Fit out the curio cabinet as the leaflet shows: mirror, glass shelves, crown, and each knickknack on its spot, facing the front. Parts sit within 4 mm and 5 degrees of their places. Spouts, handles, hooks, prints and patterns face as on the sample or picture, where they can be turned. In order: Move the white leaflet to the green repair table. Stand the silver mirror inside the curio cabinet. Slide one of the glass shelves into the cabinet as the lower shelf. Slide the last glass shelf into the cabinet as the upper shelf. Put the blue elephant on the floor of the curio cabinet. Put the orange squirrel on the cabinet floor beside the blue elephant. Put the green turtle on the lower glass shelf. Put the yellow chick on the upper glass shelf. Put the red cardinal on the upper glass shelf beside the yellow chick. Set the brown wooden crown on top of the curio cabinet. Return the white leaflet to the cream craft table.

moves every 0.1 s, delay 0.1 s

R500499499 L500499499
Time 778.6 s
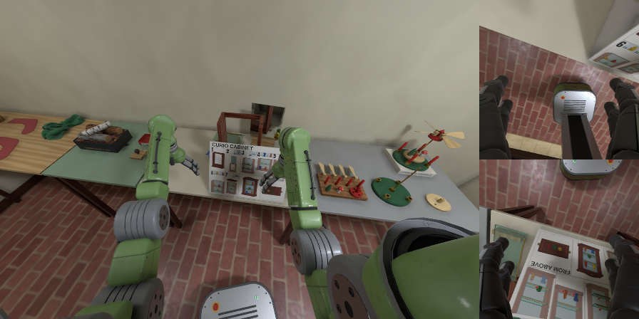C547 R546642348500600500402500483126t518426647i518574647m482574647r482426647e549607275 L435642364500600500599500517126t518574647i518426647m482426647r482574647e445594289

R500497499 L500497499
R500491499e500492501 L500492498e500492501
R500484499e500485501 L500483498e500484501
R500477498e500478501 L500476499e500478502
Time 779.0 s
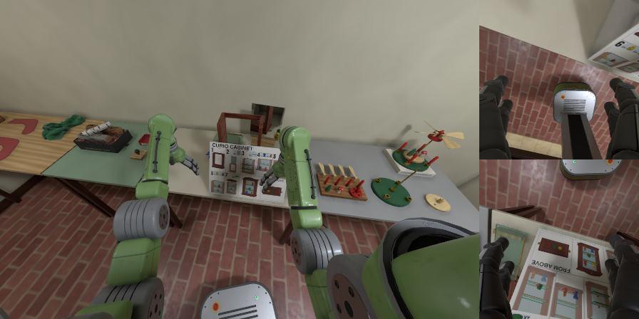C547 R546641348500600500401500483126t518426647i518574647m482574647r482426647e549606275 L435642364500600500599500517126t518574647i518426647m482426647r482574647e445594289

R500473498e500475501 L500473499e500475502
R500474498e500476502 L500474499e500476502
R500477499e500479502 L500477499e500478501
R500479499e500479502 L500479499e500479501
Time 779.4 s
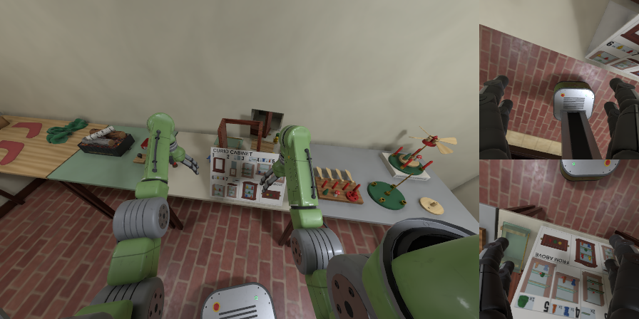C547 R546640348500600500401500483126t518426647i518574647m482574647r482426647e549606276 L435641364500600500598500517126t518574647i518426647m482426647r482574647e445593289

R500478499e500479502 L500478499e500478501
R500478499e500479501 L500478498e500478501
R500478499e500479502 L500478498e500479501
R500481499e500481501 L500481498e500481501
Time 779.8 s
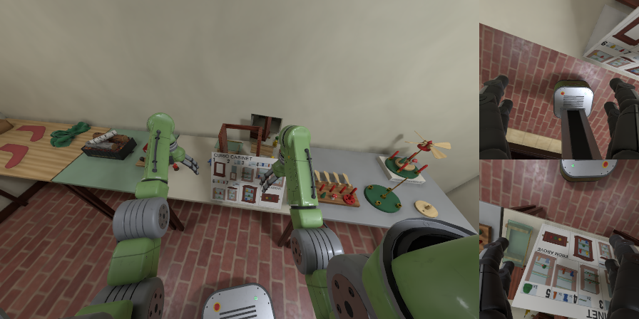C547 R546640348500600500401500483126t518426647i518574647m482574647r482426647e549606275 L435641364500600500599500517126t518574647i518426647m482426647r482574647e445593289

R500486498e500486500 L500486499e500484501
hold
hold
Re500500502 Le500500501
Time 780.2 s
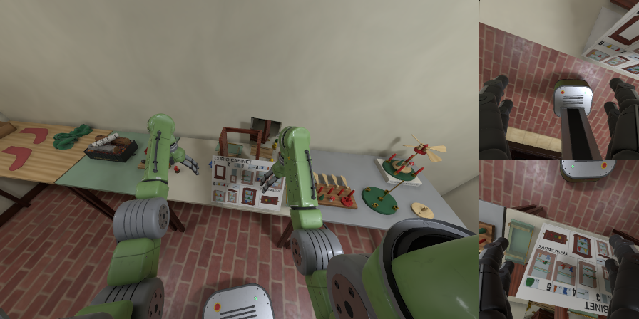C547 R546641348500600500402500483126t518426647i518574647m482574647r482426647e549606275 L435642364500600500599500517126t518574647i518426647m482426647r482574647e445593289

hold
R500499499
L500499498 B501499498
B505496489
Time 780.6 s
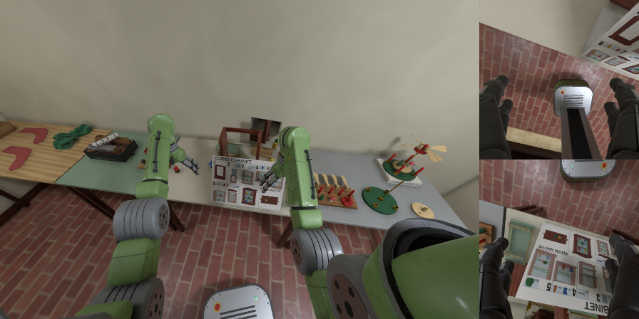C547 R546641348500600500401500483126t518426647i518574647m482574647r482426647e549606275 L435642364500600500599500517126t518574647i518426647m482426647r482574647e446593289

B513490473
B522483455
B528477442
B531474435
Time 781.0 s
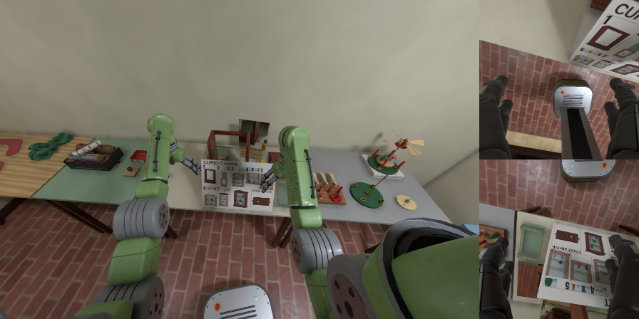C546 R547641349501600500401501483126t518426647i518574647m482574647r482426647e551607278 L436641365501600500599499517126t518574647i518426647m482426647r482574647e447593291

B531474435
B529476440
B523481452
B515488468
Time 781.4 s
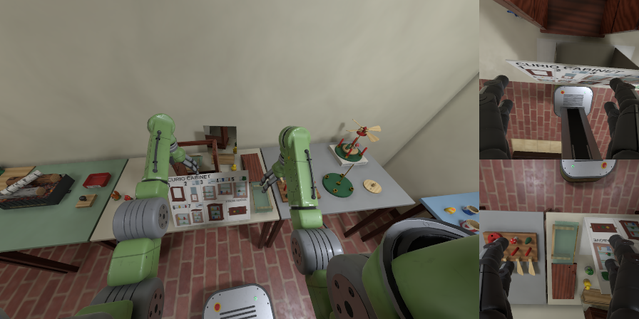C547 R545642346500600499402499483126t518426647i518574647m482574647r482426647e548606272 L435642363500600499599501517126t518574647i518426647m482426647r482574647e444593286

B506495486
hold
hold
hold
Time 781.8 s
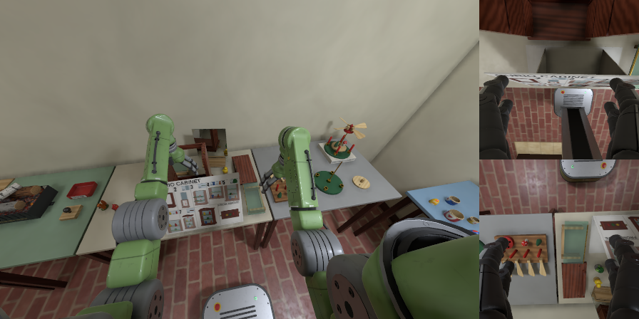C547 R545641347500600500402500483126t518426647i518574647m482574647r482426647e549606275 L435641364500600500598500517126t518574647i518426647m482426647r482574647e445593289

hold
hold
hold
hold
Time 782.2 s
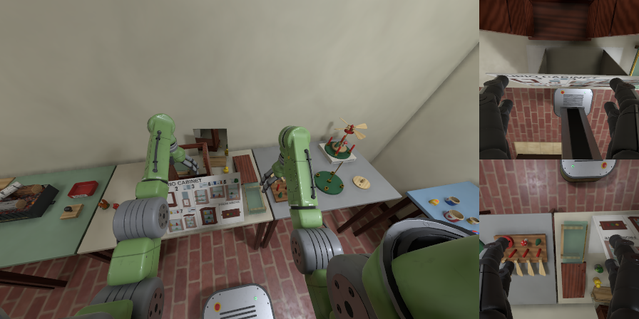C547 R546642348500600500401500483126t518426647i518574647m482574647r482426647e549606275 L435642364500600499599500517126t518574647i518426647m482426647r482574647e445593288

hold
hold
hold
L502501498500506500500t500494500i500506500m500506500r500494500
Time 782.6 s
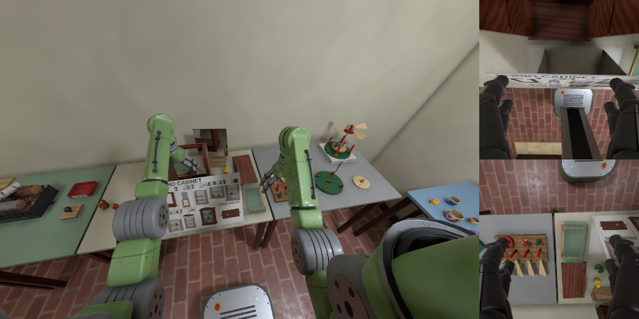C547 R546641348500600500401500483126t518426647i518574647m482574647r482426647e549606276 L435641364500600500599500517126t518574647i518426647m482426647r482574647e446593289

L506503498500513500500t500489500i500511500m500511500r500489500
L509504497500520500500t500489500i500512500m500512500r500488500
L511505496500526501500t500491500i500511500m500511500r500489500
L512505495501530501500t500494500i500511500m500511500r500489500
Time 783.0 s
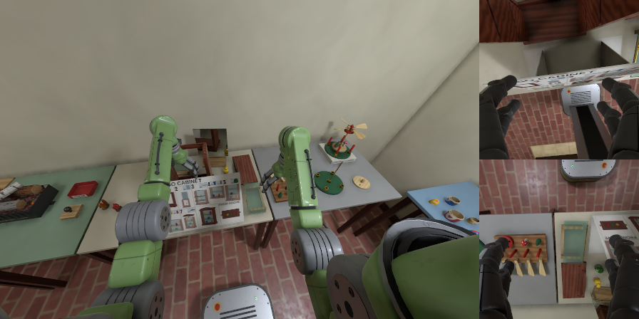C547 R546641348500600500401500483126t518426647i518574647m482574647r482426647e549606275 L438643363500600500599500490106t518561647i518440647m482440647r482560647e447596288

L511506495501531500500t500495500i500511500m500511500r500489500
L510505497500531500500t500495500i500511500m500511500r500489500
Re500499502 L510505499500531501500t500493500i500511500m500511500r500489500e504512503
L510505501500531500500t500492500i500511500m500511500r500489500
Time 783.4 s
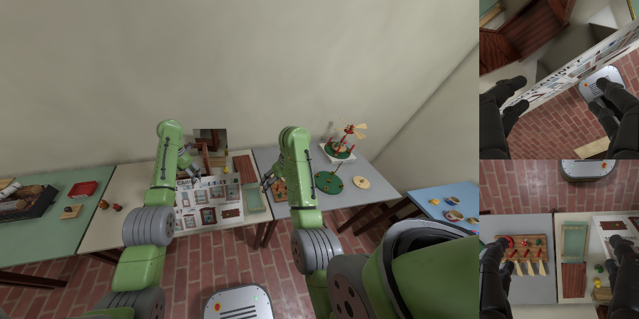C547 R546641348500600500401500483126t518426647i518574647m482574647r482426647e549606276 L443646363499600501585502447085t518554647i518453647m482453647r482547647e449600287

L510505502500531500500t500491500i500512500m500512500r500489500
L510504503501531500500t500491500i500512500m500512500r500488500
L511505503501531500500t500491500i500512500m500512500r500488500
L510504504500531500500t500492500i500505500m500505500r500495500
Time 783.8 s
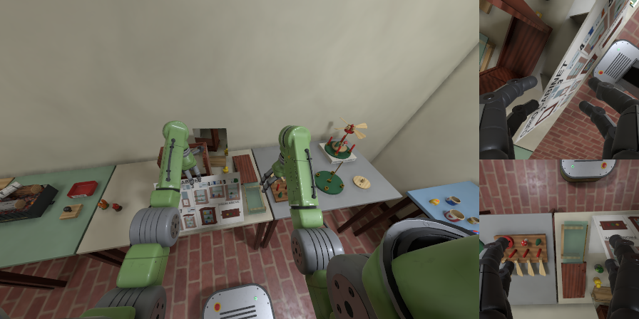C547 R546641348500600500401500483126t518426647i518574647m482574647r482426647e549605275 L448648364499600502552502415059t518542647i518467647m482467647r482533647e451604288

L509504505500529500500t500490500i500505500m500505500r500495500
L508503505501523500500t500488500
L506502503501516500500t500494499i500511498m500511498r500489498
L503500501500509500500i500501500m500501500r500498500
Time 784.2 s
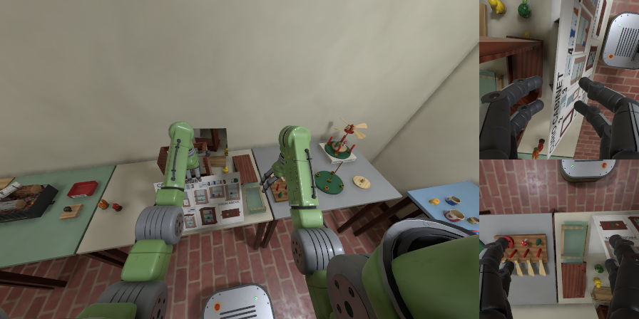C547 R546641348500600500401500483126t518426647i518574647m482574647r482426647e549605275 L451649367500600502520502402041t518530647i518473647m482473647r482527647e452605290

Lt500496499i500503499m500503499r500497499
Lt500498500i500496500m500496500r500504500
Lr500503500
hold
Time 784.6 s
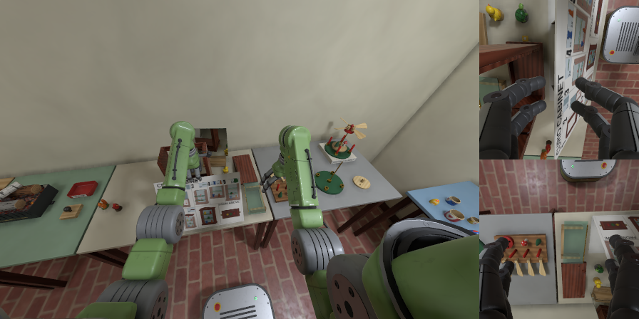C547 R546641348500600500401500483126t518426647i518574647m482574647r482426647e549605275 L451649367500600502517502402039t518528646i518473646m482473646r482527646e452605290

hold
hold
L500499498
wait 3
L501506499t500495500i500504500m500505500r500496500
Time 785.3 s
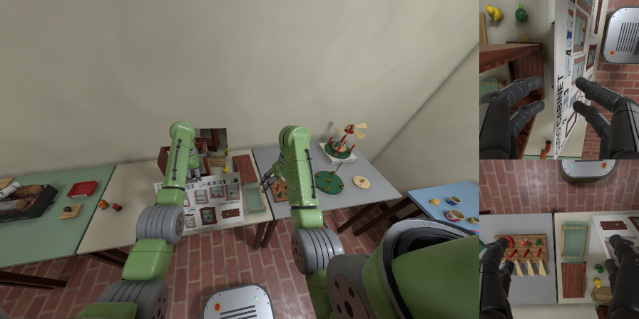C547 R546641348500600500401500483126t518426647i518574647m482574647r482426647e549605275 L451649367500600502518502402040t518528646i518472646m482472646r482528646e452605290

L502513500t500491500i500509500m500509500
L502519500t500496500i500504500m500504500r500496500
L502520500t500496500i500504500m500504500r500496500e501513501
L501519499i500503500m500503500r500496500
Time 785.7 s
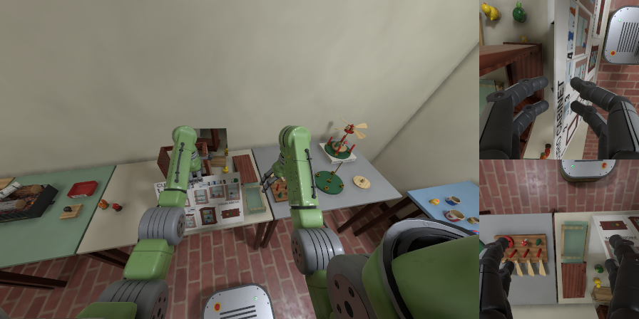C547 R546641348500600500402500483126t518426647i518574647m482574647r482426647e549605275 L452656367500600502518502402028t518522646i518478646m482478646r482523646e452609290

L500515499t500497500r500496500
L500508499t500497499i500505499m500505499r500495499
L500503499t500499500i500501500m500501500r500499500
Lt500498499i500504499m500504499r500496499
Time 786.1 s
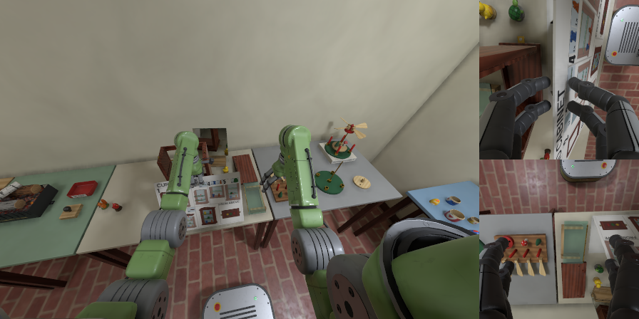C547 R546640348500600500402500483126t518426647i518574647m482574647r482426647e549605275 L452661367500600502518502402020t518518646i518482646m482482646r482519646e453611290

Lt500494498i500509497m500509497r500491497
Lt500497501i500503501m500503501r500497501
Li500501502m500501502r500499502
Lt500499502i500500502m500500502r500499502
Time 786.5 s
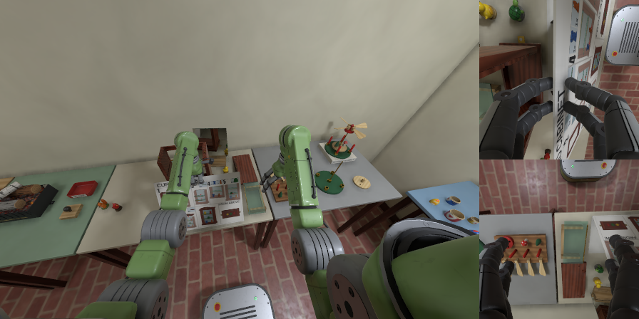C547 R546640348500600500401500483126t518426647i518574647m482574647r482426647e549605275 L452661367500600502518502402013t518515647i518486646m482486646r482515647e452611290

Lt500496500i500504500m500504500r500496500
Lt500495500i500505500m500505500r500495500
Lt500500499i500505500m500505500r500500499
Lt500502500i500505500m500505500r500502500
Li500505500m500505500r500502500
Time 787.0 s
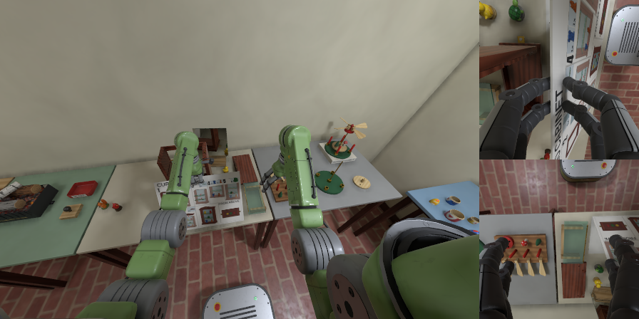C547 R546640348500600500401500483126t518426647i518574647m482574647r482426647e549605275 L452661367500600502518502402006t518512646i518491647m482491647r482512646e452611290

Lt500499500i500502499m500502499r500498500
Lt500492497i500509495m500510495r500489496
Lt500486494i500517490m500517490r500481491
Lt500485493i500521488m500521488r500478489
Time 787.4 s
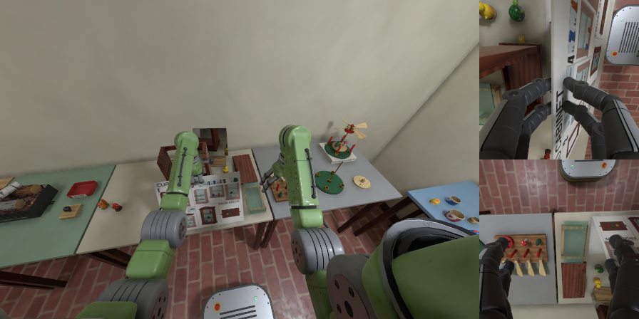C547 R546640348500600500401500483126t518426647i518574647m482574647r482426647e549605275 L452661367500600502518502402001t518511646i518494646m482494646r482511646e453611290

hold
Lt500488494
hold
hold
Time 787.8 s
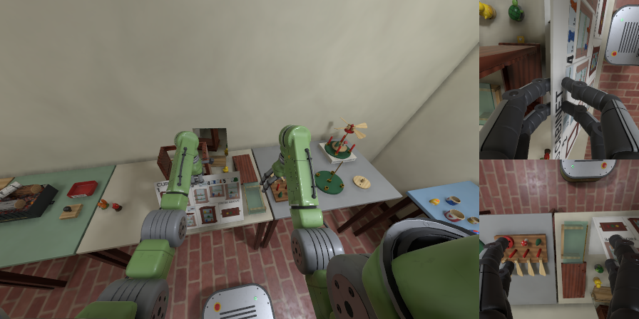C547 R546640348500600500401500483126t518426647i518574647m482574647r482426647e549605275 L452661367500600501518501402000t518510645i518494645m482494646r482510645e452611290

R493497492504500499500 L500498496
R486493485510500499500 L500497494
R482483477517500499500 L501496491
R482473473522499498500 L501495489502500500500
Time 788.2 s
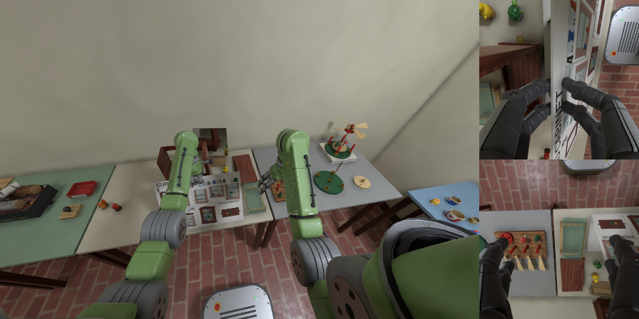C547 R541637343501599514402504483126t518426647i518574647m482574647r482426647e548611266 L452660365500600501518501402000t518509645i518494645m482494645r482510645e453611288

R488467472525499499500 L502494486503500500500
R497465474527499501500 L502493483
R501469476527500502500 L504490476503500501500
R501475477527500502500 L506488468504500501500
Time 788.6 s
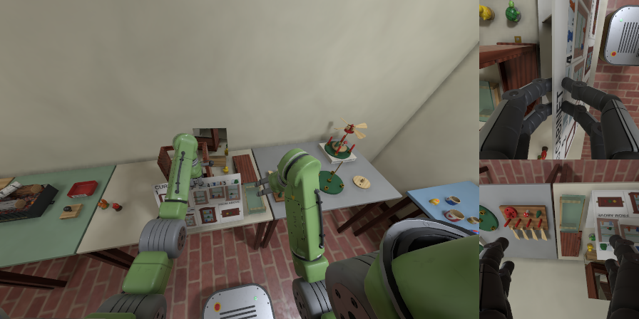C547 R539623334501586550402510485126t518426647i518574647m482574647r482426647e550624250 L453657359499600505518505402000t518510645i518495645m482495645r482510645e453614281

R498484482522500502500e512521459 L507487460505500501500
R496491489516500502500 L508486455505500501500
R496495494509500501500 L506478461504500501500
R498498498504500500500 L502467474503500500500i500518491
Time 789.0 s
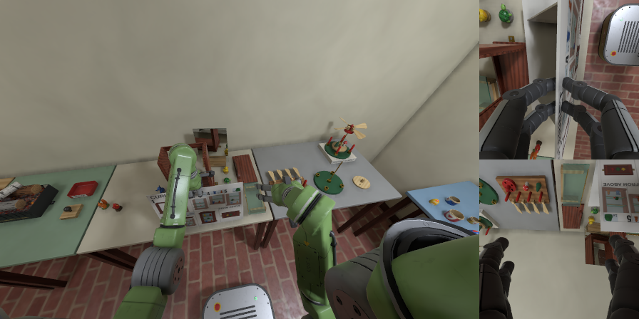C547 R537619329499571570401510487126t518426647i518574647m482574647r482426647e555632237 L456651343498599513517513402000t518510645i518496644m482496645r482510645e454617264

L486464488500500501500
R500500501 L468468497498500502500i500517491m500518490
L454475499497500503500
L448480497497500503500
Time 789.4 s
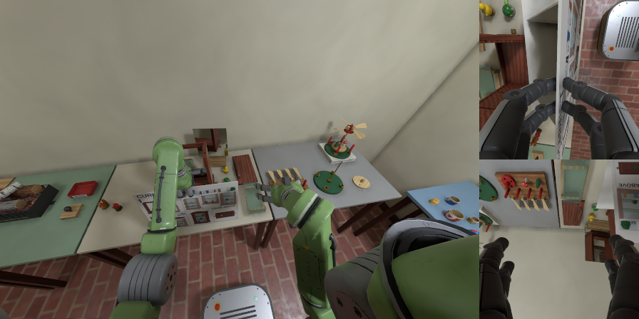C547 R537619329499571571401511487126t518426647i518574647m482574647r482426647e554632237 L445638340496599511517512402000t518510645i518496645m482496645r482510645e451609263

L447483494498500503500
L447484492498500502500
L448486490498500502500
L448487489498500502500
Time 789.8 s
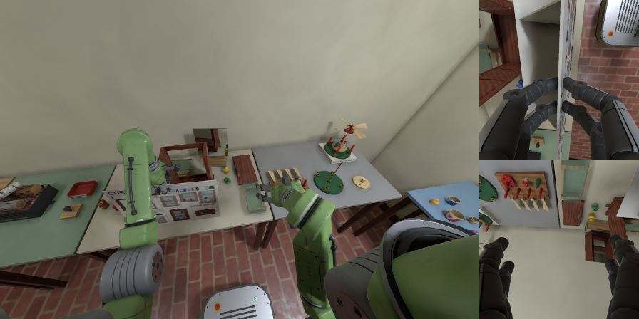C547 R537618329499571571401511487126t518426647i518574647m482574647r482426647e555632237 L423632337494599508517509402000t518510645i518496644m482496645r482510645e445603265

L448487488499500502500
L449487487499500502500
L449488485499500502500t500487494i500516491m500517491
L449488483498500502500
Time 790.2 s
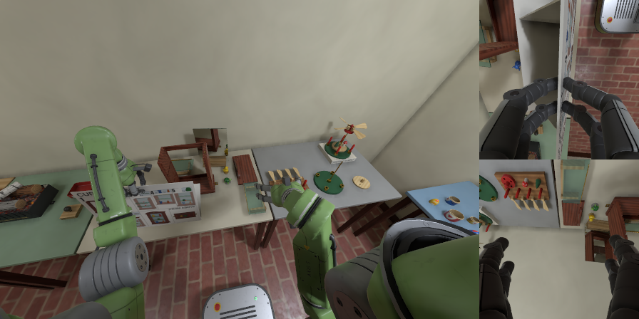C547 R537619329499571571401511487126t518426647i518574647m482574647r482426647e555632237 L400627332492600506516507402000t518510645i518496644m482496645r482510645e437599266

L450488481
L451488479499500502500
L452488478498500502500
L453487477
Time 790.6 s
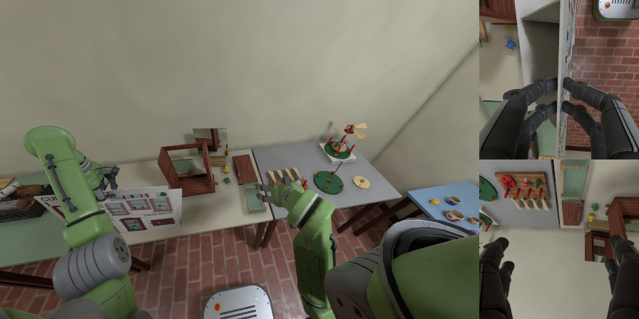C547 R537618329499571571401511487126t518426647i518574647m482574647r482426647e555632237 L379623323491600503516504401000t518510645i518496644m482496645r482510645e427594267

L454487475499500501500
L454487473499499501500
L455487472499500500500
L456487471499500500500e475484495
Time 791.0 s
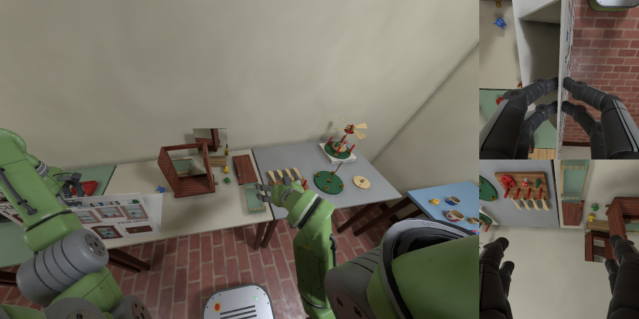C547 R537618329499571571401511487126t518426647i518574647m482574647r482426647e555632237 L359618312492600501517502401000t518510645i518496644m482496645r482510645e417589265

L457487469499500500500i500515493r500479489e477482493
Re499503503 L458486467e477482492
L460487465499500500500e476485491
L462487465498500500500e474487491
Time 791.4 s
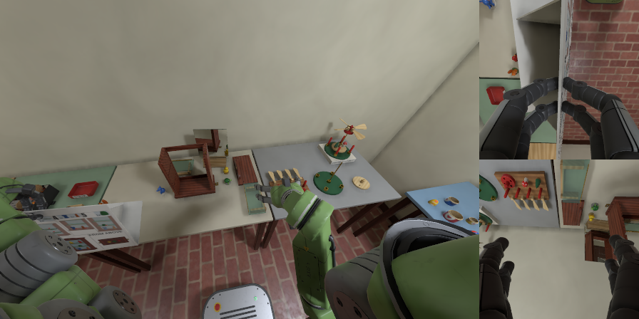C547 R537620329499571571401511487126t518426647i518574647m482574647r482426647e555633237 L341615299493600500517501401000t518510645i518496645m482496645r482510645e406582262

L463486464e474487490
L464486462499499500500
L468487463499499499500
L472488467
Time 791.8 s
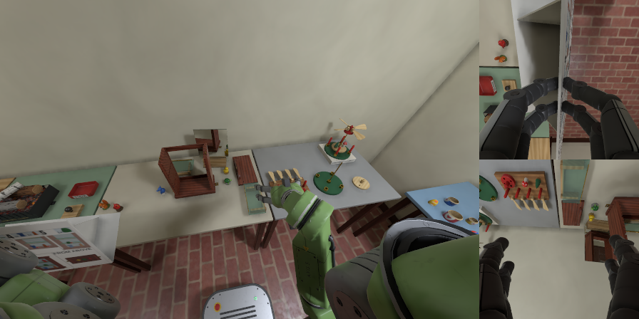C547 R538620329499571571401511487126t518426647i518574647m482574647r482426647e555634237 L325611283495600498517498402000t518510645i518496645m482496645r482510645e395576257

L479490473500500500500
L486492480
L491494487
L495495491499500500500
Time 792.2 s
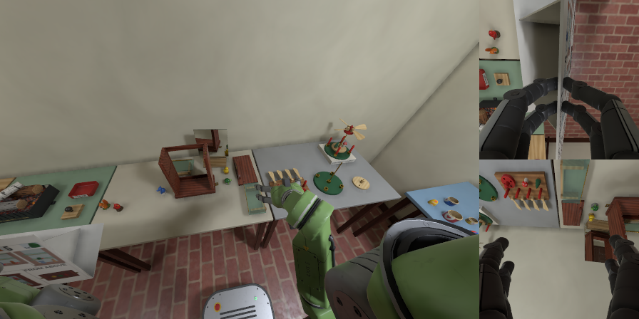C547 R538620330499571571401511487126t518426647i518574647m482574647r482426647e556634237 L318608275496600498517498401000t518510645i518496645m482496645r482510645e389573254

L497496493
L498497494m500516492
L499498496
hold
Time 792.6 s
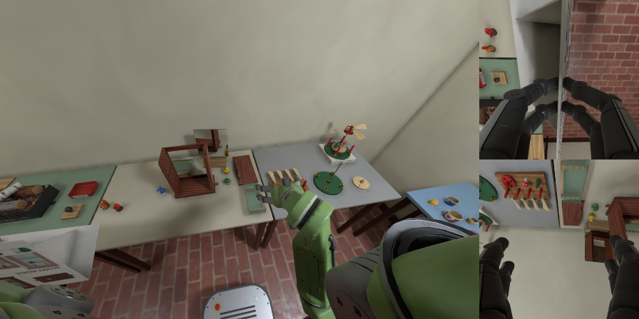C547 R538620329499571571401511487126t518426647i518574647m482574647r482426647e555634237 L316608272497600497517497402000t518510645i518496645m482496645r482510645e388572253

hold
hold
hold
hold
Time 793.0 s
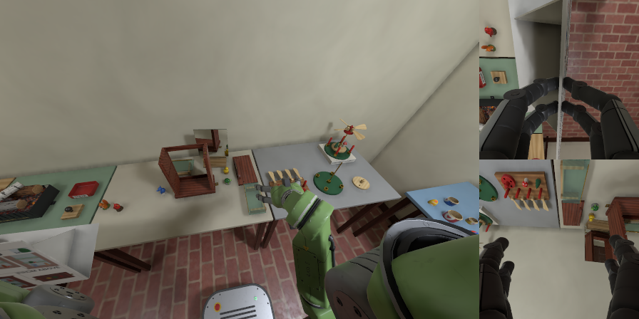C547 R538620329499571571401511487126t518426647i518574647m482574647r482426647e555634237 L316608273496600497517497402000t518510645i518496645m482496645r482509645e388572253

R503500499 L504497500
hold
R503499498
hold
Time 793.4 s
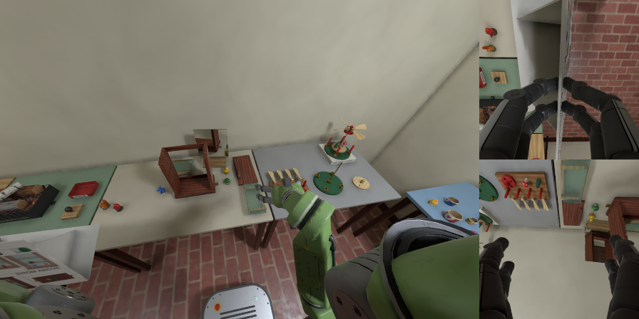C547 R538620329499571571401511487126t518426647i518574647m482574647r482426647e555634237 L316607273496600497517497402000t518510645i518496645m482496645r482509645e388572254

hold
hold
B501501500
B505505500
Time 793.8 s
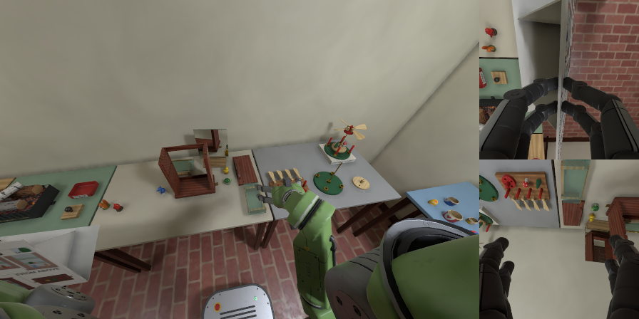C547 R538620329499571571401511487126t518426647i518574647m482574647r482426647e555634237 L316607273496600497517497402000t518510645i518496645m482496645r482509645e388572254

L502498499 B510512500
Lt500486493r500479488 B516518500
B521524500
L497502503500500500500 B527530500
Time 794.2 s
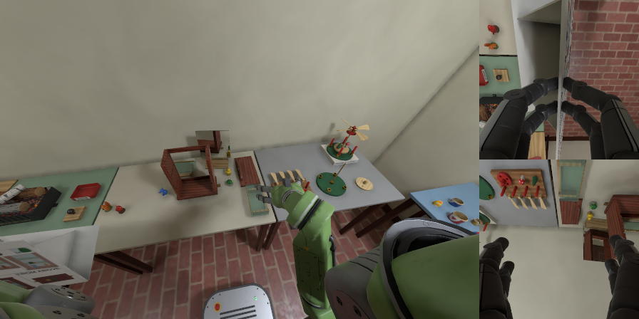C546 R537620330499571571401511487126t518426647i518574647m482574647r482426647e554634238 L316607273496600497517498402000t518510645i518496645m482496645r482509645e386572255

R498501502500500500500 B531535500
B535540500
L500499500 B538544500
B542547500
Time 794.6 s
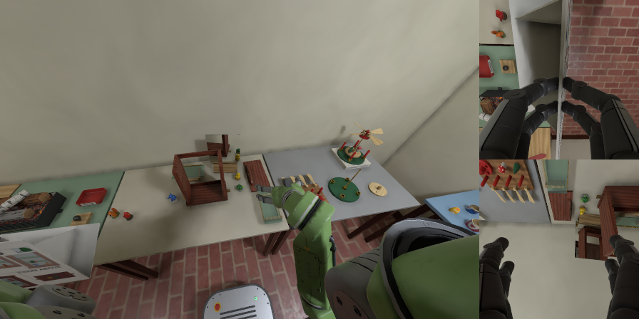C547 R538620329499571571401511487126t518426647i518574647m482574647r482426647e555634237 L316607273496600497517498402000t518510645i518496645m482496645r482509645e387572254

B544549500
B546552500
R501500501 B547554500
B548555500
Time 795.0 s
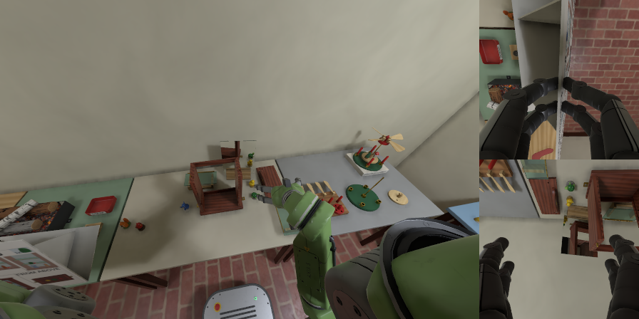C547 R538620329499571571401511487126t518426647i518574647m482574647r482426647e555634237 L316607273496600497517498402000t518510645i518496645m482496645r482509645e388572254

B548554500
B548554501
B547553501
B545551500
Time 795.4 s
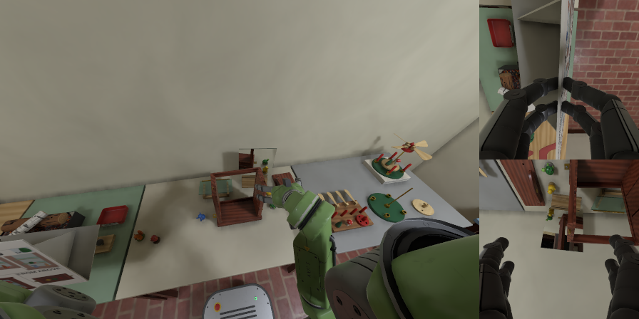C547 R538620329499571571401511487126t518426647i518574647m482574647r482426647e556634237 L317607273496600497517497402000t518510645i518496645m482496645r482509645e389572253

B542547500
B539544500
B535540500
Li500514493m500515493 B531535500
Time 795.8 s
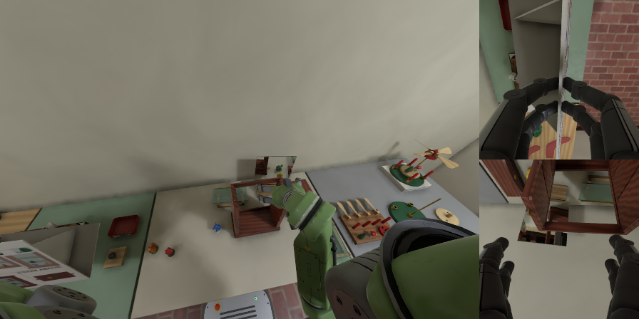C547 R539620329499571571401511487126t518426647i518574647m482574647r482426647e556634236 L317608272496600497517497402000t518510645i518496645m482496645r482509645e389572253

B526530500
B522525500
B517519500
B512513500
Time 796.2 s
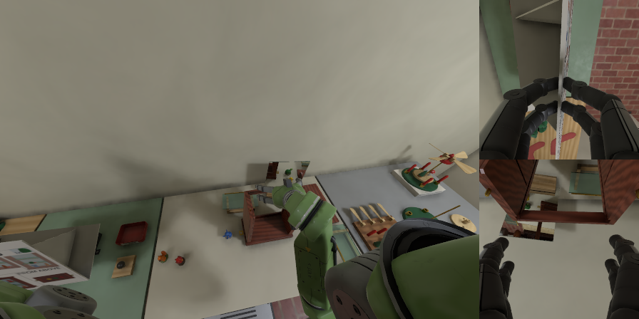C547 R539620329499571571401511487126t518426647i518574647m482574647r482426647e557634236 L317608272496600497517497402000t518510645i518496645m482495645r482509645e390572253

hold
hold
hold
hold
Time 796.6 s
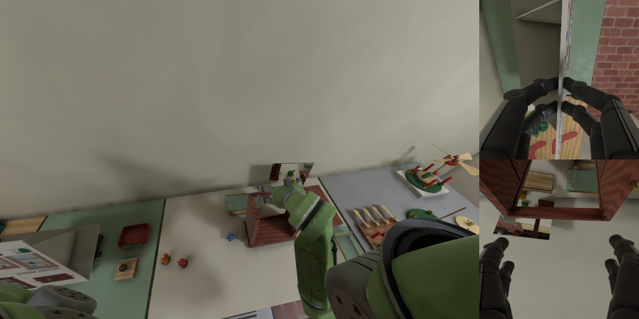C547 R539620329499571571401511487126t518426647i518574647m482574647r482426647e556634236 L317607272496600497517498402000t518510645i518496645m482495645r482509645e389572253

hold
hold
hold
hold
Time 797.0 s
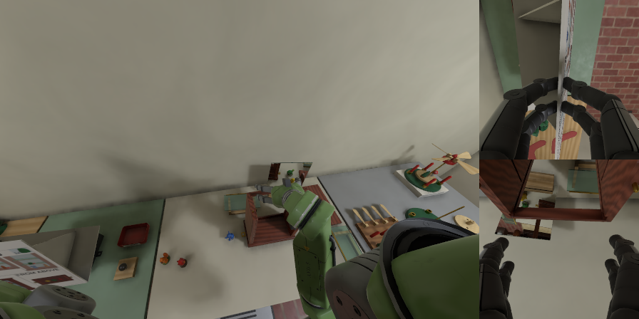C547 R538620329499571571401511487126t518426647i518574647m482574647r482426647e555634237 L316607273496600497517497402000t518510645i518496645m482495645r482509645e388572253

hold
hold
hold
L502498496
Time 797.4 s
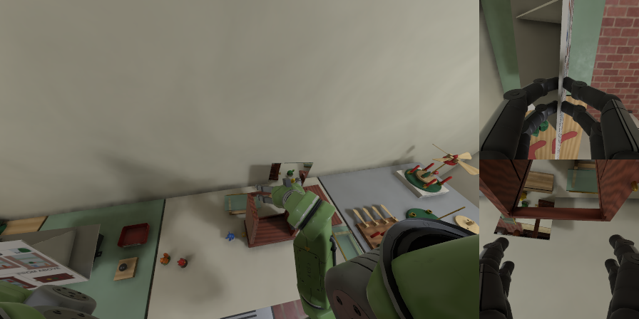C547 R538620329499571571401511487126t518426647i518574647m482574647r482426647e555634237 L317607273496600497517498402000t518510645i518496645m482495645r482509645e388572253

L501499495
L500500492501500500500
L500500489
L501501484502500500500
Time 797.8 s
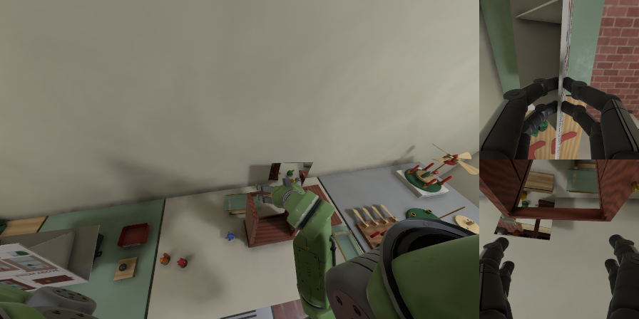C547 R538620329499571571401511487126t518426647i518574647m482574647r482426647e555634237 L316608270496600498517498401000t518510645i518496645m482495645r482509645e388573252

L502502478502500500500
L501506468503500500500
L500509459504500500500
L499513452505500500500
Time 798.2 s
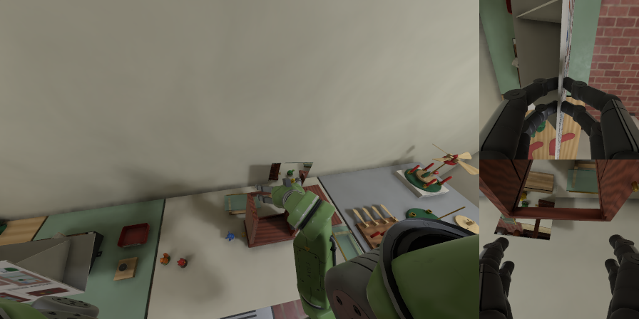C547 R538620329499571571401511487126t518426647i518574647m482574647r482426647e555634237 L316611258497600502517503402000t518510645i518496645m482495645r482509645e389576244

L499517448506500500500
L500522447505500499500
L501526449505500499500
L501531454505500500500e502519474
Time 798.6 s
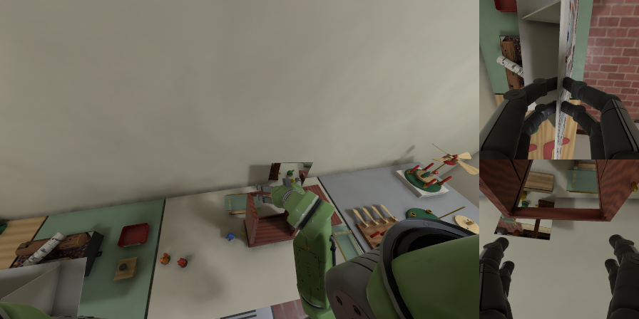C547 R538620330499571571401511487126t518426647i518574647m482574647r482426647e555634237 L315621237498599510517510402000t518510645i518496645m482495645r482509645e390584232

L502536460504500500500t500486492m500517491e503520478
L503539472
L503538484
L502531493
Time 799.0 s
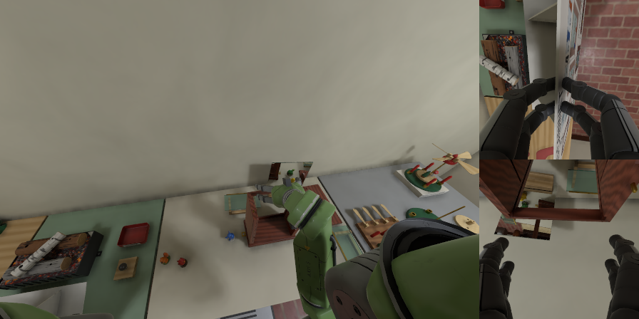C547 R538619330499571571401511487126t518426647i518574647m482574647r482426647e555633238 L315637224498599514517514402000t518509645i518495645m482495645r482509645e391593226

L502523496500500501500
L503515498
L503510500
L502506500
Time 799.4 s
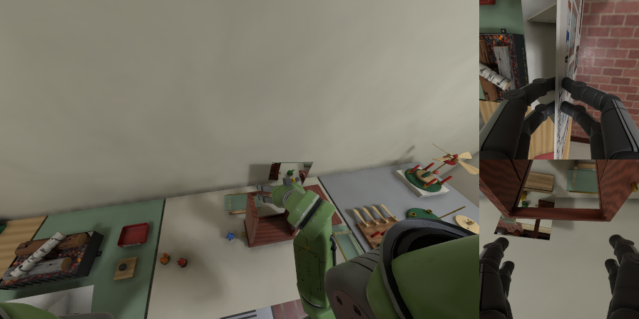C547 R538619330499571571401511487126t518426647i518574647m482574647r482426647e555633238 L316645223498599514517514402000t518509645i518495645m482495645r482509645e393598225

L502504500
L501501500
L501499500
hold
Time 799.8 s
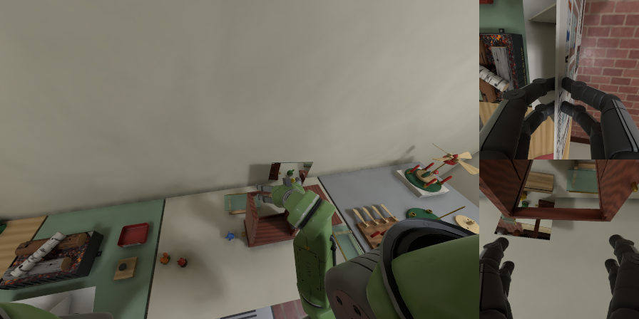C547 R538619330499571571401511487126t518426647i518574647m482574647r482426647e555633238 L316647223498599514517514402000t518509645i518495645m482495645r482509645e393599225

hold
L501504500
L501510500
L501513501t500487494i500516492m500518491
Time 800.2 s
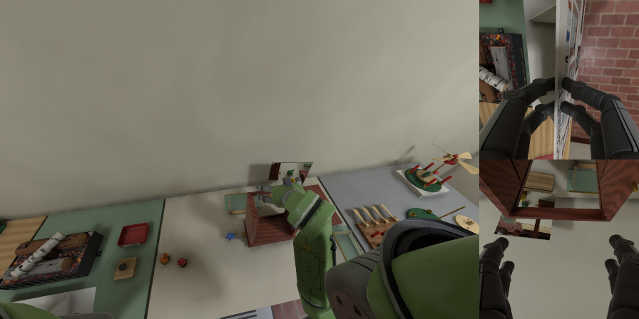C547 R538619330499571571401511487126t518426647i518574647m482574647r482426647e555633238 L316649223498599514517514402000t518509645i518495645m482495645r482509645e393601225

L501512501501499500500
L501507500
L501502501
L499499510499500501500
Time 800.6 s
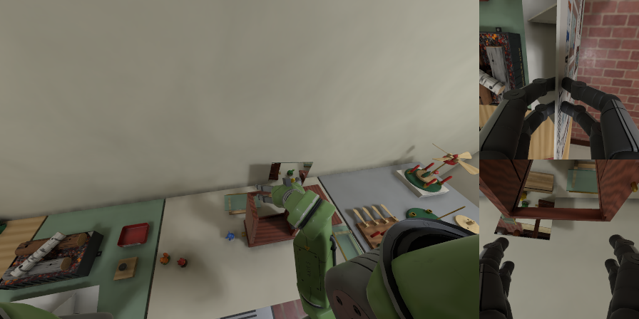C547 R538619330499571571401511487126t518426647i518574647m482574647r482426647e555633238 L316653224498599514518515403000t518509645i518495645m482495646r482509645e393603225

L498501520498500500500
L497503529496500500500
L496505534496500500500
L495508536496500499500
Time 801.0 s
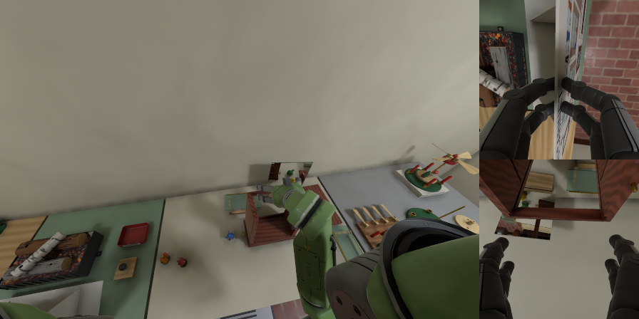C547 R538619330499571571401511487126t518426647i518574647m482574647r482426647e555633238 L314655235498600510518510402000t518509645i518495645m482495646r482508645e392603231

L495509534496500499500i500517491m500519490r500481490
L496510528497500500500
L497510523497500500500
L498510519
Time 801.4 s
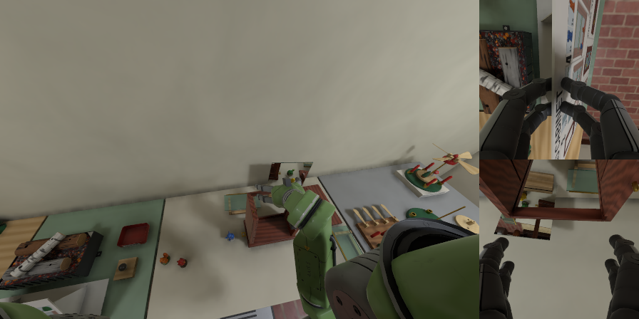C547 R538619329499571571401511487126t518426647i518574647m482574647r482426647e555633237 L311659247499600504518504402000t518508645i518494646m482494646r482508644e388602238

L499509515499500500500
L500505508t500489494i500520490m500521488
L501502502500500500500
hold
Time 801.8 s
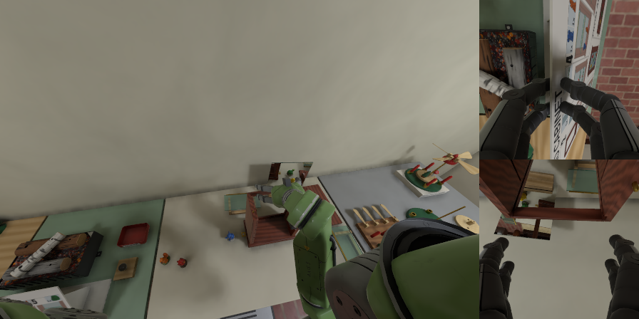C547 R538619329499571571401511487126t518426647i518574647m482574647r482426647e555633237 L310661251499600502518502402000t518508644i518493646m482493647r482508644e387602241

hold
L501498499500500500500
Li500521489m500522487r500482491
L501499499
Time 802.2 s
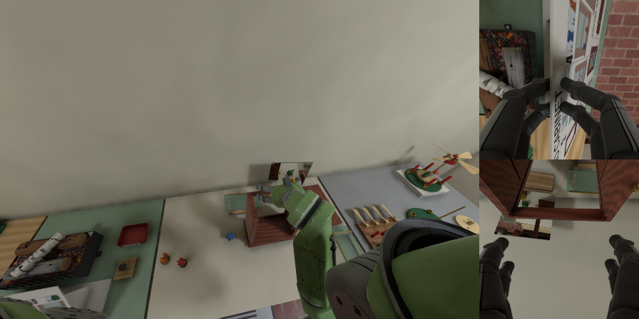C547 R538619329499571571401511487126t518426647i518574647m482574647r482426647e555633238 L310661252499600501518501402000t518508644i518493646m482493646r482508644e387602242

hold
Lt500491496i500518491m500519490r500485493
Lt500496498i500508496m500508496r500493497
Lt500501500i500499500m500499500r500501500
Lt500501500
Lt500502500i500499500m500499500r500502500
Lt500502500i500499500m500499500r500503500
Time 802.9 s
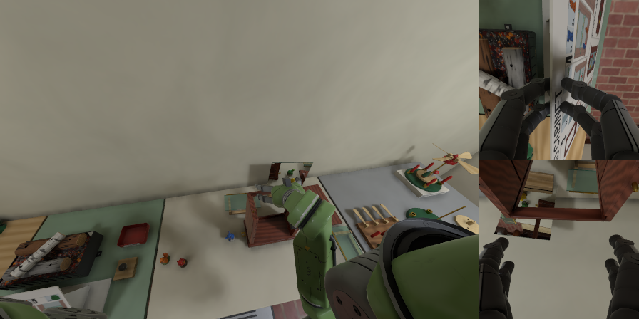C547 R538619329499571571401511487126t518426647i518574647m482574647r482426647e555633237 L310661251499600501518501402002t518510645i518491647m482491647r482509644e387602241

Lt500505500i500496499m500496499r500505500
Lt500512501i500485499m500485499r500512501
Li500483499m500483499r500511502
Lt500506501i500485499m500485499
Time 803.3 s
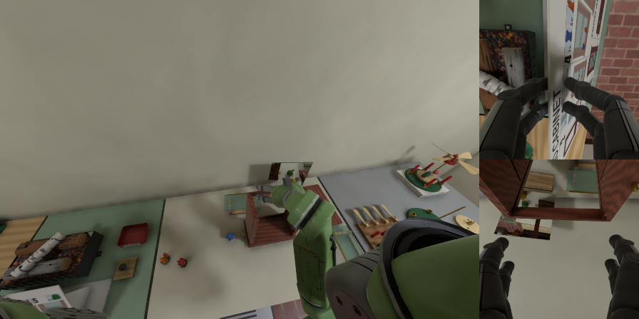C547 R538619329499571571401511487126t518426647i518574647m482574647r482426647e555633237 L310661251499600502518502402020t518519645i518482646m482482646r482517645e388602241

Lt500502501i500492500m500493499
L502492499501500500500i500501501m500501501
L502483498i500504501m500504501
L501476498
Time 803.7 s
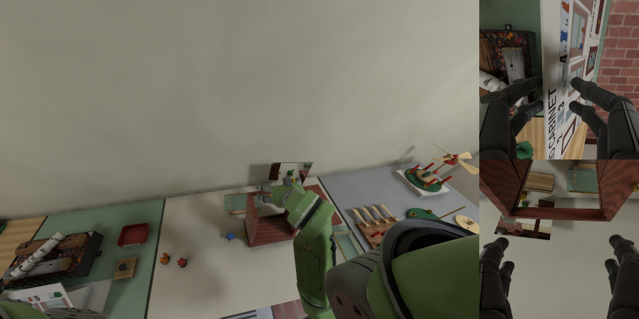C547 R538619329499571571401511487126t518426647i518574647m482574647r482426647e555633238 L310659251499600502518502402033t518522646i518473646m482473646r482522646e388601241

L501475499i500503500m500504500
L502482499m500502500
L502492499
hold
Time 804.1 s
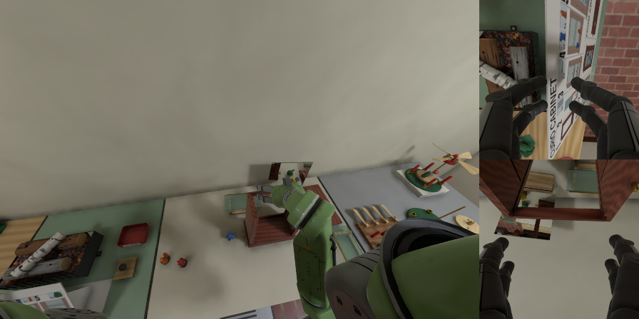C547 R538619330499571571401511487126t518426647i518574647m482574647r482426647e555633238 L310651251499600502518503402030t518522646i518477647m482477647r482522646e387597241

hold
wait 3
L501499499
hold
hold
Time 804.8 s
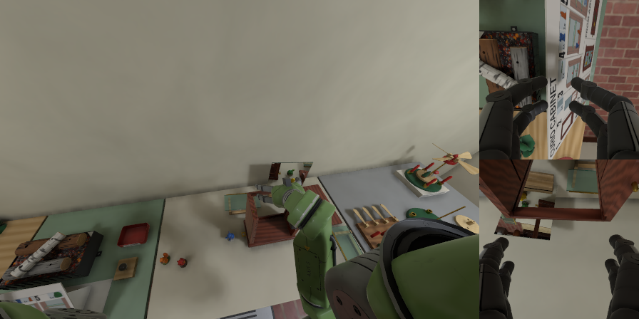C547 R538619329499571571401511487126t518426647i518574647m482574647r482426647e555633238 L310651251499600502518502402030t518522646i518477647m482477647r482522646e387597241

R504502508500505500500t500502500i500499500m500499500r500501500
R507504518499512500500t500507500i500493500m500493500r500507500 L501499500
R511507529498519500500t500512500i500488500m500488500r500512500
R513509537497525501500t500511500i500489500m500489500r500511500
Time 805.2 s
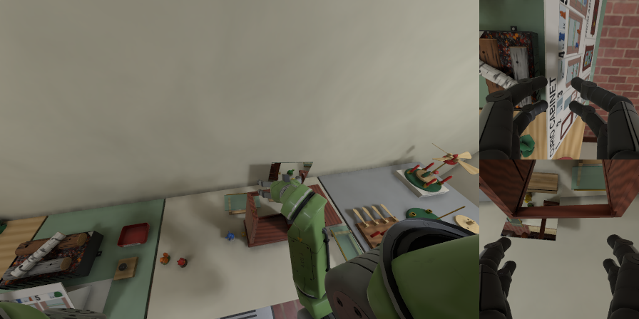C547 R541621337510572569401511503117t518434647i518566647m482566647r482434647e553633245 L310651251499600502518503402030t518522646i518477647m482477647r482522646e387597241

R515511539496529502500t500508499i500490499m500490499r500510499
R515511537496530503500t500506500i500489500m500489500r500511500
R515511535496529504500t500505500i500489500m500489500r500511500
R515511533496529505500t500506500i500488500m500488500r500512500
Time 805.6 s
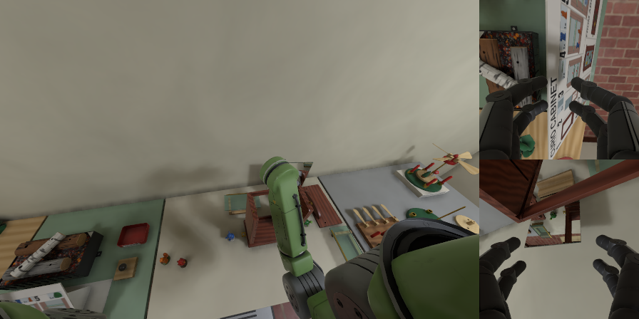C547 R547626352533577555410508543093t518443647i518553647m482553647r482447647e546630264 L310651251499600502518502402030t518522646i518477647m482477647r482522646e387597241

R516512532496529506500t500507500i500489500m500489500r500511500
R516512531496529507500t500508500i500488500m500488500r500512500
R517513531497529508500t500508500i500488500m500488500r500512500
R517513531498529508500t500509500i500488500m500488500r500512500
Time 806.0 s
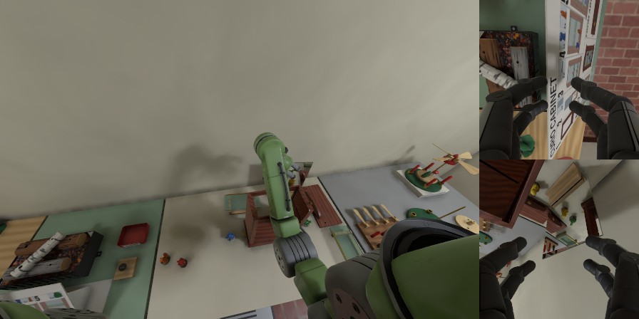C547 R554632365544583533435505576070t518453647i518539647m482539647r482461647e542623283 L310651251499600502518502402030t518522646i518477647m482477647r482522646e387597241

R517512531499529507500t500509500i500489500m500489500r500511500
R517511531499529507500t500509500i500495500m500495500r500505500
R518511530500529507500t500512500i500496500m500496500r500504500e505476543
R519510528501527507500t500502500i500495499m500495499r500505499e507476539
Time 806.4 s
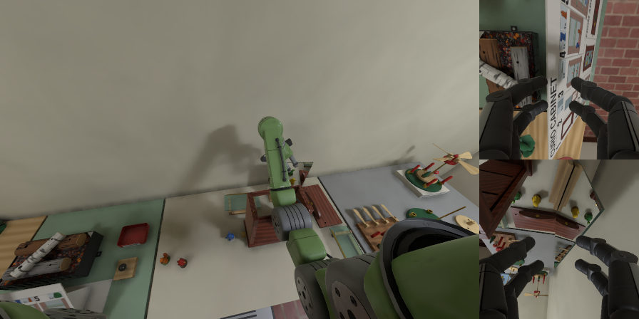C547 R560637378546588511473502596049t518465647i518530647m482530647r482470647e543614302 L310652250499600502518502402030t518522646i518477647m482477647r482522646e387597240

R516507521501522506500t500509498i500483495m500483495r500517495
R512504514501515504500t500504500i500499500m500499500r500501500
R507501507501508502500t500508499i500494499m500494499r500506499
Rt500501501i500508502m500508502r500492502
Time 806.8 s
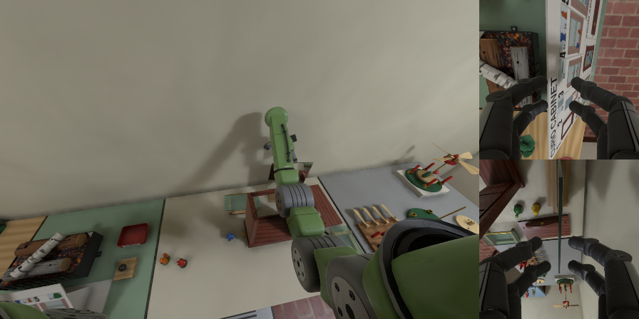C547 R565639385542591501496501600034t518472646i518522645m482522645r482478645e545608311 L310651250499600502518502402030t518522646i518477647m482477647r482522646e387597240

hold
hold
R501500499
hold
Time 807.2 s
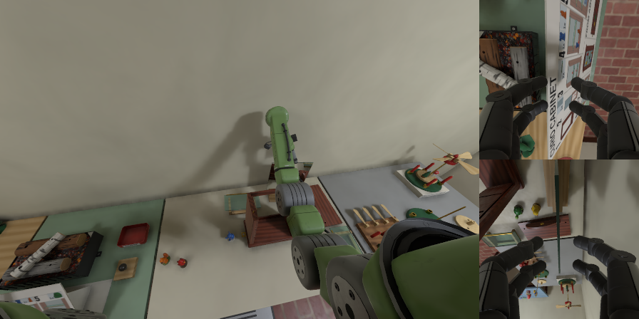C547 R565639385542591501497500600039t518472647i518527646m482527646r482473646e545608312 L310652250499600502518502402030t518522646i518477647m482477647r482522646e387597240

R503504500t500505500i500496500m500496500r500504500
R507510499499501500500
R510515499t500505500i500495500m500495500r500505500
R511519499t500503499
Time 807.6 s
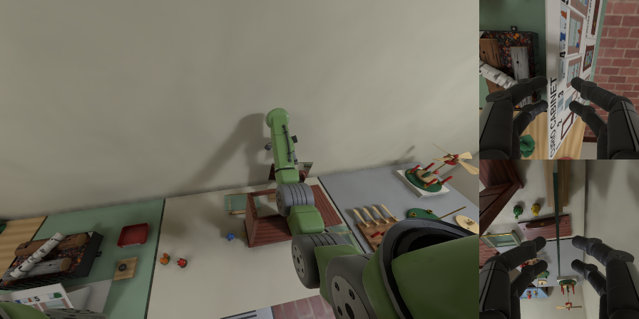C547 R567643385542591500498502600031t518477647i518524646m482524646r482477646e546610312 L310651250499600502518502402030t518523646i518477647m482477647r482522646e387597240

R511520499499500500500t500509498i500488497m500488497r500512497
R510518498t500502500i500498500m500498500r500502500
R507512499t500506499i500491498m500491498r500509498
Rt500496501i500504502m500504502r500496502
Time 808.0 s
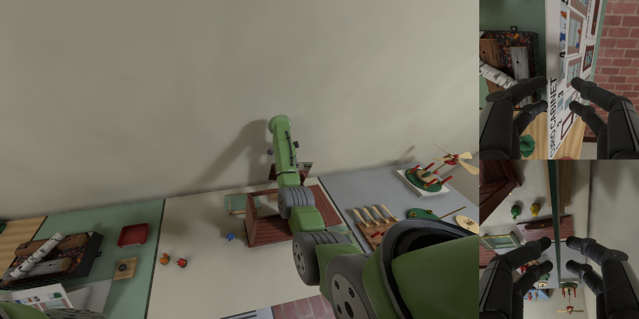C547 R570650385542591498498503600019t518482646i518517645m482517645r482483645e548614311 L310651250499600502518502402030t518523646i518477647m482477647r482522646e387597240

Ri500504501m500504501r500496501
Rt500496501
Rt500504500i500496500m500496500r500504500
Ri500496500m500496500r500504500
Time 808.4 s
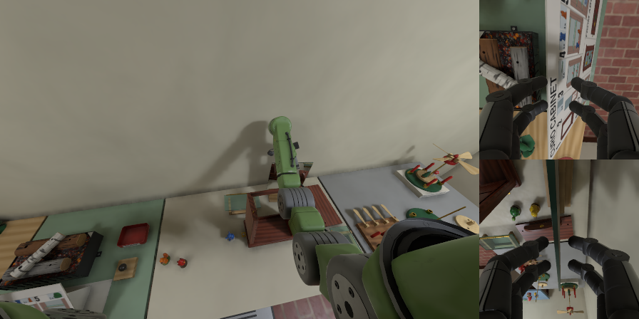C547 R570651385542591499498503600023t518480647i518519646m482519646r482481646e548614311 L310652250499600502518502402030t518523646i518477647m482477647r482522646e387597240

Rt500505500i500496500m500496500r500504500
Rt500504500i500496500m500496500r500504500
Rt500504500i500496500m500496500r500504500
Rt500504500i500496500m500496500r500504500
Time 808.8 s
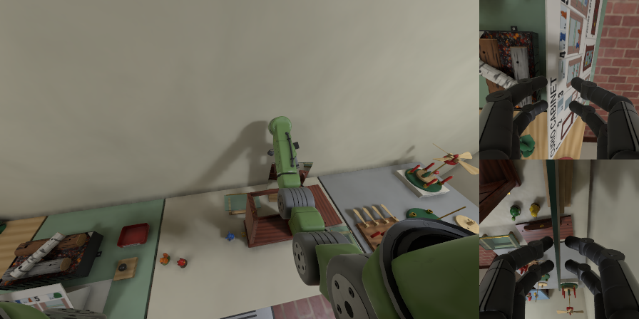C547 R570651385542591499498503600011t518487646i518514646m482514646r482486646e548614311 L310651250499600502518502402030t518522646i518477647m482477647r482522646e387597240

Rt500504500i500495500m500495500r500505500
Rt500504500i500495500m500495500
Rt500504500i500495500m500495500r500505500
Rt500505500i500495500m500495500r500505500
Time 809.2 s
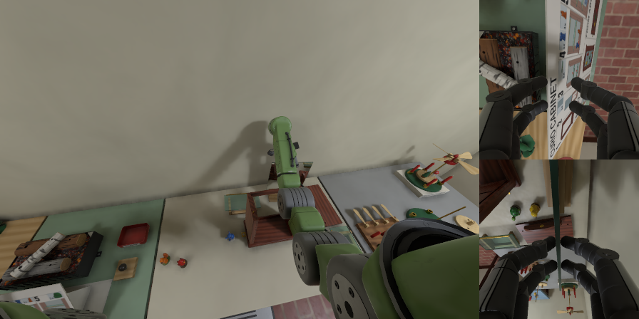C547 R570651385542591499498502600002t518491647i518509647m482509647r482491647e548614311 L310651250499600502518502402030t518522646i518477647m482477647r482522646e387597240

Rt500501500i500499500m500499500r500501500
Rt500509495i500486493m500486493r500513493
Rt500518490i500473484m500473484r500526485
Rt500524485i500465476m500465476r500534477
Ri500466477m500466477
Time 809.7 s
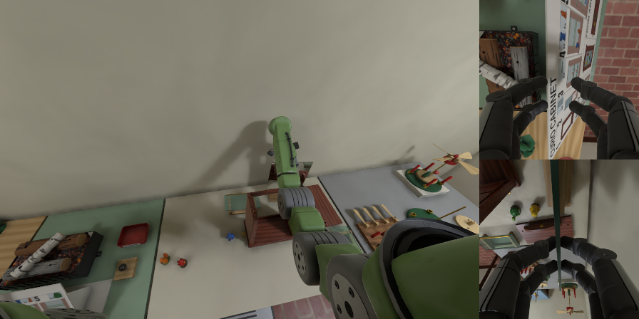C547 R570651385542591499498503600000t518493646i518507646m482507646r482493646e548614311 L310651250499600502518502402030t518522646i518477647m482477647r482522646e387597240

Rm500467478
Ri500467478
Rr500532479
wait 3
R502498498
hold
hold
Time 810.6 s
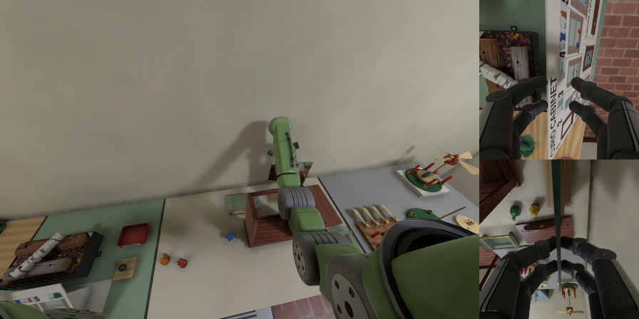C547 R570651385542591499498503600000t518493646i518507646m482507646r482493646e548614311 L310651250499600502518502402030t518522646i518477647m482477647r482522646e387597240

R501498499
hold
R501496499 L502499498
R501487499 L508496494500500501500
R501476499 L517493489501500503500
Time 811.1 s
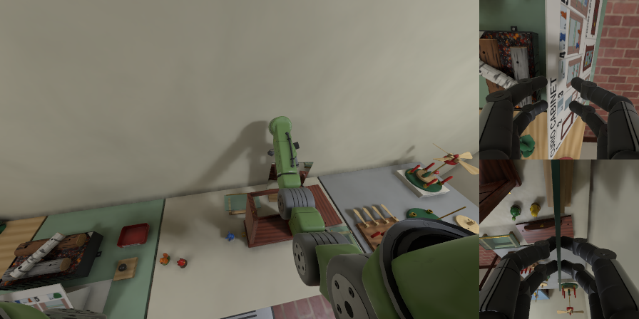C547 R570649384542591499498503600000t518493646i518507646m482507646r482493646e548614311 L311651249499600502518502402030t518522646i518477647m482477647r482522646e388598239

R500465498 L527491482502500505500
R501457498 L536491477501500505500
R503450500501500500500 L541492474
R505447503501499499500 L543494474500500501500
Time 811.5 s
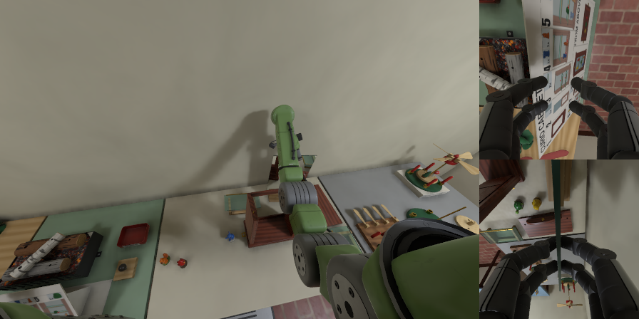C547 R570633385542591500497502600000t518493646i518507646m482507646r482493646e548604313 L324648241492600503518505402030t518522646i518477647m482477647r482522646e404605235

R506445506502498498500 L543497474499500499500
R508442508502498497500 L542500474498500497500
R509442508502498498500 L541501474498500496500
R510442508502498498500 L539502476498500496500
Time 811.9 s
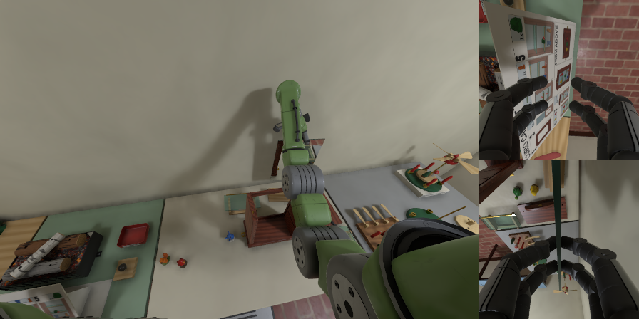C547 R573610388545589503495499600000t518493646i518507646m482507646r482493646e548587317 L342647231493600502518503402030t518522646i518477647m482477647r482522646e419609232

R511442507502498498500 L532502481498500497500
R511441507502498498500 L523502486
R510441506502498497500 L512502492499500498500
R509442505501498497500
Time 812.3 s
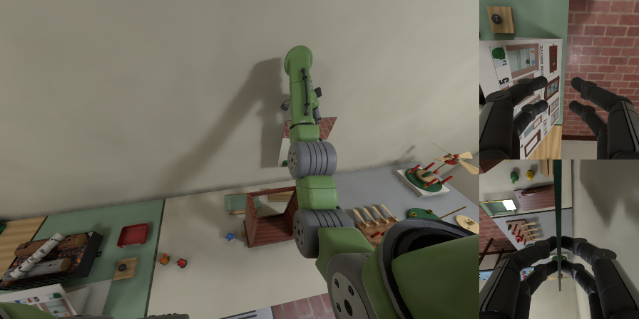C547 R578586392548588506492497600000t518494646i518507646m482507646r482493646e549569321 L352648226496600500518500402030t518522646i518477647m482477647r482522646e427609231

R507442503501498498500
R507444502502498498500
R506453501502498498500
R505466499501498499500e501467498 Le500501500
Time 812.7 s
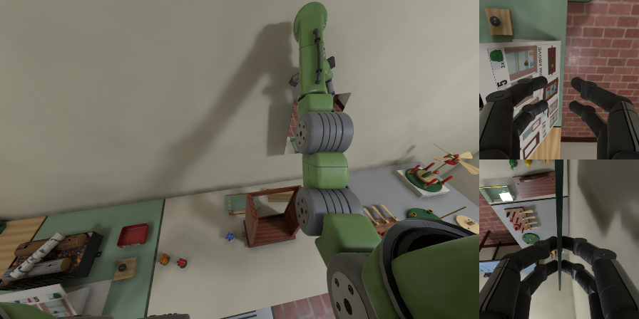C547 R581565394550586509489497599000t518494646i518507646m482507646r482493646e550551323 L352648225497600499518500402030t518522646i518477647m482477647r482522646e427609231

R503481498e501479497 Le500502500
Re500494499
hold
hold
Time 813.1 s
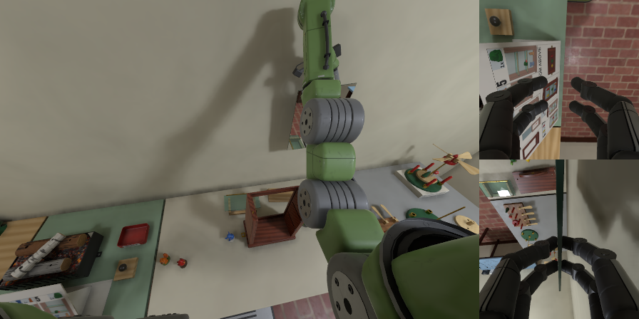C547 R582561395550586509488496599000t518494646i518507646m482507646r482493646e550546322 L352649226497600499518500402030t518522646i518477647m482477647r482522646e426610231

hold
hold
L500500497
R499497496 L499500497
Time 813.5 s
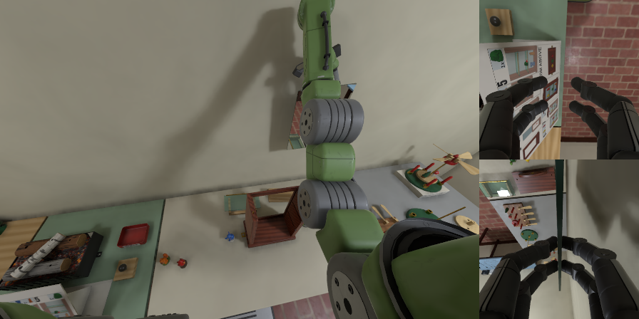C547 R582561394550586509488496599000t518494646i518507646m482507646r482493646e550546322 L352649225497600499518500402030t518522646i518477647m482477647r482522646e427610230

hold
R499498497
hold
hold
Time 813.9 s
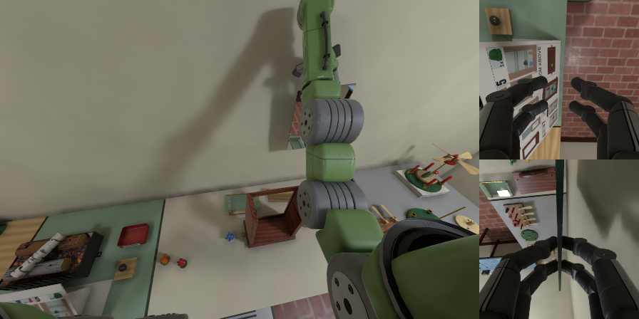C547 R581561394550586509488496599000t518494646i518507646m482507646r482493646e550547322 L351649225497600499518500402030t518522646i518477647m482477647r482522646e426610231

B497500500
L501500498 B487502500
B472504500
B458505500
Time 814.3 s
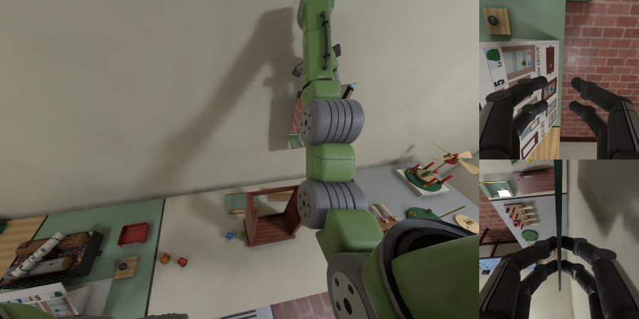C547 R581562393550586508488497599000t518494646i518507646m482507646r482493646e550546317 L352648223497600498518499402030t518522646i518477647m482477647r482522646e426610227

B448506500
B441508500
B438508500
B440508500
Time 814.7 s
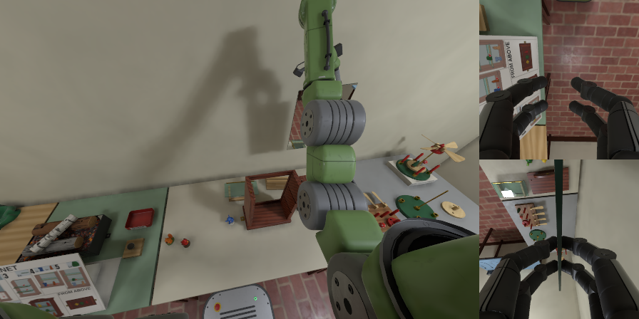C547 R582560394550586510488496599000t518494646i518507646m482507646r482493646e550546322 L352649225497600500518500402030t518522646i518477647m482477647r482522646e426610231

B446507501
B454506501
B466504500
B480502500
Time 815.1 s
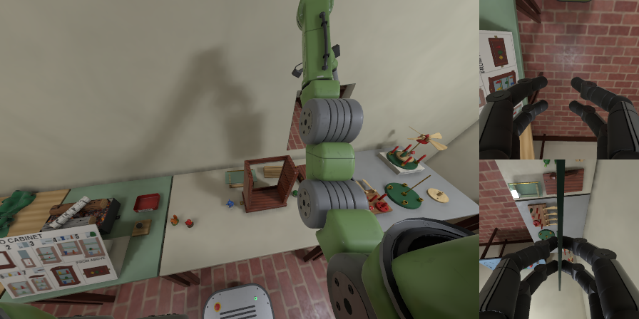C546 R581561395550586509488496599000t519494645i518507646m482507646r482493646e550547324 L351649226497600500518500402030t518522646i518477647m482477647r482522646e426610233

B493503500
B500510500
B502521500
B501533500
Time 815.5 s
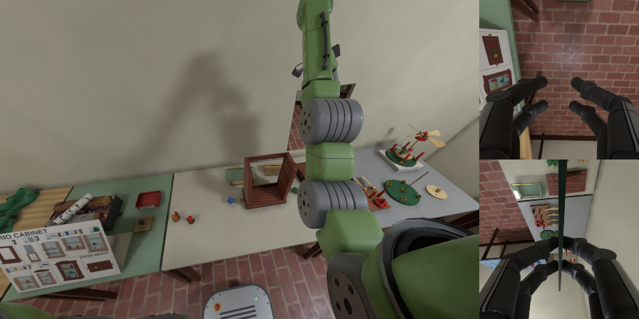C547 R581562395549587509488497599000t518494645i518507646m482507646r482493646e547547322 L350648225496600499518500402030t518522646i518477647m482477647r482522646e423610230

B500544500
B499551500
B499554500
B499553500
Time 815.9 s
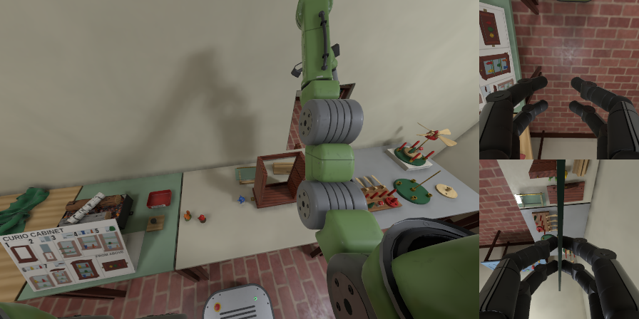C547 R581561394550586510488496599000t519494645i518507646m482507646r482493646e550546321 L351649225497600499518500402030t518522646i518477647m482477647r482522646e426610230

B500549499
B501542499
B501532500
B500520500
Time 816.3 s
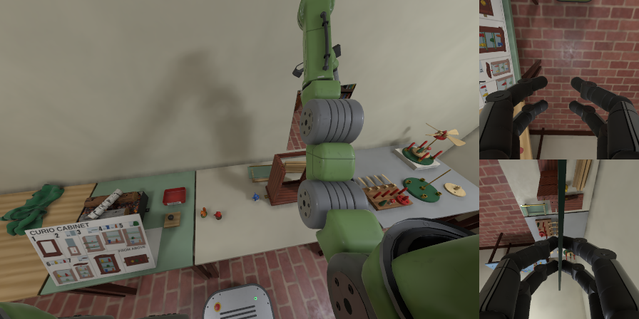C547 R582561395550586509488497599000t519494645i518507646m482507646r482493646e553547322 L353649226497600499518500402030t518522646i518477647m482477647r482522646e429610231

Rt500522487i500466476m500467477
hold
hold
hold
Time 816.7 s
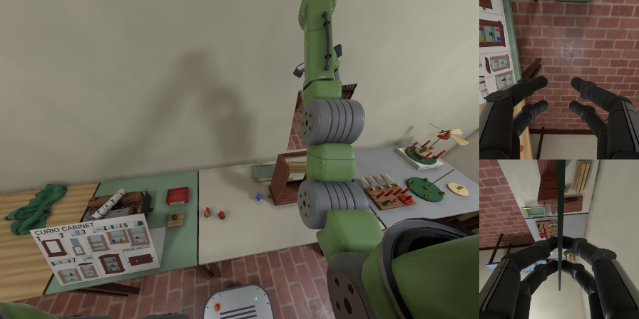C547 R582561394550586509488496599000t519494646i518507646m482507646r482493646e551547322 L352648225497600499518500402030t518522646i518477647m482477647r482522646e427610231

hold
hold
hold
hold
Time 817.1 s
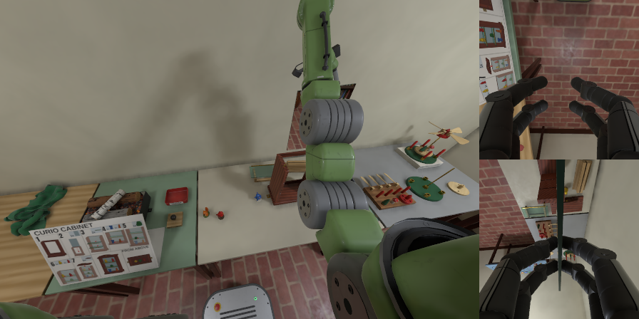C547 R581561394550586509488496599000t519494646i518507646m482507646r482493646e550546322 L352649225497600499518500402030t518522646i518477647m482477647r482522646e426610230

hold
hold
R503498498
R505500504498499501500
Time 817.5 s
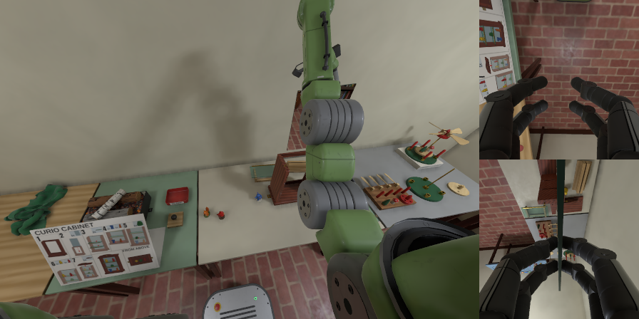C547 R581561394550586509488496599000t519494646i518507646m482507646r482493646e550547322 L351649225497600499518500402030t518522646i518477647m482477647r482522646e426610231

R505503510496497502500
R501510510497496503500
R497516507499496503500
R497518503
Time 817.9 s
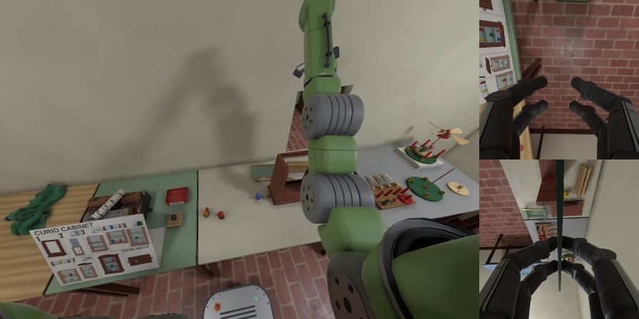C547 R582566399546588507483500599000t519494646i518507646m482507646r482493646e552547326 L352649225497600499518500402030t518522646i518477647m482477647r482522646e426610230

R499515499
R500508497
hold
R499497497
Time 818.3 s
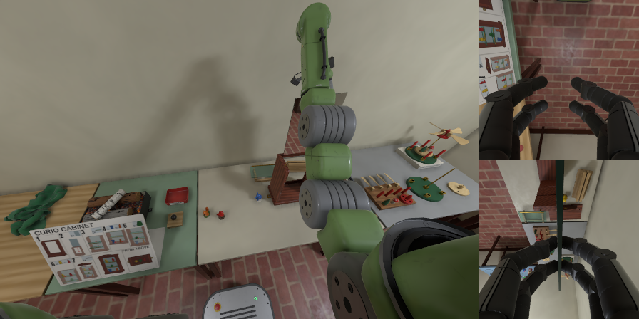C547 R582571399546589508483500598000t519494646i518507646m482507646r482493646e552552326 L351649225497600499518500402030t518522646i518477647m482477647r482522646e426610230

hold
hold
hold
R500498497500499501500
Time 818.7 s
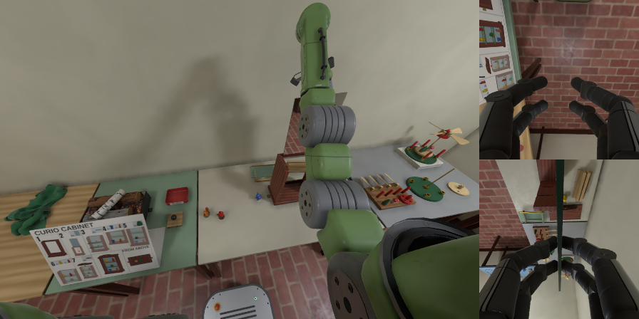C547 R582571399546589508483500598000t519494646i518507646m482507646r482493646e552552326 L352649225497600499518500402030t518522646i518477647m482477647r482522646e426610230

R499501496501498501500
R499503496502498501500
R499503497
R500502498
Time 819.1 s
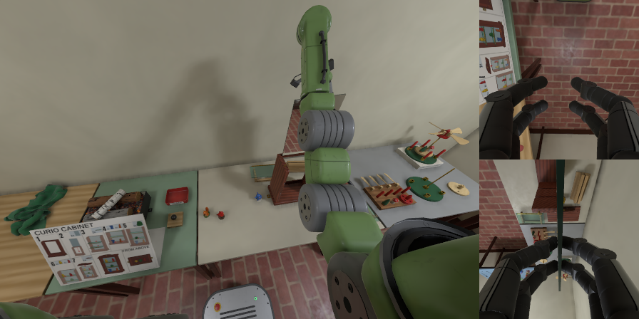C547 R581573399544589511480498598000t519494646i518507646m482507646r482493646e552555325 L351649225497600499518500402030t518522646i518477647m482477647r482522646e426610231

R499502498
R497501497
R495499497
R495498496
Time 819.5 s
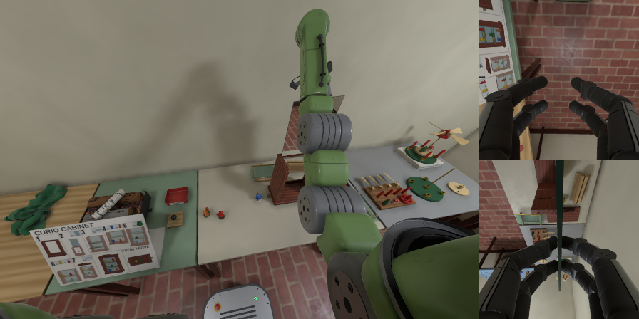C547 R580574399544589510480498598000t519494646i518507646m482507646r482493646e552557325 L351649225497600499518500402030t518522646i518477647m482477647r482522646e426610230

R494497497
R495497498
R497497499
R499497499500500501500
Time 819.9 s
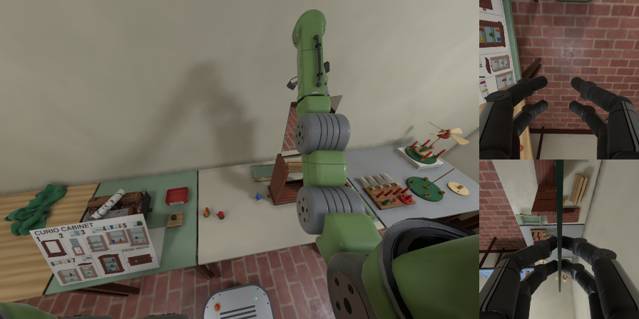C547 R579574399545589510480498598000t519493646i518507646m482507646r482493646e551557325 L352649225497600499518500402030t518522646i518477647m482477647r482522646e426610231

R502499498500500502500
R504501497
R505502497500500502500
R505501497500500503500
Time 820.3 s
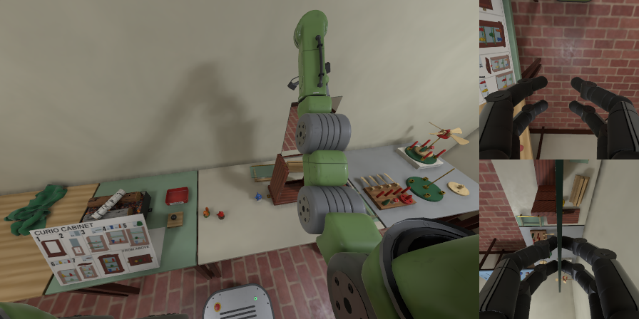C547 R580575399543590510481498598000t519493646i518507646m482507646r482493646e552557325 L351649225497600499518500402030t518522646i518477647m482477647r482522646e426610230

R504500498
R504501498499500502500
R503502498e503498500
R502502498500500501500e502500499
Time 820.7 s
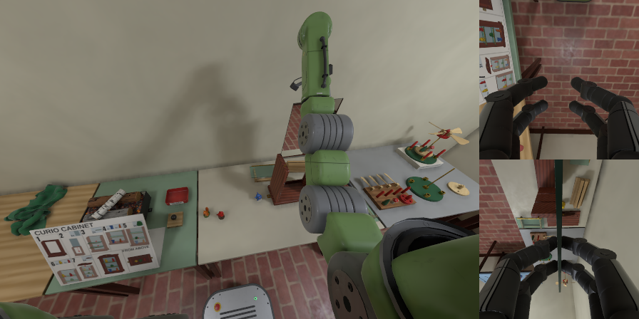C547 R582577399541591509481499598000t519493646i518507646m482507646r482493646e553557325 L351649225497600499518500402030t518522646i518477647m482477647r482522646e426610230

R502503498e501501500
R502502498e501501500
R501501498e500500500
hold
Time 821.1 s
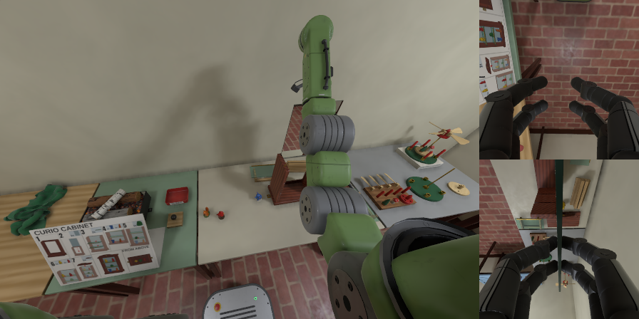C547 R582579400540591510481498598000t519493646i518507646m482507646r482493646e554558325 L351648225497600499518500402030t518522646i518477647m482477647r482522646e426610230

R500498497
hold
hold
R500503498
R500512498
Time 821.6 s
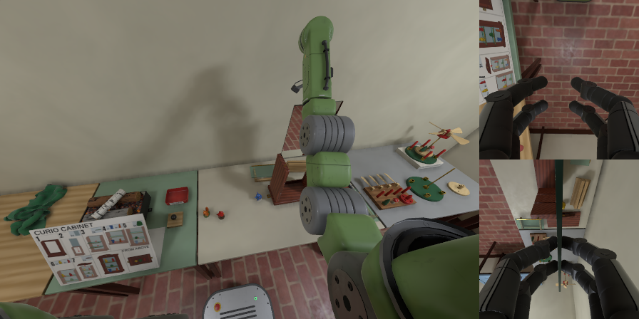C547 R582579400540591510481498598000t519493646i518507646m482507646r482493646e554559325 L351648225497600499518500402030t518522646i518477647m482477647r482522646e426610230

R500523497
R499531498e499524497
R499537498
R500538498
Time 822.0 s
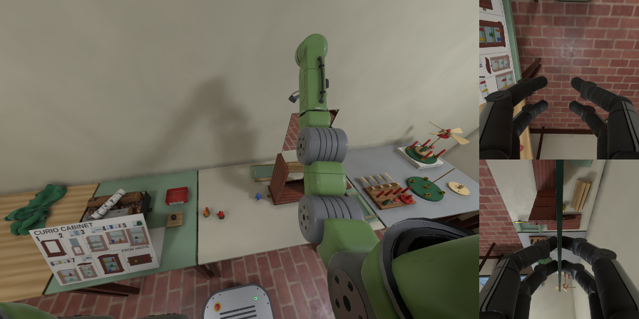C547 R582592400540591510481498598000t519494646i518507646m482507646r482493646e554569324 L351648225497600499518500402030t518522646i518477647m482477647r482522646e426610231

R500537498
R500538497
R500537498
R499538498
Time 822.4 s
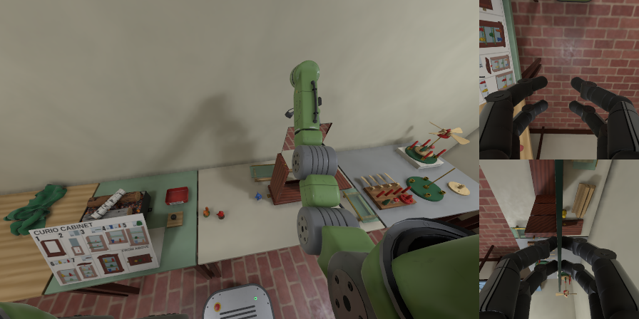C547 R582609399540591509481498598000t519494646i518507646m482507646r482493646e554583323 L351648225497600499518500402030t518522646i518477647m482477647r482522646e426610231

R499537498e499525494
R500537498500500500500
R500538498
R500538498
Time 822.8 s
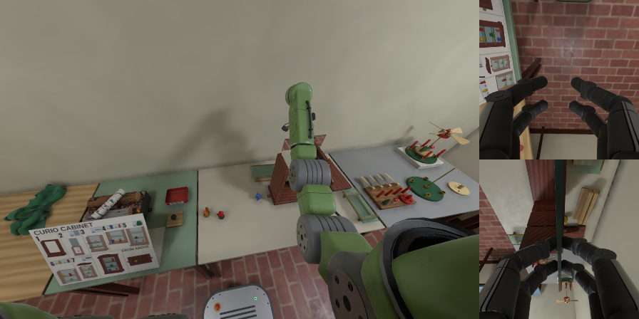C547 R582626400541591509481499598000t519493646i518507646m482507646r482493646e554594321 L351648225497600499518500402030t518522646i518477647m482477647r482522646e426610231

R500532498
R500525498
R499515500
R499505503
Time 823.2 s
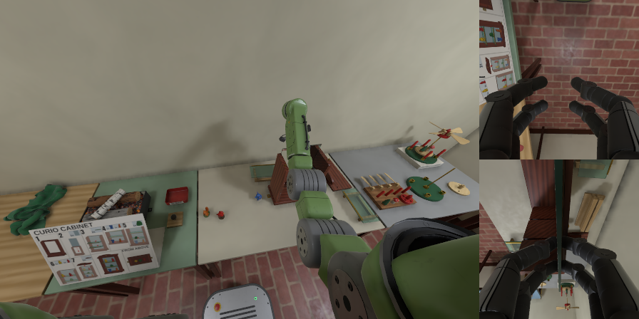C547 R582638400541591509481499598000t519493646i518506645m482506646r482493646e553601319 L351648225497600499518500402030t518522646i518477647m482477647r482522646e426610230

R498499506
R498499508t500521488i501469479m501469480r501531480
R498500510t500511495i500484492m500484492r500517492
R498500512t500501500i500501501m500501501r500501500
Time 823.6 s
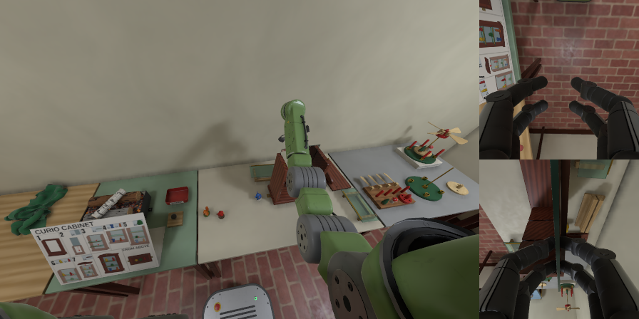C546 R582639403541591509481499598000t519490646i518504645m482504645r482490646e553599324 L351648226497600500518500402030t518522646i518477647m482477647r482522646e426610233

R498500512t500501500i500503501m500503501r500502500
R498501512t500503498i500505501m500505501r500504498
R499502510t500506497i500505500m500505500r500506497
R499501508t500507496i500505500m500505500r500508496
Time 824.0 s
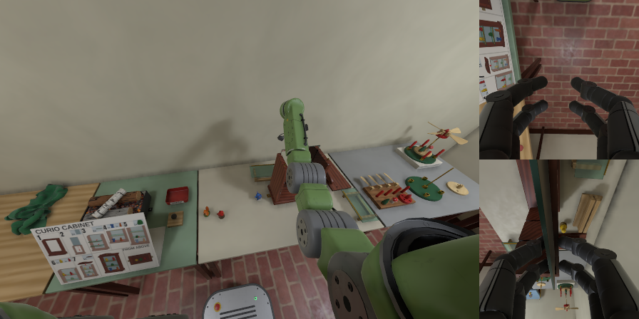C546 R582638405541591509481499598013t519478650i518507645m482507646r482478649e553597325 L351648226497600499518500402030t518522646i518477647m482477647r482522646e426610232

Rt500508496i500507501m500507501r500509496
Rt500510495i500506501m500507501
Rt500512495i500505501r500512495
Rt500513495r500514495
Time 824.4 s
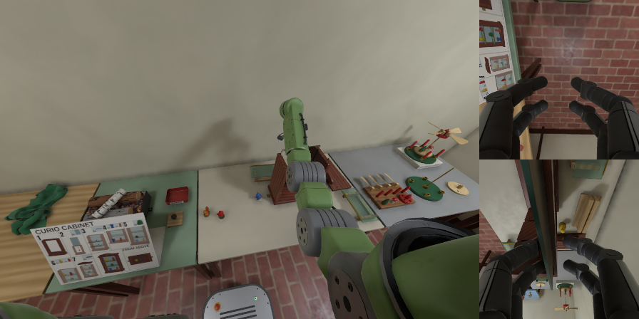C546 R581639405541591509481499598022t519476648i518514646m482515646r482476648e553597325 L351648226497600499518500402030t518522646i518477647m482477647r482522646e426610232

Rt500510497i500496499m500495499r500512496
R499504504t500514495i500487495m500487495r500518494
R499511505t500519493i500480491m500479491r500526490
R499517505t500522491i500481490m500480490r500530488
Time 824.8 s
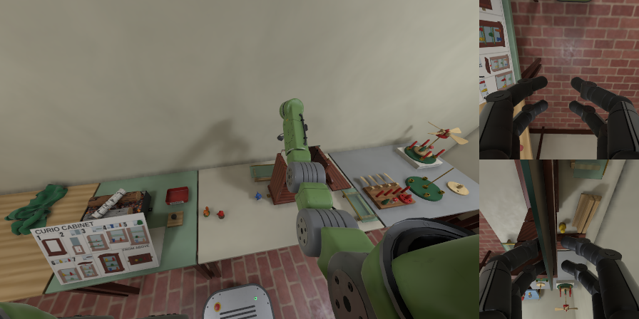C546 R581641406541591509481499598010t519478647i518503642m482503642r482478647e553598325 L351648226497600500518500402030t518522646i518477647m482477647r482522646e426610233

R499519505t500520493i500489495m500489495r500528489
R499524506t500519493i500493497m500498499r500526490
R499530506t500518494i500493498m500501501r500524491
R499522507t500516494i500493497m500503503r500522492
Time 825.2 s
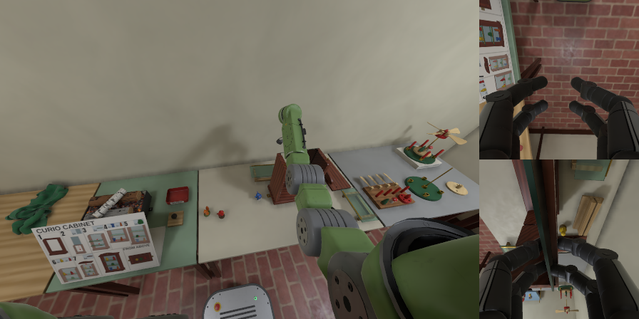C546 R582645407541591510482498598009t518478647i518503641m482494636r482478647e553600326 L352649227497600500518500402030t518522646i518477647m482477647r482522646e427610234

R499522506t500516495i500494498m500505505r500522493
Rr500522492
hold
Rt500516495i500495498r500522493
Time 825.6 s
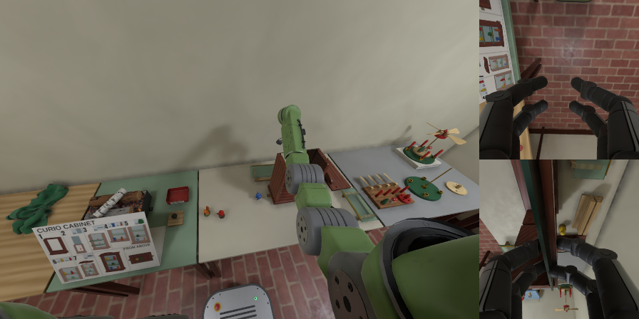C546 R582645408542590510481498598009t519478647i518503642m482493634r482477647e553600327 L352649227497600500518500402030t518522646i518477647m482477647r482522646e427610235

R499520503t500508498i500498499m500502503r500511497
R500520499t500501500i500501500m500500501r500501500
R501519495t500499500i500501500m500501501r500500499
R501517490t500500499i500502500m500504504r500500499
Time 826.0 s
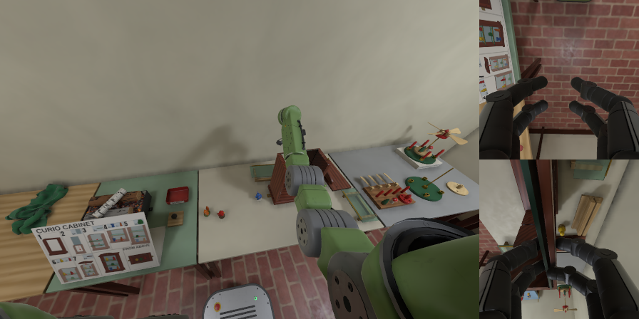C547 R582646405542590511480498598013t519474648i518503642m482490630r482473648e553602323 L352648226497600499518500402030t518522646i518477647m482477647r482522646e426610232

R500509487t500500499i500503500m500506506r500501499
R501499487t500499499i500504501m500508507r500499500
R502486489t500497500i500515503m500525514r500498500
R502472494t500499500i500518503m500534515r500500499
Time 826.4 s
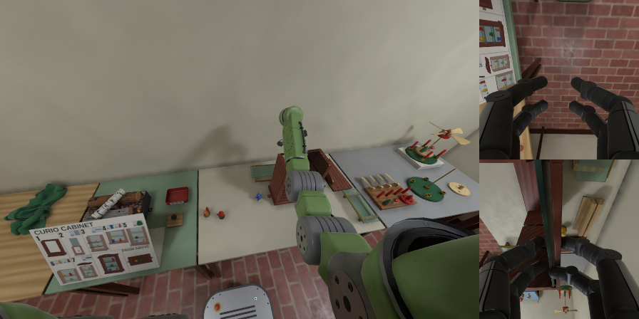C547 R582644401541591510480498598024t519473647i518513644m482500637r482473647e554603319 L352648225497600499518500402030t518522646i518477647m482477647r482522646e427610231

R501467497t500502499i500517502m500527510r500501499
R501473498i500509502m500513504r500502500
R501484498i500501500r500501500
Ri500498500
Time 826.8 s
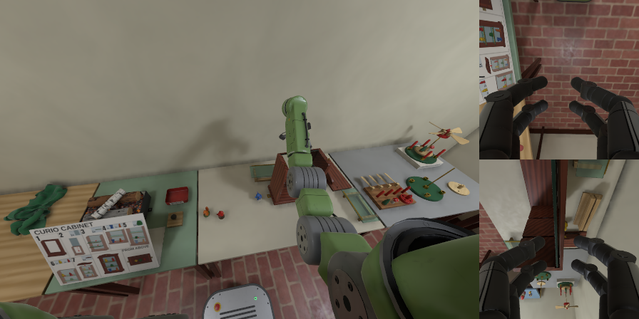C547 R582633401540591510481498598036t519475646i518527647m482525647r482475647e554598321 L352648225497600499518500402030t518522646i518477647m482477647r482522646e426610231

hold
hold
R501499499
hold
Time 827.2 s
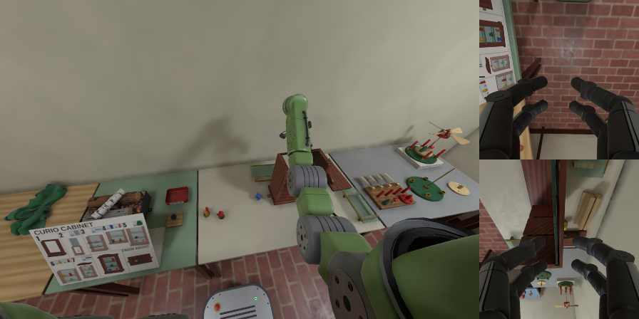C547 R582633401540591509481498598034t519475646i518525646m482525647r482475647e554598321 L352648225497600499518500402030t518522646i518477647m482477647r482522646e426610231

R500498497 L500499501t500504500i500497500m500497500r500504500
R501495488500500504500 L496498510t500509500i500491500m500491500r500510500
R502489477499500508500 L491497521501500499500t500514500i500486500m500486500r500514500
R503483464498500513500 L487495534502500498500t500517500i500483500m500483500r500517500
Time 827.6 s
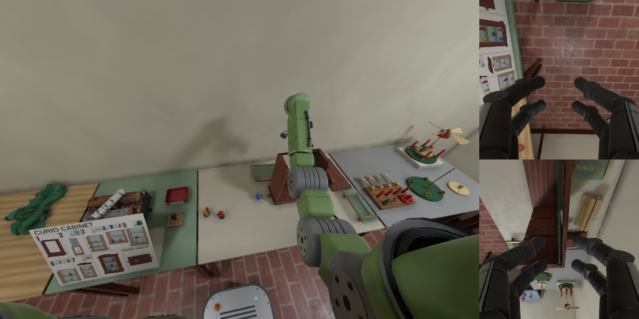C547 R582630396535593509481498598034t519475646i518525646m482525647r482475647e555599318 L350648230497600499518500402046t518531647i518469647m482469647r482531646e424609232

R504478455497499517500 L485494544502500497500t500517500i500482500m500482500r500518500
R504476450497499519500 L488494551t500517500i500482500m500481500r500519500
R504477452496500519500 L493495553501500499500t500517500i500482500m500481500r500519500
R504482461496500515500 L499496554501500499500t500515500i500483500m500483500r500517500
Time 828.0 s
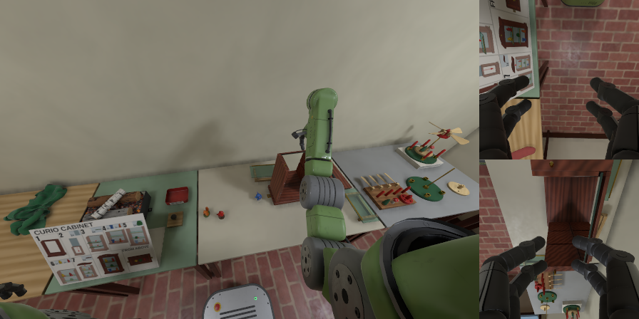C547 R583621378512599506480496598034t519475646i518525646m482525647r482475647e562593306 L345645251501600501518501402090t518553647i518447647m482447647r482553647e417603239

R503487471497500511500 L504497555500500499500t500512500
R502494485498500506500 L509499555
R501498495 L513500554499500501500
L517501552499500501500t500499500
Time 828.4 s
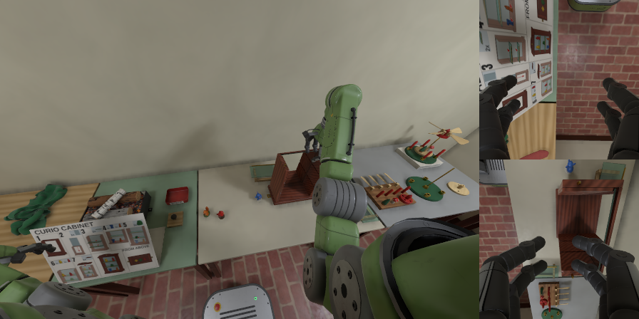C547 R583618370502600504480496598034t519475646i518525646m482525647r482475647e564587300 L347645274502600499518499402113t518565647i518436647m482436647r482564647e416600248

L519501551499500501500
L521502549499500501500
L522503545499500501500
L519502535499500501500
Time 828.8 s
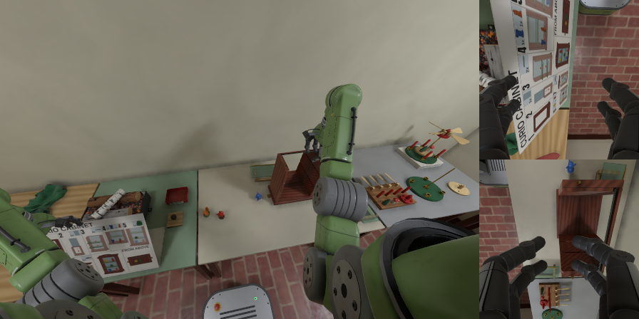C547 R583618370502600504480497598034t519475646i518525646m482525647r482475647e564586299 L356646295500600496518496402111t518564647i518436647m482436647r482564647e419599255

L514501524
L507500512
hold
hold
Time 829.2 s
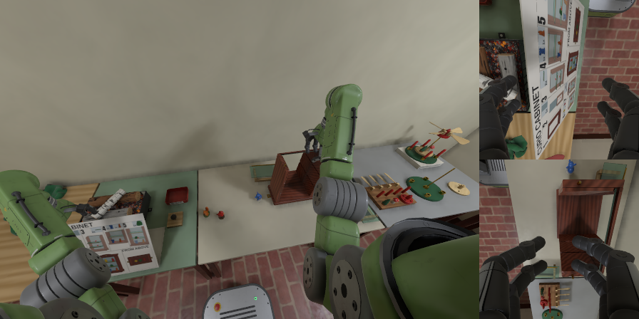C547 R583618370502600504480497598034t519475646i518525646m482525647r482475647e564586299 L359647302500600496518496402111t518564647i518436647m482436647r482564647e419598258

L500499498500500500500
hold
hold
R501500500e500496501
Re500495501 Le499506501
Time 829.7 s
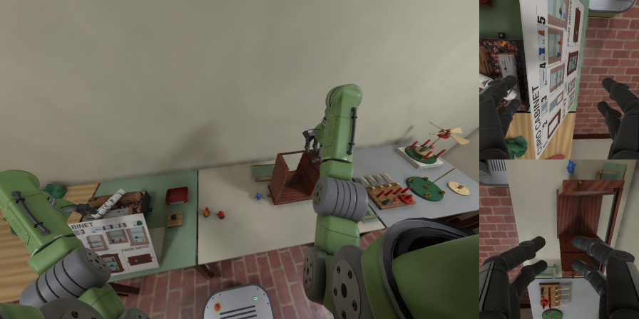C547 R583618370502600504480497598034t519475646i518525646m482525647r482475647e564586299 L359647302500600495518496402111t518564647i518436647m482436647r482564647e419598258

hold
hold
hold
B500499500
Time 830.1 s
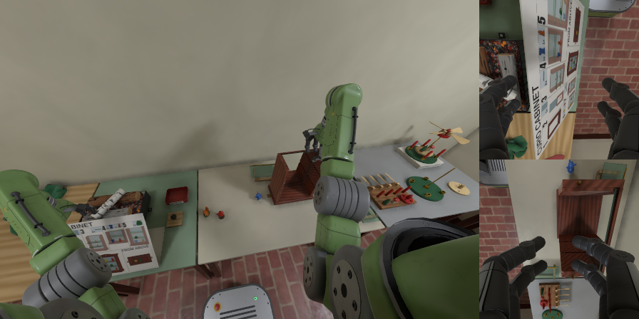C547 R583618370502600504480497598034t519475646i518525646m482525647r482475647e564585299 L359646302500600496518496402111t518564647i518436647m482436647r482564647e419600259

B500492500
B500479500
B500464500
L508496500 B500453500
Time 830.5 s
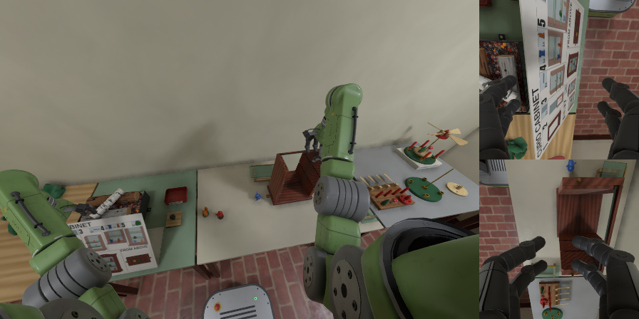C547 R584617370502600504480497598034t519475646i518525646m482525647r482475647e570585300 L361647302501600496518496402111t518564647i518436647m482436647r482564647e425599260

B500447500
B500446500
B500449500
B500457500
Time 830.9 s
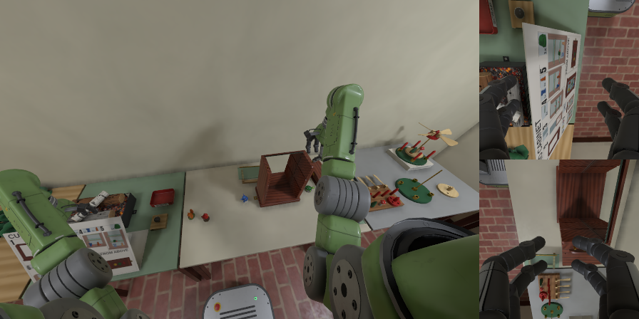C547 R583618370501600504480497598034t519475646i518525646m482525647r482475647e564585299 L359645302499600495518496402111t518564647i518436647m482436647r482564647e420600259

B500469500
B500484500
B502495500
B508498499
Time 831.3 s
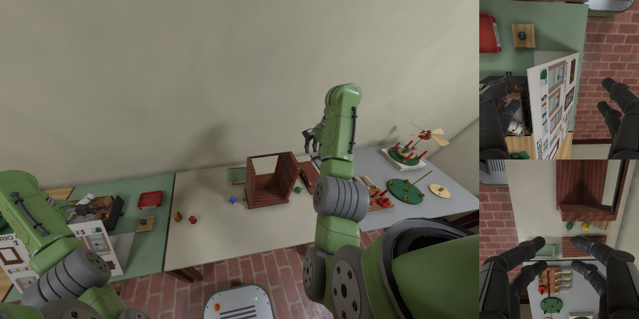C547 R582618370501600504480497598034t519475646i518525646m482525647r482475647e561585298 L358646302499600495518496402111t518564647i518436647m482436647r482564647e416600258

B516495499
B525491500
B534487500
B541484500
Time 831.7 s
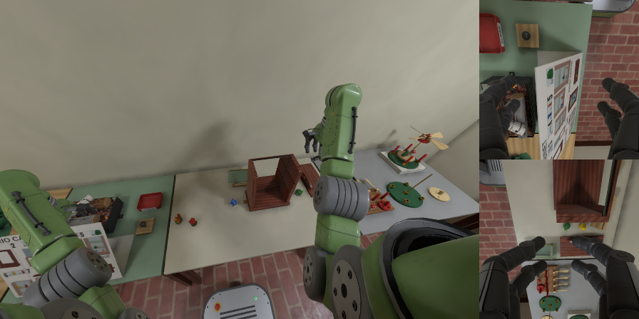C546 R584617371502600504480496598034t519475646i518525646m482525647r482475647e566585304 L360647303500600496518496402111t518564647i518436647m482436647r482564647e421600264

B546482500
B549482500
B551481500
R498498496500500500500 B552481500
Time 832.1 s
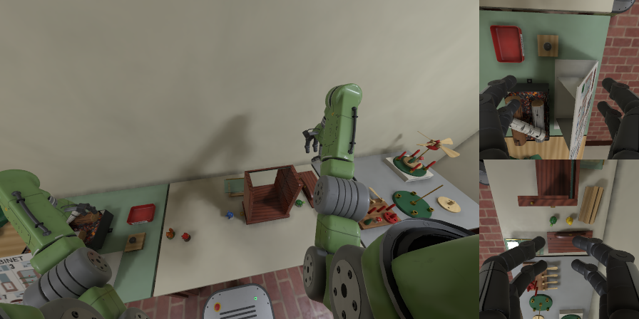C547 R583618370501600503480497598034t519475646i518525646m482525647r482475647e563585301 L359646302499600495518495402111t518564647i518436647m482436647r482564647e419600261

R499498496 B551481501
R501499498 B549483500
B545484500
B539485500
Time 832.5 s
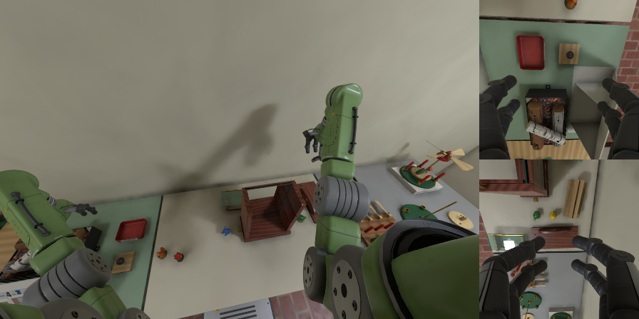C547 R583618370501600503480497598034t519475646i518525646m482525647r482475647e564585301 L359646302500600495518496402111t518564647i518436647m482436647r482564647e420600260

B533487500
B525491500
B517494500
hold
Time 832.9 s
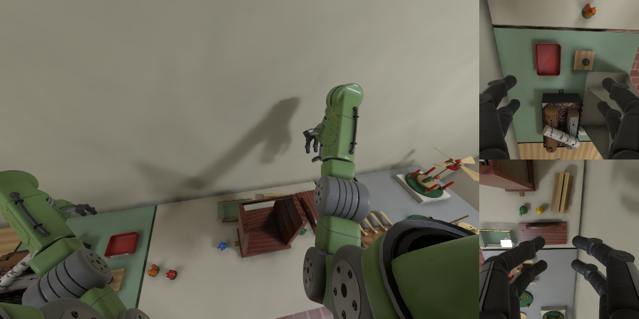C547 R583618369501600503480497598034t519475646i518525646m482525647r482475647e563584297 L359646301499600495518495402111t518564647i518436647m482436647r482564647e419599257

hold
hold
hold
hold
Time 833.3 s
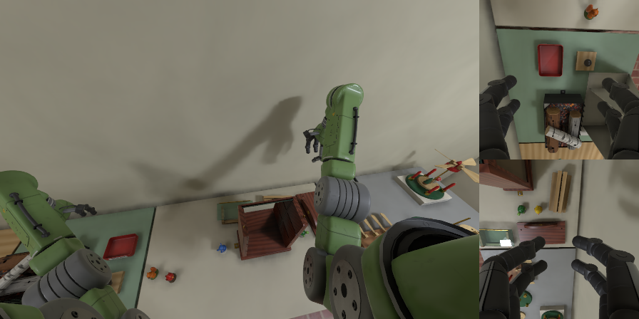C547 R583617370501600504480497598034t519475646i518525646m482525647r482475647e564585299 L359646302500600496518496402111t518564647i518436647m482436647r482564647e419600259

hold
hold
hold
hold
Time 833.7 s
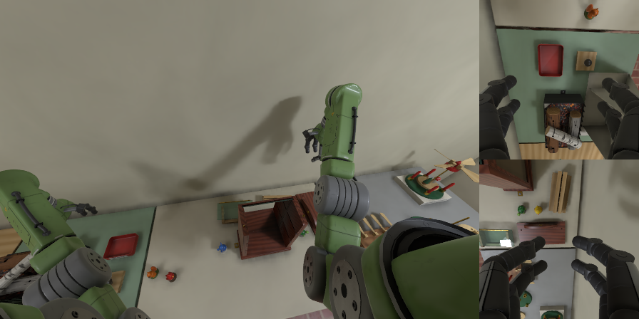C547 R583618370501600503480497598034t519475646i518525646m482525647r482475647e564585298 L359646302500600495518495402111t518564647i518436647m482436647r482564647e419600258

hold
L509502502
L519507508
L531512515
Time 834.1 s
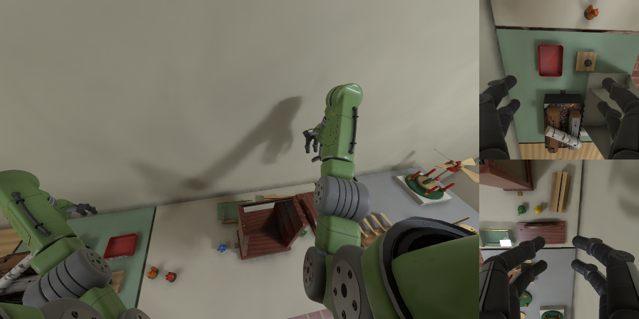C547 R583618370501600503480497598034t519475646i518525646m482525647r482475647e564585299 L362647303500600496518496402111t518564647i518436647m482436647r482564647e422601259

L540516520501501500500
L544518521
L545519521501501500500
R500499498 L545518520
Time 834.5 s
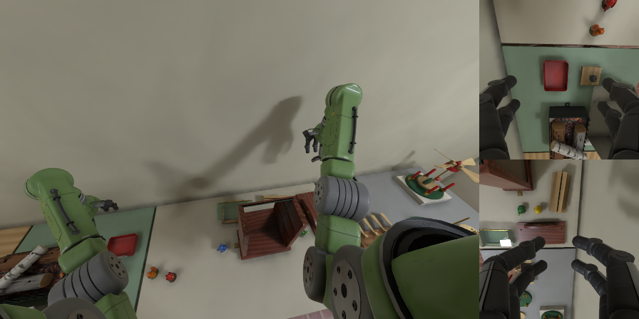C547 R583618370501600503480497598034t519475646i518525646m482525647r482475647e564585299 L378654311499600496517496402111t518564647i518436647m482436647r482564647e431605257

L546518520
L546519519501501500500
L546519519
L546519518
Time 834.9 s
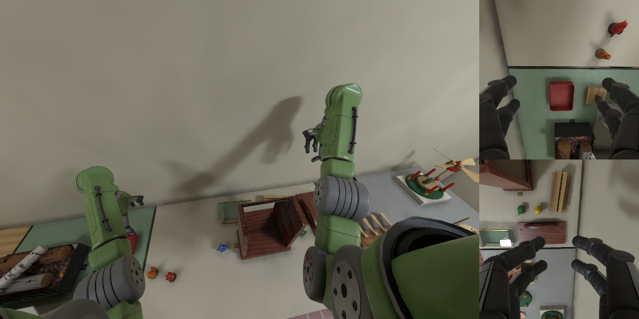C547 R583618370501600503480497598034t519475646i518525646m482525647r482475647e564585299 L397662321498600497516497401111t518564647i518436647m482436647r482564647e439608257

L546518518
L547518517501501499500
L547518517
L547519515
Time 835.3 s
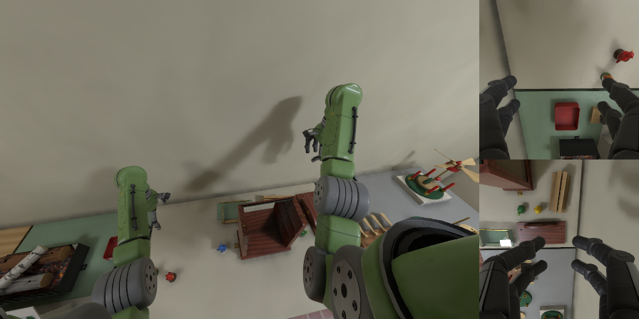C547 R583618370501600503480497598034t519475646i518525646m482525647r482475647e563585299 L417670329498600497515497401111t518564647i518436647m482436647r482564647e445610258

L547518515
L547518515
L548517515502501499500
L548517514
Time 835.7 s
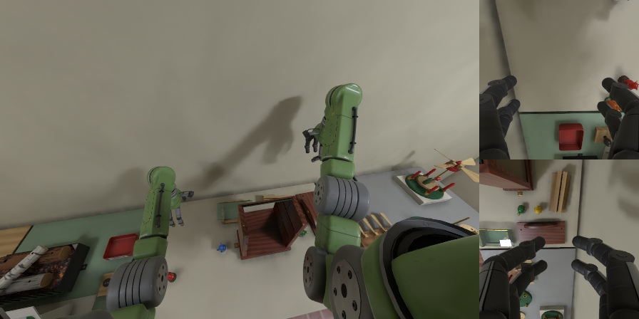C547 R583618370501600503480497598034t519475646i518525646m482525647r482475647e563585299 L437678336498600497515498401111t518564647i518436647m482436647r482564647e449612261

L548517514
L548517514
L548517513
L548518513501501499500
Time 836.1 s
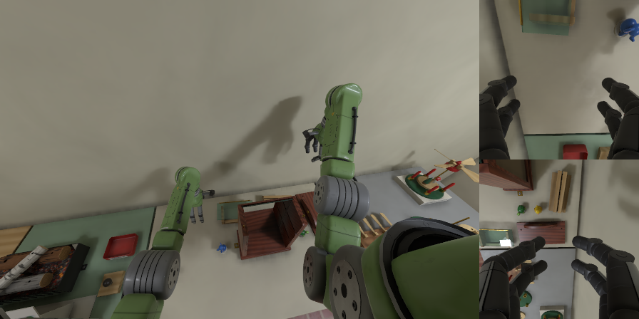C547 R583618370501600503480497598034t519475646i518525646m482525647r482475647e563585299 L458686342498600498514498401112t518564647i518436647m482436647r482564647e455614267

L548517513
L548517512
L548516512502500498500
L547516512
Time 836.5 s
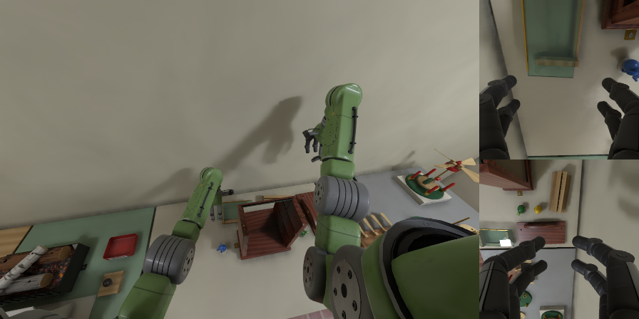C547 R583618370501600503480497598034t519475646i518525646m482525647r482475647e563585299 L478694348498600499513499401111t518564647i518436647m482436647r482564647e463614276

L544515511501501499500
L536512509501501499500
L525508506
L512504503
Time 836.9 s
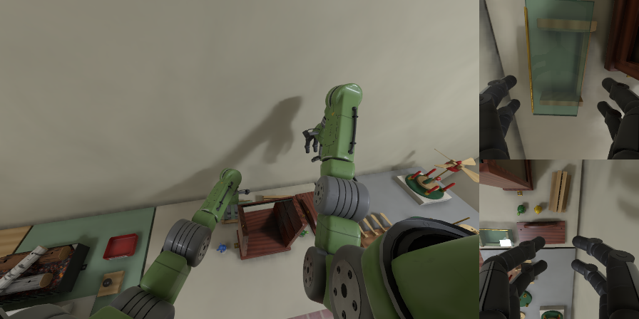C547 R583618370501600503480497598034t519475646i518525646m482525647r482475647e563585298 L496700352499600500513500401111t518564647i518436647m482436647r482564647e471612284

hold
hold
hold
hold
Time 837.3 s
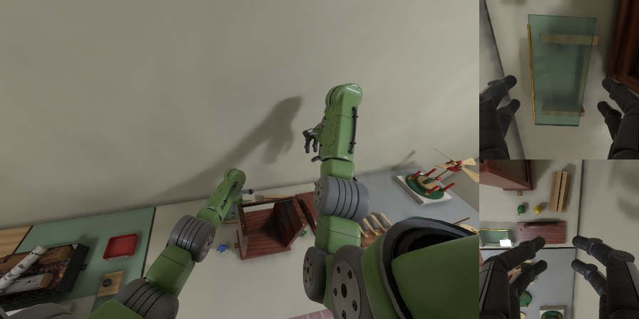C547 R583618370501600503480497598034t519475646i518525646m482525647r482475647e563585298 L498701353500600500513500401111t518564647i518436647m482436647r482564647e472612284

hold
L499499499
hold
L498499499
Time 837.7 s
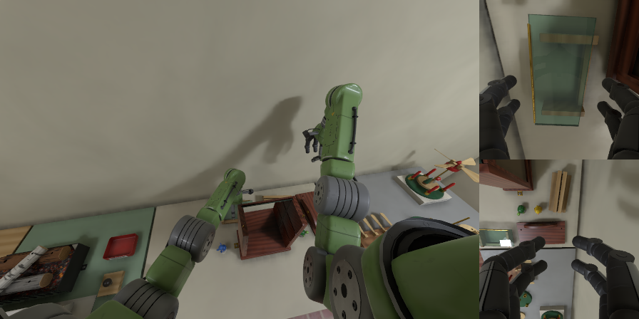C547 R583618370501600503480497598034t519475646i518525646m482525647r482475647e563585298 L497701353500600500513500401111t518564647i518436647m482436647r482564647e472612284

hold
hold
hold
L499507498500501500500t500499500i500501500r500499500
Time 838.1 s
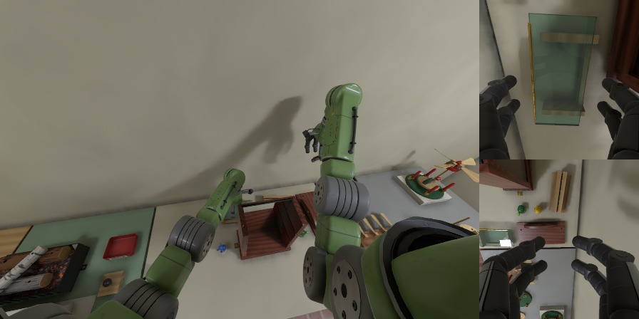C547 R583618370501600503480497598034t519475646i518525646m482525647r482475647e563585299 L497701353500600500513500401111t518564647i518436647m482436647r482564647e472612284

L499516498t500495501i500507501m500506501r500493501
L499523498500501500500t500498500i500501500m500501500r500498500
L499524499t500498500i500502500m500502500r500497500
L499522499t500495500i500507501m500507501r500493501
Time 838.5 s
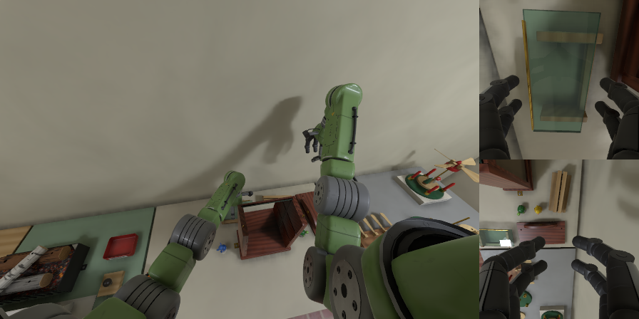C547 R583618370501600503480497598034t519475646i518525646m482525647r482475647e563585299 L497708353500600500511500401105t518561647i518439647m482439648r482560647e473614287

L499518499t500501500i500500499m500500499r500499500
L499510499i500497499m500498499r500503499
Lr500505499
hold
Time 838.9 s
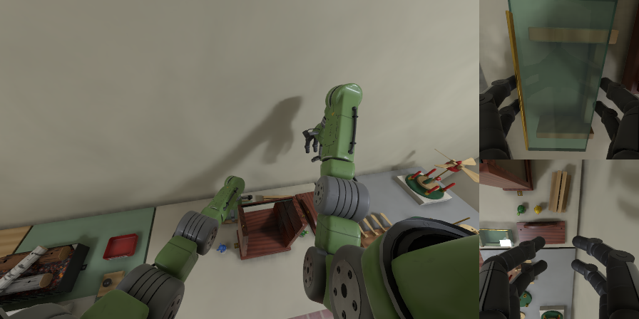C547 R583618370501600503480497598034t519475646i518525646m482525647r482475647e563585298 L497715353500600500511500401105t518561647i518440647m482440647r482559647e473615289

Lt500496500i500503500m500502500r500497500
L500499498t500491500i500509500m500508500r500491500
Re500499502 Lt500488500i500512500m500511500r500488500e499508497
Li500510500m500511500r500495500
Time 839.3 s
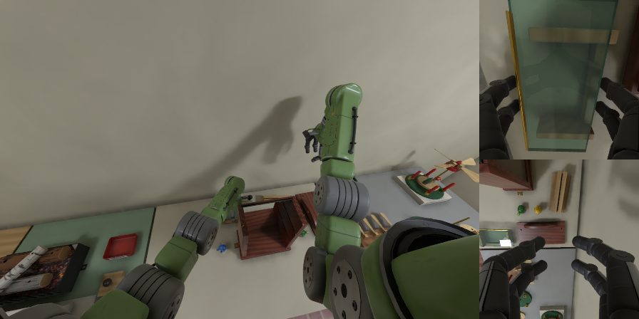C547 R583618370501600503480497598034t519475646i518525646m482525647r482475647e563584298 L497715353500600500511500401095t518555647i518444647m482444647r482555647e473616288

Lt500504500i500501500m500501500r500499500
Lt500501500i500507501m500506501r500493501
Lt500495501i500512501m500511501r500487501
Lt500492501i500515501m500515501r500484501
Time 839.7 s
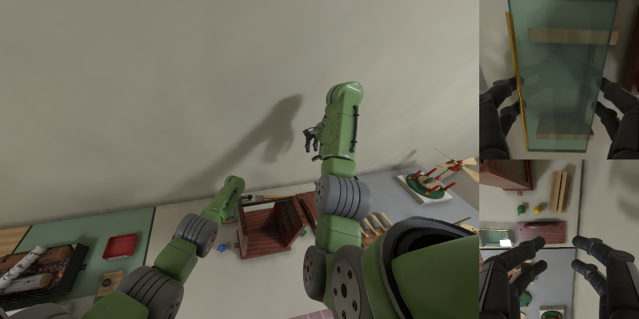C547 R583617370501600503480497598034t519475646i518525646m482525647r482475647e563583298 L497714353500600500511500401092t518555647i518447647m482447647r482553647e473617287

hold
Lr500485500
Lm500513500
Lm500512500
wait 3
L499498499
hold
hold
L499489498
L498479498500501500500
L493471497501505499500
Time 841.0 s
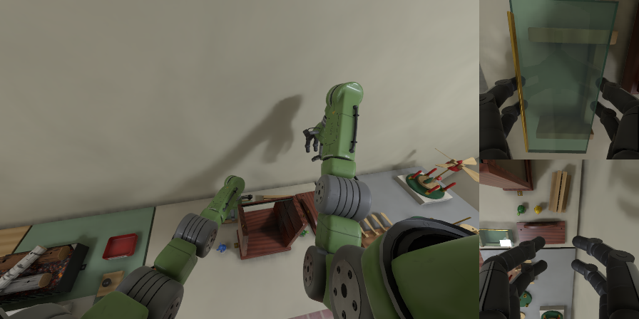C547 R583617370501600503480497598034t519475646i518525646m482525647r482475647e563583298 L497711353500600500511500401091t518555647i518448647m482448647r482553647e472616286

L484467494500510499500
L469469489500517499500
L457474485500522499500e476508474
L452482481500525499500e475511473
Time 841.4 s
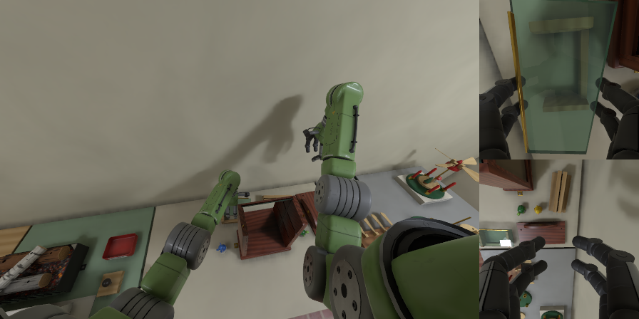C547 R583617370501600503480497598034t519475646i518525646m482525647r482475647e563583298 L488699350502600501492501400091t518555647i518448647m482448647r482553647e464618275

L452485481500525499500e478509476
L455490481500525499500
L458492480500525500500
L463495480500525500500
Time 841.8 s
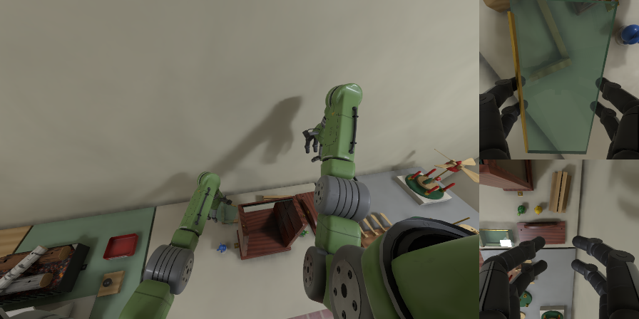C547 R583618370501600503480497598034t519475646i518525646m482525647r482475647e563584299 L470694342504600500457502410091t518555647i518448647m482448647r482553647e456622264

L467497479500525500500
L473500479500525501500
L478501478500525501500
L484503479500525501500
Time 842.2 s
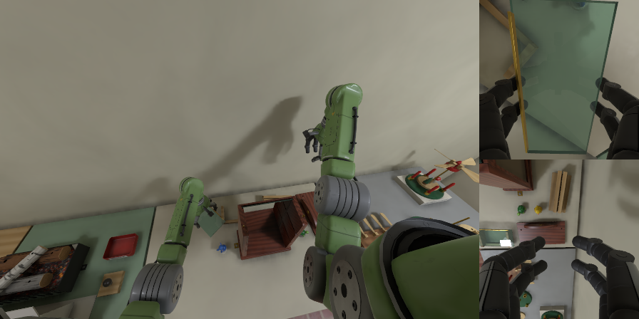C547 R583618370501600503480497598034t519475646i518525646m482525647r482475647e563584299 L457694334504600500427502431091t518555647i518448647m482448647r482553647e453625256

L490506478500525501500
L498508478500524502500
L504509479500523502500
L506508484500519502500
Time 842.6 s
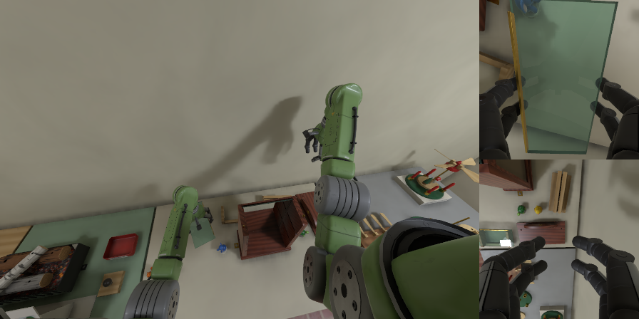C547 R583618370501600503480497598034t519475646i518525646m482525647r482475647e563584299 L454697325502600499408501462091t518555647i518448647m482448647r482553647e453628248

L505506488500514501500
L503503493
L501500497500502500500
hold
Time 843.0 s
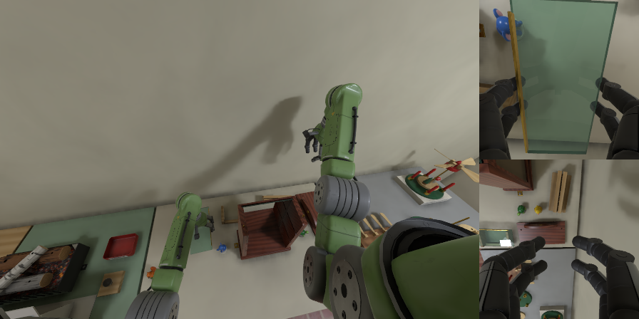C547 R583618370501600503480497598034t519475646i518525646m482525647r482475647e563584299 L456699321500600499403500478091t518555647i518448647m482448647r482553647e453629245

hold
hold
hold
L500499499
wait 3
B497499500
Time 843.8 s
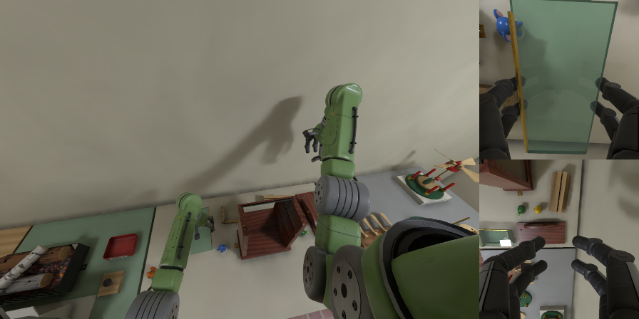C547 R583618370501600503480497598034t519475646i518525646m482525647r482475647e563584299 L456700321500600498402500478091t518555647i518448647m482448647r482553647e453629245

B489496500
B478491500
B466486500
B456482500
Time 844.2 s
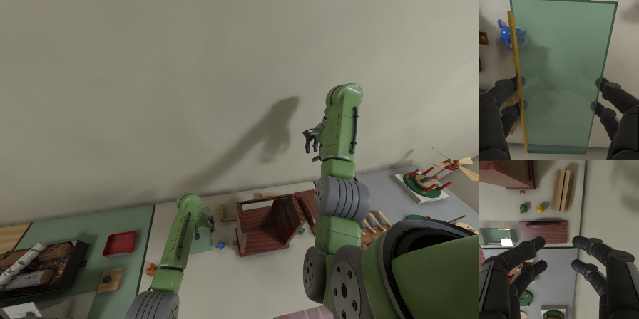C547 R584618369502600503480498598034t519475646i518525646m482525647r482475647e565584295 L457700319501600498402500478091t518555647i518448647m482448647r482553647e455629242

B448479500
B442476500
B440475500
B440475500
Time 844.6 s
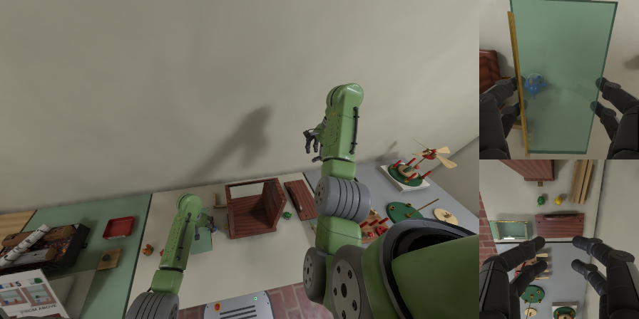C547 R583618370501600504480497598034t519475646i518525646m482525647r482475647e563584299 L456699321500600499402500478091t518555647i518448647m482448647r482553647e453629245

B442477500
B446478501
B454481501
B463485500
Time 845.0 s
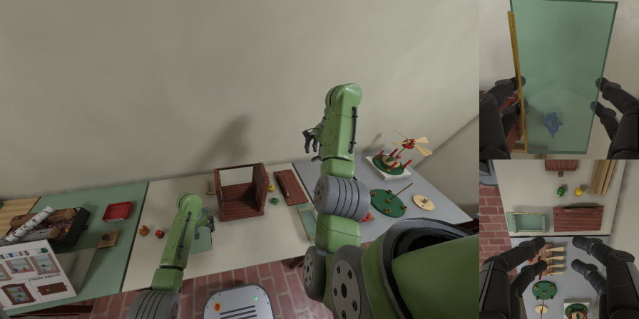C547 R583618371501600504480497598034t519475646i518525646m482525647r482475647e563584300 L455699322500600499402500478091t518555647i518448647m482448647r482553647e452629246

B473489499
B484494500
hold
hold
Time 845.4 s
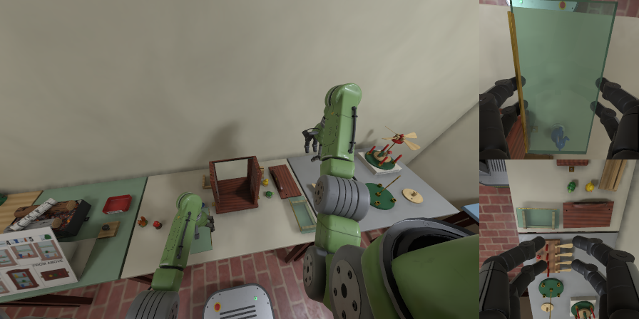C546 R582618371501600504480496598034t519475646i518525646m482525647r482475647e562584301 L455699322500600499402500478091t518555647i518448647m482448647r482553647e452629247

hold
hold
hold
hold
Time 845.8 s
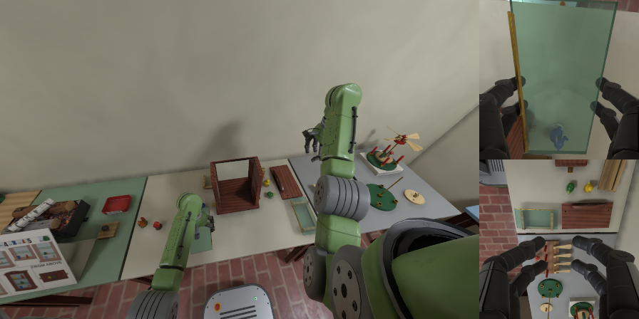C547 R583618370501600503480497598034t519475646i518525646m482525647r482475647e564584298 L456700321500600498402500478091t518555647i518448647m482448647r482553647e454629244

hold
hold
hold
hold
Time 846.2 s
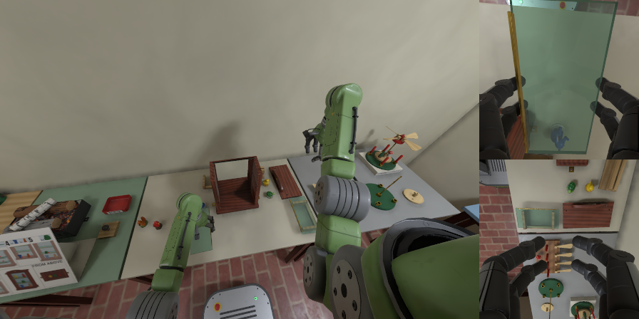C547 R583618370501600503480497598034t519475646i518525646m482525647r482475647e563584299 L456699321500600499402500478091t518555647i518448647m482448647r482553647e453629246

L504498498500505500500
L511497496500511500500
L520495495500517500500
L525494495500522500500
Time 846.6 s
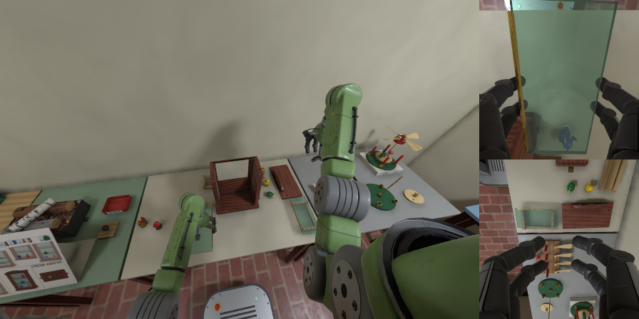C547 R583618370501600503480497598034t519475646i518525646m482525647r482475647e563584298 L460699320500600498400500492091t518555647i518448647m482448647r482553647e454629244

L528494496500525500500
L528495498500525500500
L528495500500525500500
L529495501500526499500
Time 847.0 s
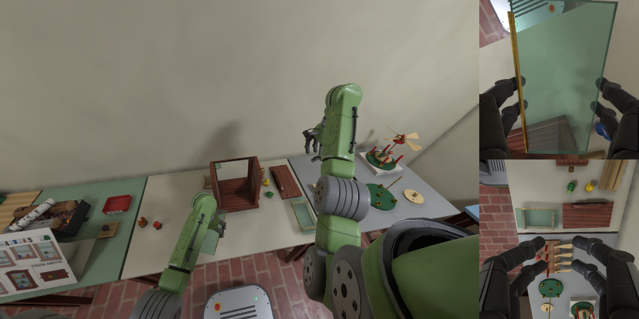C547 R583618370501600503480497598034t519475646i518525646m482525647r482475647e563584299 L472697320498600499404499529091t518555647i518448647m482448647r482553647e456629246

L529495503500526499500
L529496504500525499500
L528496506500525499500
L528496508500525499500
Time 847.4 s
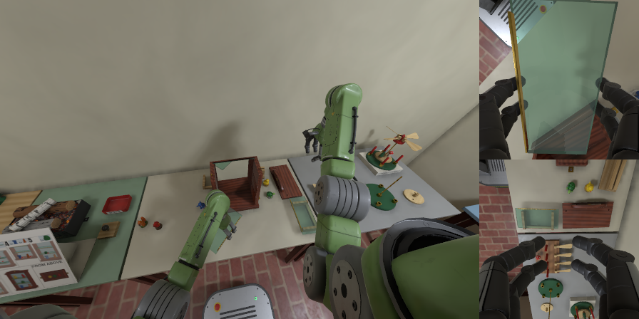C547 R583618370501600503480497598034t519475646i518525646m482525647r482475647e563584299 L485696322499600499422500562091t518555647i518448647m482448647r482553647e459629250

L528496510500526499500
L527496512500526499500
L526497515500525499500
R499499498 L524497517501525499500
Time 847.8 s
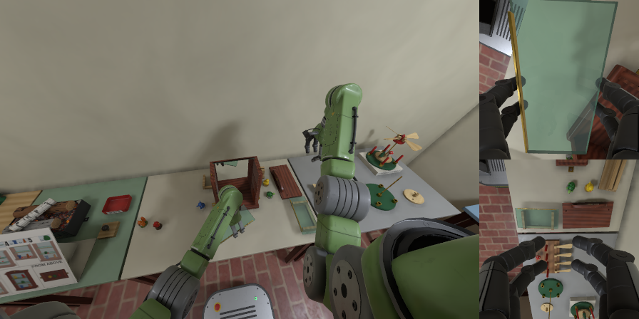C547 R583618370501600503480497598034t519475646i518525646m482525647r482475647e563584299 L496695328499600499450501587091t518555647i518448647m482448647r482553647e464628258

L521497522501525499500
L517497525501523498500
L508497527501516499500
L500498524501508499500
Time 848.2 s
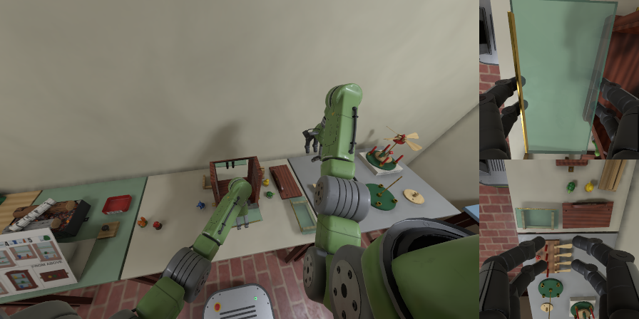C547 R583618370501600503480497598034t519475646i518525646m482525647r482475647e563584298 L504695338500600499480501598091t518555647i518448647m482448647r482553647e470625269

L497498514
L498498504
L499498499501500500500
hold
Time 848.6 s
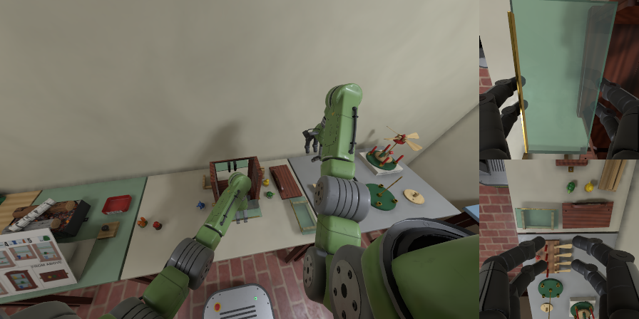C547 R583618370501600503480497598034t519475646i518525646m482525647r482475647e563584298 L503695342500600500483500598091t518555647i518448647m482448647r482553647e471624272

hold
L499498501500498501500
L498498503500496501500
L497498504500495501500
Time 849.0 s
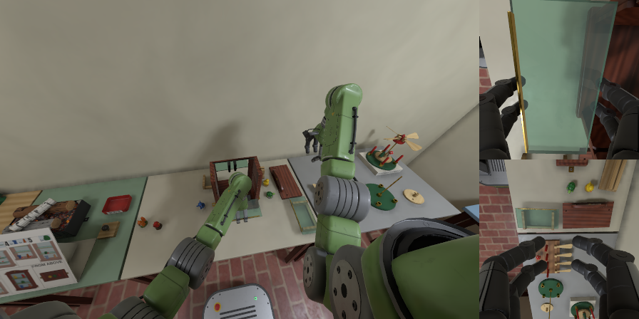C547 R583618370501600503480497598034t519475646i518525646m482525647r482475647e563584298 L503695343499600500480500598091t518555647i518448647m482448647r482553647e471624273

L496498504501495501500
L497498504501497501500
L499498503
L501498502
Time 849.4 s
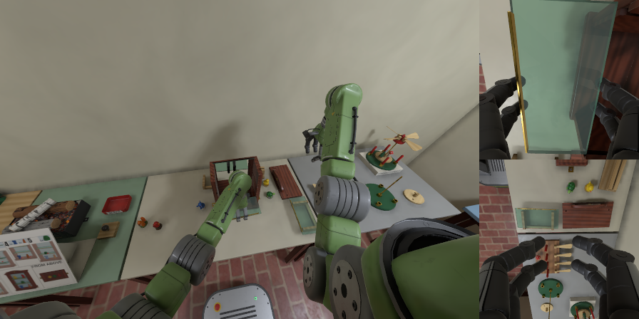C547 R583618370501600503480497598034t519475646i518525646m482525647r482475647e563584298 L502695345498600500476499597091t518555647i518448647m482448647r482553647e472623274

L503498502
L504498500
L503498500
L501498501500502500500
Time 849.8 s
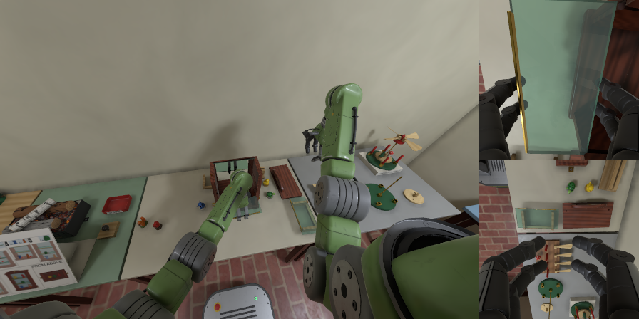C547 R583618370501600503480497598034t519475646i518525646m482525647r482475647e563584298 L503695346498600500476499597091t519555648i518448647m482448647r482553647e472622276

L500498503500503500500
L500498504500504499500
L499497505501504499500
L499497506
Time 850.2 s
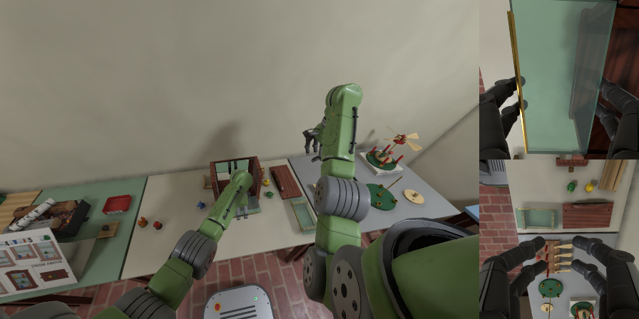C547 R583618370501600503480497598034t519475646i518525646m482525647r482475647e563584299 L503695347498600500480499598091t519555648i518447647m482447647r482553647e473622277

L499497506
L498497505
L498497505
hold
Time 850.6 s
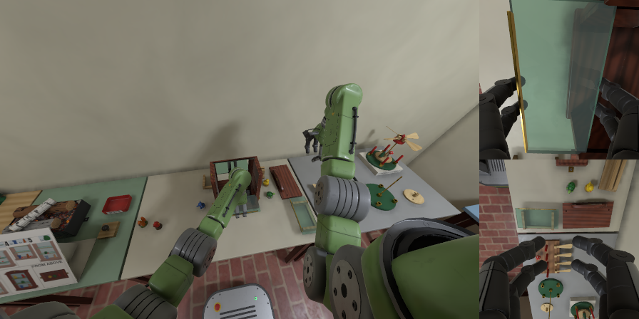C547 R583618370501600503480497598034t519475646i518525646m482525647r482475647e563584298 L502695350498600501481499598091t518555648i518448647m482447647r482553647e472621279

L499498500500500500500
hold
hold
L499498506
L497498514
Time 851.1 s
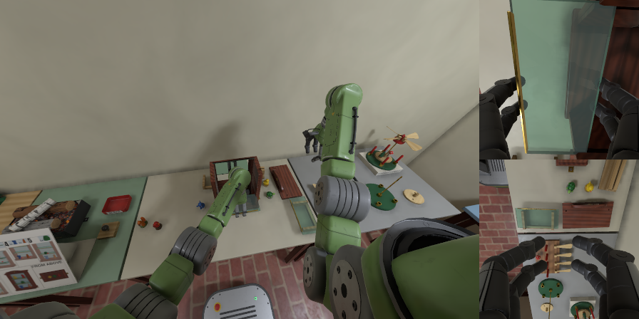C547 R583618370501600503480497598034t519475646i518525646m482525647r482475647e563584298 L502695350498600500481499598091t518555648i518447647m482447647r482553647e473621280

L496498520
L496499521
L496499520
L496498517t500495500i500510500m500510501r500489501
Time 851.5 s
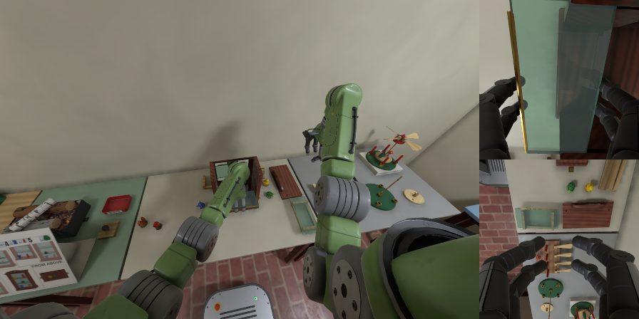C547 R583618370501600503480497598034t519475646i518525646m482525647r482475647e563584298 L500695358498600500481500598091t518555648i518447647m482447647r482553647e474615289

L497498509t500498500i500503500m500504500r500496500
Lt500501500i500499500m500499500r500501500
Lt500501500i500499500m500499500r500501500
Lt500502500i500499500m500498500r500501500
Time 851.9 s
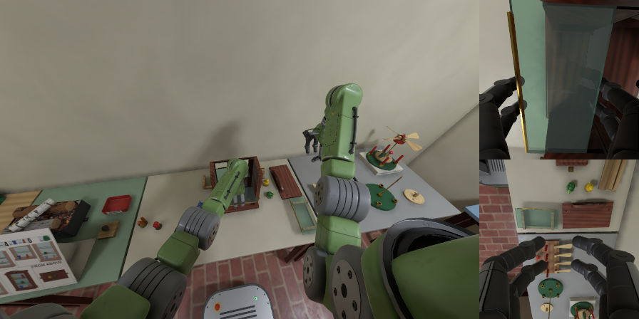C547 R583618370501600503480497598034t519475646i518525646m482525647r482475647e563584298 L499695362498600500481499598094t518556647i518446647m482446647r482554647e474614291

Lt500502500i500498500m500498500r500502500
Lt500505500i500494500m500494500r500506500
Lt500504500i500494500r500507500
Lr500504500
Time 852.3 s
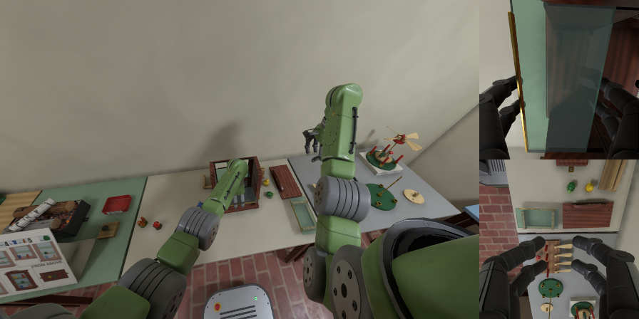C547 R583618370501600503480497598034t519475646i518525646m482525647r482475647e563584298 L499694362498600500481499598102t518560647i518442647m482442647r482559647e474614291

hold
hold
Lt500500499
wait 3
L501496498505501500500
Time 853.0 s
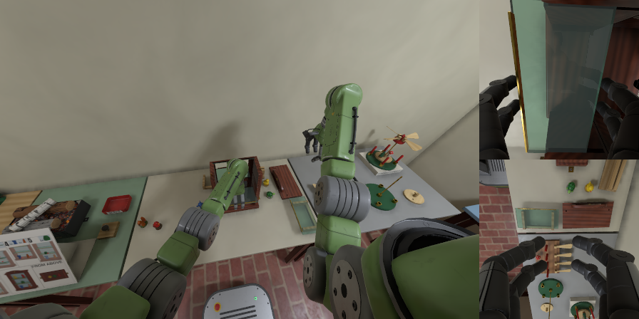C547 R583618370501600503480497598034t519475646i518525646m482525647r482475647e563584298 L499695362498600500481499598106t518561646i518439647m482439647r482561647e474614291

L502492497509502500500
L501489495512501500500
L500486495514500501500t500497500i500502500m500502500r500497500
L499488495513500502500t500491500i500507500m500508500r500492500
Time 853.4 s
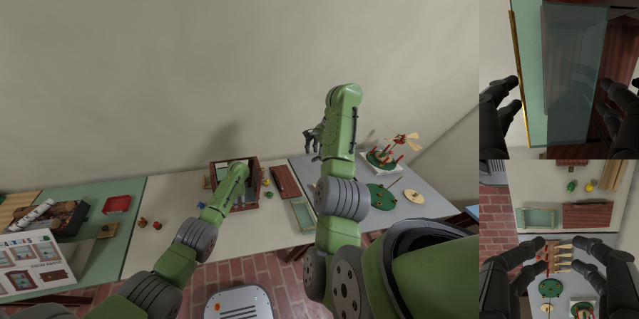C547 R583618370501600503480497598034t519475646i518525646m482525647r482475647e563584298 L500691362498599514483486597106t518561646i518439647m482439647r482561647e472621280

L499490497511500502500t500488500i500511500m500512500r500488500
L499495501507500501500t500490500i500511500m500511500r500489500
L499499504t500494500i500504500m500499500r500495500
L498501506t500505500i500501500m500502500
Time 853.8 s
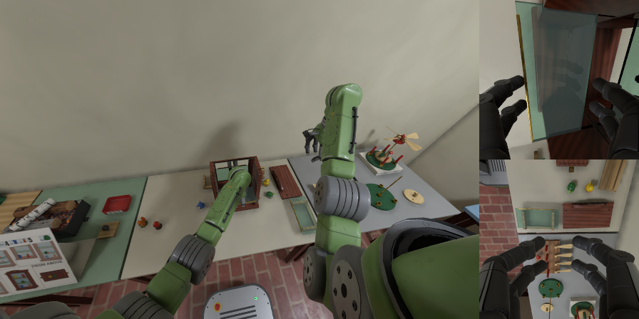C547 R583618370501600503480497598034t519475646i518525646m482525647r482475647e563584299 L500688362496596527483473595084t518549646i518449647m482449647r482549647e471625275

L498501507t500504501i500506500m500507500r500495500
L498500507t500499501i500513500m500514500r500489500
L498500507t500495501i500514500m500515500r500487500
L498500505t500491500i500517499m500517499r500485499
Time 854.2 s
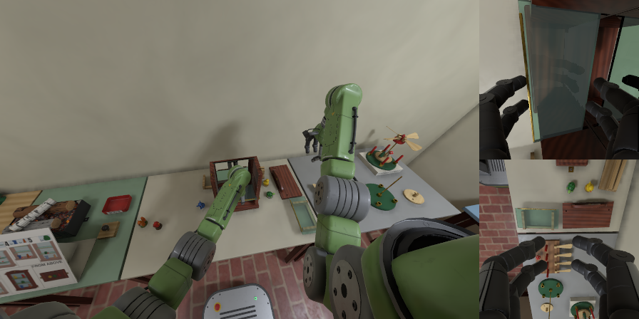C547 R583618370501600503480497598034t519475646i518525646m482525647r482475647e563584298 L499689365496596527483473595079t518551647i518455647m482455647r482542647e472623278

L498500503t500498499i500496500m500495500r500507500
L498499502501500500500t500500499i500493500m500493500
Li500492500m500492500
L499501500m500496500
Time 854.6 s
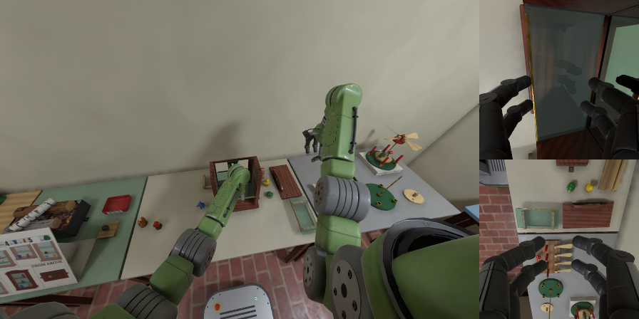C547 R583618370501600503480497598034t519475646i518525646m482525647r482475647e563584299 L499689367495596527483472595077t518547647i518453647m482453647r482544647e472623279

Li500499500m500499500
Li500502500m500502500
Lm500502500
hold
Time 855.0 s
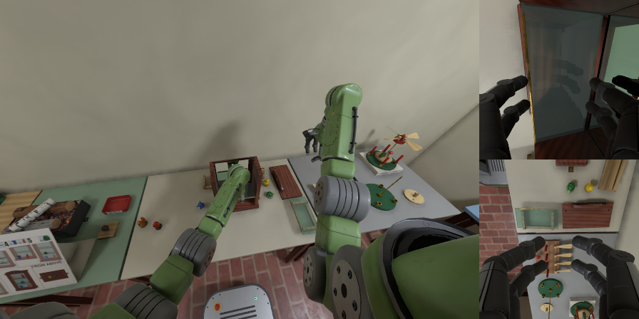C547 R583618370501600503480497598034t519475646i518525646m482525647r482475647e563584298 L499689367495596527483472595079t518547647i518452647m482452647r482547647e472623278

hold
L499499499
hold
hold
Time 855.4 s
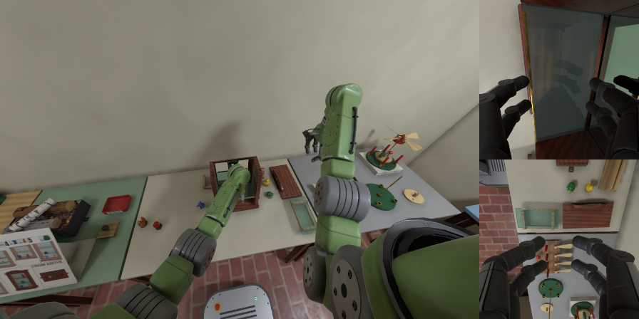C547 R583618370501600503480497598034t519475646i518525646m482525647r482475647e563584298 L499689367495596527483472595078t518547647i518453647m482453647r482547647e472623278

hold
L499499498
hold
L499497495
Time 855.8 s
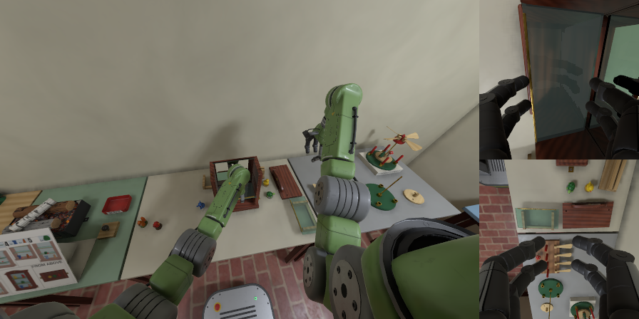C547 R583618370501600503480497598034t519475646i518525646m482525647r482475647e563584298 L499689367495596527483472595078t518547647i518453647m482453647r482547647e472623278

L501493489
L503491480
L504492471
L505494464
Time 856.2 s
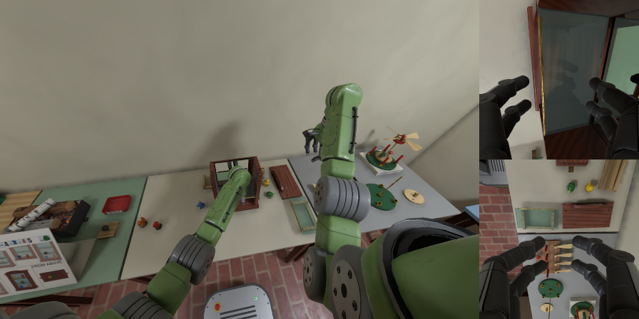C547 R583618370501600503480497598034t519475646i518525646m482525647r482475647e563584298 L500686359495596528483472595078t518547647i518453647m482453647r482547647e470625271

L505497460
L505499464
L504500472
L503499483
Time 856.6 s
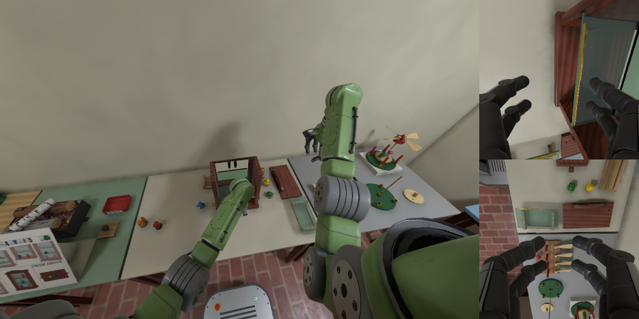C547 R583618370501600503480497598034t519475646i518525646m482525647r482475647e563584299 L503685345495596528483472594078t518547647i518453647m482453647r482547647e468629261

L501500492
hold
hold
hold
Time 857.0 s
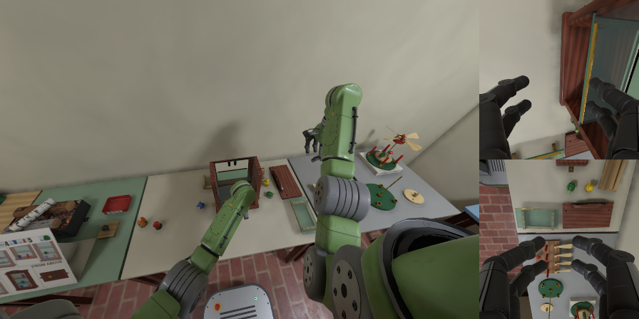C547 R583618370501600503480497598034t519475646i518525646m482525647r482475647e563584299 L503685343495596527483472595078t518547647i518453647m482453647r482547647e468629259

R501508497500496500500t500494500i500506500m500506500r500494500
R502519496500492500500t500488500i500512500m500512500r500488500
R504534495500487500500t500484500i500516500m500517500r500484500
R506543494500482500500t500483500i500518500m500518500r500482500
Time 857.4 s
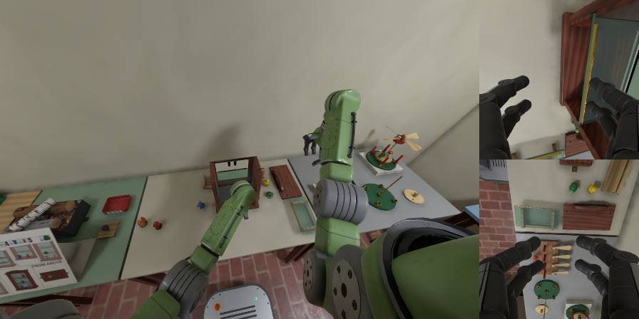C547 R584626369501600503470497595056t519464646i518535646m482535647r482465647e564590298 L503685343495596527483472595078t518547647i518453647m482453647r482547647e468629259

R507549492499478500500t500483500i500518500m500518500r500482500
R507550490499476500500t500483500i500519500m500518500r500481500
R506551488499473500500t500484500i500518500m500518500r500482500
R505550487498472500500t500489500i500512500e499523488
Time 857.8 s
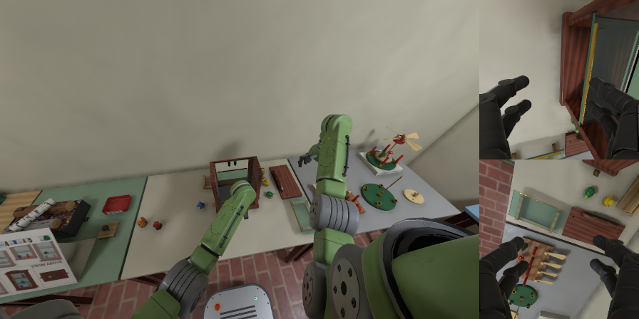C547 R587648366500600502438498579100t519442647i518558647m482558647r482442647e564603293 L503685343495596527483472595078t518547647i518453647m482453647r482547647e467629259

R504549485498472500500e499518489
R505549484498471500500
R505549483498471500500
R505548482499471500500
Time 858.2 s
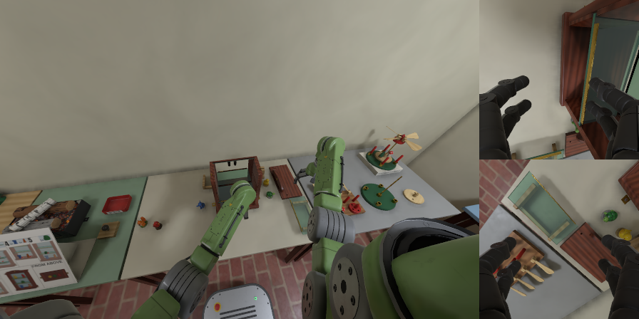C547 R590669360499600498411500546112t519436647i518564647m482564647r482436647e564611289 L503685344495596527483472595078t518547647i518453647m482453647r482547647e468629259

R505548481500472500500
R504548480500473499500
R503546480501475499500
R503543481502477500500
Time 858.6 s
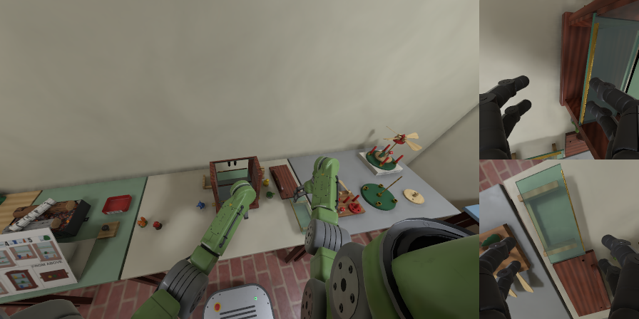C547 R592690352500600497400501508112t519436647i518564647m482564647r482436647e563620282 L503685344495596527483472595078t518547647i518453647m482453647r482547647e467629259

R503535484503482500500
R501524489503487500500
R500512493502493500500
hold
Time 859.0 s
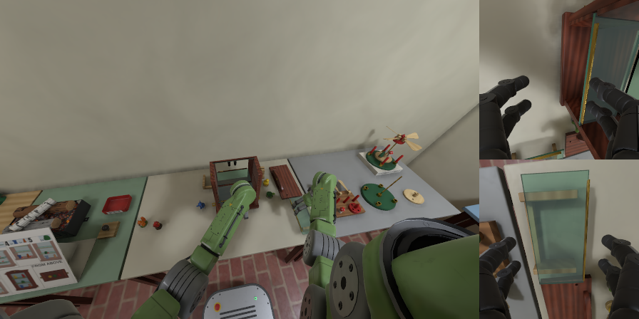C547 R593701348500600500401500487112t519436647i518564647m482564647r482436647e562624278 L503685344495596527483472595078t518547647i518453647m482453647r482547647e467629259

R499499499500500500500
hold
hold
hold
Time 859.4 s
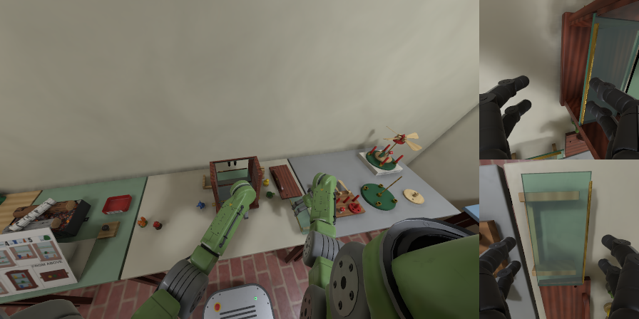C547 R593701348500600500401500487112t519436647i518564647m482564647r482436647e562624278 L503685344495596527483472595078t518547647i518453647m482453647r482547647e468629259

hold
hold
R499498499
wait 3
R500507500t500503500i500499500r500501500
R500516502500501500500t500507501i500493501m500494501r500507501
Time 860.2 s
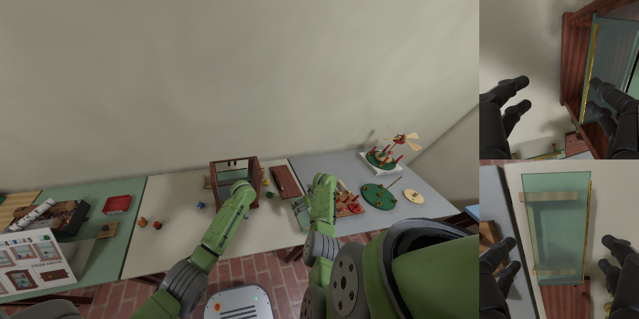C547 R593701348500600500401500487112t519436647i518564647m482564647r482436647e562625278 L503685344495596527483472595078t518547647i518453647m482453647r482547647e468629259

R500522502t500501500i500499499m500499499r500501499e503502508
R500524501t500501500i500498500m500498500r500502500
R499522500t500497499i500502499m500501499r500498499
R499518499
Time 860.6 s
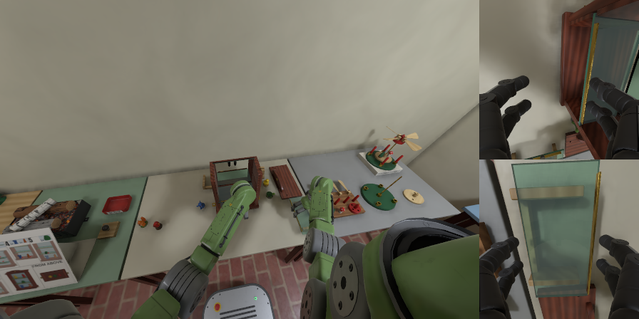C547 R593711349500600500401500488105t519440647i518561647m482561647r482439647e563626281 L503686344495596527483472595078t518547647i518453647m482453647r482547647e468629259

R499510499t500499500
hold
hold
Rt500504500i500497500m500497500r500503500
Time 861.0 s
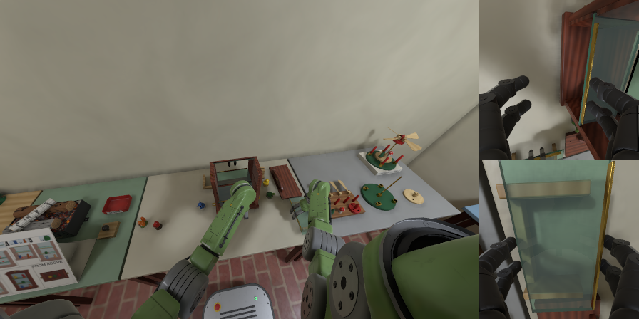C547 R593715349500600500401500488108t519438647i518562646m482562647r482438646e564627282 L503686344495596527483472595078t518547647i518453647m482453647r482547647e468629259

Rt500509500i500491500m500491500r500509500
Rt500512500i500487500m500488500r500513500
Ri500494500m500490500
Rt500497500i500499500m500500501
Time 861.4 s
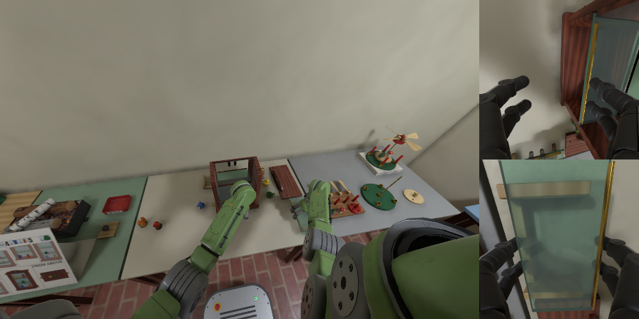C547 R593715349500600500401500488091t519447646i518554646m482554646r482448646e564627282 L503686344495596527483472595078t518547647i518453647m482453647r482547647e467629259

Rt500497501i500494501m500495501r500504501
Rt500502501i500487501m500488501r500509501
Rt500508501i500483500m500483500r500515500
Ri500485500r500517500
Ri500487500m500487500
Rr500516500
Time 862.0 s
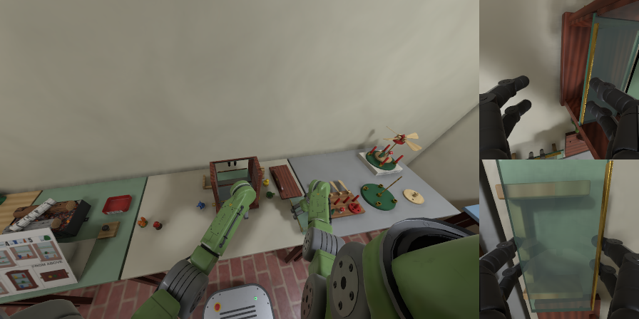C547 R593715349500600500401500488090t519444647i518550647m482551647r482448646e563627282 L503686344495596527483472595078t518547647i518453647m482453647r482547647e467629259

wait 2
R499489499 L491495493498500500500
R498480499 L481491486497500500500
R490474501497497499500 L470486478495500500500
R479474501494492498500 L462483472494500500500e483503481
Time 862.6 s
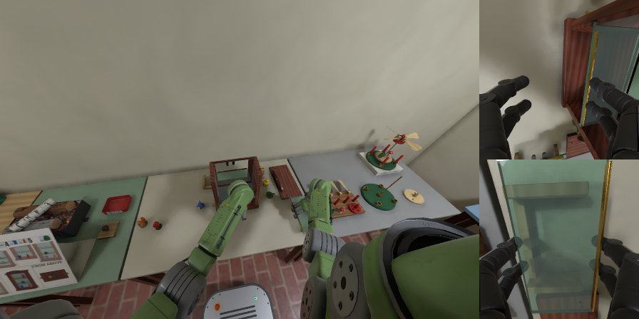C547 R592711349500600500401500488090t519444647i518550647m482551647r482448646e562626280 L498683340495597524484475595078t518547647i518453647m482453647r482547647e463629255

R464482500492485498500 L458481469494500500500
R451494496490480499500 L456481469494500500500
R447499491489477500500 L456482469494500500500
R449497487491476501500 L456482469494500500500
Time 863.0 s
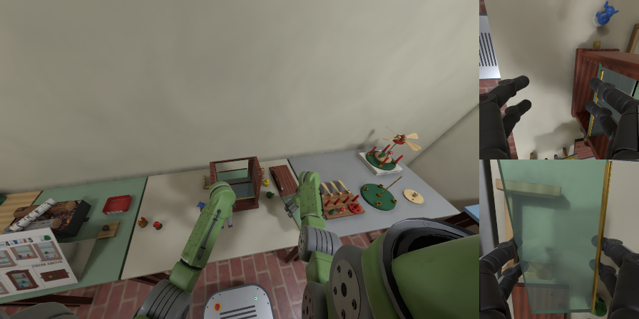C547 R576705348504599488406500465090t519444647i518550647m482551647r482448646e556623283 L481676327496599517483483597078t518547647i518453647m482453647r482547647e457629245

R451495481492476502500 L455483469494499500500
R453492478493476503500e484493489 L455483469495499500500e495496488
R454490477495475504500 L455484468496500500500
R455487477496475504500 L455486467496500500500
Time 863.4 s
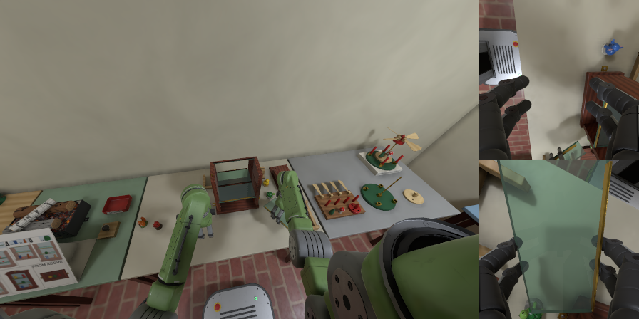C547 R556704340508597479425492435090t519444647i518550647m482551647r482448646e550621278 L463669315497600509483490598078t518547647i518453647m482453647r482547647e453628234

R456484477497475505500 L456488466496500500500
R456481478498475506500 L459490467496500499500
R456478480499475506500 L468493472
R457474484500476507500 L478496479498500500500
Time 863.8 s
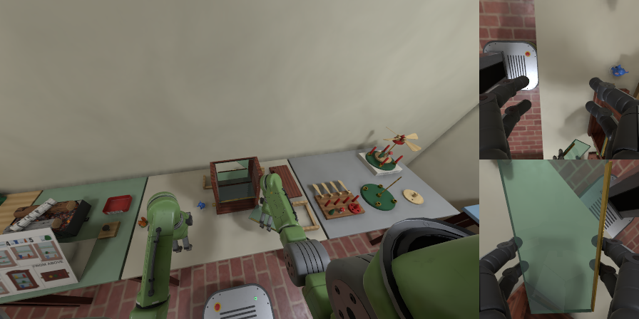C547 R538697331510597479455486412090t519444647i518550647m482551647r482448646e546619269 L446664301499600505483495598078t518547647i518453647m482453647r482547647e454625224

R457471488502476507500e496497485 L488498489
R457468493504476507500e496502488 L496499496e501494498
R458465501506477507500e495502494 Le500494499
R460463510508479507500e493498502
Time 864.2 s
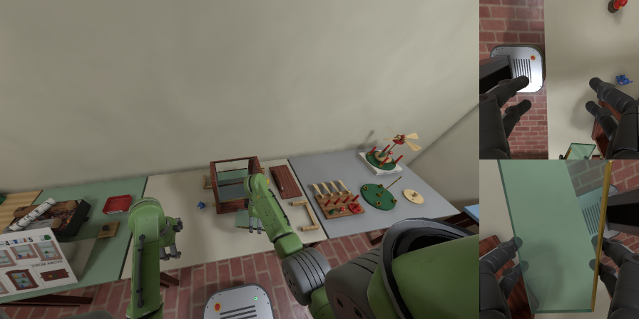C547 R519684327507599487490487401090t519444647i518550647m482551647r482448646e544618264 L441663297499600504483496598078t518547647i518453647m482453647r482547647e455623223

R465465521508482506500e490498511
R471469529507485505500e488496519
R482480530505491504500
R491491525503496502500
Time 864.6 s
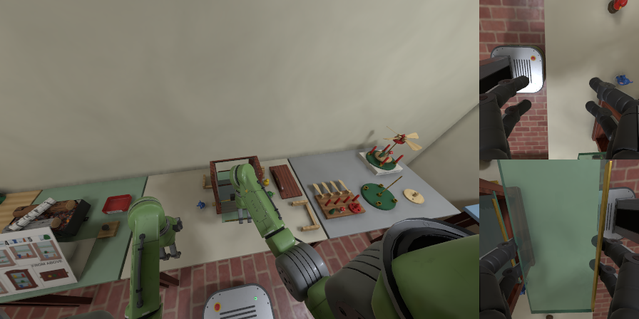C547 R505670337502600499515498401090t519444647i518550647m482551647r482448646e539615271 L441662297499600504483496598078t518547647i518453647m482453647r482547647e455622223

R497497515
hold
hold
hold
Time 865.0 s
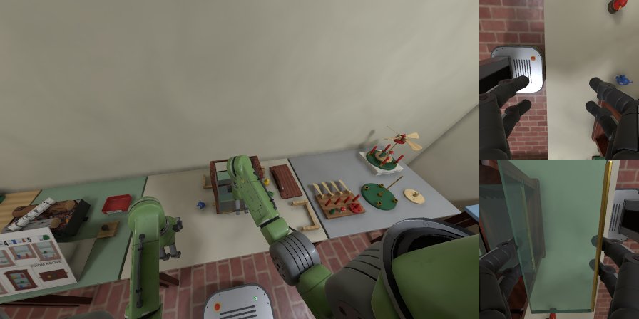C547 R504669342501600500517500402090t519444647i518550647m482551647r482448646e538615274 L441662297499600504483496598078t518547647i518453647m482453647r482547647e455622222

hold
hold
R501500500 L500501500
hold
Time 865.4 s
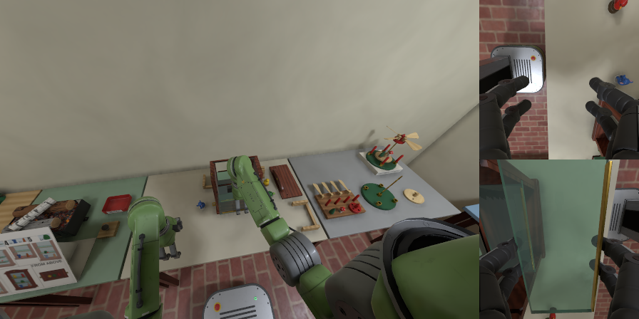C547 R504669343501600500517500401090t519444647i518550647m482551647r482448646e538615274 L441662297499600504483496598078t518547647i518453647m482453647r482547647e455623223

L501500499
R501499498
hold
hold
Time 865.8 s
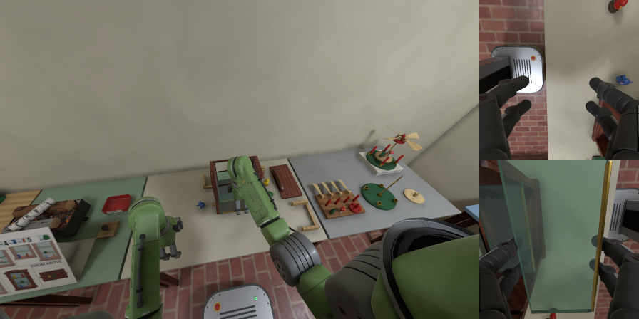C547 R504670342501600500517500401090t519444647i518550647m482551647r482448646e538615274 L442662297499600504483496598078t518547647i518453647m482453647r482547647e455623222

R498498501500498500500
R497498503500497499500
R496499504501497499500
R496499503501497498500
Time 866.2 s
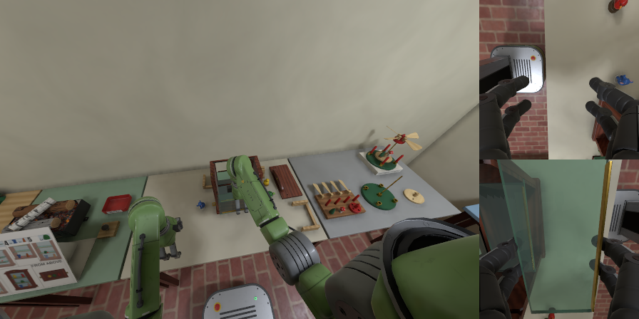C547 R503669344501600500520500402090t519444647i518550647m482551647r482448646e537615275 L441662297499600504483496598078t518547647i518453647m482453647r482547647e455623223

R497499503
R499498504
R502498504
R504498502
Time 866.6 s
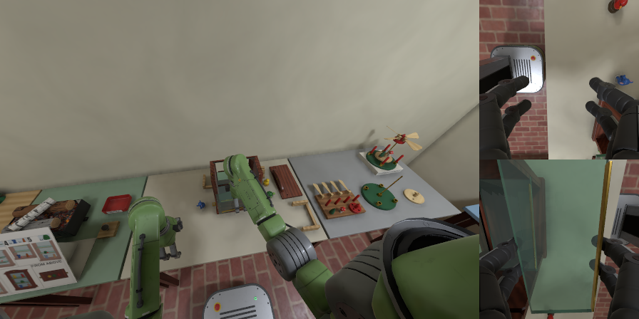C547 R502670345503600501522500402090t519444647i518550647m482551647r482448646e536614277 L442662297499600504483496598078t518547647i518453647m482453647r482547647e455623223

R505498500
R504499500
R503499501500501500500
R501499503500503500500
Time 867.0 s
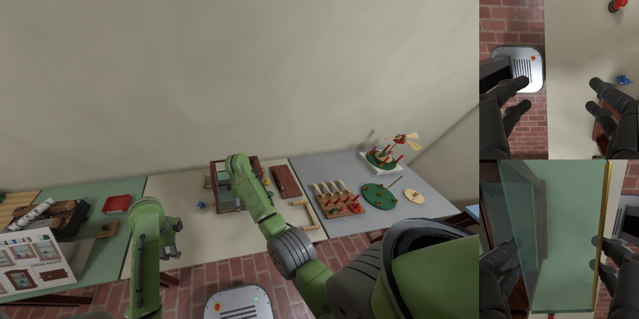C547 R503670346503600501522500402090t519444647i518550647m482551647r482448646e537614277 L442662297499600504483496598078t518547647i518453647m482453647r482547647e455623223

R500498504501504500500
R500499505501504500500
R500499505500503500500
R500498505
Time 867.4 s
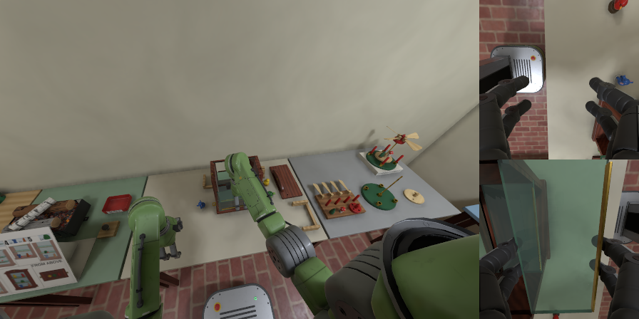C547 R503670348503600501517501401090t519445647i518551647m482551647r482449646e536614279 L442662297499600504483496598078t518547647i518453647m482453647r482547647e455623223

R499499506
R499499506
R499499504
hold
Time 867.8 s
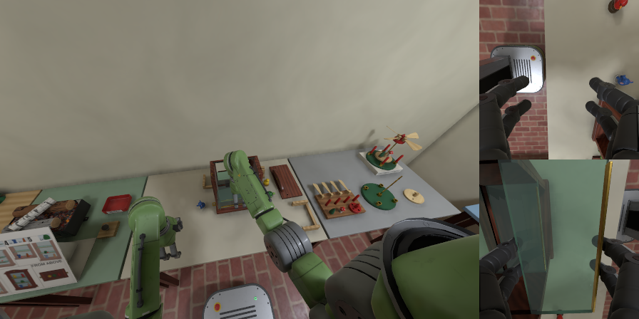C547 R502669350503600501516500401090t519445647i518551647m482551647r482449646e535614281 L442662297499600504483496598078t518547647i518453647m482453647r482547647e455623223

hold
R500499500
R499499506
R498499513
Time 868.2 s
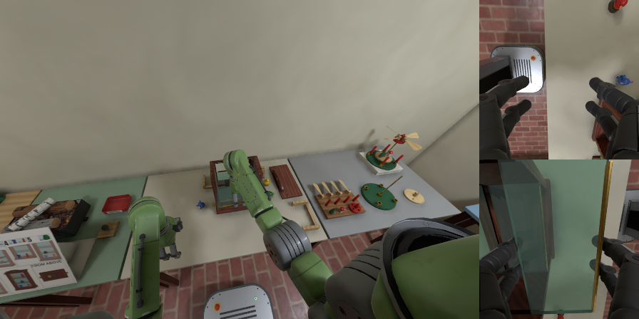C547 R501669352503600501516500401090t519445647i518551647m482551647r482449646e534613282 L442662297499600504483496598078t518547647i518453647m482453647r482547647e455623223

R497499519e494491517
R496500521
R497500520
R497500517t500505500i500490500m500490500r500511500
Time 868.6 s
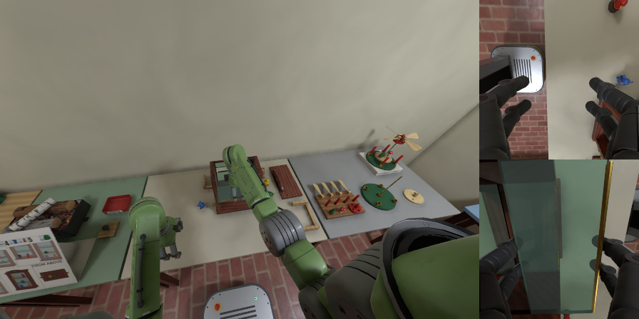C547 R500670360503600500516500401090t519445647i518551647m482551647r482449646e531611290 L442663297499600504483496598078t518547647i518453647m482453647r482547647e455623222

R499500509t500502500i500497500m500497500r500504500
R500500502t500499500i500501500m500501500r500499500
Rt500498500i500501500r500499500
Rt500498500i500501500m500501500r500498500
Rt500498500i500502500m500502500r500498500
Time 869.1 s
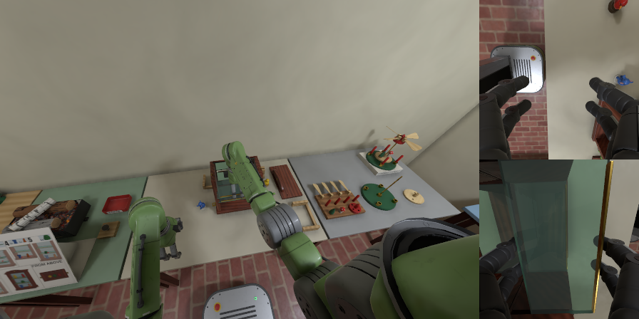C547 R499670363503600501516500401095t519443647i518553646m482553646r482446646e530610292 L442663297499600504483496598078t518547647i518453647m482453647r482547647e455623222

Rt500495500i500506500m500506500r500493500
Ri500508500m500507500r500492500
Ri500506500r500494500
Rt500500499r500498500
hold
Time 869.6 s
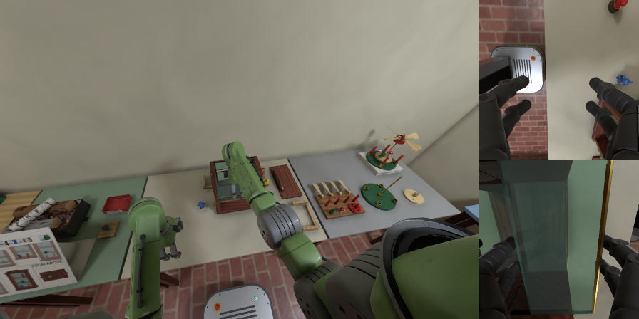C547 R499670362503600501516500401106t519439646i518561647m482560646r482439646e530610292 L442663297499600504483496598078t518547647i518453647m482453647r482547647e455623222

Rt500501500
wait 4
R501499499501500501500
R503495499505499503500
R505490498508498504500
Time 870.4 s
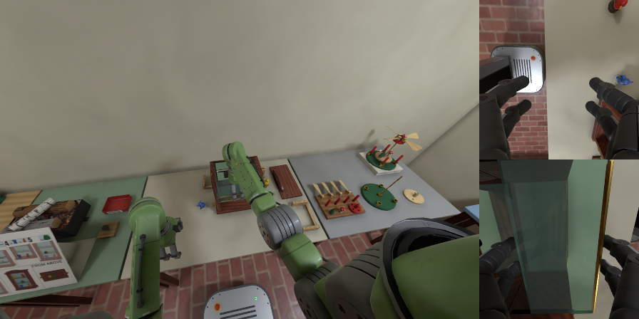C547 R499669363501600504517503401106t519439647i518561647m482560646r482439646e532611290 L442663297499600504483496598078t518547647i518453647m482453647r482547647e455623222

R504486496511499504500
R503486495513500503500t500503500i500497500m500497500r500504500
R501488496513500502500t500508500i500491500m500491500r500510500
R500491497512500502500t500512500i500488500m500488500r500513500
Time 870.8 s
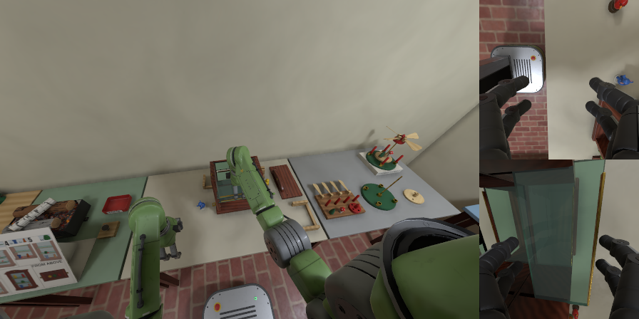C547 R500664362496598521517521404099t519443647i518557646m482557646r482443646e536616280 L441663297499600504483496598078t518547647i518453647m482453647r482547647e455623223

R500495501i500490500m500495500r500506500
R500499504t500506500i500501500m500501500r500505500
R499501507500500500500t500494501i500496501m500495501r500505501
R499501507t500497501i500490501m500489501r500510501
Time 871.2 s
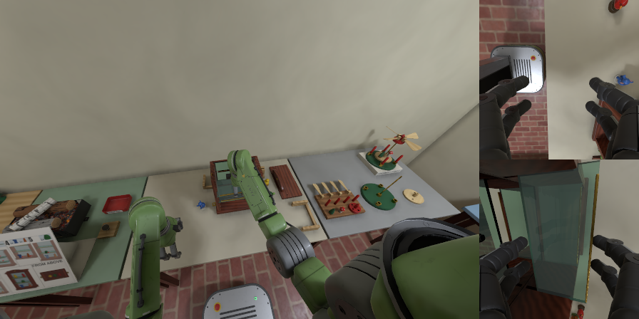C547 R500663364495596527517527405087t519450647i518553647m482553646r482452646e536617279 L441663297499600504483496598078t518547647i518453647m482453647r482547647e455623223

R499500507t500502500i500484500m500483500r500513500
R499500507
R499500505t500511499i500485498m500484498r500514498
R500500503t500502499i500508499m500508499r500490500
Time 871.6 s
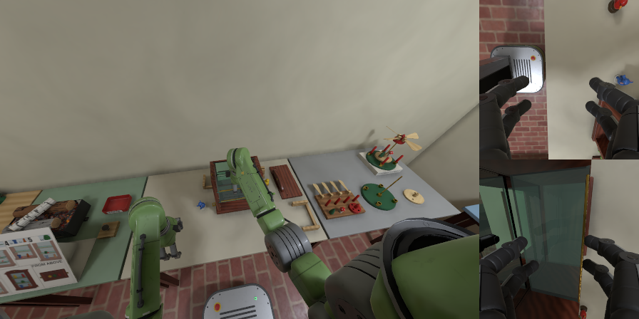C547 R499664366495596526517527405070t519454647i518540647m482540647r482466646e535616281 L442663297499600504483496598078t518547647i518453647m482453647r482547647e455623223

Ri500509500m500509500
R500500503i500510500m500510500
Ri500504500m500504500r500495500
Ri500499500m500499500
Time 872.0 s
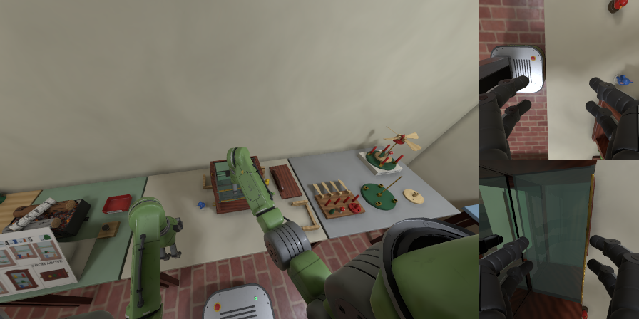C547 R499664367495596527517527405080t519453646i518549647m482549647r482453647e535616282 L442663297499600503483496598078t518547647i518453647m482453647r482547647e455623222

Rm500498500
hold
hold
hold
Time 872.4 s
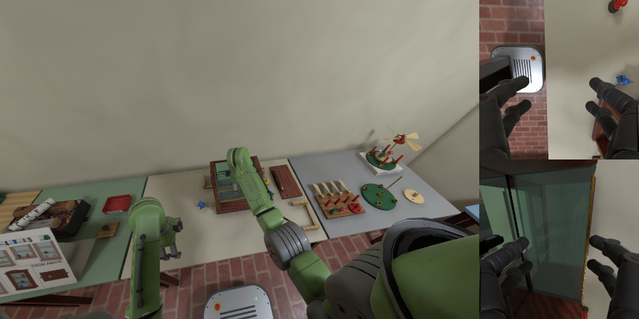C547 R499664367495596527517527405078t519453646i518547647m482547647r482453647e535616282 L442663297499600504483496598078t518547647i518453647m482453647r482547647e455623223

R502496493
R503492485
R505491475
R506492467
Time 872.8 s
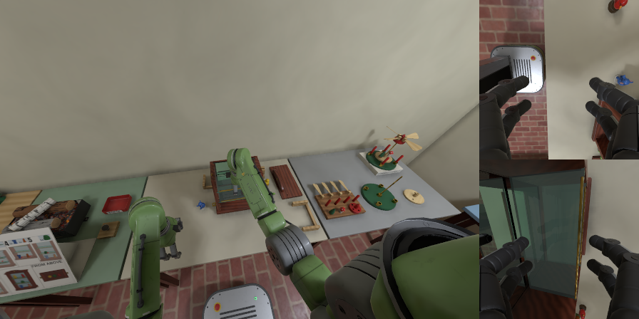C547 R500661361495596527517527405078t519453646i518547647m482547647r482453647e537617276 L442663297499600503483496598078t518547647i518453647m482453647r482547647e455623222

R507495461
R507498461500500500500
R506500468
R505500477
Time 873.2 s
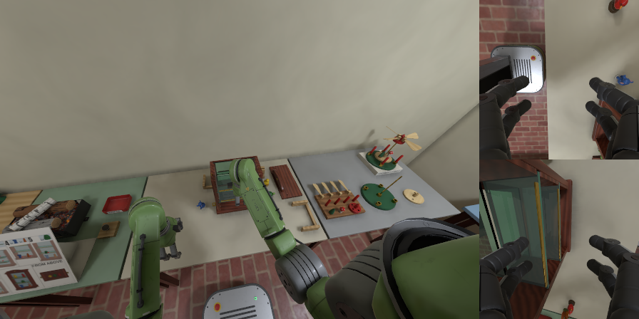C547 R503660347495596528517528406078t519453646i518547647m482547647r482453647e542619265 L441663298499600504483496598078t518547647i518453647m482453647r482547647e455623223

R502500488
hold
R500500499
hold
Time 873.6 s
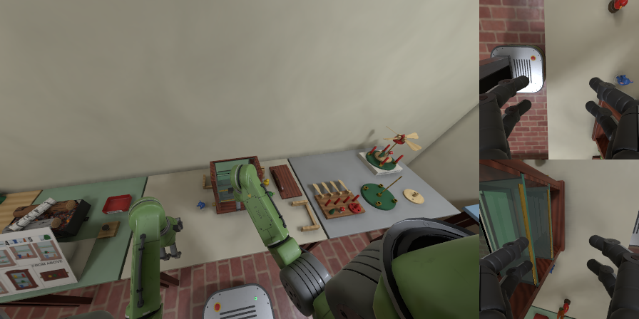C547 R503660344495596527517528405078t519453646i518547647m482547647r482453647e544619262 L441663297499600504483496598078t518547647i518453647m482453647r482547647e455623223

R502500498 L500500500500499500500t500498500i500503500m500503500r500497500
R508500496498500500500 L500502505500494501500t500492500i500508500m500508500r500492500
R516501492497500499500 L500504512500488502500t500489500i500512500m500512500r500488500
R526502488495500499500 L499507519501480502500t500489500i500512500m500512500r500488500
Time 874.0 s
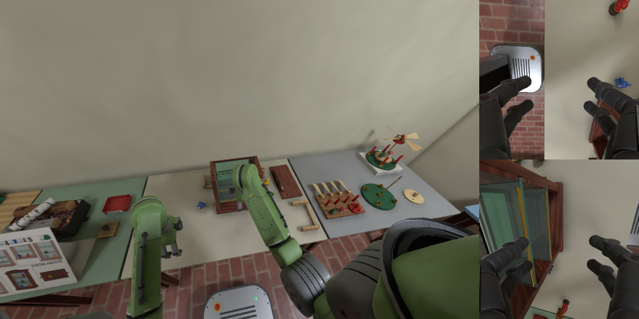C547 R507661343495597525517525405078t519453646i518547647m482547647r482453647e545619261 L441664300497600503475496597064t518540647i518460647m482460647r482540647e454623225

R535502484493500499500e509500489 L499509523503474501500t500498500i500504500m500504500r500496500
R541503482491500498500e508505490 L499509521504471499500t500494499i500509499m500509499r500491499e499503509
R543503481491500498500e507502490 L499507518505470498500t500497500i500503500m500503500r500497500e499501509
R542503481491500498500e506499491 L499505514506470497500t500496499i500505499m500505499r500495499e499501505
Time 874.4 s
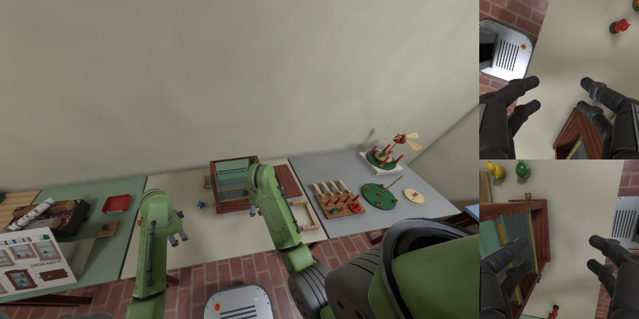C547 R523661335497599514518514403078t519453646i518547647m482547647r482453647e548619256 L440667309496600506438493578047t518533646i518469646m482469646r482531646e453623231

R539503482492500498500e504497492 L499504511507471497500t500499500i500499500m500499500r500501500e500502500
R531502486493500498500e503497495 L499504507508471496500m500499500e501503495
R522501489495500498500e501498498 L499502506509471495500e501503492
R511501494e500500499 L499502505509472495500
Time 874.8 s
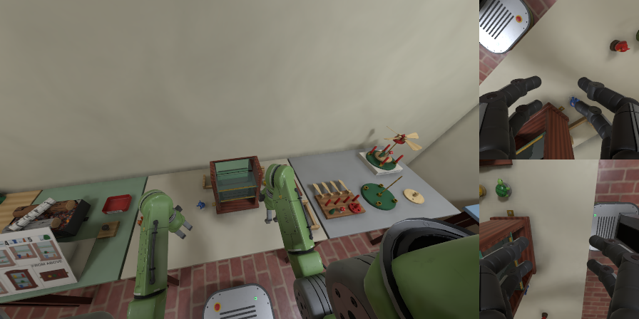C547 R536663330499600504518505402078t519453646i518547647m482547647r482453647e550618253 L440669314497599515411491544047t518532646i518468646m482469646r482531646e453624230

Re500501500 L499502504508473495500e501501493
R501500499 L500501503506478496500e501500492
L500501502505485497500
L500500500503493499500
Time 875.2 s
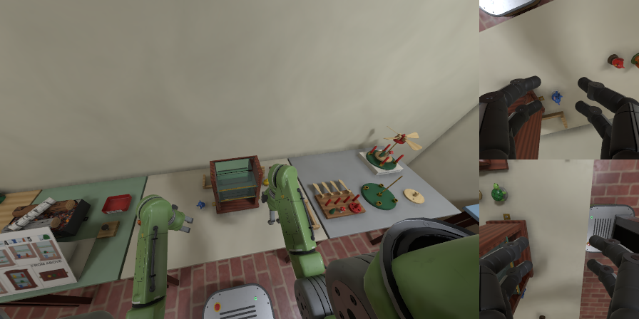C547 R537662329500600504518504402078t519453646i518547647m482547647r482453647e550618253 L440669316497597523401494513047t518532646i518468646m482468646r482531646e454625227

hold
hold
L500500500500500500500
hold
B499499500
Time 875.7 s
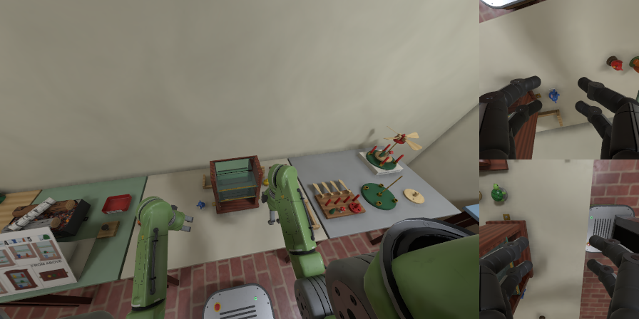C547 R537662329500600504518504402078t519453646i518547647m482547647r482453647e550618253 L440669316497597524401494511047t518532646i518468646m482468646r482531646e454625227

B493493500
R500499499 B483482500
B474473500
B471470500
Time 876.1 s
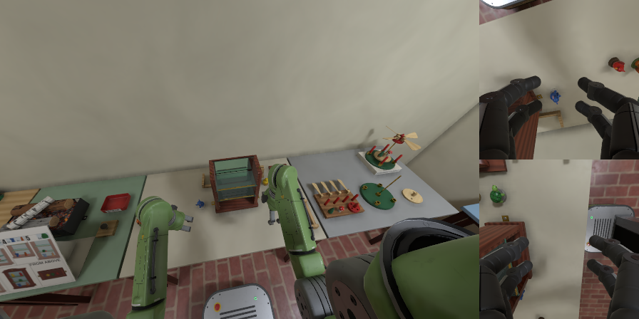C547 R538662328501600503518503402078t519453646i518547647m482547647r482453647e555618249 L441670315497597524401495511047t518532646i518468646m482468646r482531646e459624223

L507496495 B477476500
B488487500
hold
hold
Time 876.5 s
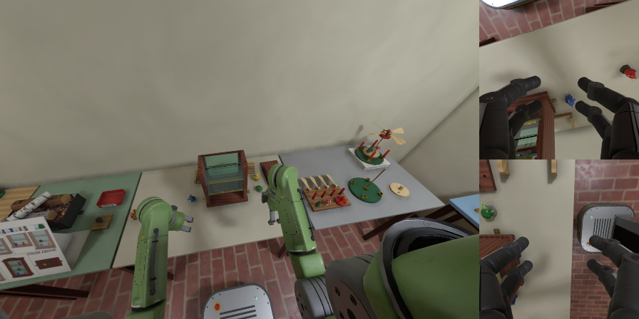C546 R535662331498600505518505402078t519453646i518547647m482547647r482453647e545619257 L437668317495597525401492511047t518532646i518468646m482468646r482531646e449625230

hold
hold
hold
hold
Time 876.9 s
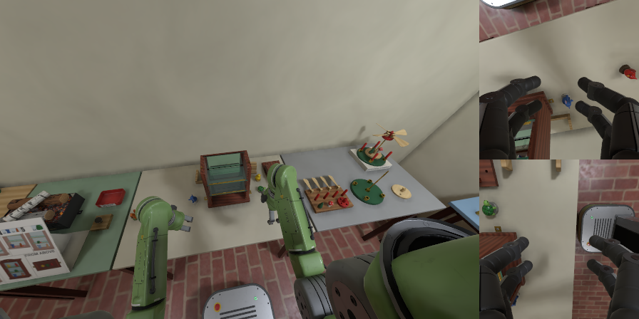C547 R538662328500600503518503402078t519453646i518547647m482547647r482453647e552618251 L441670315497597524401495511047t518532646i518468646m482468646r482531646e457624224

hold
hold
hold
hold
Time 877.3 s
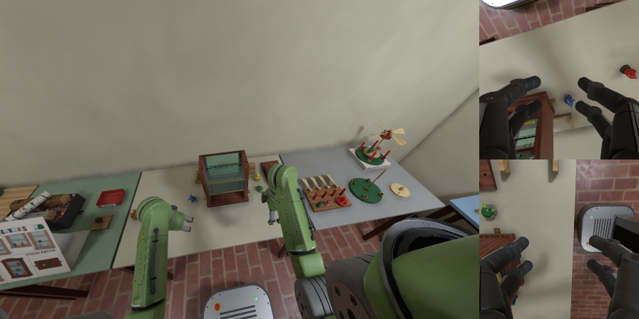C546 R536662329499600504518504402078t519453646i518547647m482547647r482453647e549618254 L439669316496597524401493511047t518532646i518468646m482468646r482531646e453625227

R498501500 L498502500
R500505499e500506500 L500505499e500506500
R502512498e500513500 L502512498e500514500
R502520498e500520500 L502519498e500520500
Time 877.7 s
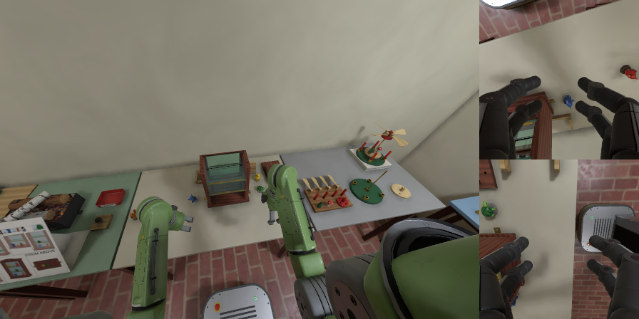C547 R537663329500600504518504402078t519453646i518547647m482547647r482453647e550620253 L440670316497597524401494511047t518532646i518468646m482468646r482531646e454626226

R501525499e500524499 L501524499e500522499
R500526500e500525499 L499526500e500524499
R499525500e500524500 L499525500e500524500
R499523499e500523500 L500524499e500523500
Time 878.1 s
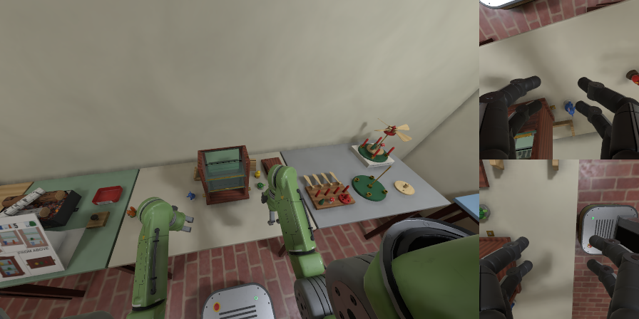C547 R537664329500600504518504402078t519453646i518547647m482547647r482453647e550620253 L440671316496597524401494511047t518532646i518468646m482468646r482531646e454626226

R500523498e500523499 L501523499e500523499
R501523498e500523500 L501523499e500523500
R501522499e500523500 L500521499e500523500
R500521500e500523501 L500521499e500523500
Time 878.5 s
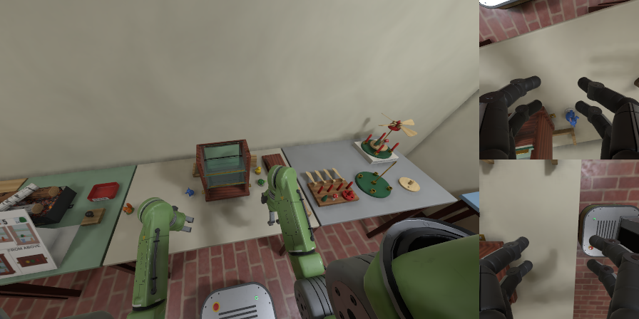C547 R537664329500600504518504402078t519453646i518547647m482547647r482453647e550620253 L440671316497597524401494511047t518532646i518468646m482468646r482531646e454626226

R500521500e500522500 L500521499e500523500
R500519499e500521500 L500519499e500522500
R500513499e500517501 L500513499e500518501
L500506499
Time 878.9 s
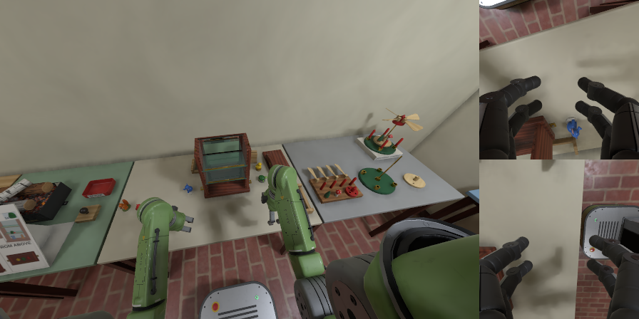C547 R537663329500600504518504402078t519453646i518547647m482547647r482453647e550620253 L440670316497597524401494511047t518532646i518468646m482468646r482531646e454626226

hold
R500500499
hold
hold
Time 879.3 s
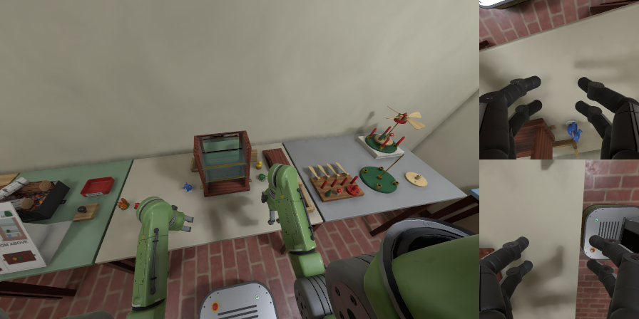C547 R537663329500600504518504402078t519453646i518547647m482547647r482453647e550619253 L440670316497597524401494511047t518532646i518468646m482468646r482531646e454625226

L498501502498495499500
L497502506496488499500
L495502510493481498500
L493503512491475497500
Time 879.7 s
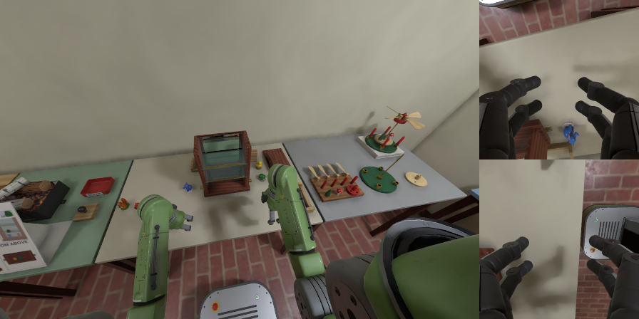C547 R537663329500600504518504402078t519453646i518547647m482547647r482453647e550619253 L439670318495598520400495499047t518532646i518468646m482468646r482531646e453624232

L491504514490472496500
L491504514489471496500
L492503514489471494500
L492503514490472492500
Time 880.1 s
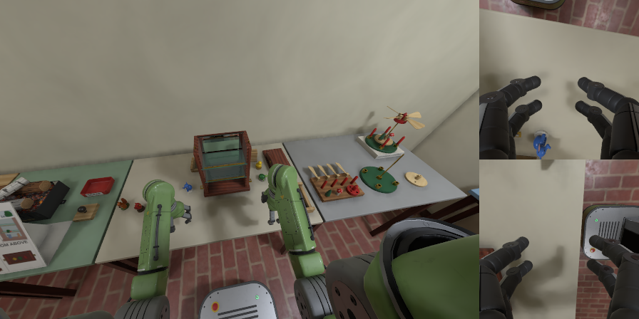C547 R537663329500600504518504402078t519453646i518547647m482547647r482453647e550619253 L435672323497600502408498460047t518532646i518468646m482468646r482531646e450618248

L491503513491472491500
L491503513491472490500
L492503513492472488500
L492503513493473487500
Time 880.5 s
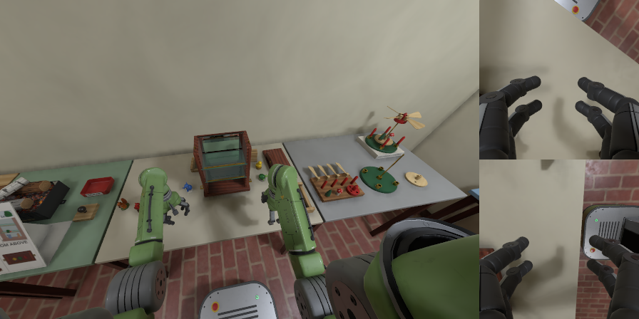C547 R537663329500600504518504402078t519453646i518547647m482547647r482453647e550619253 L432674329513599490432501427047t518532646i518468646m482468646r482531646e444612262

L492503513494473486500
L492503514495474485500
L492503513496474484500e479497516
Re500500501 L493503513497474483500e479505510
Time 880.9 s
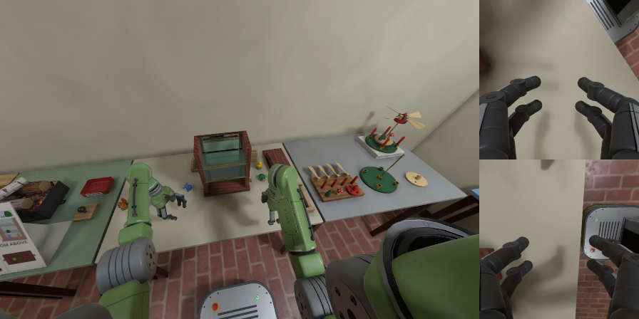C547 R537663329500600504518504402078t519453646i518547647m482547647r482453647e550619252 L429675335538592491466504406047t518532646i518468646m482468646r482531646e436608271

Re500498501 L494504513499475482500e480508505
L494503513500475481500
L495503513502475481500
L495504513503476481500
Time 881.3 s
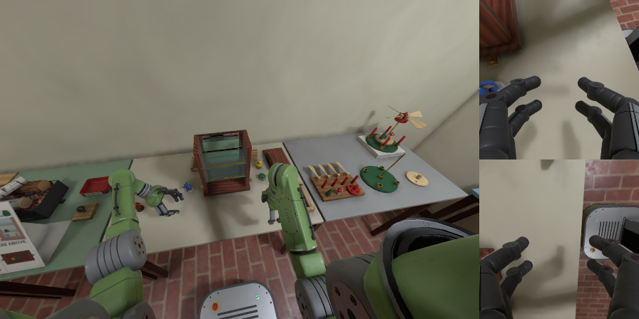C547 R537662329500600504518504402078t519453646i518547647m482547647r482453647e550617252 L427675341562578507504506400047t518531646i518468646m482468646r482531646e428609272

L496504514504476481500
L497504514506476481500
L499504514508477481500
L500505514509477481500
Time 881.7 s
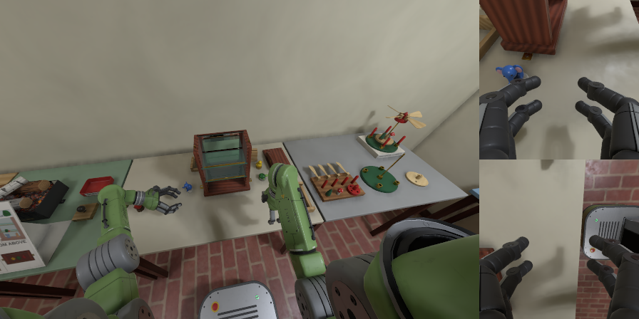C547 R537662329500600504518504402078t519453646i518547647m482547647r482453647e550617252 L426676348574557536540506409047t518531646i518468646m482468646r482531646e425614268

L500505514510477481500
L501505515512477482500
L502504516513477483500
L503504515513478485500
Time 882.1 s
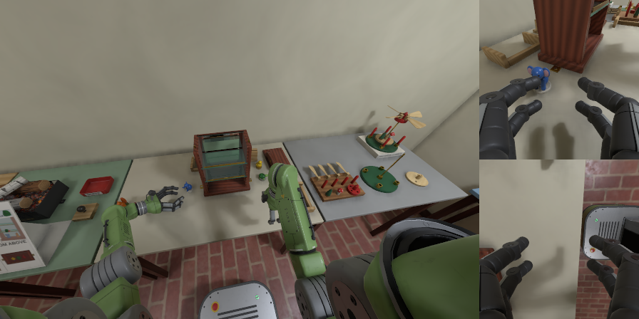C547 R537662329500600504518504402078t519453646i518547647m482547647r482453647e550617253 L425677356569530566569503427047t518531646i518468646m482468646r482531646e427622263

L503503511512482488500
L503502508509487492500
L503501504505493496500
hold
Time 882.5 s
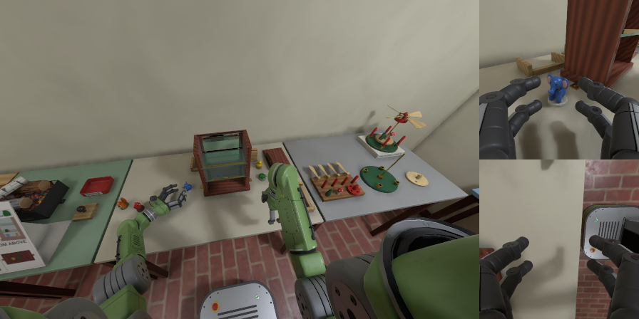C547 R537662329500600504518504402078t519453646i518547647m482547647r482453647e550617253 L425678362554509583584499445047t518531646i518468646m482468646r482531646e431628260

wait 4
L501499499
hold
L501499499
hold
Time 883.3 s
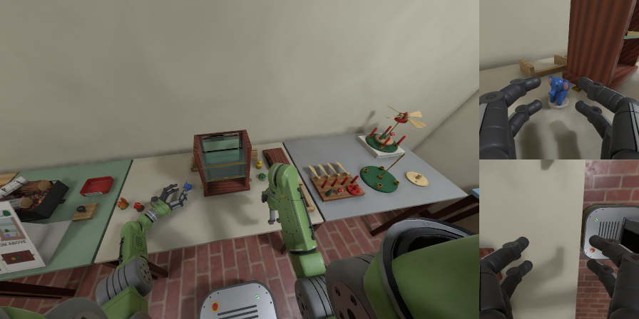C547 R537662329500600504518504402078t519453646i518547647m482547647r482453647e550617253 L426678362554509584584500446047t518531646i518468646m482468646r482531646e431628260

hold
L505500506t500498500i500503500m500503500r500497500
L509501512t500495500i500508499m500508499r500492499
L512501517t500499500i500502500m500502500r500498500
L513502518t500501500i500498500m500498500r500502500
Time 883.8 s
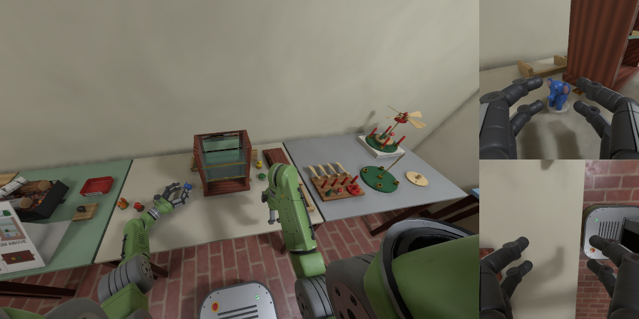C547 R537662329500600504518504402078t519453646i518547647m482547647r482453647e550617253 L429679366554508584584500446039t518528646i518473646m482473646r482527646e432628263

L512501517m500496501r500504501
L510501514
L506500508
hold
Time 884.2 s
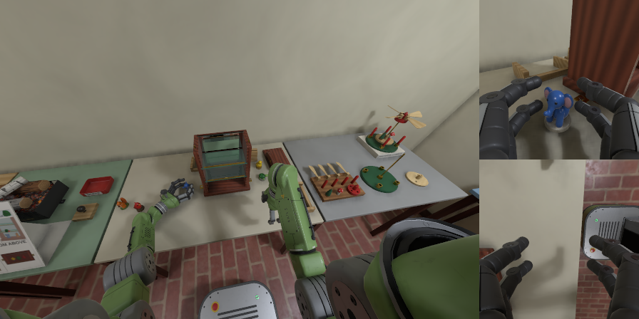C547 R537662329500600504518504402078t519453646i518547647m482547647r482453647e550617252 L433679372554509584584500446045t518530646i518469646m482469647r482531647e432628267

hold
Lt500498501i500502501m500503500r500497500
Lt500492501i500508501m500509500r500491500
Lt500488500i500512500m500512500r500488500
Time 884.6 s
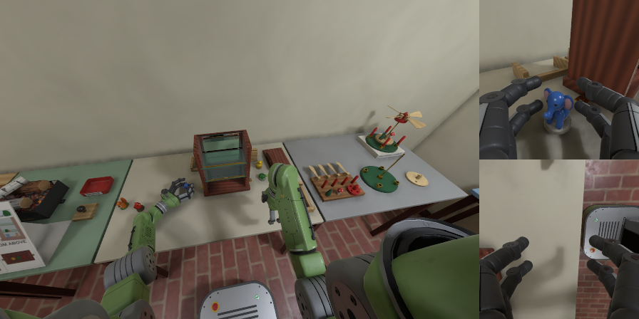C547 R537662329500600504518504402078t519453646i518547647m482547647r482453647e550617252 L433679372554509584584500446040t518527647i518471647m482472647r482528647e432628267

Lt500487500i500513500m500512500r500488500
Lt500489500i500513500m500512500r500488500
Lt500499499i500503498m500504498r500496498
Lt500498497i500506496m500511495r500489495
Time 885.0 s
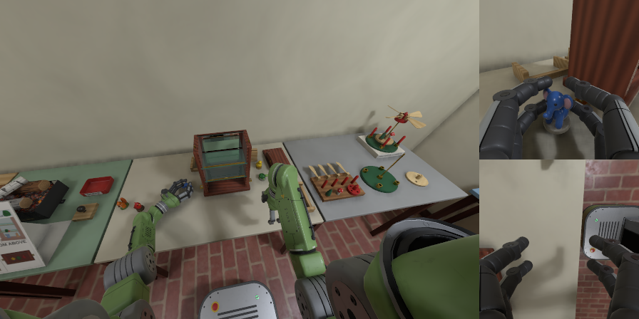C547 R537662329500600504518504402078t519453646i518547647m482547647r482453647e550617252 L433679372554509584584500446013t518514647i518485647m482480648r482520648e432628267

Lt500494495i500511493m500518491r500482491
Lt500492496i500512495m500519492r500481492
Li500508497
Li500502499m500518493r500483493
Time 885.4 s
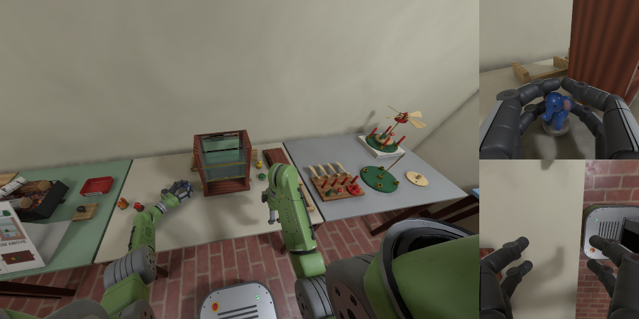C547 R537662329500600504518504402078t519453646i518547647m482547647r482453647e550617252 L433679372554509584584500446000t518509642i518495641m482480646r482519646e432628267

Lt500502501i500497501m500514495r500487495
Lt500509503i500488504m500503499r500497499
Lt500507503i500490504m500505498r500495498
Lt500499500i500501500m500513495r500487495
Lt500492497i500510496m500519493r500482493
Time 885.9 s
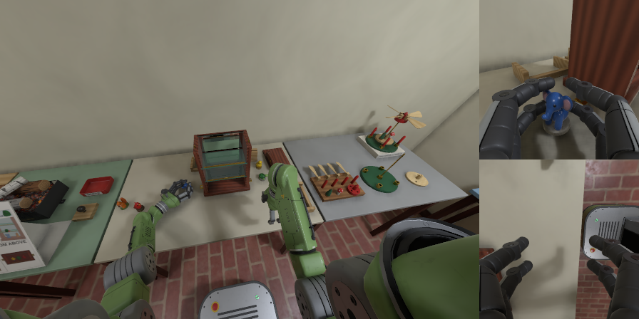C547 R537662329500600504518504402078t519453646i518547647m482547647r482453647e550617252 L433679372554509584584500446012t518515645i518487644m482480646r482519646e432628267

hold
hold
Li500502499m500518493
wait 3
Lt500502501i500498501m500514495r500487496
Lt500509503i500488504m500504499r500497499
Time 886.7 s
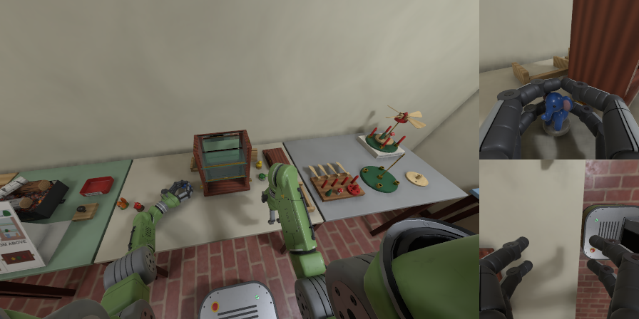C547 R537662329500600504518504402078t519453646i518547647m482547647r482453647e550617253 L433679372554509584584500446000t518509642i518494641m482480646r482519646e432628267

Lt500507503i500490504m500506499r500495499
Lt500499500i500501500m500513496r500488496
Lt500492497i500511496m500519493r500482494
Lr500482493
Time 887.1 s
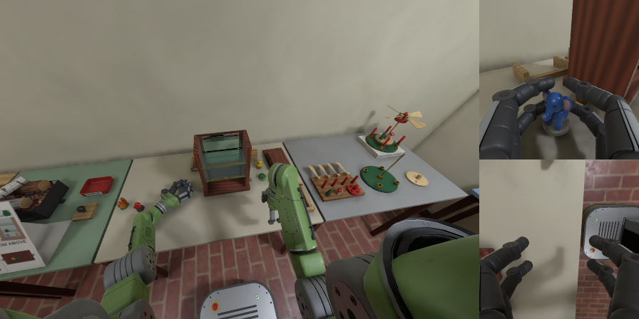C547 R537662329500600504518504402078t519453646i518547647m482547647r482453647e550617253 L433679372554509584584500446004t518511644i518491643m482480646r482519646e432628267

Li500506497
Lt500499499i500502499
Lt500505502i500493503m500509497r500492498
Lt500509503i500487504m500503499r500499499
Lt500506502i500491503m500506498r500495498
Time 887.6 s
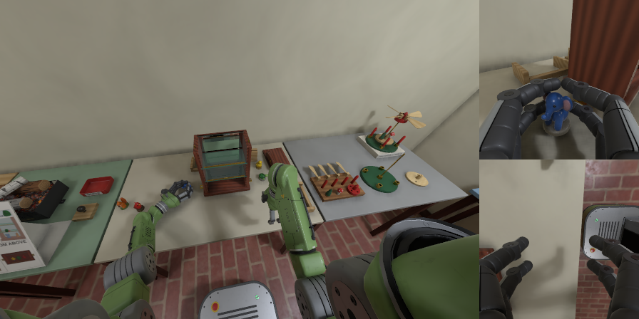C547 R537662329500600504518504402078t519453646i518547647m482547647r482453647e550617253 L433679372554509584584500446007t518513644i518490643m482480646r482519646e432628267

Lt500498499i500503499m500514495r500487496
Lt500491496i500512495m500519492r500482493
Lt500492497m500518493
Li500506497
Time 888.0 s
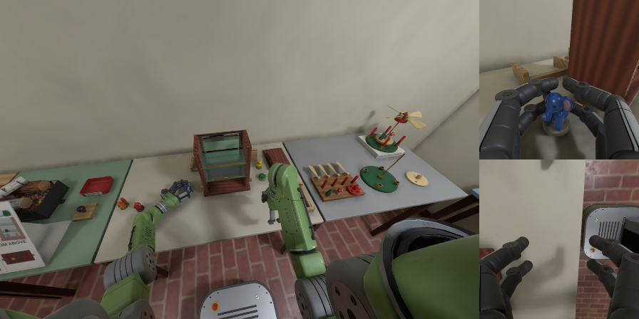C547 R537662329500600504518504402078t519453646i518547647m482547647r482453647e550617253 L433679372554509584584500446000t518509642i518495641m482480646r482519645e432628267

Lt500499500i500502500
Lt500505502i500493503m500509497r500492498
Lt500510504i500487505m500502500r500498500
Lt500506503i500491503m500506499r500495499
Lt500498499i500503498m500514495r500487495
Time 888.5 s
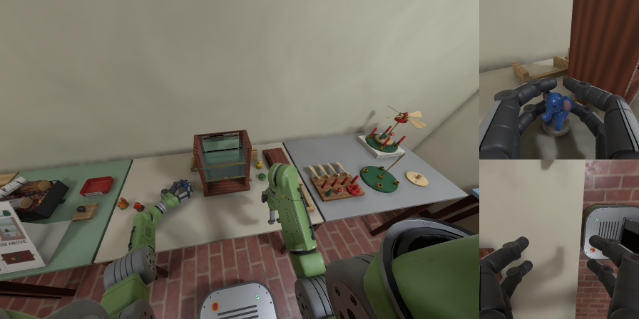C547 R537662329500600504518504402078t519453646i518547647m482547647r482453647e550617253 L433679372554509584584500446015t518516645i518485645m482479646r482519646e432628267

Lt500491496i500512495m500519493r500482493
hold
hold
Li500502499
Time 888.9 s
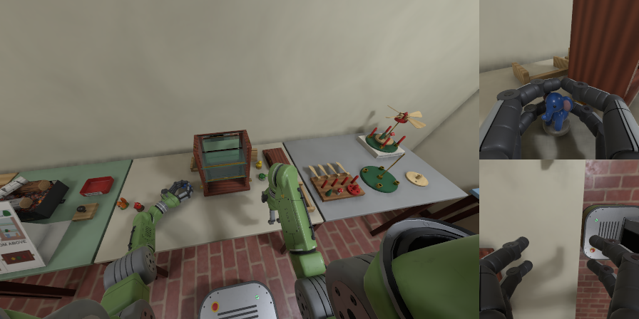C547 R537662329500600504518504402078t519453646i518547647m482547647r482453647e550617253 L433679372554509584584500446000t518509642i518495641m482481646r482519646e432628267

Lt500502501i500498501m500514495r500487495
Lt500509503i500488504m500503499r500497499
Lt500507503i500490504m500505499r500495499
Lt500499500i500501500m500513496r500487496
Lt500492497i500510496m500519493r500482493
hold
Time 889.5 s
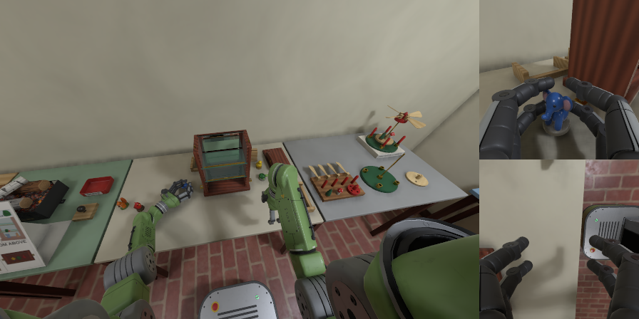C547 R537662329500600504518504402078t519453646i518547647m482547647r482453647e550617253 L433679372554509584584500446008t518513644i518489643m482480646r482519646e432628267

Lm500518493
Li500502499
hold
Lt500505502i500493503m500509497r500492498
Lt500509504i500487505m500502500r500498500
Lt500506502i500492503m500506498r500494498
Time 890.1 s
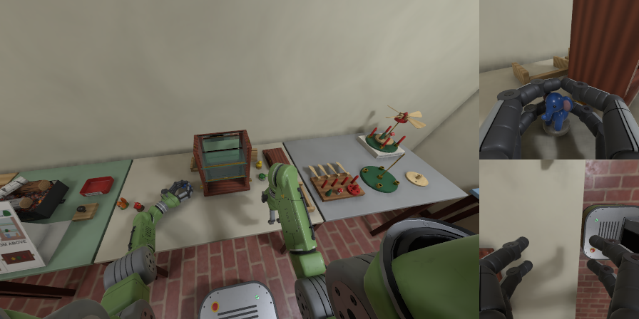C547 R537662329500600504518504402078t519453646i518547647m482547647r482453647e550617253 L433679372554509584584500446003t518511643i518492642m482480646r482519646e432628267

Lt500497499i500504498m500514495r500486495
Lt500492496i500512495m500519493r500482493
Lt500493497
Li500505497m500518493
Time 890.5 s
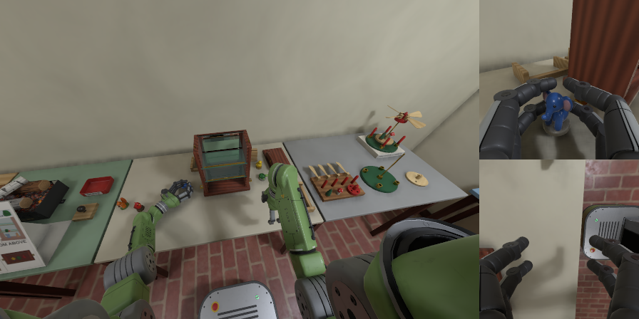C547 R537662329500600504518504402078t519453646i518547647m482547647r482453647e550617253 L433679372554509584584500446000t518509642i518494641m482481646r482519646e432628267

L501499499t500499500i500502499
R500493498502500500500e500501498 L501491500t500504502i500495503m500511497r500490497
R501483498504500499500e501503496 L502480502500498500500t500509503i500487505m500502499r500498499e509499489
R501471497508500499500e501502493 L505472515501488500500t500505502i500493503m500508498r500493498e521503481
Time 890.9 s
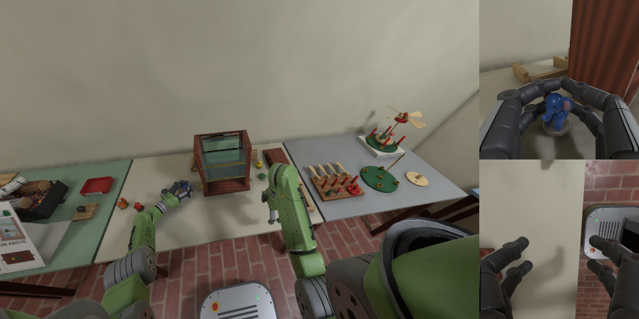C547 R537660329500600506518506402078t519453646i518547647m482547647r482453647e550618251 L433678372553509584584500446002t518511643i518493642m482480646r482519646e433628265

R502460497512500499500e502502491 L511471527502477499500t500497499i500504498m500515495r500485495
R503455499515500500500e502501489 L508469531502470500500t500492497i500511495m500518493r500482493
R503456501517500501500e503500488 L501470528501467501500
R501465500514500501500 L493472518501469503500i500504498
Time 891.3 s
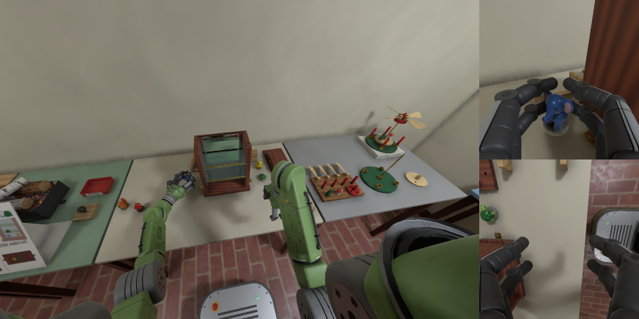C547 R538644329501597524518524405078t519453646i518547647m482547647r482453647e551620246 L434667384523507597597500477000t518509643i518494641m482481646r482519646e445629257

R500477497509500501500 L487473508500472504500
R500484496506500501500 L483472500499474505500t500504502i500495503m500510497r500490497
R500491497 L480469487499475506500t500509504i500487505m500502500r500498500
R500497498501500500500 L479466473499476508500t500506502i500491503m500506498r500495498
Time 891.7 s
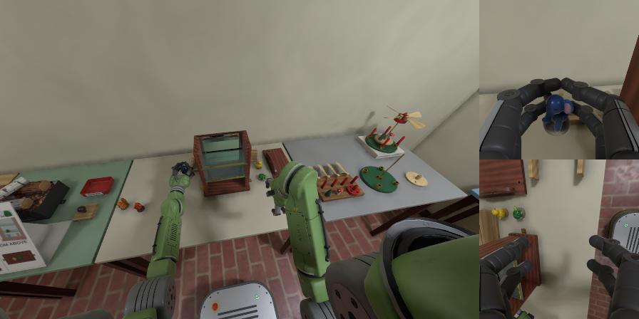C547 R538634329499593537517537409078t519453646i518547647m482547647r482453647e552619243 L428655387484508598599507516002t518511643i518493642m482481646r482519646e451636249

R500500499 L485469459499482509500t500498499i500503499m500514495r500487495
L495476451499490508500t500492496i500511495m500518493r500482493
L511489449498498506500
L525501453498504503500
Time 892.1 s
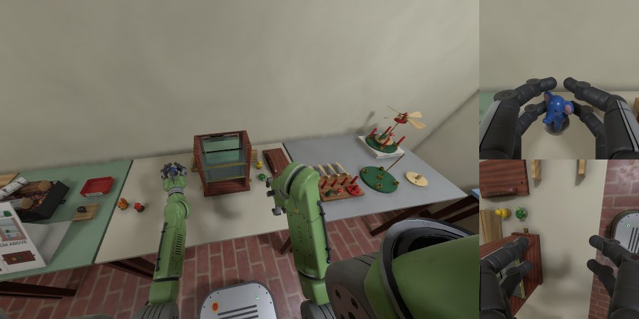C547 R538634329499593537518537409078t519453646i518547647m482547647r482453647e552619243 L423645370463508593592518535000t518510643i518493641m482481646r482519646e453638232

L536511461498508501500t500499500i500502500
L542516470499509500500i500501500
L546520478499508498500t500506503i500492504m500507498r500493498
L549523483500507497500t500501500i500499500m500514495r500486495
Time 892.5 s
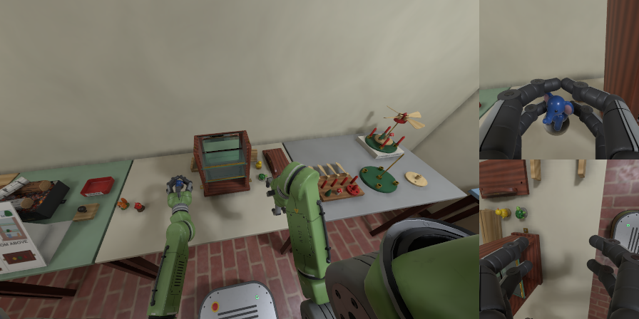C547 R538634329499593537517537409078t519453646i518547647m482547647r482453647e552619244 L439649355473510596595519525000t518509643i518495641m482481646r482519646e451638217

L551525488501506497500t500498499i500503498m500517493r500483493
L552525492501504496500
L552525496501500496500
L552525500502496496500
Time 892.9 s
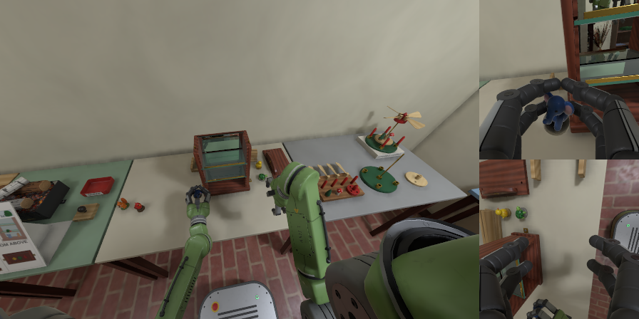C547 R538634329499593537518537409078t519453646i518547647m482547647r482453647e552619244 L460660350479510597597514519000t518509642i518495641m482482646r482519645e447642220

L553524505503490495500i500501500
L552522509503483494500
L546517512503477494500
L537512513502473494500
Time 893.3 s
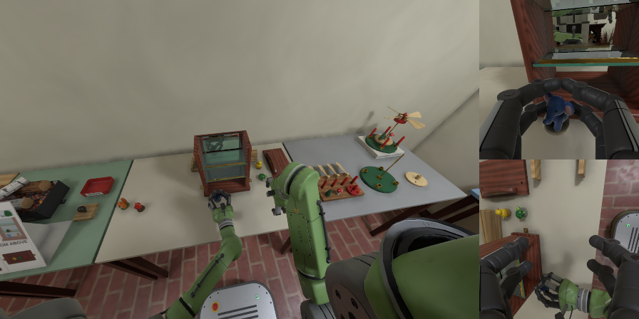C547 R538634329499593537518537409078t519453646i518547647m482547647r482453647e552619244 L482670353462507592592506538000t518509642i518495641m482482645r482519645e461644242

L526507511501476495500
L516503508500482497500
L506501504499490498500
hold
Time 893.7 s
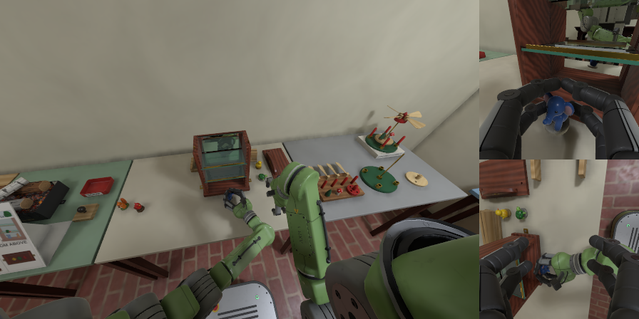C547 R537634329499593537517537409078t519453646i518547647m482547647r482453647e551619243 L490673356436507577577500564000t518509642i518495641m482482645r482519645e480637259

hold
hold
L500499499
hold
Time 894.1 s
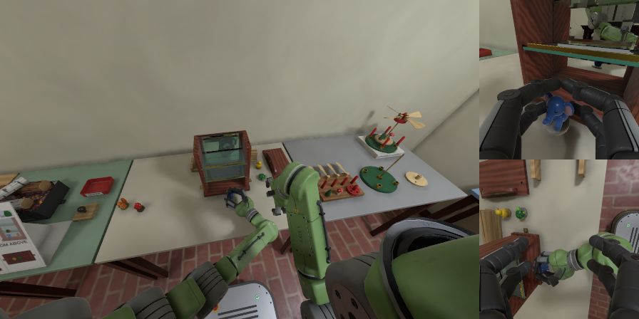C547 R538634329499593537517537409078t519453646i518547647m482547647r482453647e552619243 L491673357436509576576500565000t518509642i518495641m482482645r482519645e480637260

L500500499
L499506499
L499513499
L499516499
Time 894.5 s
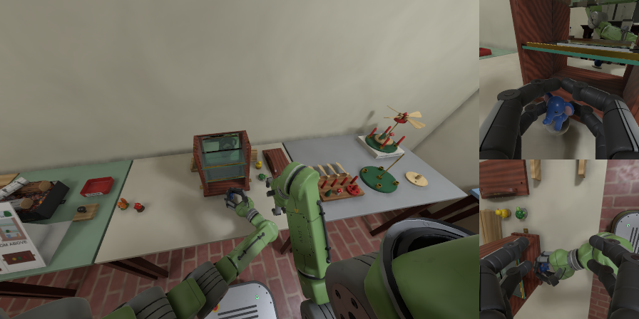C547 R538634329499593537517537409078t519453646i518547647m482547647r482453647e551619243 L491675357436509576576500565000t518509642i518495641m482482645r482519645e481637261

L500514499
L500509499
hold
hold
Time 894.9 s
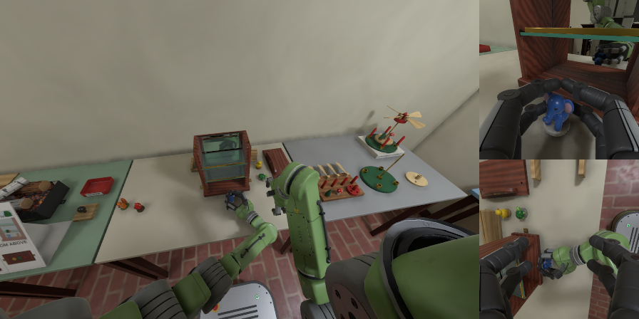C547 R538634329499593537517537409078t519453646i518547647m482547647r482453647e551619243 L491679357436508576576500565000t518509642i518495641m482481646r482518645e483635263

L499501498500500500500
Lt500502500i500498500m500513495r500487495
Lt500510503i500489504m500503499r500497499
Lt500517504i500480505m500493501r500507501
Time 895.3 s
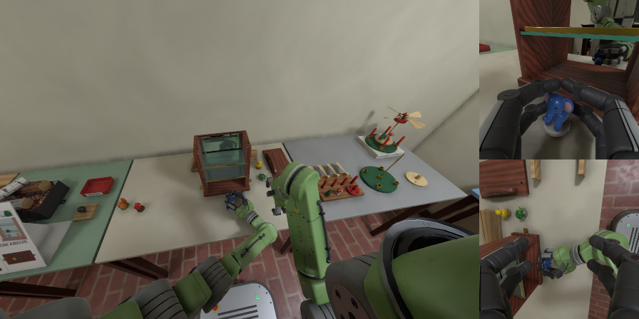C547 R538634329499593537517537409078t519453646i518547647m482547647r482453647e551619243 L491680357436508576576500565000t518510643i518494641m482481646r482519645e483635263

Lt500516503i500480505m500491501r500509501
Lm500491501r500510501
Li500494501r500505501
Lm500498500
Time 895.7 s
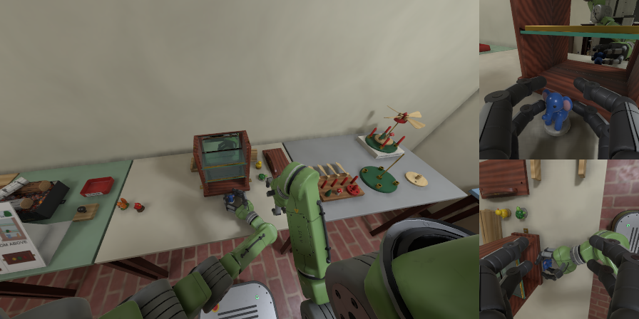C547 R538634329499593537517537409078t519453646i518547647m482547647r482453647e551619243 L491680357436508576576500565038t518527646i518473647m482472647r482528647e483635263

Lm500501500
L502498496m500501500r500499500
L506498491
L511497485
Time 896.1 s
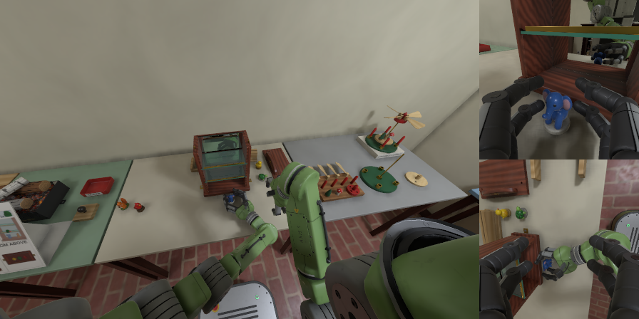C547 R538634329499593537517537409078t519453646i518547647m482547647r482453647e551619243 L492680355435509576576500565039t518528646i518472647m482472647r482528647e484636262

L515496481
L515496481
L512497484
L507499490
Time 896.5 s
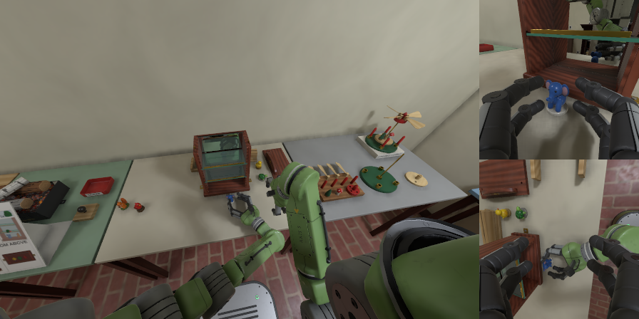C547 R538634329499593537517537409078t519453646i518547647m482547647r482453647e551619243 L498678348436508576576500564039t518528646i518472647m482472647r482528647e485636259

hold
hold
hold
L499499499
L499498498t500504501i500496500m500496500r500504500
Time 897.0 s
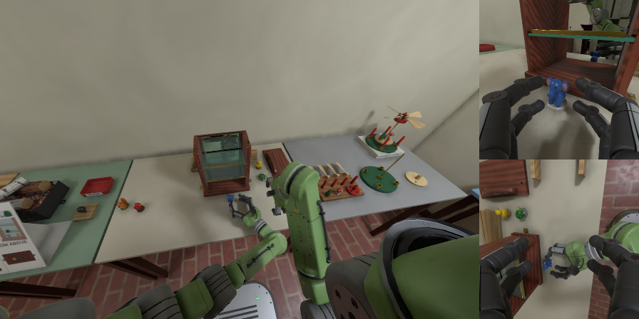C547 R538634329499593537517537409078t519453646i518547647m482547647r482453647e551619243 L499679347436508576576500565039t518528646i518472647m482472647r482528647e486636259

L498494495499501498500
L498493493498502498500t500503500m500497500
L498499495500503500500
L498506498502503501500
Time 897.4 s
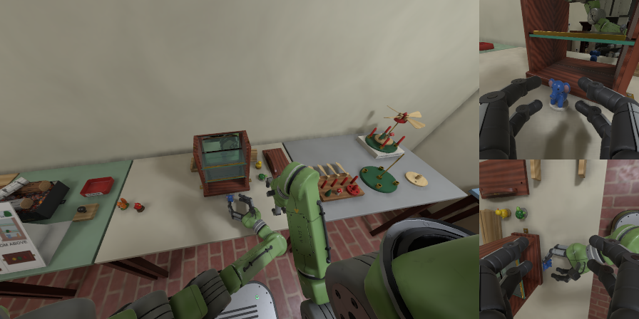C547 R538634329499593537517537409078t519453646i518547647m482547647r482453647e551619243 L498677346438511577578500563047t518532647i518469647m482469647r482532647e482638255

L498507499
hold
L500499500500501500500
hold
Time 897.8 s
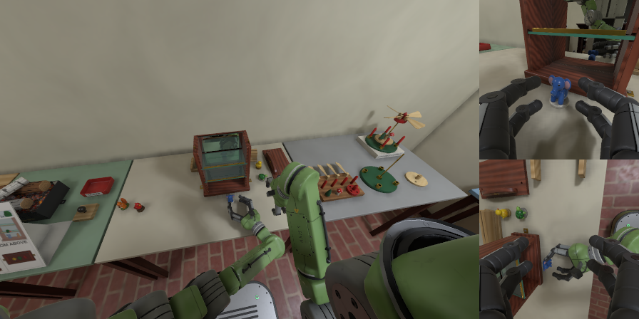C547 R537634329499593537517537409078t519453646i518547647m482547647r482453647e551619243 L498679346439509579579500561047t518532646i518469647m482469647r482532647e481638255

hold
hold
hold
L498500499
hold
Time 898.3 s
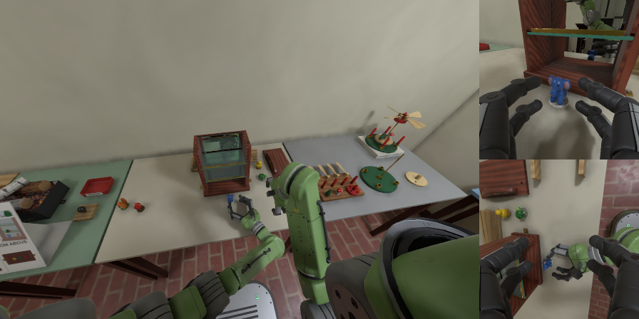C547 R538634329499593537517537409078t519453646i518547647m482547647r482453647e551619243 L498679346439509579579500561047t518532646i518469647m482469647r482532647e481638255

L498499499
hold
hold
L496500505501499500500t500499500i500501500m500501500r500499500
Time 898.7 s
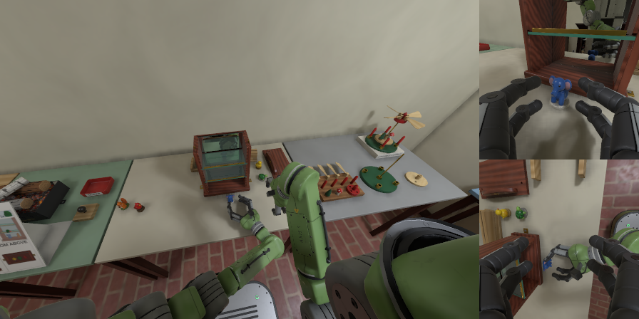C547 R538634329499593537517537409078t519453646i518547647m482547647r482453647e551619243 L498679346439509579579500561047t518532646i518469647m482469647r482532647e481639255

L491501512
L488502517500499501500
L486502517
L487501515
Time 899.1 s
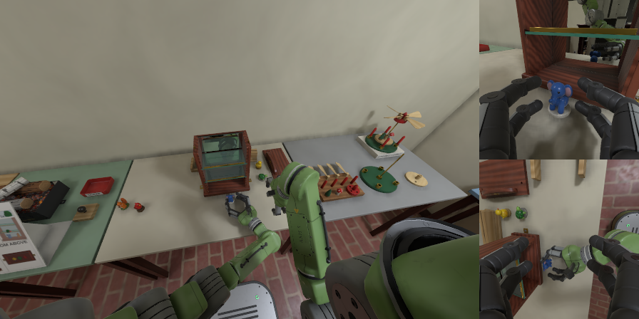C547 R538634329499593537517537409078t519453646i518547647m482547647r482453647e551619243 L493680352438508578578500562045t518531646i518469647m482469647r482531647e481637259

L489501512
L493500507
hold
hold
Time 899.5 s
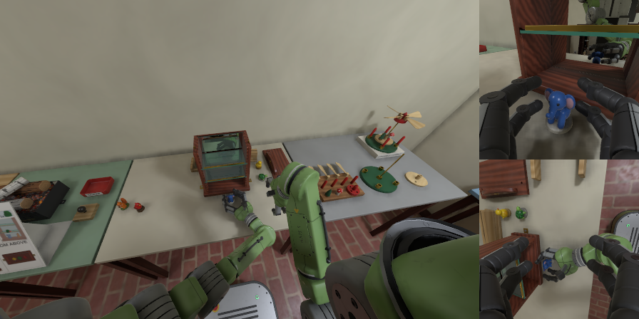C547 R538634329499593537517537409078t519453646i518547647m482547647r482453647e551619243 L490680356438508578578500562045t518531646i518469647m482469647r482531647e481637260

Lt500497500i500503500m500503500r500496500
Lt500492500i500509500m500509500r500491500
Lt500488500i500512500m500512500r500487500
Lt500488500i500512500m500512500r500487500
Lt500488500i500512500m500512500r500498500
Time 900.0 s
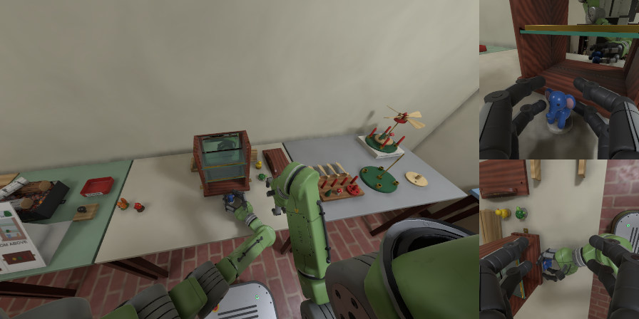C547 R538634329499593537517537409078t519453646i518547647m482547647r482453647e551619243 L490680356438508578578500562027t518521647i518479647m482478647r482522647e481637260

Lt500500499i500503498m500504498r500495497
Lt500498498i500507496m500511495r500488495
Lt500495496i500512494m500516492r500479492
Lt500492496i500512494m500518492r500479492
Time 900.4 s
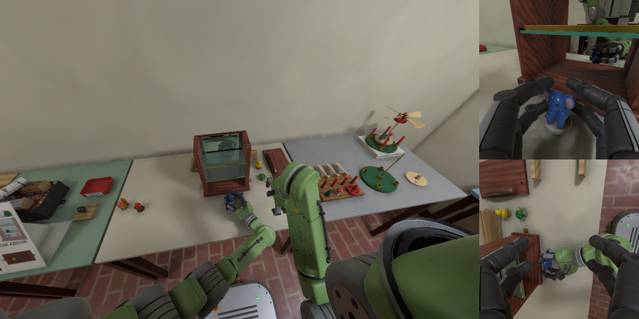C547 R538634329499593537517537409078t519453646i518547647m482547647r482453647e551619243 L490680356438508578578500562011t518515645i518488644m482481646r482520646e481637260

Li500508496
Lt500498499i500503499
Li500501500
Lt500505502i500493503m500508497r500490497
Lt500507503i500490504m500505498r500493498
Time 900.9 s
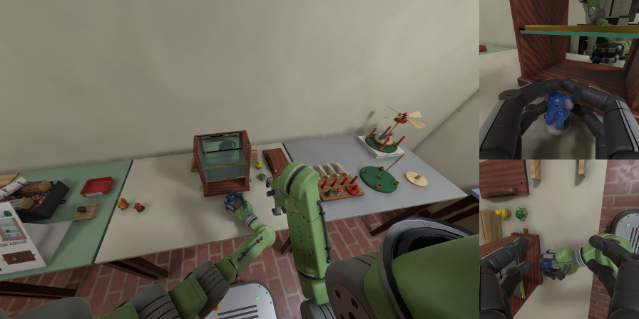C547 R538634329499593537517537409078t519453646i518547647m482547647r482453647e551619243 L490680356438508578578500562000t518511643i518495641m482481646r482520646e481637260

Lt500501501i500498501m500513495r500486495
Lt500495498i500507497m500519493r500481493
Li500509496r500481492
hold
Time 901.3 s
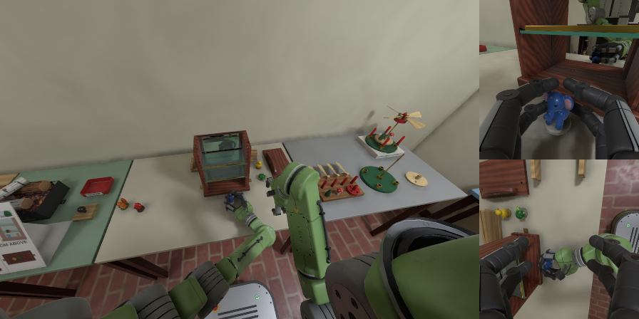C547 R538634329499593537517537409078t519453646i518547647m482547647r482453647e551619243 L490680356438508578578500562000t518510643i518495641m482481646r482519646e481637260

Li500502499m500518493
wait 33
L499490499
L498480499
L495478500501502500500r500482493
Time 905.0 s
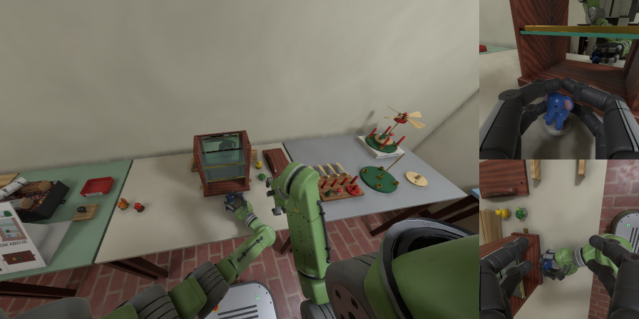C547 R538634329499593537517537409078t519453646i518547647m482547647r482453647e551619243 L490678356438508578578500562000t518510642i518496641m482481646r482519646e478638258

L491484499501503500500
L492491499
hold
hold
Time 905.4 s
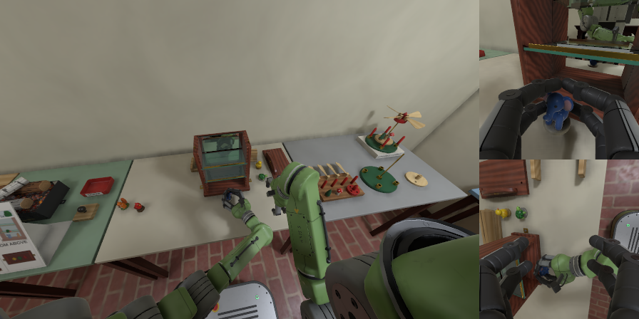C547 R538634329499593537517537409078t519453646i518547647m482547647r482453647e552619243 L488672356440508580580500560000t518510642i518496641m482481646r482519646e474640255

L500500499500501500500
L500499499
hold
hold
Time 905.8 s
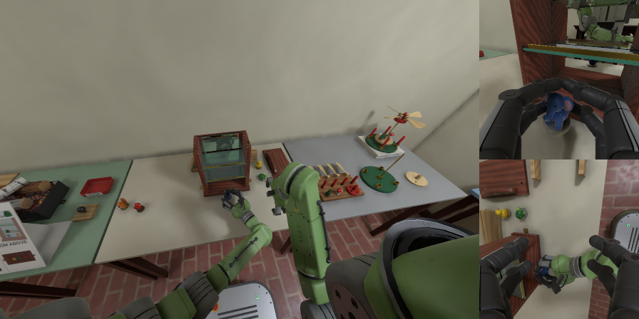C547 R538634329499593537517537409078t519453646i518547647m482547647r482453647e551619243 L488672356441508580581500559000t518510642i518496641m482481646r482519646e474640254

hold
L494499507499500499500
L488499516497501498500
L483498524496502497500
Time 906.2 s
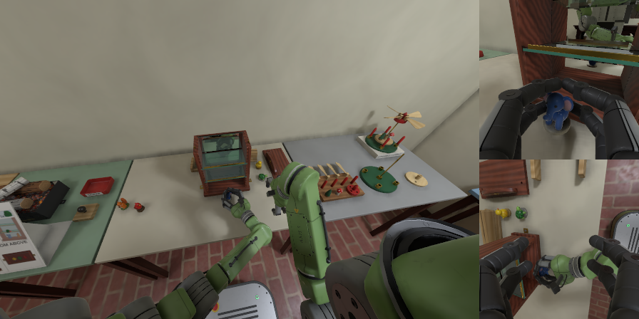C547 R538634329499593537517537409078t519453646i518547647m482547647r482453647e551619243 L486672358441510580581500559000t518510642i518496641m482481646r482519646e473640256

L480498527496502497500
L479498527497501498500
L480499526
L482500524
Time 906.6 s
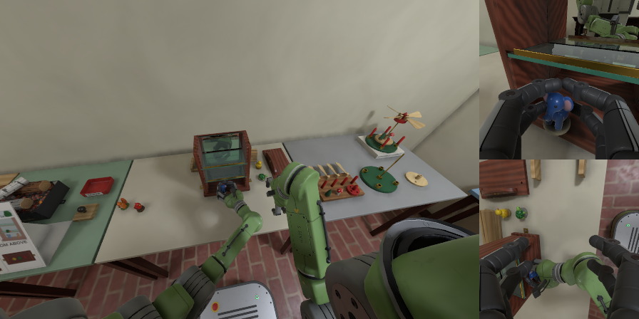C547 R538634329499593537517537409078t519453646i518547647m482547647r482453647e551619243 L478672370443516581582501558000t518510642i518496641m482481646r482519646e471639260

L484500521
L487502516
L490505510
L495504504
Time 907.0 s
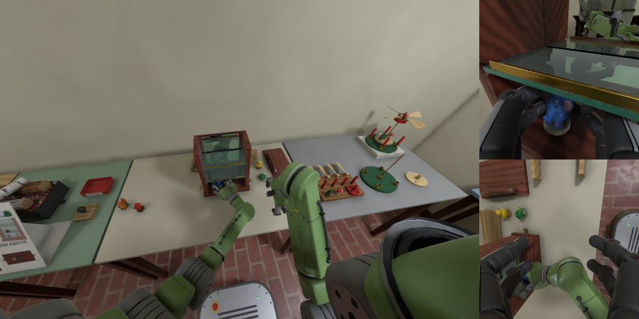C547 R538634329499593537517537409078t519453646i518547647m482547647r482453647e551619243 L472673378443516581582501558000t518510642i518496641m482481646r482519646e471637265

hold
hold
hold
hold
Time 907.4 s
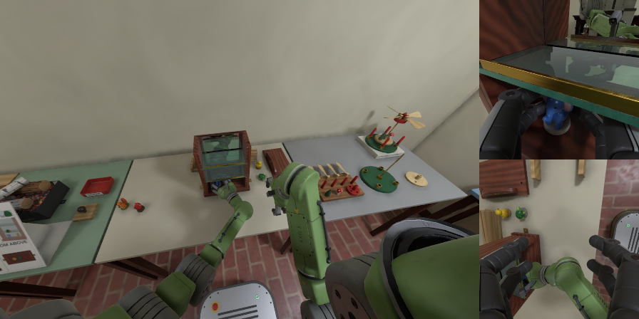C547 R538634329499593537517537409078t519453646i518547647m482547647r482453647e551619243 L471674379443516581582500557000t518510642i518496641m482481646r482519646e471637266

L499499500
L499498501500499500500
L499498501500498500500
L499499501500498500500
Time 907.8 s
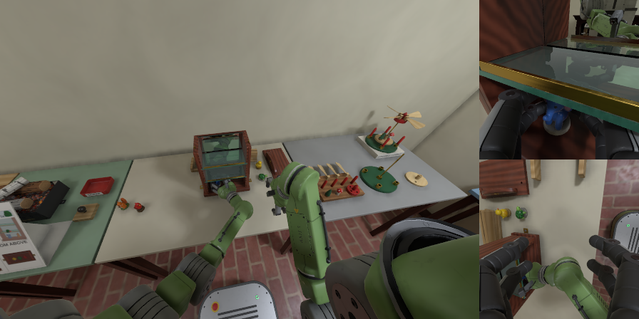C547 R538634329499593537517537409078t519453646i518547647m482547647r482453647e551619243 L471674379442516580581501558000t518510642i518496641m482481646r482519646e472637267

hold
L499500499
Lt500504501i500495502m500512496r500488496
Lt500512503i500485504m500501499r500500499
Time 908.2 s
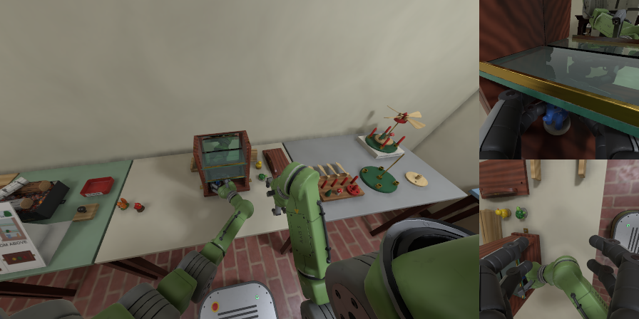C547 R538634329499593537517537409078t519453646i518547647m482547647r482453647e551619243 L471674380441516580581500559000t518511643i518495641m482481646r482519646e472636267

Lt500516504i500478506m500493501r500508501
Lt500513503i500481504m500492501r500509501
Lm500492501r500508501
Lm500496500r500503500
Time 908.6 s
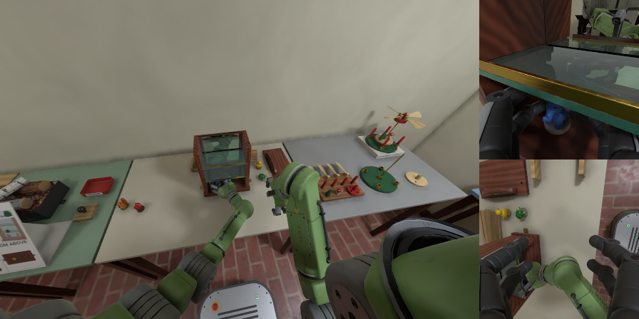C547 R538634329499593537517537409078t519453646i518547647m482547647r482453647e551619243 L471674379441516579581501559036t518527647i518474646m482473647r482527647e472636267

hold
L501499498
L504498493
L509496487
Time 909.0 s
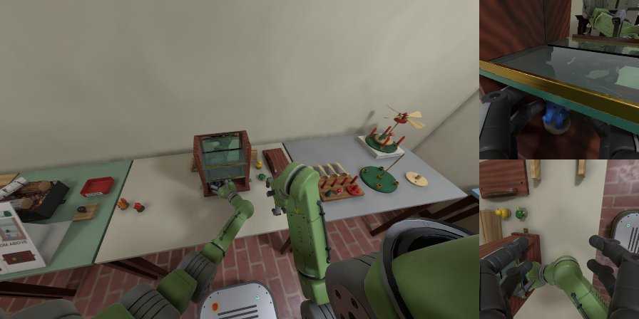C547 R538634329499593537517537409078t519453646i518547647m482547647r482453647e551619243 L472674379442516580581501559039t518527647i518472646m482472647r482528647e472637266

L514494479
L519494473
L522493468
L523493467500499500500
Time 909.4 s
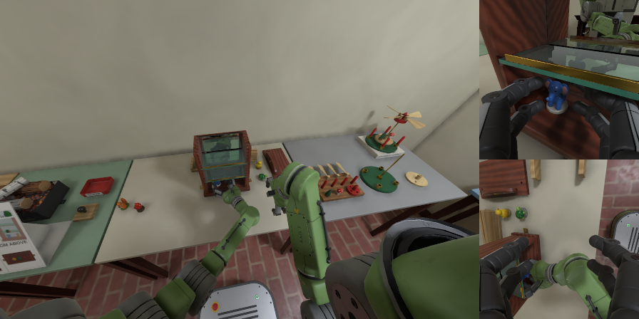C547 R538634329499593537517537409078t519453646i518547647m482547647r482453647e551619243 L480671368442516580581500559039t518527647i518472646m482472647r482528647e472639259

L519494473
L513495481
L506497490
L502499496
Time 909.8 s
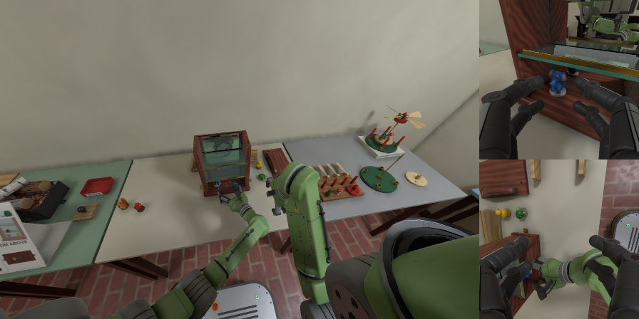C547 R538634329499593537517537409078t519453646i518547647m482547647r482453647e551619243 L486670360441516579580501560039t518527647i518472646m482472647r482528647e472640255

hold
hold
L493502504502502501500t500501500
L487504510503504502500
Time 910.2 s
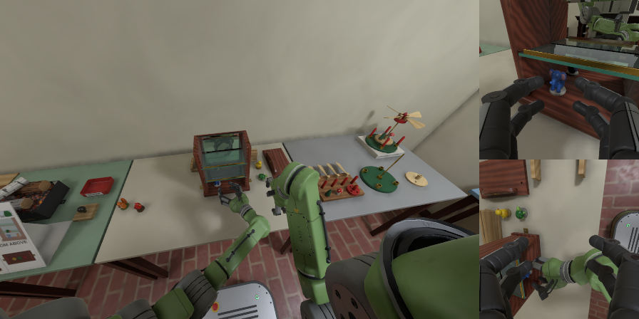C547 R538634329499593537517537409078t519453646i518547647m482547647r482453647e551619243 L485670361442515580581500559039t518527647i518472646m482472647r482528647e472640255

L483507514504505502500
L481507517505506502500
L482506518
L485504519502502501500
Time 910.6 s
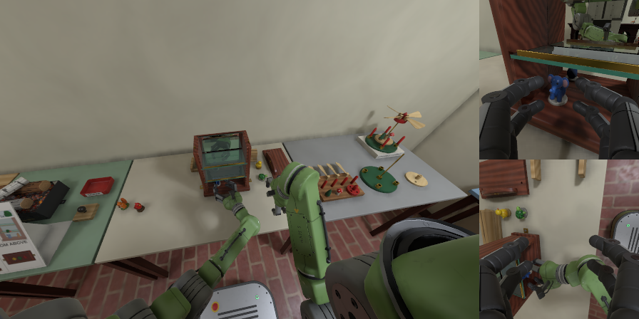C547 R538634329499593537517537409078t519453646i518547647m482547647r482453647e551619243 L478673368447509584585500553040t518528647i518472646m482472647r482528647e469641256

L487501519
L488501518
L489500517
L490501514
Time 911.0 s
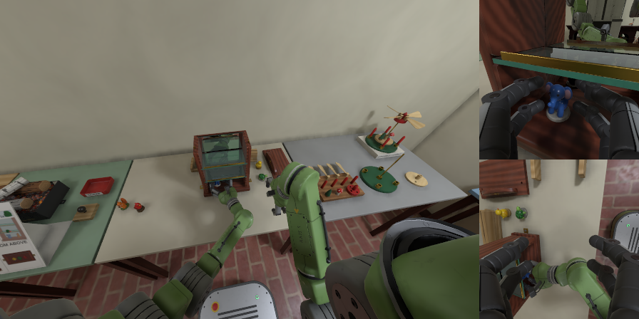C547 R538634329499593537517537409078t519453646i518547647m482547647r482453647e551619243 L473674376447508585585500553040t518528647i518472646m482472647r482528647e469639262

L494501507
hold
hold
Lt500497500i500502500m500503500r500497500
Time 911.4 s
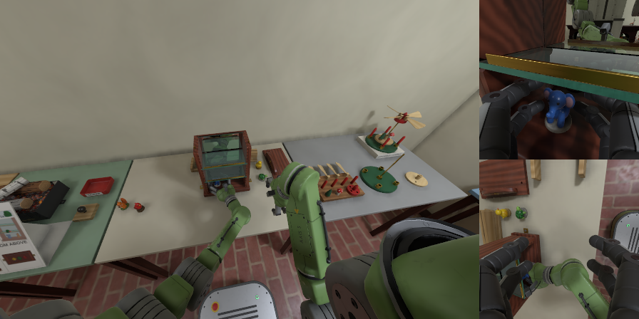C547 R538634329499593537517537409078t519453646i518547647m482547647r482453647e551619243 L471674378447508585585500553040t518528647i518472646m482472647r482528647e469639263

Lt500491500i500508500m500509500r500492500
Lt500488500i500512500m500512500r500488500
Lt500488500i500512500m500512500r500488500
Lt500499499i500501499m500502499r500498499
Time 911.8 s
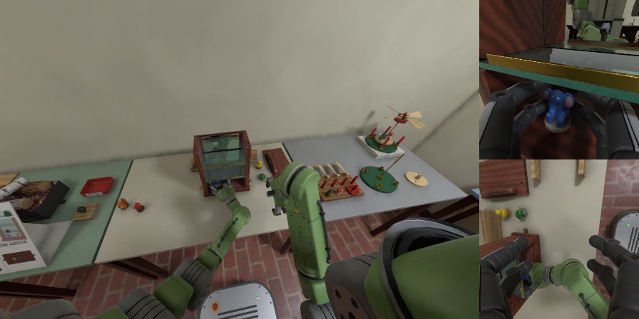C547 R538634329499593537517537409078t519453646i518547647m482547647r482453647e551619243 L471674378447508585585500553018t518516647i518482647m482479648r482521648e469639263

Lt500499498i500503498m500508497r500493497
Lt500495496i500509495m500515493r500486493
Lt500490496i500515494m500520492r500481492
Lt500492497m500519492
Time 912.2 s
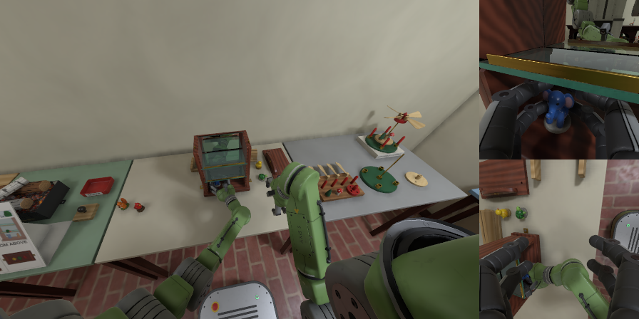C547 R538634329499593537517537409078t519453646i518547647m482547647r482453647e551619243 L471674378447508585585500553004t518511643i518491642m482481646r482519646e469639263

Li500506498
Li500502499
Lt500505502i500493503m500509497r500491497
Lt500509503i500487504m500503499r500497499
Lt500506502i500491503m500506498r500494498
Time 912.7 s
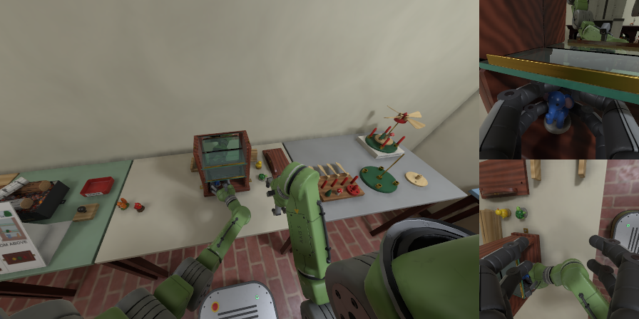C547 R538634329499593537517537409078t519453646i518547647m482547647r482453647e551619243 L471674378447508585585500553003t518511643i518492642m482480646r482520646e469639263

Lt500497499i500503498m500514495r500486495
Lt500491497i500512495m500519493r500481493
hold
Li500506498
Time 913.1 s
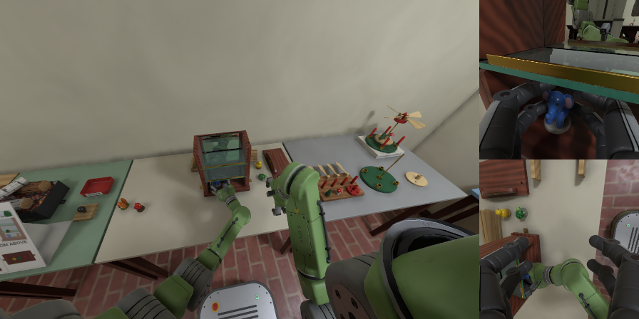C547 R538634329499593537517537409078t519453646i518547647m482547647r482453647e551619243 L471674378447508585585500553000t518509643i518493641m482481646r482519646e469639263

Lt500499499
Lt500505502i500493503m500509497r500491497
Lt500509503i500488504m500503499r500498499
Lt500506502i500491503m500506498r500494498
Lt500498499i500503499m500514495r500486495
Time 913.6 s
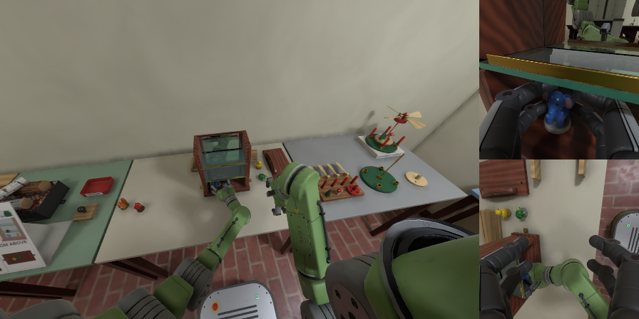C547 R538634329499593537517537409078t519453646i518547647m482547647r482453647e551619243 L471674378447508585585500553011t518514645i518487644m482480646r482520646e469639263

Lt500491497i500512496m500519493r500481493
Lt500492497i500511496
Lt500496498
Lt500499499i500502499
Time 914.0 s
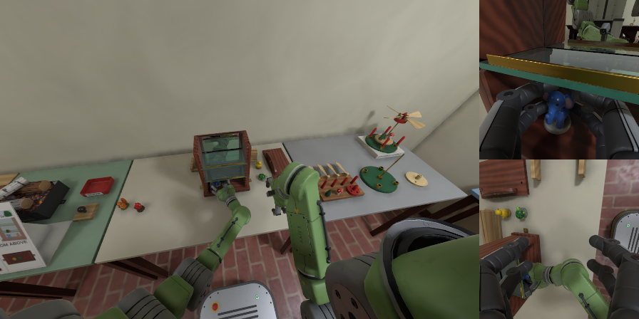C547 R538634329499593537517537409078t519453646i518547647m482547647r482453647e551619243 L471674378447508585585500553000t518508642i518495641m482481646r482519646e469639263

Lt500505502i500494502m500509497r500491497
Lt500509503i500488504m500503499r500498499
Lt500506502i500491503m500506498r500494498
Lt500497499i500503499m500514495r500486495
Lt500491497i500512495m500519493r500481493
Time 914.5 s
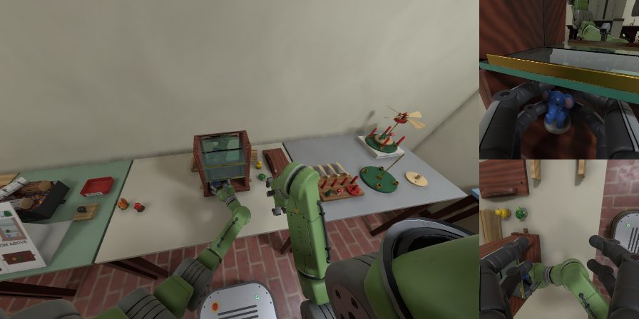C547 R538634329499593537517537409078t519453646i518547647m482547647r482453647e551619243 L471674378447508585585500553013t518515645i518486644m482480646r482520646e469639263

hold
Lt500497498i500506497
Lt500499499i500502499
Lt500505502i500493503m500509497r500491498
Lt500509504i500487505m500503500r500497500
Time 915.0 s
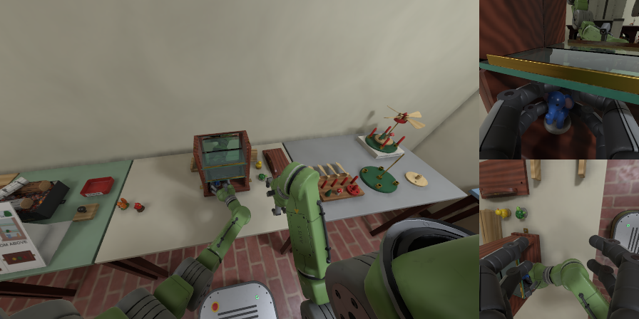C547 R538634329499593537517537409078t519453646i518547647m482547647r482453647e551619243 L471674378447508585585500553000t518509642i518495641m482481646r482519645e469639263

Lt500506502i500491503m500506498r500494498
Lt500497499i500503499m500514495r500486495
Lt500491496i500512495m500519493r500481493
hold
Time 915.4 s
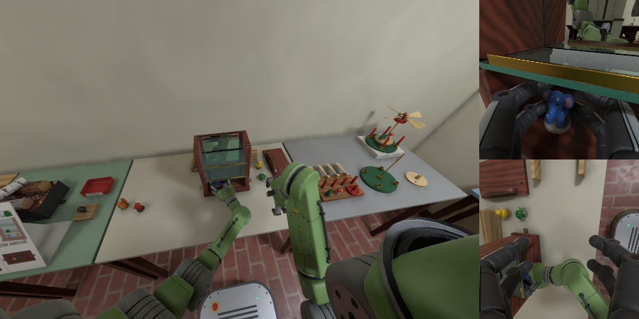C547 R538634329499593537517537409078t519453646i518547647m482547647r482453647e551619243 L471674378447508585585500553008t518512644i518488643m482481646r482520646e469639263

Lm500518493
Lt500499500i500502499
Lt500505502i500493503m500509497r500491497
Lt500509504i500488505m500503500r500498500
Lt500506502i500492503m500506498r500494498
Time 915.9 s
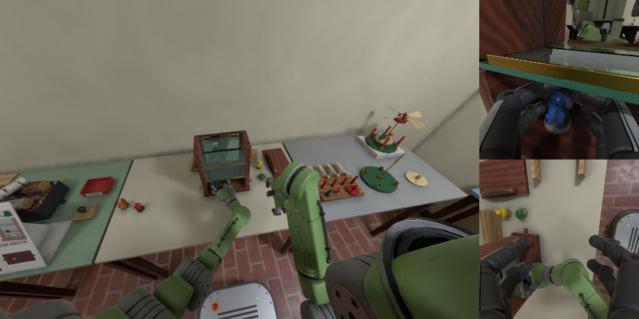C547 R538634329499593537517537409078t519453646i518547647m482547647r482453647e551619243 L471674378447508585585500553003t518511643i518492642m482480646r482520646e469639263

Lt500497499i500503498m500514495r500486495
Lt500491496i500512495m500519492r500481493
hold
Lt500497498i500506498m500518493
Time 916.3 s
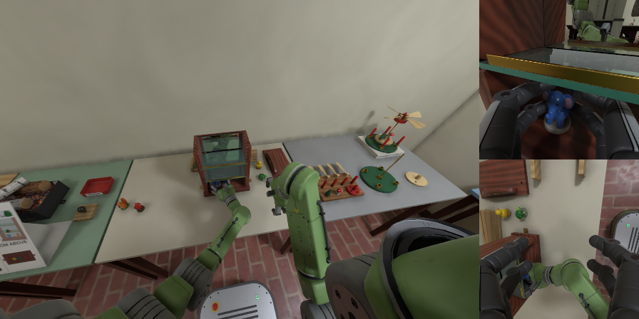C547 R538634329499593537517537409078t519453646i518547647m482547647r482453647e551619243 L471674378447508585585500553000t518509642i518493641m482481646r482519646e469639263

Li500502499
Lt500505502i500493503m500509497r500491497
Lt500509504i500487505m500503500r500498500
Lt500506502i500491503m500506498r500494498
Lt500497499i500503498m500514495r500486495
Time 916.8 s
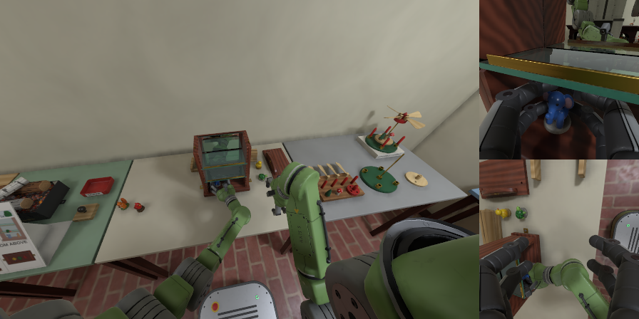C547 R538634329499593537517537409078t519453646i518547647m482547647r482453647e551619243 L471674378447508585585500553012t518515645i518487644m482480646r482520646e469639263

Lt500491497i500512495m500519493r500481493
Lt500492497
Lt500496498i500506498
L499500499499500500500t500499499m500518493
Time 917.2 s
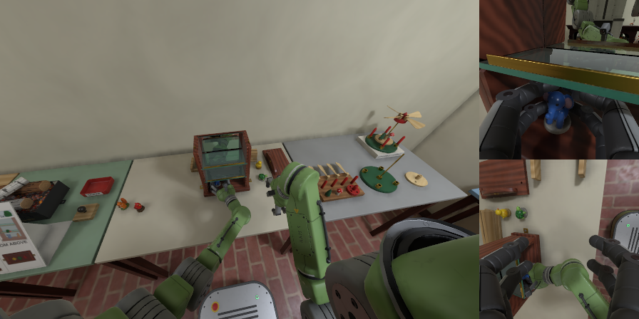C547 R538634329499593537517537409078t519453646i518547647m482547647r482453647e551619243 L471674378447508585585500553000t518508642i518495641m482481646r482519646e469639263

Lt500504502i500494503m500510497r500490497
Lt500509503i500487504m500503499r500498499
Lt500507503i500490504m500505499r500495499
Lt500498499i500502499m500513496r500487496
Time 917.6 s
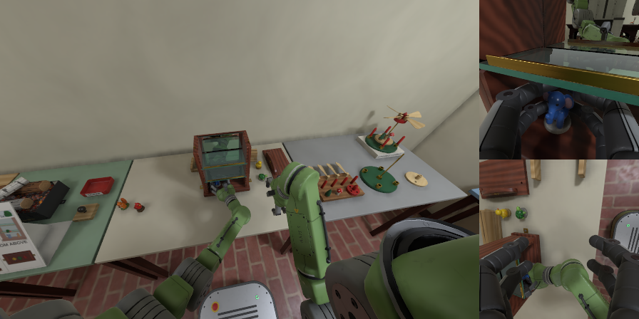C547 R538634329499593537517537409078t519453646i518547647m482547647r482453647e551619243 L471674378447509585585500553011t518514644i518487644m482480646r482520646e469639263

Lt500491497i500512495m500519493r500481493
hold
L500500499t500496498m500518493
Lt500499499i500502499
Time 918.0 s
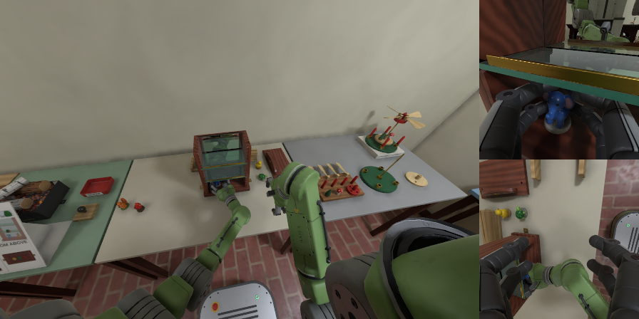C547 R538634329499593537517537409078t519453646i518547647m482547647r482453647e551619243 L471674378447509585585500553000t518508642i518495641m482481646r482520646e469639263

Lt500504501i500495502m500511496r500489496
Lt500509503i500488504m500502499r500497499
Lt500507503i500490504m500505499r500495499
L500499500500499500500t500499500i500501500m500513496r500487496
L500497500500496500500t500491497i500512496m500519493r500481493
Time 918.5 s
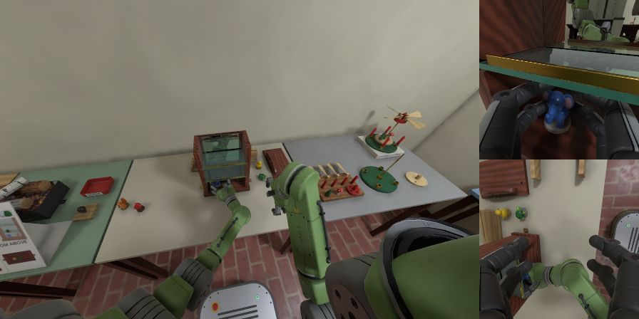C547 R538634329499593537517537409078t519453646i518547647m482547647r482453647e551619243 L471674378447509585585500553014t518515645i518485644m482480646r482520646e470639264

L500498500500495500500i500512495
L501500500500495500500i500507497
L501502499500496500500t500499499i500502499
Lt500505502i500493503m500509497r500491497
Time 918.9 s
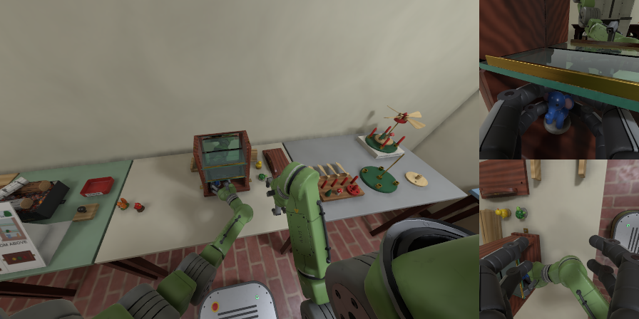C547 R538634329499593537517537409078t519453646i518547647m482547647r482453647e551619243 L472674378442509581581500558000t518508643i518495641m482481646r482519646e473636267

L499501499t500509503i500488504m500503499r500498499
Lt500506502i500491503m500506498r500495498
Lt500497499i500503499m500514495r500487496
Lt500491496i500512495m500519492r500481493
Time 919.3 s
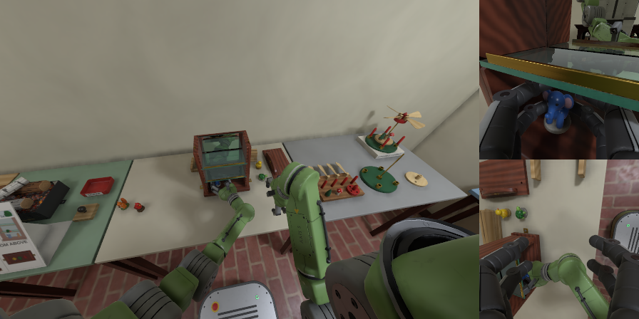C547 R538634329499593537517537409078t519453646i518547647m482547647r482453647e551619243 L472674379441509580581500559013t518515645i518486644m482480646r482520646e473636268

L500500499500501500500m500519493
L500499500t500497498i500506497m500518493
L500499500500501500500t500501501i500499501m500515495r500485495
L500499500500501500500t500508503i500490504m500505499r500496499
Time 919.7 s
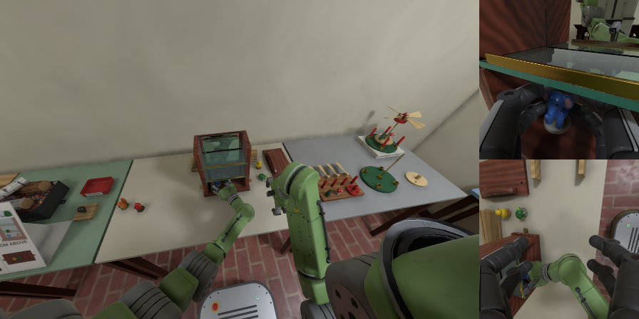C547 R538634329499593537517537409078t519453646i518547647m482547647r482453647e551619243 L472674379442509581581500559000t518508642i518495641m482481646r482519646e473636268

L500500500
Lt500502501i500496501m500510497r500491497
L499501499t500502500i500497500m500507497r500494498
Lt500507502i500492502m500499500r500502500
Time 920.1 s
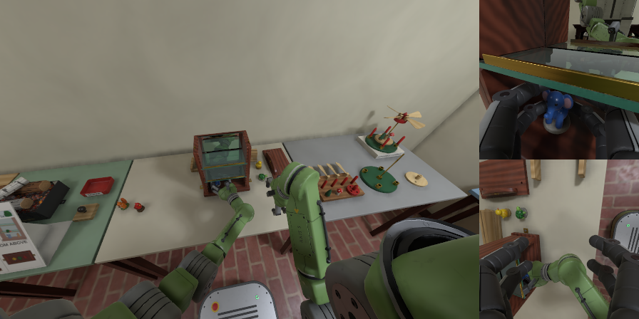C547 R538634329499593537517537409078t519453646i518547647m482547647r482453647e551619243 L472674379442509581581500558011t518514644i518487644m482480646r482519646e473637267

L499500499t500513502i500486503m500493500r500508501
Lt500511502m500493501r500508501
Li500492501m500493500r500507501
Lm500497500r500503500
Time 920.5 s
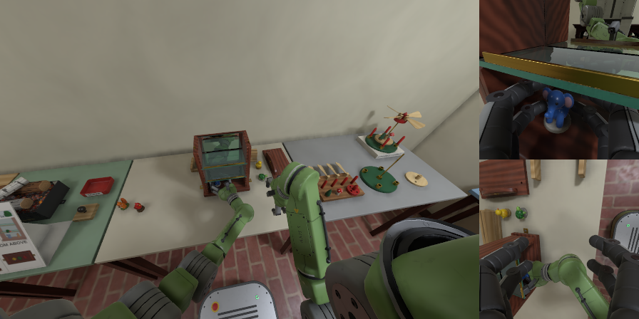C547 R538634329499593537517537409078t519453646i518547647m482547647r482453647e551619243 L472674379442509581581500558035t518526647i518475646m482474647r482526647e472637267

Lm500499500
L500499498
L504499493
L508498487
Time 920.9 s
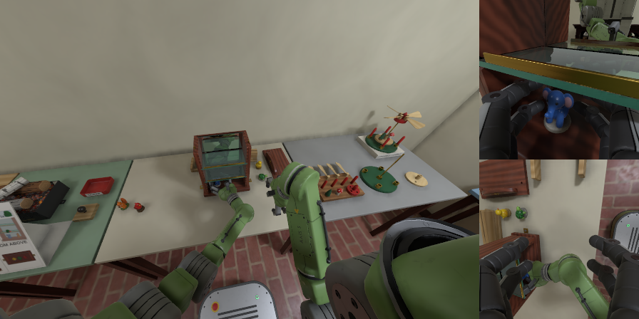C547 R538634329499593537517537409078t519453646i518547647m482547647r482453647e551619243 L472674378442509581581500558039t518527647i518472647m482472647r482528646e472637266

L514497479
L518496473
L521495468
L522495466
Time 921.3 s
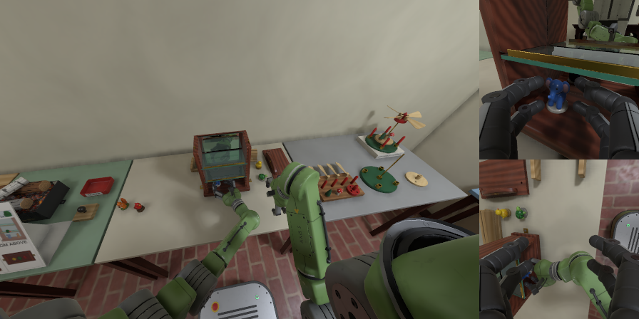C547 R538634329499593537517537409078t519453646i518547647m482547647r482453647e551619243 L480673367442509581582500558039t518527647i518472647m482472647r482528646e472639259

L519496471
L513498479
L507499489
hold
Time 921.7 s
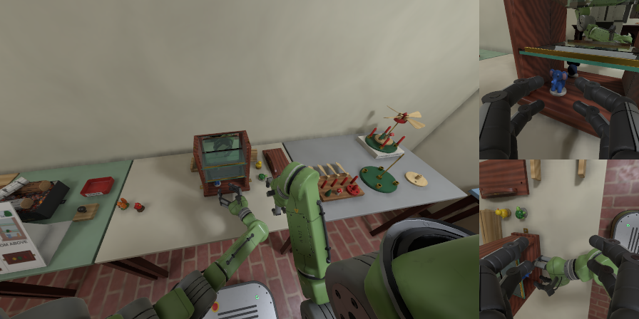C547 R538634329499593537517537409078t519453646i518547647m482547647r482453647e551619243 L486672359442509581582500558039t518527647i518472647m482472647r482528646e472640255

hold
hold
L491500494498495498500t500502500i500498500m500498500r500502500
L482501487496488496500t500508500i500492500m500493500r500507500
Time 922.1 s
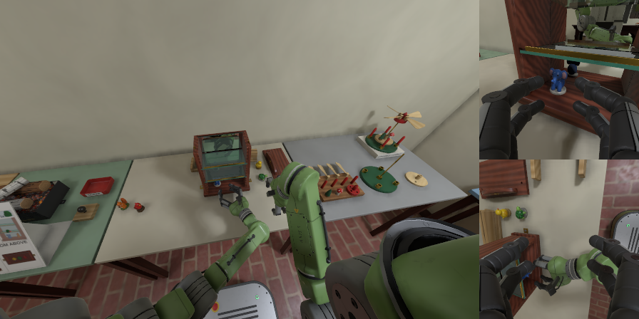C547 R538634329499593537517537409078t519453646i518547647m482547647r482453647e551619243 L485672358440510580580500560040t518528647i518472647m482472647r482528646e472640255

L472503480493480493500t500511500i500490500m500490500r500510500
L464504476491475489500
L460503475492472486500i500495500
L459501476493471485500t500501500
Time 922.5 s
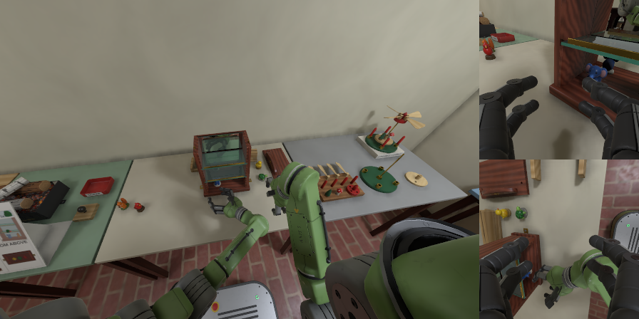C547 R538634329499593537517537409078t519453646i518547647m482547647r482453647e551619243 L471674348421528555556498583059t518538647i518463647m482463647r482537646e472639256

L459498479494471484500
L458496481496471482500e491496512
L458494484498471482500e489496513
L458493486500471482500
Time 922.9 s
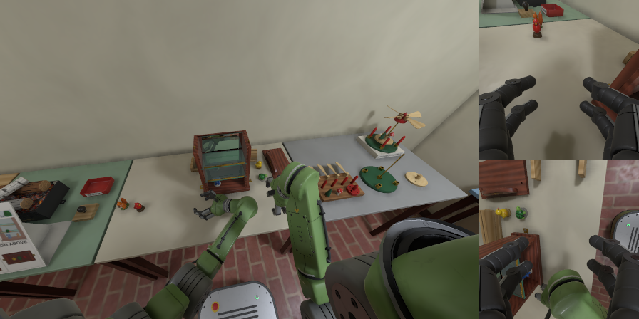C547 R538634329499593537517537409078t519453646i518547647m482547647r482453647e551619243 L453673339416551518518494598061t518538647i518462647m482462647r482538646e468637260

L459491489502472482500
L458491490503472482500
L458490493505472482500
L459490494507472483500
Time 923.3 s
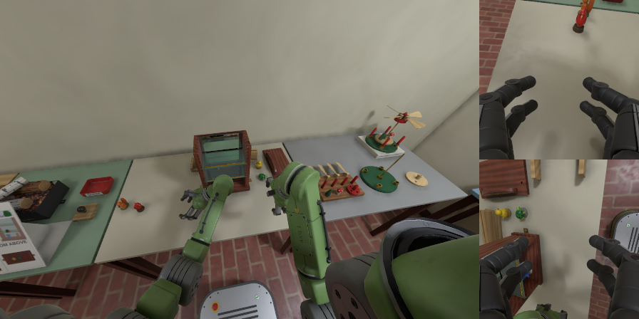C547 R538634329499593537517537409078t519453646i518547647m482547647r482453647e551619243 L437671334431572490475490596061t518538647i518462647m482462647r482538646e461633266

L459490495508472484500
L459489496509472485500
L459489498510472486500
L460490499511472488500
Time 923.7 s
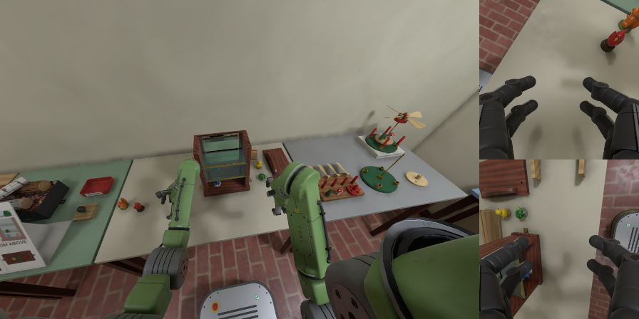C547 R538634329499593537517537409078t519453646i518547647m482547647r482453647e552619243 L420667333457587477437489576061t518538647i518462647m482462647r482538646e451628272

L461491500512472489500
L461491501512472490500
L461491502513472491500
L462492502513471492500
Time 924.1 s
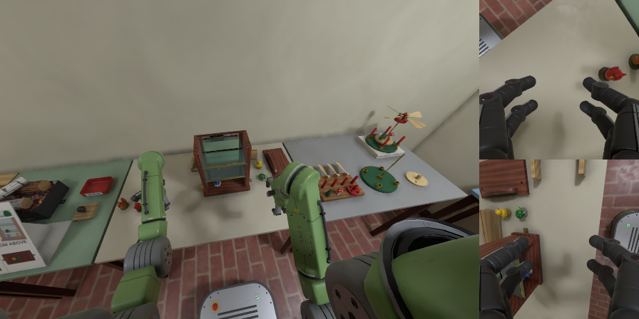C547 R538634329499593537518537409078t519453646i518547647m482547647r482453647e552619243 L404664334480596480410490542061t518538647i518462647m482462647r482538646e439623275

L463494503513471494500
L463494504513470496500
L464495505513470497500
L465496505512470498500
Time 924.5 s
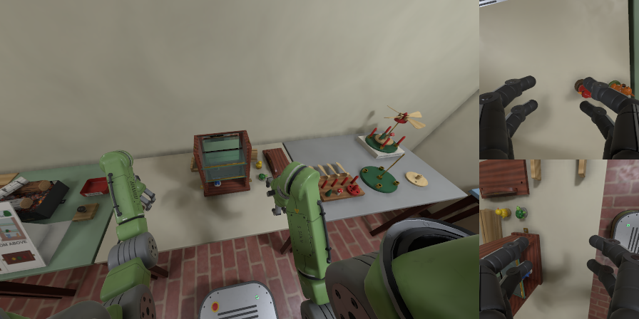C547 R538634329499593537518537409078t519453646i518547647m482547647r482453647e552619243 L389662336494600493400494497061t518538647i518462647m482462647r482538646e429625277

L466498506512470499500
L466500507511469500500
L467502508510469501500
L468503508510468502500
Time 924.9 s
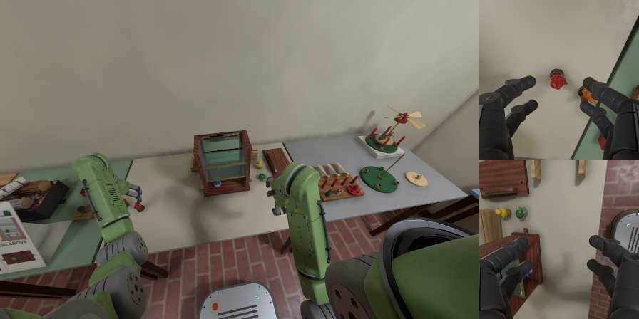C547 R538634329499593537518537409078t519453646i518547647m482547647r482453647e552619243 L374662340495600506411498454061t518538647i518462647m482462647r482538646e421626277

L470506509509468504500
L471508510507468505500
L472511511505468505500
L474513511504470506500
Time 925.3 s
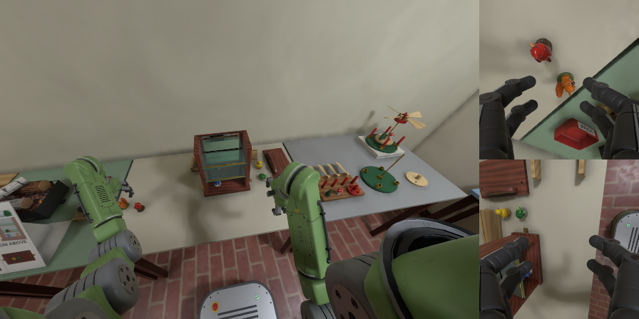C547 R538634329499593537518537409078t519453646i518547647m482547647r482453647e552619243 L361666344485598512442501419061t518538647i518462647m482462647r482538646e417624279

L480512509503475506500
L487509507502482505500
L494505503501491503500
hold
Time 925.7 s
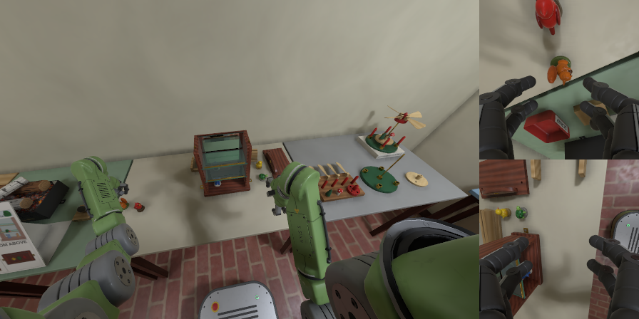C547 R538634329499593537518537409078t519453646i518547647m482547647r482453647e552619243 L354670347476597509466500406061t518538647i518462647m482462647r482538646e416622281

L501499499500500501500
hold
L501500499t500499500i500501500m500501500r500499500
L500506499
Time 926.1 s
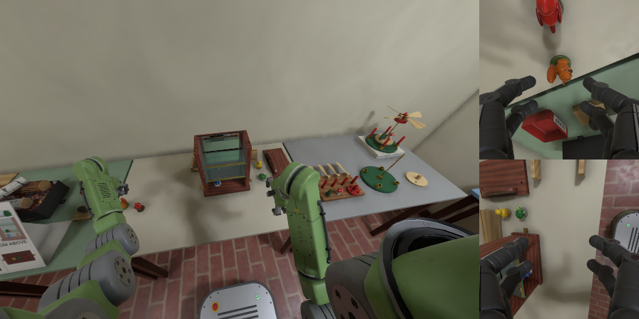C547 R538634329499593537518537409078t519453646i518547647m482547647r482453647e552619243 L354670347476597509466500406060t518538647i518462647m482462647r482538646e416622281

L499513499
L497518500
L496520500
L497519500
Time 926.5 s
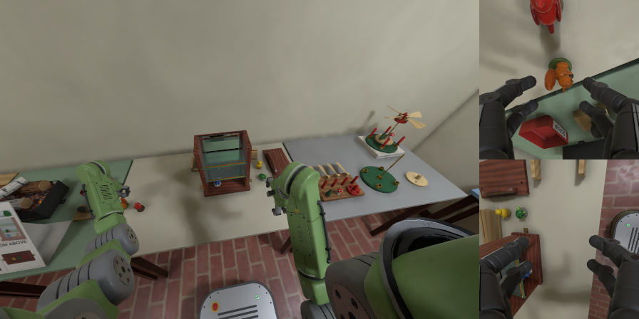C547 R538634329499593537518537409078t519453646i518547647m482547647r482453647e552619243 L352677347476597509466500406059t518538647i518462647m482463647r482537646e415622281

L497515500500499501500
L499508500
hold
L501499499
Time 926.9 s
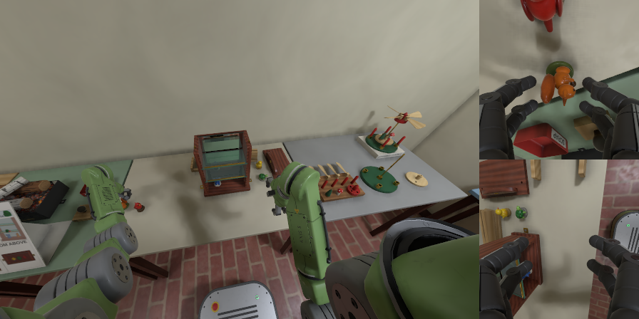C547 R538634329499593537518537409078t519453646i518547647m482547647r482453647e552619243 L352682348475596508467499406059t518538647i518462647m482463647r482537646e415621282

Lt500497500i500503500m500503500r500497500
Lt500491500i500508500m500508500r500492500
Lt500488500i500512500m500512500r500488500
Lt500487500i500512500m500512500r500488500
Lt500487500i500512500m500512500r500488500
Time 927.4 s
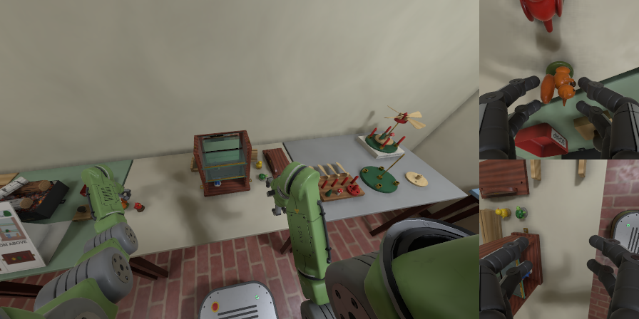C547 R538634329499593537518537409078t519453646i518547647m482547647r482453647e552619243 L351682348475596508467500406042t518528647i518470647m482471647r482529647e415621282

Lt500500499i500500499m500511500r500489500
Lt500494497i500510497m500505498r500495498
Lt500489496i500519494m500509496r500491496
Lt500484495i500524493m500513494r500487494
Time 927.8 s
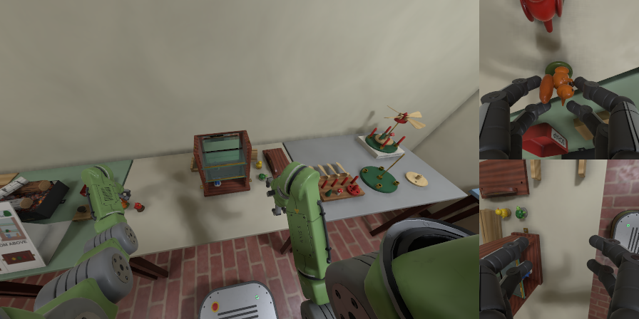C547 R538634329499593537518537409078t519453646i518547647m482547647r482453647e552619243 L351682348475596508467500406040t518526647i518471647m482483646r482517645e415621282

Lm500511495r500489495
Lt500483495i500524493m500508497r500493497
Lm500503499
Lr500498500
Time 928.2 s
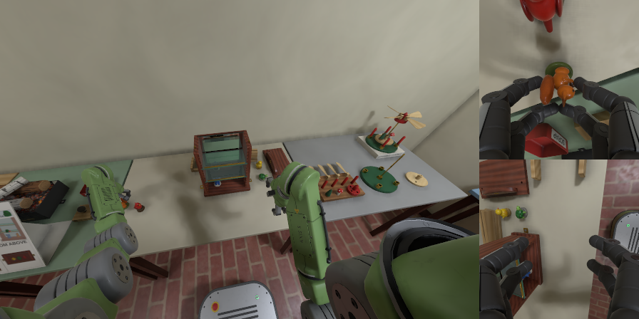C547 R538634329499593537518537409078t519453646i518547647m482547647r482453647e552619243 L351682348475596508467500406038t518525647i518472647m482493641r482507641e415621282

hold
hold
L502498499
hold
L502498500
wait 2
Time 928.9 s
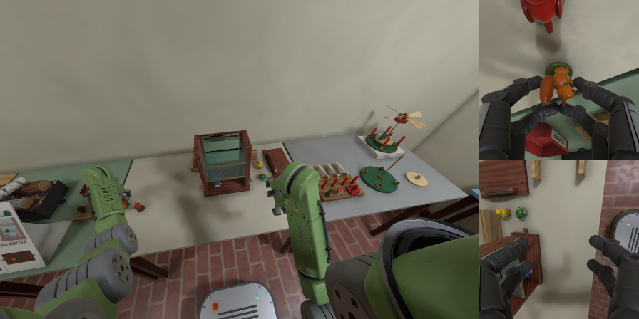C547 R538634329499593537518537409078t519453646i518547647m482547647r482453647e552619243 L352682348475596508467500406038t518525647i518472647m482493641r482507641e415621282

hold
L501488499
L502476499
L509464497499497501500
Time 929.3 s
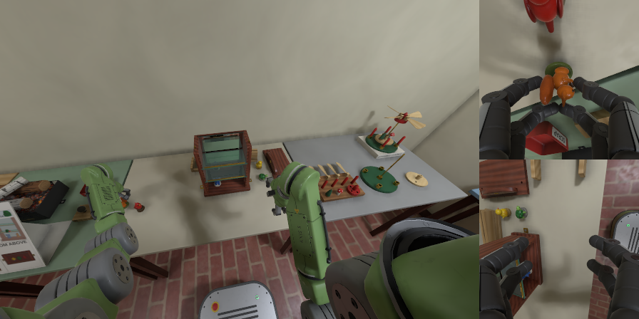C547 R538634329499593537518537409078t519453646i518547647m482547647r482453647e552619243 L352677348475596509467500406038t518525647i518472647m482493641r482507641e415621282

L518457496499493502500
L531458498499490502500
L542466501499488501500
L551479502499489500500
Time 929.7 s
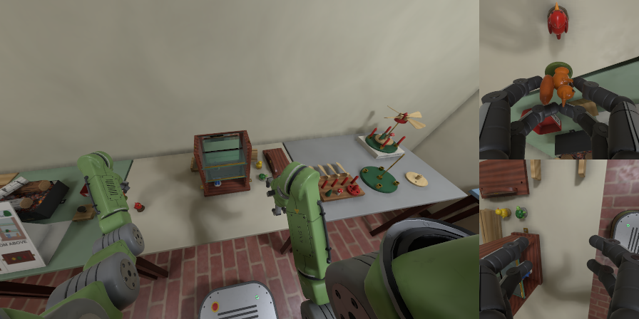C547 R538634329499593537518537409078t519453646i518547647m482547647r482453647e552619243 L363661347471596504479498402038t518525647i518472647m482493641r482507641e421624283

L555490502500490499500
L556499501500492499500
L557503500500493498500
L557506499500493498500
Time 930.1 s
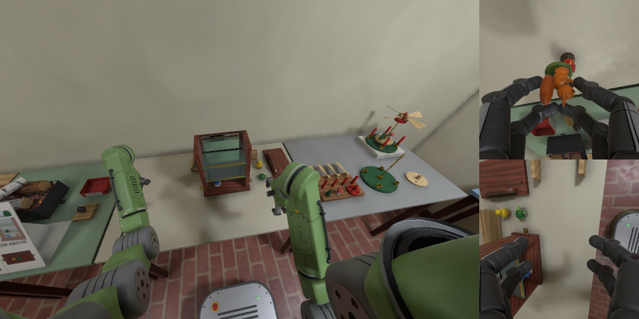C547 R538634329499593537518537409078t519453646i518547647m482547647r482453647e552619243 L386659348472596502491499400038t518525647i518472647m482493641r482507641e432628281

L557508498500494498500
L556509496499495498500
L556509495499495498500
L556509494500495499500
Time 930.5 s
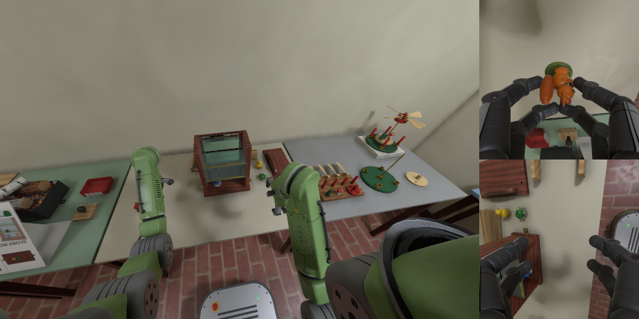C547 R538634329499593537518537409078t519453646i518547647m482547647r482453647e552619243 L409663347474597499499499400038t518525647i518472647m482493641r482507641e442632278

L555509494500495499500
L555508494500496499500
L555508493499496499500
L555507493499496499500
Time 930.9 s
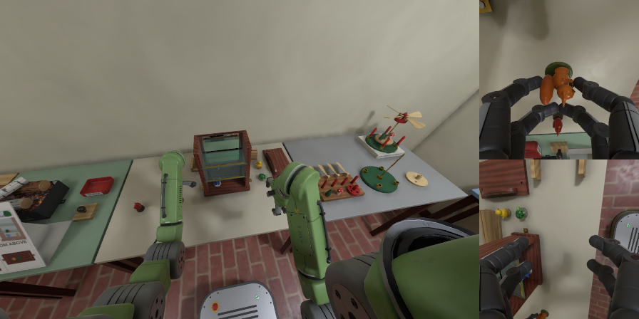C547 R538634329499593537518537409078t519453646i518547647m482547647r482453647e552619243 L433667345474597498506499400038t518525647i518472647m482493641r482507641e451634274

L555506492500496499500
L555505492500497499500
L554504492500497499500
L554503492500497499500
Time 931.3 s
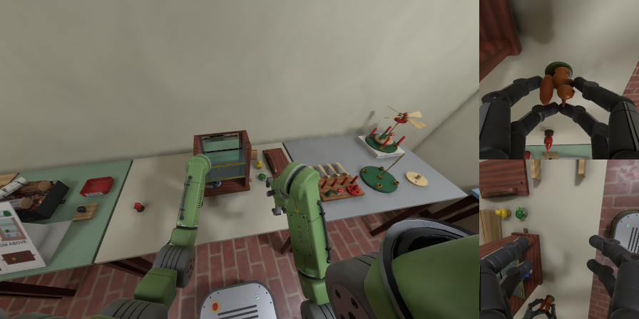C547 R538634329499593537517537409078t519453646i518547647m482547647r482453647e552619243 L456669342475597496511499401038t518525647i518472647m482493641r482507641e459632272

L555503492500497500500
L555503492500497500500
L553504493500497500500e520492504
L544510494501497500500e517496503
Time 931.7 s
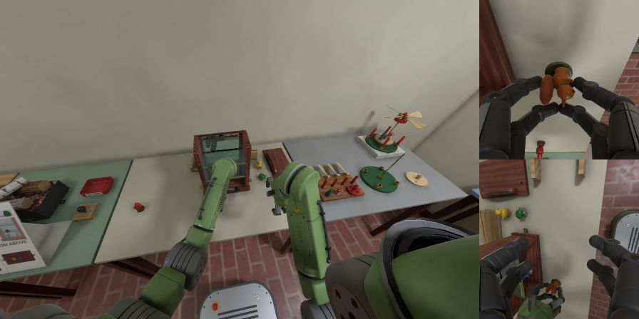C547 R538634329499593537517537409078t519453646i518547647m482547647r482453647e551619243 L479671339474596495516499401038t518525647i518472647m482493641r482507641e468629272

L533518495501498500500e513501500
L517523497
L505521499
L500513499
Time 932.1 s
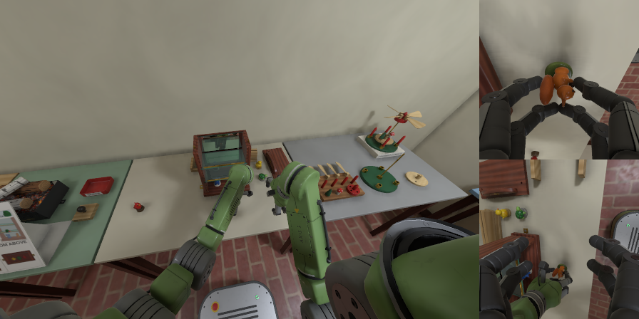C547 R538634329499593537517537409078t519453646i518547647m482547647r482453647e551619243 L488679338473596494517499402038t518525647i518472647m482493641r482507641e471630273

hold
hold
hold
hold
hold
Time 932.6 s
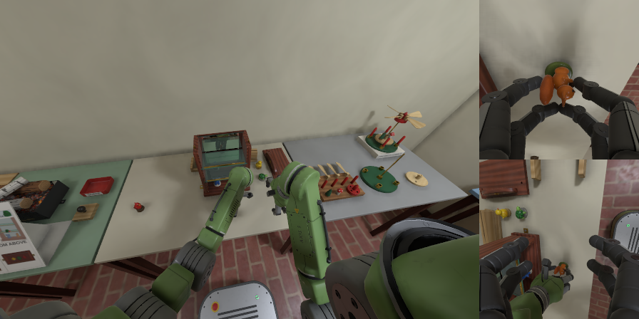C547 R538633329499593537517537409078t519453646i518547647m482547647r482453647e551619243 L488681338474596495517499402038t518525647i518472647m482493641r482507641e471631272

L498500499
hold
L498500499
hold
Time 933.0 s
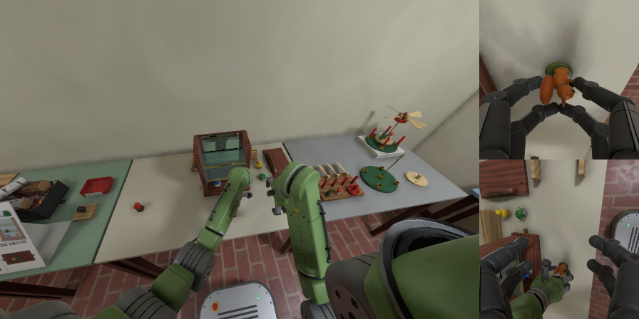C547 R538633329499593537517537409078t519453646i518547647m482547647r482453647e551619243 L488681338474596495517499401038t518525647i518472647m482493641r482507641e471631272

hold
hold
L500501499501502500500
L500502499501504501500t500487496i500518495
L500502499501504501500t500496499i500506499m500501500r500499500
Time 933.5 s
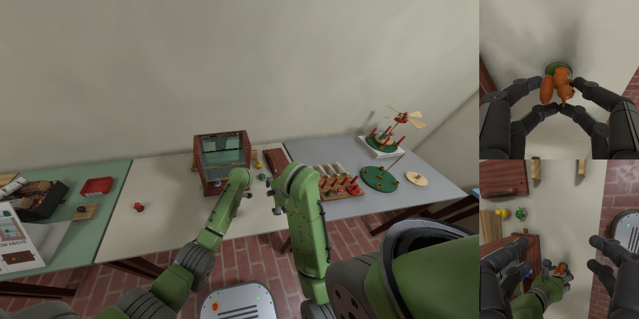C547 R538634329499593537517537409078t519453646i518547647m482547647r482453647e551619243 L488682338473596496515500401038t518525647i518471647m482493641r482507641e471631271

Lt500501500i500499500m500499500r500501500
L499500498t500501500i500499500
Lt500502500i500499500m500498500r500502500
Lt500502500i500499500m500497500r500503500
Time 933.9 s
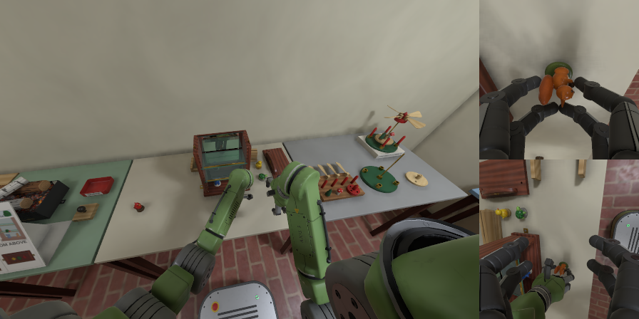C547 R538634329499593537517537409078t519453646i518547647m482547647r482453647e551619243 L488682338473596497513501401042t518527647i518469647m482492641r482508641e471632271

Lt500506500i500495500m500491502r500509502
Lt500508500i500491500m500480504r500521504
Lt500505500i500494500m500479504r500521504
Li500498500m500484503r500516503
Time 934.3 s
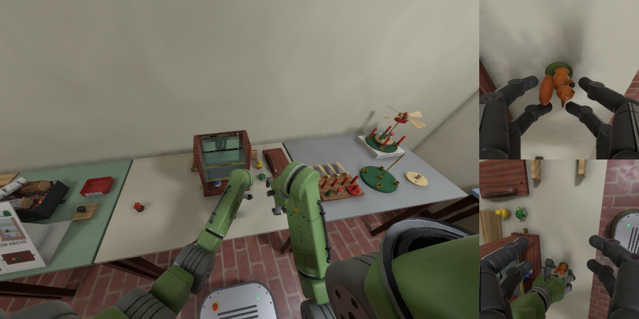C547 R538633329499593537517537409078t519453646i518547647m482547647r482453647e551619243 L488682338473596497513501401056t518535647i518462647m482475645r482525645e471632271

Li500502499m500491501r500508501
Li500503500r500504501
L500498500i500503500
L501493500r500502500
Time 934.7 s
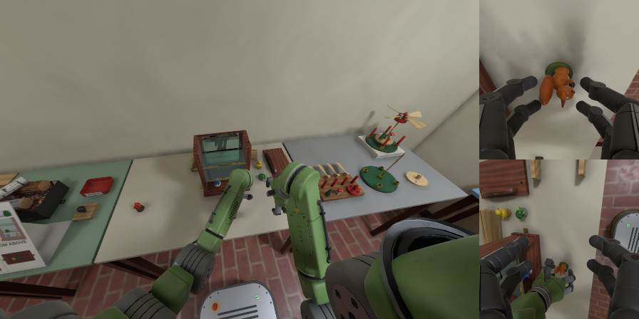C547 R538633329499593537517537409078t519453646i518547647m482547647r482453647e551619243 L488682338473596497513501401054t518535647i518464647m482467646r482533647e471632271

L503487499m500499501
L505480499
L506475500
L506477500
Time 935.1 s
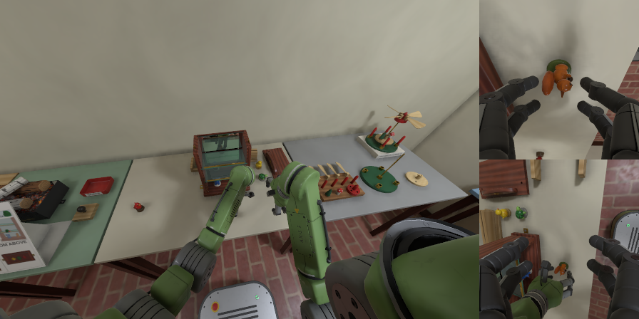C547 R538633329499593537517537409078t519453646i518547647m482547647r482453647e551619243 L490674338473596497513501401053t518535647i518465647m482466647r482534646e472628272

L505483499
L502490499
hold
hold
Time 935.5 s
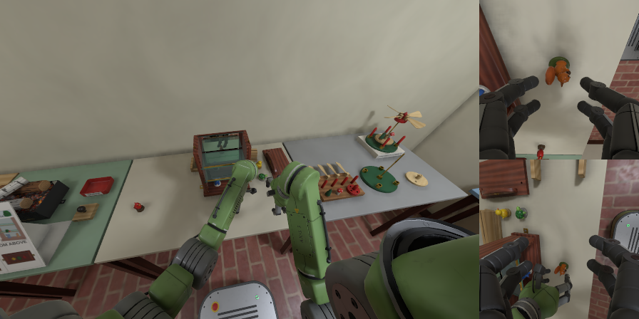C547 R538634329499593537517537409078t519453646i518547647m482547647r482453647e551619243 L491670338473596497513501401053t518535647i518465647m482466647r482535646e473626273

hold
L498499499501506499500t500497500i500503500m500503500r500497500e497500496
L497499498502513498500t500497499i500504499m500504499r500496500
L496498497502521496500t500492499i500511498m500511498r500489499
L495498496502527495500t500499500i500502500m500502500r500499500
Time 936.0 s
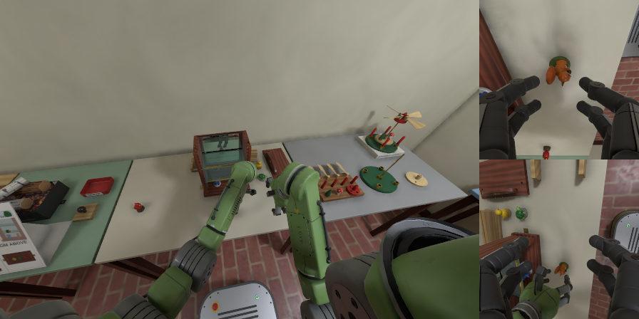C547 R538634329499593537517537409078t519453646i518547647m482547647r482453647e551620243 L490670338475597502500502400047t518532646i518468646m482469646r482532646e471628269

L494498496502531496500r500501500
L494498496502532497500m500496501
L494497497501532497500
L495497497501532498500i500499500
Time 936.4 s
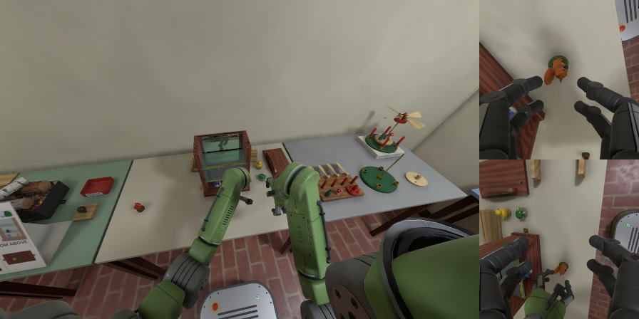C547 R538634329499593537517537409078t519453646i518547647m482547647r482453647e551619243 L489669337484598514457506410045t518531647i518470647m482470647r482530646e466632262

L496497496500532499500
L496497496499532500500
L496496496499533500500
L496497496499533501500
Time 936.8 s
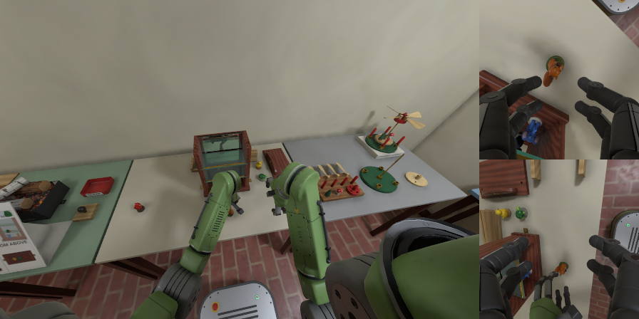C547 R538634329499593537517537409078t519453646i518547647m482547647r482453647e551620243 L487668336494598519420507440046t518531647i518469647m482469647r482531646e463633257

L497497495499532502500
L497497495498532502500
L498497495497532503500
L498497495497532504500
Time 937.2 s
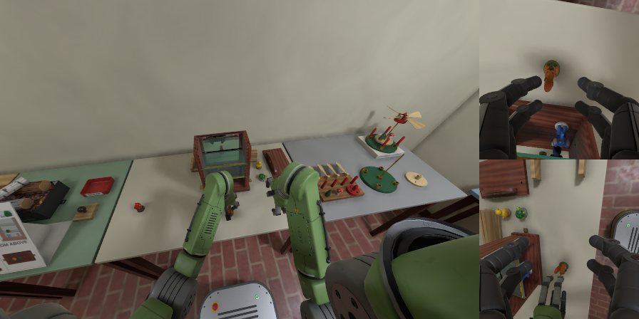C547 R538634329499593537517537409078t519453646i518547647m482547647r482453647e551620243 L486667335501598517401504483046t518531647i518469647m482469647r482531646e461632256

L498497495497532505500
L498497494496532506500
L499497494496532507500
L500498494497531508500
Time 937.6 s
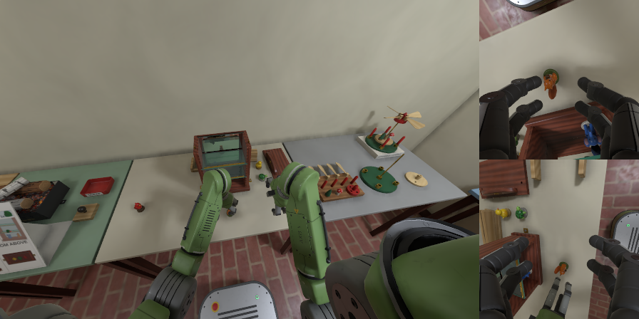C547 R538634329499593537517537409078t519453646i518547647m482547647r482453647e551620243 L486666333500599512405497530046t518531647i518469647m482469647r482531646e461628257

L500499494497531509500
L500499493497531510500
L500499493497530511500
L501499492497530512500
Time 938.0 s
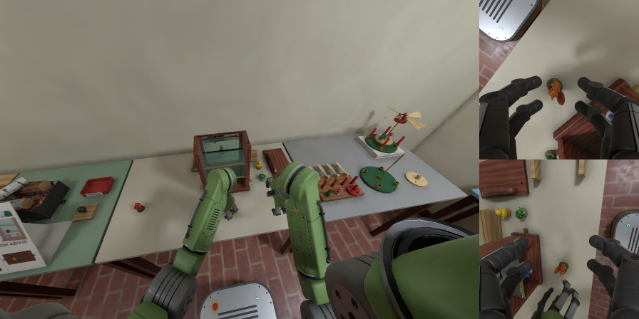C547 R538634329499593537517537409078t519453646i518547647m482547647r482453647e551620243 L485666330491599509429488569046t518531647i518469647m482469647r482531646e462625256

L501499492497530513500
L501500491498530514500
L501501491499529514500
L501502491500528515500
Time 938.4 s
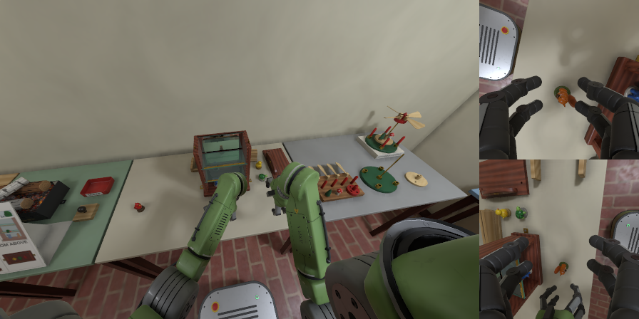C547 R538634329499593537517537409078t519453646i518547647m482547647r482453647e551620243 L485666327477597512468481593046t518531647i518469647m482469647r482531646e464622253

L502502491501528516500
L502503490502527517500
L502504490503527518500
L502505490504527518500
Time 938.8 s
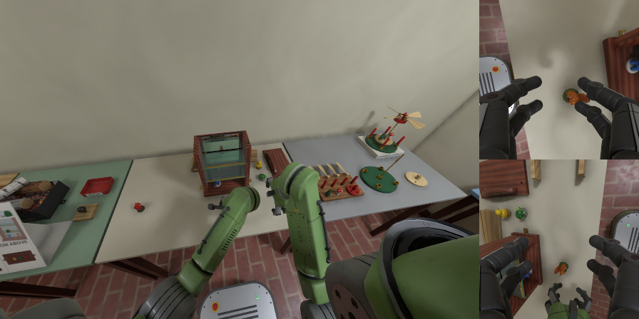C547 R538634329499593537517537409078t519453646i518547647m482547647r482453647e551619243 L486667324462589526513477597046t518531647i518469647m482469647r482531646e463623246

L502505490506526518500
L502506490507525518500
L502508490509525518500
L502509491510525518500
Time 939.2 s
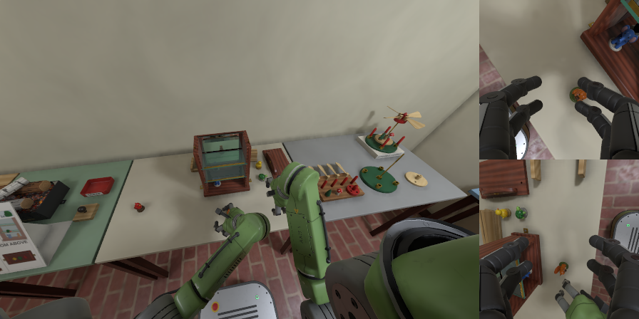C547 R538634329499593537517537409078t519453646i518547647m482547647r482453647e551620243 L487669321454574549554479582046t518531647i518469647m482469647r482531646e457626237

L501510492512525517500
L501510493513524517500
L501512495514524516500
L502514497516524515500
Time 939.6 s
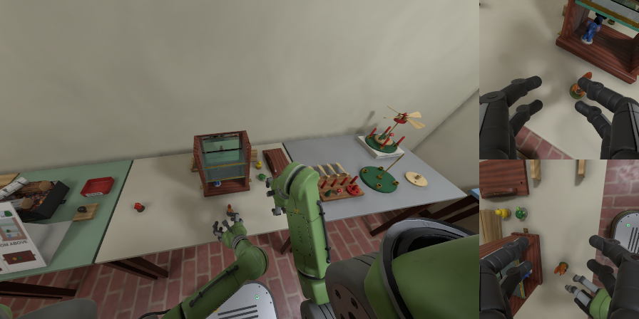C547 R538634329499593537517537409078t519453646i518547647m482547647r482453647e551620244 L488672319461552576583485553046t518531647i518469647m482469647r482531646e446630230

L502515500517525513500
L501515504518525511500
L501516510517526509500
Re500501500 L501516514516525508500e493503483
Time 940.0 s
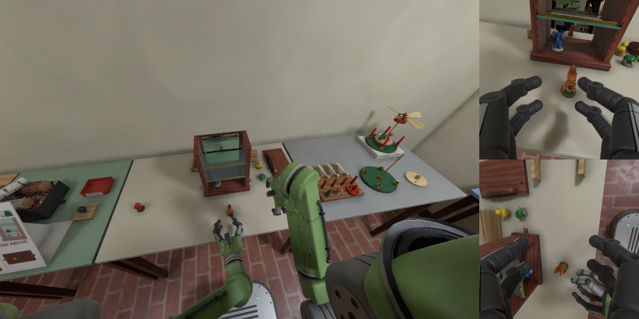C547 R538634329499593537517537409078t519453646i518547647m482547647r482453647e552620244 L489678321485525596598494517046t518531647i518469647m482469647r482531646e437633224

L500514514513521505500
L500511512508516502500
L500506507504509501500
L499502503
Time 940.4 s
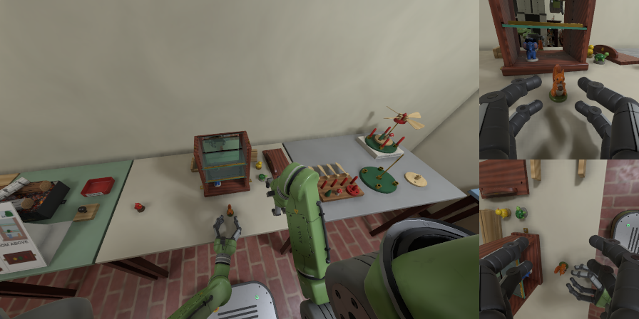C547 R538635329499593537518537409078t519453646i518547647m482547647r482453647e552620244 L490683326511509599599500489046t518531647i518469647m482469647r482531646e438635219

hold
hold
hold
hold
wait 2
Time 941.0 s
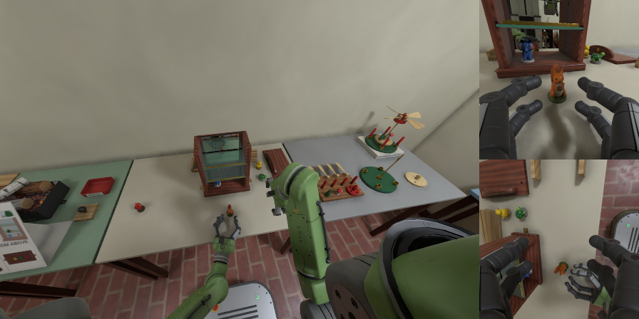C547 R538635329499593537517537409078t519453646i518547647m482547647r482453647e552620244 L490683327512509599599500488046t518531647i518469647m482469647r482531646e438636218

L501499500
hold
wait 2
L499501510t500498500i500503500m500504500r500497500
L500502519500501500500t500494499i500509498m500509498r500492499
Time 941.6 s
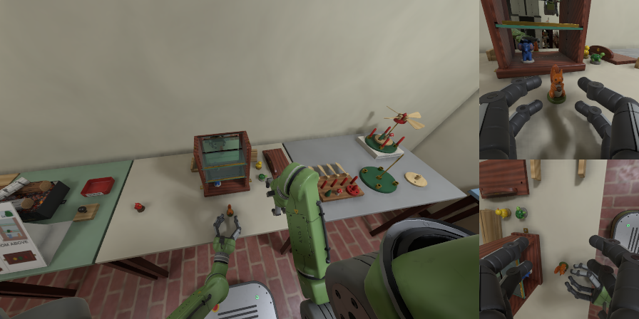C547 R538635329499593537517537409078t519453646i518547647m482547647r482453647e552620244 L490683327512509599599500488046t518531647i518469647m482469647r482531646e439636219

L502502522t500498500i500503500m500503500r500498500
L502502520t500501500i500498500m500497500r500502500
L501501513m500495501r500504501
L500500504
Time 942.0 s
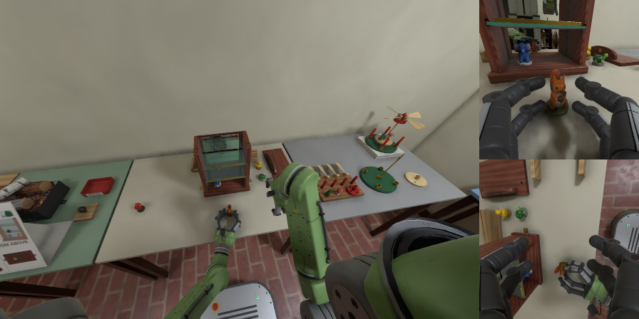C547 R538635329499593537517537409078t519453646i518547647m482547647r482453647e551620244 L491684336513508599599500487041t518529646i518472646m482472646r482528646e444638222

hold
Lt500497500i500502500m500503500r500497500
Lt500492500i500508500m500509500r500491500
Lt500488500i500511500m500512500r500488500
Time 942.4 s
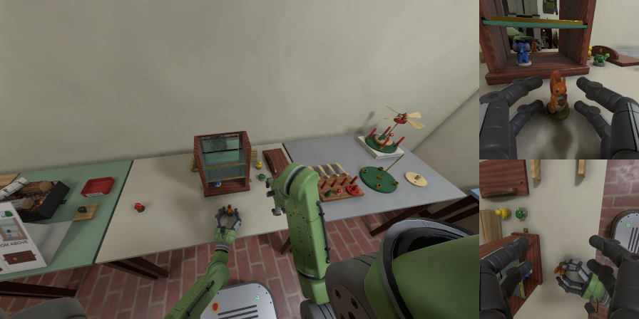C547 R538635329499593537517537409078t519453646i518547647m482547647r482453647e552620244 L491684336513509599599500487040t518528646i518472646m482472647r482528647e444638222

Lt500489500i500511500m500511500r500488500
Lt500498500i500503500m500504499r500496499
Lt500498498i500506497m500509496r500491496
Lt500494496i500511495m500516493r500484493
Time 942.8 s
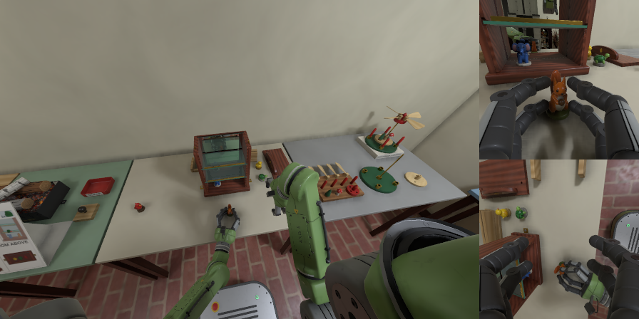C547 R538635329499593537517537409078t519453646i518547647m482547647r482453647e552620244 L491684336513509599599500487020t518518646i518482646m482479647r482521647e444638222

Lt500490496i500514494m500520492r500481492
Lt500493497
Lt500495498
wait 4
L500501499
hold
hold
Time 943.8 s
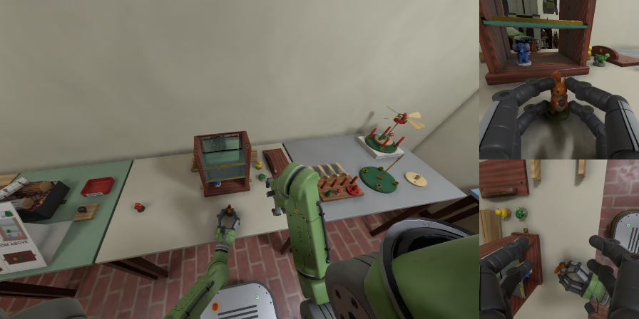C547 R538635329499593537517537409078t519453646i518547647m482547647r482453647e552620244 L491684336513508599599500487010t518514644i518487643m482480646r482520646e444638222

L500493499
L501485501
L503482510500499500500
L504485521500498500500
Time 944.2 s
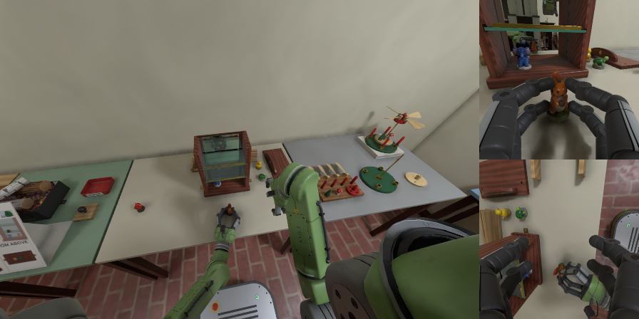C547 R538634329499593537518537409078t519453646i518547647m482547647r482453647e552620244 L491680338513509599599500487010t518514644i518488643m482480646r482520646e444637222

L506489532500498500500
L506494537500497500500
L506496531
L504498521500499500500
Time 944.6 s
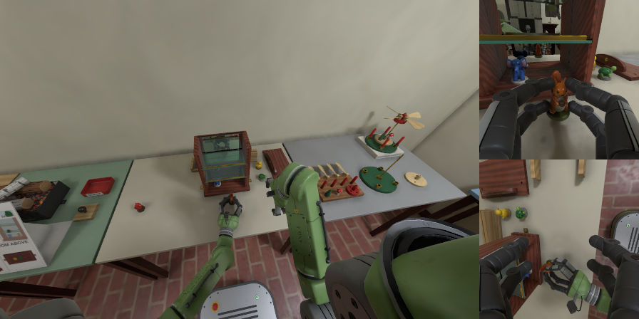C547 R538635329499593537517537409078t519453646i518547647m482547647r482453647e551620243 L494677351509509599600500491010t518514644i518488643m482480646r482520646e451638231

L501499510i500508497
hold
hold
hold
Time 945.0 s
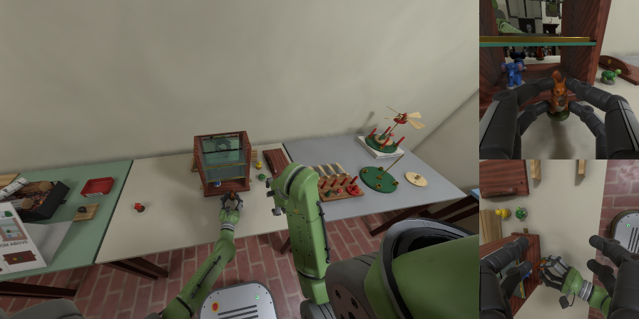C547 R538635329499593537517537409078t519453646i518547647m482547647r482453647e552620244 L494677354509509599600500491010t518514644i518488643m482480646r482520646e452638233

L501498508499499500500
L502498518
L502498527
L502499531499500501500
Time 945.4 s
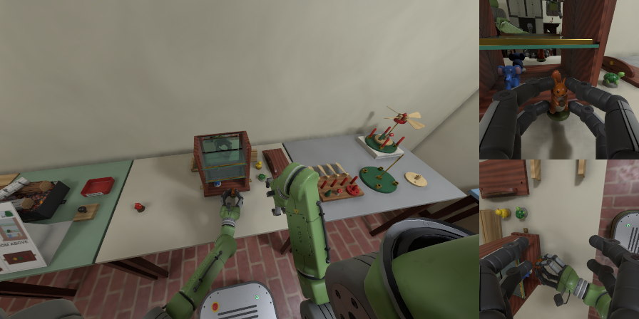C547 R538635329499593537517537409078t519453646i518547647m482547647r482453647e551620244 L495676361508509599600500492010t518514644i518488643m482480646r482520646e455638238

L502498532
L502499531
L502500527499500500500
L501501524
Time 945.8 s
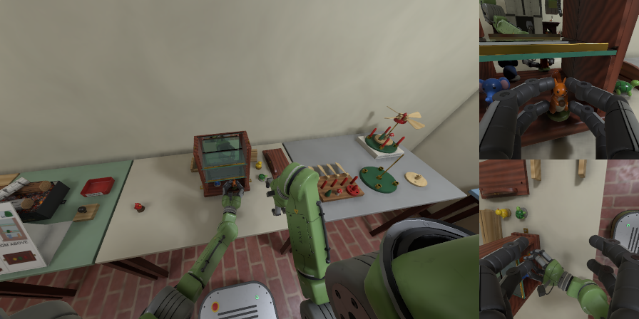C547 R538635329499593537517537409078t519453646i518547647m482547647r482453647e551620243 L495676374508510599600501492010t518514644i518488643m482480646r482520646e460638249

L501503518
L501504512
L500503505
hold
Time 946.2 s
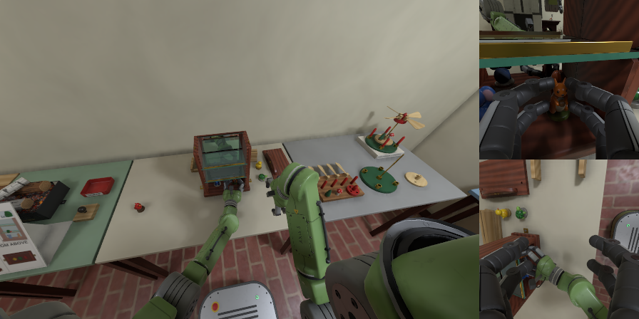C547 R538635329499593537517537409078t519453646i518547647m482547647r482453647e551620243 L496678380508511599600501492010t518514644i518488643m482480646r482520646e462638254

L500500499
hold
Lt500497499i500506498m500514495r500486495
Lt500499500i500502500m500505499r500495499
Lt500501500i500499500m500499500r500501500
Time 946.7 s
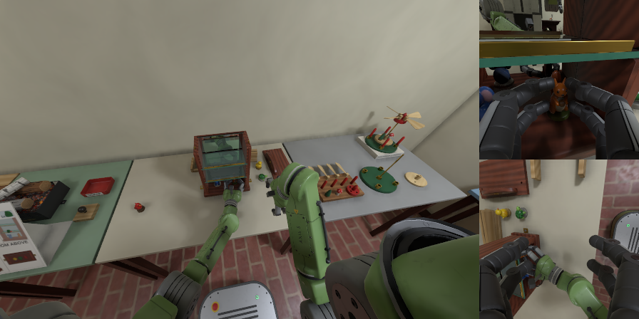C547 R538635329499593537517537409078t519453646i518547647m482547647r482453647e551620243 L496678380508511599600501492011t518514644i518487643m482480646r482520646e462638255

Lt500501500i500499500m500499500r500501500
Lt500502500i500498500m500498500r500501500
Lt500503500i500498500m500498500r500502500
Lt500506501i500493501m500495500r500505500
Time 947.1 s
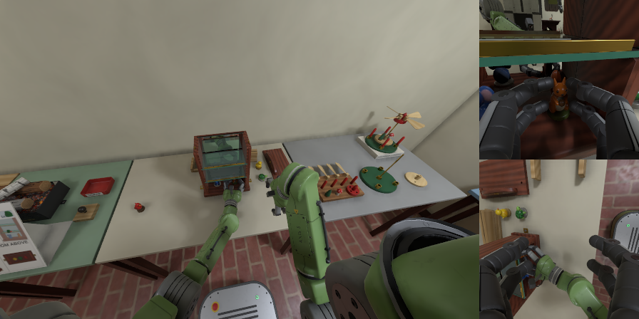C547 R538635329499593537517537409078t519453646i518547647m482547647r482453647e551620243 L496678380508511599600501492015t518516644i518485644m482478646r482522647e462638255

Lt500507502i500491502
Lt500507502i500491502r500503500
Lt500505501
L499499498i500496501
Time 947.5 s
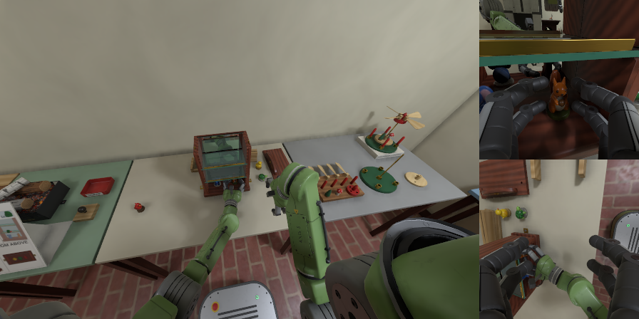C547 R538635329499593537517537409078t519453646i518547647m482547647r482453647e551620243 L496678380508511599600501492032t518524646i518476646m482473647r482527647e462638255

L499498491t500502500
L498497483
L498496474
L497495467
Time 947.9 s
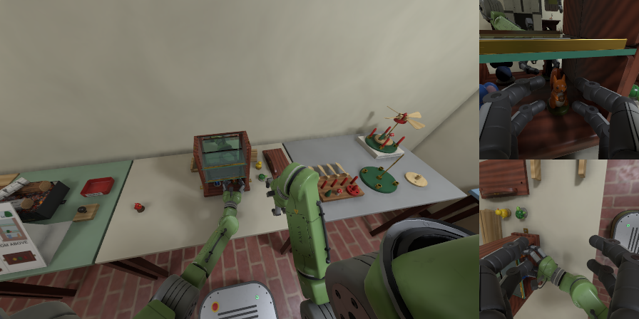C547 R538635329499593537517537409078t519453646i518547647m482547647r482453647e551620243 L495677376508511599600501492037t518527646i518474647m482473647r482527647e460638249

L497494461
L496494460
L497496466
L498497476
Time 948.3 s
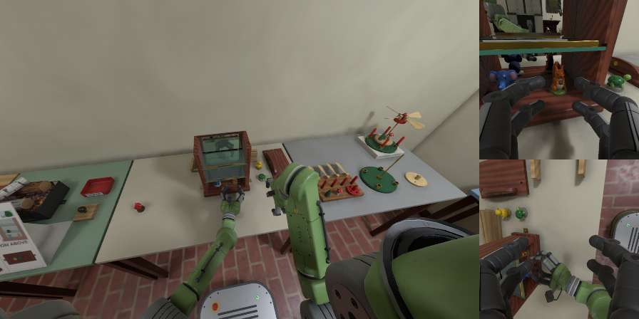C547 R538635329499593537517537409078t519453646i518547647m482547647r482453647e551620244 L494676360508512599600501492037t518527646i518474647m482473647r482527647e454637236

L499498488
L500499496
hold
hold
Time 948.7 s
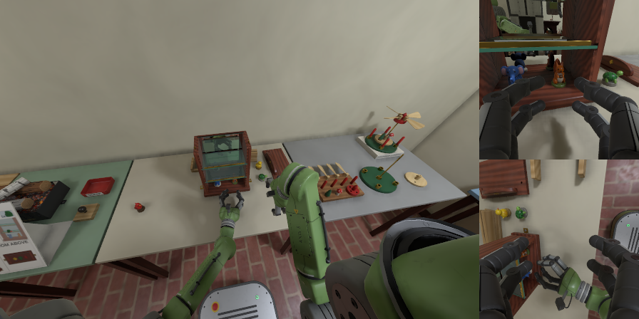C547 R538635329499593537517537409078t519453646i518547647m482547647r482453647e552620244 L494675356508511599600501492037t518527646i518474647m482473647r482527647e453636233

R498506508500494498500t500502500i500497500m500497500r500503500
R495513518499487496500t500505500i500495500m500495500r500505500
R494520529497479494500i500495500m500495500
R493524538495473493500t500501500i500499500m500499500r500501500
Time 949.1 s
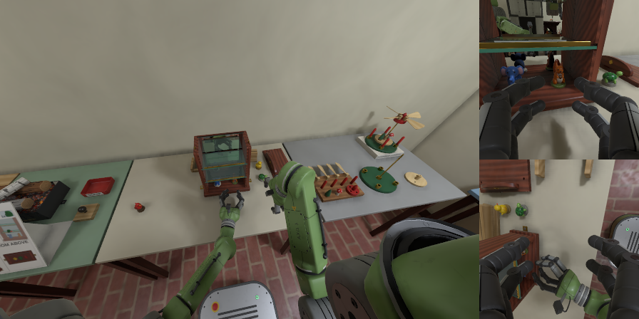C547 R536638334498593536530535411072t519456646i518544647m482544646r482456647e550621250 L494675356508511599600501492037t518527646i518474647m482473647r482527647e453636234

R494526543493470494500t500504500i500493500m500493500r500507500
R496526544493469495500t500502500i500498500m500498500r500502500
R499525543493468497500t500504500i500495500m500495500r500505500
R501524542493468498500t500499500i500501500m500501500r500499500
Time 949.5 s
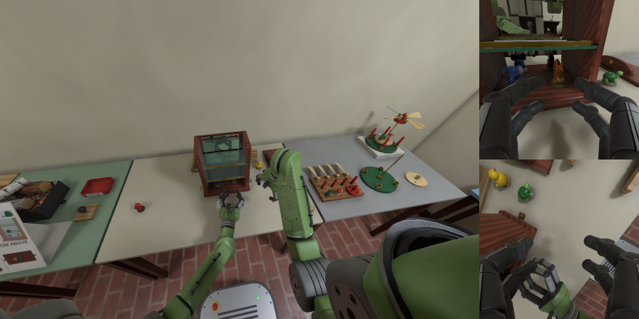C547 R534650351493597523568521430064t519460646i518540647m482540647r482461647e548618269 L494675355508511599600501492037t518527646i518474647m482473647r482527647e453636233

R503524541494468498500t500499500
R504524540495468498500r500498500
R504525540496467497500
R504525540497467496500
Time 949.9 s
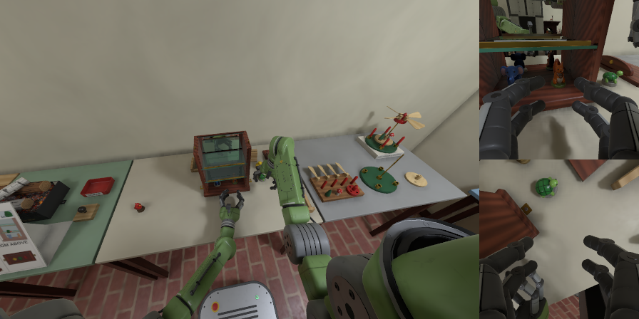C547 R535661369489599508593513467065t519459646i518540647m482540647r482460647e547613291 L494675355508511599600501492037t518527646i518474647m482473647r482527647e453636233

R504525538498468494500
R503525535499470493500
R501521528500476493500
R500514519501483494500
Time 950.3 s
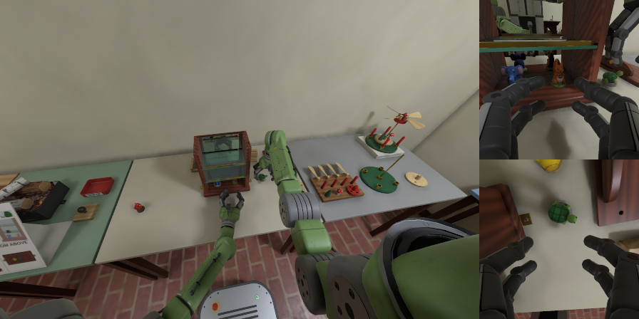C547 R537672384496600499599504510065t519459646i518540647m482540647r482460647e545606308 L494675355508511599600501492037t518527646i518474647m482473647r482527647e453636233

R500507509501490497500
hold
hold
R500499499
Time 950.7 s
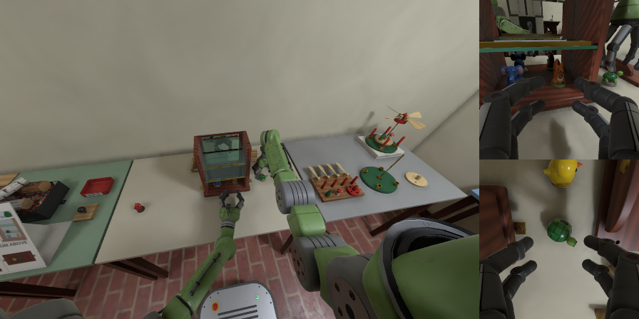C547 R537675388500600499598501522065t519459646i518540647m482540647r482460647e544605311 L494675355508511599600501492037t518527646i518474647m482473647r482527647e453636233

R500500500t500501500i500499500m500499500r500501500
R500505499
R500511498501501499500
R501516497
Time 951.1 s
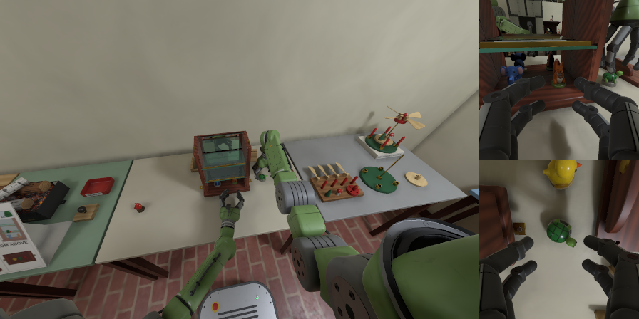C547 R537676388500600500598500522064t519460646i518540647m482540647r482460647e544606311 L494675355508511599600501492037t518527646i518474647m482473647r482527647e453636233

R501518498
R500517498
R500514499
R500508499
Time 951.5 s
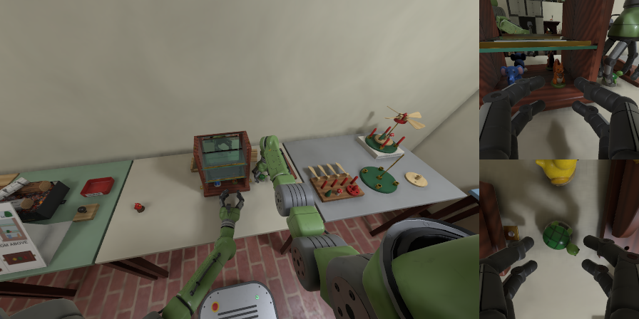C547 R537684387501600500598499521064t519460646i518540647m482540647r482460647e544609311 L494675355508511599600501492037t518527646i518474647m482473647r482527647e453636233

hold
hold
Rt500503500i500497500m500497500r500503500
Rt500508500i500492500m500492500r500508500
Rt500512500i500488500m500488500r500512500
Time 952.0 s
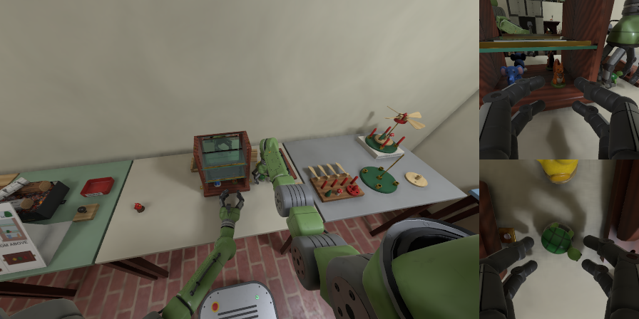C547 R537685387500600500598500521061t519462646i518538647m482538647r482462647e544609311 L494675355508511599600501492037t518527646i518474647m482473647r482527647e453636233

Rt500512500i500488500m500488500r500512500
Rt500512500i500488500m500488500r500512500
Rt500502500i500488500m500488500r500513500
Rt500496500i500498500m500488500r500512500
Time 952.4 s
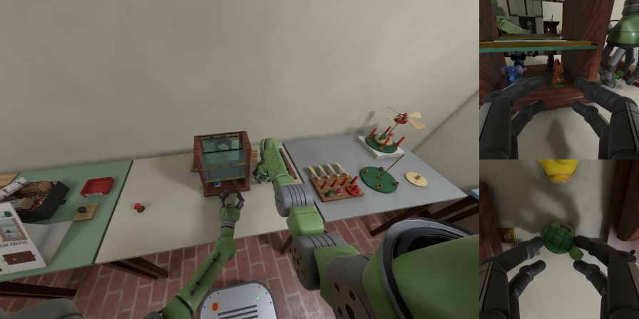C547 R537685387500600500598499521035t519475647i518526647m482524647r482476647e544609311 L494675355508511599600501492037t518527646i518474647m482473647r482527647e453636233

Rt500505498i500493497m500496498r500505498
Rt500514496i500488495m500492495r500508495
R499499499t500519495i500482493m500487493r500513493
Rt500516495i500481493m500489495r500511495
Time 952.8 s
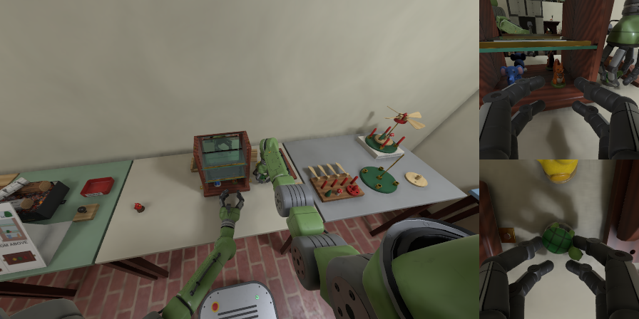C547 R537685387500600500598500521033t519475646i518524646m482514643r482487644e544609311 L494675355508511599600501492037t518527646i518474647m482473647r482527647e453636233

Rt500516495i500479493
hold
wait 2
R500488498500501500500 L490495497499498500500
R500477494500502500500 L479490494498495501500
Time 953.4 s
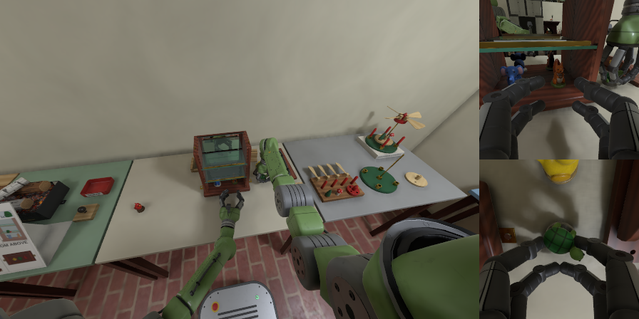C547 R537685387500600500598500521032t519476646i518524646m482507641r482494641e544609311 L494675355508511599600501492037t518527646i518474647m482473647r482527647e452636232

R498472478501507499500 L467484489496493501500
R496476460501513498500 L458481484494491502500
R491484448501518499500 L454478480493490503500
R486493445501521500500 L454477478493490503500
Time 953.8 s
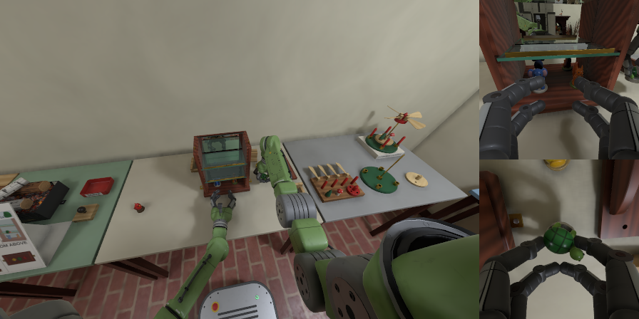C547 R536675376502600502600498508032t519476646i518524646m482507641r482494641e544613295 L479669350497519598600503503037t518527646i518473647m482473647r482527647e448627222

R477500448500524500500 L454478477494490502500
R467502454499527502500 L454478477494490502500e493487469
R459502461498527503500e493509473 L454479477495491502500e496500481
R454500465497527503500 L454478476495492501500e500510462
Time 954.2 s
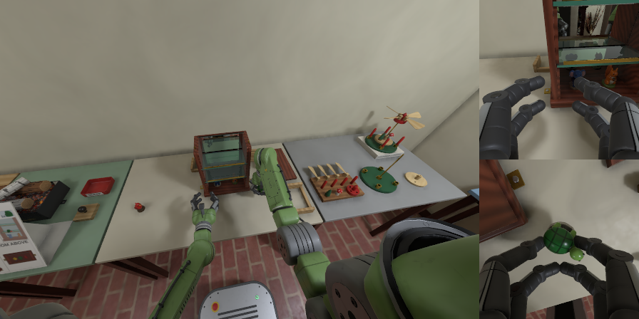C547 R525673357501600503596500472032t519476646i518524646m482507641r482494641e542619279 L459658341483528595599507515037t518527646i518473647m482473647r482527647e445619210

R451496470497525503500 L455476473496492500500
R450497471498524502500 L459478473497493501500
R448496474498522501500 L468481478498494501500
R449500476499520500500 L477486484498495500500
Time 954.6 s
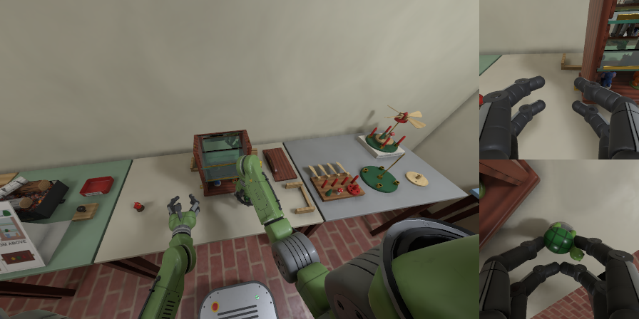C547 R505672344498600500580501440032t519476646i518524646m482507641r482494641e538621275 L442649330474533591597509524037t518527646i518473647m482473647r482527647e449622196

R456511483500517499500 L488493492499497500500
R467522489500513498500 L496497498
R482526494500507499500 L499499500
R494523498
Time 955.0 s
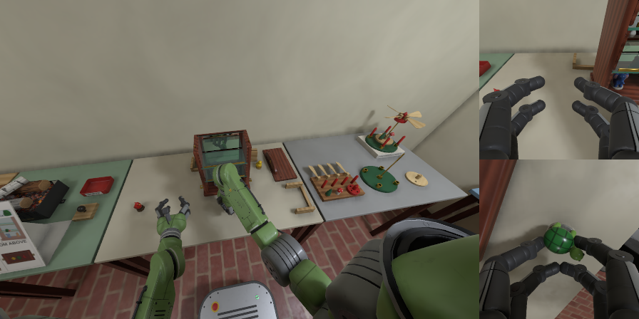C547 R488678338501600500565499424032t519476646i518524646m482507641r482494641e532624275 L437647327471534589596509527037t518527646i518473647m482473647r482527647e451622195

R500514499 L501500499
R502504500
hold
R501500499
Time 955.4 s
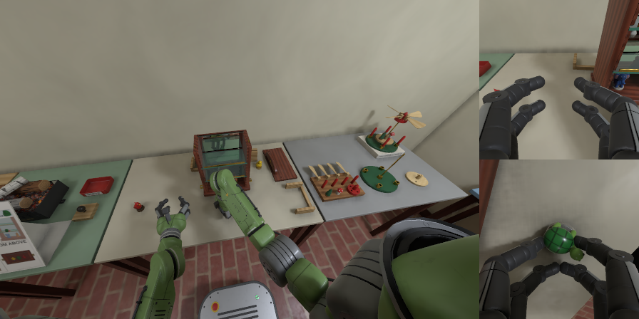C547 R488683338501600500564500423032t519476646i518524646m482507641r482494641e532626275 L437647327471534589596509527037t518527646i518473647m482473647r482527647e451622194

hold
R500502499498498498500
R500503500495496496500t500511497i500484496m500498500
R500502500t500504499i500494499m500499500r500501500
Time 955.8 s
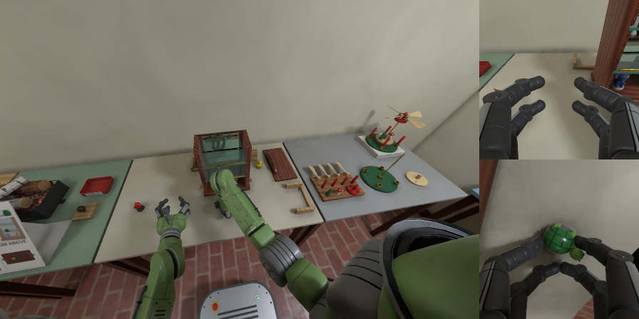C547 R488684337502600498566497425032t519476646i518524646m482507641r482494641e531625277 L437647327471534589596509527037t518527646i518473647m482473647r482527647e451622195

Rt500499500i500501500m500501500r500499500
R501502499t500498500r500499500
Rt500498500i500501499m500502500r500498500
Rt500497500m500503500r500497500
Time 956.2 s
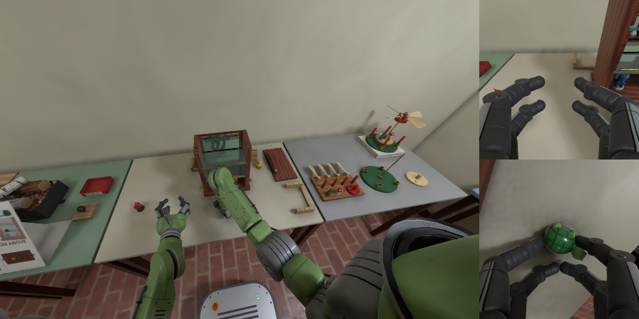C547 R488685337504600496567494426036t519475646i518527647m482508641r482493641e530625278 L437647327471534589596509527037t518527646i518473647m482473647r482527647e451622194

Rt500495500i500505500m500509502r500491502
Rt500489500i500510500m500521504r500479504
Rt500490500i500510500m500522504r500477504
Rt500495500i500506500m500518503r500481503
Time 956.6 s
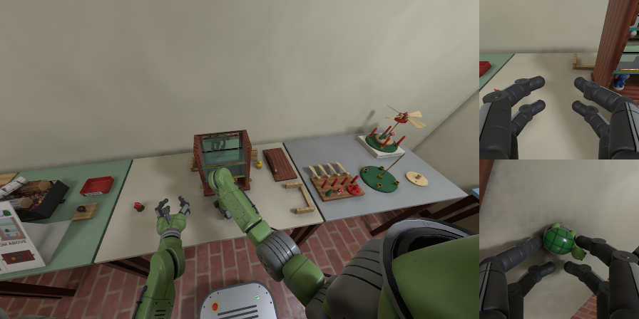C547 R488685337504600496567494426051t519466646i518533646m482522644r482479644e530625278 L437647327471534589596509527037t518527646i518473647m482473647r482527647e451622194

Rt500499500
Rm500505501r500494501
R501497499
R500489500m500502500
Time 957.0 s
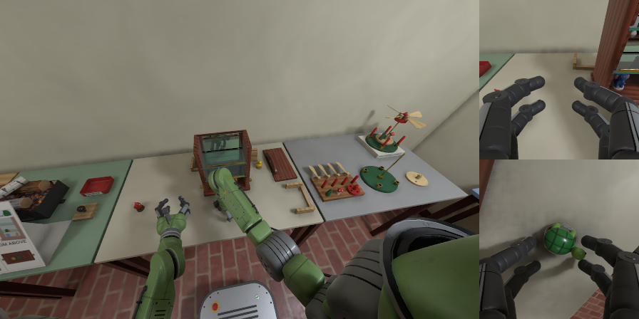C547 R488684337504600496567494426058t519463646i518537646m482535646r482464646e530624278 L437647327471534589596509527037t518527646i518473647m482473647r482527647e451622194

R500480500
R499475500m500501500
R499475500
R500484500
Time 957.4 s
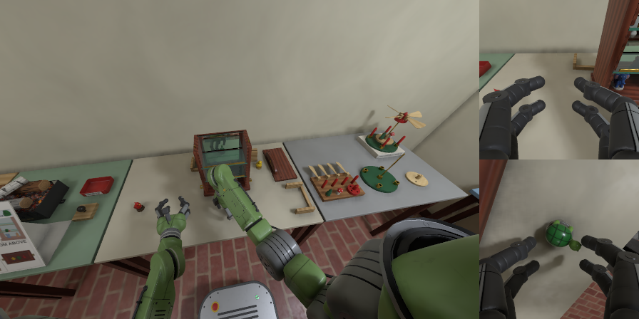C547 R487676338504600496567494426058t519463646i518537646m482536646r482464647e530621278 L437647327471534589596509527037t518527646i518473647m482473647r482527647e451622194

hold
hold
hold
R501500497503496497500t500501500r500501500
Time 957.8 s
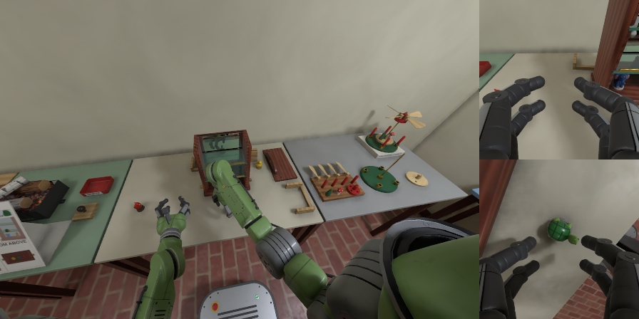C547 R487674338504600496567494426058t519463646i518537646m482537646r482463647e530620279 L437647327471534589596509527037t518527646i518473647m482473647r482527647e451622194

R501500495507491493500t500504499i500494499m500494499r500507499
R501499492512486489500t500502500i500498500m500498500r500502500
R502499490517483486500t500502500i500496500m500496500r500503500
R503500488520481485500t500508500i500489499m500489499r500510499
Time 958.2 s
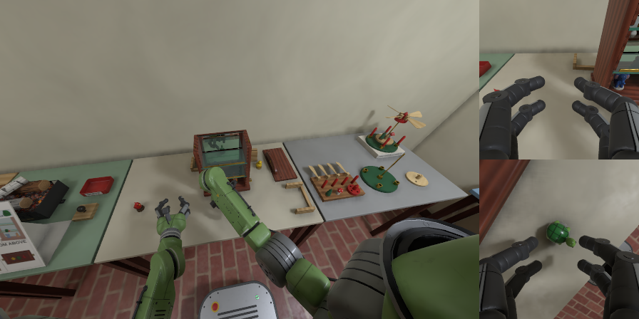C547 R488674336518597514579494438052t519466646i518534646m482534646r482467646e530621272 L437647327471534589596509527037t518527646i518473647m482473647r482527647e451622194

R504500488521480487500t500501500i500498500m500498500r500502500
R505501488522479489500i500502501m500502501r500498501e522510468
R506503489523479490500m500505501r500495501
R506504489523480492500
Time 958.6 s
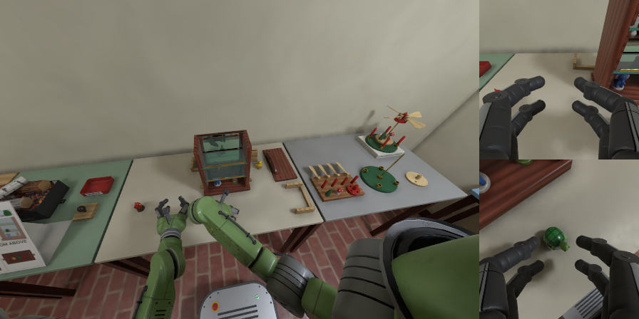C547 R490674332524583550593496463048t519467646i518532647m482532647r482468647e539627258 L437647327471534589596509527037t518527646i518473647m482473647r482527647e451622195

R506505489524480494500
R506506490525480496500
R507507491525480497500
R508508493526481499500
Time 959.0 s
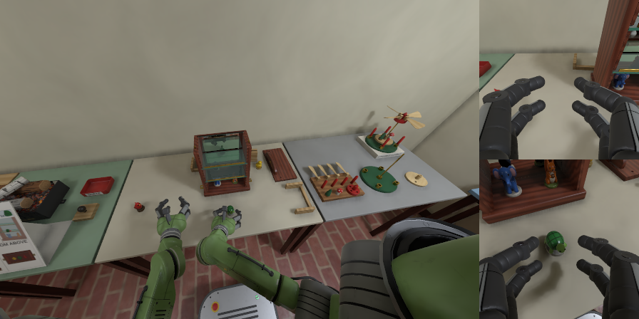C547 R492676329510558581599497490050t519467646i518533647m482532647r482468647e556632248 L437647328471534589596509527037t518527646i518473647m482473647r482527647e451622195

R508509494526481501500
R509510495525481503500
R509509496524481504500
R508508497520485505500
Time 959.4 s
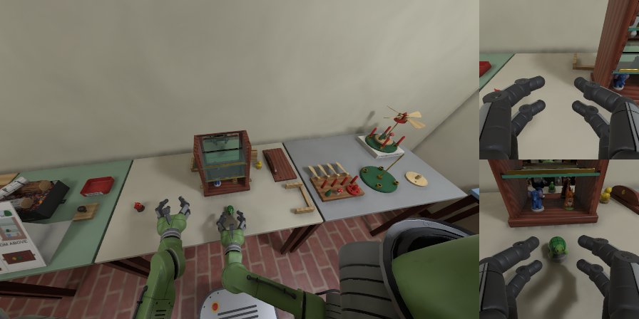C547 R494678327484525595599499517050t519467646i518533647m482532647r482468647e572634243 L437647327471534589596509527037t518527646i518473647m482473647r482527647e451622195

R506507498514489504500
R503504500507494502500
hold
R501500500
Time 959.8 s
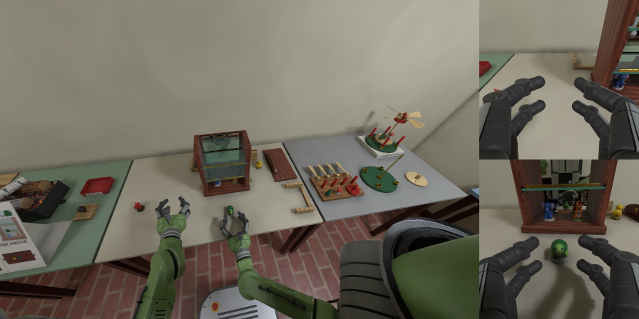C547 R495679327473513595596500527050t519467646i518533647m482532647r482468647e575635240 L437647327471534589596509527037t518527646i518473647m482473647r482527647e450622195

hold
R500500501t500501501i500499500m500499500r500501500
R498501508501500500500t500503500i500494499m500495499r500506499
R497502516501499500500t500501500i500499500m500499500r500501500
R496503521
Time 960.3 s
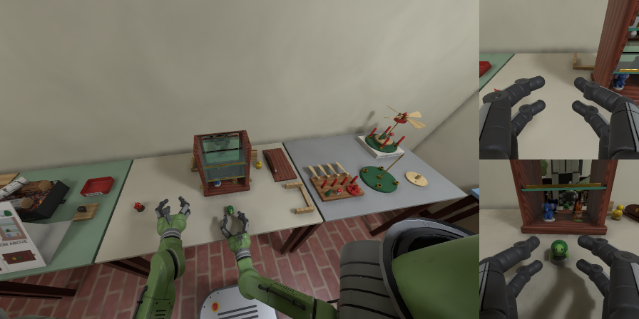C547 R495680329473512596596500527045t519469646i518530647m482530646r482470646e572636239 L437647328471534589596509528037t518527646i518473647m482473647r482527647e450622195

R494502523i500502500
R494502521
R495502517
R498502509
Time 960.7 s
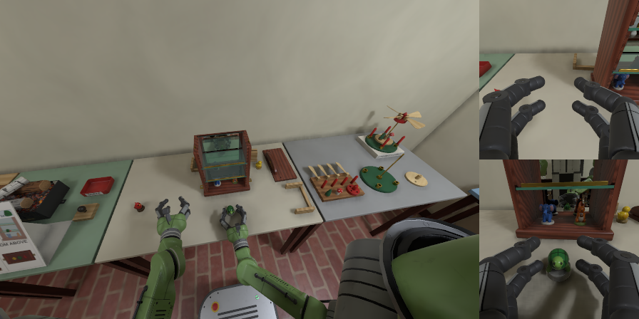C547 R493681338472512595596500528047t519468646i518531647m482531647r482469647e566638240 L437647327471534589596509528037t518527646i518473647m482473647r482527647e451622195

R499500503
R500500500
Rt500502500i500497500m500497500r500503500
Rt500508500i500492500m500492500r500509500
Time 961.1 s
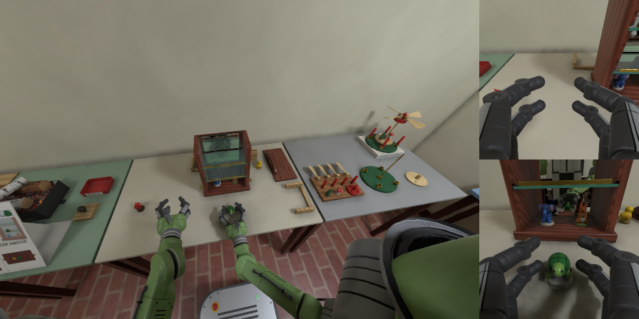C547 R492681340472512595596500528047t519469646i518531647m482531647r482469647e565639240 L437647327471534589596509527037t518527646i518473647m482473647r482527647e451622195

Rt500511500i500488500m500488500r500512500
Rt500511500i500488500m500488500r500513500
Rt500501500i500498499m500498499r500503499
Rt500505498i500490496m500488495r500513495
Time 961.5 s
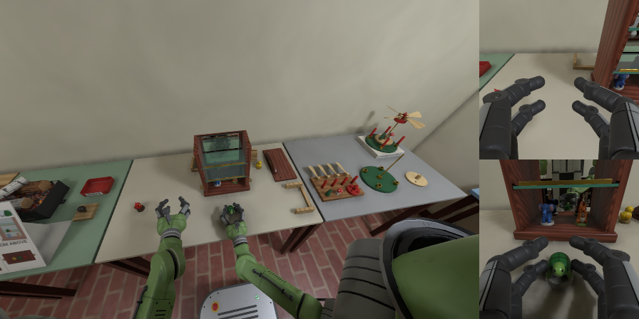C547 R492681340472512595596500528024t519480646i518519646m482523647r482477648e565639240 L437647327471534589596509527037t518527646i518473647m482473647r482527647e451622195

Rt500513494i500480490m500475489r500526488
Rt500520490i500471485m500467483r500534482
Rt500514493i500480489m500467484r500533483
Rt500507497i500490496
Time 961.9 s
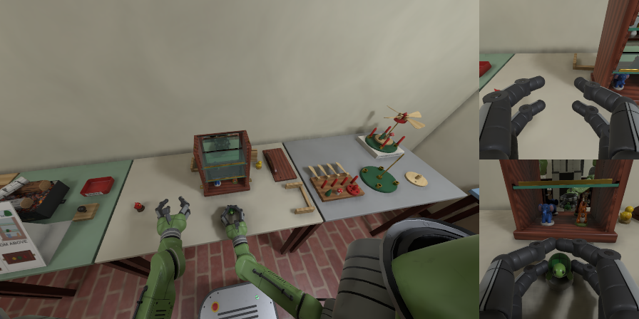C547 R492681340472512595596500528000t519491641i518502638m482522645r482479646e565639240 L437647327471534589596509527037t518527646i518473647m482473647r482527647e451622195

Rt500501500i500499501m500476491r500524490
Rt500494502i500508504m500485495r500515494
Rt500487504i500517506m500496499r500505499
Rt500487504i500518506m500498500r500502500
Rt499500500i500501500m500486495r500515495
Rt500515494i500481491m500472488r500528487
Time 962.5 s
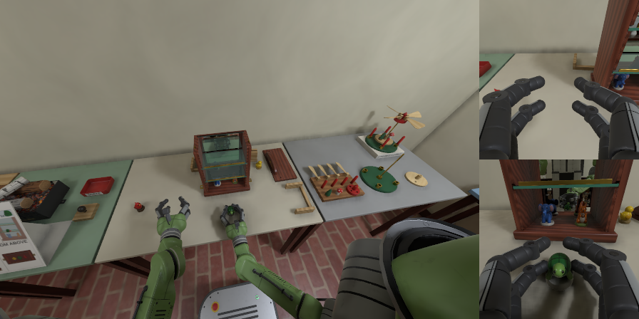C547 R492681340472512595596500528023t519479645i518518645m482523646r482477647e565639240 L437647327471534589596509527037t518527646i518473647m482473647r482527647e451622195

Rt500520491i500473486m500467484r500534483
Rt500513494i500481491
Rt500503499i500495498m500471488r500529487
Rt500497501i500504502m500481493r500520492
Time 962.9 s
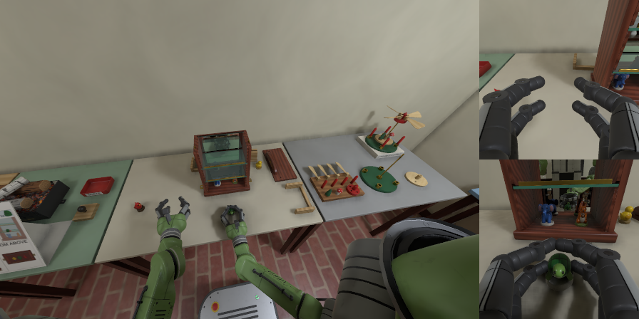C547 R492681340472512595596500528000t518491641i518502638m482521645r482479646e565639240 L437647327471534589596509527037t518527646i518473647m482473647r482527647e451622195

Rt500490503i500513505m500491497r500510497
Rt500486505i500520507m500499500r500502500
Rt500497501i500505502m500486496r500515495
Rt500512495i500485493m500473489r500528488
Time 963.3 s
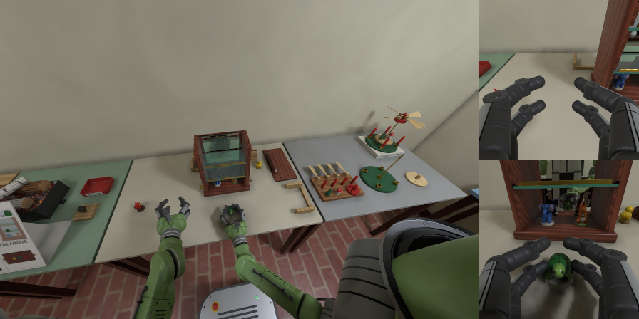C547 R492681340472512595596500528021t518480645i518517644m482522646r482478646e565639240 L437647327471534589596509527037t518527646i518473647m482473647r482527647e451622195

Rt500519491i500474487m500467484r500534483
Rt500513494i500481490r500533484
Rt500503499i500494498m500471487r500529487
Rt500497502i500504502m500481493r500520492
Rt500490504i500513506m500491498r500510497
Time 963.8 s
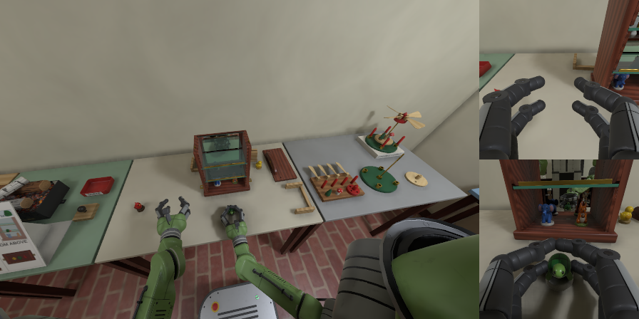C547 R492681340472512595596500528000t518490641i518503639m482521645r482479646e565639240 L437647327471534589596509527037t518527646i518473647m482473647r482527647e451622195

Rt500486505i500519507m500499500r500502500
Rt500497501i500504502m500486496r500515495
Rt500512495i500484492m500473488r500528488
Rt500519491i500475486m500467484r500534483
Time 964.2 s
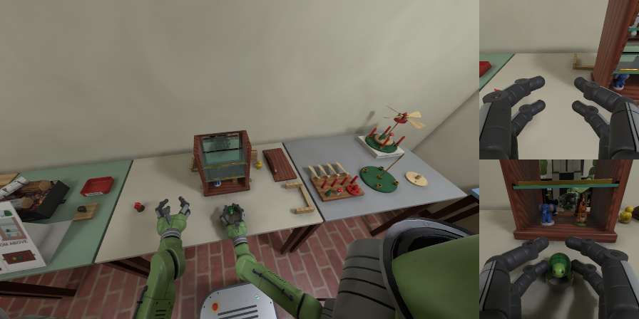C547 R492681340472512595596500528017t518482644i518514644m482522646r482478646e565639240 L437647328471534589596509527037t518527646i518473647m482473647r482527647e451622195

Rt500513494i500482490r500533484
Rt500504499i500495498m500471487r500529487
Rt500497502i500504503m500480493r500520493
Rt500490504i500513506m500490497r500510497
Rt500486505i500519507m500498500r500502500
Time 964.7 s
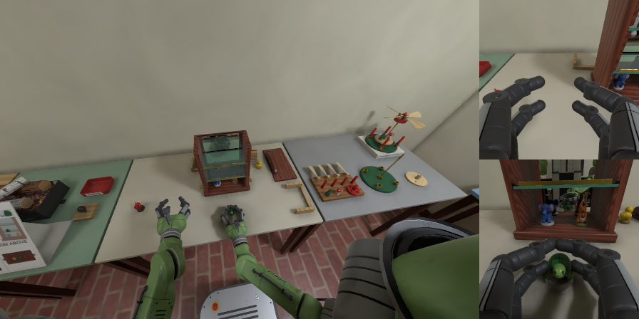C547 R492681340472512595596499528000t518489642i518504640m482522646r482479646e565639240 L437647327471534589596509527037t518527646i518473647m482473647r482527647e451622195

Rt500497501i500504502m500486496r500515495
Rt500512494i500484492m500473488r500528487
Rt500519491i500475486m500467484r500534483
Rt500513494i500482490r500533484
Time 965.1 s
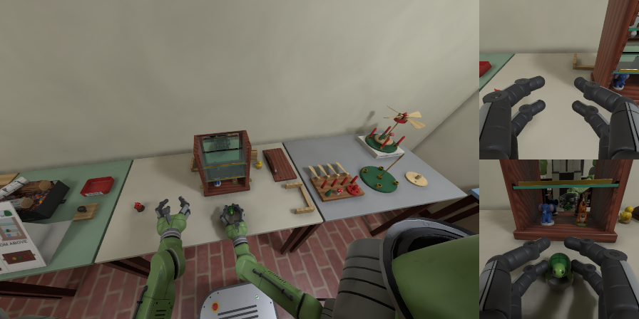C547 R492681340472512595596500528000t518489641i518505640m482522646r482479646e565639240 L437647327471534589596509527037t518527646i518473647m482473647r482527647e451622195

Rt500504499i500495498m500471487r500529487
Rt500497502i500504503m500480493r500520493
Rt500490504i500513506m500490497r500510497
Rt500485505i500519507m500498500r500502500
Rt500497501i500504501m500486495r500515495
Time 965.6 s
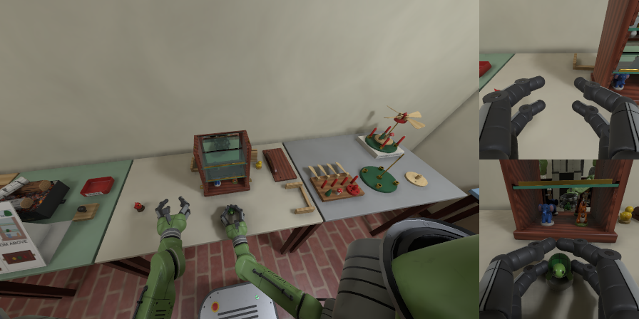C547 R492681340472512595596499528009t518485643i518510642m482522646r482478646e565639240 L437647328471534589596509527037t518527646i518473647m482473647r482527647e451622195

Rt500512495i500484492m500473489r500528488
Rt500519491i500475486m500467484r500534483
Rt500513494i500482491r500533484
Rt500504499i500495498m500471487r500529487
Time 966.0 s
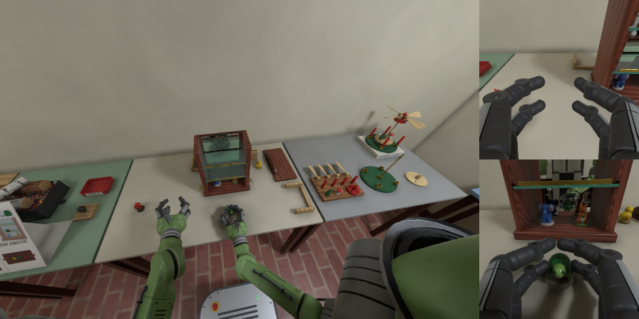C547 R492681340472512595596500528000t518491640i518502637m482522645r482479646e565639240 L437647327471534589596509527037t518527646i518473647m482473647r482527647e451622195

Rt500497502i500504503m500480493r500520493
Rt500490504i500513506m500490497r500510497
Rt500486505i500519507m500498500r500502500
Rt500497501i500504502m500486496r500515495
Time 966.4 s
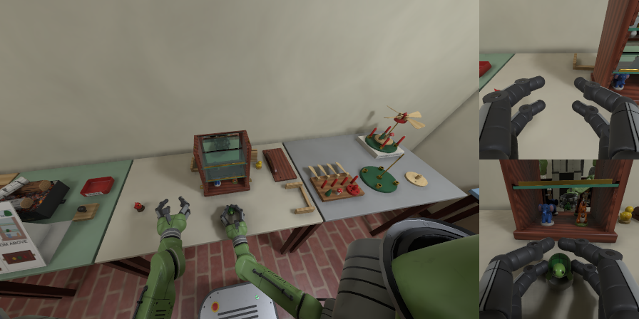C547 R492681340472512595596499528015t518482645i518513643m482523646r482478646e565639240 L437647328471534589596509527037t518527646i518473647m482473647r482527647e451622195

Rt500512494i500485492m500473488r500528487
R500493500t500519491i500475487m500467484r500534483
R500485500t500513494i500482490r500533484
R500475506501502499500t500505498i500492496m500469485r500531485
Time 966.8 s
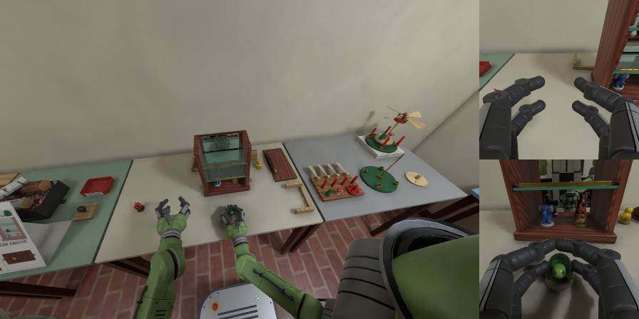C547 R492678340472512595596500528000t518491640i518502638m482522645r482479645e566638239 L437647327471534589596509527037t518527646i518473647m482473647r482527647e451622195

R499468515503505497500t500499501i500501501m500477491r500522491
R497462522503506496500t500492503i500510505m500487496r500513496
R495459524503506498500t500485505i500519507m500498500r500502500
R494457524501505501500t500493502i500510504m500490497r500510497
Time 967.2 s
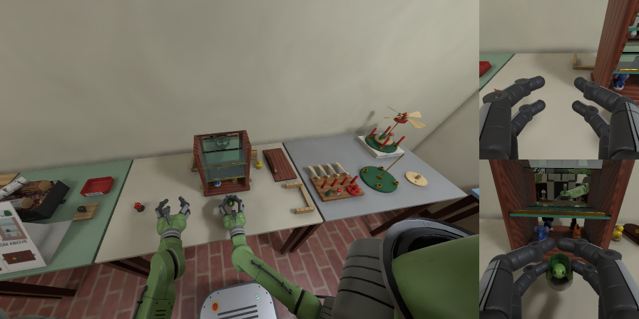C547 R491663348480509598598495521012t518483644i518511642m482523646r482478646e562636241 L437647327471534589596509528037t518527646i518473647m482473647r482527647e451622195

R493457522499503503500t500508497i500491495m500476490r500524490
R494463518498502503500t500519492i500475487m500466484r500534483
R495473513498501502500i500479489r500533484
R498485507498501502500t500507497i500490496m500469486r500532485
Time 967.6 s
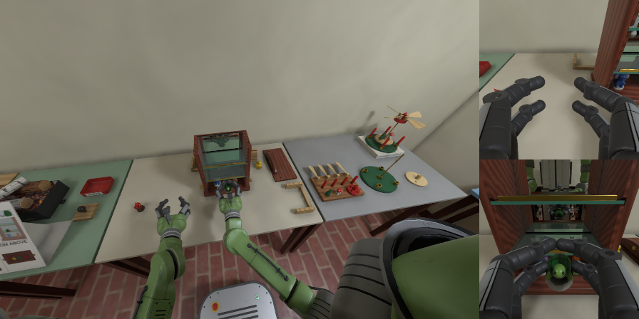C547 R489648356483511598598499517000t518491640i518502638m482521645r482479645e557633244 L437647327471534589596509528037t518527646i518473647m482473647r482527647e451622195

R499493502499500501500t500499501i500501502m500478492r500523491
R500498500t500492503i500510505m500488496r500513496
Rt500486505i500519507m500498500r500503500
Ri500516505m500497499r500504499
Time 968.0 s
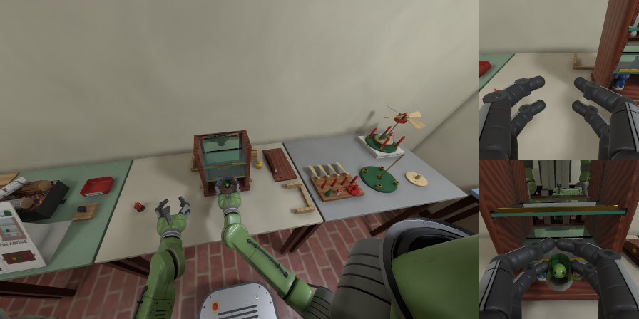C547 R488647356483512598598500517011t518483644i518511643m482523646r482478646e557632245 L437647327471534589596509527037t518527646i518473647m482473647r482527647e451622195

Rt500503499i500497498m500482494r500518494
Rt500518493i500477489m500469487r500530486
R499500505t500520491i500474487m500467484r500533483
R498500513500499499500t500512495i500484492r500532484
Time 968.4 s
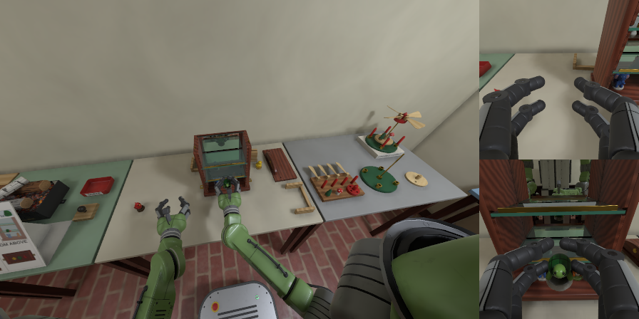C547 R488647357483512598598500517000t518491641i518502638m482522646r482479646e556632245 L437647327471534589596509527037t518527646i518473647m482473647r482527647e451622195

R496499522500499498500t500503499i500496499m500472488r500528488
R495499529500498497500t500496501i500505503m500481493r500519493
R494499531t500489504i500514506m500491498r500509498
R495500530t500486505i500519507m500498500r500502500
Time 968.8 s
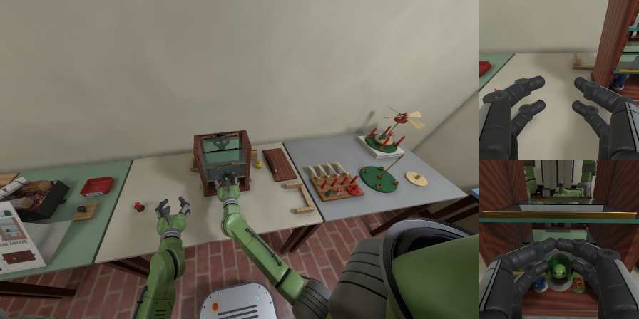C547 R486647368481512597598496519004t518487642i518507641m482522646r482479646e550632251 L437647327471534589596509528037t518527646i518473647m482473647r482527647e451622195

R496501527t500499500i500502500m500484494r500516494
R497503524t500514494i500482491m500471487r500529487
R497505519t500519491i500475487m500467484r500533483
R498507513t500512495i500483492
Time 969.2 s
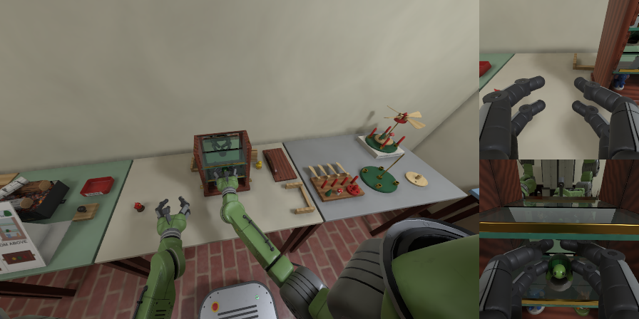C547 R484648379481512597598497519000t518491640i518503638m482522645r482479646e544633258 L437647327471534589596509528037t518527646i518473647m482473647r482527647e451622195

R499506507t500503499i500496498m500472488r500528487
Rt500496502i500505503m500481493r500518493
Rt500489504i500514506m500491498r500508498
Rt500486505i500519507m500498500r500502500
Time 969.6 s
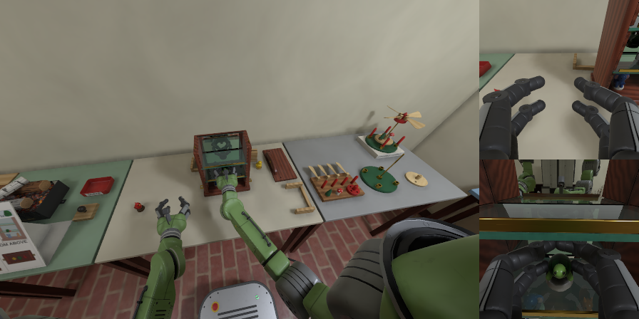C547 R484650381481512597598496519005t518487643i518507641m482522646r482479646e543633260 L437647327471534589596509527037t518527646i518473647m482473647r482527647e451622195

Rt500499500i500502501m500484495r500516495
Rt500510496i500488494m500476490r500524490
Rt500507497i500490496m500482493r500518493
Rt500494502i500508502m500495498r500504498
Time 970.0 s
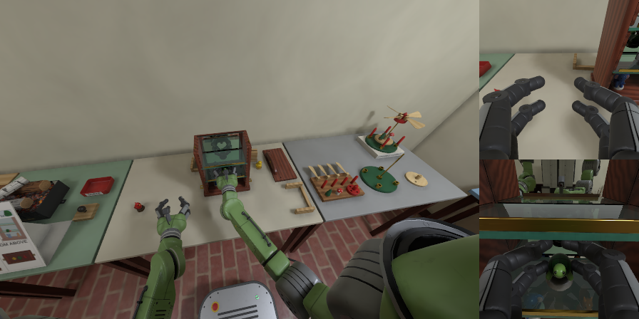C547 R484650381481512597598496520002t518488642i518506640m482522646r482479646e543633260 L437647327471534589596509527037t518527646i518473647m482473647r482527647e451622195

Rt500484505i500521507m500505501r500494501
Rt500486504i500520506m500506501r500492501
R501500500m500507501r500492501
Rm500504500r500496500
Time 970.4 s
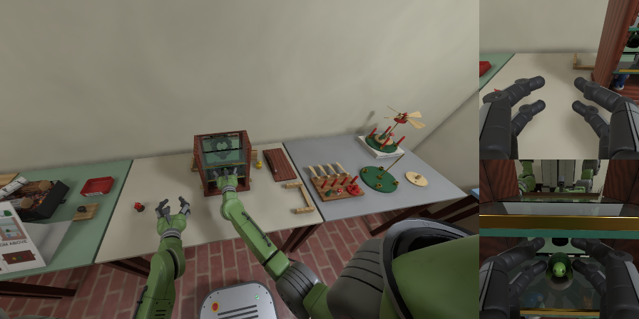C547 R484650381481512597598496520038t518472647i518526647m482528647r482472647e543633260 L437647327471534589596509527037t518527646i518473647m482473647r482527647e451622195

Ri500502500m500501500r500499500
R500499499
R501498492
R503497484
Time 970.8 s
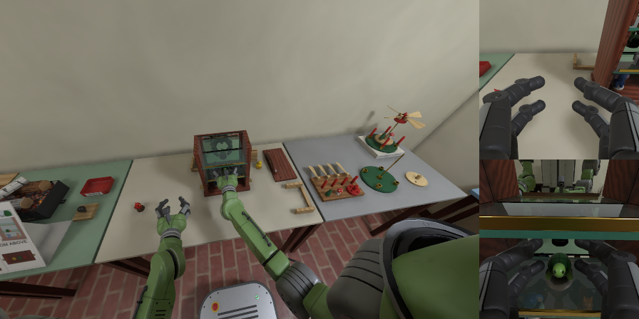C547 R484650380481512597598497519040t518472647i518528647m482529647r482471647e544633259 L437647327471534589596509527037t518527646i518473647m482473647r482527647e451622194

R505496475
R507495468
R508494463
R508494461
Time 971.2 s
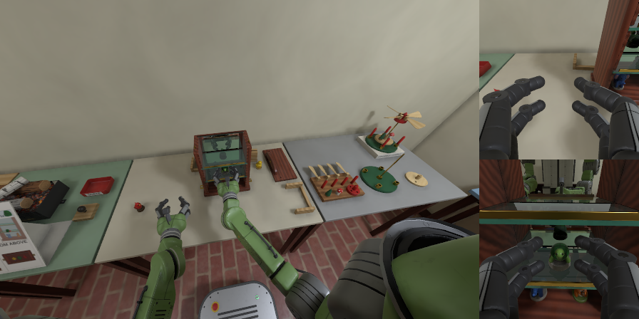C547 R486648367481513597598497520041t518472647i518528647m482529647r482471647e551632250 L437647327471534589596509527037t518527646i518473647m482473647r482527647e451622195

R507495467
R505497476
R503499487
hold
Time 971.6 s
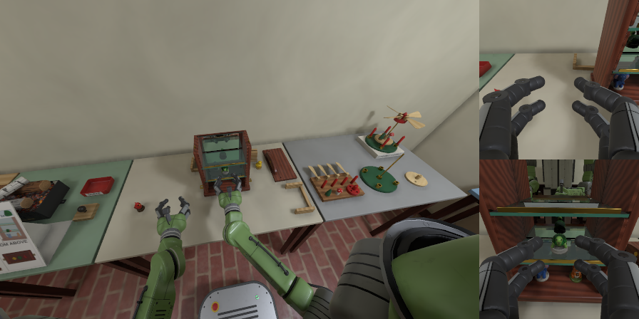C547 R489647357481513597598497520041t518472647i518528647m482529647r482471647e557631244 L437647328471534589596509527037t518527646i518473647m482473647r482527647e451622195

hold
hold
hold
R500499499
R503500499498501499500m500499500r500501500 L500494499
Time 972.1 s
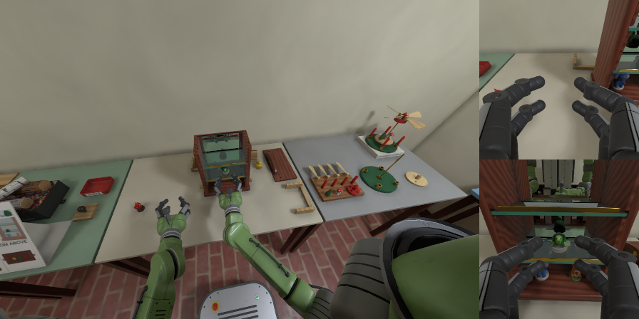C547 R489647357481512597598497519041t518472647i518528647m482529647r482471647e557631244 L437647327471534589596509527037t518527646i518473647m482473647r482527647e451622195

R510503498493504498500 L500484499
R519506498486508497500 L500471500
R528509497479512497500 L500457500e500506504
R533511496474515497500 L500447499e500511509
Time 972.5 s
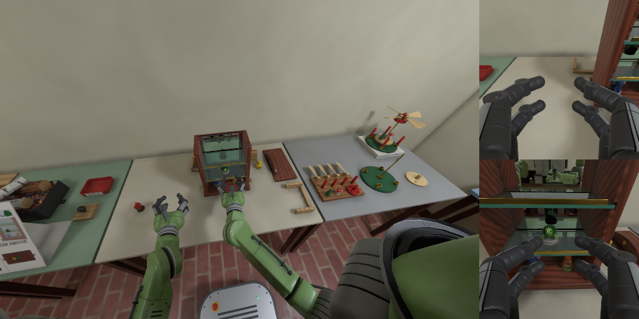C547 R496649356492531595599496510041t518472647i518528647m482528647r482472647e557627244 L437636327471534589596509528037t518527646i518473647m482473647r482527647e451623195

R534512495472515498500e495489504 L500443499e501512515
R533511495471515499500e487487511 L500443500e501513523
R532511496469515501500e483488516 L500443500e501515533
R531510497469514503500e481492522 L500443500e502512541
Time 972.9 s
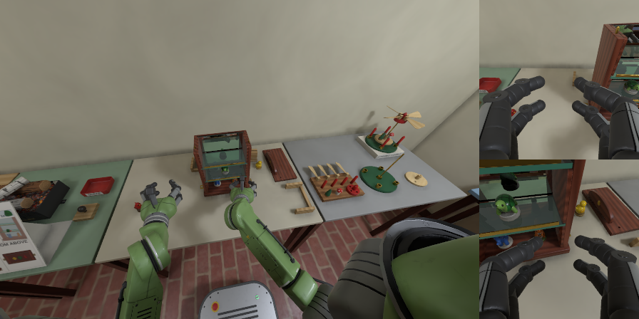C547 R511656354511566574599494491041t518472647i518528647m482528647r482472647e553621248 L437612327471534590596509527037t518527646i518473647m482473647r482527647e451629204

R530509498470513505500e489500515 L500444499e502503543
R528508499470513507500 L500449499
R527507499469512508500e484493540 L500461499e502495535
R526506499470511509500e489493543 L500476499e502499528
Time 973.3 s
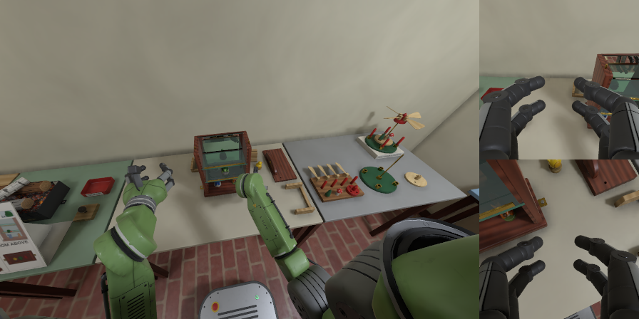C547 R523661351513592537597496476041t518472647i518528647m482528647r482472647e546619260 L437592327471534590596509527037t518527646i518473647m482473647r482527647e452629221

R524506499471510511500e495491543 L500488499e501500515
R521504499474509511500e499493526 Le500498502
R516503498480507509500
R510501498487504505500
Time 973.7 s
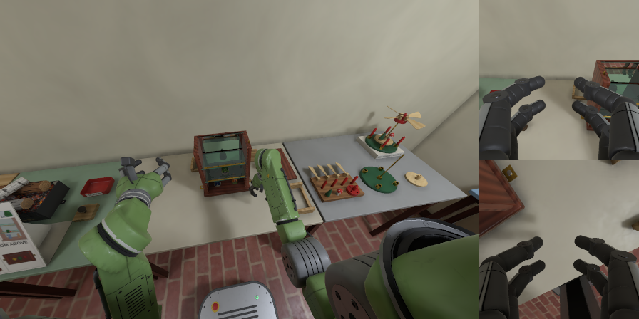C547 R531663350500600500593500464041t518472647i518528647m482528647r482472647e545616275 L437589327471534589596509527037t518527646i518473647m482473647r482527647e452628224

R505500499494502502500
hold
hold
hold
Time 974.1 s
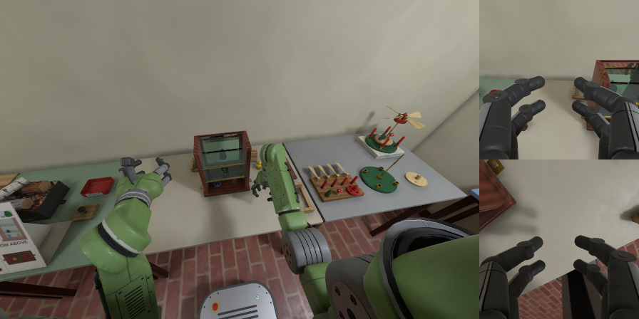C547 R532664350498600495593500463041t518472647i518528647m482528647r482472647e546614278 L437589327471534589596509527037t518527646i518473647m482473647r482527647e452628224

B502499500
B508496500
B519492500
B530488500
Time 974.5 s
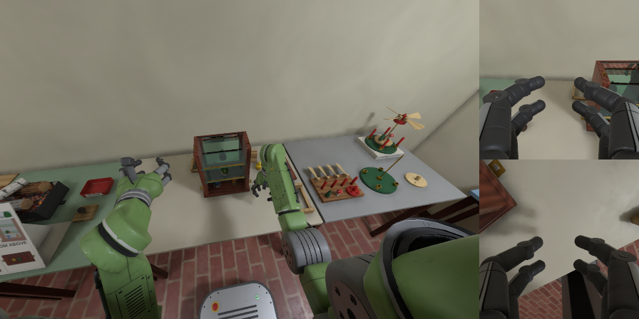C546 R532663351499600495593500463041t518472647i518528647m482528647r482472647e546614280 L437589327471534590596509527037t518527646i518473647m482473647r482527647e453629226

B539485500
L501502507 B547482500
B553479500
B556478500
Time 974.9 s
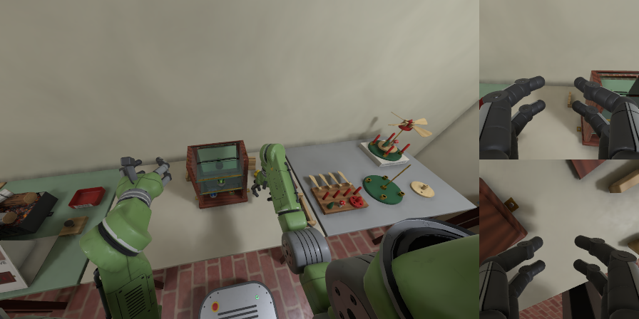C547 R532664350499600495593499463041t518472647i518528647m482528647r482472647e546614278 L436589327471534589596509527037t518527646i518473647m482473647r482527647e453628224

B557477500
B557478500
B554479500
B549481500
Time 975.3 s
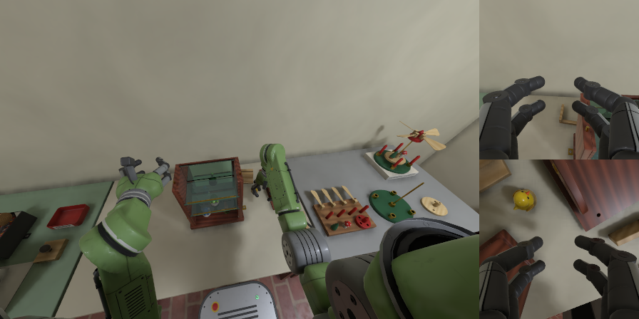C547 R532664350498600495593500463041t518472647i518528647m482528647r482472647e545614277 L436589327471534589596509527037t518527646i518473647m482473647r482527647e452628223

B542483500
B534486501
B524490500
B513495500
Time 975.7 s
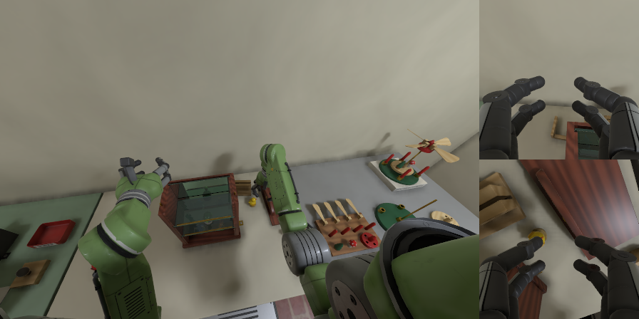C547 R532664349498600495593500463041t518472647i518528647m482528647r482472647e545614276 L436589326471534589596509527037t518527646i518473647m482473647r482527647e452628222

hold
hold
hold
hold
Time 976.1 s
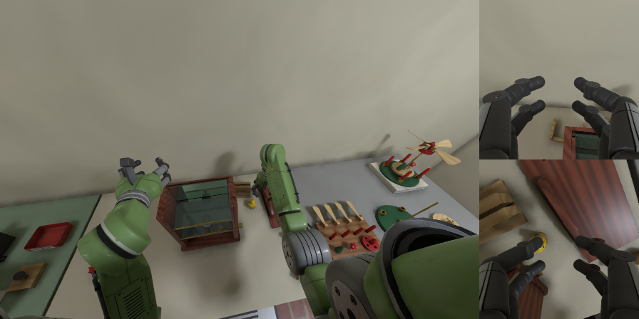C547 R532663350499600495593500463041t518472647i518528647m482528647r482472647e546614278 L437589326471534590596509527037t518527646i518473647m482473647r482527647e453628224

R500501502
hold
hold
hold
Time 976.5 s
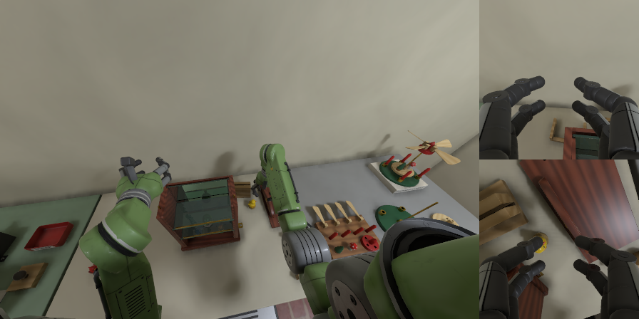C547 R532664350498600495593499463041t518472647i518528647m482528647r482472647e545614278 L436589327471534589596509527037t518527646i518473647m482473647r482527647e452628223

hold
R497501501496502503500
R494505504491503507500
R491509507485506511500
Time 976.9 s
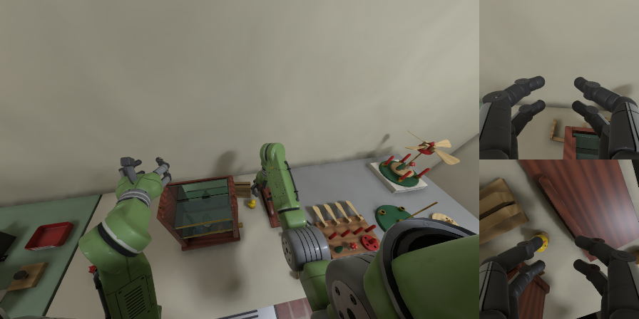C547 R531665351494599489592501461041t518472647i518528647m482528647r482472647e546613283 L437589327471534589596509527037t518527646i518473647m482473647r482527647e452628224

R489510507481509513500
R490508506479511514500
R492506503478512514500
R494504501479513513500 L500499498
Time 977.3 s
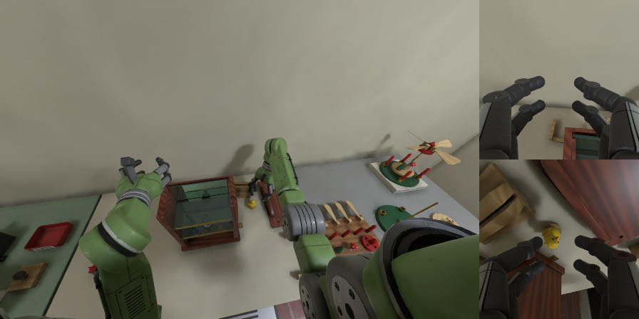C547 R526668352472588462585504447041t518472647i518528647m482528647r482472647e548608299 L436589327471534589596509527037t518527646i518473647m482473647r482527647e452628223

R496502499480514512500
R497501499484512509500
R498500499489509506500
R499500499495504504500
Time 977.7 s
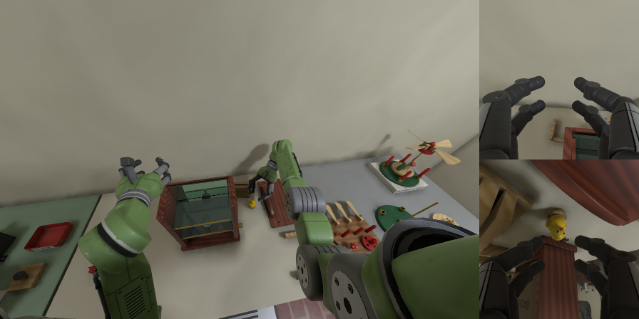C547 R524669352453572449574500433041t518472647i518528647m482528647r482472647e551607308 L436589326471534589596509527037t518527646i518473647m482473647r482527647e452628223

hold
R500499498
hold
hold
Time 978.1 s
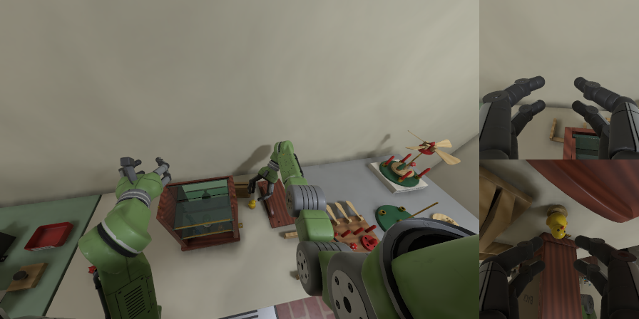C547 R524669351452571448573500432041t518472647i518528647m482528647r482472647e552607309 L436589327471534589596509527037t518527646i518473647m482473647r482527647e452628223

R497504496t500501500i500499500
R494508492500499499500t500504499i500493499m500494499r500506499
R492512488t500501500i500499500m500499500r500501500
R490513488
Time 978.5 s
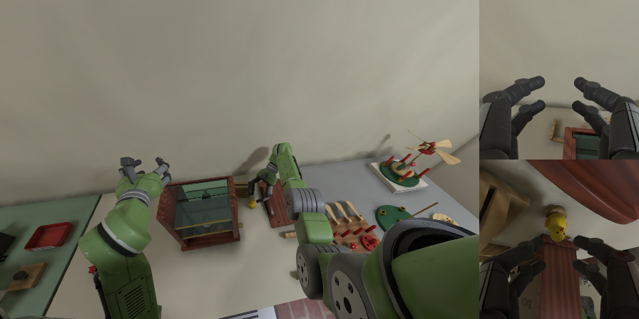C547 R522672349453571448574500433035t518474646i518525646m482525646r482475646e551610306 L436589327471534589596509527037t518527646i518473647m482473647r482527647e452628223

R491512489i500502500
R493510491
R496506494
hold
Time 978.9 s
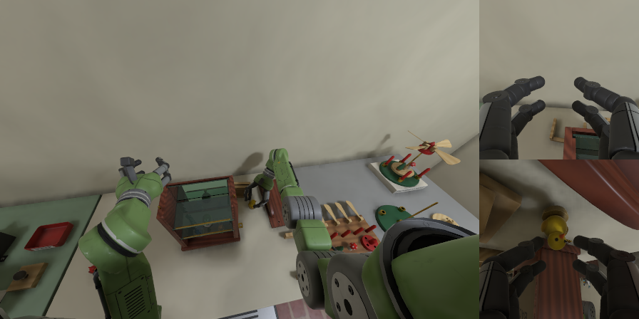C547 R519676346453571448574499433037t518473647i518527647m482527646r482473646e549614303 L436589327471534589596509527037t518527646i518473647m482473647r482527647e452628224

hold
Rt500503500i500497500m500497500r500503500
Rt500508500i500492500m500492500r500508500
Rt500512500i500488500m500488500r500512500
Rt500512500i500488500m500488500r500512500
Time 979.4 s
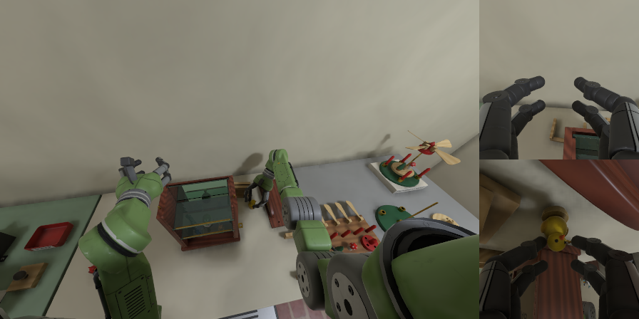C547 R519676346453571448574500433024t518480647i518520647m482520647r482480647e549614303 L436589327471534589596509527037t518527646i518473647m482473647r482527647e452628224

Rt500502499i500498499m500498499r500502499
Rt500505497i500492496m500494497r500506497
Rt500510495i500484493m500489494r500512494
Rt500513494i500481492m500485493r500515493
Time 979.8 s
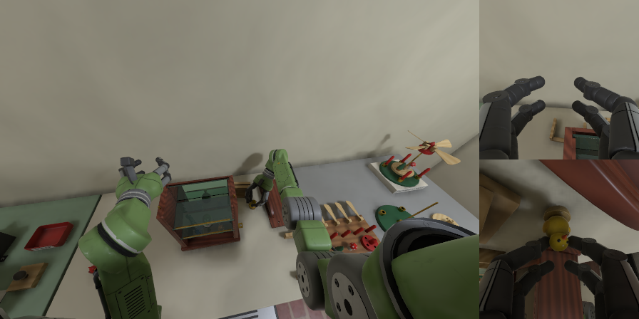C547 R519676346453571448574500433018t518483646i518517646m482511644r482489644e549614303 L436589327471534589596509527037t518527646i518473647m482473647r482527647e452628223

R500499499t500512495m500489495r500511495
Rt500514495i500481493m500492497r500508497
hold
hold
hold
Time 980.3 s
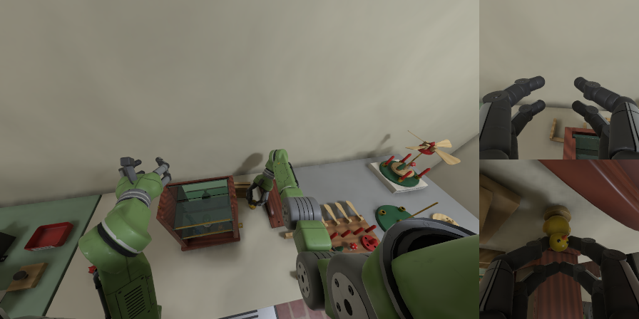C547 R519676345453571448574500433017t518484646i518517646m482506642r482494642e549614303 L436589327471534589596509527037t518527646i518473647m482473647r482527647e452628223

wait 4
R499499500
hold
R500499499
hold
R500494499
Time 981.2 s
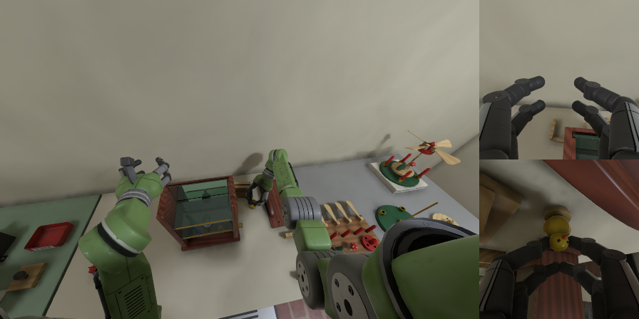C547 R518676346453571448574500433017t518484646i518517646m482506642r482494642e549614303 L436589327471534589596509527037t518527646i518473647m482473647r482527647e452628223

R500486499
R504477501500502500500
R512471503500507500500
R517471505500509500500
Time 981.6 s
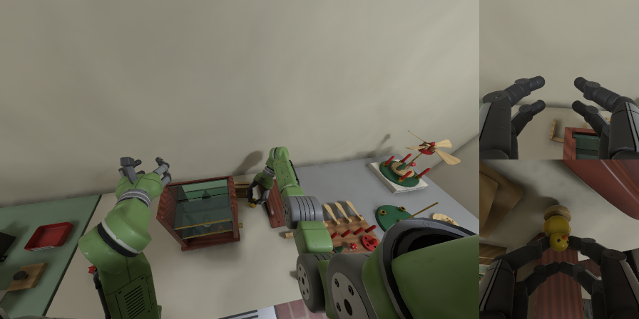C547 R520670346452571449572500431017t518484646i518517646m482506642r482494642e551610302 L436589327471534589596509527037t518527646i518473647m482473647r482527647e452628223

R517477505500509500500
R511485504499506500500
R505494501
R501498500500501500500
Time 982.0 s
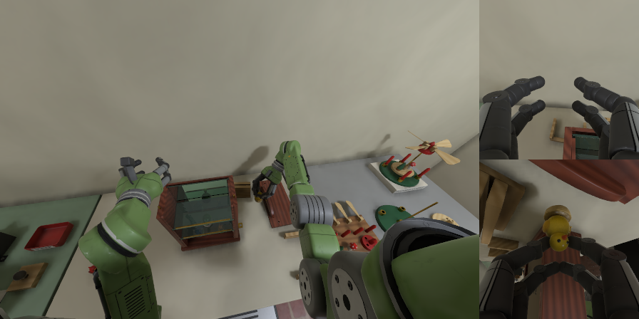C547 R525661349446571455564500423017t518484646i518517646m482506642r482494642e553606301 L436589327471534589596509527037t518527646i518473647m482473647r482527647e452628224

hold
hold
hold
B497501500
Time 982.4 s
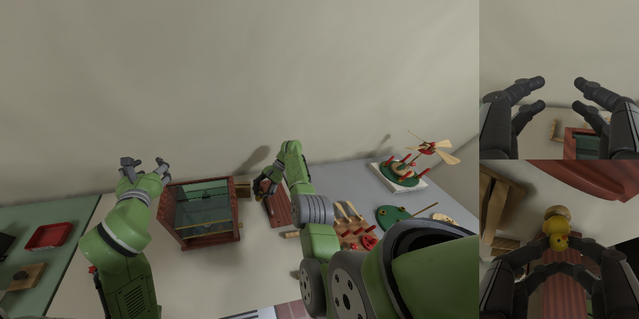C547 R525662349446571455564500423017t518484646i518517646m482506642r482494642e554606300 L436589327471534589596509527037t518527646i518473647m482473647r482527647e452628224

B489504500
B478509500
B466514500
B455518500
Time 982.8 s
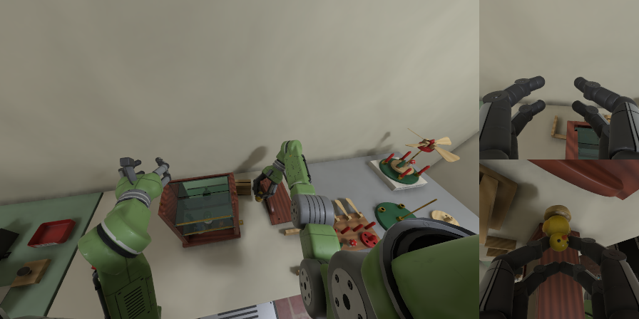C547 R525662347446571454564499423017t518484646i518517646m482506642r482494642e553606297 L436589325471535589596509527037t518527646i518473647m482473647r482527647e452628220

B447521500
B442523500
B440524500
B440524499
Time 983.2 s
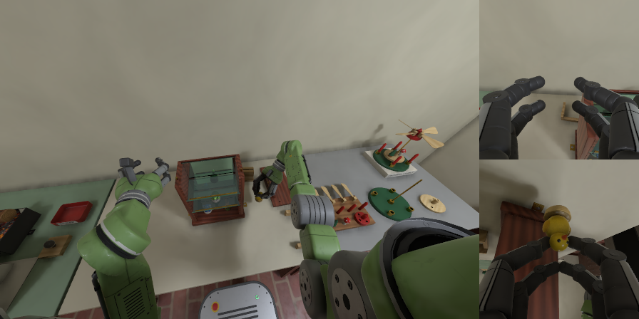C547 R525661348446571455564500423017t518484646i518517646m482506642r482494642e554606301 L437589326471534589596509527037t518527646i518473647m482473647r482527647e452628224

B442524499
B447522500
B454519500
B463514500
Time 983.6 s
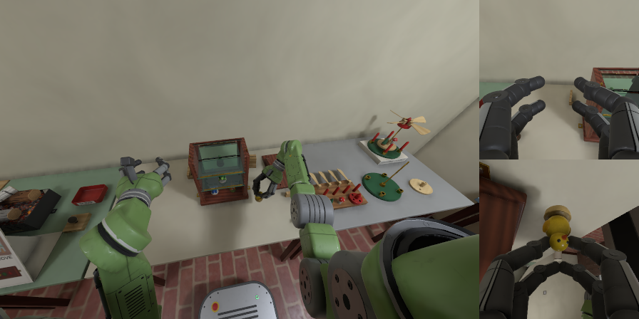C546 R525661349446571455564500423017t518484646i518517646m482506642r482494642e554607302 L436589327471534590596509527037t518527646i518473647m482473647r482527647e453628225

B474510500
B486505500
hold
hold
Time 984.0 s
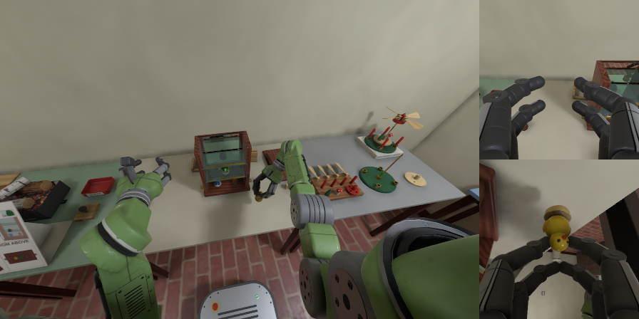C546 R525661349446571455564500423017t518484646i518517646m482506642r482494642e554607302 L436589327471534590596509527037t518527646i518473647m482473647r482527647e453629225

hold
hold
hold
hold
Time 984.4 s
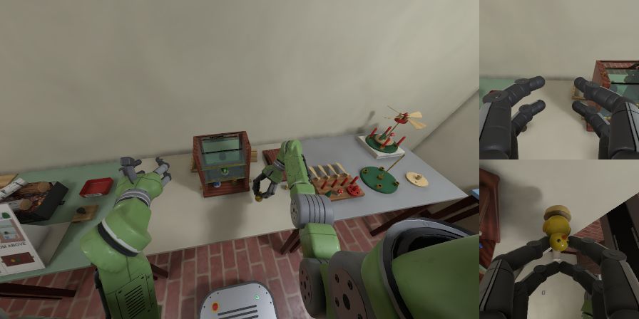C547 R525662348446571455564500423017t518484646i518517646m482506642r482494642e554606300 L436589326471534589596509527037t518527646i518473647m482473647r482527647e452628223

hold
hold
hold
R496490500500506500500
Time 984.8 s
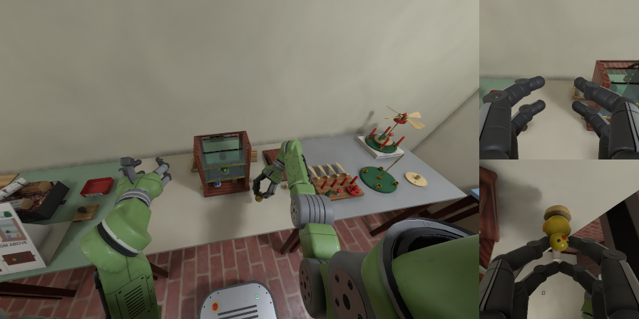C547 R525662349446571455564500423017t518484646i518517646m482506642r482494642e554606301 L436589327471534589596509527037t518527646i518473647m482473647r482527647e452628224

R491479500500513500500
R485465500500521499500
R480456501500527499500
R477451502500531500500
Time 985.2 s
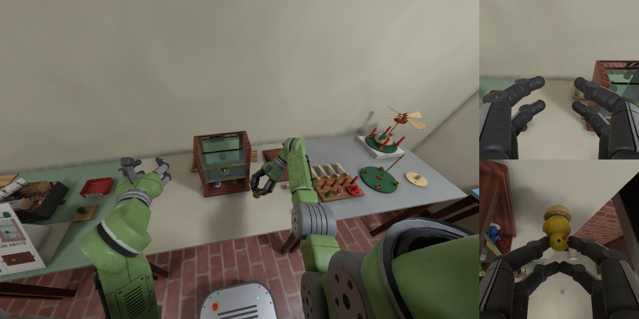C547 R519649350436572472540499408017t518484646i518517646m482506642r482494642e553611291 L436589327471534589596509527037t518527646i518473647m482473647r482527647e452628223

R477450502500531500500e496528478 Le500499501
R477451503500530500500
R477452503500529501500
R477452502500530501500
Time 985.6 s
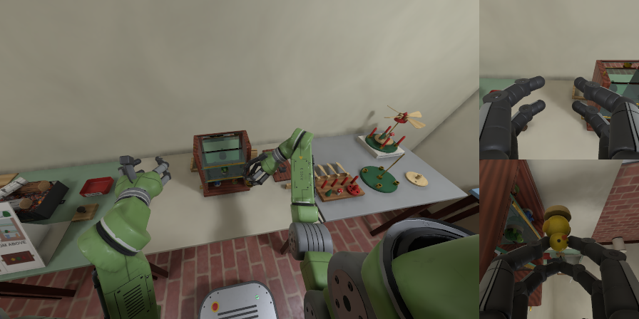C547 R509628352431572503496500400017t518484646i518517646m482506642r482494642e551621284 L436588327471534589596509527037t518527646i518473647m482473647r482527647e452627224

R477451502500531501500
R475449503500531501500
R474449503500531501500
R475450503500530501500
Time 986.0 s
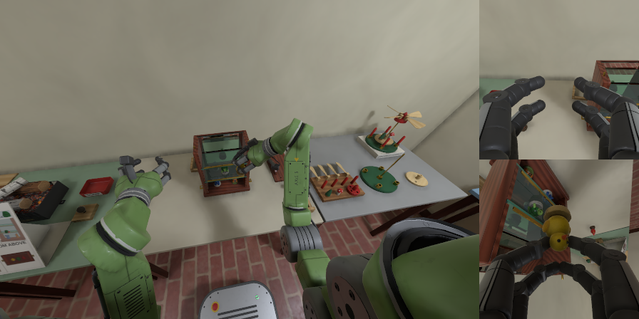C547 R499607355439572533453500412017t518484646i518517646m482506642r482494642e545622286 L436588327471534589596509527037t518527646i518473647m482473647r482527647e452627224

R475452503500529501500
R479459502500524501500
R485470502501518501500
R493483501501511501500
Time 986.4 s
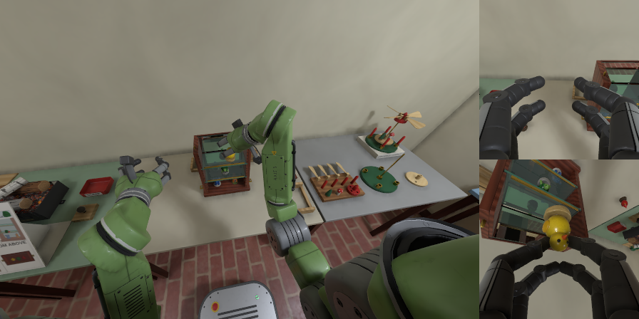C547 R491590357453571552425500433017t518484646i518517646m482506642r482494642e535613289 L436588327471534589596509527037t518527646i518473647m482473647r482527647e453627224

hold
R501499499
hold
hold
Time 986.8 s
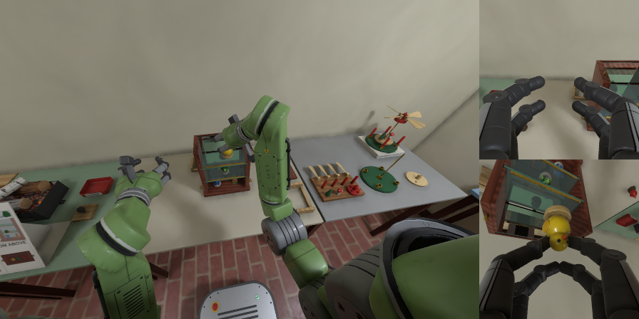C547 R490589357455571554423500436017t518484646i518517646m482506642r482494642e533612289 L436588327471534589596509527037t518527646i518473647m482473647r482527647e452627224

hold
R495506504500499499500
R489514510
R485521515501499498500
R483524517501498498500
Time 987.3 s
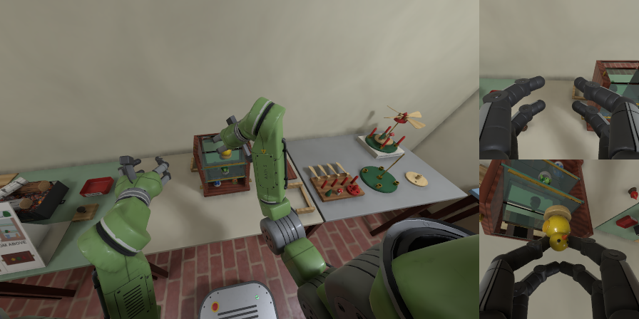C547 R487593360455571554424500436017t518484646i518517646m482506642r482494642e531615291 L436588327471534589596509527037t518527646i518473647m482473647r482527647e452627224

R482525518
R483524517501499499500
R484524517
R485523517
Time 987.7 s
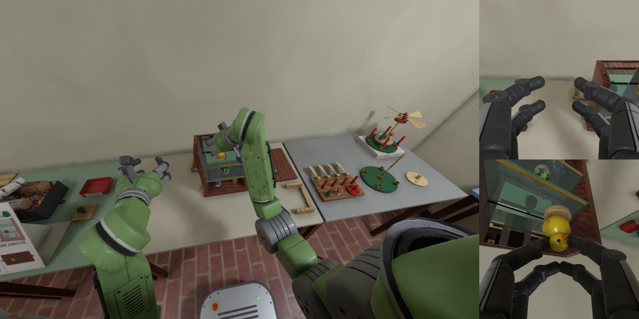C547 R479604368456572553425503434017t518484646i518517646m482506642r482494642e529619292 L436588327471534589596509527037t518527646i518473647m482473647r482527647e453627223

R485523517
R486522516
R487520515
R488516514
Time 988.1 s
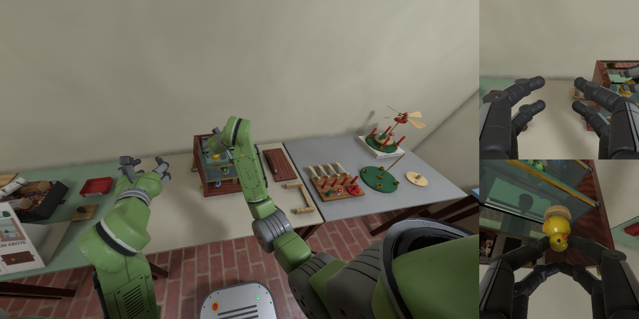C547 R473614376456572553425503434017t518484646i518517646m482506642r482494642e527622293 L436588327471534589596509527037t518527646i518473647m482473647r482527647e453627223

R492513510
R496511505
R499506501
hold
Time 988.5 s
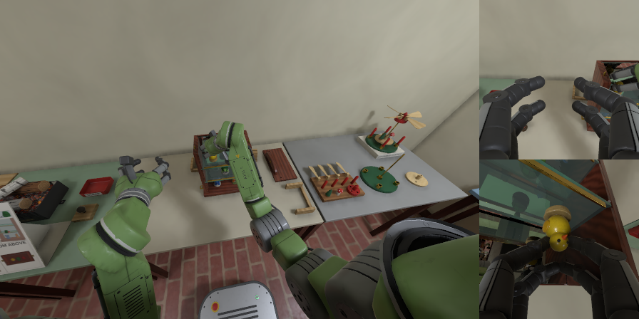C547 R470619380456572554425503434016t518484646i518517646m482506642r482494642e526623293 L436588327471534589596509527037t518527646i518473647m482473647r482527647e453627223

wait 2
Rt500510496i500485495m500494498r500505498
Rt500503499i500495499m500498500r500502500
Rt500499500i500501500m500501500r500499500
Rt500499500i500501500
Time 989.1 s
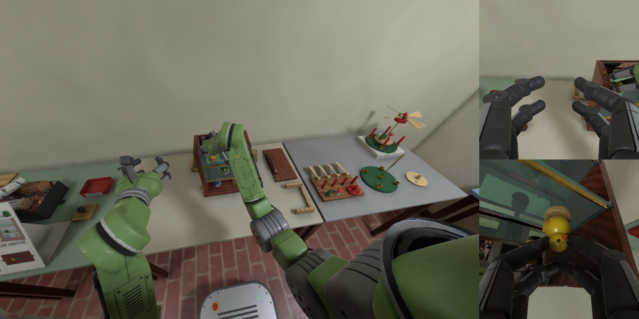C547 R470620380456572554425503434019t518483646i518517646m482507643r482493643e526623294 L436588327471534589596509527037t518527646i518473647m482473647r482527647e453627224

Rt500498500i500502500m500502500r500498500
Rt500498500i500502500m500502500r500498500
Rt500494500i500505500m500508501r500492501
Rm500511502r500489502
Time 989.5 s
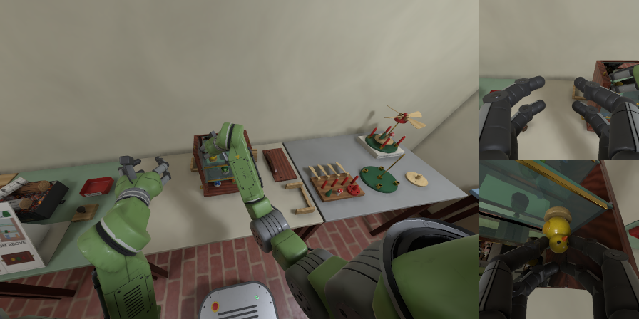C547 R470620380456572554425503434025t518480647i518520646m482510643r482490643e527623293 L436588327471534589596509527037t518527646i518473647m482473647r482527647e453627223

Rt500497500m500511503r500488503
Rm500509502
R501498498m500506502r500494502
R505492494
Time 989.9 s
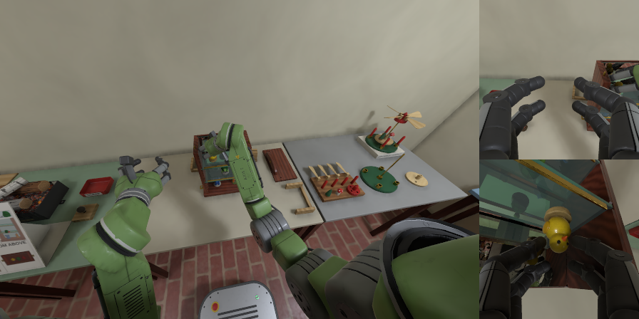C547 R470620380456572554425503434031t518476647i518523647m482520646r482478646e526623293 L436588327471534589596509527037t518527646i518473647m482473647r482527647e453627223

R509483488m500504501
R515474481
R519469476m500501500
R522464473
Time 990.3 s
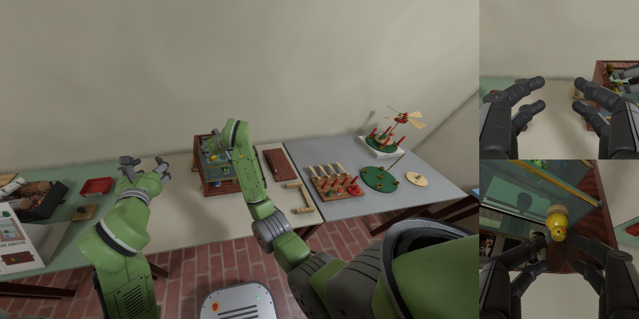C547 R475610373456572554425503434031t518476647i518523647m482524646r482477647e528621292 L437588327471534589596509527037t518527646i518473647m482473647r482527647e453627223

R524462471
R524461471
R523463472
R519469476
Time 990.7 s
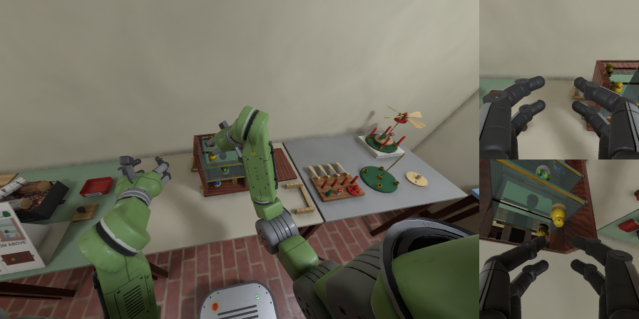C547 R485595361456571554425503434031t518476647i518523647m482524646r482477647e531615291 L436588327471534589596509527037t518527646i518473647m482473647r482527647e453627224

R514477482
R507487491
R503496497
R501500499
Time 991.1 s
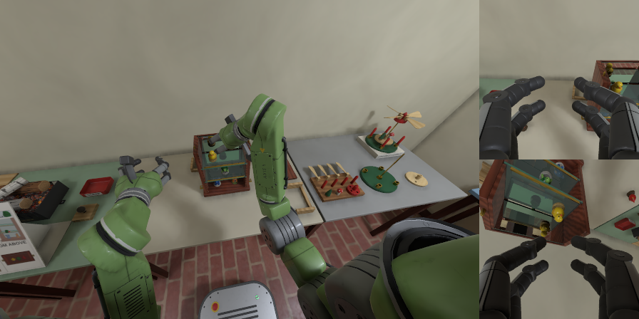C547 R489589357456572554425503434031t518476647i518523647m482524646r482477647e532611290 L436588327471534589596509527037t518527646i518473647m482473647r482527647e452627224

hold
hold
hold
hold
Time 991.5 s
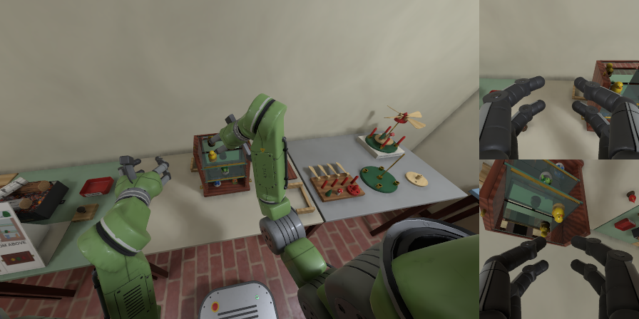C547 R489589357456572554425503434031t518476647i518523647m482524646r482477647e532611289 L436588327471534589596509527037t518527646i518473647m482473647r482527647e452627224

R501499498
hold
hold
hold
L497508501500498500500t500506500i500494500m500494500r500506500
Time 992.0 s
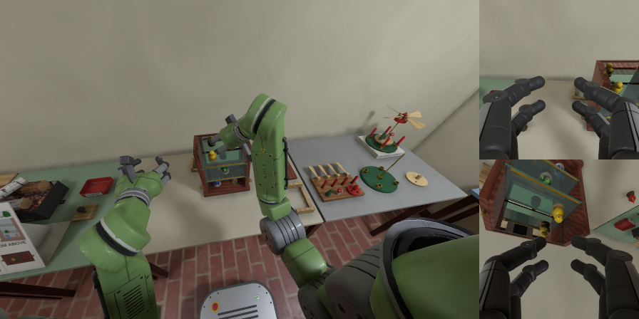C547 R489589356456572554425503434031t518476647i518523647m482524646r482477647e532611289 L436588327471534589596509527037t518527646i518473647m482473647r482527647e453627224

L492518504499496501500
L485529508498494501500
L481538511496492501500
L478543512495491500500
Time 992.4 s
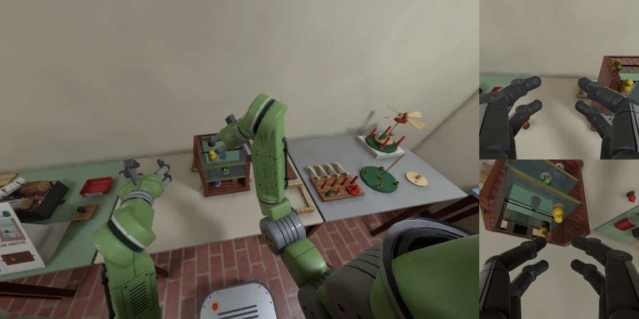C547 R489589356456572554425503434031t518476647i518523647m482524646r482477647e532611289 L432597330465536587594510533048t518532646i518468647m482468647r482532647e453631222

L476543512493490499500
L474542512491489497500
L473542512488489495500
L472541512486489493500
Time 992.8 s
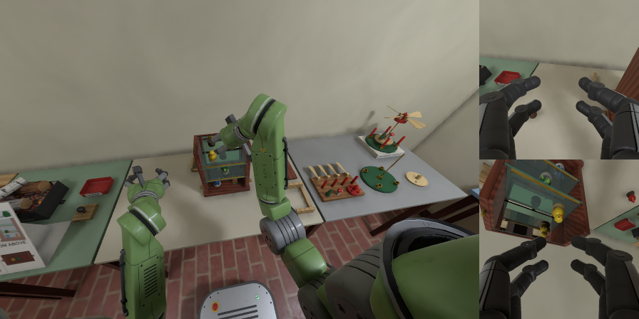C547 R489589356456572554425503434031t518476647i518523647m482524646r482477647e532611289 L421616335454547576588512546049t518533646i518468647m482467647r482532647e453633227

L471540511484488491500
L469539509483488488500
L468539507482488486500
L468539504482488483500
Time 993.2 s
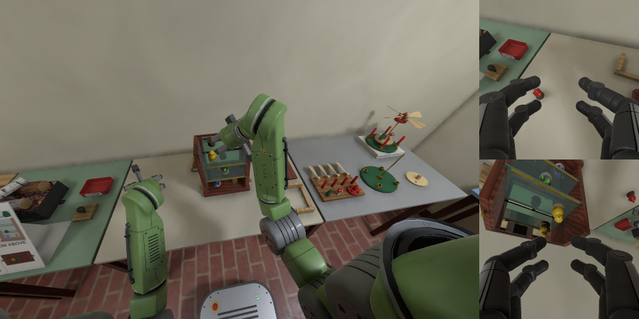C547 R489589356456572554425503434031t518476647i518523647m482524646r482477647e532611289 L407634339452569554581512557049t518533646i518468647m482467647r482533647e451630243

L467539502483488482500
L467540500485489482500
L468541498487490483500
L470541496491491485500
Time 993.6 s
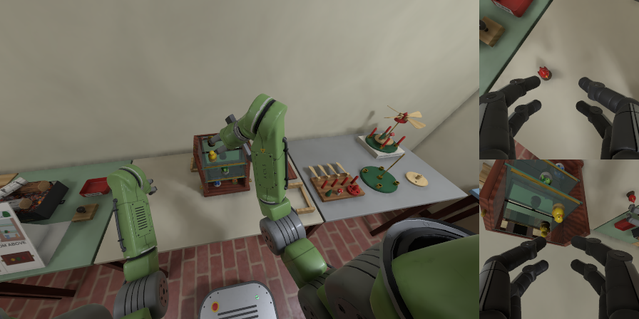C547 R489589356456572554425503434031t518476647i518523647m482524646r482477647e532611289 L394652339466590528573507568049t518533646i518468647m482467647r482533647e442626258

L472539495494492488500
L478531496497494492500
L484522497499496495500
L493511498
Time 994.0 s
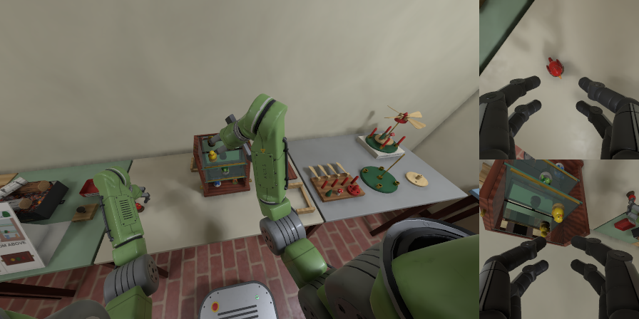C547 R489589356456572554425503434031t518476647i518523647m482524646r482477647e533611289 L384668337479596517566501575049t518533646i518468647m482467647r482533647e435625263

hold
hold
L501499499500500500500
hold
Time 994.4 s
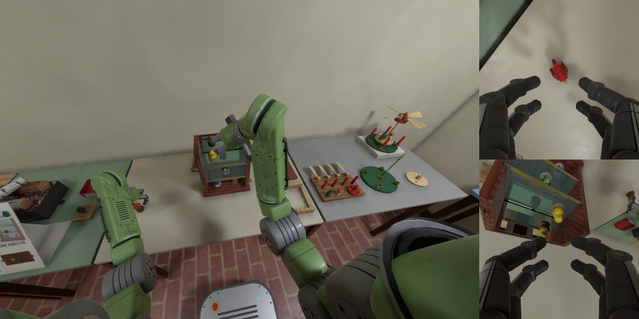C547 R489589356456572554425503434031t518476647i518523647m482524646r482477647e532611289 L382670337480597517565500576049t518533646i518468647m482467647r482533647e435626263

L499504500t500498500i500503500m500503500r500497500
L498512501500499500500t500495499i500509498m500509498r500491498
L496519503t500499500i500503500m500503500r500497500
L495522504i500498500m500498500r500502500
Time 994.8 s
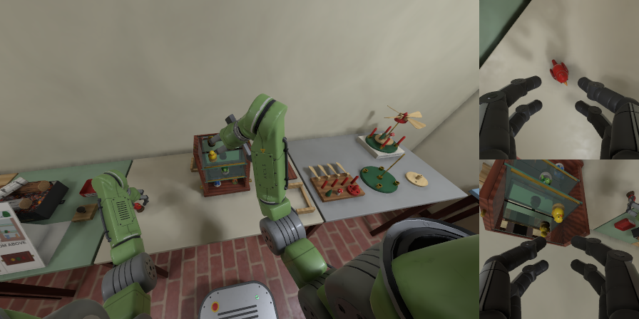C547 R489589356456572554425503434031t518476647i518523647m482524646r482477647e532611289 L381674338481597516565500576041t518530646i518473646m482472646r482528646e434627263

L496523503t500502501
L496521502
L498514501
L499506500
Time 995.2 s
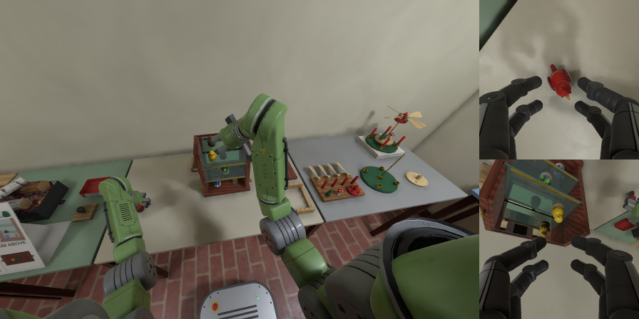C547 R489589356456572554425503434031t518476647i518523647m482524646r482477647e532611289 L379683339481597516565500576046t518531647i518469646m482469646r482531646e433628264

L501500500
hold
Lt500494500i500505501m500505501r500495501
Lt500489500i500510501m500511501r500489501
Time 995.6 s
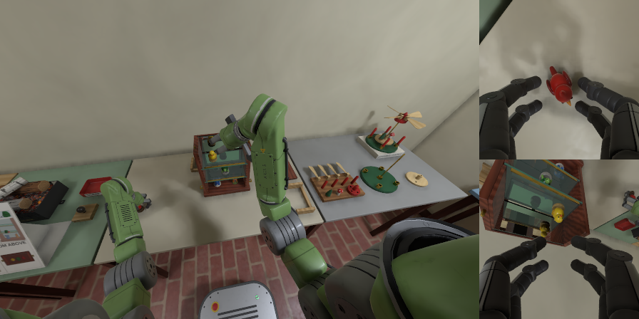C547 R489589356456572554425503434031t518476647i518523647m482524646r482477647e532611289 L379684340481597516565500576046t518531647i518469646m482469646r482531646e433629264

Lt500488500i500512500m500512500r500488500
Lt500488500i500513500m500513500r500487500
Lt500498499i500504499m500503499r500496499
Lt500493496i500512495m500508496r500492496
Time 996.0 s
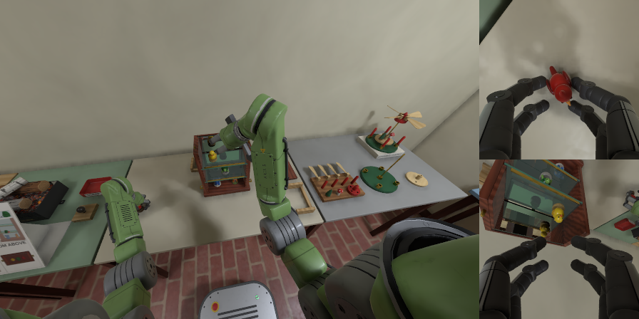C547 R489589356456572554425503434031t518476647i518523647m482524646r482477647e532611289 L379684340480597517565500576029t518521648i518476648m482482647r482518647e433629264

Lt500488494i500520491m500513493r500487493
Lt500486495i500521492m500514494r500486494
Lt500484495i500521492m500511496r500489496
Lm500505499r500495499
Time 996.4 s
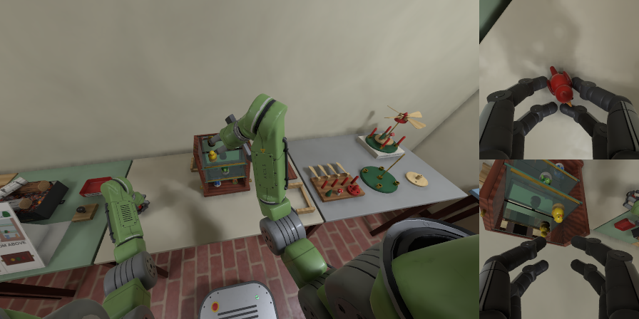C547 R489589356456572554425503434031t518476647i518523647m482524646r482477647e532611289 L379684340481597516565500576027t518522646i518478646m482493641r482506641e433629264

hold
hold
hold
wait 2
L501498499
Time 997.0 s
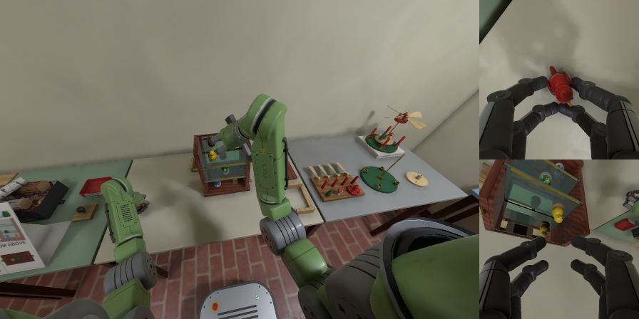C547 R489589356456572554425503434031t518476647i518523647m482524646r482477647e532611289 L379684340481597516565500576027t518521647i518478646m482493642r482506642e433629264

hold
hold
hold
R512500496501502499500e506501493 L501488500
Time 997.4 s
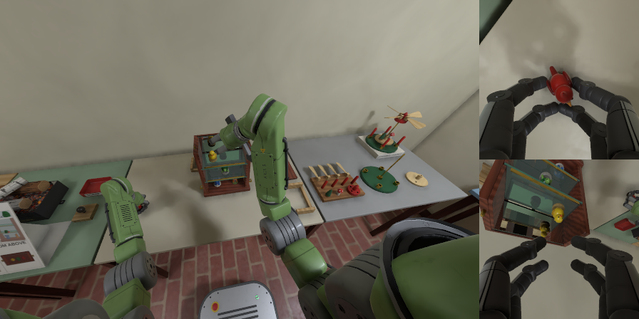C547 R489589356456572554425503434031t518476647i518523647m482524646r482477647e532611289 L379684339481597516565500576027t518521647i518478646m482493642r482506642e433629264

R524500493503504497500e512501484 L502476500e499495502
R538500489505507494500e508500489 L508462503501505501500e500493504
R548501486506510491500 L517456505500510500500
R553500484506512489500 L523450510499512500500
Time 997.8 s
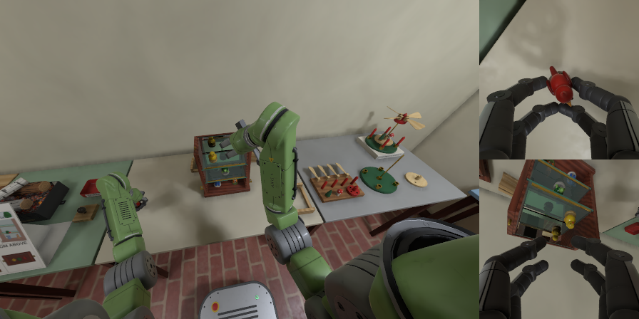C547 R503590353467571562420513442031t518476647i518524647m482524646r482477647e537614282 L382671341481596518570500572027t518521647i518478646m482493642r482506642e434626265

R555500483505513488500 L527451512499512500500
R554498483504513488500 L529452512499512500500
R551498484503511488500e515494467 L529453512499512500500e502489508
R542498487501508491500 L530453513500512500500
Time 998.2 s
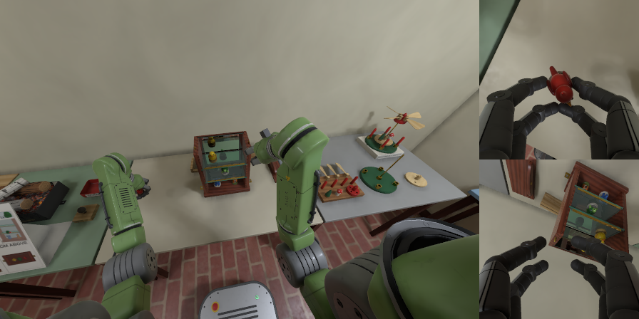C547 R526590346490570570415530458031t518476647i518524647m482524646r482477647e544614269 L393652346484597520581501559027t518521647i518478646m482493642r482506642e435620269

R531498490500506494500 L531454514500511500500
R517499495 L532455514499511500500
L533456514499511500500
R501500499 L534457513500511500500
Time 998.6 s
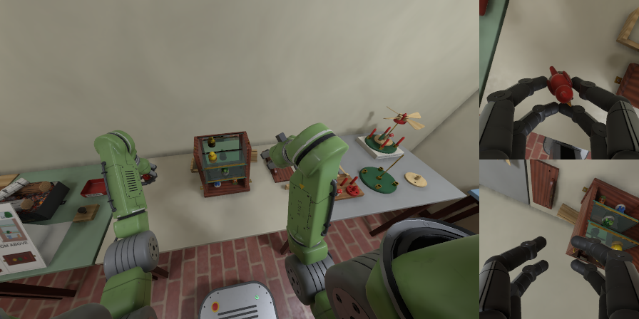C547 R534590344497571571414535462031t518476647i518524647m482524646r482477647e546613265 L407633353487597522590502544027t518521647i518478646m482493642r482506642e438610276

L534457513500511500500
L536458512500510500500
L537459513500510500500
L539462513500511500500
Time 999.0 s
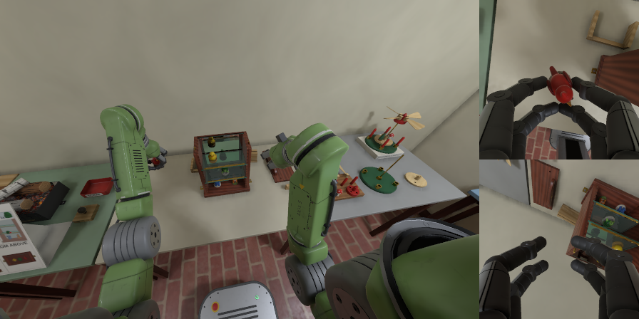C547 R534590344497571571414535462031t518476647i518524647m482524646r482477647e546613265 L422616359490597524595502530027t518521647i518478646m482493642r482506642e442597281

L540463513500511500500
L542466513500511500500
L544468513500511499500
L547472512500512499500
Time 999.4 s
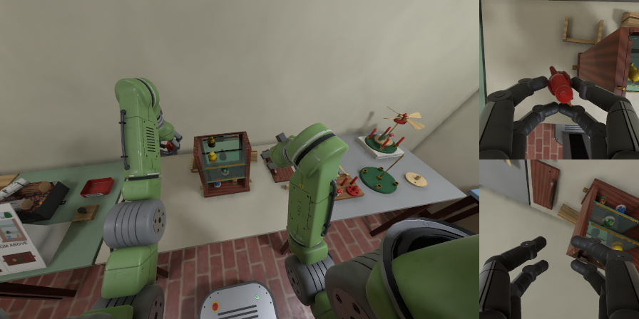C547 R534590344497571571414535462031t518476647i518524647m482524646r482477647e546613265 L440602365494597524599502514027t518521647i518478646m482493642r482506642e449584286

L548476511501513500500
L550482510501513500500
L552486509500513499500
L553493507500514499500
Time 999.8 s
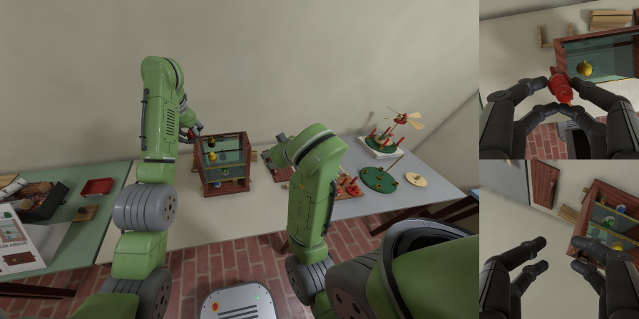C547 R534590344497571571414535462031t518476647i518524647m482524646r482477647e546613265 L461594370499597525600502496027t518521647i518478646m482493642r482506642e457576290

L554499506501515499500
L553504503501515499500
L550507501501515498500
L540509499501513498500
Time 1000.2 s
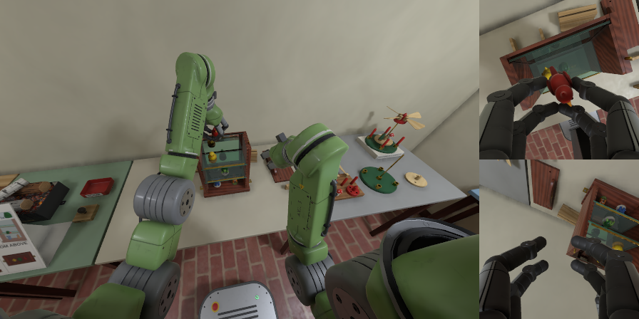C547 R534590344497571571414535462031t518476647i518524647m482524646r482477647e546613264 L483595372505597524597501474027t518521647i518478646m482493642r482506642e466576293

L528507498501509499500
L514503498500505499500t500484494i500520494r500495498
hold
hold
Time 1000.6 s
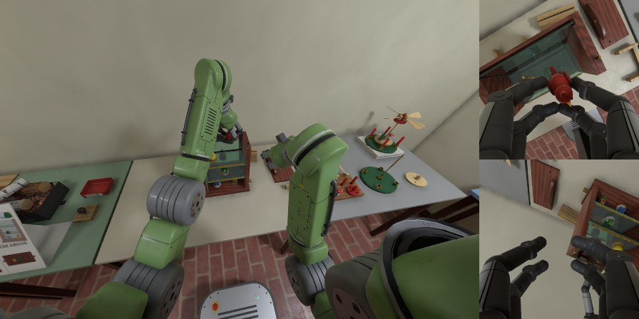C547 R534590344497571571414535462031t518476647i518524647m482524646r482477647e546613265 L491597372508597524594500465027t518521647i518477647m482493642r482506642e469578294

Li500522492e497491493
hold
hold
hold
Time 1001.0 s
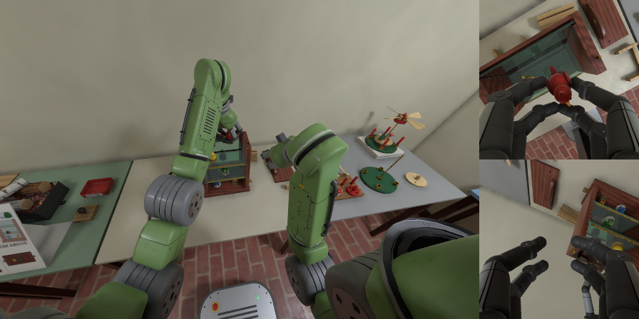C547 R534590344497571571414535462031t518476647i518524647m482524646r482477647e546613265 L491597372509597524594500465027t518520647i518477647m482493642r482506642e469576293

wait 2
R499500499 L499499498
R498500499 L498499498
Le498496496
hold
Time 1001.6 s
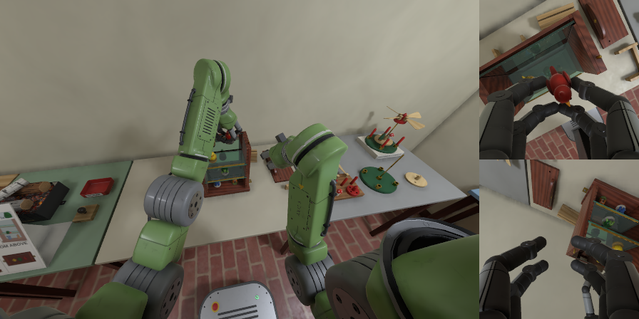C547 R534590344497571571414535462031t518476647i518524647m482524646r482477647e546614265 L491597372509597524594500465027t518520647i518477647m482493642r482506642e468576293

hold
hold
L501508500e500501498
L502518502501499500500e501507498
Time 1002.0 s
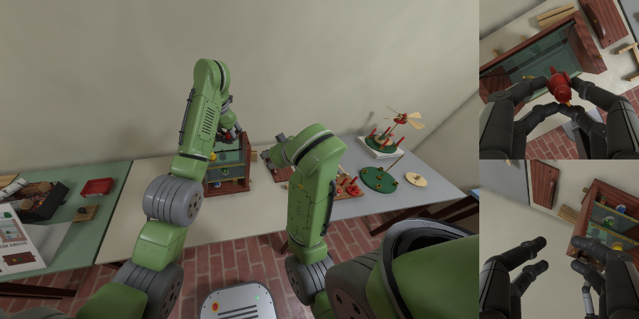C547 R534590344497571571414535462031t518476647i518524647m482524646r482477647e546614265 L491599372509597524594500465027t518520647i518477647m482493642r482506642e468576292

L503527504501498501500e502515499
L504532506e503519500
L504533506e502519501
L503532506
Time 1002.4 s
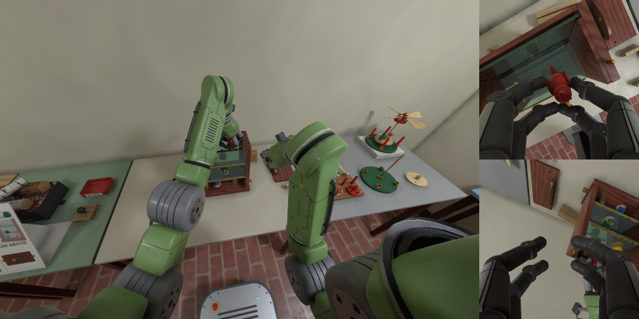C547 R534589344497571571414535462031t518476647i518524647m482524646r482477647e545612265 L493611375507597524594501467027t518520647i518477647m482493642r482506642e469582292

L502529506
L502528506
L502525506
L502521505
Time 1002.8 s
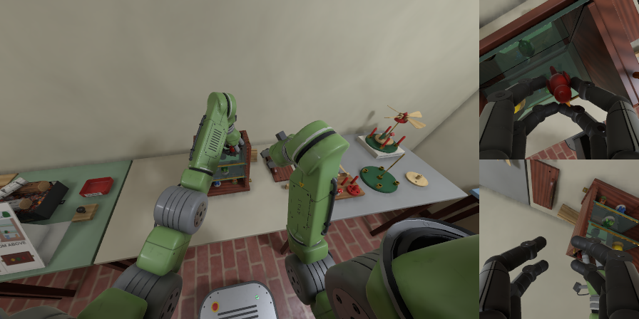C547 R534589344497571571414535462031t518476647i518524647m482524646r482477647e545612265 L494623378507597524594501467027t518520647i518477647m482493642r482506642e470588293

L501516503
L500511501
L499505499
hold
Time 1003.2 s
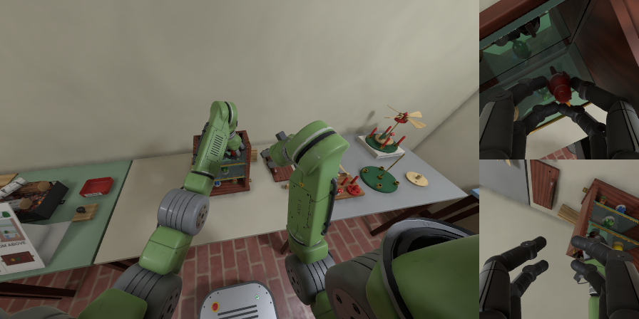C547 R534589344497571571414535462031t518476647i518524647m482524646r482477647e545612265 L494628379507597525594501467027t518520646i518477647m482493642r482506642e470591293

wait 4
L500501499t500493498i500512497m500502499r500498499
Lt501500500i500501500m500501500r500499500
Lt500501500i500499500m500499500r500501500
Lt500502500i500499500m500498500r500502500
L499500499t500502500i500498500m500498500r500502500
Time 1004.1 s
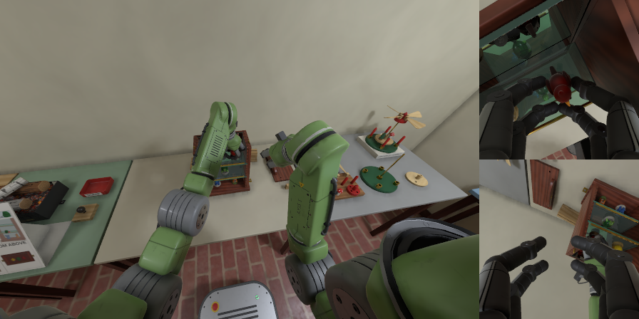C547 R534589344497571571414535462031t518476647i518524647m482524646r482477647e545612265 L495628379507597525594501467031t519522647i518475647m482492642r482507642e470592293

Lt500502500i500498500m500497500r500503500
Lt500507499i500493499m500486502r500515502
Lt500506500i500496499m500484503r500517503
Lt500503500i500499499m500486503r500515503
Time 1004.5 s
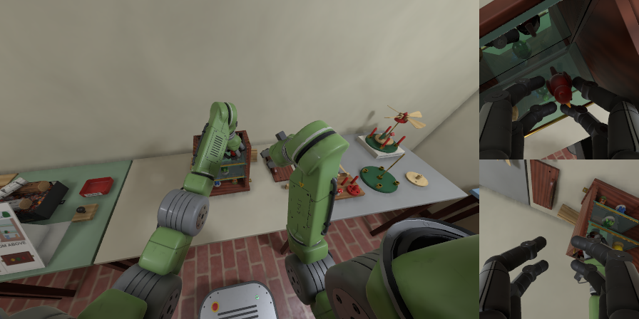C547 R534589344497571571414535462031t518476647i518524647m482524646r482477647e545612265 L494628379507597525594501467039t519526646i518471647m482484643r482516644e470592293

Lt500502500i500501500m500491502r500509502
R500499499 L500493497
L500484495t499501500m500497501
L499472492r500502501e501489500
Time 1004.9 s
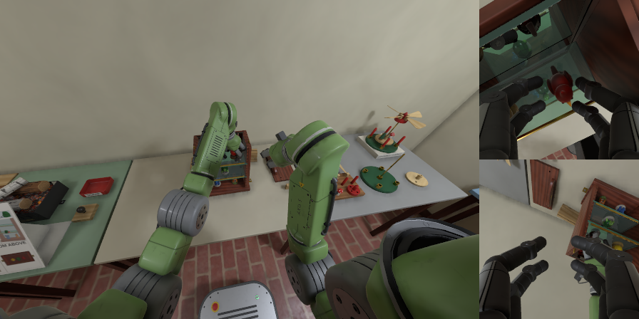C547 R534589344497571571414535462031t518476647i518524647m482524646r482477647e546612265 L494626379508597525594501467041t519529646i518471647m482473646r482527646e470590293

L497461489e501483500
L496453487e500477501
L495450486
L496454487t501500500
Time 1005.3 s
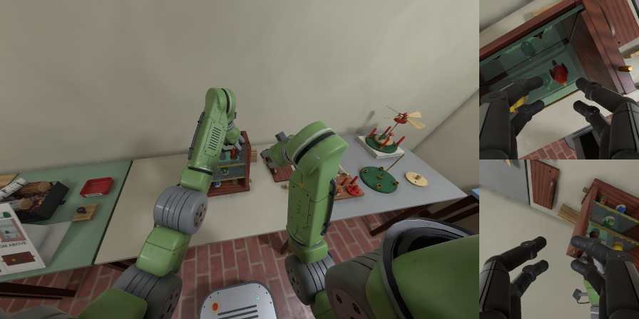C547 R534590344497571571414535462031t518476647i518524647m482524646r482477647e545613265 L493611375507596525594501467042t518529646i518471647m482472647r482529647e469583292

L496463490
L498477493
L499490496
hold
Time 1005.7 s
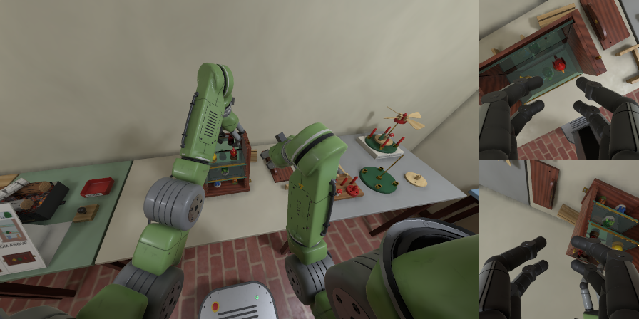C547 R534590344497571571414535462031t518476647i518524647m482524646r482477647e545613265 L492598371507597525594501467042t519529646i518471647m482472647r482529647e469576291

L499499499
hold
B500498500
B500493500
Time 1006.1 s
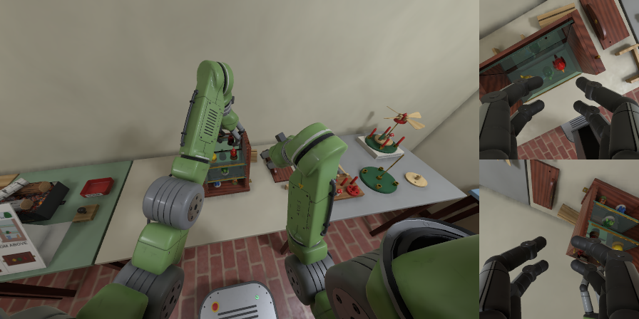C547 R534590344497571571414535462031t518476647i518524647m482524646r482477647e546613265 L492598371507597525594501467042t519529646i518471647m482472647r482529647e469576291

B500485500
B500476500
R505500500500500500500 B500468500
B499460500
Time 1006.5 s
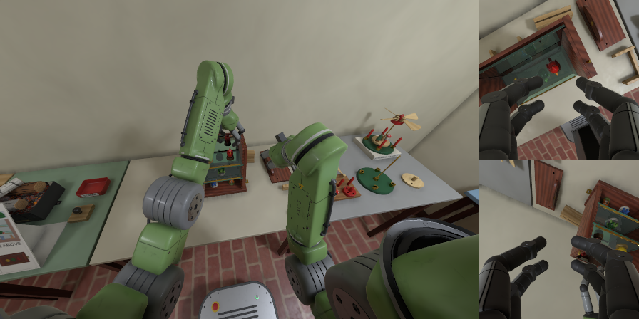C547 R534590344498571571414535462031t518476647i518524647m482524646r482477647e547613265 L493598371508597525594501467042t519529646i518471647m482472647r482529647e471576291

R504500499 B499454500
B499449500
B500445500
B500441500
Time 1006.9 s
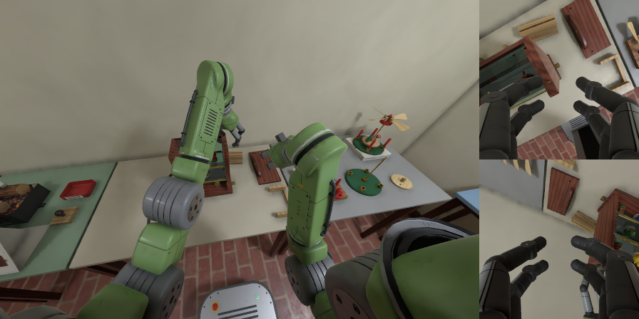C547 R534590344498571571414535462031t518476647i518524647m482524646r482477647e546613265 L492598371507597525594501467042t519529646i518471647m482472647r482529647e469576291

B500439501
B499437501
B499437500
B499438500
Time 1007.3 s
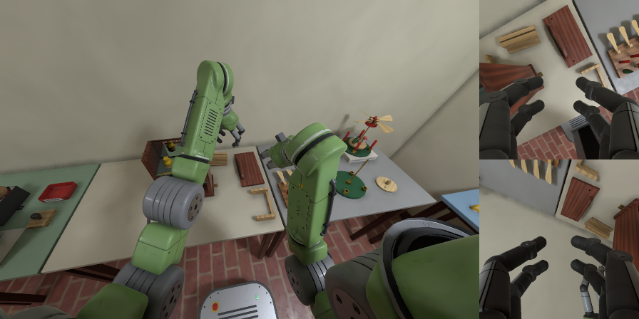C547 R534590344498571571414535462031t518476647i518524647m482524646r482477647e546613264 L492598371507597525594501467042t519529646i518471647m482472647r482529647e469576291

B500440500
B500443500
B500447500
B499452500
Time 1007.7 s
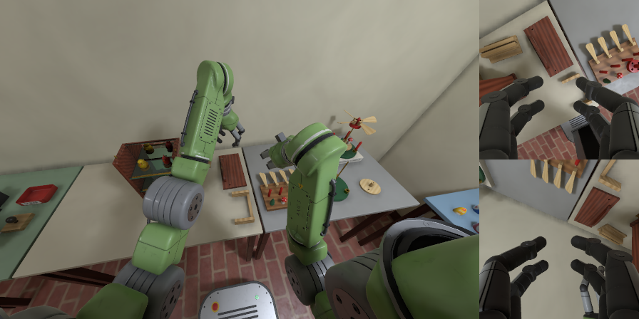C547 R534590344497571571414535462031t518476647i518524647m482524646r482477647e545613265 L492598371507597525594501467042t519529646i518471647m482472647r482529647e468576291

B499458500
B499465500
B500473500
B500481500
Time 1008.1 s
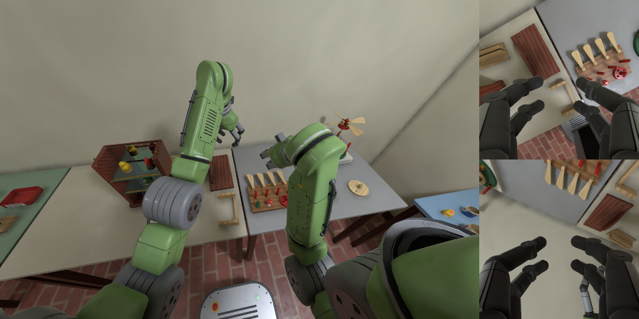C547 R533590344497571571414535462031t518476647i518524647m482524646r482477647e544613265 L491598371507597525594502467042t519529646i518471647m482472647r482529647e468576291

B500489500
hold
hold
hold
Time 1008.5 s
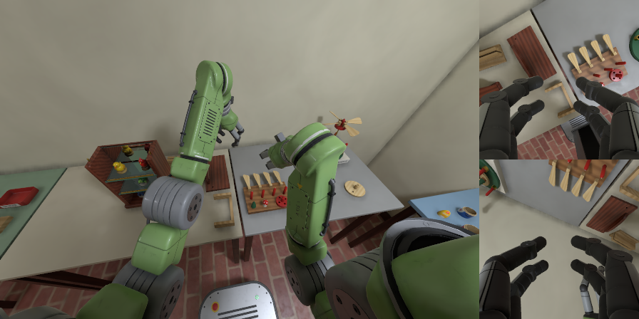C547 R533590344498571571414535462031t518476647i518524647m482524646r482477647e545613264 L492598371507597525594501467042t519529646i518471647m482472647r482529647e469576291

hold
hold
hold
hold
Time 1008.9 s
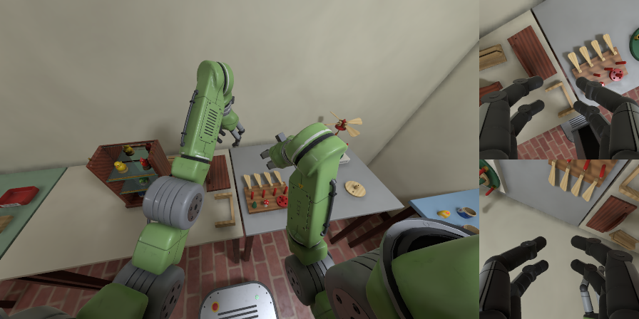C547 R534590344498571571414535462031t518476647i518524647m482524646r482477647e545613265 L492598371507597525594501467042t519529646i518471647m482472647r482529647e469576291

hold
hold
L494507501502498499500t500501500i500499500m500498500r500501500
L489516504503496499500e494515496
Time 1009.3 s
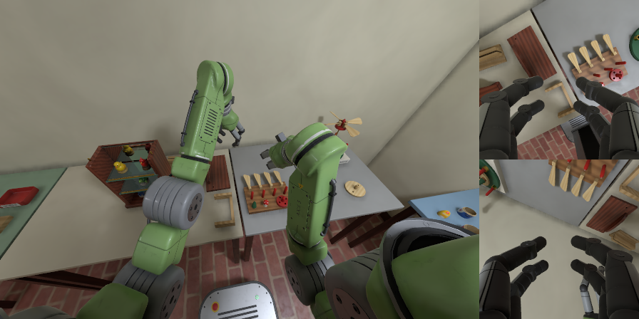C547 R534590344498571571414535462031t518476647i518524647m482524646r482477647e546613265 L492599372507596526595501468042t519529646i518471647m482472647r482529647e469577291

Re500500500 L483527508505493498500e491525494
L479535511507491498500
L477542511508490498500
L477543511508491498500
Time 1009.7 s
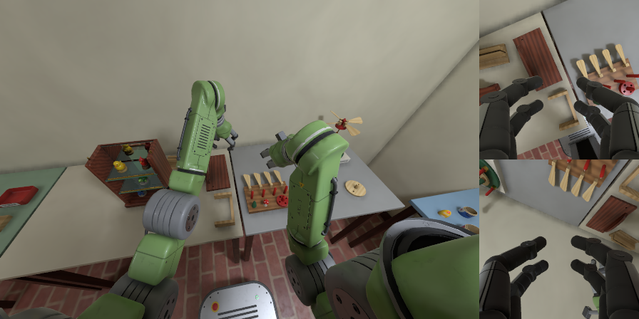C547 R534589344498571571414535462031t518476647i518524647m482524646r482477647e546612265 L484612376506594535598501480043t519530646i518471647m482470647r482530647e465590288

L477545511508491499500
L478545511508491499500
L479545511507491499500
L479545511507491499500
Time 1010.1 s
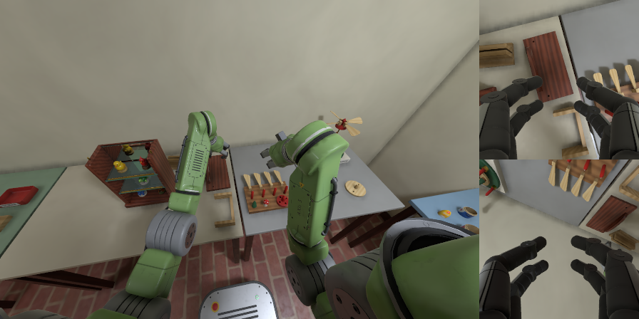C547 R534589344498571571414535462031t518476647i518524647m482524646r482477647e546612265 L474631382503589545600501493043t519530646i518471647m482470647r482530647e461605284

L480545511508491500500
L480545511508491500500
L480545511508491500500
L480545511508491500500
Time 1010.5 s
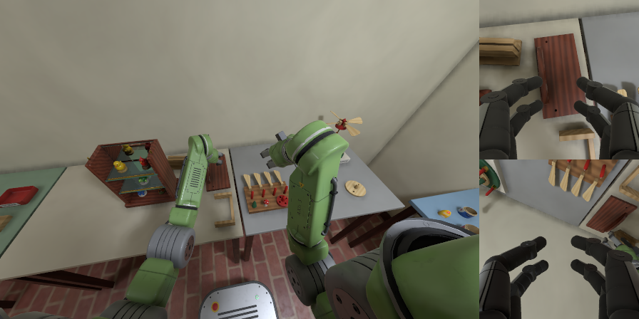C547 R534589344498571571414535462031t518476647i518524647m482524646r482477647e546612265 L465650387497584554600500506043t519530646i518471647m482470647r482530647e458617279

L480545510507491501500
L482541510507492501500
L486533508506494501500
L490523505504496500500
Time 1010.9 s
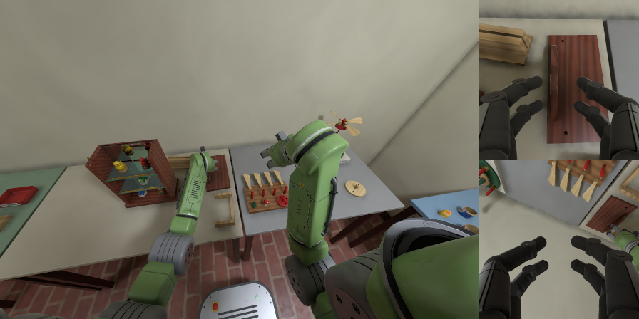C547 R534589344498571571414535462031t518476647i518524647m482524646r482477647e546612265 L458668392489579560598500518043t519530646i518471647m482470647r482530647e457624277

L495511502
L498503500501499501500
hold
hold
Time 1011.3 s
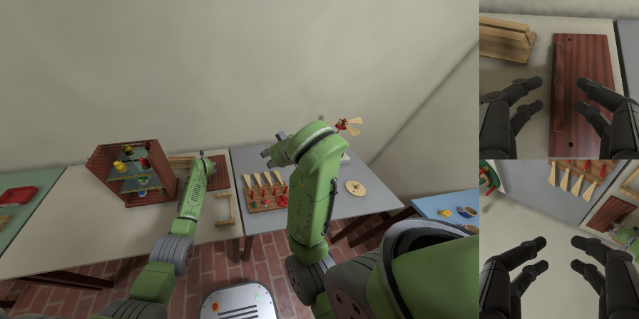C547 R534589344498571571414535462031t518476647i518524647m482524646r482477647e546612265 L456671393487578562598500520043t519530646i518471647m482470647r482530647e457625277

hold
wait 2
L501499500
hold
hold
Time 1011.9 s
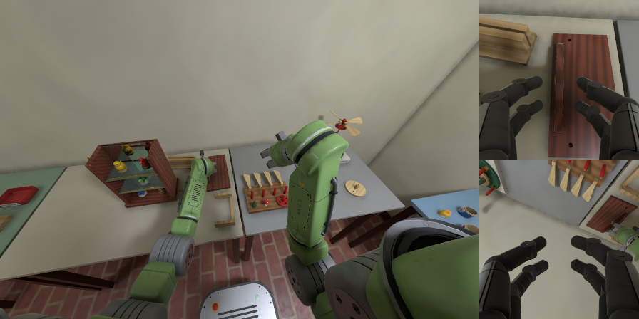C547 R534589344498571571414535462031t518476647i518524647m482524646r482477647e546612265 L457671393487578562598500520043t519530646i518471647m482470647r482530647e457625277

hold
L499506503t500495500i500504500m500505500r500495500
L498512508t500494499i500510498m500510498r500490498
L498517512t500499500i500502500m500502500r500498500
L498518514t500497499i500505499m500504499r500495499
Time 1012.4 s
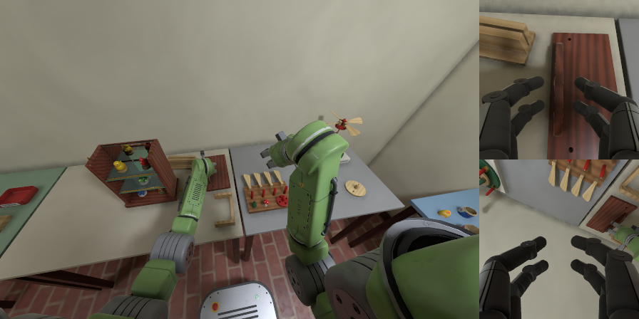C547 R534589344498571571414535462031t518476647i518524647m482524646r482477647e546612265 L456674396487578561598500520033t519525646i518476646m482476646r482524646e457624281

L497517512t500500501i500498501m500499501r500502501
L497512510
L498507505
L500501501r500501500
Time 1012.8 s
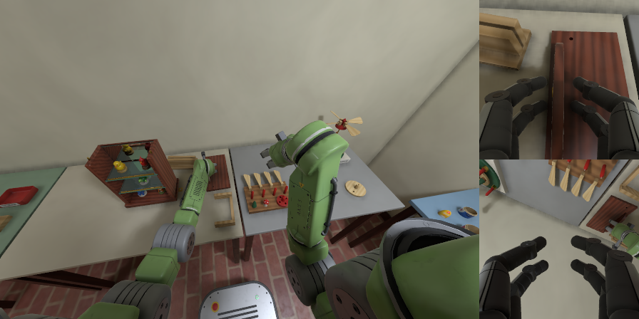C547 R534589344498571571414535462031t518476647i518524647m482524646r482477647e546612264 L455681401487578561598500520034t519525647i518475647m482475646r482525647e457622286

hold
Lt500497500i500503500m500503500r500496500
Lt500494500i500505500m500505500r500495500
Li500505500m500505500r500495500
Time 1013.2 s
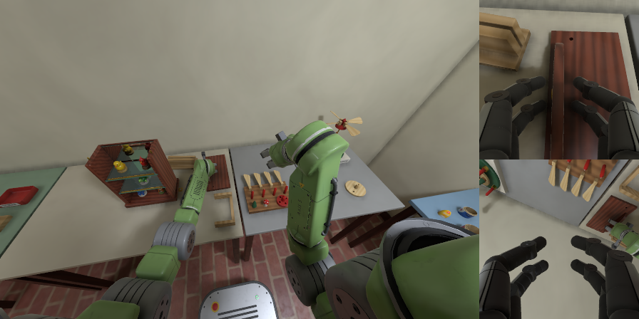C547 R534589344498571571414535462031t518476647i518524647m482524646r482477647e546612265 L455681401487578562598500520031t519524647i518476647m482477647r482523647e457622286

Lt500494500i500505500m500505500r500494500
Lt500494500i500505500m500505500r500494500
Lt500494500i500505500m500505500r500494500
Lt500494500i500505500m500505500r500494500
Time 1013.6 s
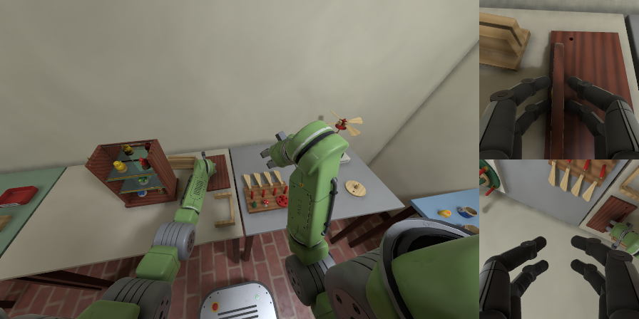C547 R534589344498571571414535462031t518476647i518524647m482524646r482477647e546612264 L455681401487578562598500520017t519516647i518482647m482483647r482517647e457622286

Lt500494500i500505500m500505500r500494500
Lt500494500i500506500m500501500r500494500
Lt500498499i500503499m500503499r500497499
Lt500489495i500516493m500517493r500485493
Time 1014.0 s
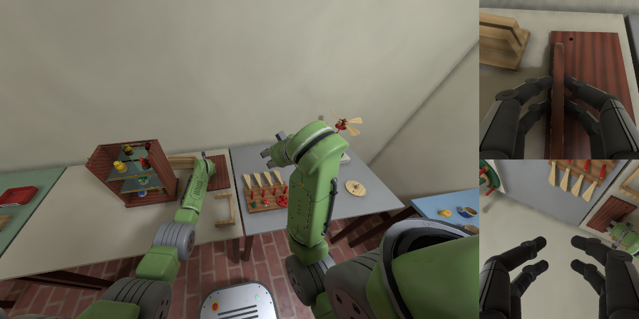C547 R534589344498571571414535462031t518476647i518524647m482524646r482477647e546612265 L455681401487578562598500520010t519512648i518485648m482485647r482512647e457622286

Lt500480489i500529484m500530485r500472484
Lt500474484i500537477m500537477r500465477
Li500536478m500535478
Lt499475486
Lm500535479r500466479
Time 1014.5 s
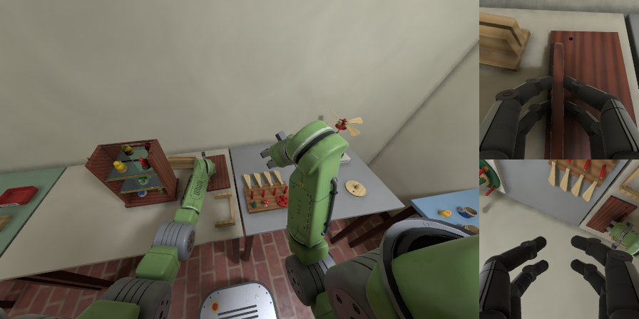C547 R534589344498571571414535462031t518476647i518524647m482524646r482477647e546612264 L455682401487578562598500520007t518510646i518487646m482487646r482510646e457622286

hold
L500497499
L500492499
L500484499
L500477499
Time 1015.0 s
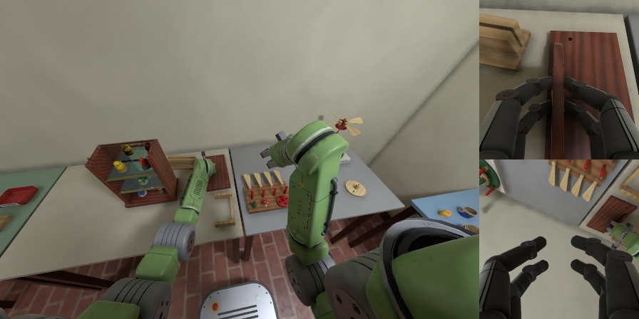C547 R534589344498571571414535462031t518476647i518524647m482524646r482477647e546612264 L455679400487578561598501520007t518511647i518487646m482487646r482510646e457622285

L500474499
L500475499t500475485i500534479
L500479499501500499500
L500488499
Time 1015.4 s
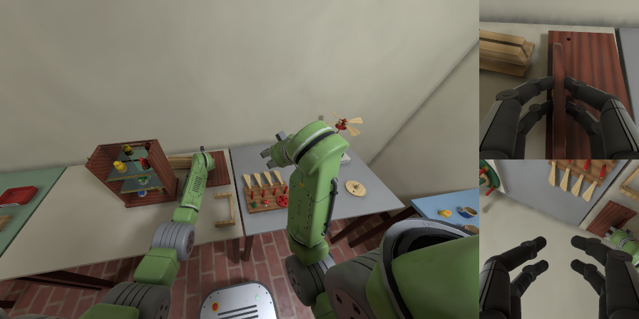C547 R534589344498571571414535462031t518476647i518524647m482524646r482477647e546612264 L455670401487578562598500520007t518511647i518487646m482487646r482510646e457621285

hold
hold
L496488496500499499500
L491476493500498498500
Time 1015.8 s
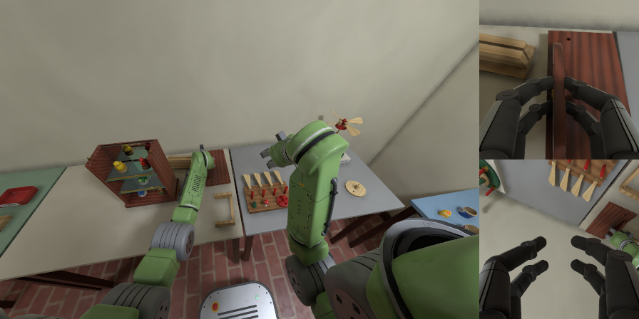C547 R534589344498571571414535462031t518476647i518524647m482524646r482477647e546612264 L455668400487578561598500520007t518511647i518488646m482487646r482511646e457620284

L486461491500496497500i500533481m500534480r500466478
L483453489499495496500
L481446490499494496500
L481445490499494496500
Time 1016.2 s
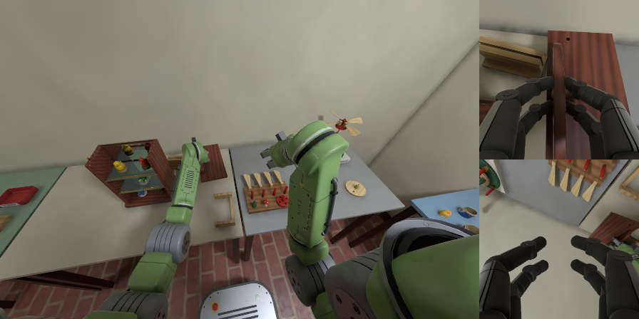C547 R534589344498571571414535462031t518476647i518524647m482524646r482477647e546612264 L448650397487579560596496527007t518511647i518488646m482487646r482511646e454617283

L482443491499493497500
L483443492500492498500
L485443493500491499500
L484443493500490499500
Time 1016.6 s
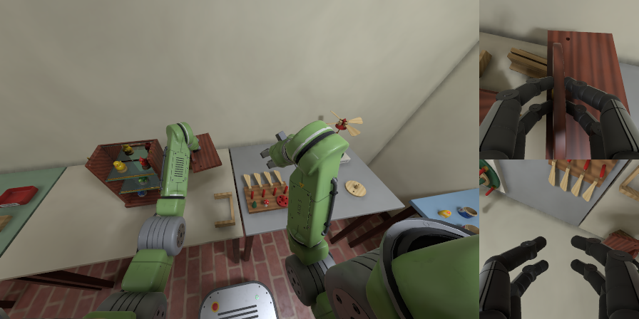C547 R534589344498571571414535462031t518476647i518524647m482524646r482477647e546612264 L441627393483580558593493537007t518511647i518488646m482487646r482511646e453608286

L484443492500487500500
L483444490500484501500
L480446486501480502500
L476450482501477503500
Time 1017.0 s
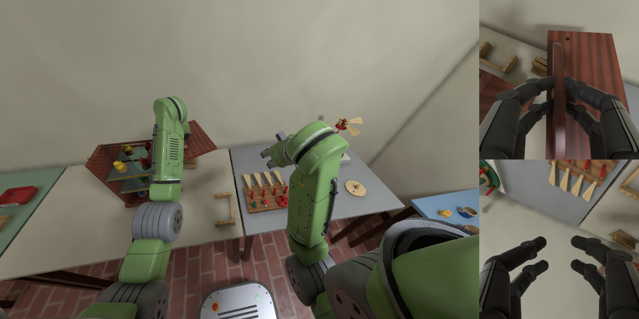C547 R534589344498571571414535462031t518476647i518524647m482524646r482477647e546612264 L433605389469579553582494556007t518511647i518488646m482487646r482511646e453596291

L472457476502473503500
L468464471502470503500
L464472466502469502500
L461478464502470501500
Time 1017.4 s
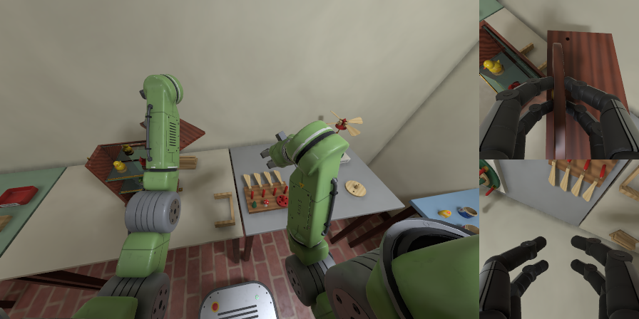C547 R534589344498571571414535462031t518476647i518524647m482524646r482477647e546612264 L419590378447576538554495584007t518511647i518488646m482487646r482511646e453587291

L460485463501471501500
L459488463500472500500
L458492463500472499500
L457495464500473498500
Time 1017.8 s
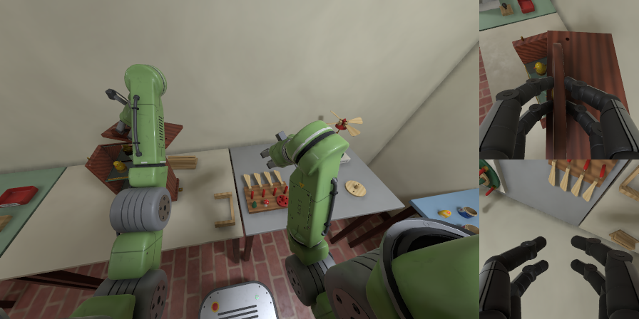C547 R534589344498571571414535462031t518476647i518524647m482524646r482477647e546612264 L402585362437576515516494599007t518511647i518488646m482487646r482511646e448582290

L461504468499475498500
L468513475498479498500
L482519487498487498500
L494518497
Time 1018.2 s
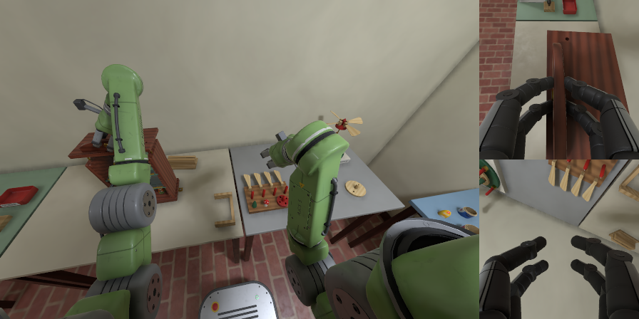C547 R534589344498571571414535462031t518476647i518524647m482524646r482477647e546612264 L389590352438578495487496599007t518511647i518488646m482487646r482511646e442579290

L500511500
L502502499501500501500
L502497498t501474485i499532482m499534481r499465478
hold
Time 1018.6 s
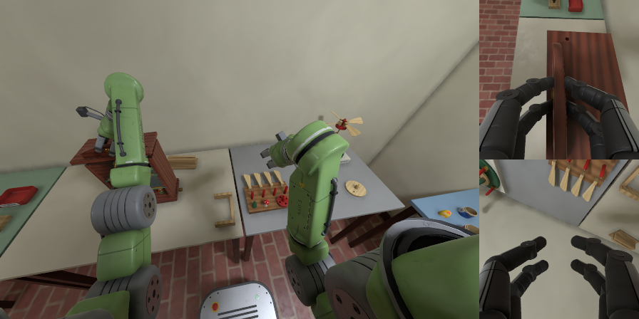C547 R534589344498571571414535462031t518476647i518524647m482524646r482477647e546612264 L389593352438578494486496599007t519511647i518488646m482487646r482511646e441582290

hold
hold
L501500499501500500500
L501502499503500501500
L501503498504500501500
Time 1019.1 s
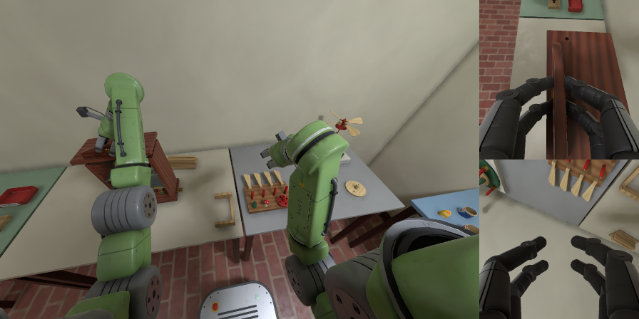C547 R534589344498571571414535462031t518476647i518524647m482524646r482477647e546612264 L389594352438578495486496599007t519511647i518488646m482487646r482511646e441583289

L501503498504501501500
L501503498504501501500
L501503498
L501504499
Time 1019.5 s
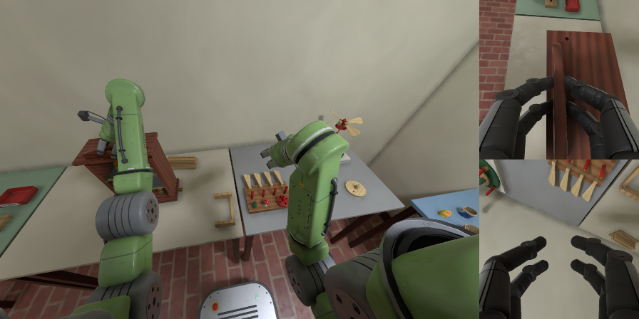C547 R534589344498571571414535462031t518476647i518524647m482524646r482477647e546612264 L389596352437578499487491599007t519511647i518488646m482487646r482511646e442587288

L501503500
L501502501
L500502502
L500503502i499533482m499533481r499465477
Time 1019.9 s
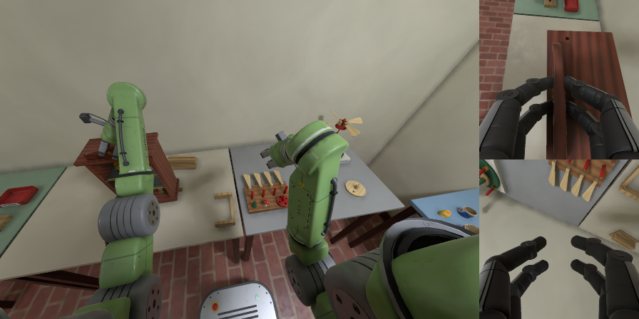C547 R534589344498571571414535462031t518476647i518524647m482524646r482477647e546612265 L389597353437577499487490599007t519511647i518487646m482487646r482511646e442588289

L499502502
hold
L500500499
L500502499
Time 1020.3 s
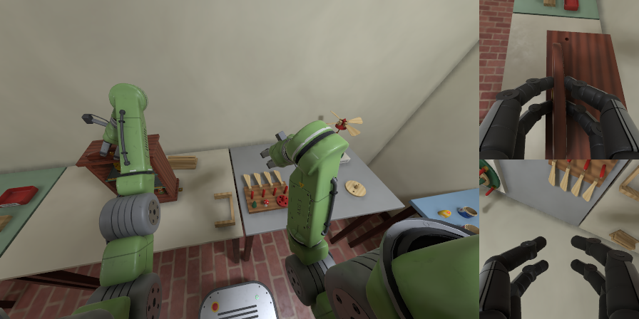C547 R534589344498571571414535462031t518476647i518524647m482524646r482477647e546612265 L389599354437578499487491599007t519511647i518487646m482487646r482510646e441589289

L500504499
L500505498
L500504498t500473484i499532482m499534480r499466477
hold
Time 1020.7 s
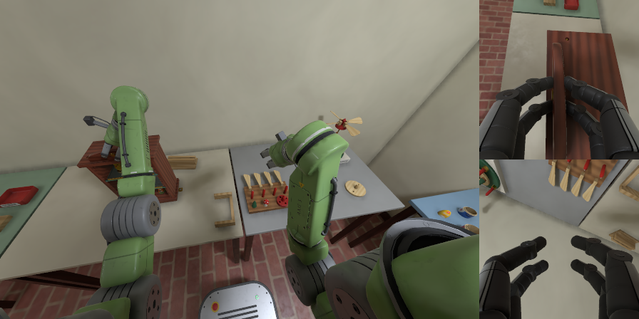C547 R534589344498571571414535462031t518476647i518524647m482524646r482477647e546612265 L389600354437577499487491599007t519511647i518487646m482487646r482510646e442590288

hold
L500498499
hold
hold
hold
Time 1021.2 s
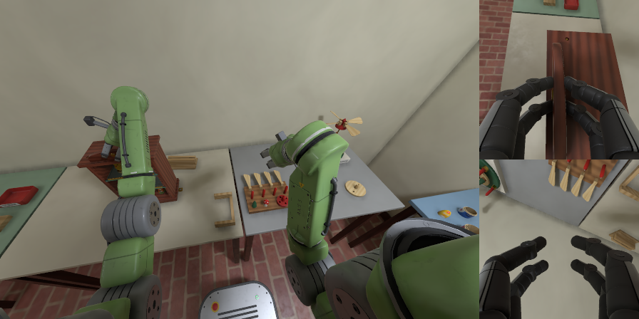C547 R534589344498571571414535462031t518476647i518524647m482524646r482477647e546612265 L389600354437577499488491599007t519511647i518487646m482487646r482510646e442590288

hold
hold
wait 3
L500499499500500500500t500486493i500517493m500518492r500481490
Lt500499500i500501500m500501500r500499500
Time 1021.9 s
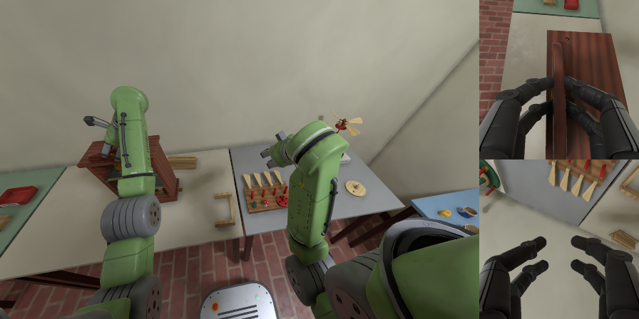C547 R534589344498571571414535462031t518476647i518524647m482524646r482477647e546612264 L389600354437577499488491599008t519511647i518487646m482487646r482511646e442590288

Lt500501500i500499500m500499500r500501500
Lt500501500i500499500m500499500r500501500
Lt500501499i500499499m500499499r500501499
Lt500502499i500498499m500498499r500502499
Lt500509499i500491500m500491500r500510499
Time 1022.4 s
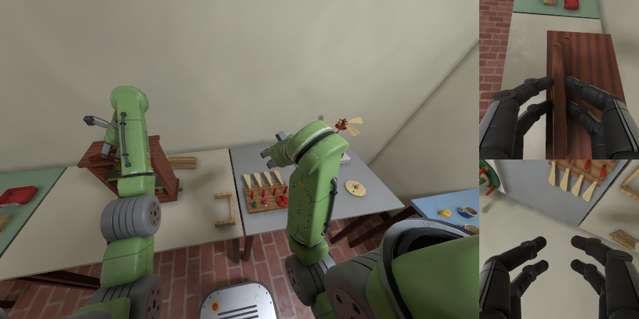C547 R534589344498571571414535462031t518476647i518524647m482524646r482477647e546612265 L389600354437577499487491599014t519514647i518485646m482484646r482513646e442590288

Lt500512500i500487501m500487501r500513500
Li500491501m500491501
Lm500497500
hold
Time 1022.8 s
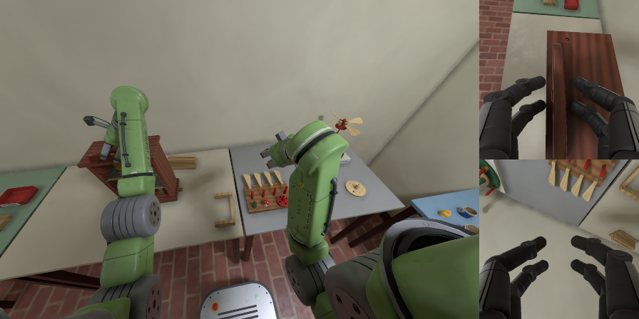C547 R534589344498571571414535462031t518476647i518524647m482524646r482477647e546612265 L389600354437577499487491599036t519526647i518474646m482474646r482526646e442590288

hold
L503497498
L506494498
L511488498
L516481499
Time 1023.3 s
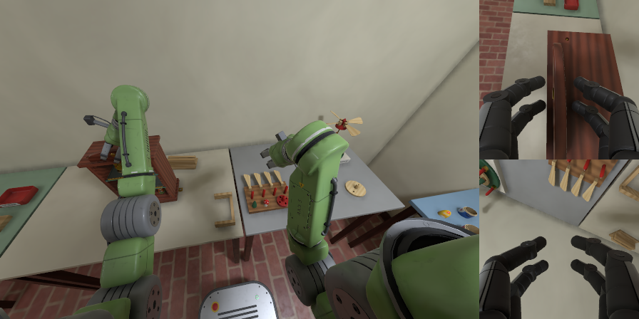C547 R534589344498571571414535462031t518476647i518524647m482524646r482477647e546612265 L390599353437578499488491599036t519526647i518474646m482474646r482526646e443588288

L518479499
L515482499
L510488499
L504494499
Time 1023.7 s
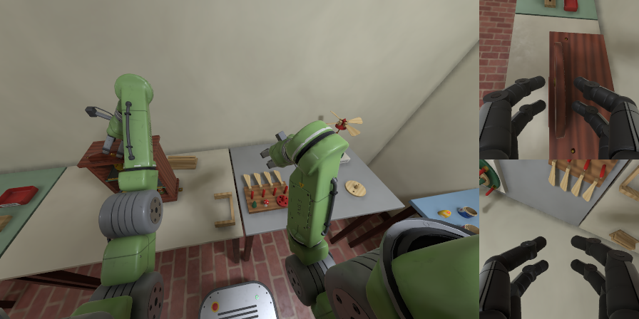C547 R534589344498571571414535462031t518476647i518524647m482524646r482477647e546612265 L396591354437577499488491599036t519526647i518474646m482474646r482526646e445582288

hold
hold
hold
hold
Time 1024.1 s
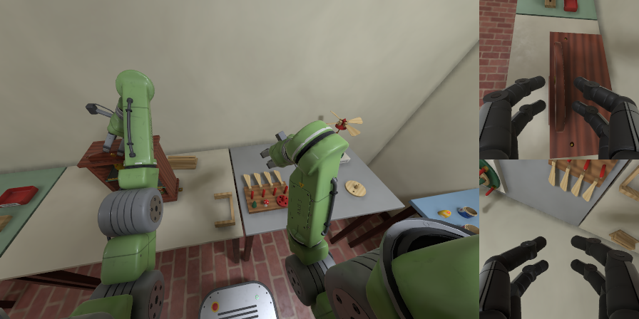C547 R534589344498571571414535462031t518476647i518524647m482524646r482477647e546612265 L397591354437577499488491599036t519526647i518474646m482474646r482526646e446582288

hold
R501494499e500495501 L501494499e500495501
R500486499e500487501 L501486499e500487501
R500478498e500479501 L500478498e500480501
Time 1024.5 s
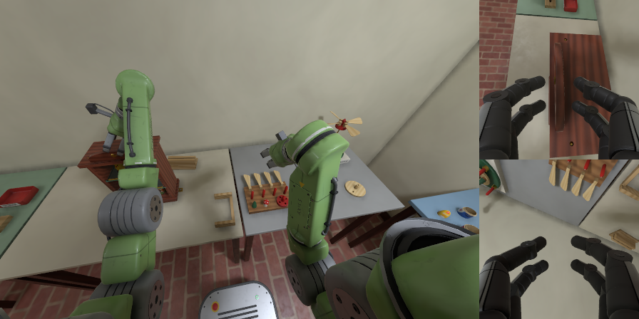C547 R534588344498571571414535462031t518476647i518524647m482524646r482477647e546612265 L397590354437577499487491599036t519526647i518474646m482474646r482526646e446581288

R500474498e500475501 L500474498e500476501
R500472498e500474502 L500472498e500474501
R500475499e500476502 L500474499e500475501
R500481499e500481500 L500480499e500480500
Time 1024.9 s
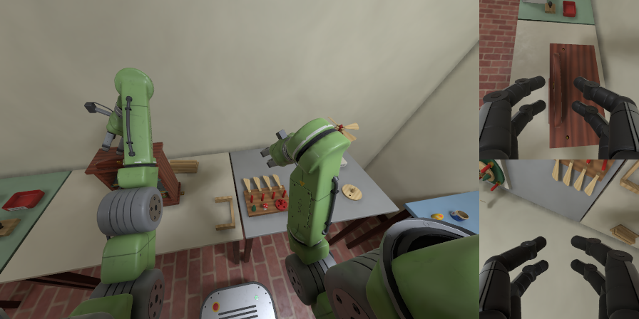C547 R534587344498571571414535462031t518476647i518524647m482524646r482477647e546611265 L397589354437577499487491599036t519526647i518474646m482474646r482526646e445581289

R500489499e500489499 L500489499e500489500
R500496499
hold
hold
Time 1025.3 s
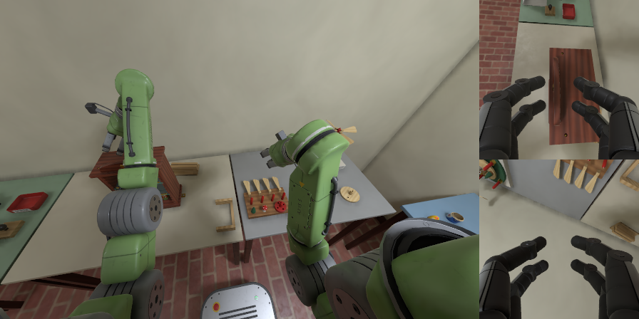C547 R534588344498571571414535462031t518476647i518524647m482524646r482477647e546611265 L397590354437577499487491599036t519526647i518474646m482474646r482526646e445581289

hold
hold
B500502500
B502506500
B503513500
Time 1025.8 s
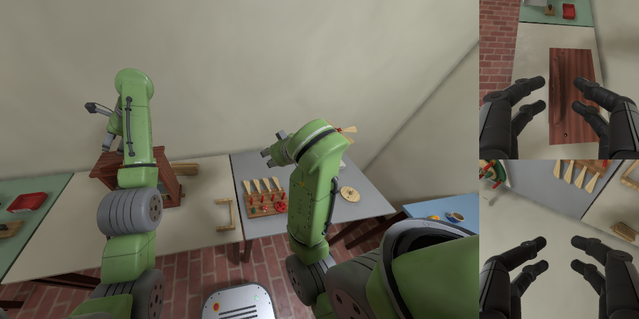C547 R534588344498571571414535462031t518476647i518524647m482524646r482477647e545611265 L397590354437577499487491599036t519526647i518474646m482474646r482526646e444581289

B505519500
B507526500
B509532500
B509538500
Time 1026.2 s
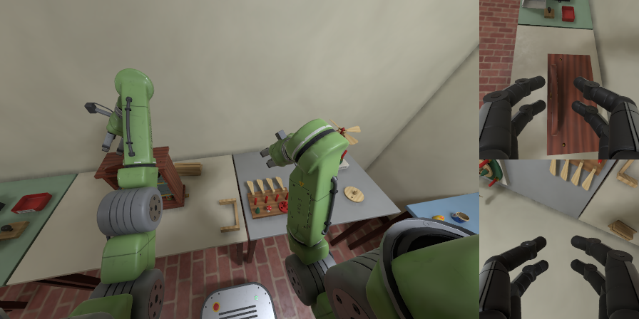C547 R533588344497571571414535462031t518476647i518524647m482524646r482477647e542611265 L396589354437577499487491599036t519526647i518474646m482474646r482526646e442581289

B511543500
B512547501
B513552501
B514556500
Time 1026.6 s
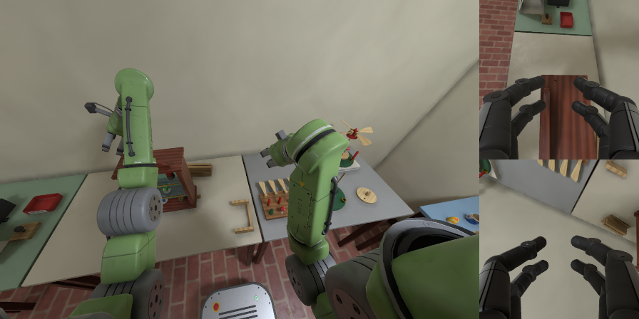C547 R534588344497571571414535462031t518476647i518524647m482524646r482477647e542611265 L397589354437577499487491599036t519526647i518474646m482474646r482526646e442581289

B516559500
B516562500
B516565500
B517566500
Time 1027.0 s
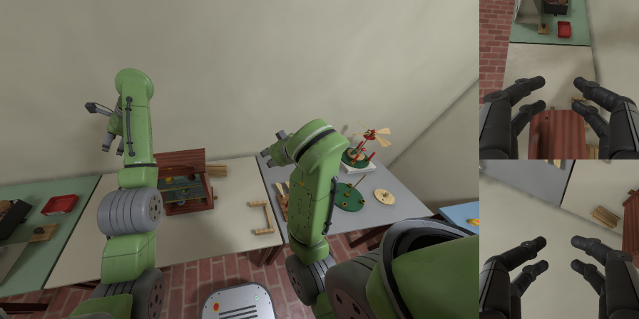C547 R534588344498571571414535462031t518476647i518524647m482524646r482477647e542611265 L397590354437577499487491599036t519526647i518474646m482474646r482526646e441581289

B518567501
B517568501
B517568500
B517567500
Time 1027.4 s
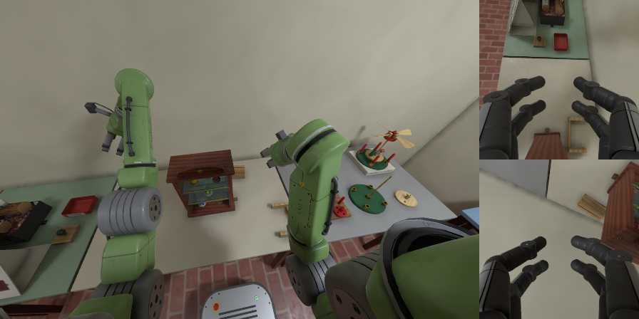C547 R534588344498571571414535462031t518476647i518524647m482524646r482477647e542611265 L397590354437577499487491599036t519526647i518474646m482474646r482526646e442581289

B517565500
B516563500
B516561500
B515558501
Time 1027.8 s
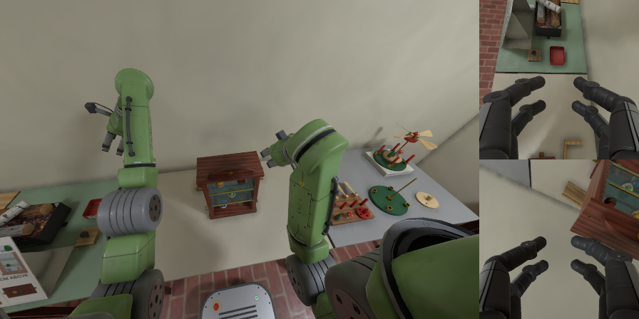C547 R534588344498571571414535462031t518476647i518524647m482524646r482477647e543611265 L397590354437578499487491599036t519526647i518474646m482474646r482526646e443581289

B514553501
B512549500
B511544500
B510539500
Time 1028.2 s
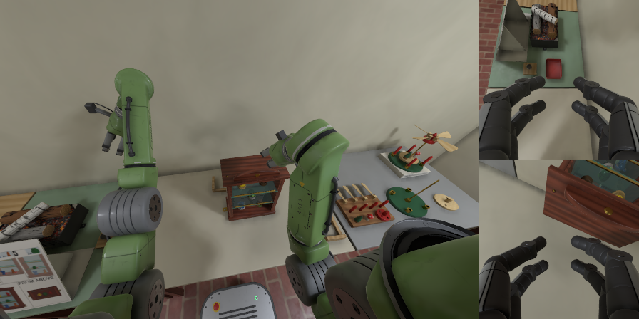C547 R534588344498571571414535462031t518476647i518524647m482524646r482477647e545611264 L397590353437578499487491599036t519526647i518474646m482474646r482526646e444581288

B509534500
B507528500
B505521500
B504515500
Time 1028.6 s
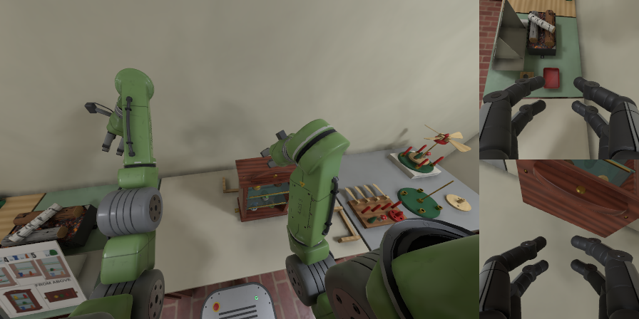C547 R534588344498571571414535462031t518476647i518524647m482524646r482477647e546611264 L397590354437578499487491599036t519526647i518474646m482474646r482526646e446581288

B502509500
hold
hold
hold
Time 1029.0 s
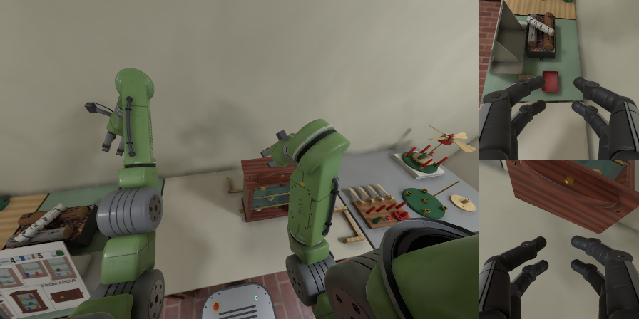C547 R534588344498571571414535462031t518476647i518524647m482524646r482477647e547611264 L397590354437578499487491599036t519526647i518474646m482474646r482526646e446581288

hold
hold
hold
hold
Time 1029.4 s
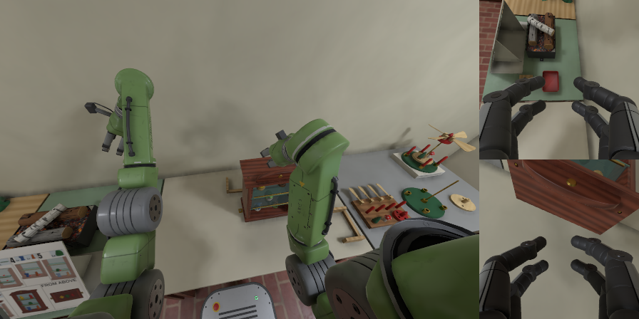C547 R534588344498571571414535462031t518476647i518524647m482524646r482477647e546611265 L397590354437577499487491599036t519526647i518474646m482474646r482526646e445581289

hold
hold
L492503494500500498500t500502500i500498500m500498500r500502500
L481508490500500495500
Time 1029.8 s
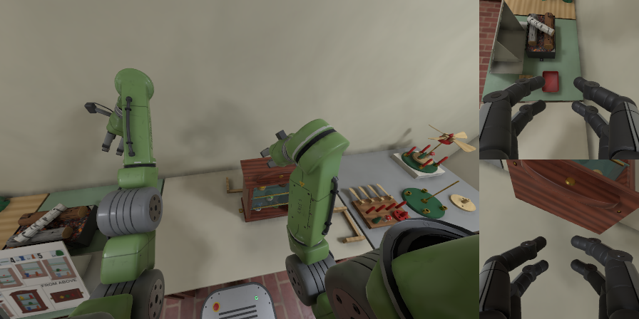C547 R534588344498571571414535462031t518476647i518524647m482524646r482477647e546611265 L397590353437578499488491599036t519526647i518474646m482474646r482526646e445581288

L468514484500500492500
L459517478500500490500
L456520473500500490500e473507486
L456519471500500490500e474506484
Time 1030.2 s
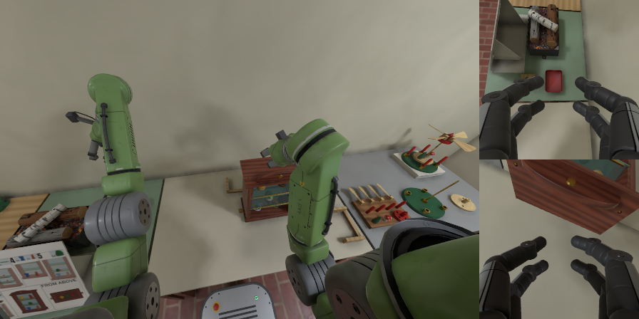C547 R534588344498571571414535462031t518476647i518524647m482524646r482477647e546611264 L383596346447585499486493599040t519528647i518472647m482472646r482528646e435584283

L458519470500500491500e474507484
L459519470501500491500
L459519469501500492500
L459519468500500492500
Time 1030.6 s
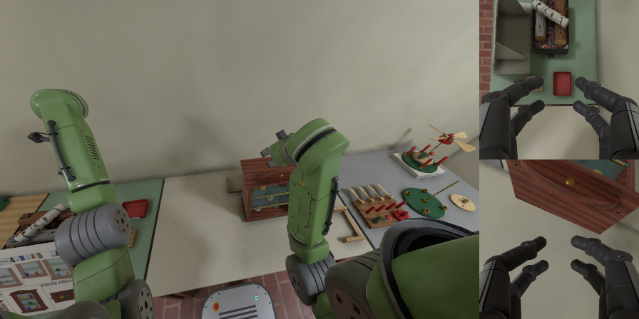C547 R534588344498571571414535462031t518476647i518524647m482524646r482477647e546611265 L365605334459591500486494599040t519528647i518472647m482472646r482528646e424588277

L459518467500500492500
L459517466501499492500
L461517465501499492500
L461517465501500493500
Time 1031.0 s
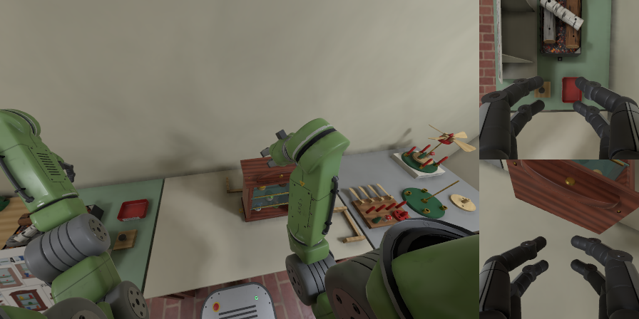C547 R534588344498571571414535462031t518476647i518524647m482524646r482477647e546611265 L348613320471596500484495599040t519528647i518472647m482472646r482528646e413589271

L462517464500500493500
L462516464500500493500
L463515463501500493500
L463516462501500493500
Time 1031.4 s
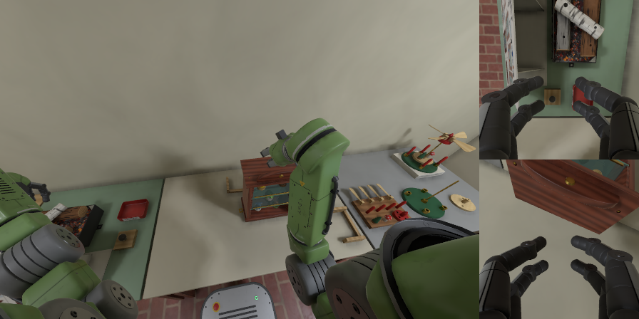C547 R534588344498571571414535462031t518476647i518524647m482524646r482477647e546611265 L331621306482598500484497599040t519528647i518472647m482472646r482528646e401588265

L463515462501500494500
L464515462501500494500
L464515462501499494500
L466513464500499494500
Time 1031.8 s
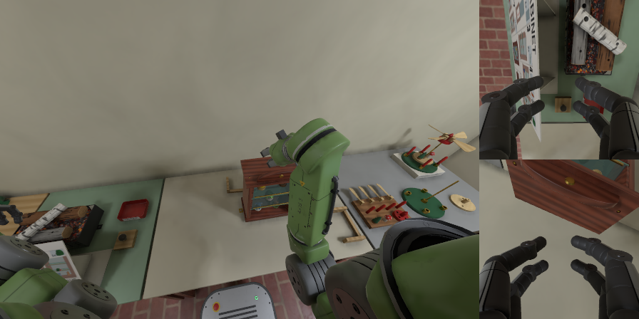C547 R534588344498571571414535462031t518476647i518524647m482524646r482477647e546611265 L316628290493600502483497599040t519528647i518472647m482472646r482528646e387584259

L473510471500500496500
L481507479500500498500
L491503489
hold
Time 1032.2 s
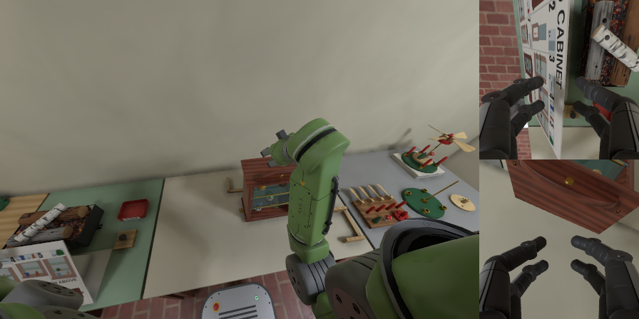C547 R534588344498571571414535462031t518476647i518524647m482524646r482477647e547611265 L305633279500600502483498598040t519528647i518472647m482472646r482528646e379579256

hold
L502499500500500500500
L502499499
hold
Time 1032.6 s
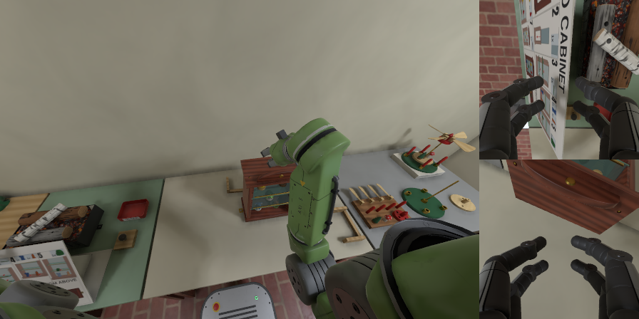C547 R534588344498571571414535462031t518476647i518524647m482524646r482477647e546611265 L305633279500600502483498598040t519528647i518472647m482472646r482528646e379579255

hold
hold
hold
L503498499
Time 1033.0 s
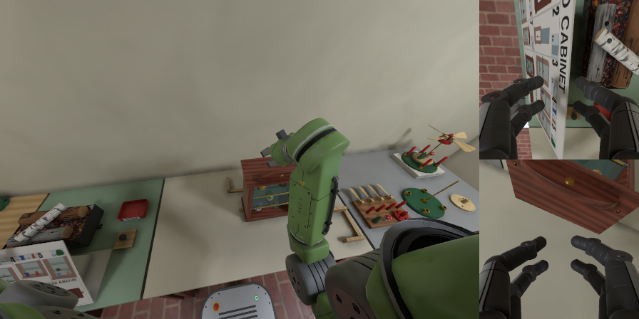C547 R534588344498571571414535462031t518476647i518524647m482524646r482477647e547611265 L305633278500600502483498598040t519528647i518472647m482472646r482528646e379579255

L503498499
hold
hold
L500504501t500497500i500503500m500502500r500497500
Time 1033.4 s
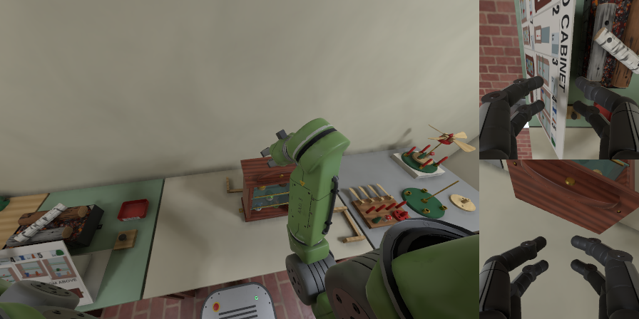C547 R534588344498571571414535462031t518476647i518524647m482524646r482477647e546611265 L305633278500600502483498598040t519528647i518472647m482472646r482528646e379579255

L498511503500501500500t500495500i500505500m500504500r500495500
L498517504t500495500
L499519503t500495500i500505500m500504500r500495500
L500518501t500495500i500505500m500504500r500495500
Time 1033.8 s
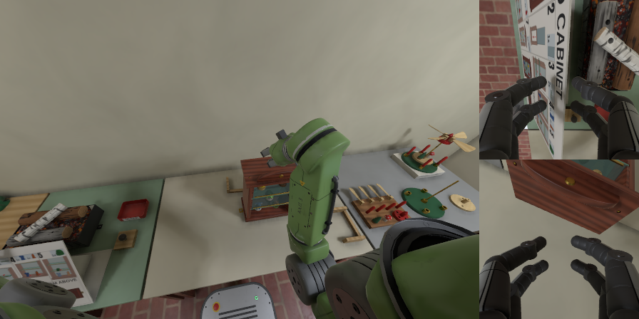C547 R534588344498571571414535462031t518476647i518524647m482524646r482477647e547611265 L304639280500600501483499599029t519522647i518477647m482476646r482523646e378581256

L501515500m500504500
L501508499t499500500i500501500m500501500r500499500
Lt500496499i500506499m500505499r500495499
Lt499500500i500501500m500502500r500499500
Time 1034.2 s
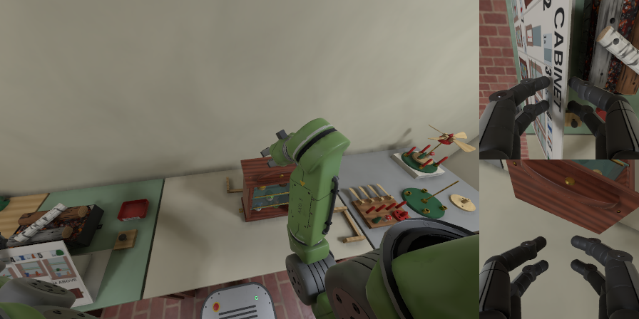C547 R534588344498571571414535462031t518476647i518524647m482524646r482477647e547611265 L304644280500600501483499599022t518519646i518481646m482479646r482519646e378583256

Lt500498500i500502500r500498500
Lt500496501i500504501m500503501r500496501
Li500504500
Lt500495500i500505500m500504500r500495500
Lt500494500i500506500m500505500r500494500
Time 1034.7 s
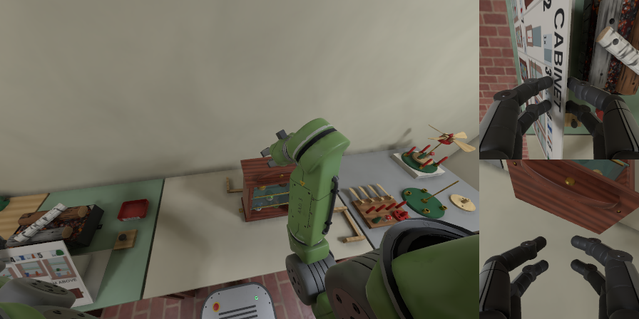C547 R534588344498571571414535462031t518476647i518524647m482524646r482477647e547611265 L304644280500600501483499599012t518514647i518486647m482483647r482515647e378583256

Lt500494500m500505500r500494500
Lt500494500i500500499m500505500r500494500
Lt500495500i500499499m500505500r500494500
Lt500499500m500502500r500495500
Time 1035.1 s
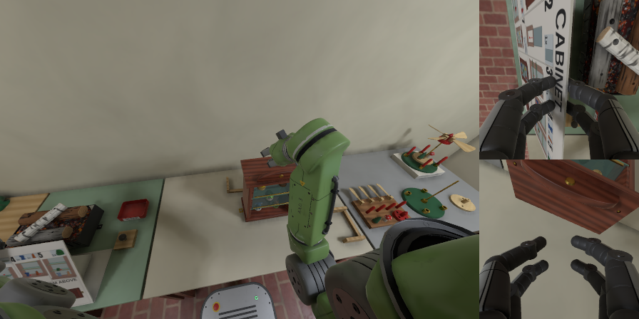C547 R534588344498571571414535462031t518476647i518524647m482524646r482477647e546611265 L304644280500600501483499599004t518508647i518488647m482488647r482508647e378583257

Lt500493497i500511497m500509496r500492496
Lt500488493i500519492m500518491r500484491
Lt500483491i500524489m500524487r500479487
Lt500484491
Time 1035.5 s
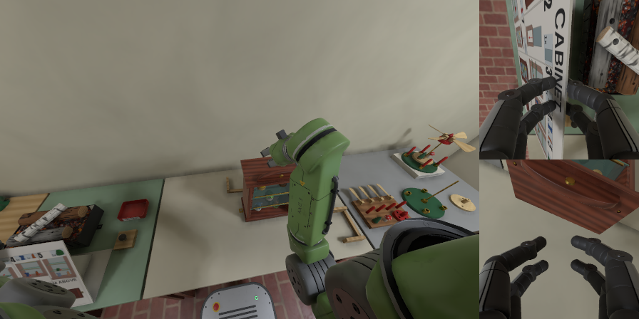C547 R534588344498571571414535462031t518476647i518524647m482524646r482477647e547611265 L304644280500600501483499599001t518506647i518490646m482490646r482506647e378583257

Lm500522489
hold
hold
hold
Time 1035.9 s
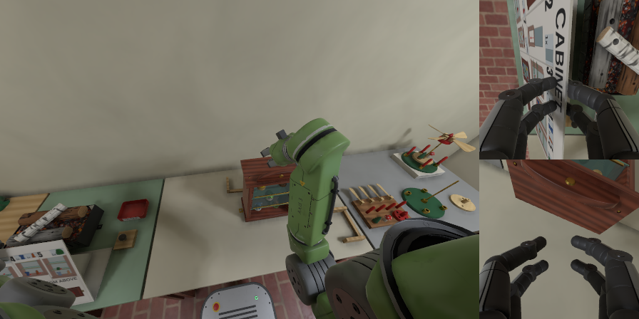C547 R534588344498571571414535462031t518476647i518524647m482524646r482477647e546611265 L304643280500600500484500599000t518506646i518490646m482490646r482506646e378583257

L502500496
L502499494502500500500
L502498491
L503497489503500500500
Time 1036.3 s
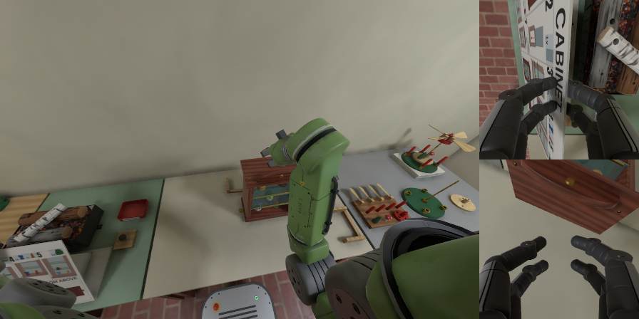C547 R534588344498571571414535462031t518476647i518524647m482524646r482477647e546611265 L304643279500600501484499599000t518506646i518490646m482490646r482506646e378583256

L503496484503500500500
L504494479504500500500
L505491471504500501500
L507489463505500501500
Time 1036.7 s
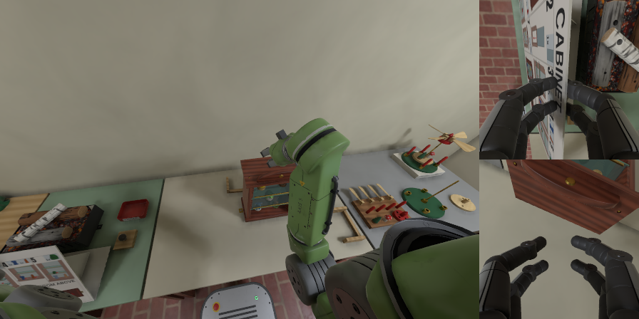C547 R534588344498571571414535462031t518476647i518524647m482524646r482477647e546611265 L305640273499600505484495599000t518506646i518491646m482491646r482506646e381586250

L508488455506500500500
L508487452506500500500
L506480464505500500500
L504471480
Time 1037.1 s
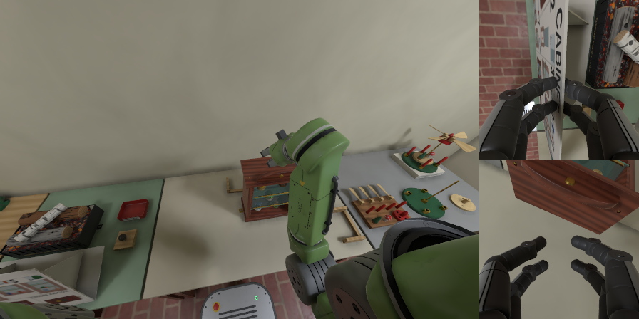C547 R534588344498571571414535462031t518476647i518524647m482524646r482477647e546611265 L308635256498599513483487598000t518505646i518491646m482491646r482505645e385588240

L504469493
L505477499
L505485502500500499500
L504489503501500498500
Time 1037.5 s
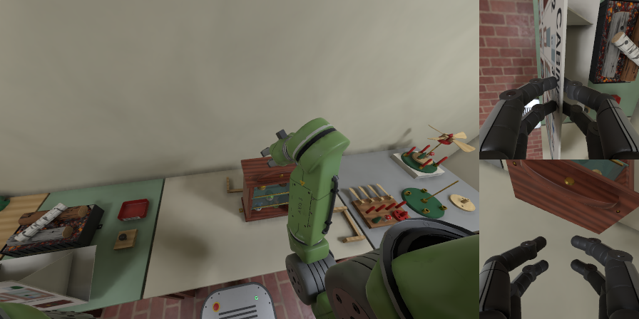C547 R534588344498571571414535462031t518476647i518524647m482524646r482477647e547611265 L309625253498599514483486598000t518505646i518491646m482491646r482505645e385582239

L503492502t500487493r500481490
L502494501
L502496500
hold
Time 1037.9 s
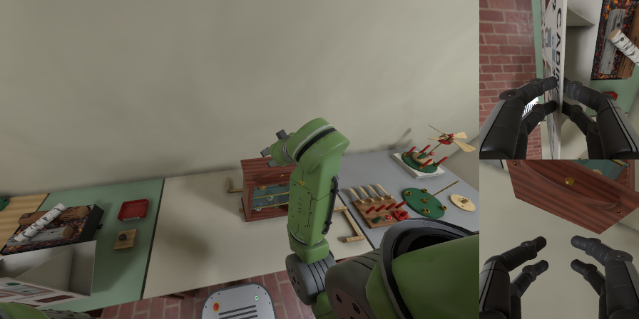C547 R534588344498571571414535462031t518476647i518524647m482524646r482477647e547611265 L310623255500599515483486598000t518505646i518491646m482491646r482505645e385580239

hold
hold
L502498499
B499496500
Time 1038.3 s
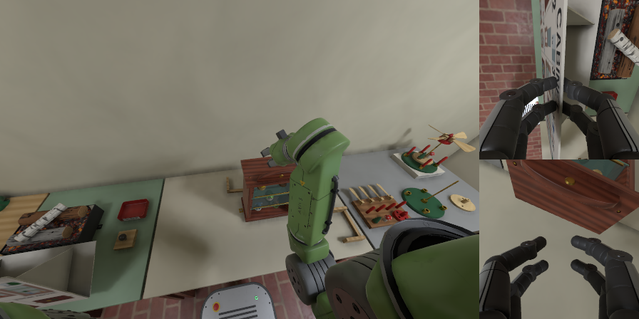C547 R534588344498571571414535462031t518476647i518524647m482524646r482477647e547611265 L310623255500599514483486598000t518505646i518491646m482491646r482505645e384580239

B498489500
Li500522488r500482490 B497481500
B495474500
B494467500
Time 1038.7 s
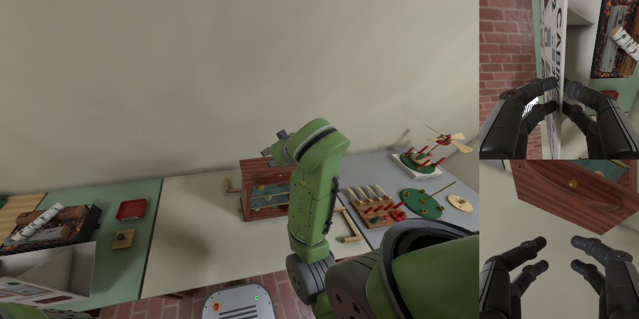C547 R535587344498571571415536462031t518476647i518524647m482524646r482477647e550611265 L311624255500599515483486598000t518505646i518491646m482491646r482505645e389580239

B493459500
B492453500
B490447500
B489443500
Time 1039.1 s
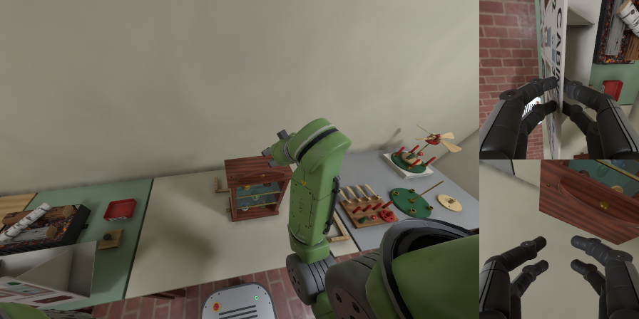C547 R535588344498571571414535462031t518476647i518524647m482524646r482477647e550611265 L310623255500599514483486598000t518505646i518491646m482491646r482505645e388580239

B489438500
B488435499
B488431499
B487429500
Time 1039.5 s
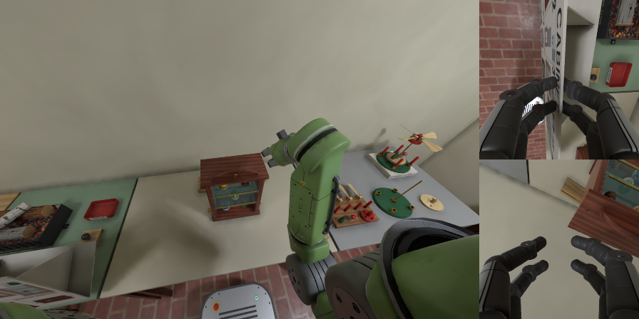C547 R535588344498571571414535462031t518476647i518524647m482524646r482477647e551611265 L310623255500599515483486598000t518505646i518491646m482491646r482505645e389580239

B487428500
B487428500
B487428500
B487429500
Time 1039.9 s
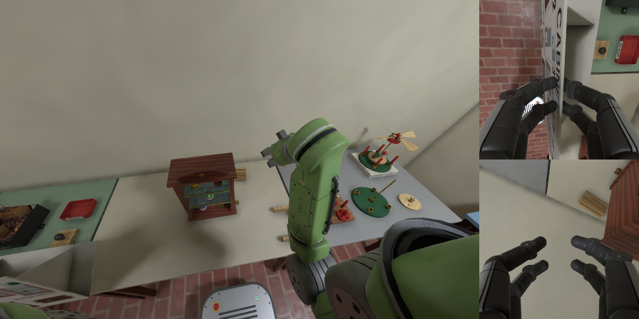C547 R534588344498571571414535462031t518476647i518524647m482524646r482477647e550611265 L310623255500599515483486598000t518505646i518491646m482491646r482505645e388580239

B488432499
Lt500487494m500522488r500482491 B488435500
B489438500
B490443500
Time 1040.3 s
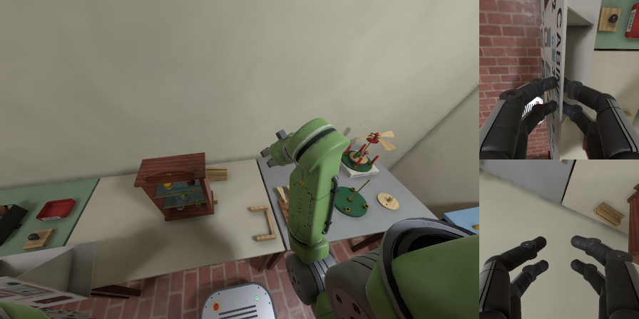C547 R534588344498571571414535462031t518476647i518524647m482524646r482477647e549611265 L309623255500599514483486598000t518505646i518491646m482491646r482505645e387580239

B491448500
B491454500
B492460500
B494467500
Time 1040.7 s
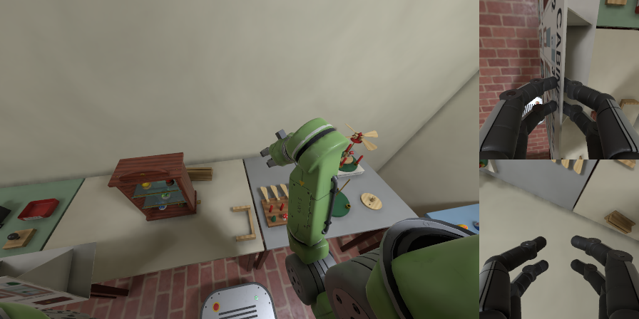C547 R534588344498571571414535462031t518476647i518524647m482524646r482477647e547611265 L309623255500599514483486598000t518505646i518491646m482491646r482505646e385580239

B496474500
B497482500
B498490500
B499495500
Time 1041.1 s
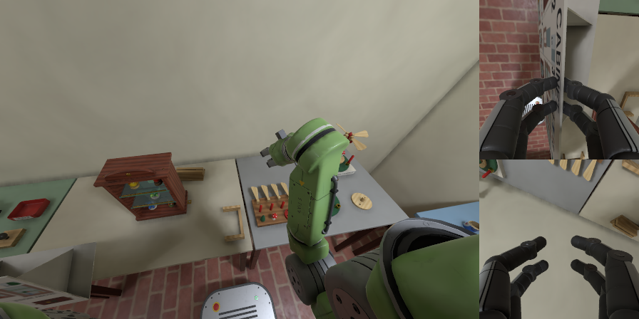C547 R534588344497571571414535462031t518476647i518524647m482524646r482477647e545611265 L309622255499599515483486598000t518505646i518491646m482491646r482505646e383580239

Li500523487 B500491500
B500481500
B500469500
B500459500
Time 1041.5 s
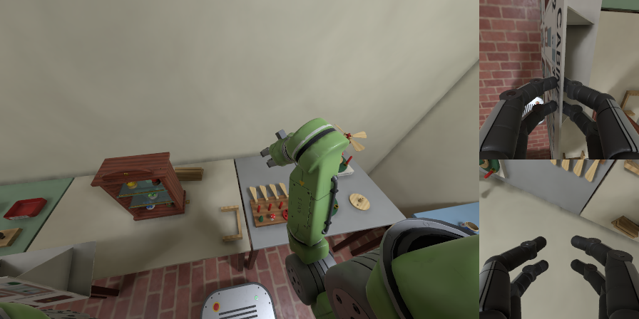C547 R535587345498571571415536462031t518476647i518524647m482524646r482477647e552611266 L311625255501599515483486598000t518505646i518491646m482491646r482505646e390580240

B499450500
B499442500
B499436500
B500433500
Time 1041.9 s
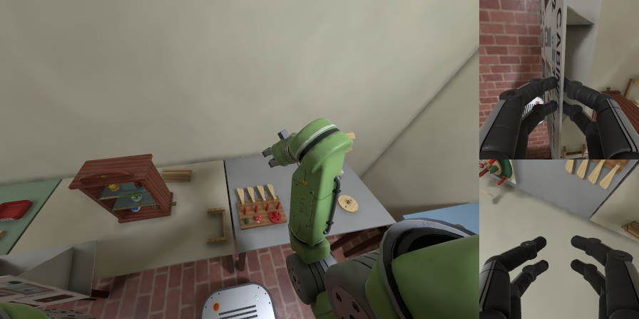C547 R535588345498571571414535462031t518476647i518524647m482524646r482477647e550611266 L310622255500599514483486598000t518505646i518491646m482491646r482505646e388580240

B500432500
B500433500
B499435500
B499439500
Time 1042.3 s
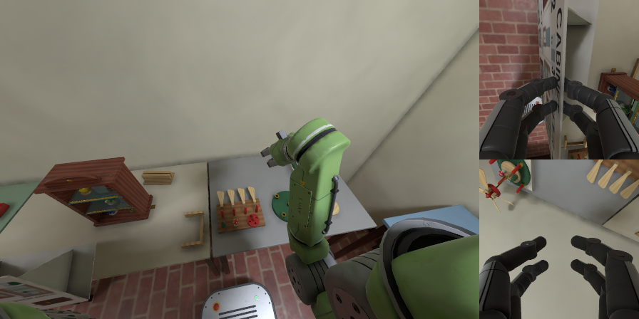C547 R534588344498571571414535462031t518476647i518524647m482524646r482477647e550611266 L310623255500599514483486598000t518505646i518491646m482491646r482505646e388580240

B500445500
B500453500
B500463500
B500474500
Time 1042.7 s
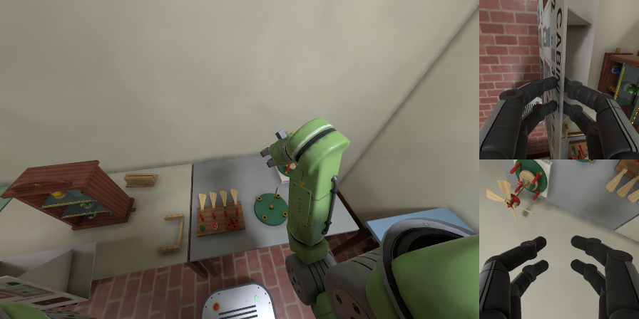C547 R533588344497571571414535462031t518476647i518524647m482524646r482477647e546611265 L309622255499599515483486598000t518505646i518491646m482491646r482505646e384580239

B500485500
hold
hold
hold
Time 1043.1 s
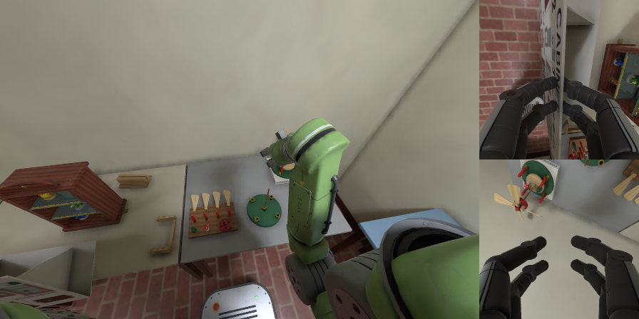C547 R534588344497571571414535462031t518476647i518524647m482524646r482477647e545611265 L309622255499599514483486598000t518505646i518491646m482491646r482505646e383580239

hold
hold
hold
Lr500483491
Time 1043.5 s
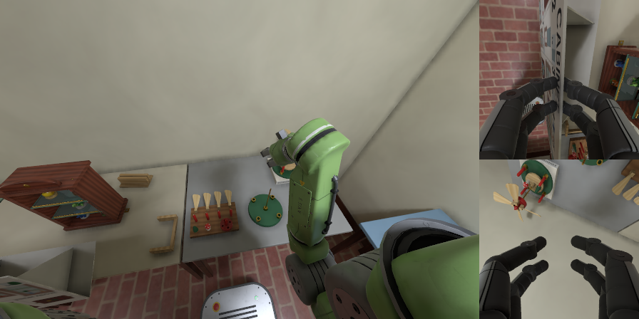C547 R535588344498571571414535462031t518476647i518524647m482524646r482477647e547611265 L310623255500599515483486598000t518505646i518491646m482491646r482505646e385580239

hold
hold
L502499500
L505498501
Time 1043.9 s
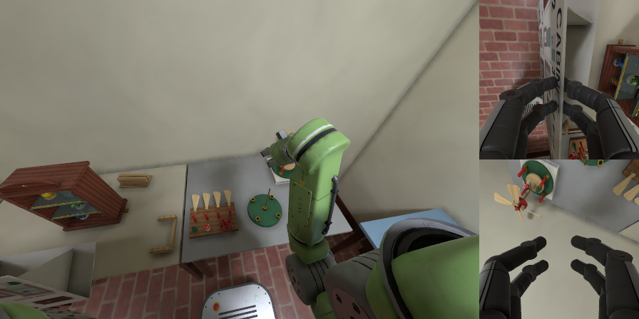C547 R534588344498571571414535462031t518476647i518524647m482524646r482477647e546611265 L310623255500599515483486598000t518505646i518491646m482491646r482505646e385581239

L508496503
L510496505500500501500
L513496507
L516497510
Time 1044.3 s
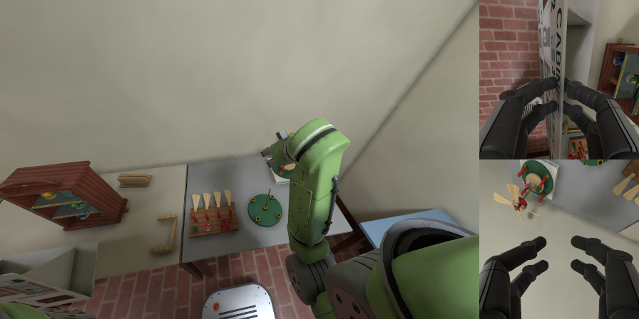C547 R534588344498571571414535462031t518476647i518524647m482524646r482477647e547611265 L313623257499599514483486598000t518505646i518491646m482491646r482505646e388582240

L523498515500500501500
L530500520
L537502525500500501500
L540504529e531513510
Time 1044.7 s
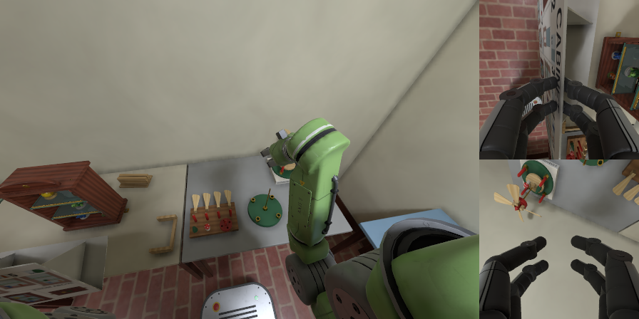C547 R534588344498571571414535462031t518476647i518524647m482524646r482477647e547611265 L323623264497599514483486598000t518505646i518491646m482491646r482505646e398587244

L537507529e528511509
L530509525e522509508
L522509519
L516506514
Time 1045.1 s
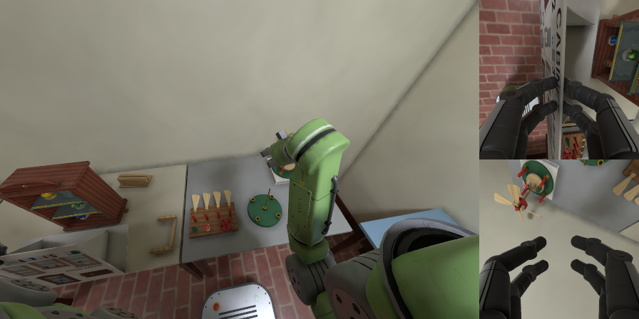C547 R534588344498571571414535462031t518476647i518524647m482524646r482477647e546611265 L336626276496599514484486598000t518505646i518491646m482491646r482505646e408592247

L511504509
L509502506501500499500i500524486
L507500504
L505499503
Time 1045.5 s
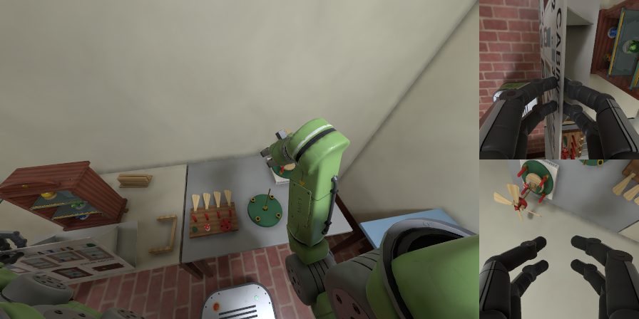C547 R534588344498571571414535462031t518476647i518524647m482524646r482477647e546611265 L340629280497599514483486598000t518505646i518491646m482491646r482505646e410594248

L503499501
hold
hold
hold
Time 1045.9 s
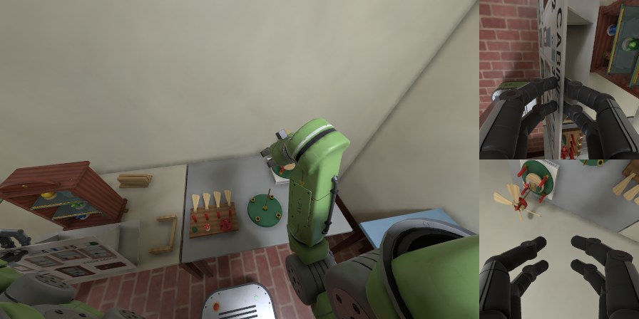C547 R534588344498571571414535462031t518476647i518524647m482524646r482477647e546611265 L341629280498599514483485598000t518505646i518491646m482491646r482505646e410594248

hold
L502504499
L503510499
L503513500
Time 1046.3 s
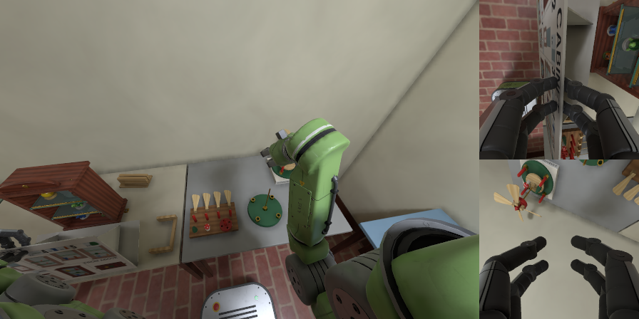C547 R534588344498571571414535462031t518476647i518524647m482524646r482477647e546611265 L341631280498599514483485598000t518505646i518491646m482491646r482505646e411596248

L502511500
L502507499
L501502500499499500500
L499500508
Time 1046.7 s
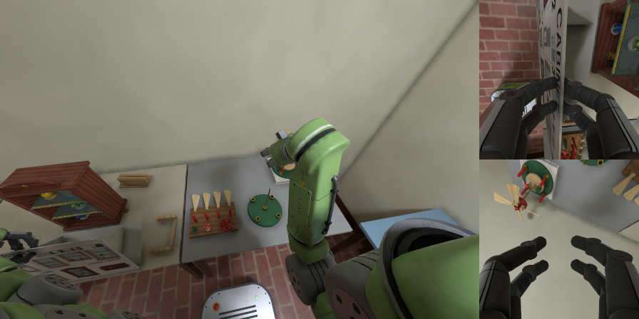C547 R534588344498571571414535462031t518476647i518524647m482524646r482477647e546611265 L341635281498599514483486598000t518505646i518491646m482491646r482505646e411598248

L498501519498500500500
L497503528497500500500
L496506534496500500500
L495508535496500499500
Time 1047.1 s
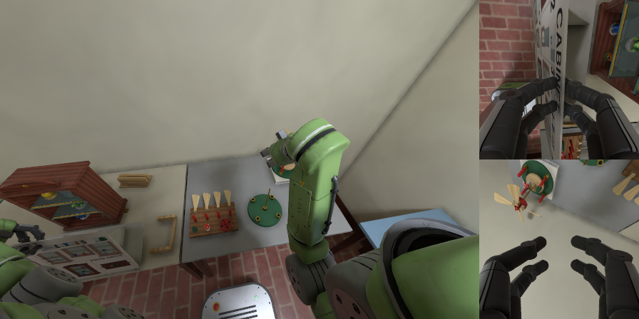C547 R534588344498571571414535462031t518476647i518524647m482524646r482477647e546611265 L339637290498599510483490598000t518505646i518492645m482491646r482506646e407597255

L496509532497500499500
L497510527497500500500
L497510523498500500500
L498509519498500500500i500523487m500520489
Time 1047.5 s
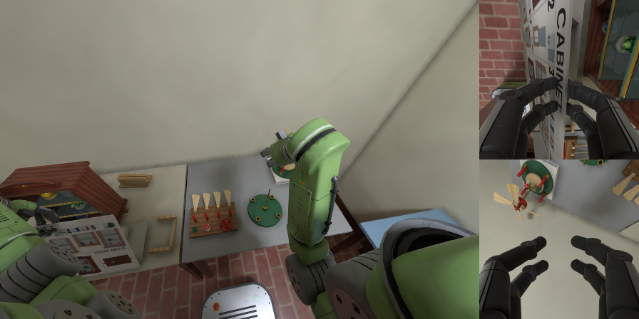C547 R534588344498571571414535462031t518476647i518524647m482524646r482477647e546611265 L337641303499600503483497598000t518506647i518492645m482492645r482507646e402596263

L499508515499500500500
L500506508
Li500522488m500519490r500480490
L501501498
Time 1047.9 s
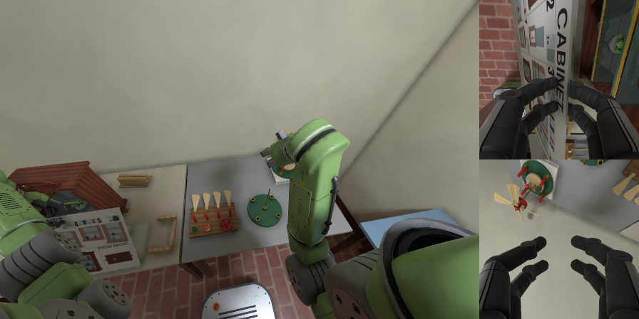C547 R534588344498571571414535462031t518476647i518524647m482524646r482477647e546611265 L336643308500600501483499599000t518508647i518492645m482492645r482508647e400595267

hold
L501499499500500500500
hold
Lt500484491m500518491
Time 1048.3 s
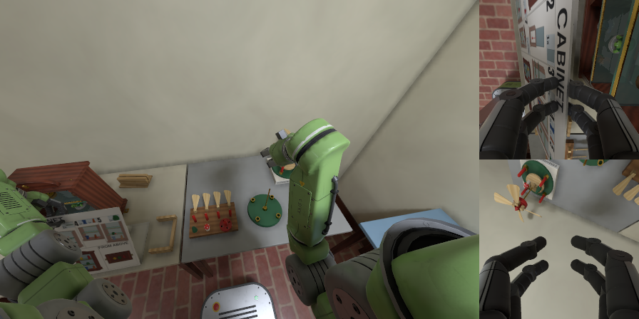C547 R534588344498571571414535462031t518476647i518524647m482524646r482477647e546611265 L336643309500600500483500599000t518507647i518492645m482492645r482507647e400594268

hold
hold
Lt500485492i500520489m500517491
Lt500493497i500510496m500508497r500490496
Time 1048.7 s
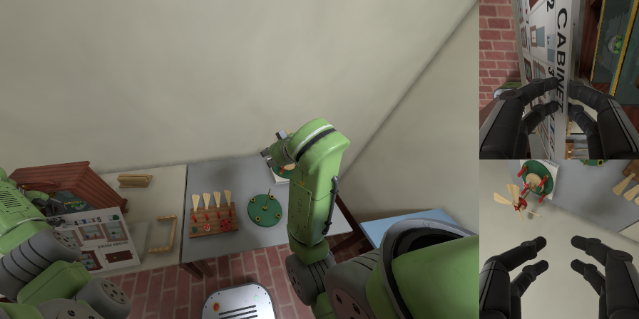C547 R534588344498571571414535462031t518476647i518524647m482524646r482477647e546611265 L336643309500600500483500599000t518507647i518492645m482492645r482508647e400594267

Lt500501500i500500501m500500501r500500501
Li500499500m500499500r500501500
Lt500501500i500498500m500498500r500501500
Lt500501500i500497500m500497500r500501499
Lt500502499i500496500m500496500r500503499
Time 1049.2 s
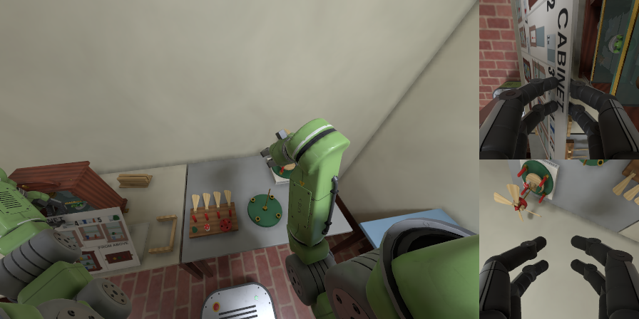C547 R534588344498571571414535462031t518476647i518524647m482524646r482477647e546611265 L336643309500600501483499599003t518510647i518491645m482491645r482510648e400595267

Lt500510499i500490501m500490501r500510499
Lt500516499i500486501m500486501r500516499
Lt500515499i500490501m500490501r500515499
Lt500508499
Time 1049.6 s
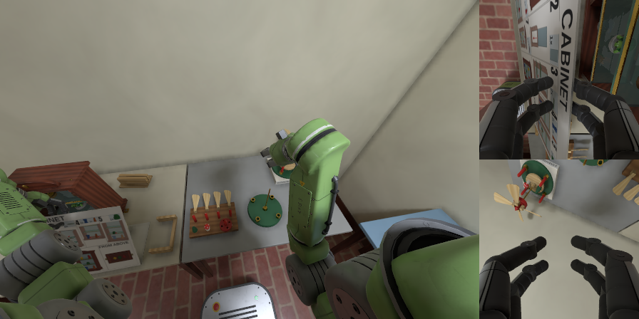C547 R534588344498571571414535462031t518476647i518524647m482524646r482477647e546611265 L336643309500600501483499599027t518523647i518480646m482480646r482522646e400595267

Lt500499500r500501500
Lt500496500r500497500
hold
hold
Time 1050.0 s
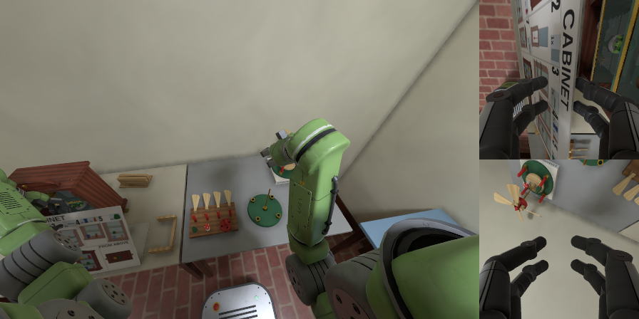C547 R534588344498571571414535462031t518476647i518524647m482524646r482477647e546611265 L336643309500600501483499599031t518524646i518477646m482477646r482525646e400595267

hold
hold
L502493498501500500500
L502485498
L501478497
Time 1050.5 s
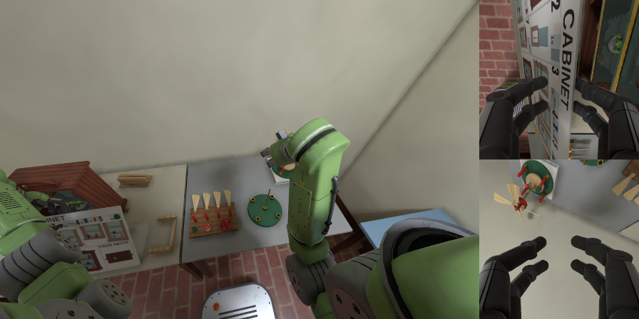C547 R534588344498571571414535462031t518476647i518524647m482524646r482477647e546611265 L336642308500600502483498598031t518524646i518477646m482477646r482524646e400594267

L501474498i500502500m500502500r500499500
L501480498t500496499i500507498m500507498r500494499
Lt500494498i500510497m500510497r500490497
Lt500500501i500498501m500498501r500500501
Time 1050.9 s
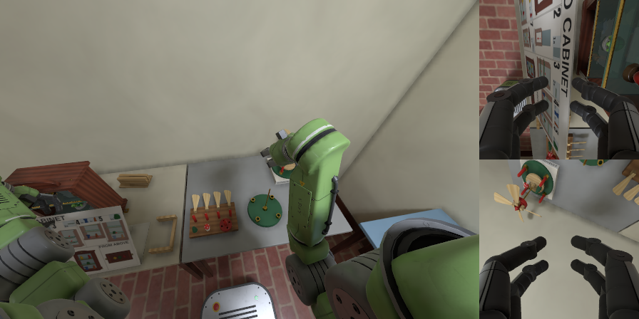C547 R534588344498571571414535462031t518476647i518524647m482524646r482477647e546611265 L336634308500600502483498599025t518522646i518481645m482481645r482521646e400589267

Li500494502m500494502
hold
L502498499
L502497498t500503500i500497500m500497500r500504500
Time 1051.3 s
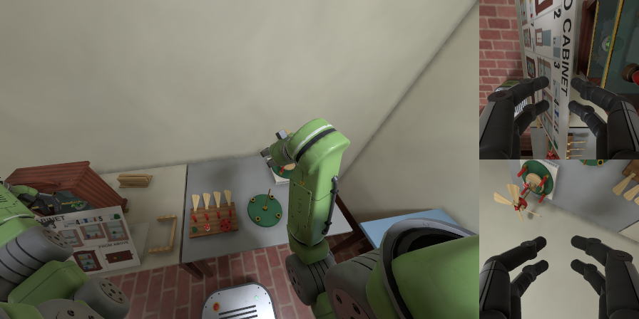C547 R534588344498571571414535462031t518476647i518524647m482524646r482477647e546611265 L336634308500600502483498599029t518523647i518478647m482478647r482522647e400589267

L502491496t500507500i500493500m500493500r500508500
L502485492i500493500m500493500
L503476488
L504472485
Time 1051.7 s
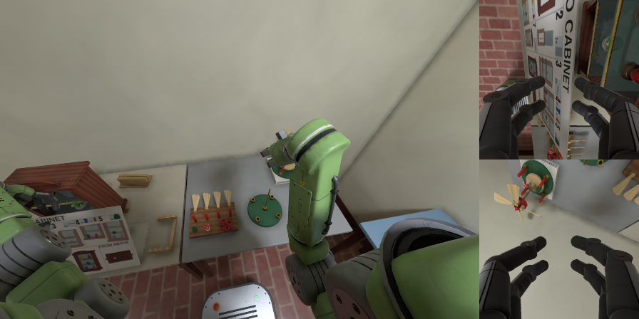C547 R534588344498571571414535462031t518476647i518524647m482524646r482477647e546611265 L337629306500600502483498599042t518529647i518471647m482471647r482529647e401586265

L504474487
L503481490
L502490495
hold
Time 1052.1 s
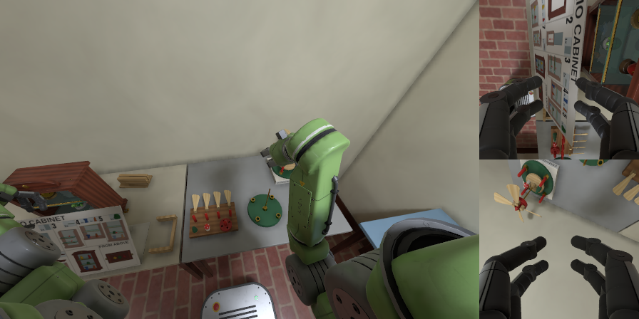C547 R534588344498571571414535462031t518476647i518524647m482524646r482477647e546611265 L337620302500600502483498599044t518530647i518470647m482470647r482530647e401581263

hold
L501499499
hold
hold
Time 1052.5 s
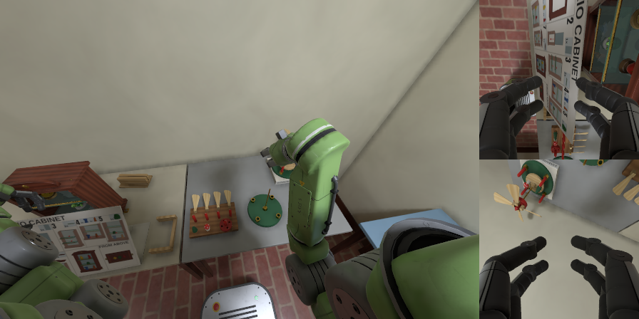C547 R534588344498571571414535462031t518476647i518524647m482524646r482477647e546611265 L337620301500600502483498599044t518530647i518470647m482470647r482530647e401580263

hold
L501499498
hold
hold
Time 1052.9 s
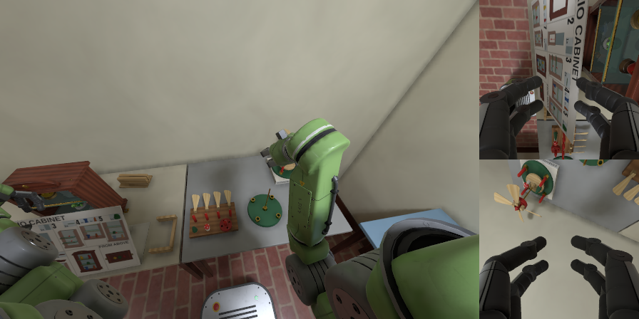C547 R534588344498571571414535462031t518476647i518524647m482524646r482477647e546611265 L337620301500600502483498599044t518530647i518470647m482470647r482530647e401580263

hold
hold
hold
hold
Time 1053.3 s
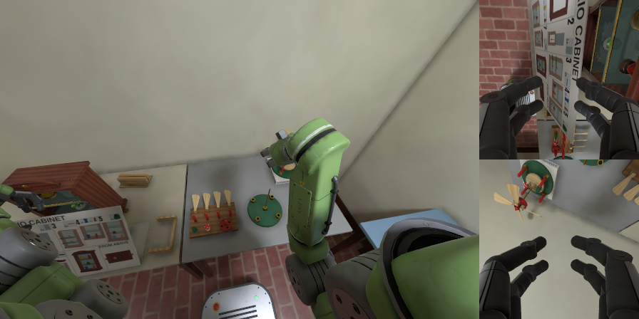C547 R534588344498571571414535462031t518476647i518524647m482524646r482477647e546611265 L337620301500600502483498599044t518530647i518470647m482470647r482530647e401580263

hold
hold
hold
hold
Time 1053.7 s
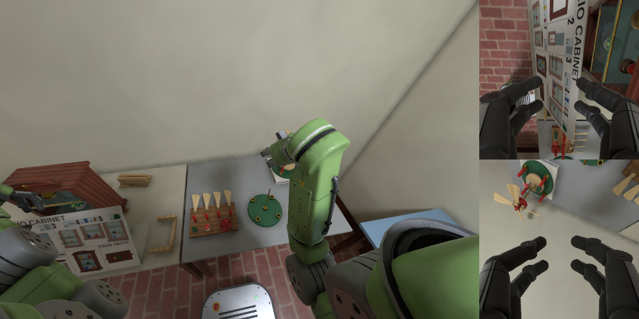C547 R534588344498571571414535462031t518476647i518524647m482524646r482477647e546611265 L337620301500600502483498599044t518530647i518470647m482470647r482530647e401580263

done
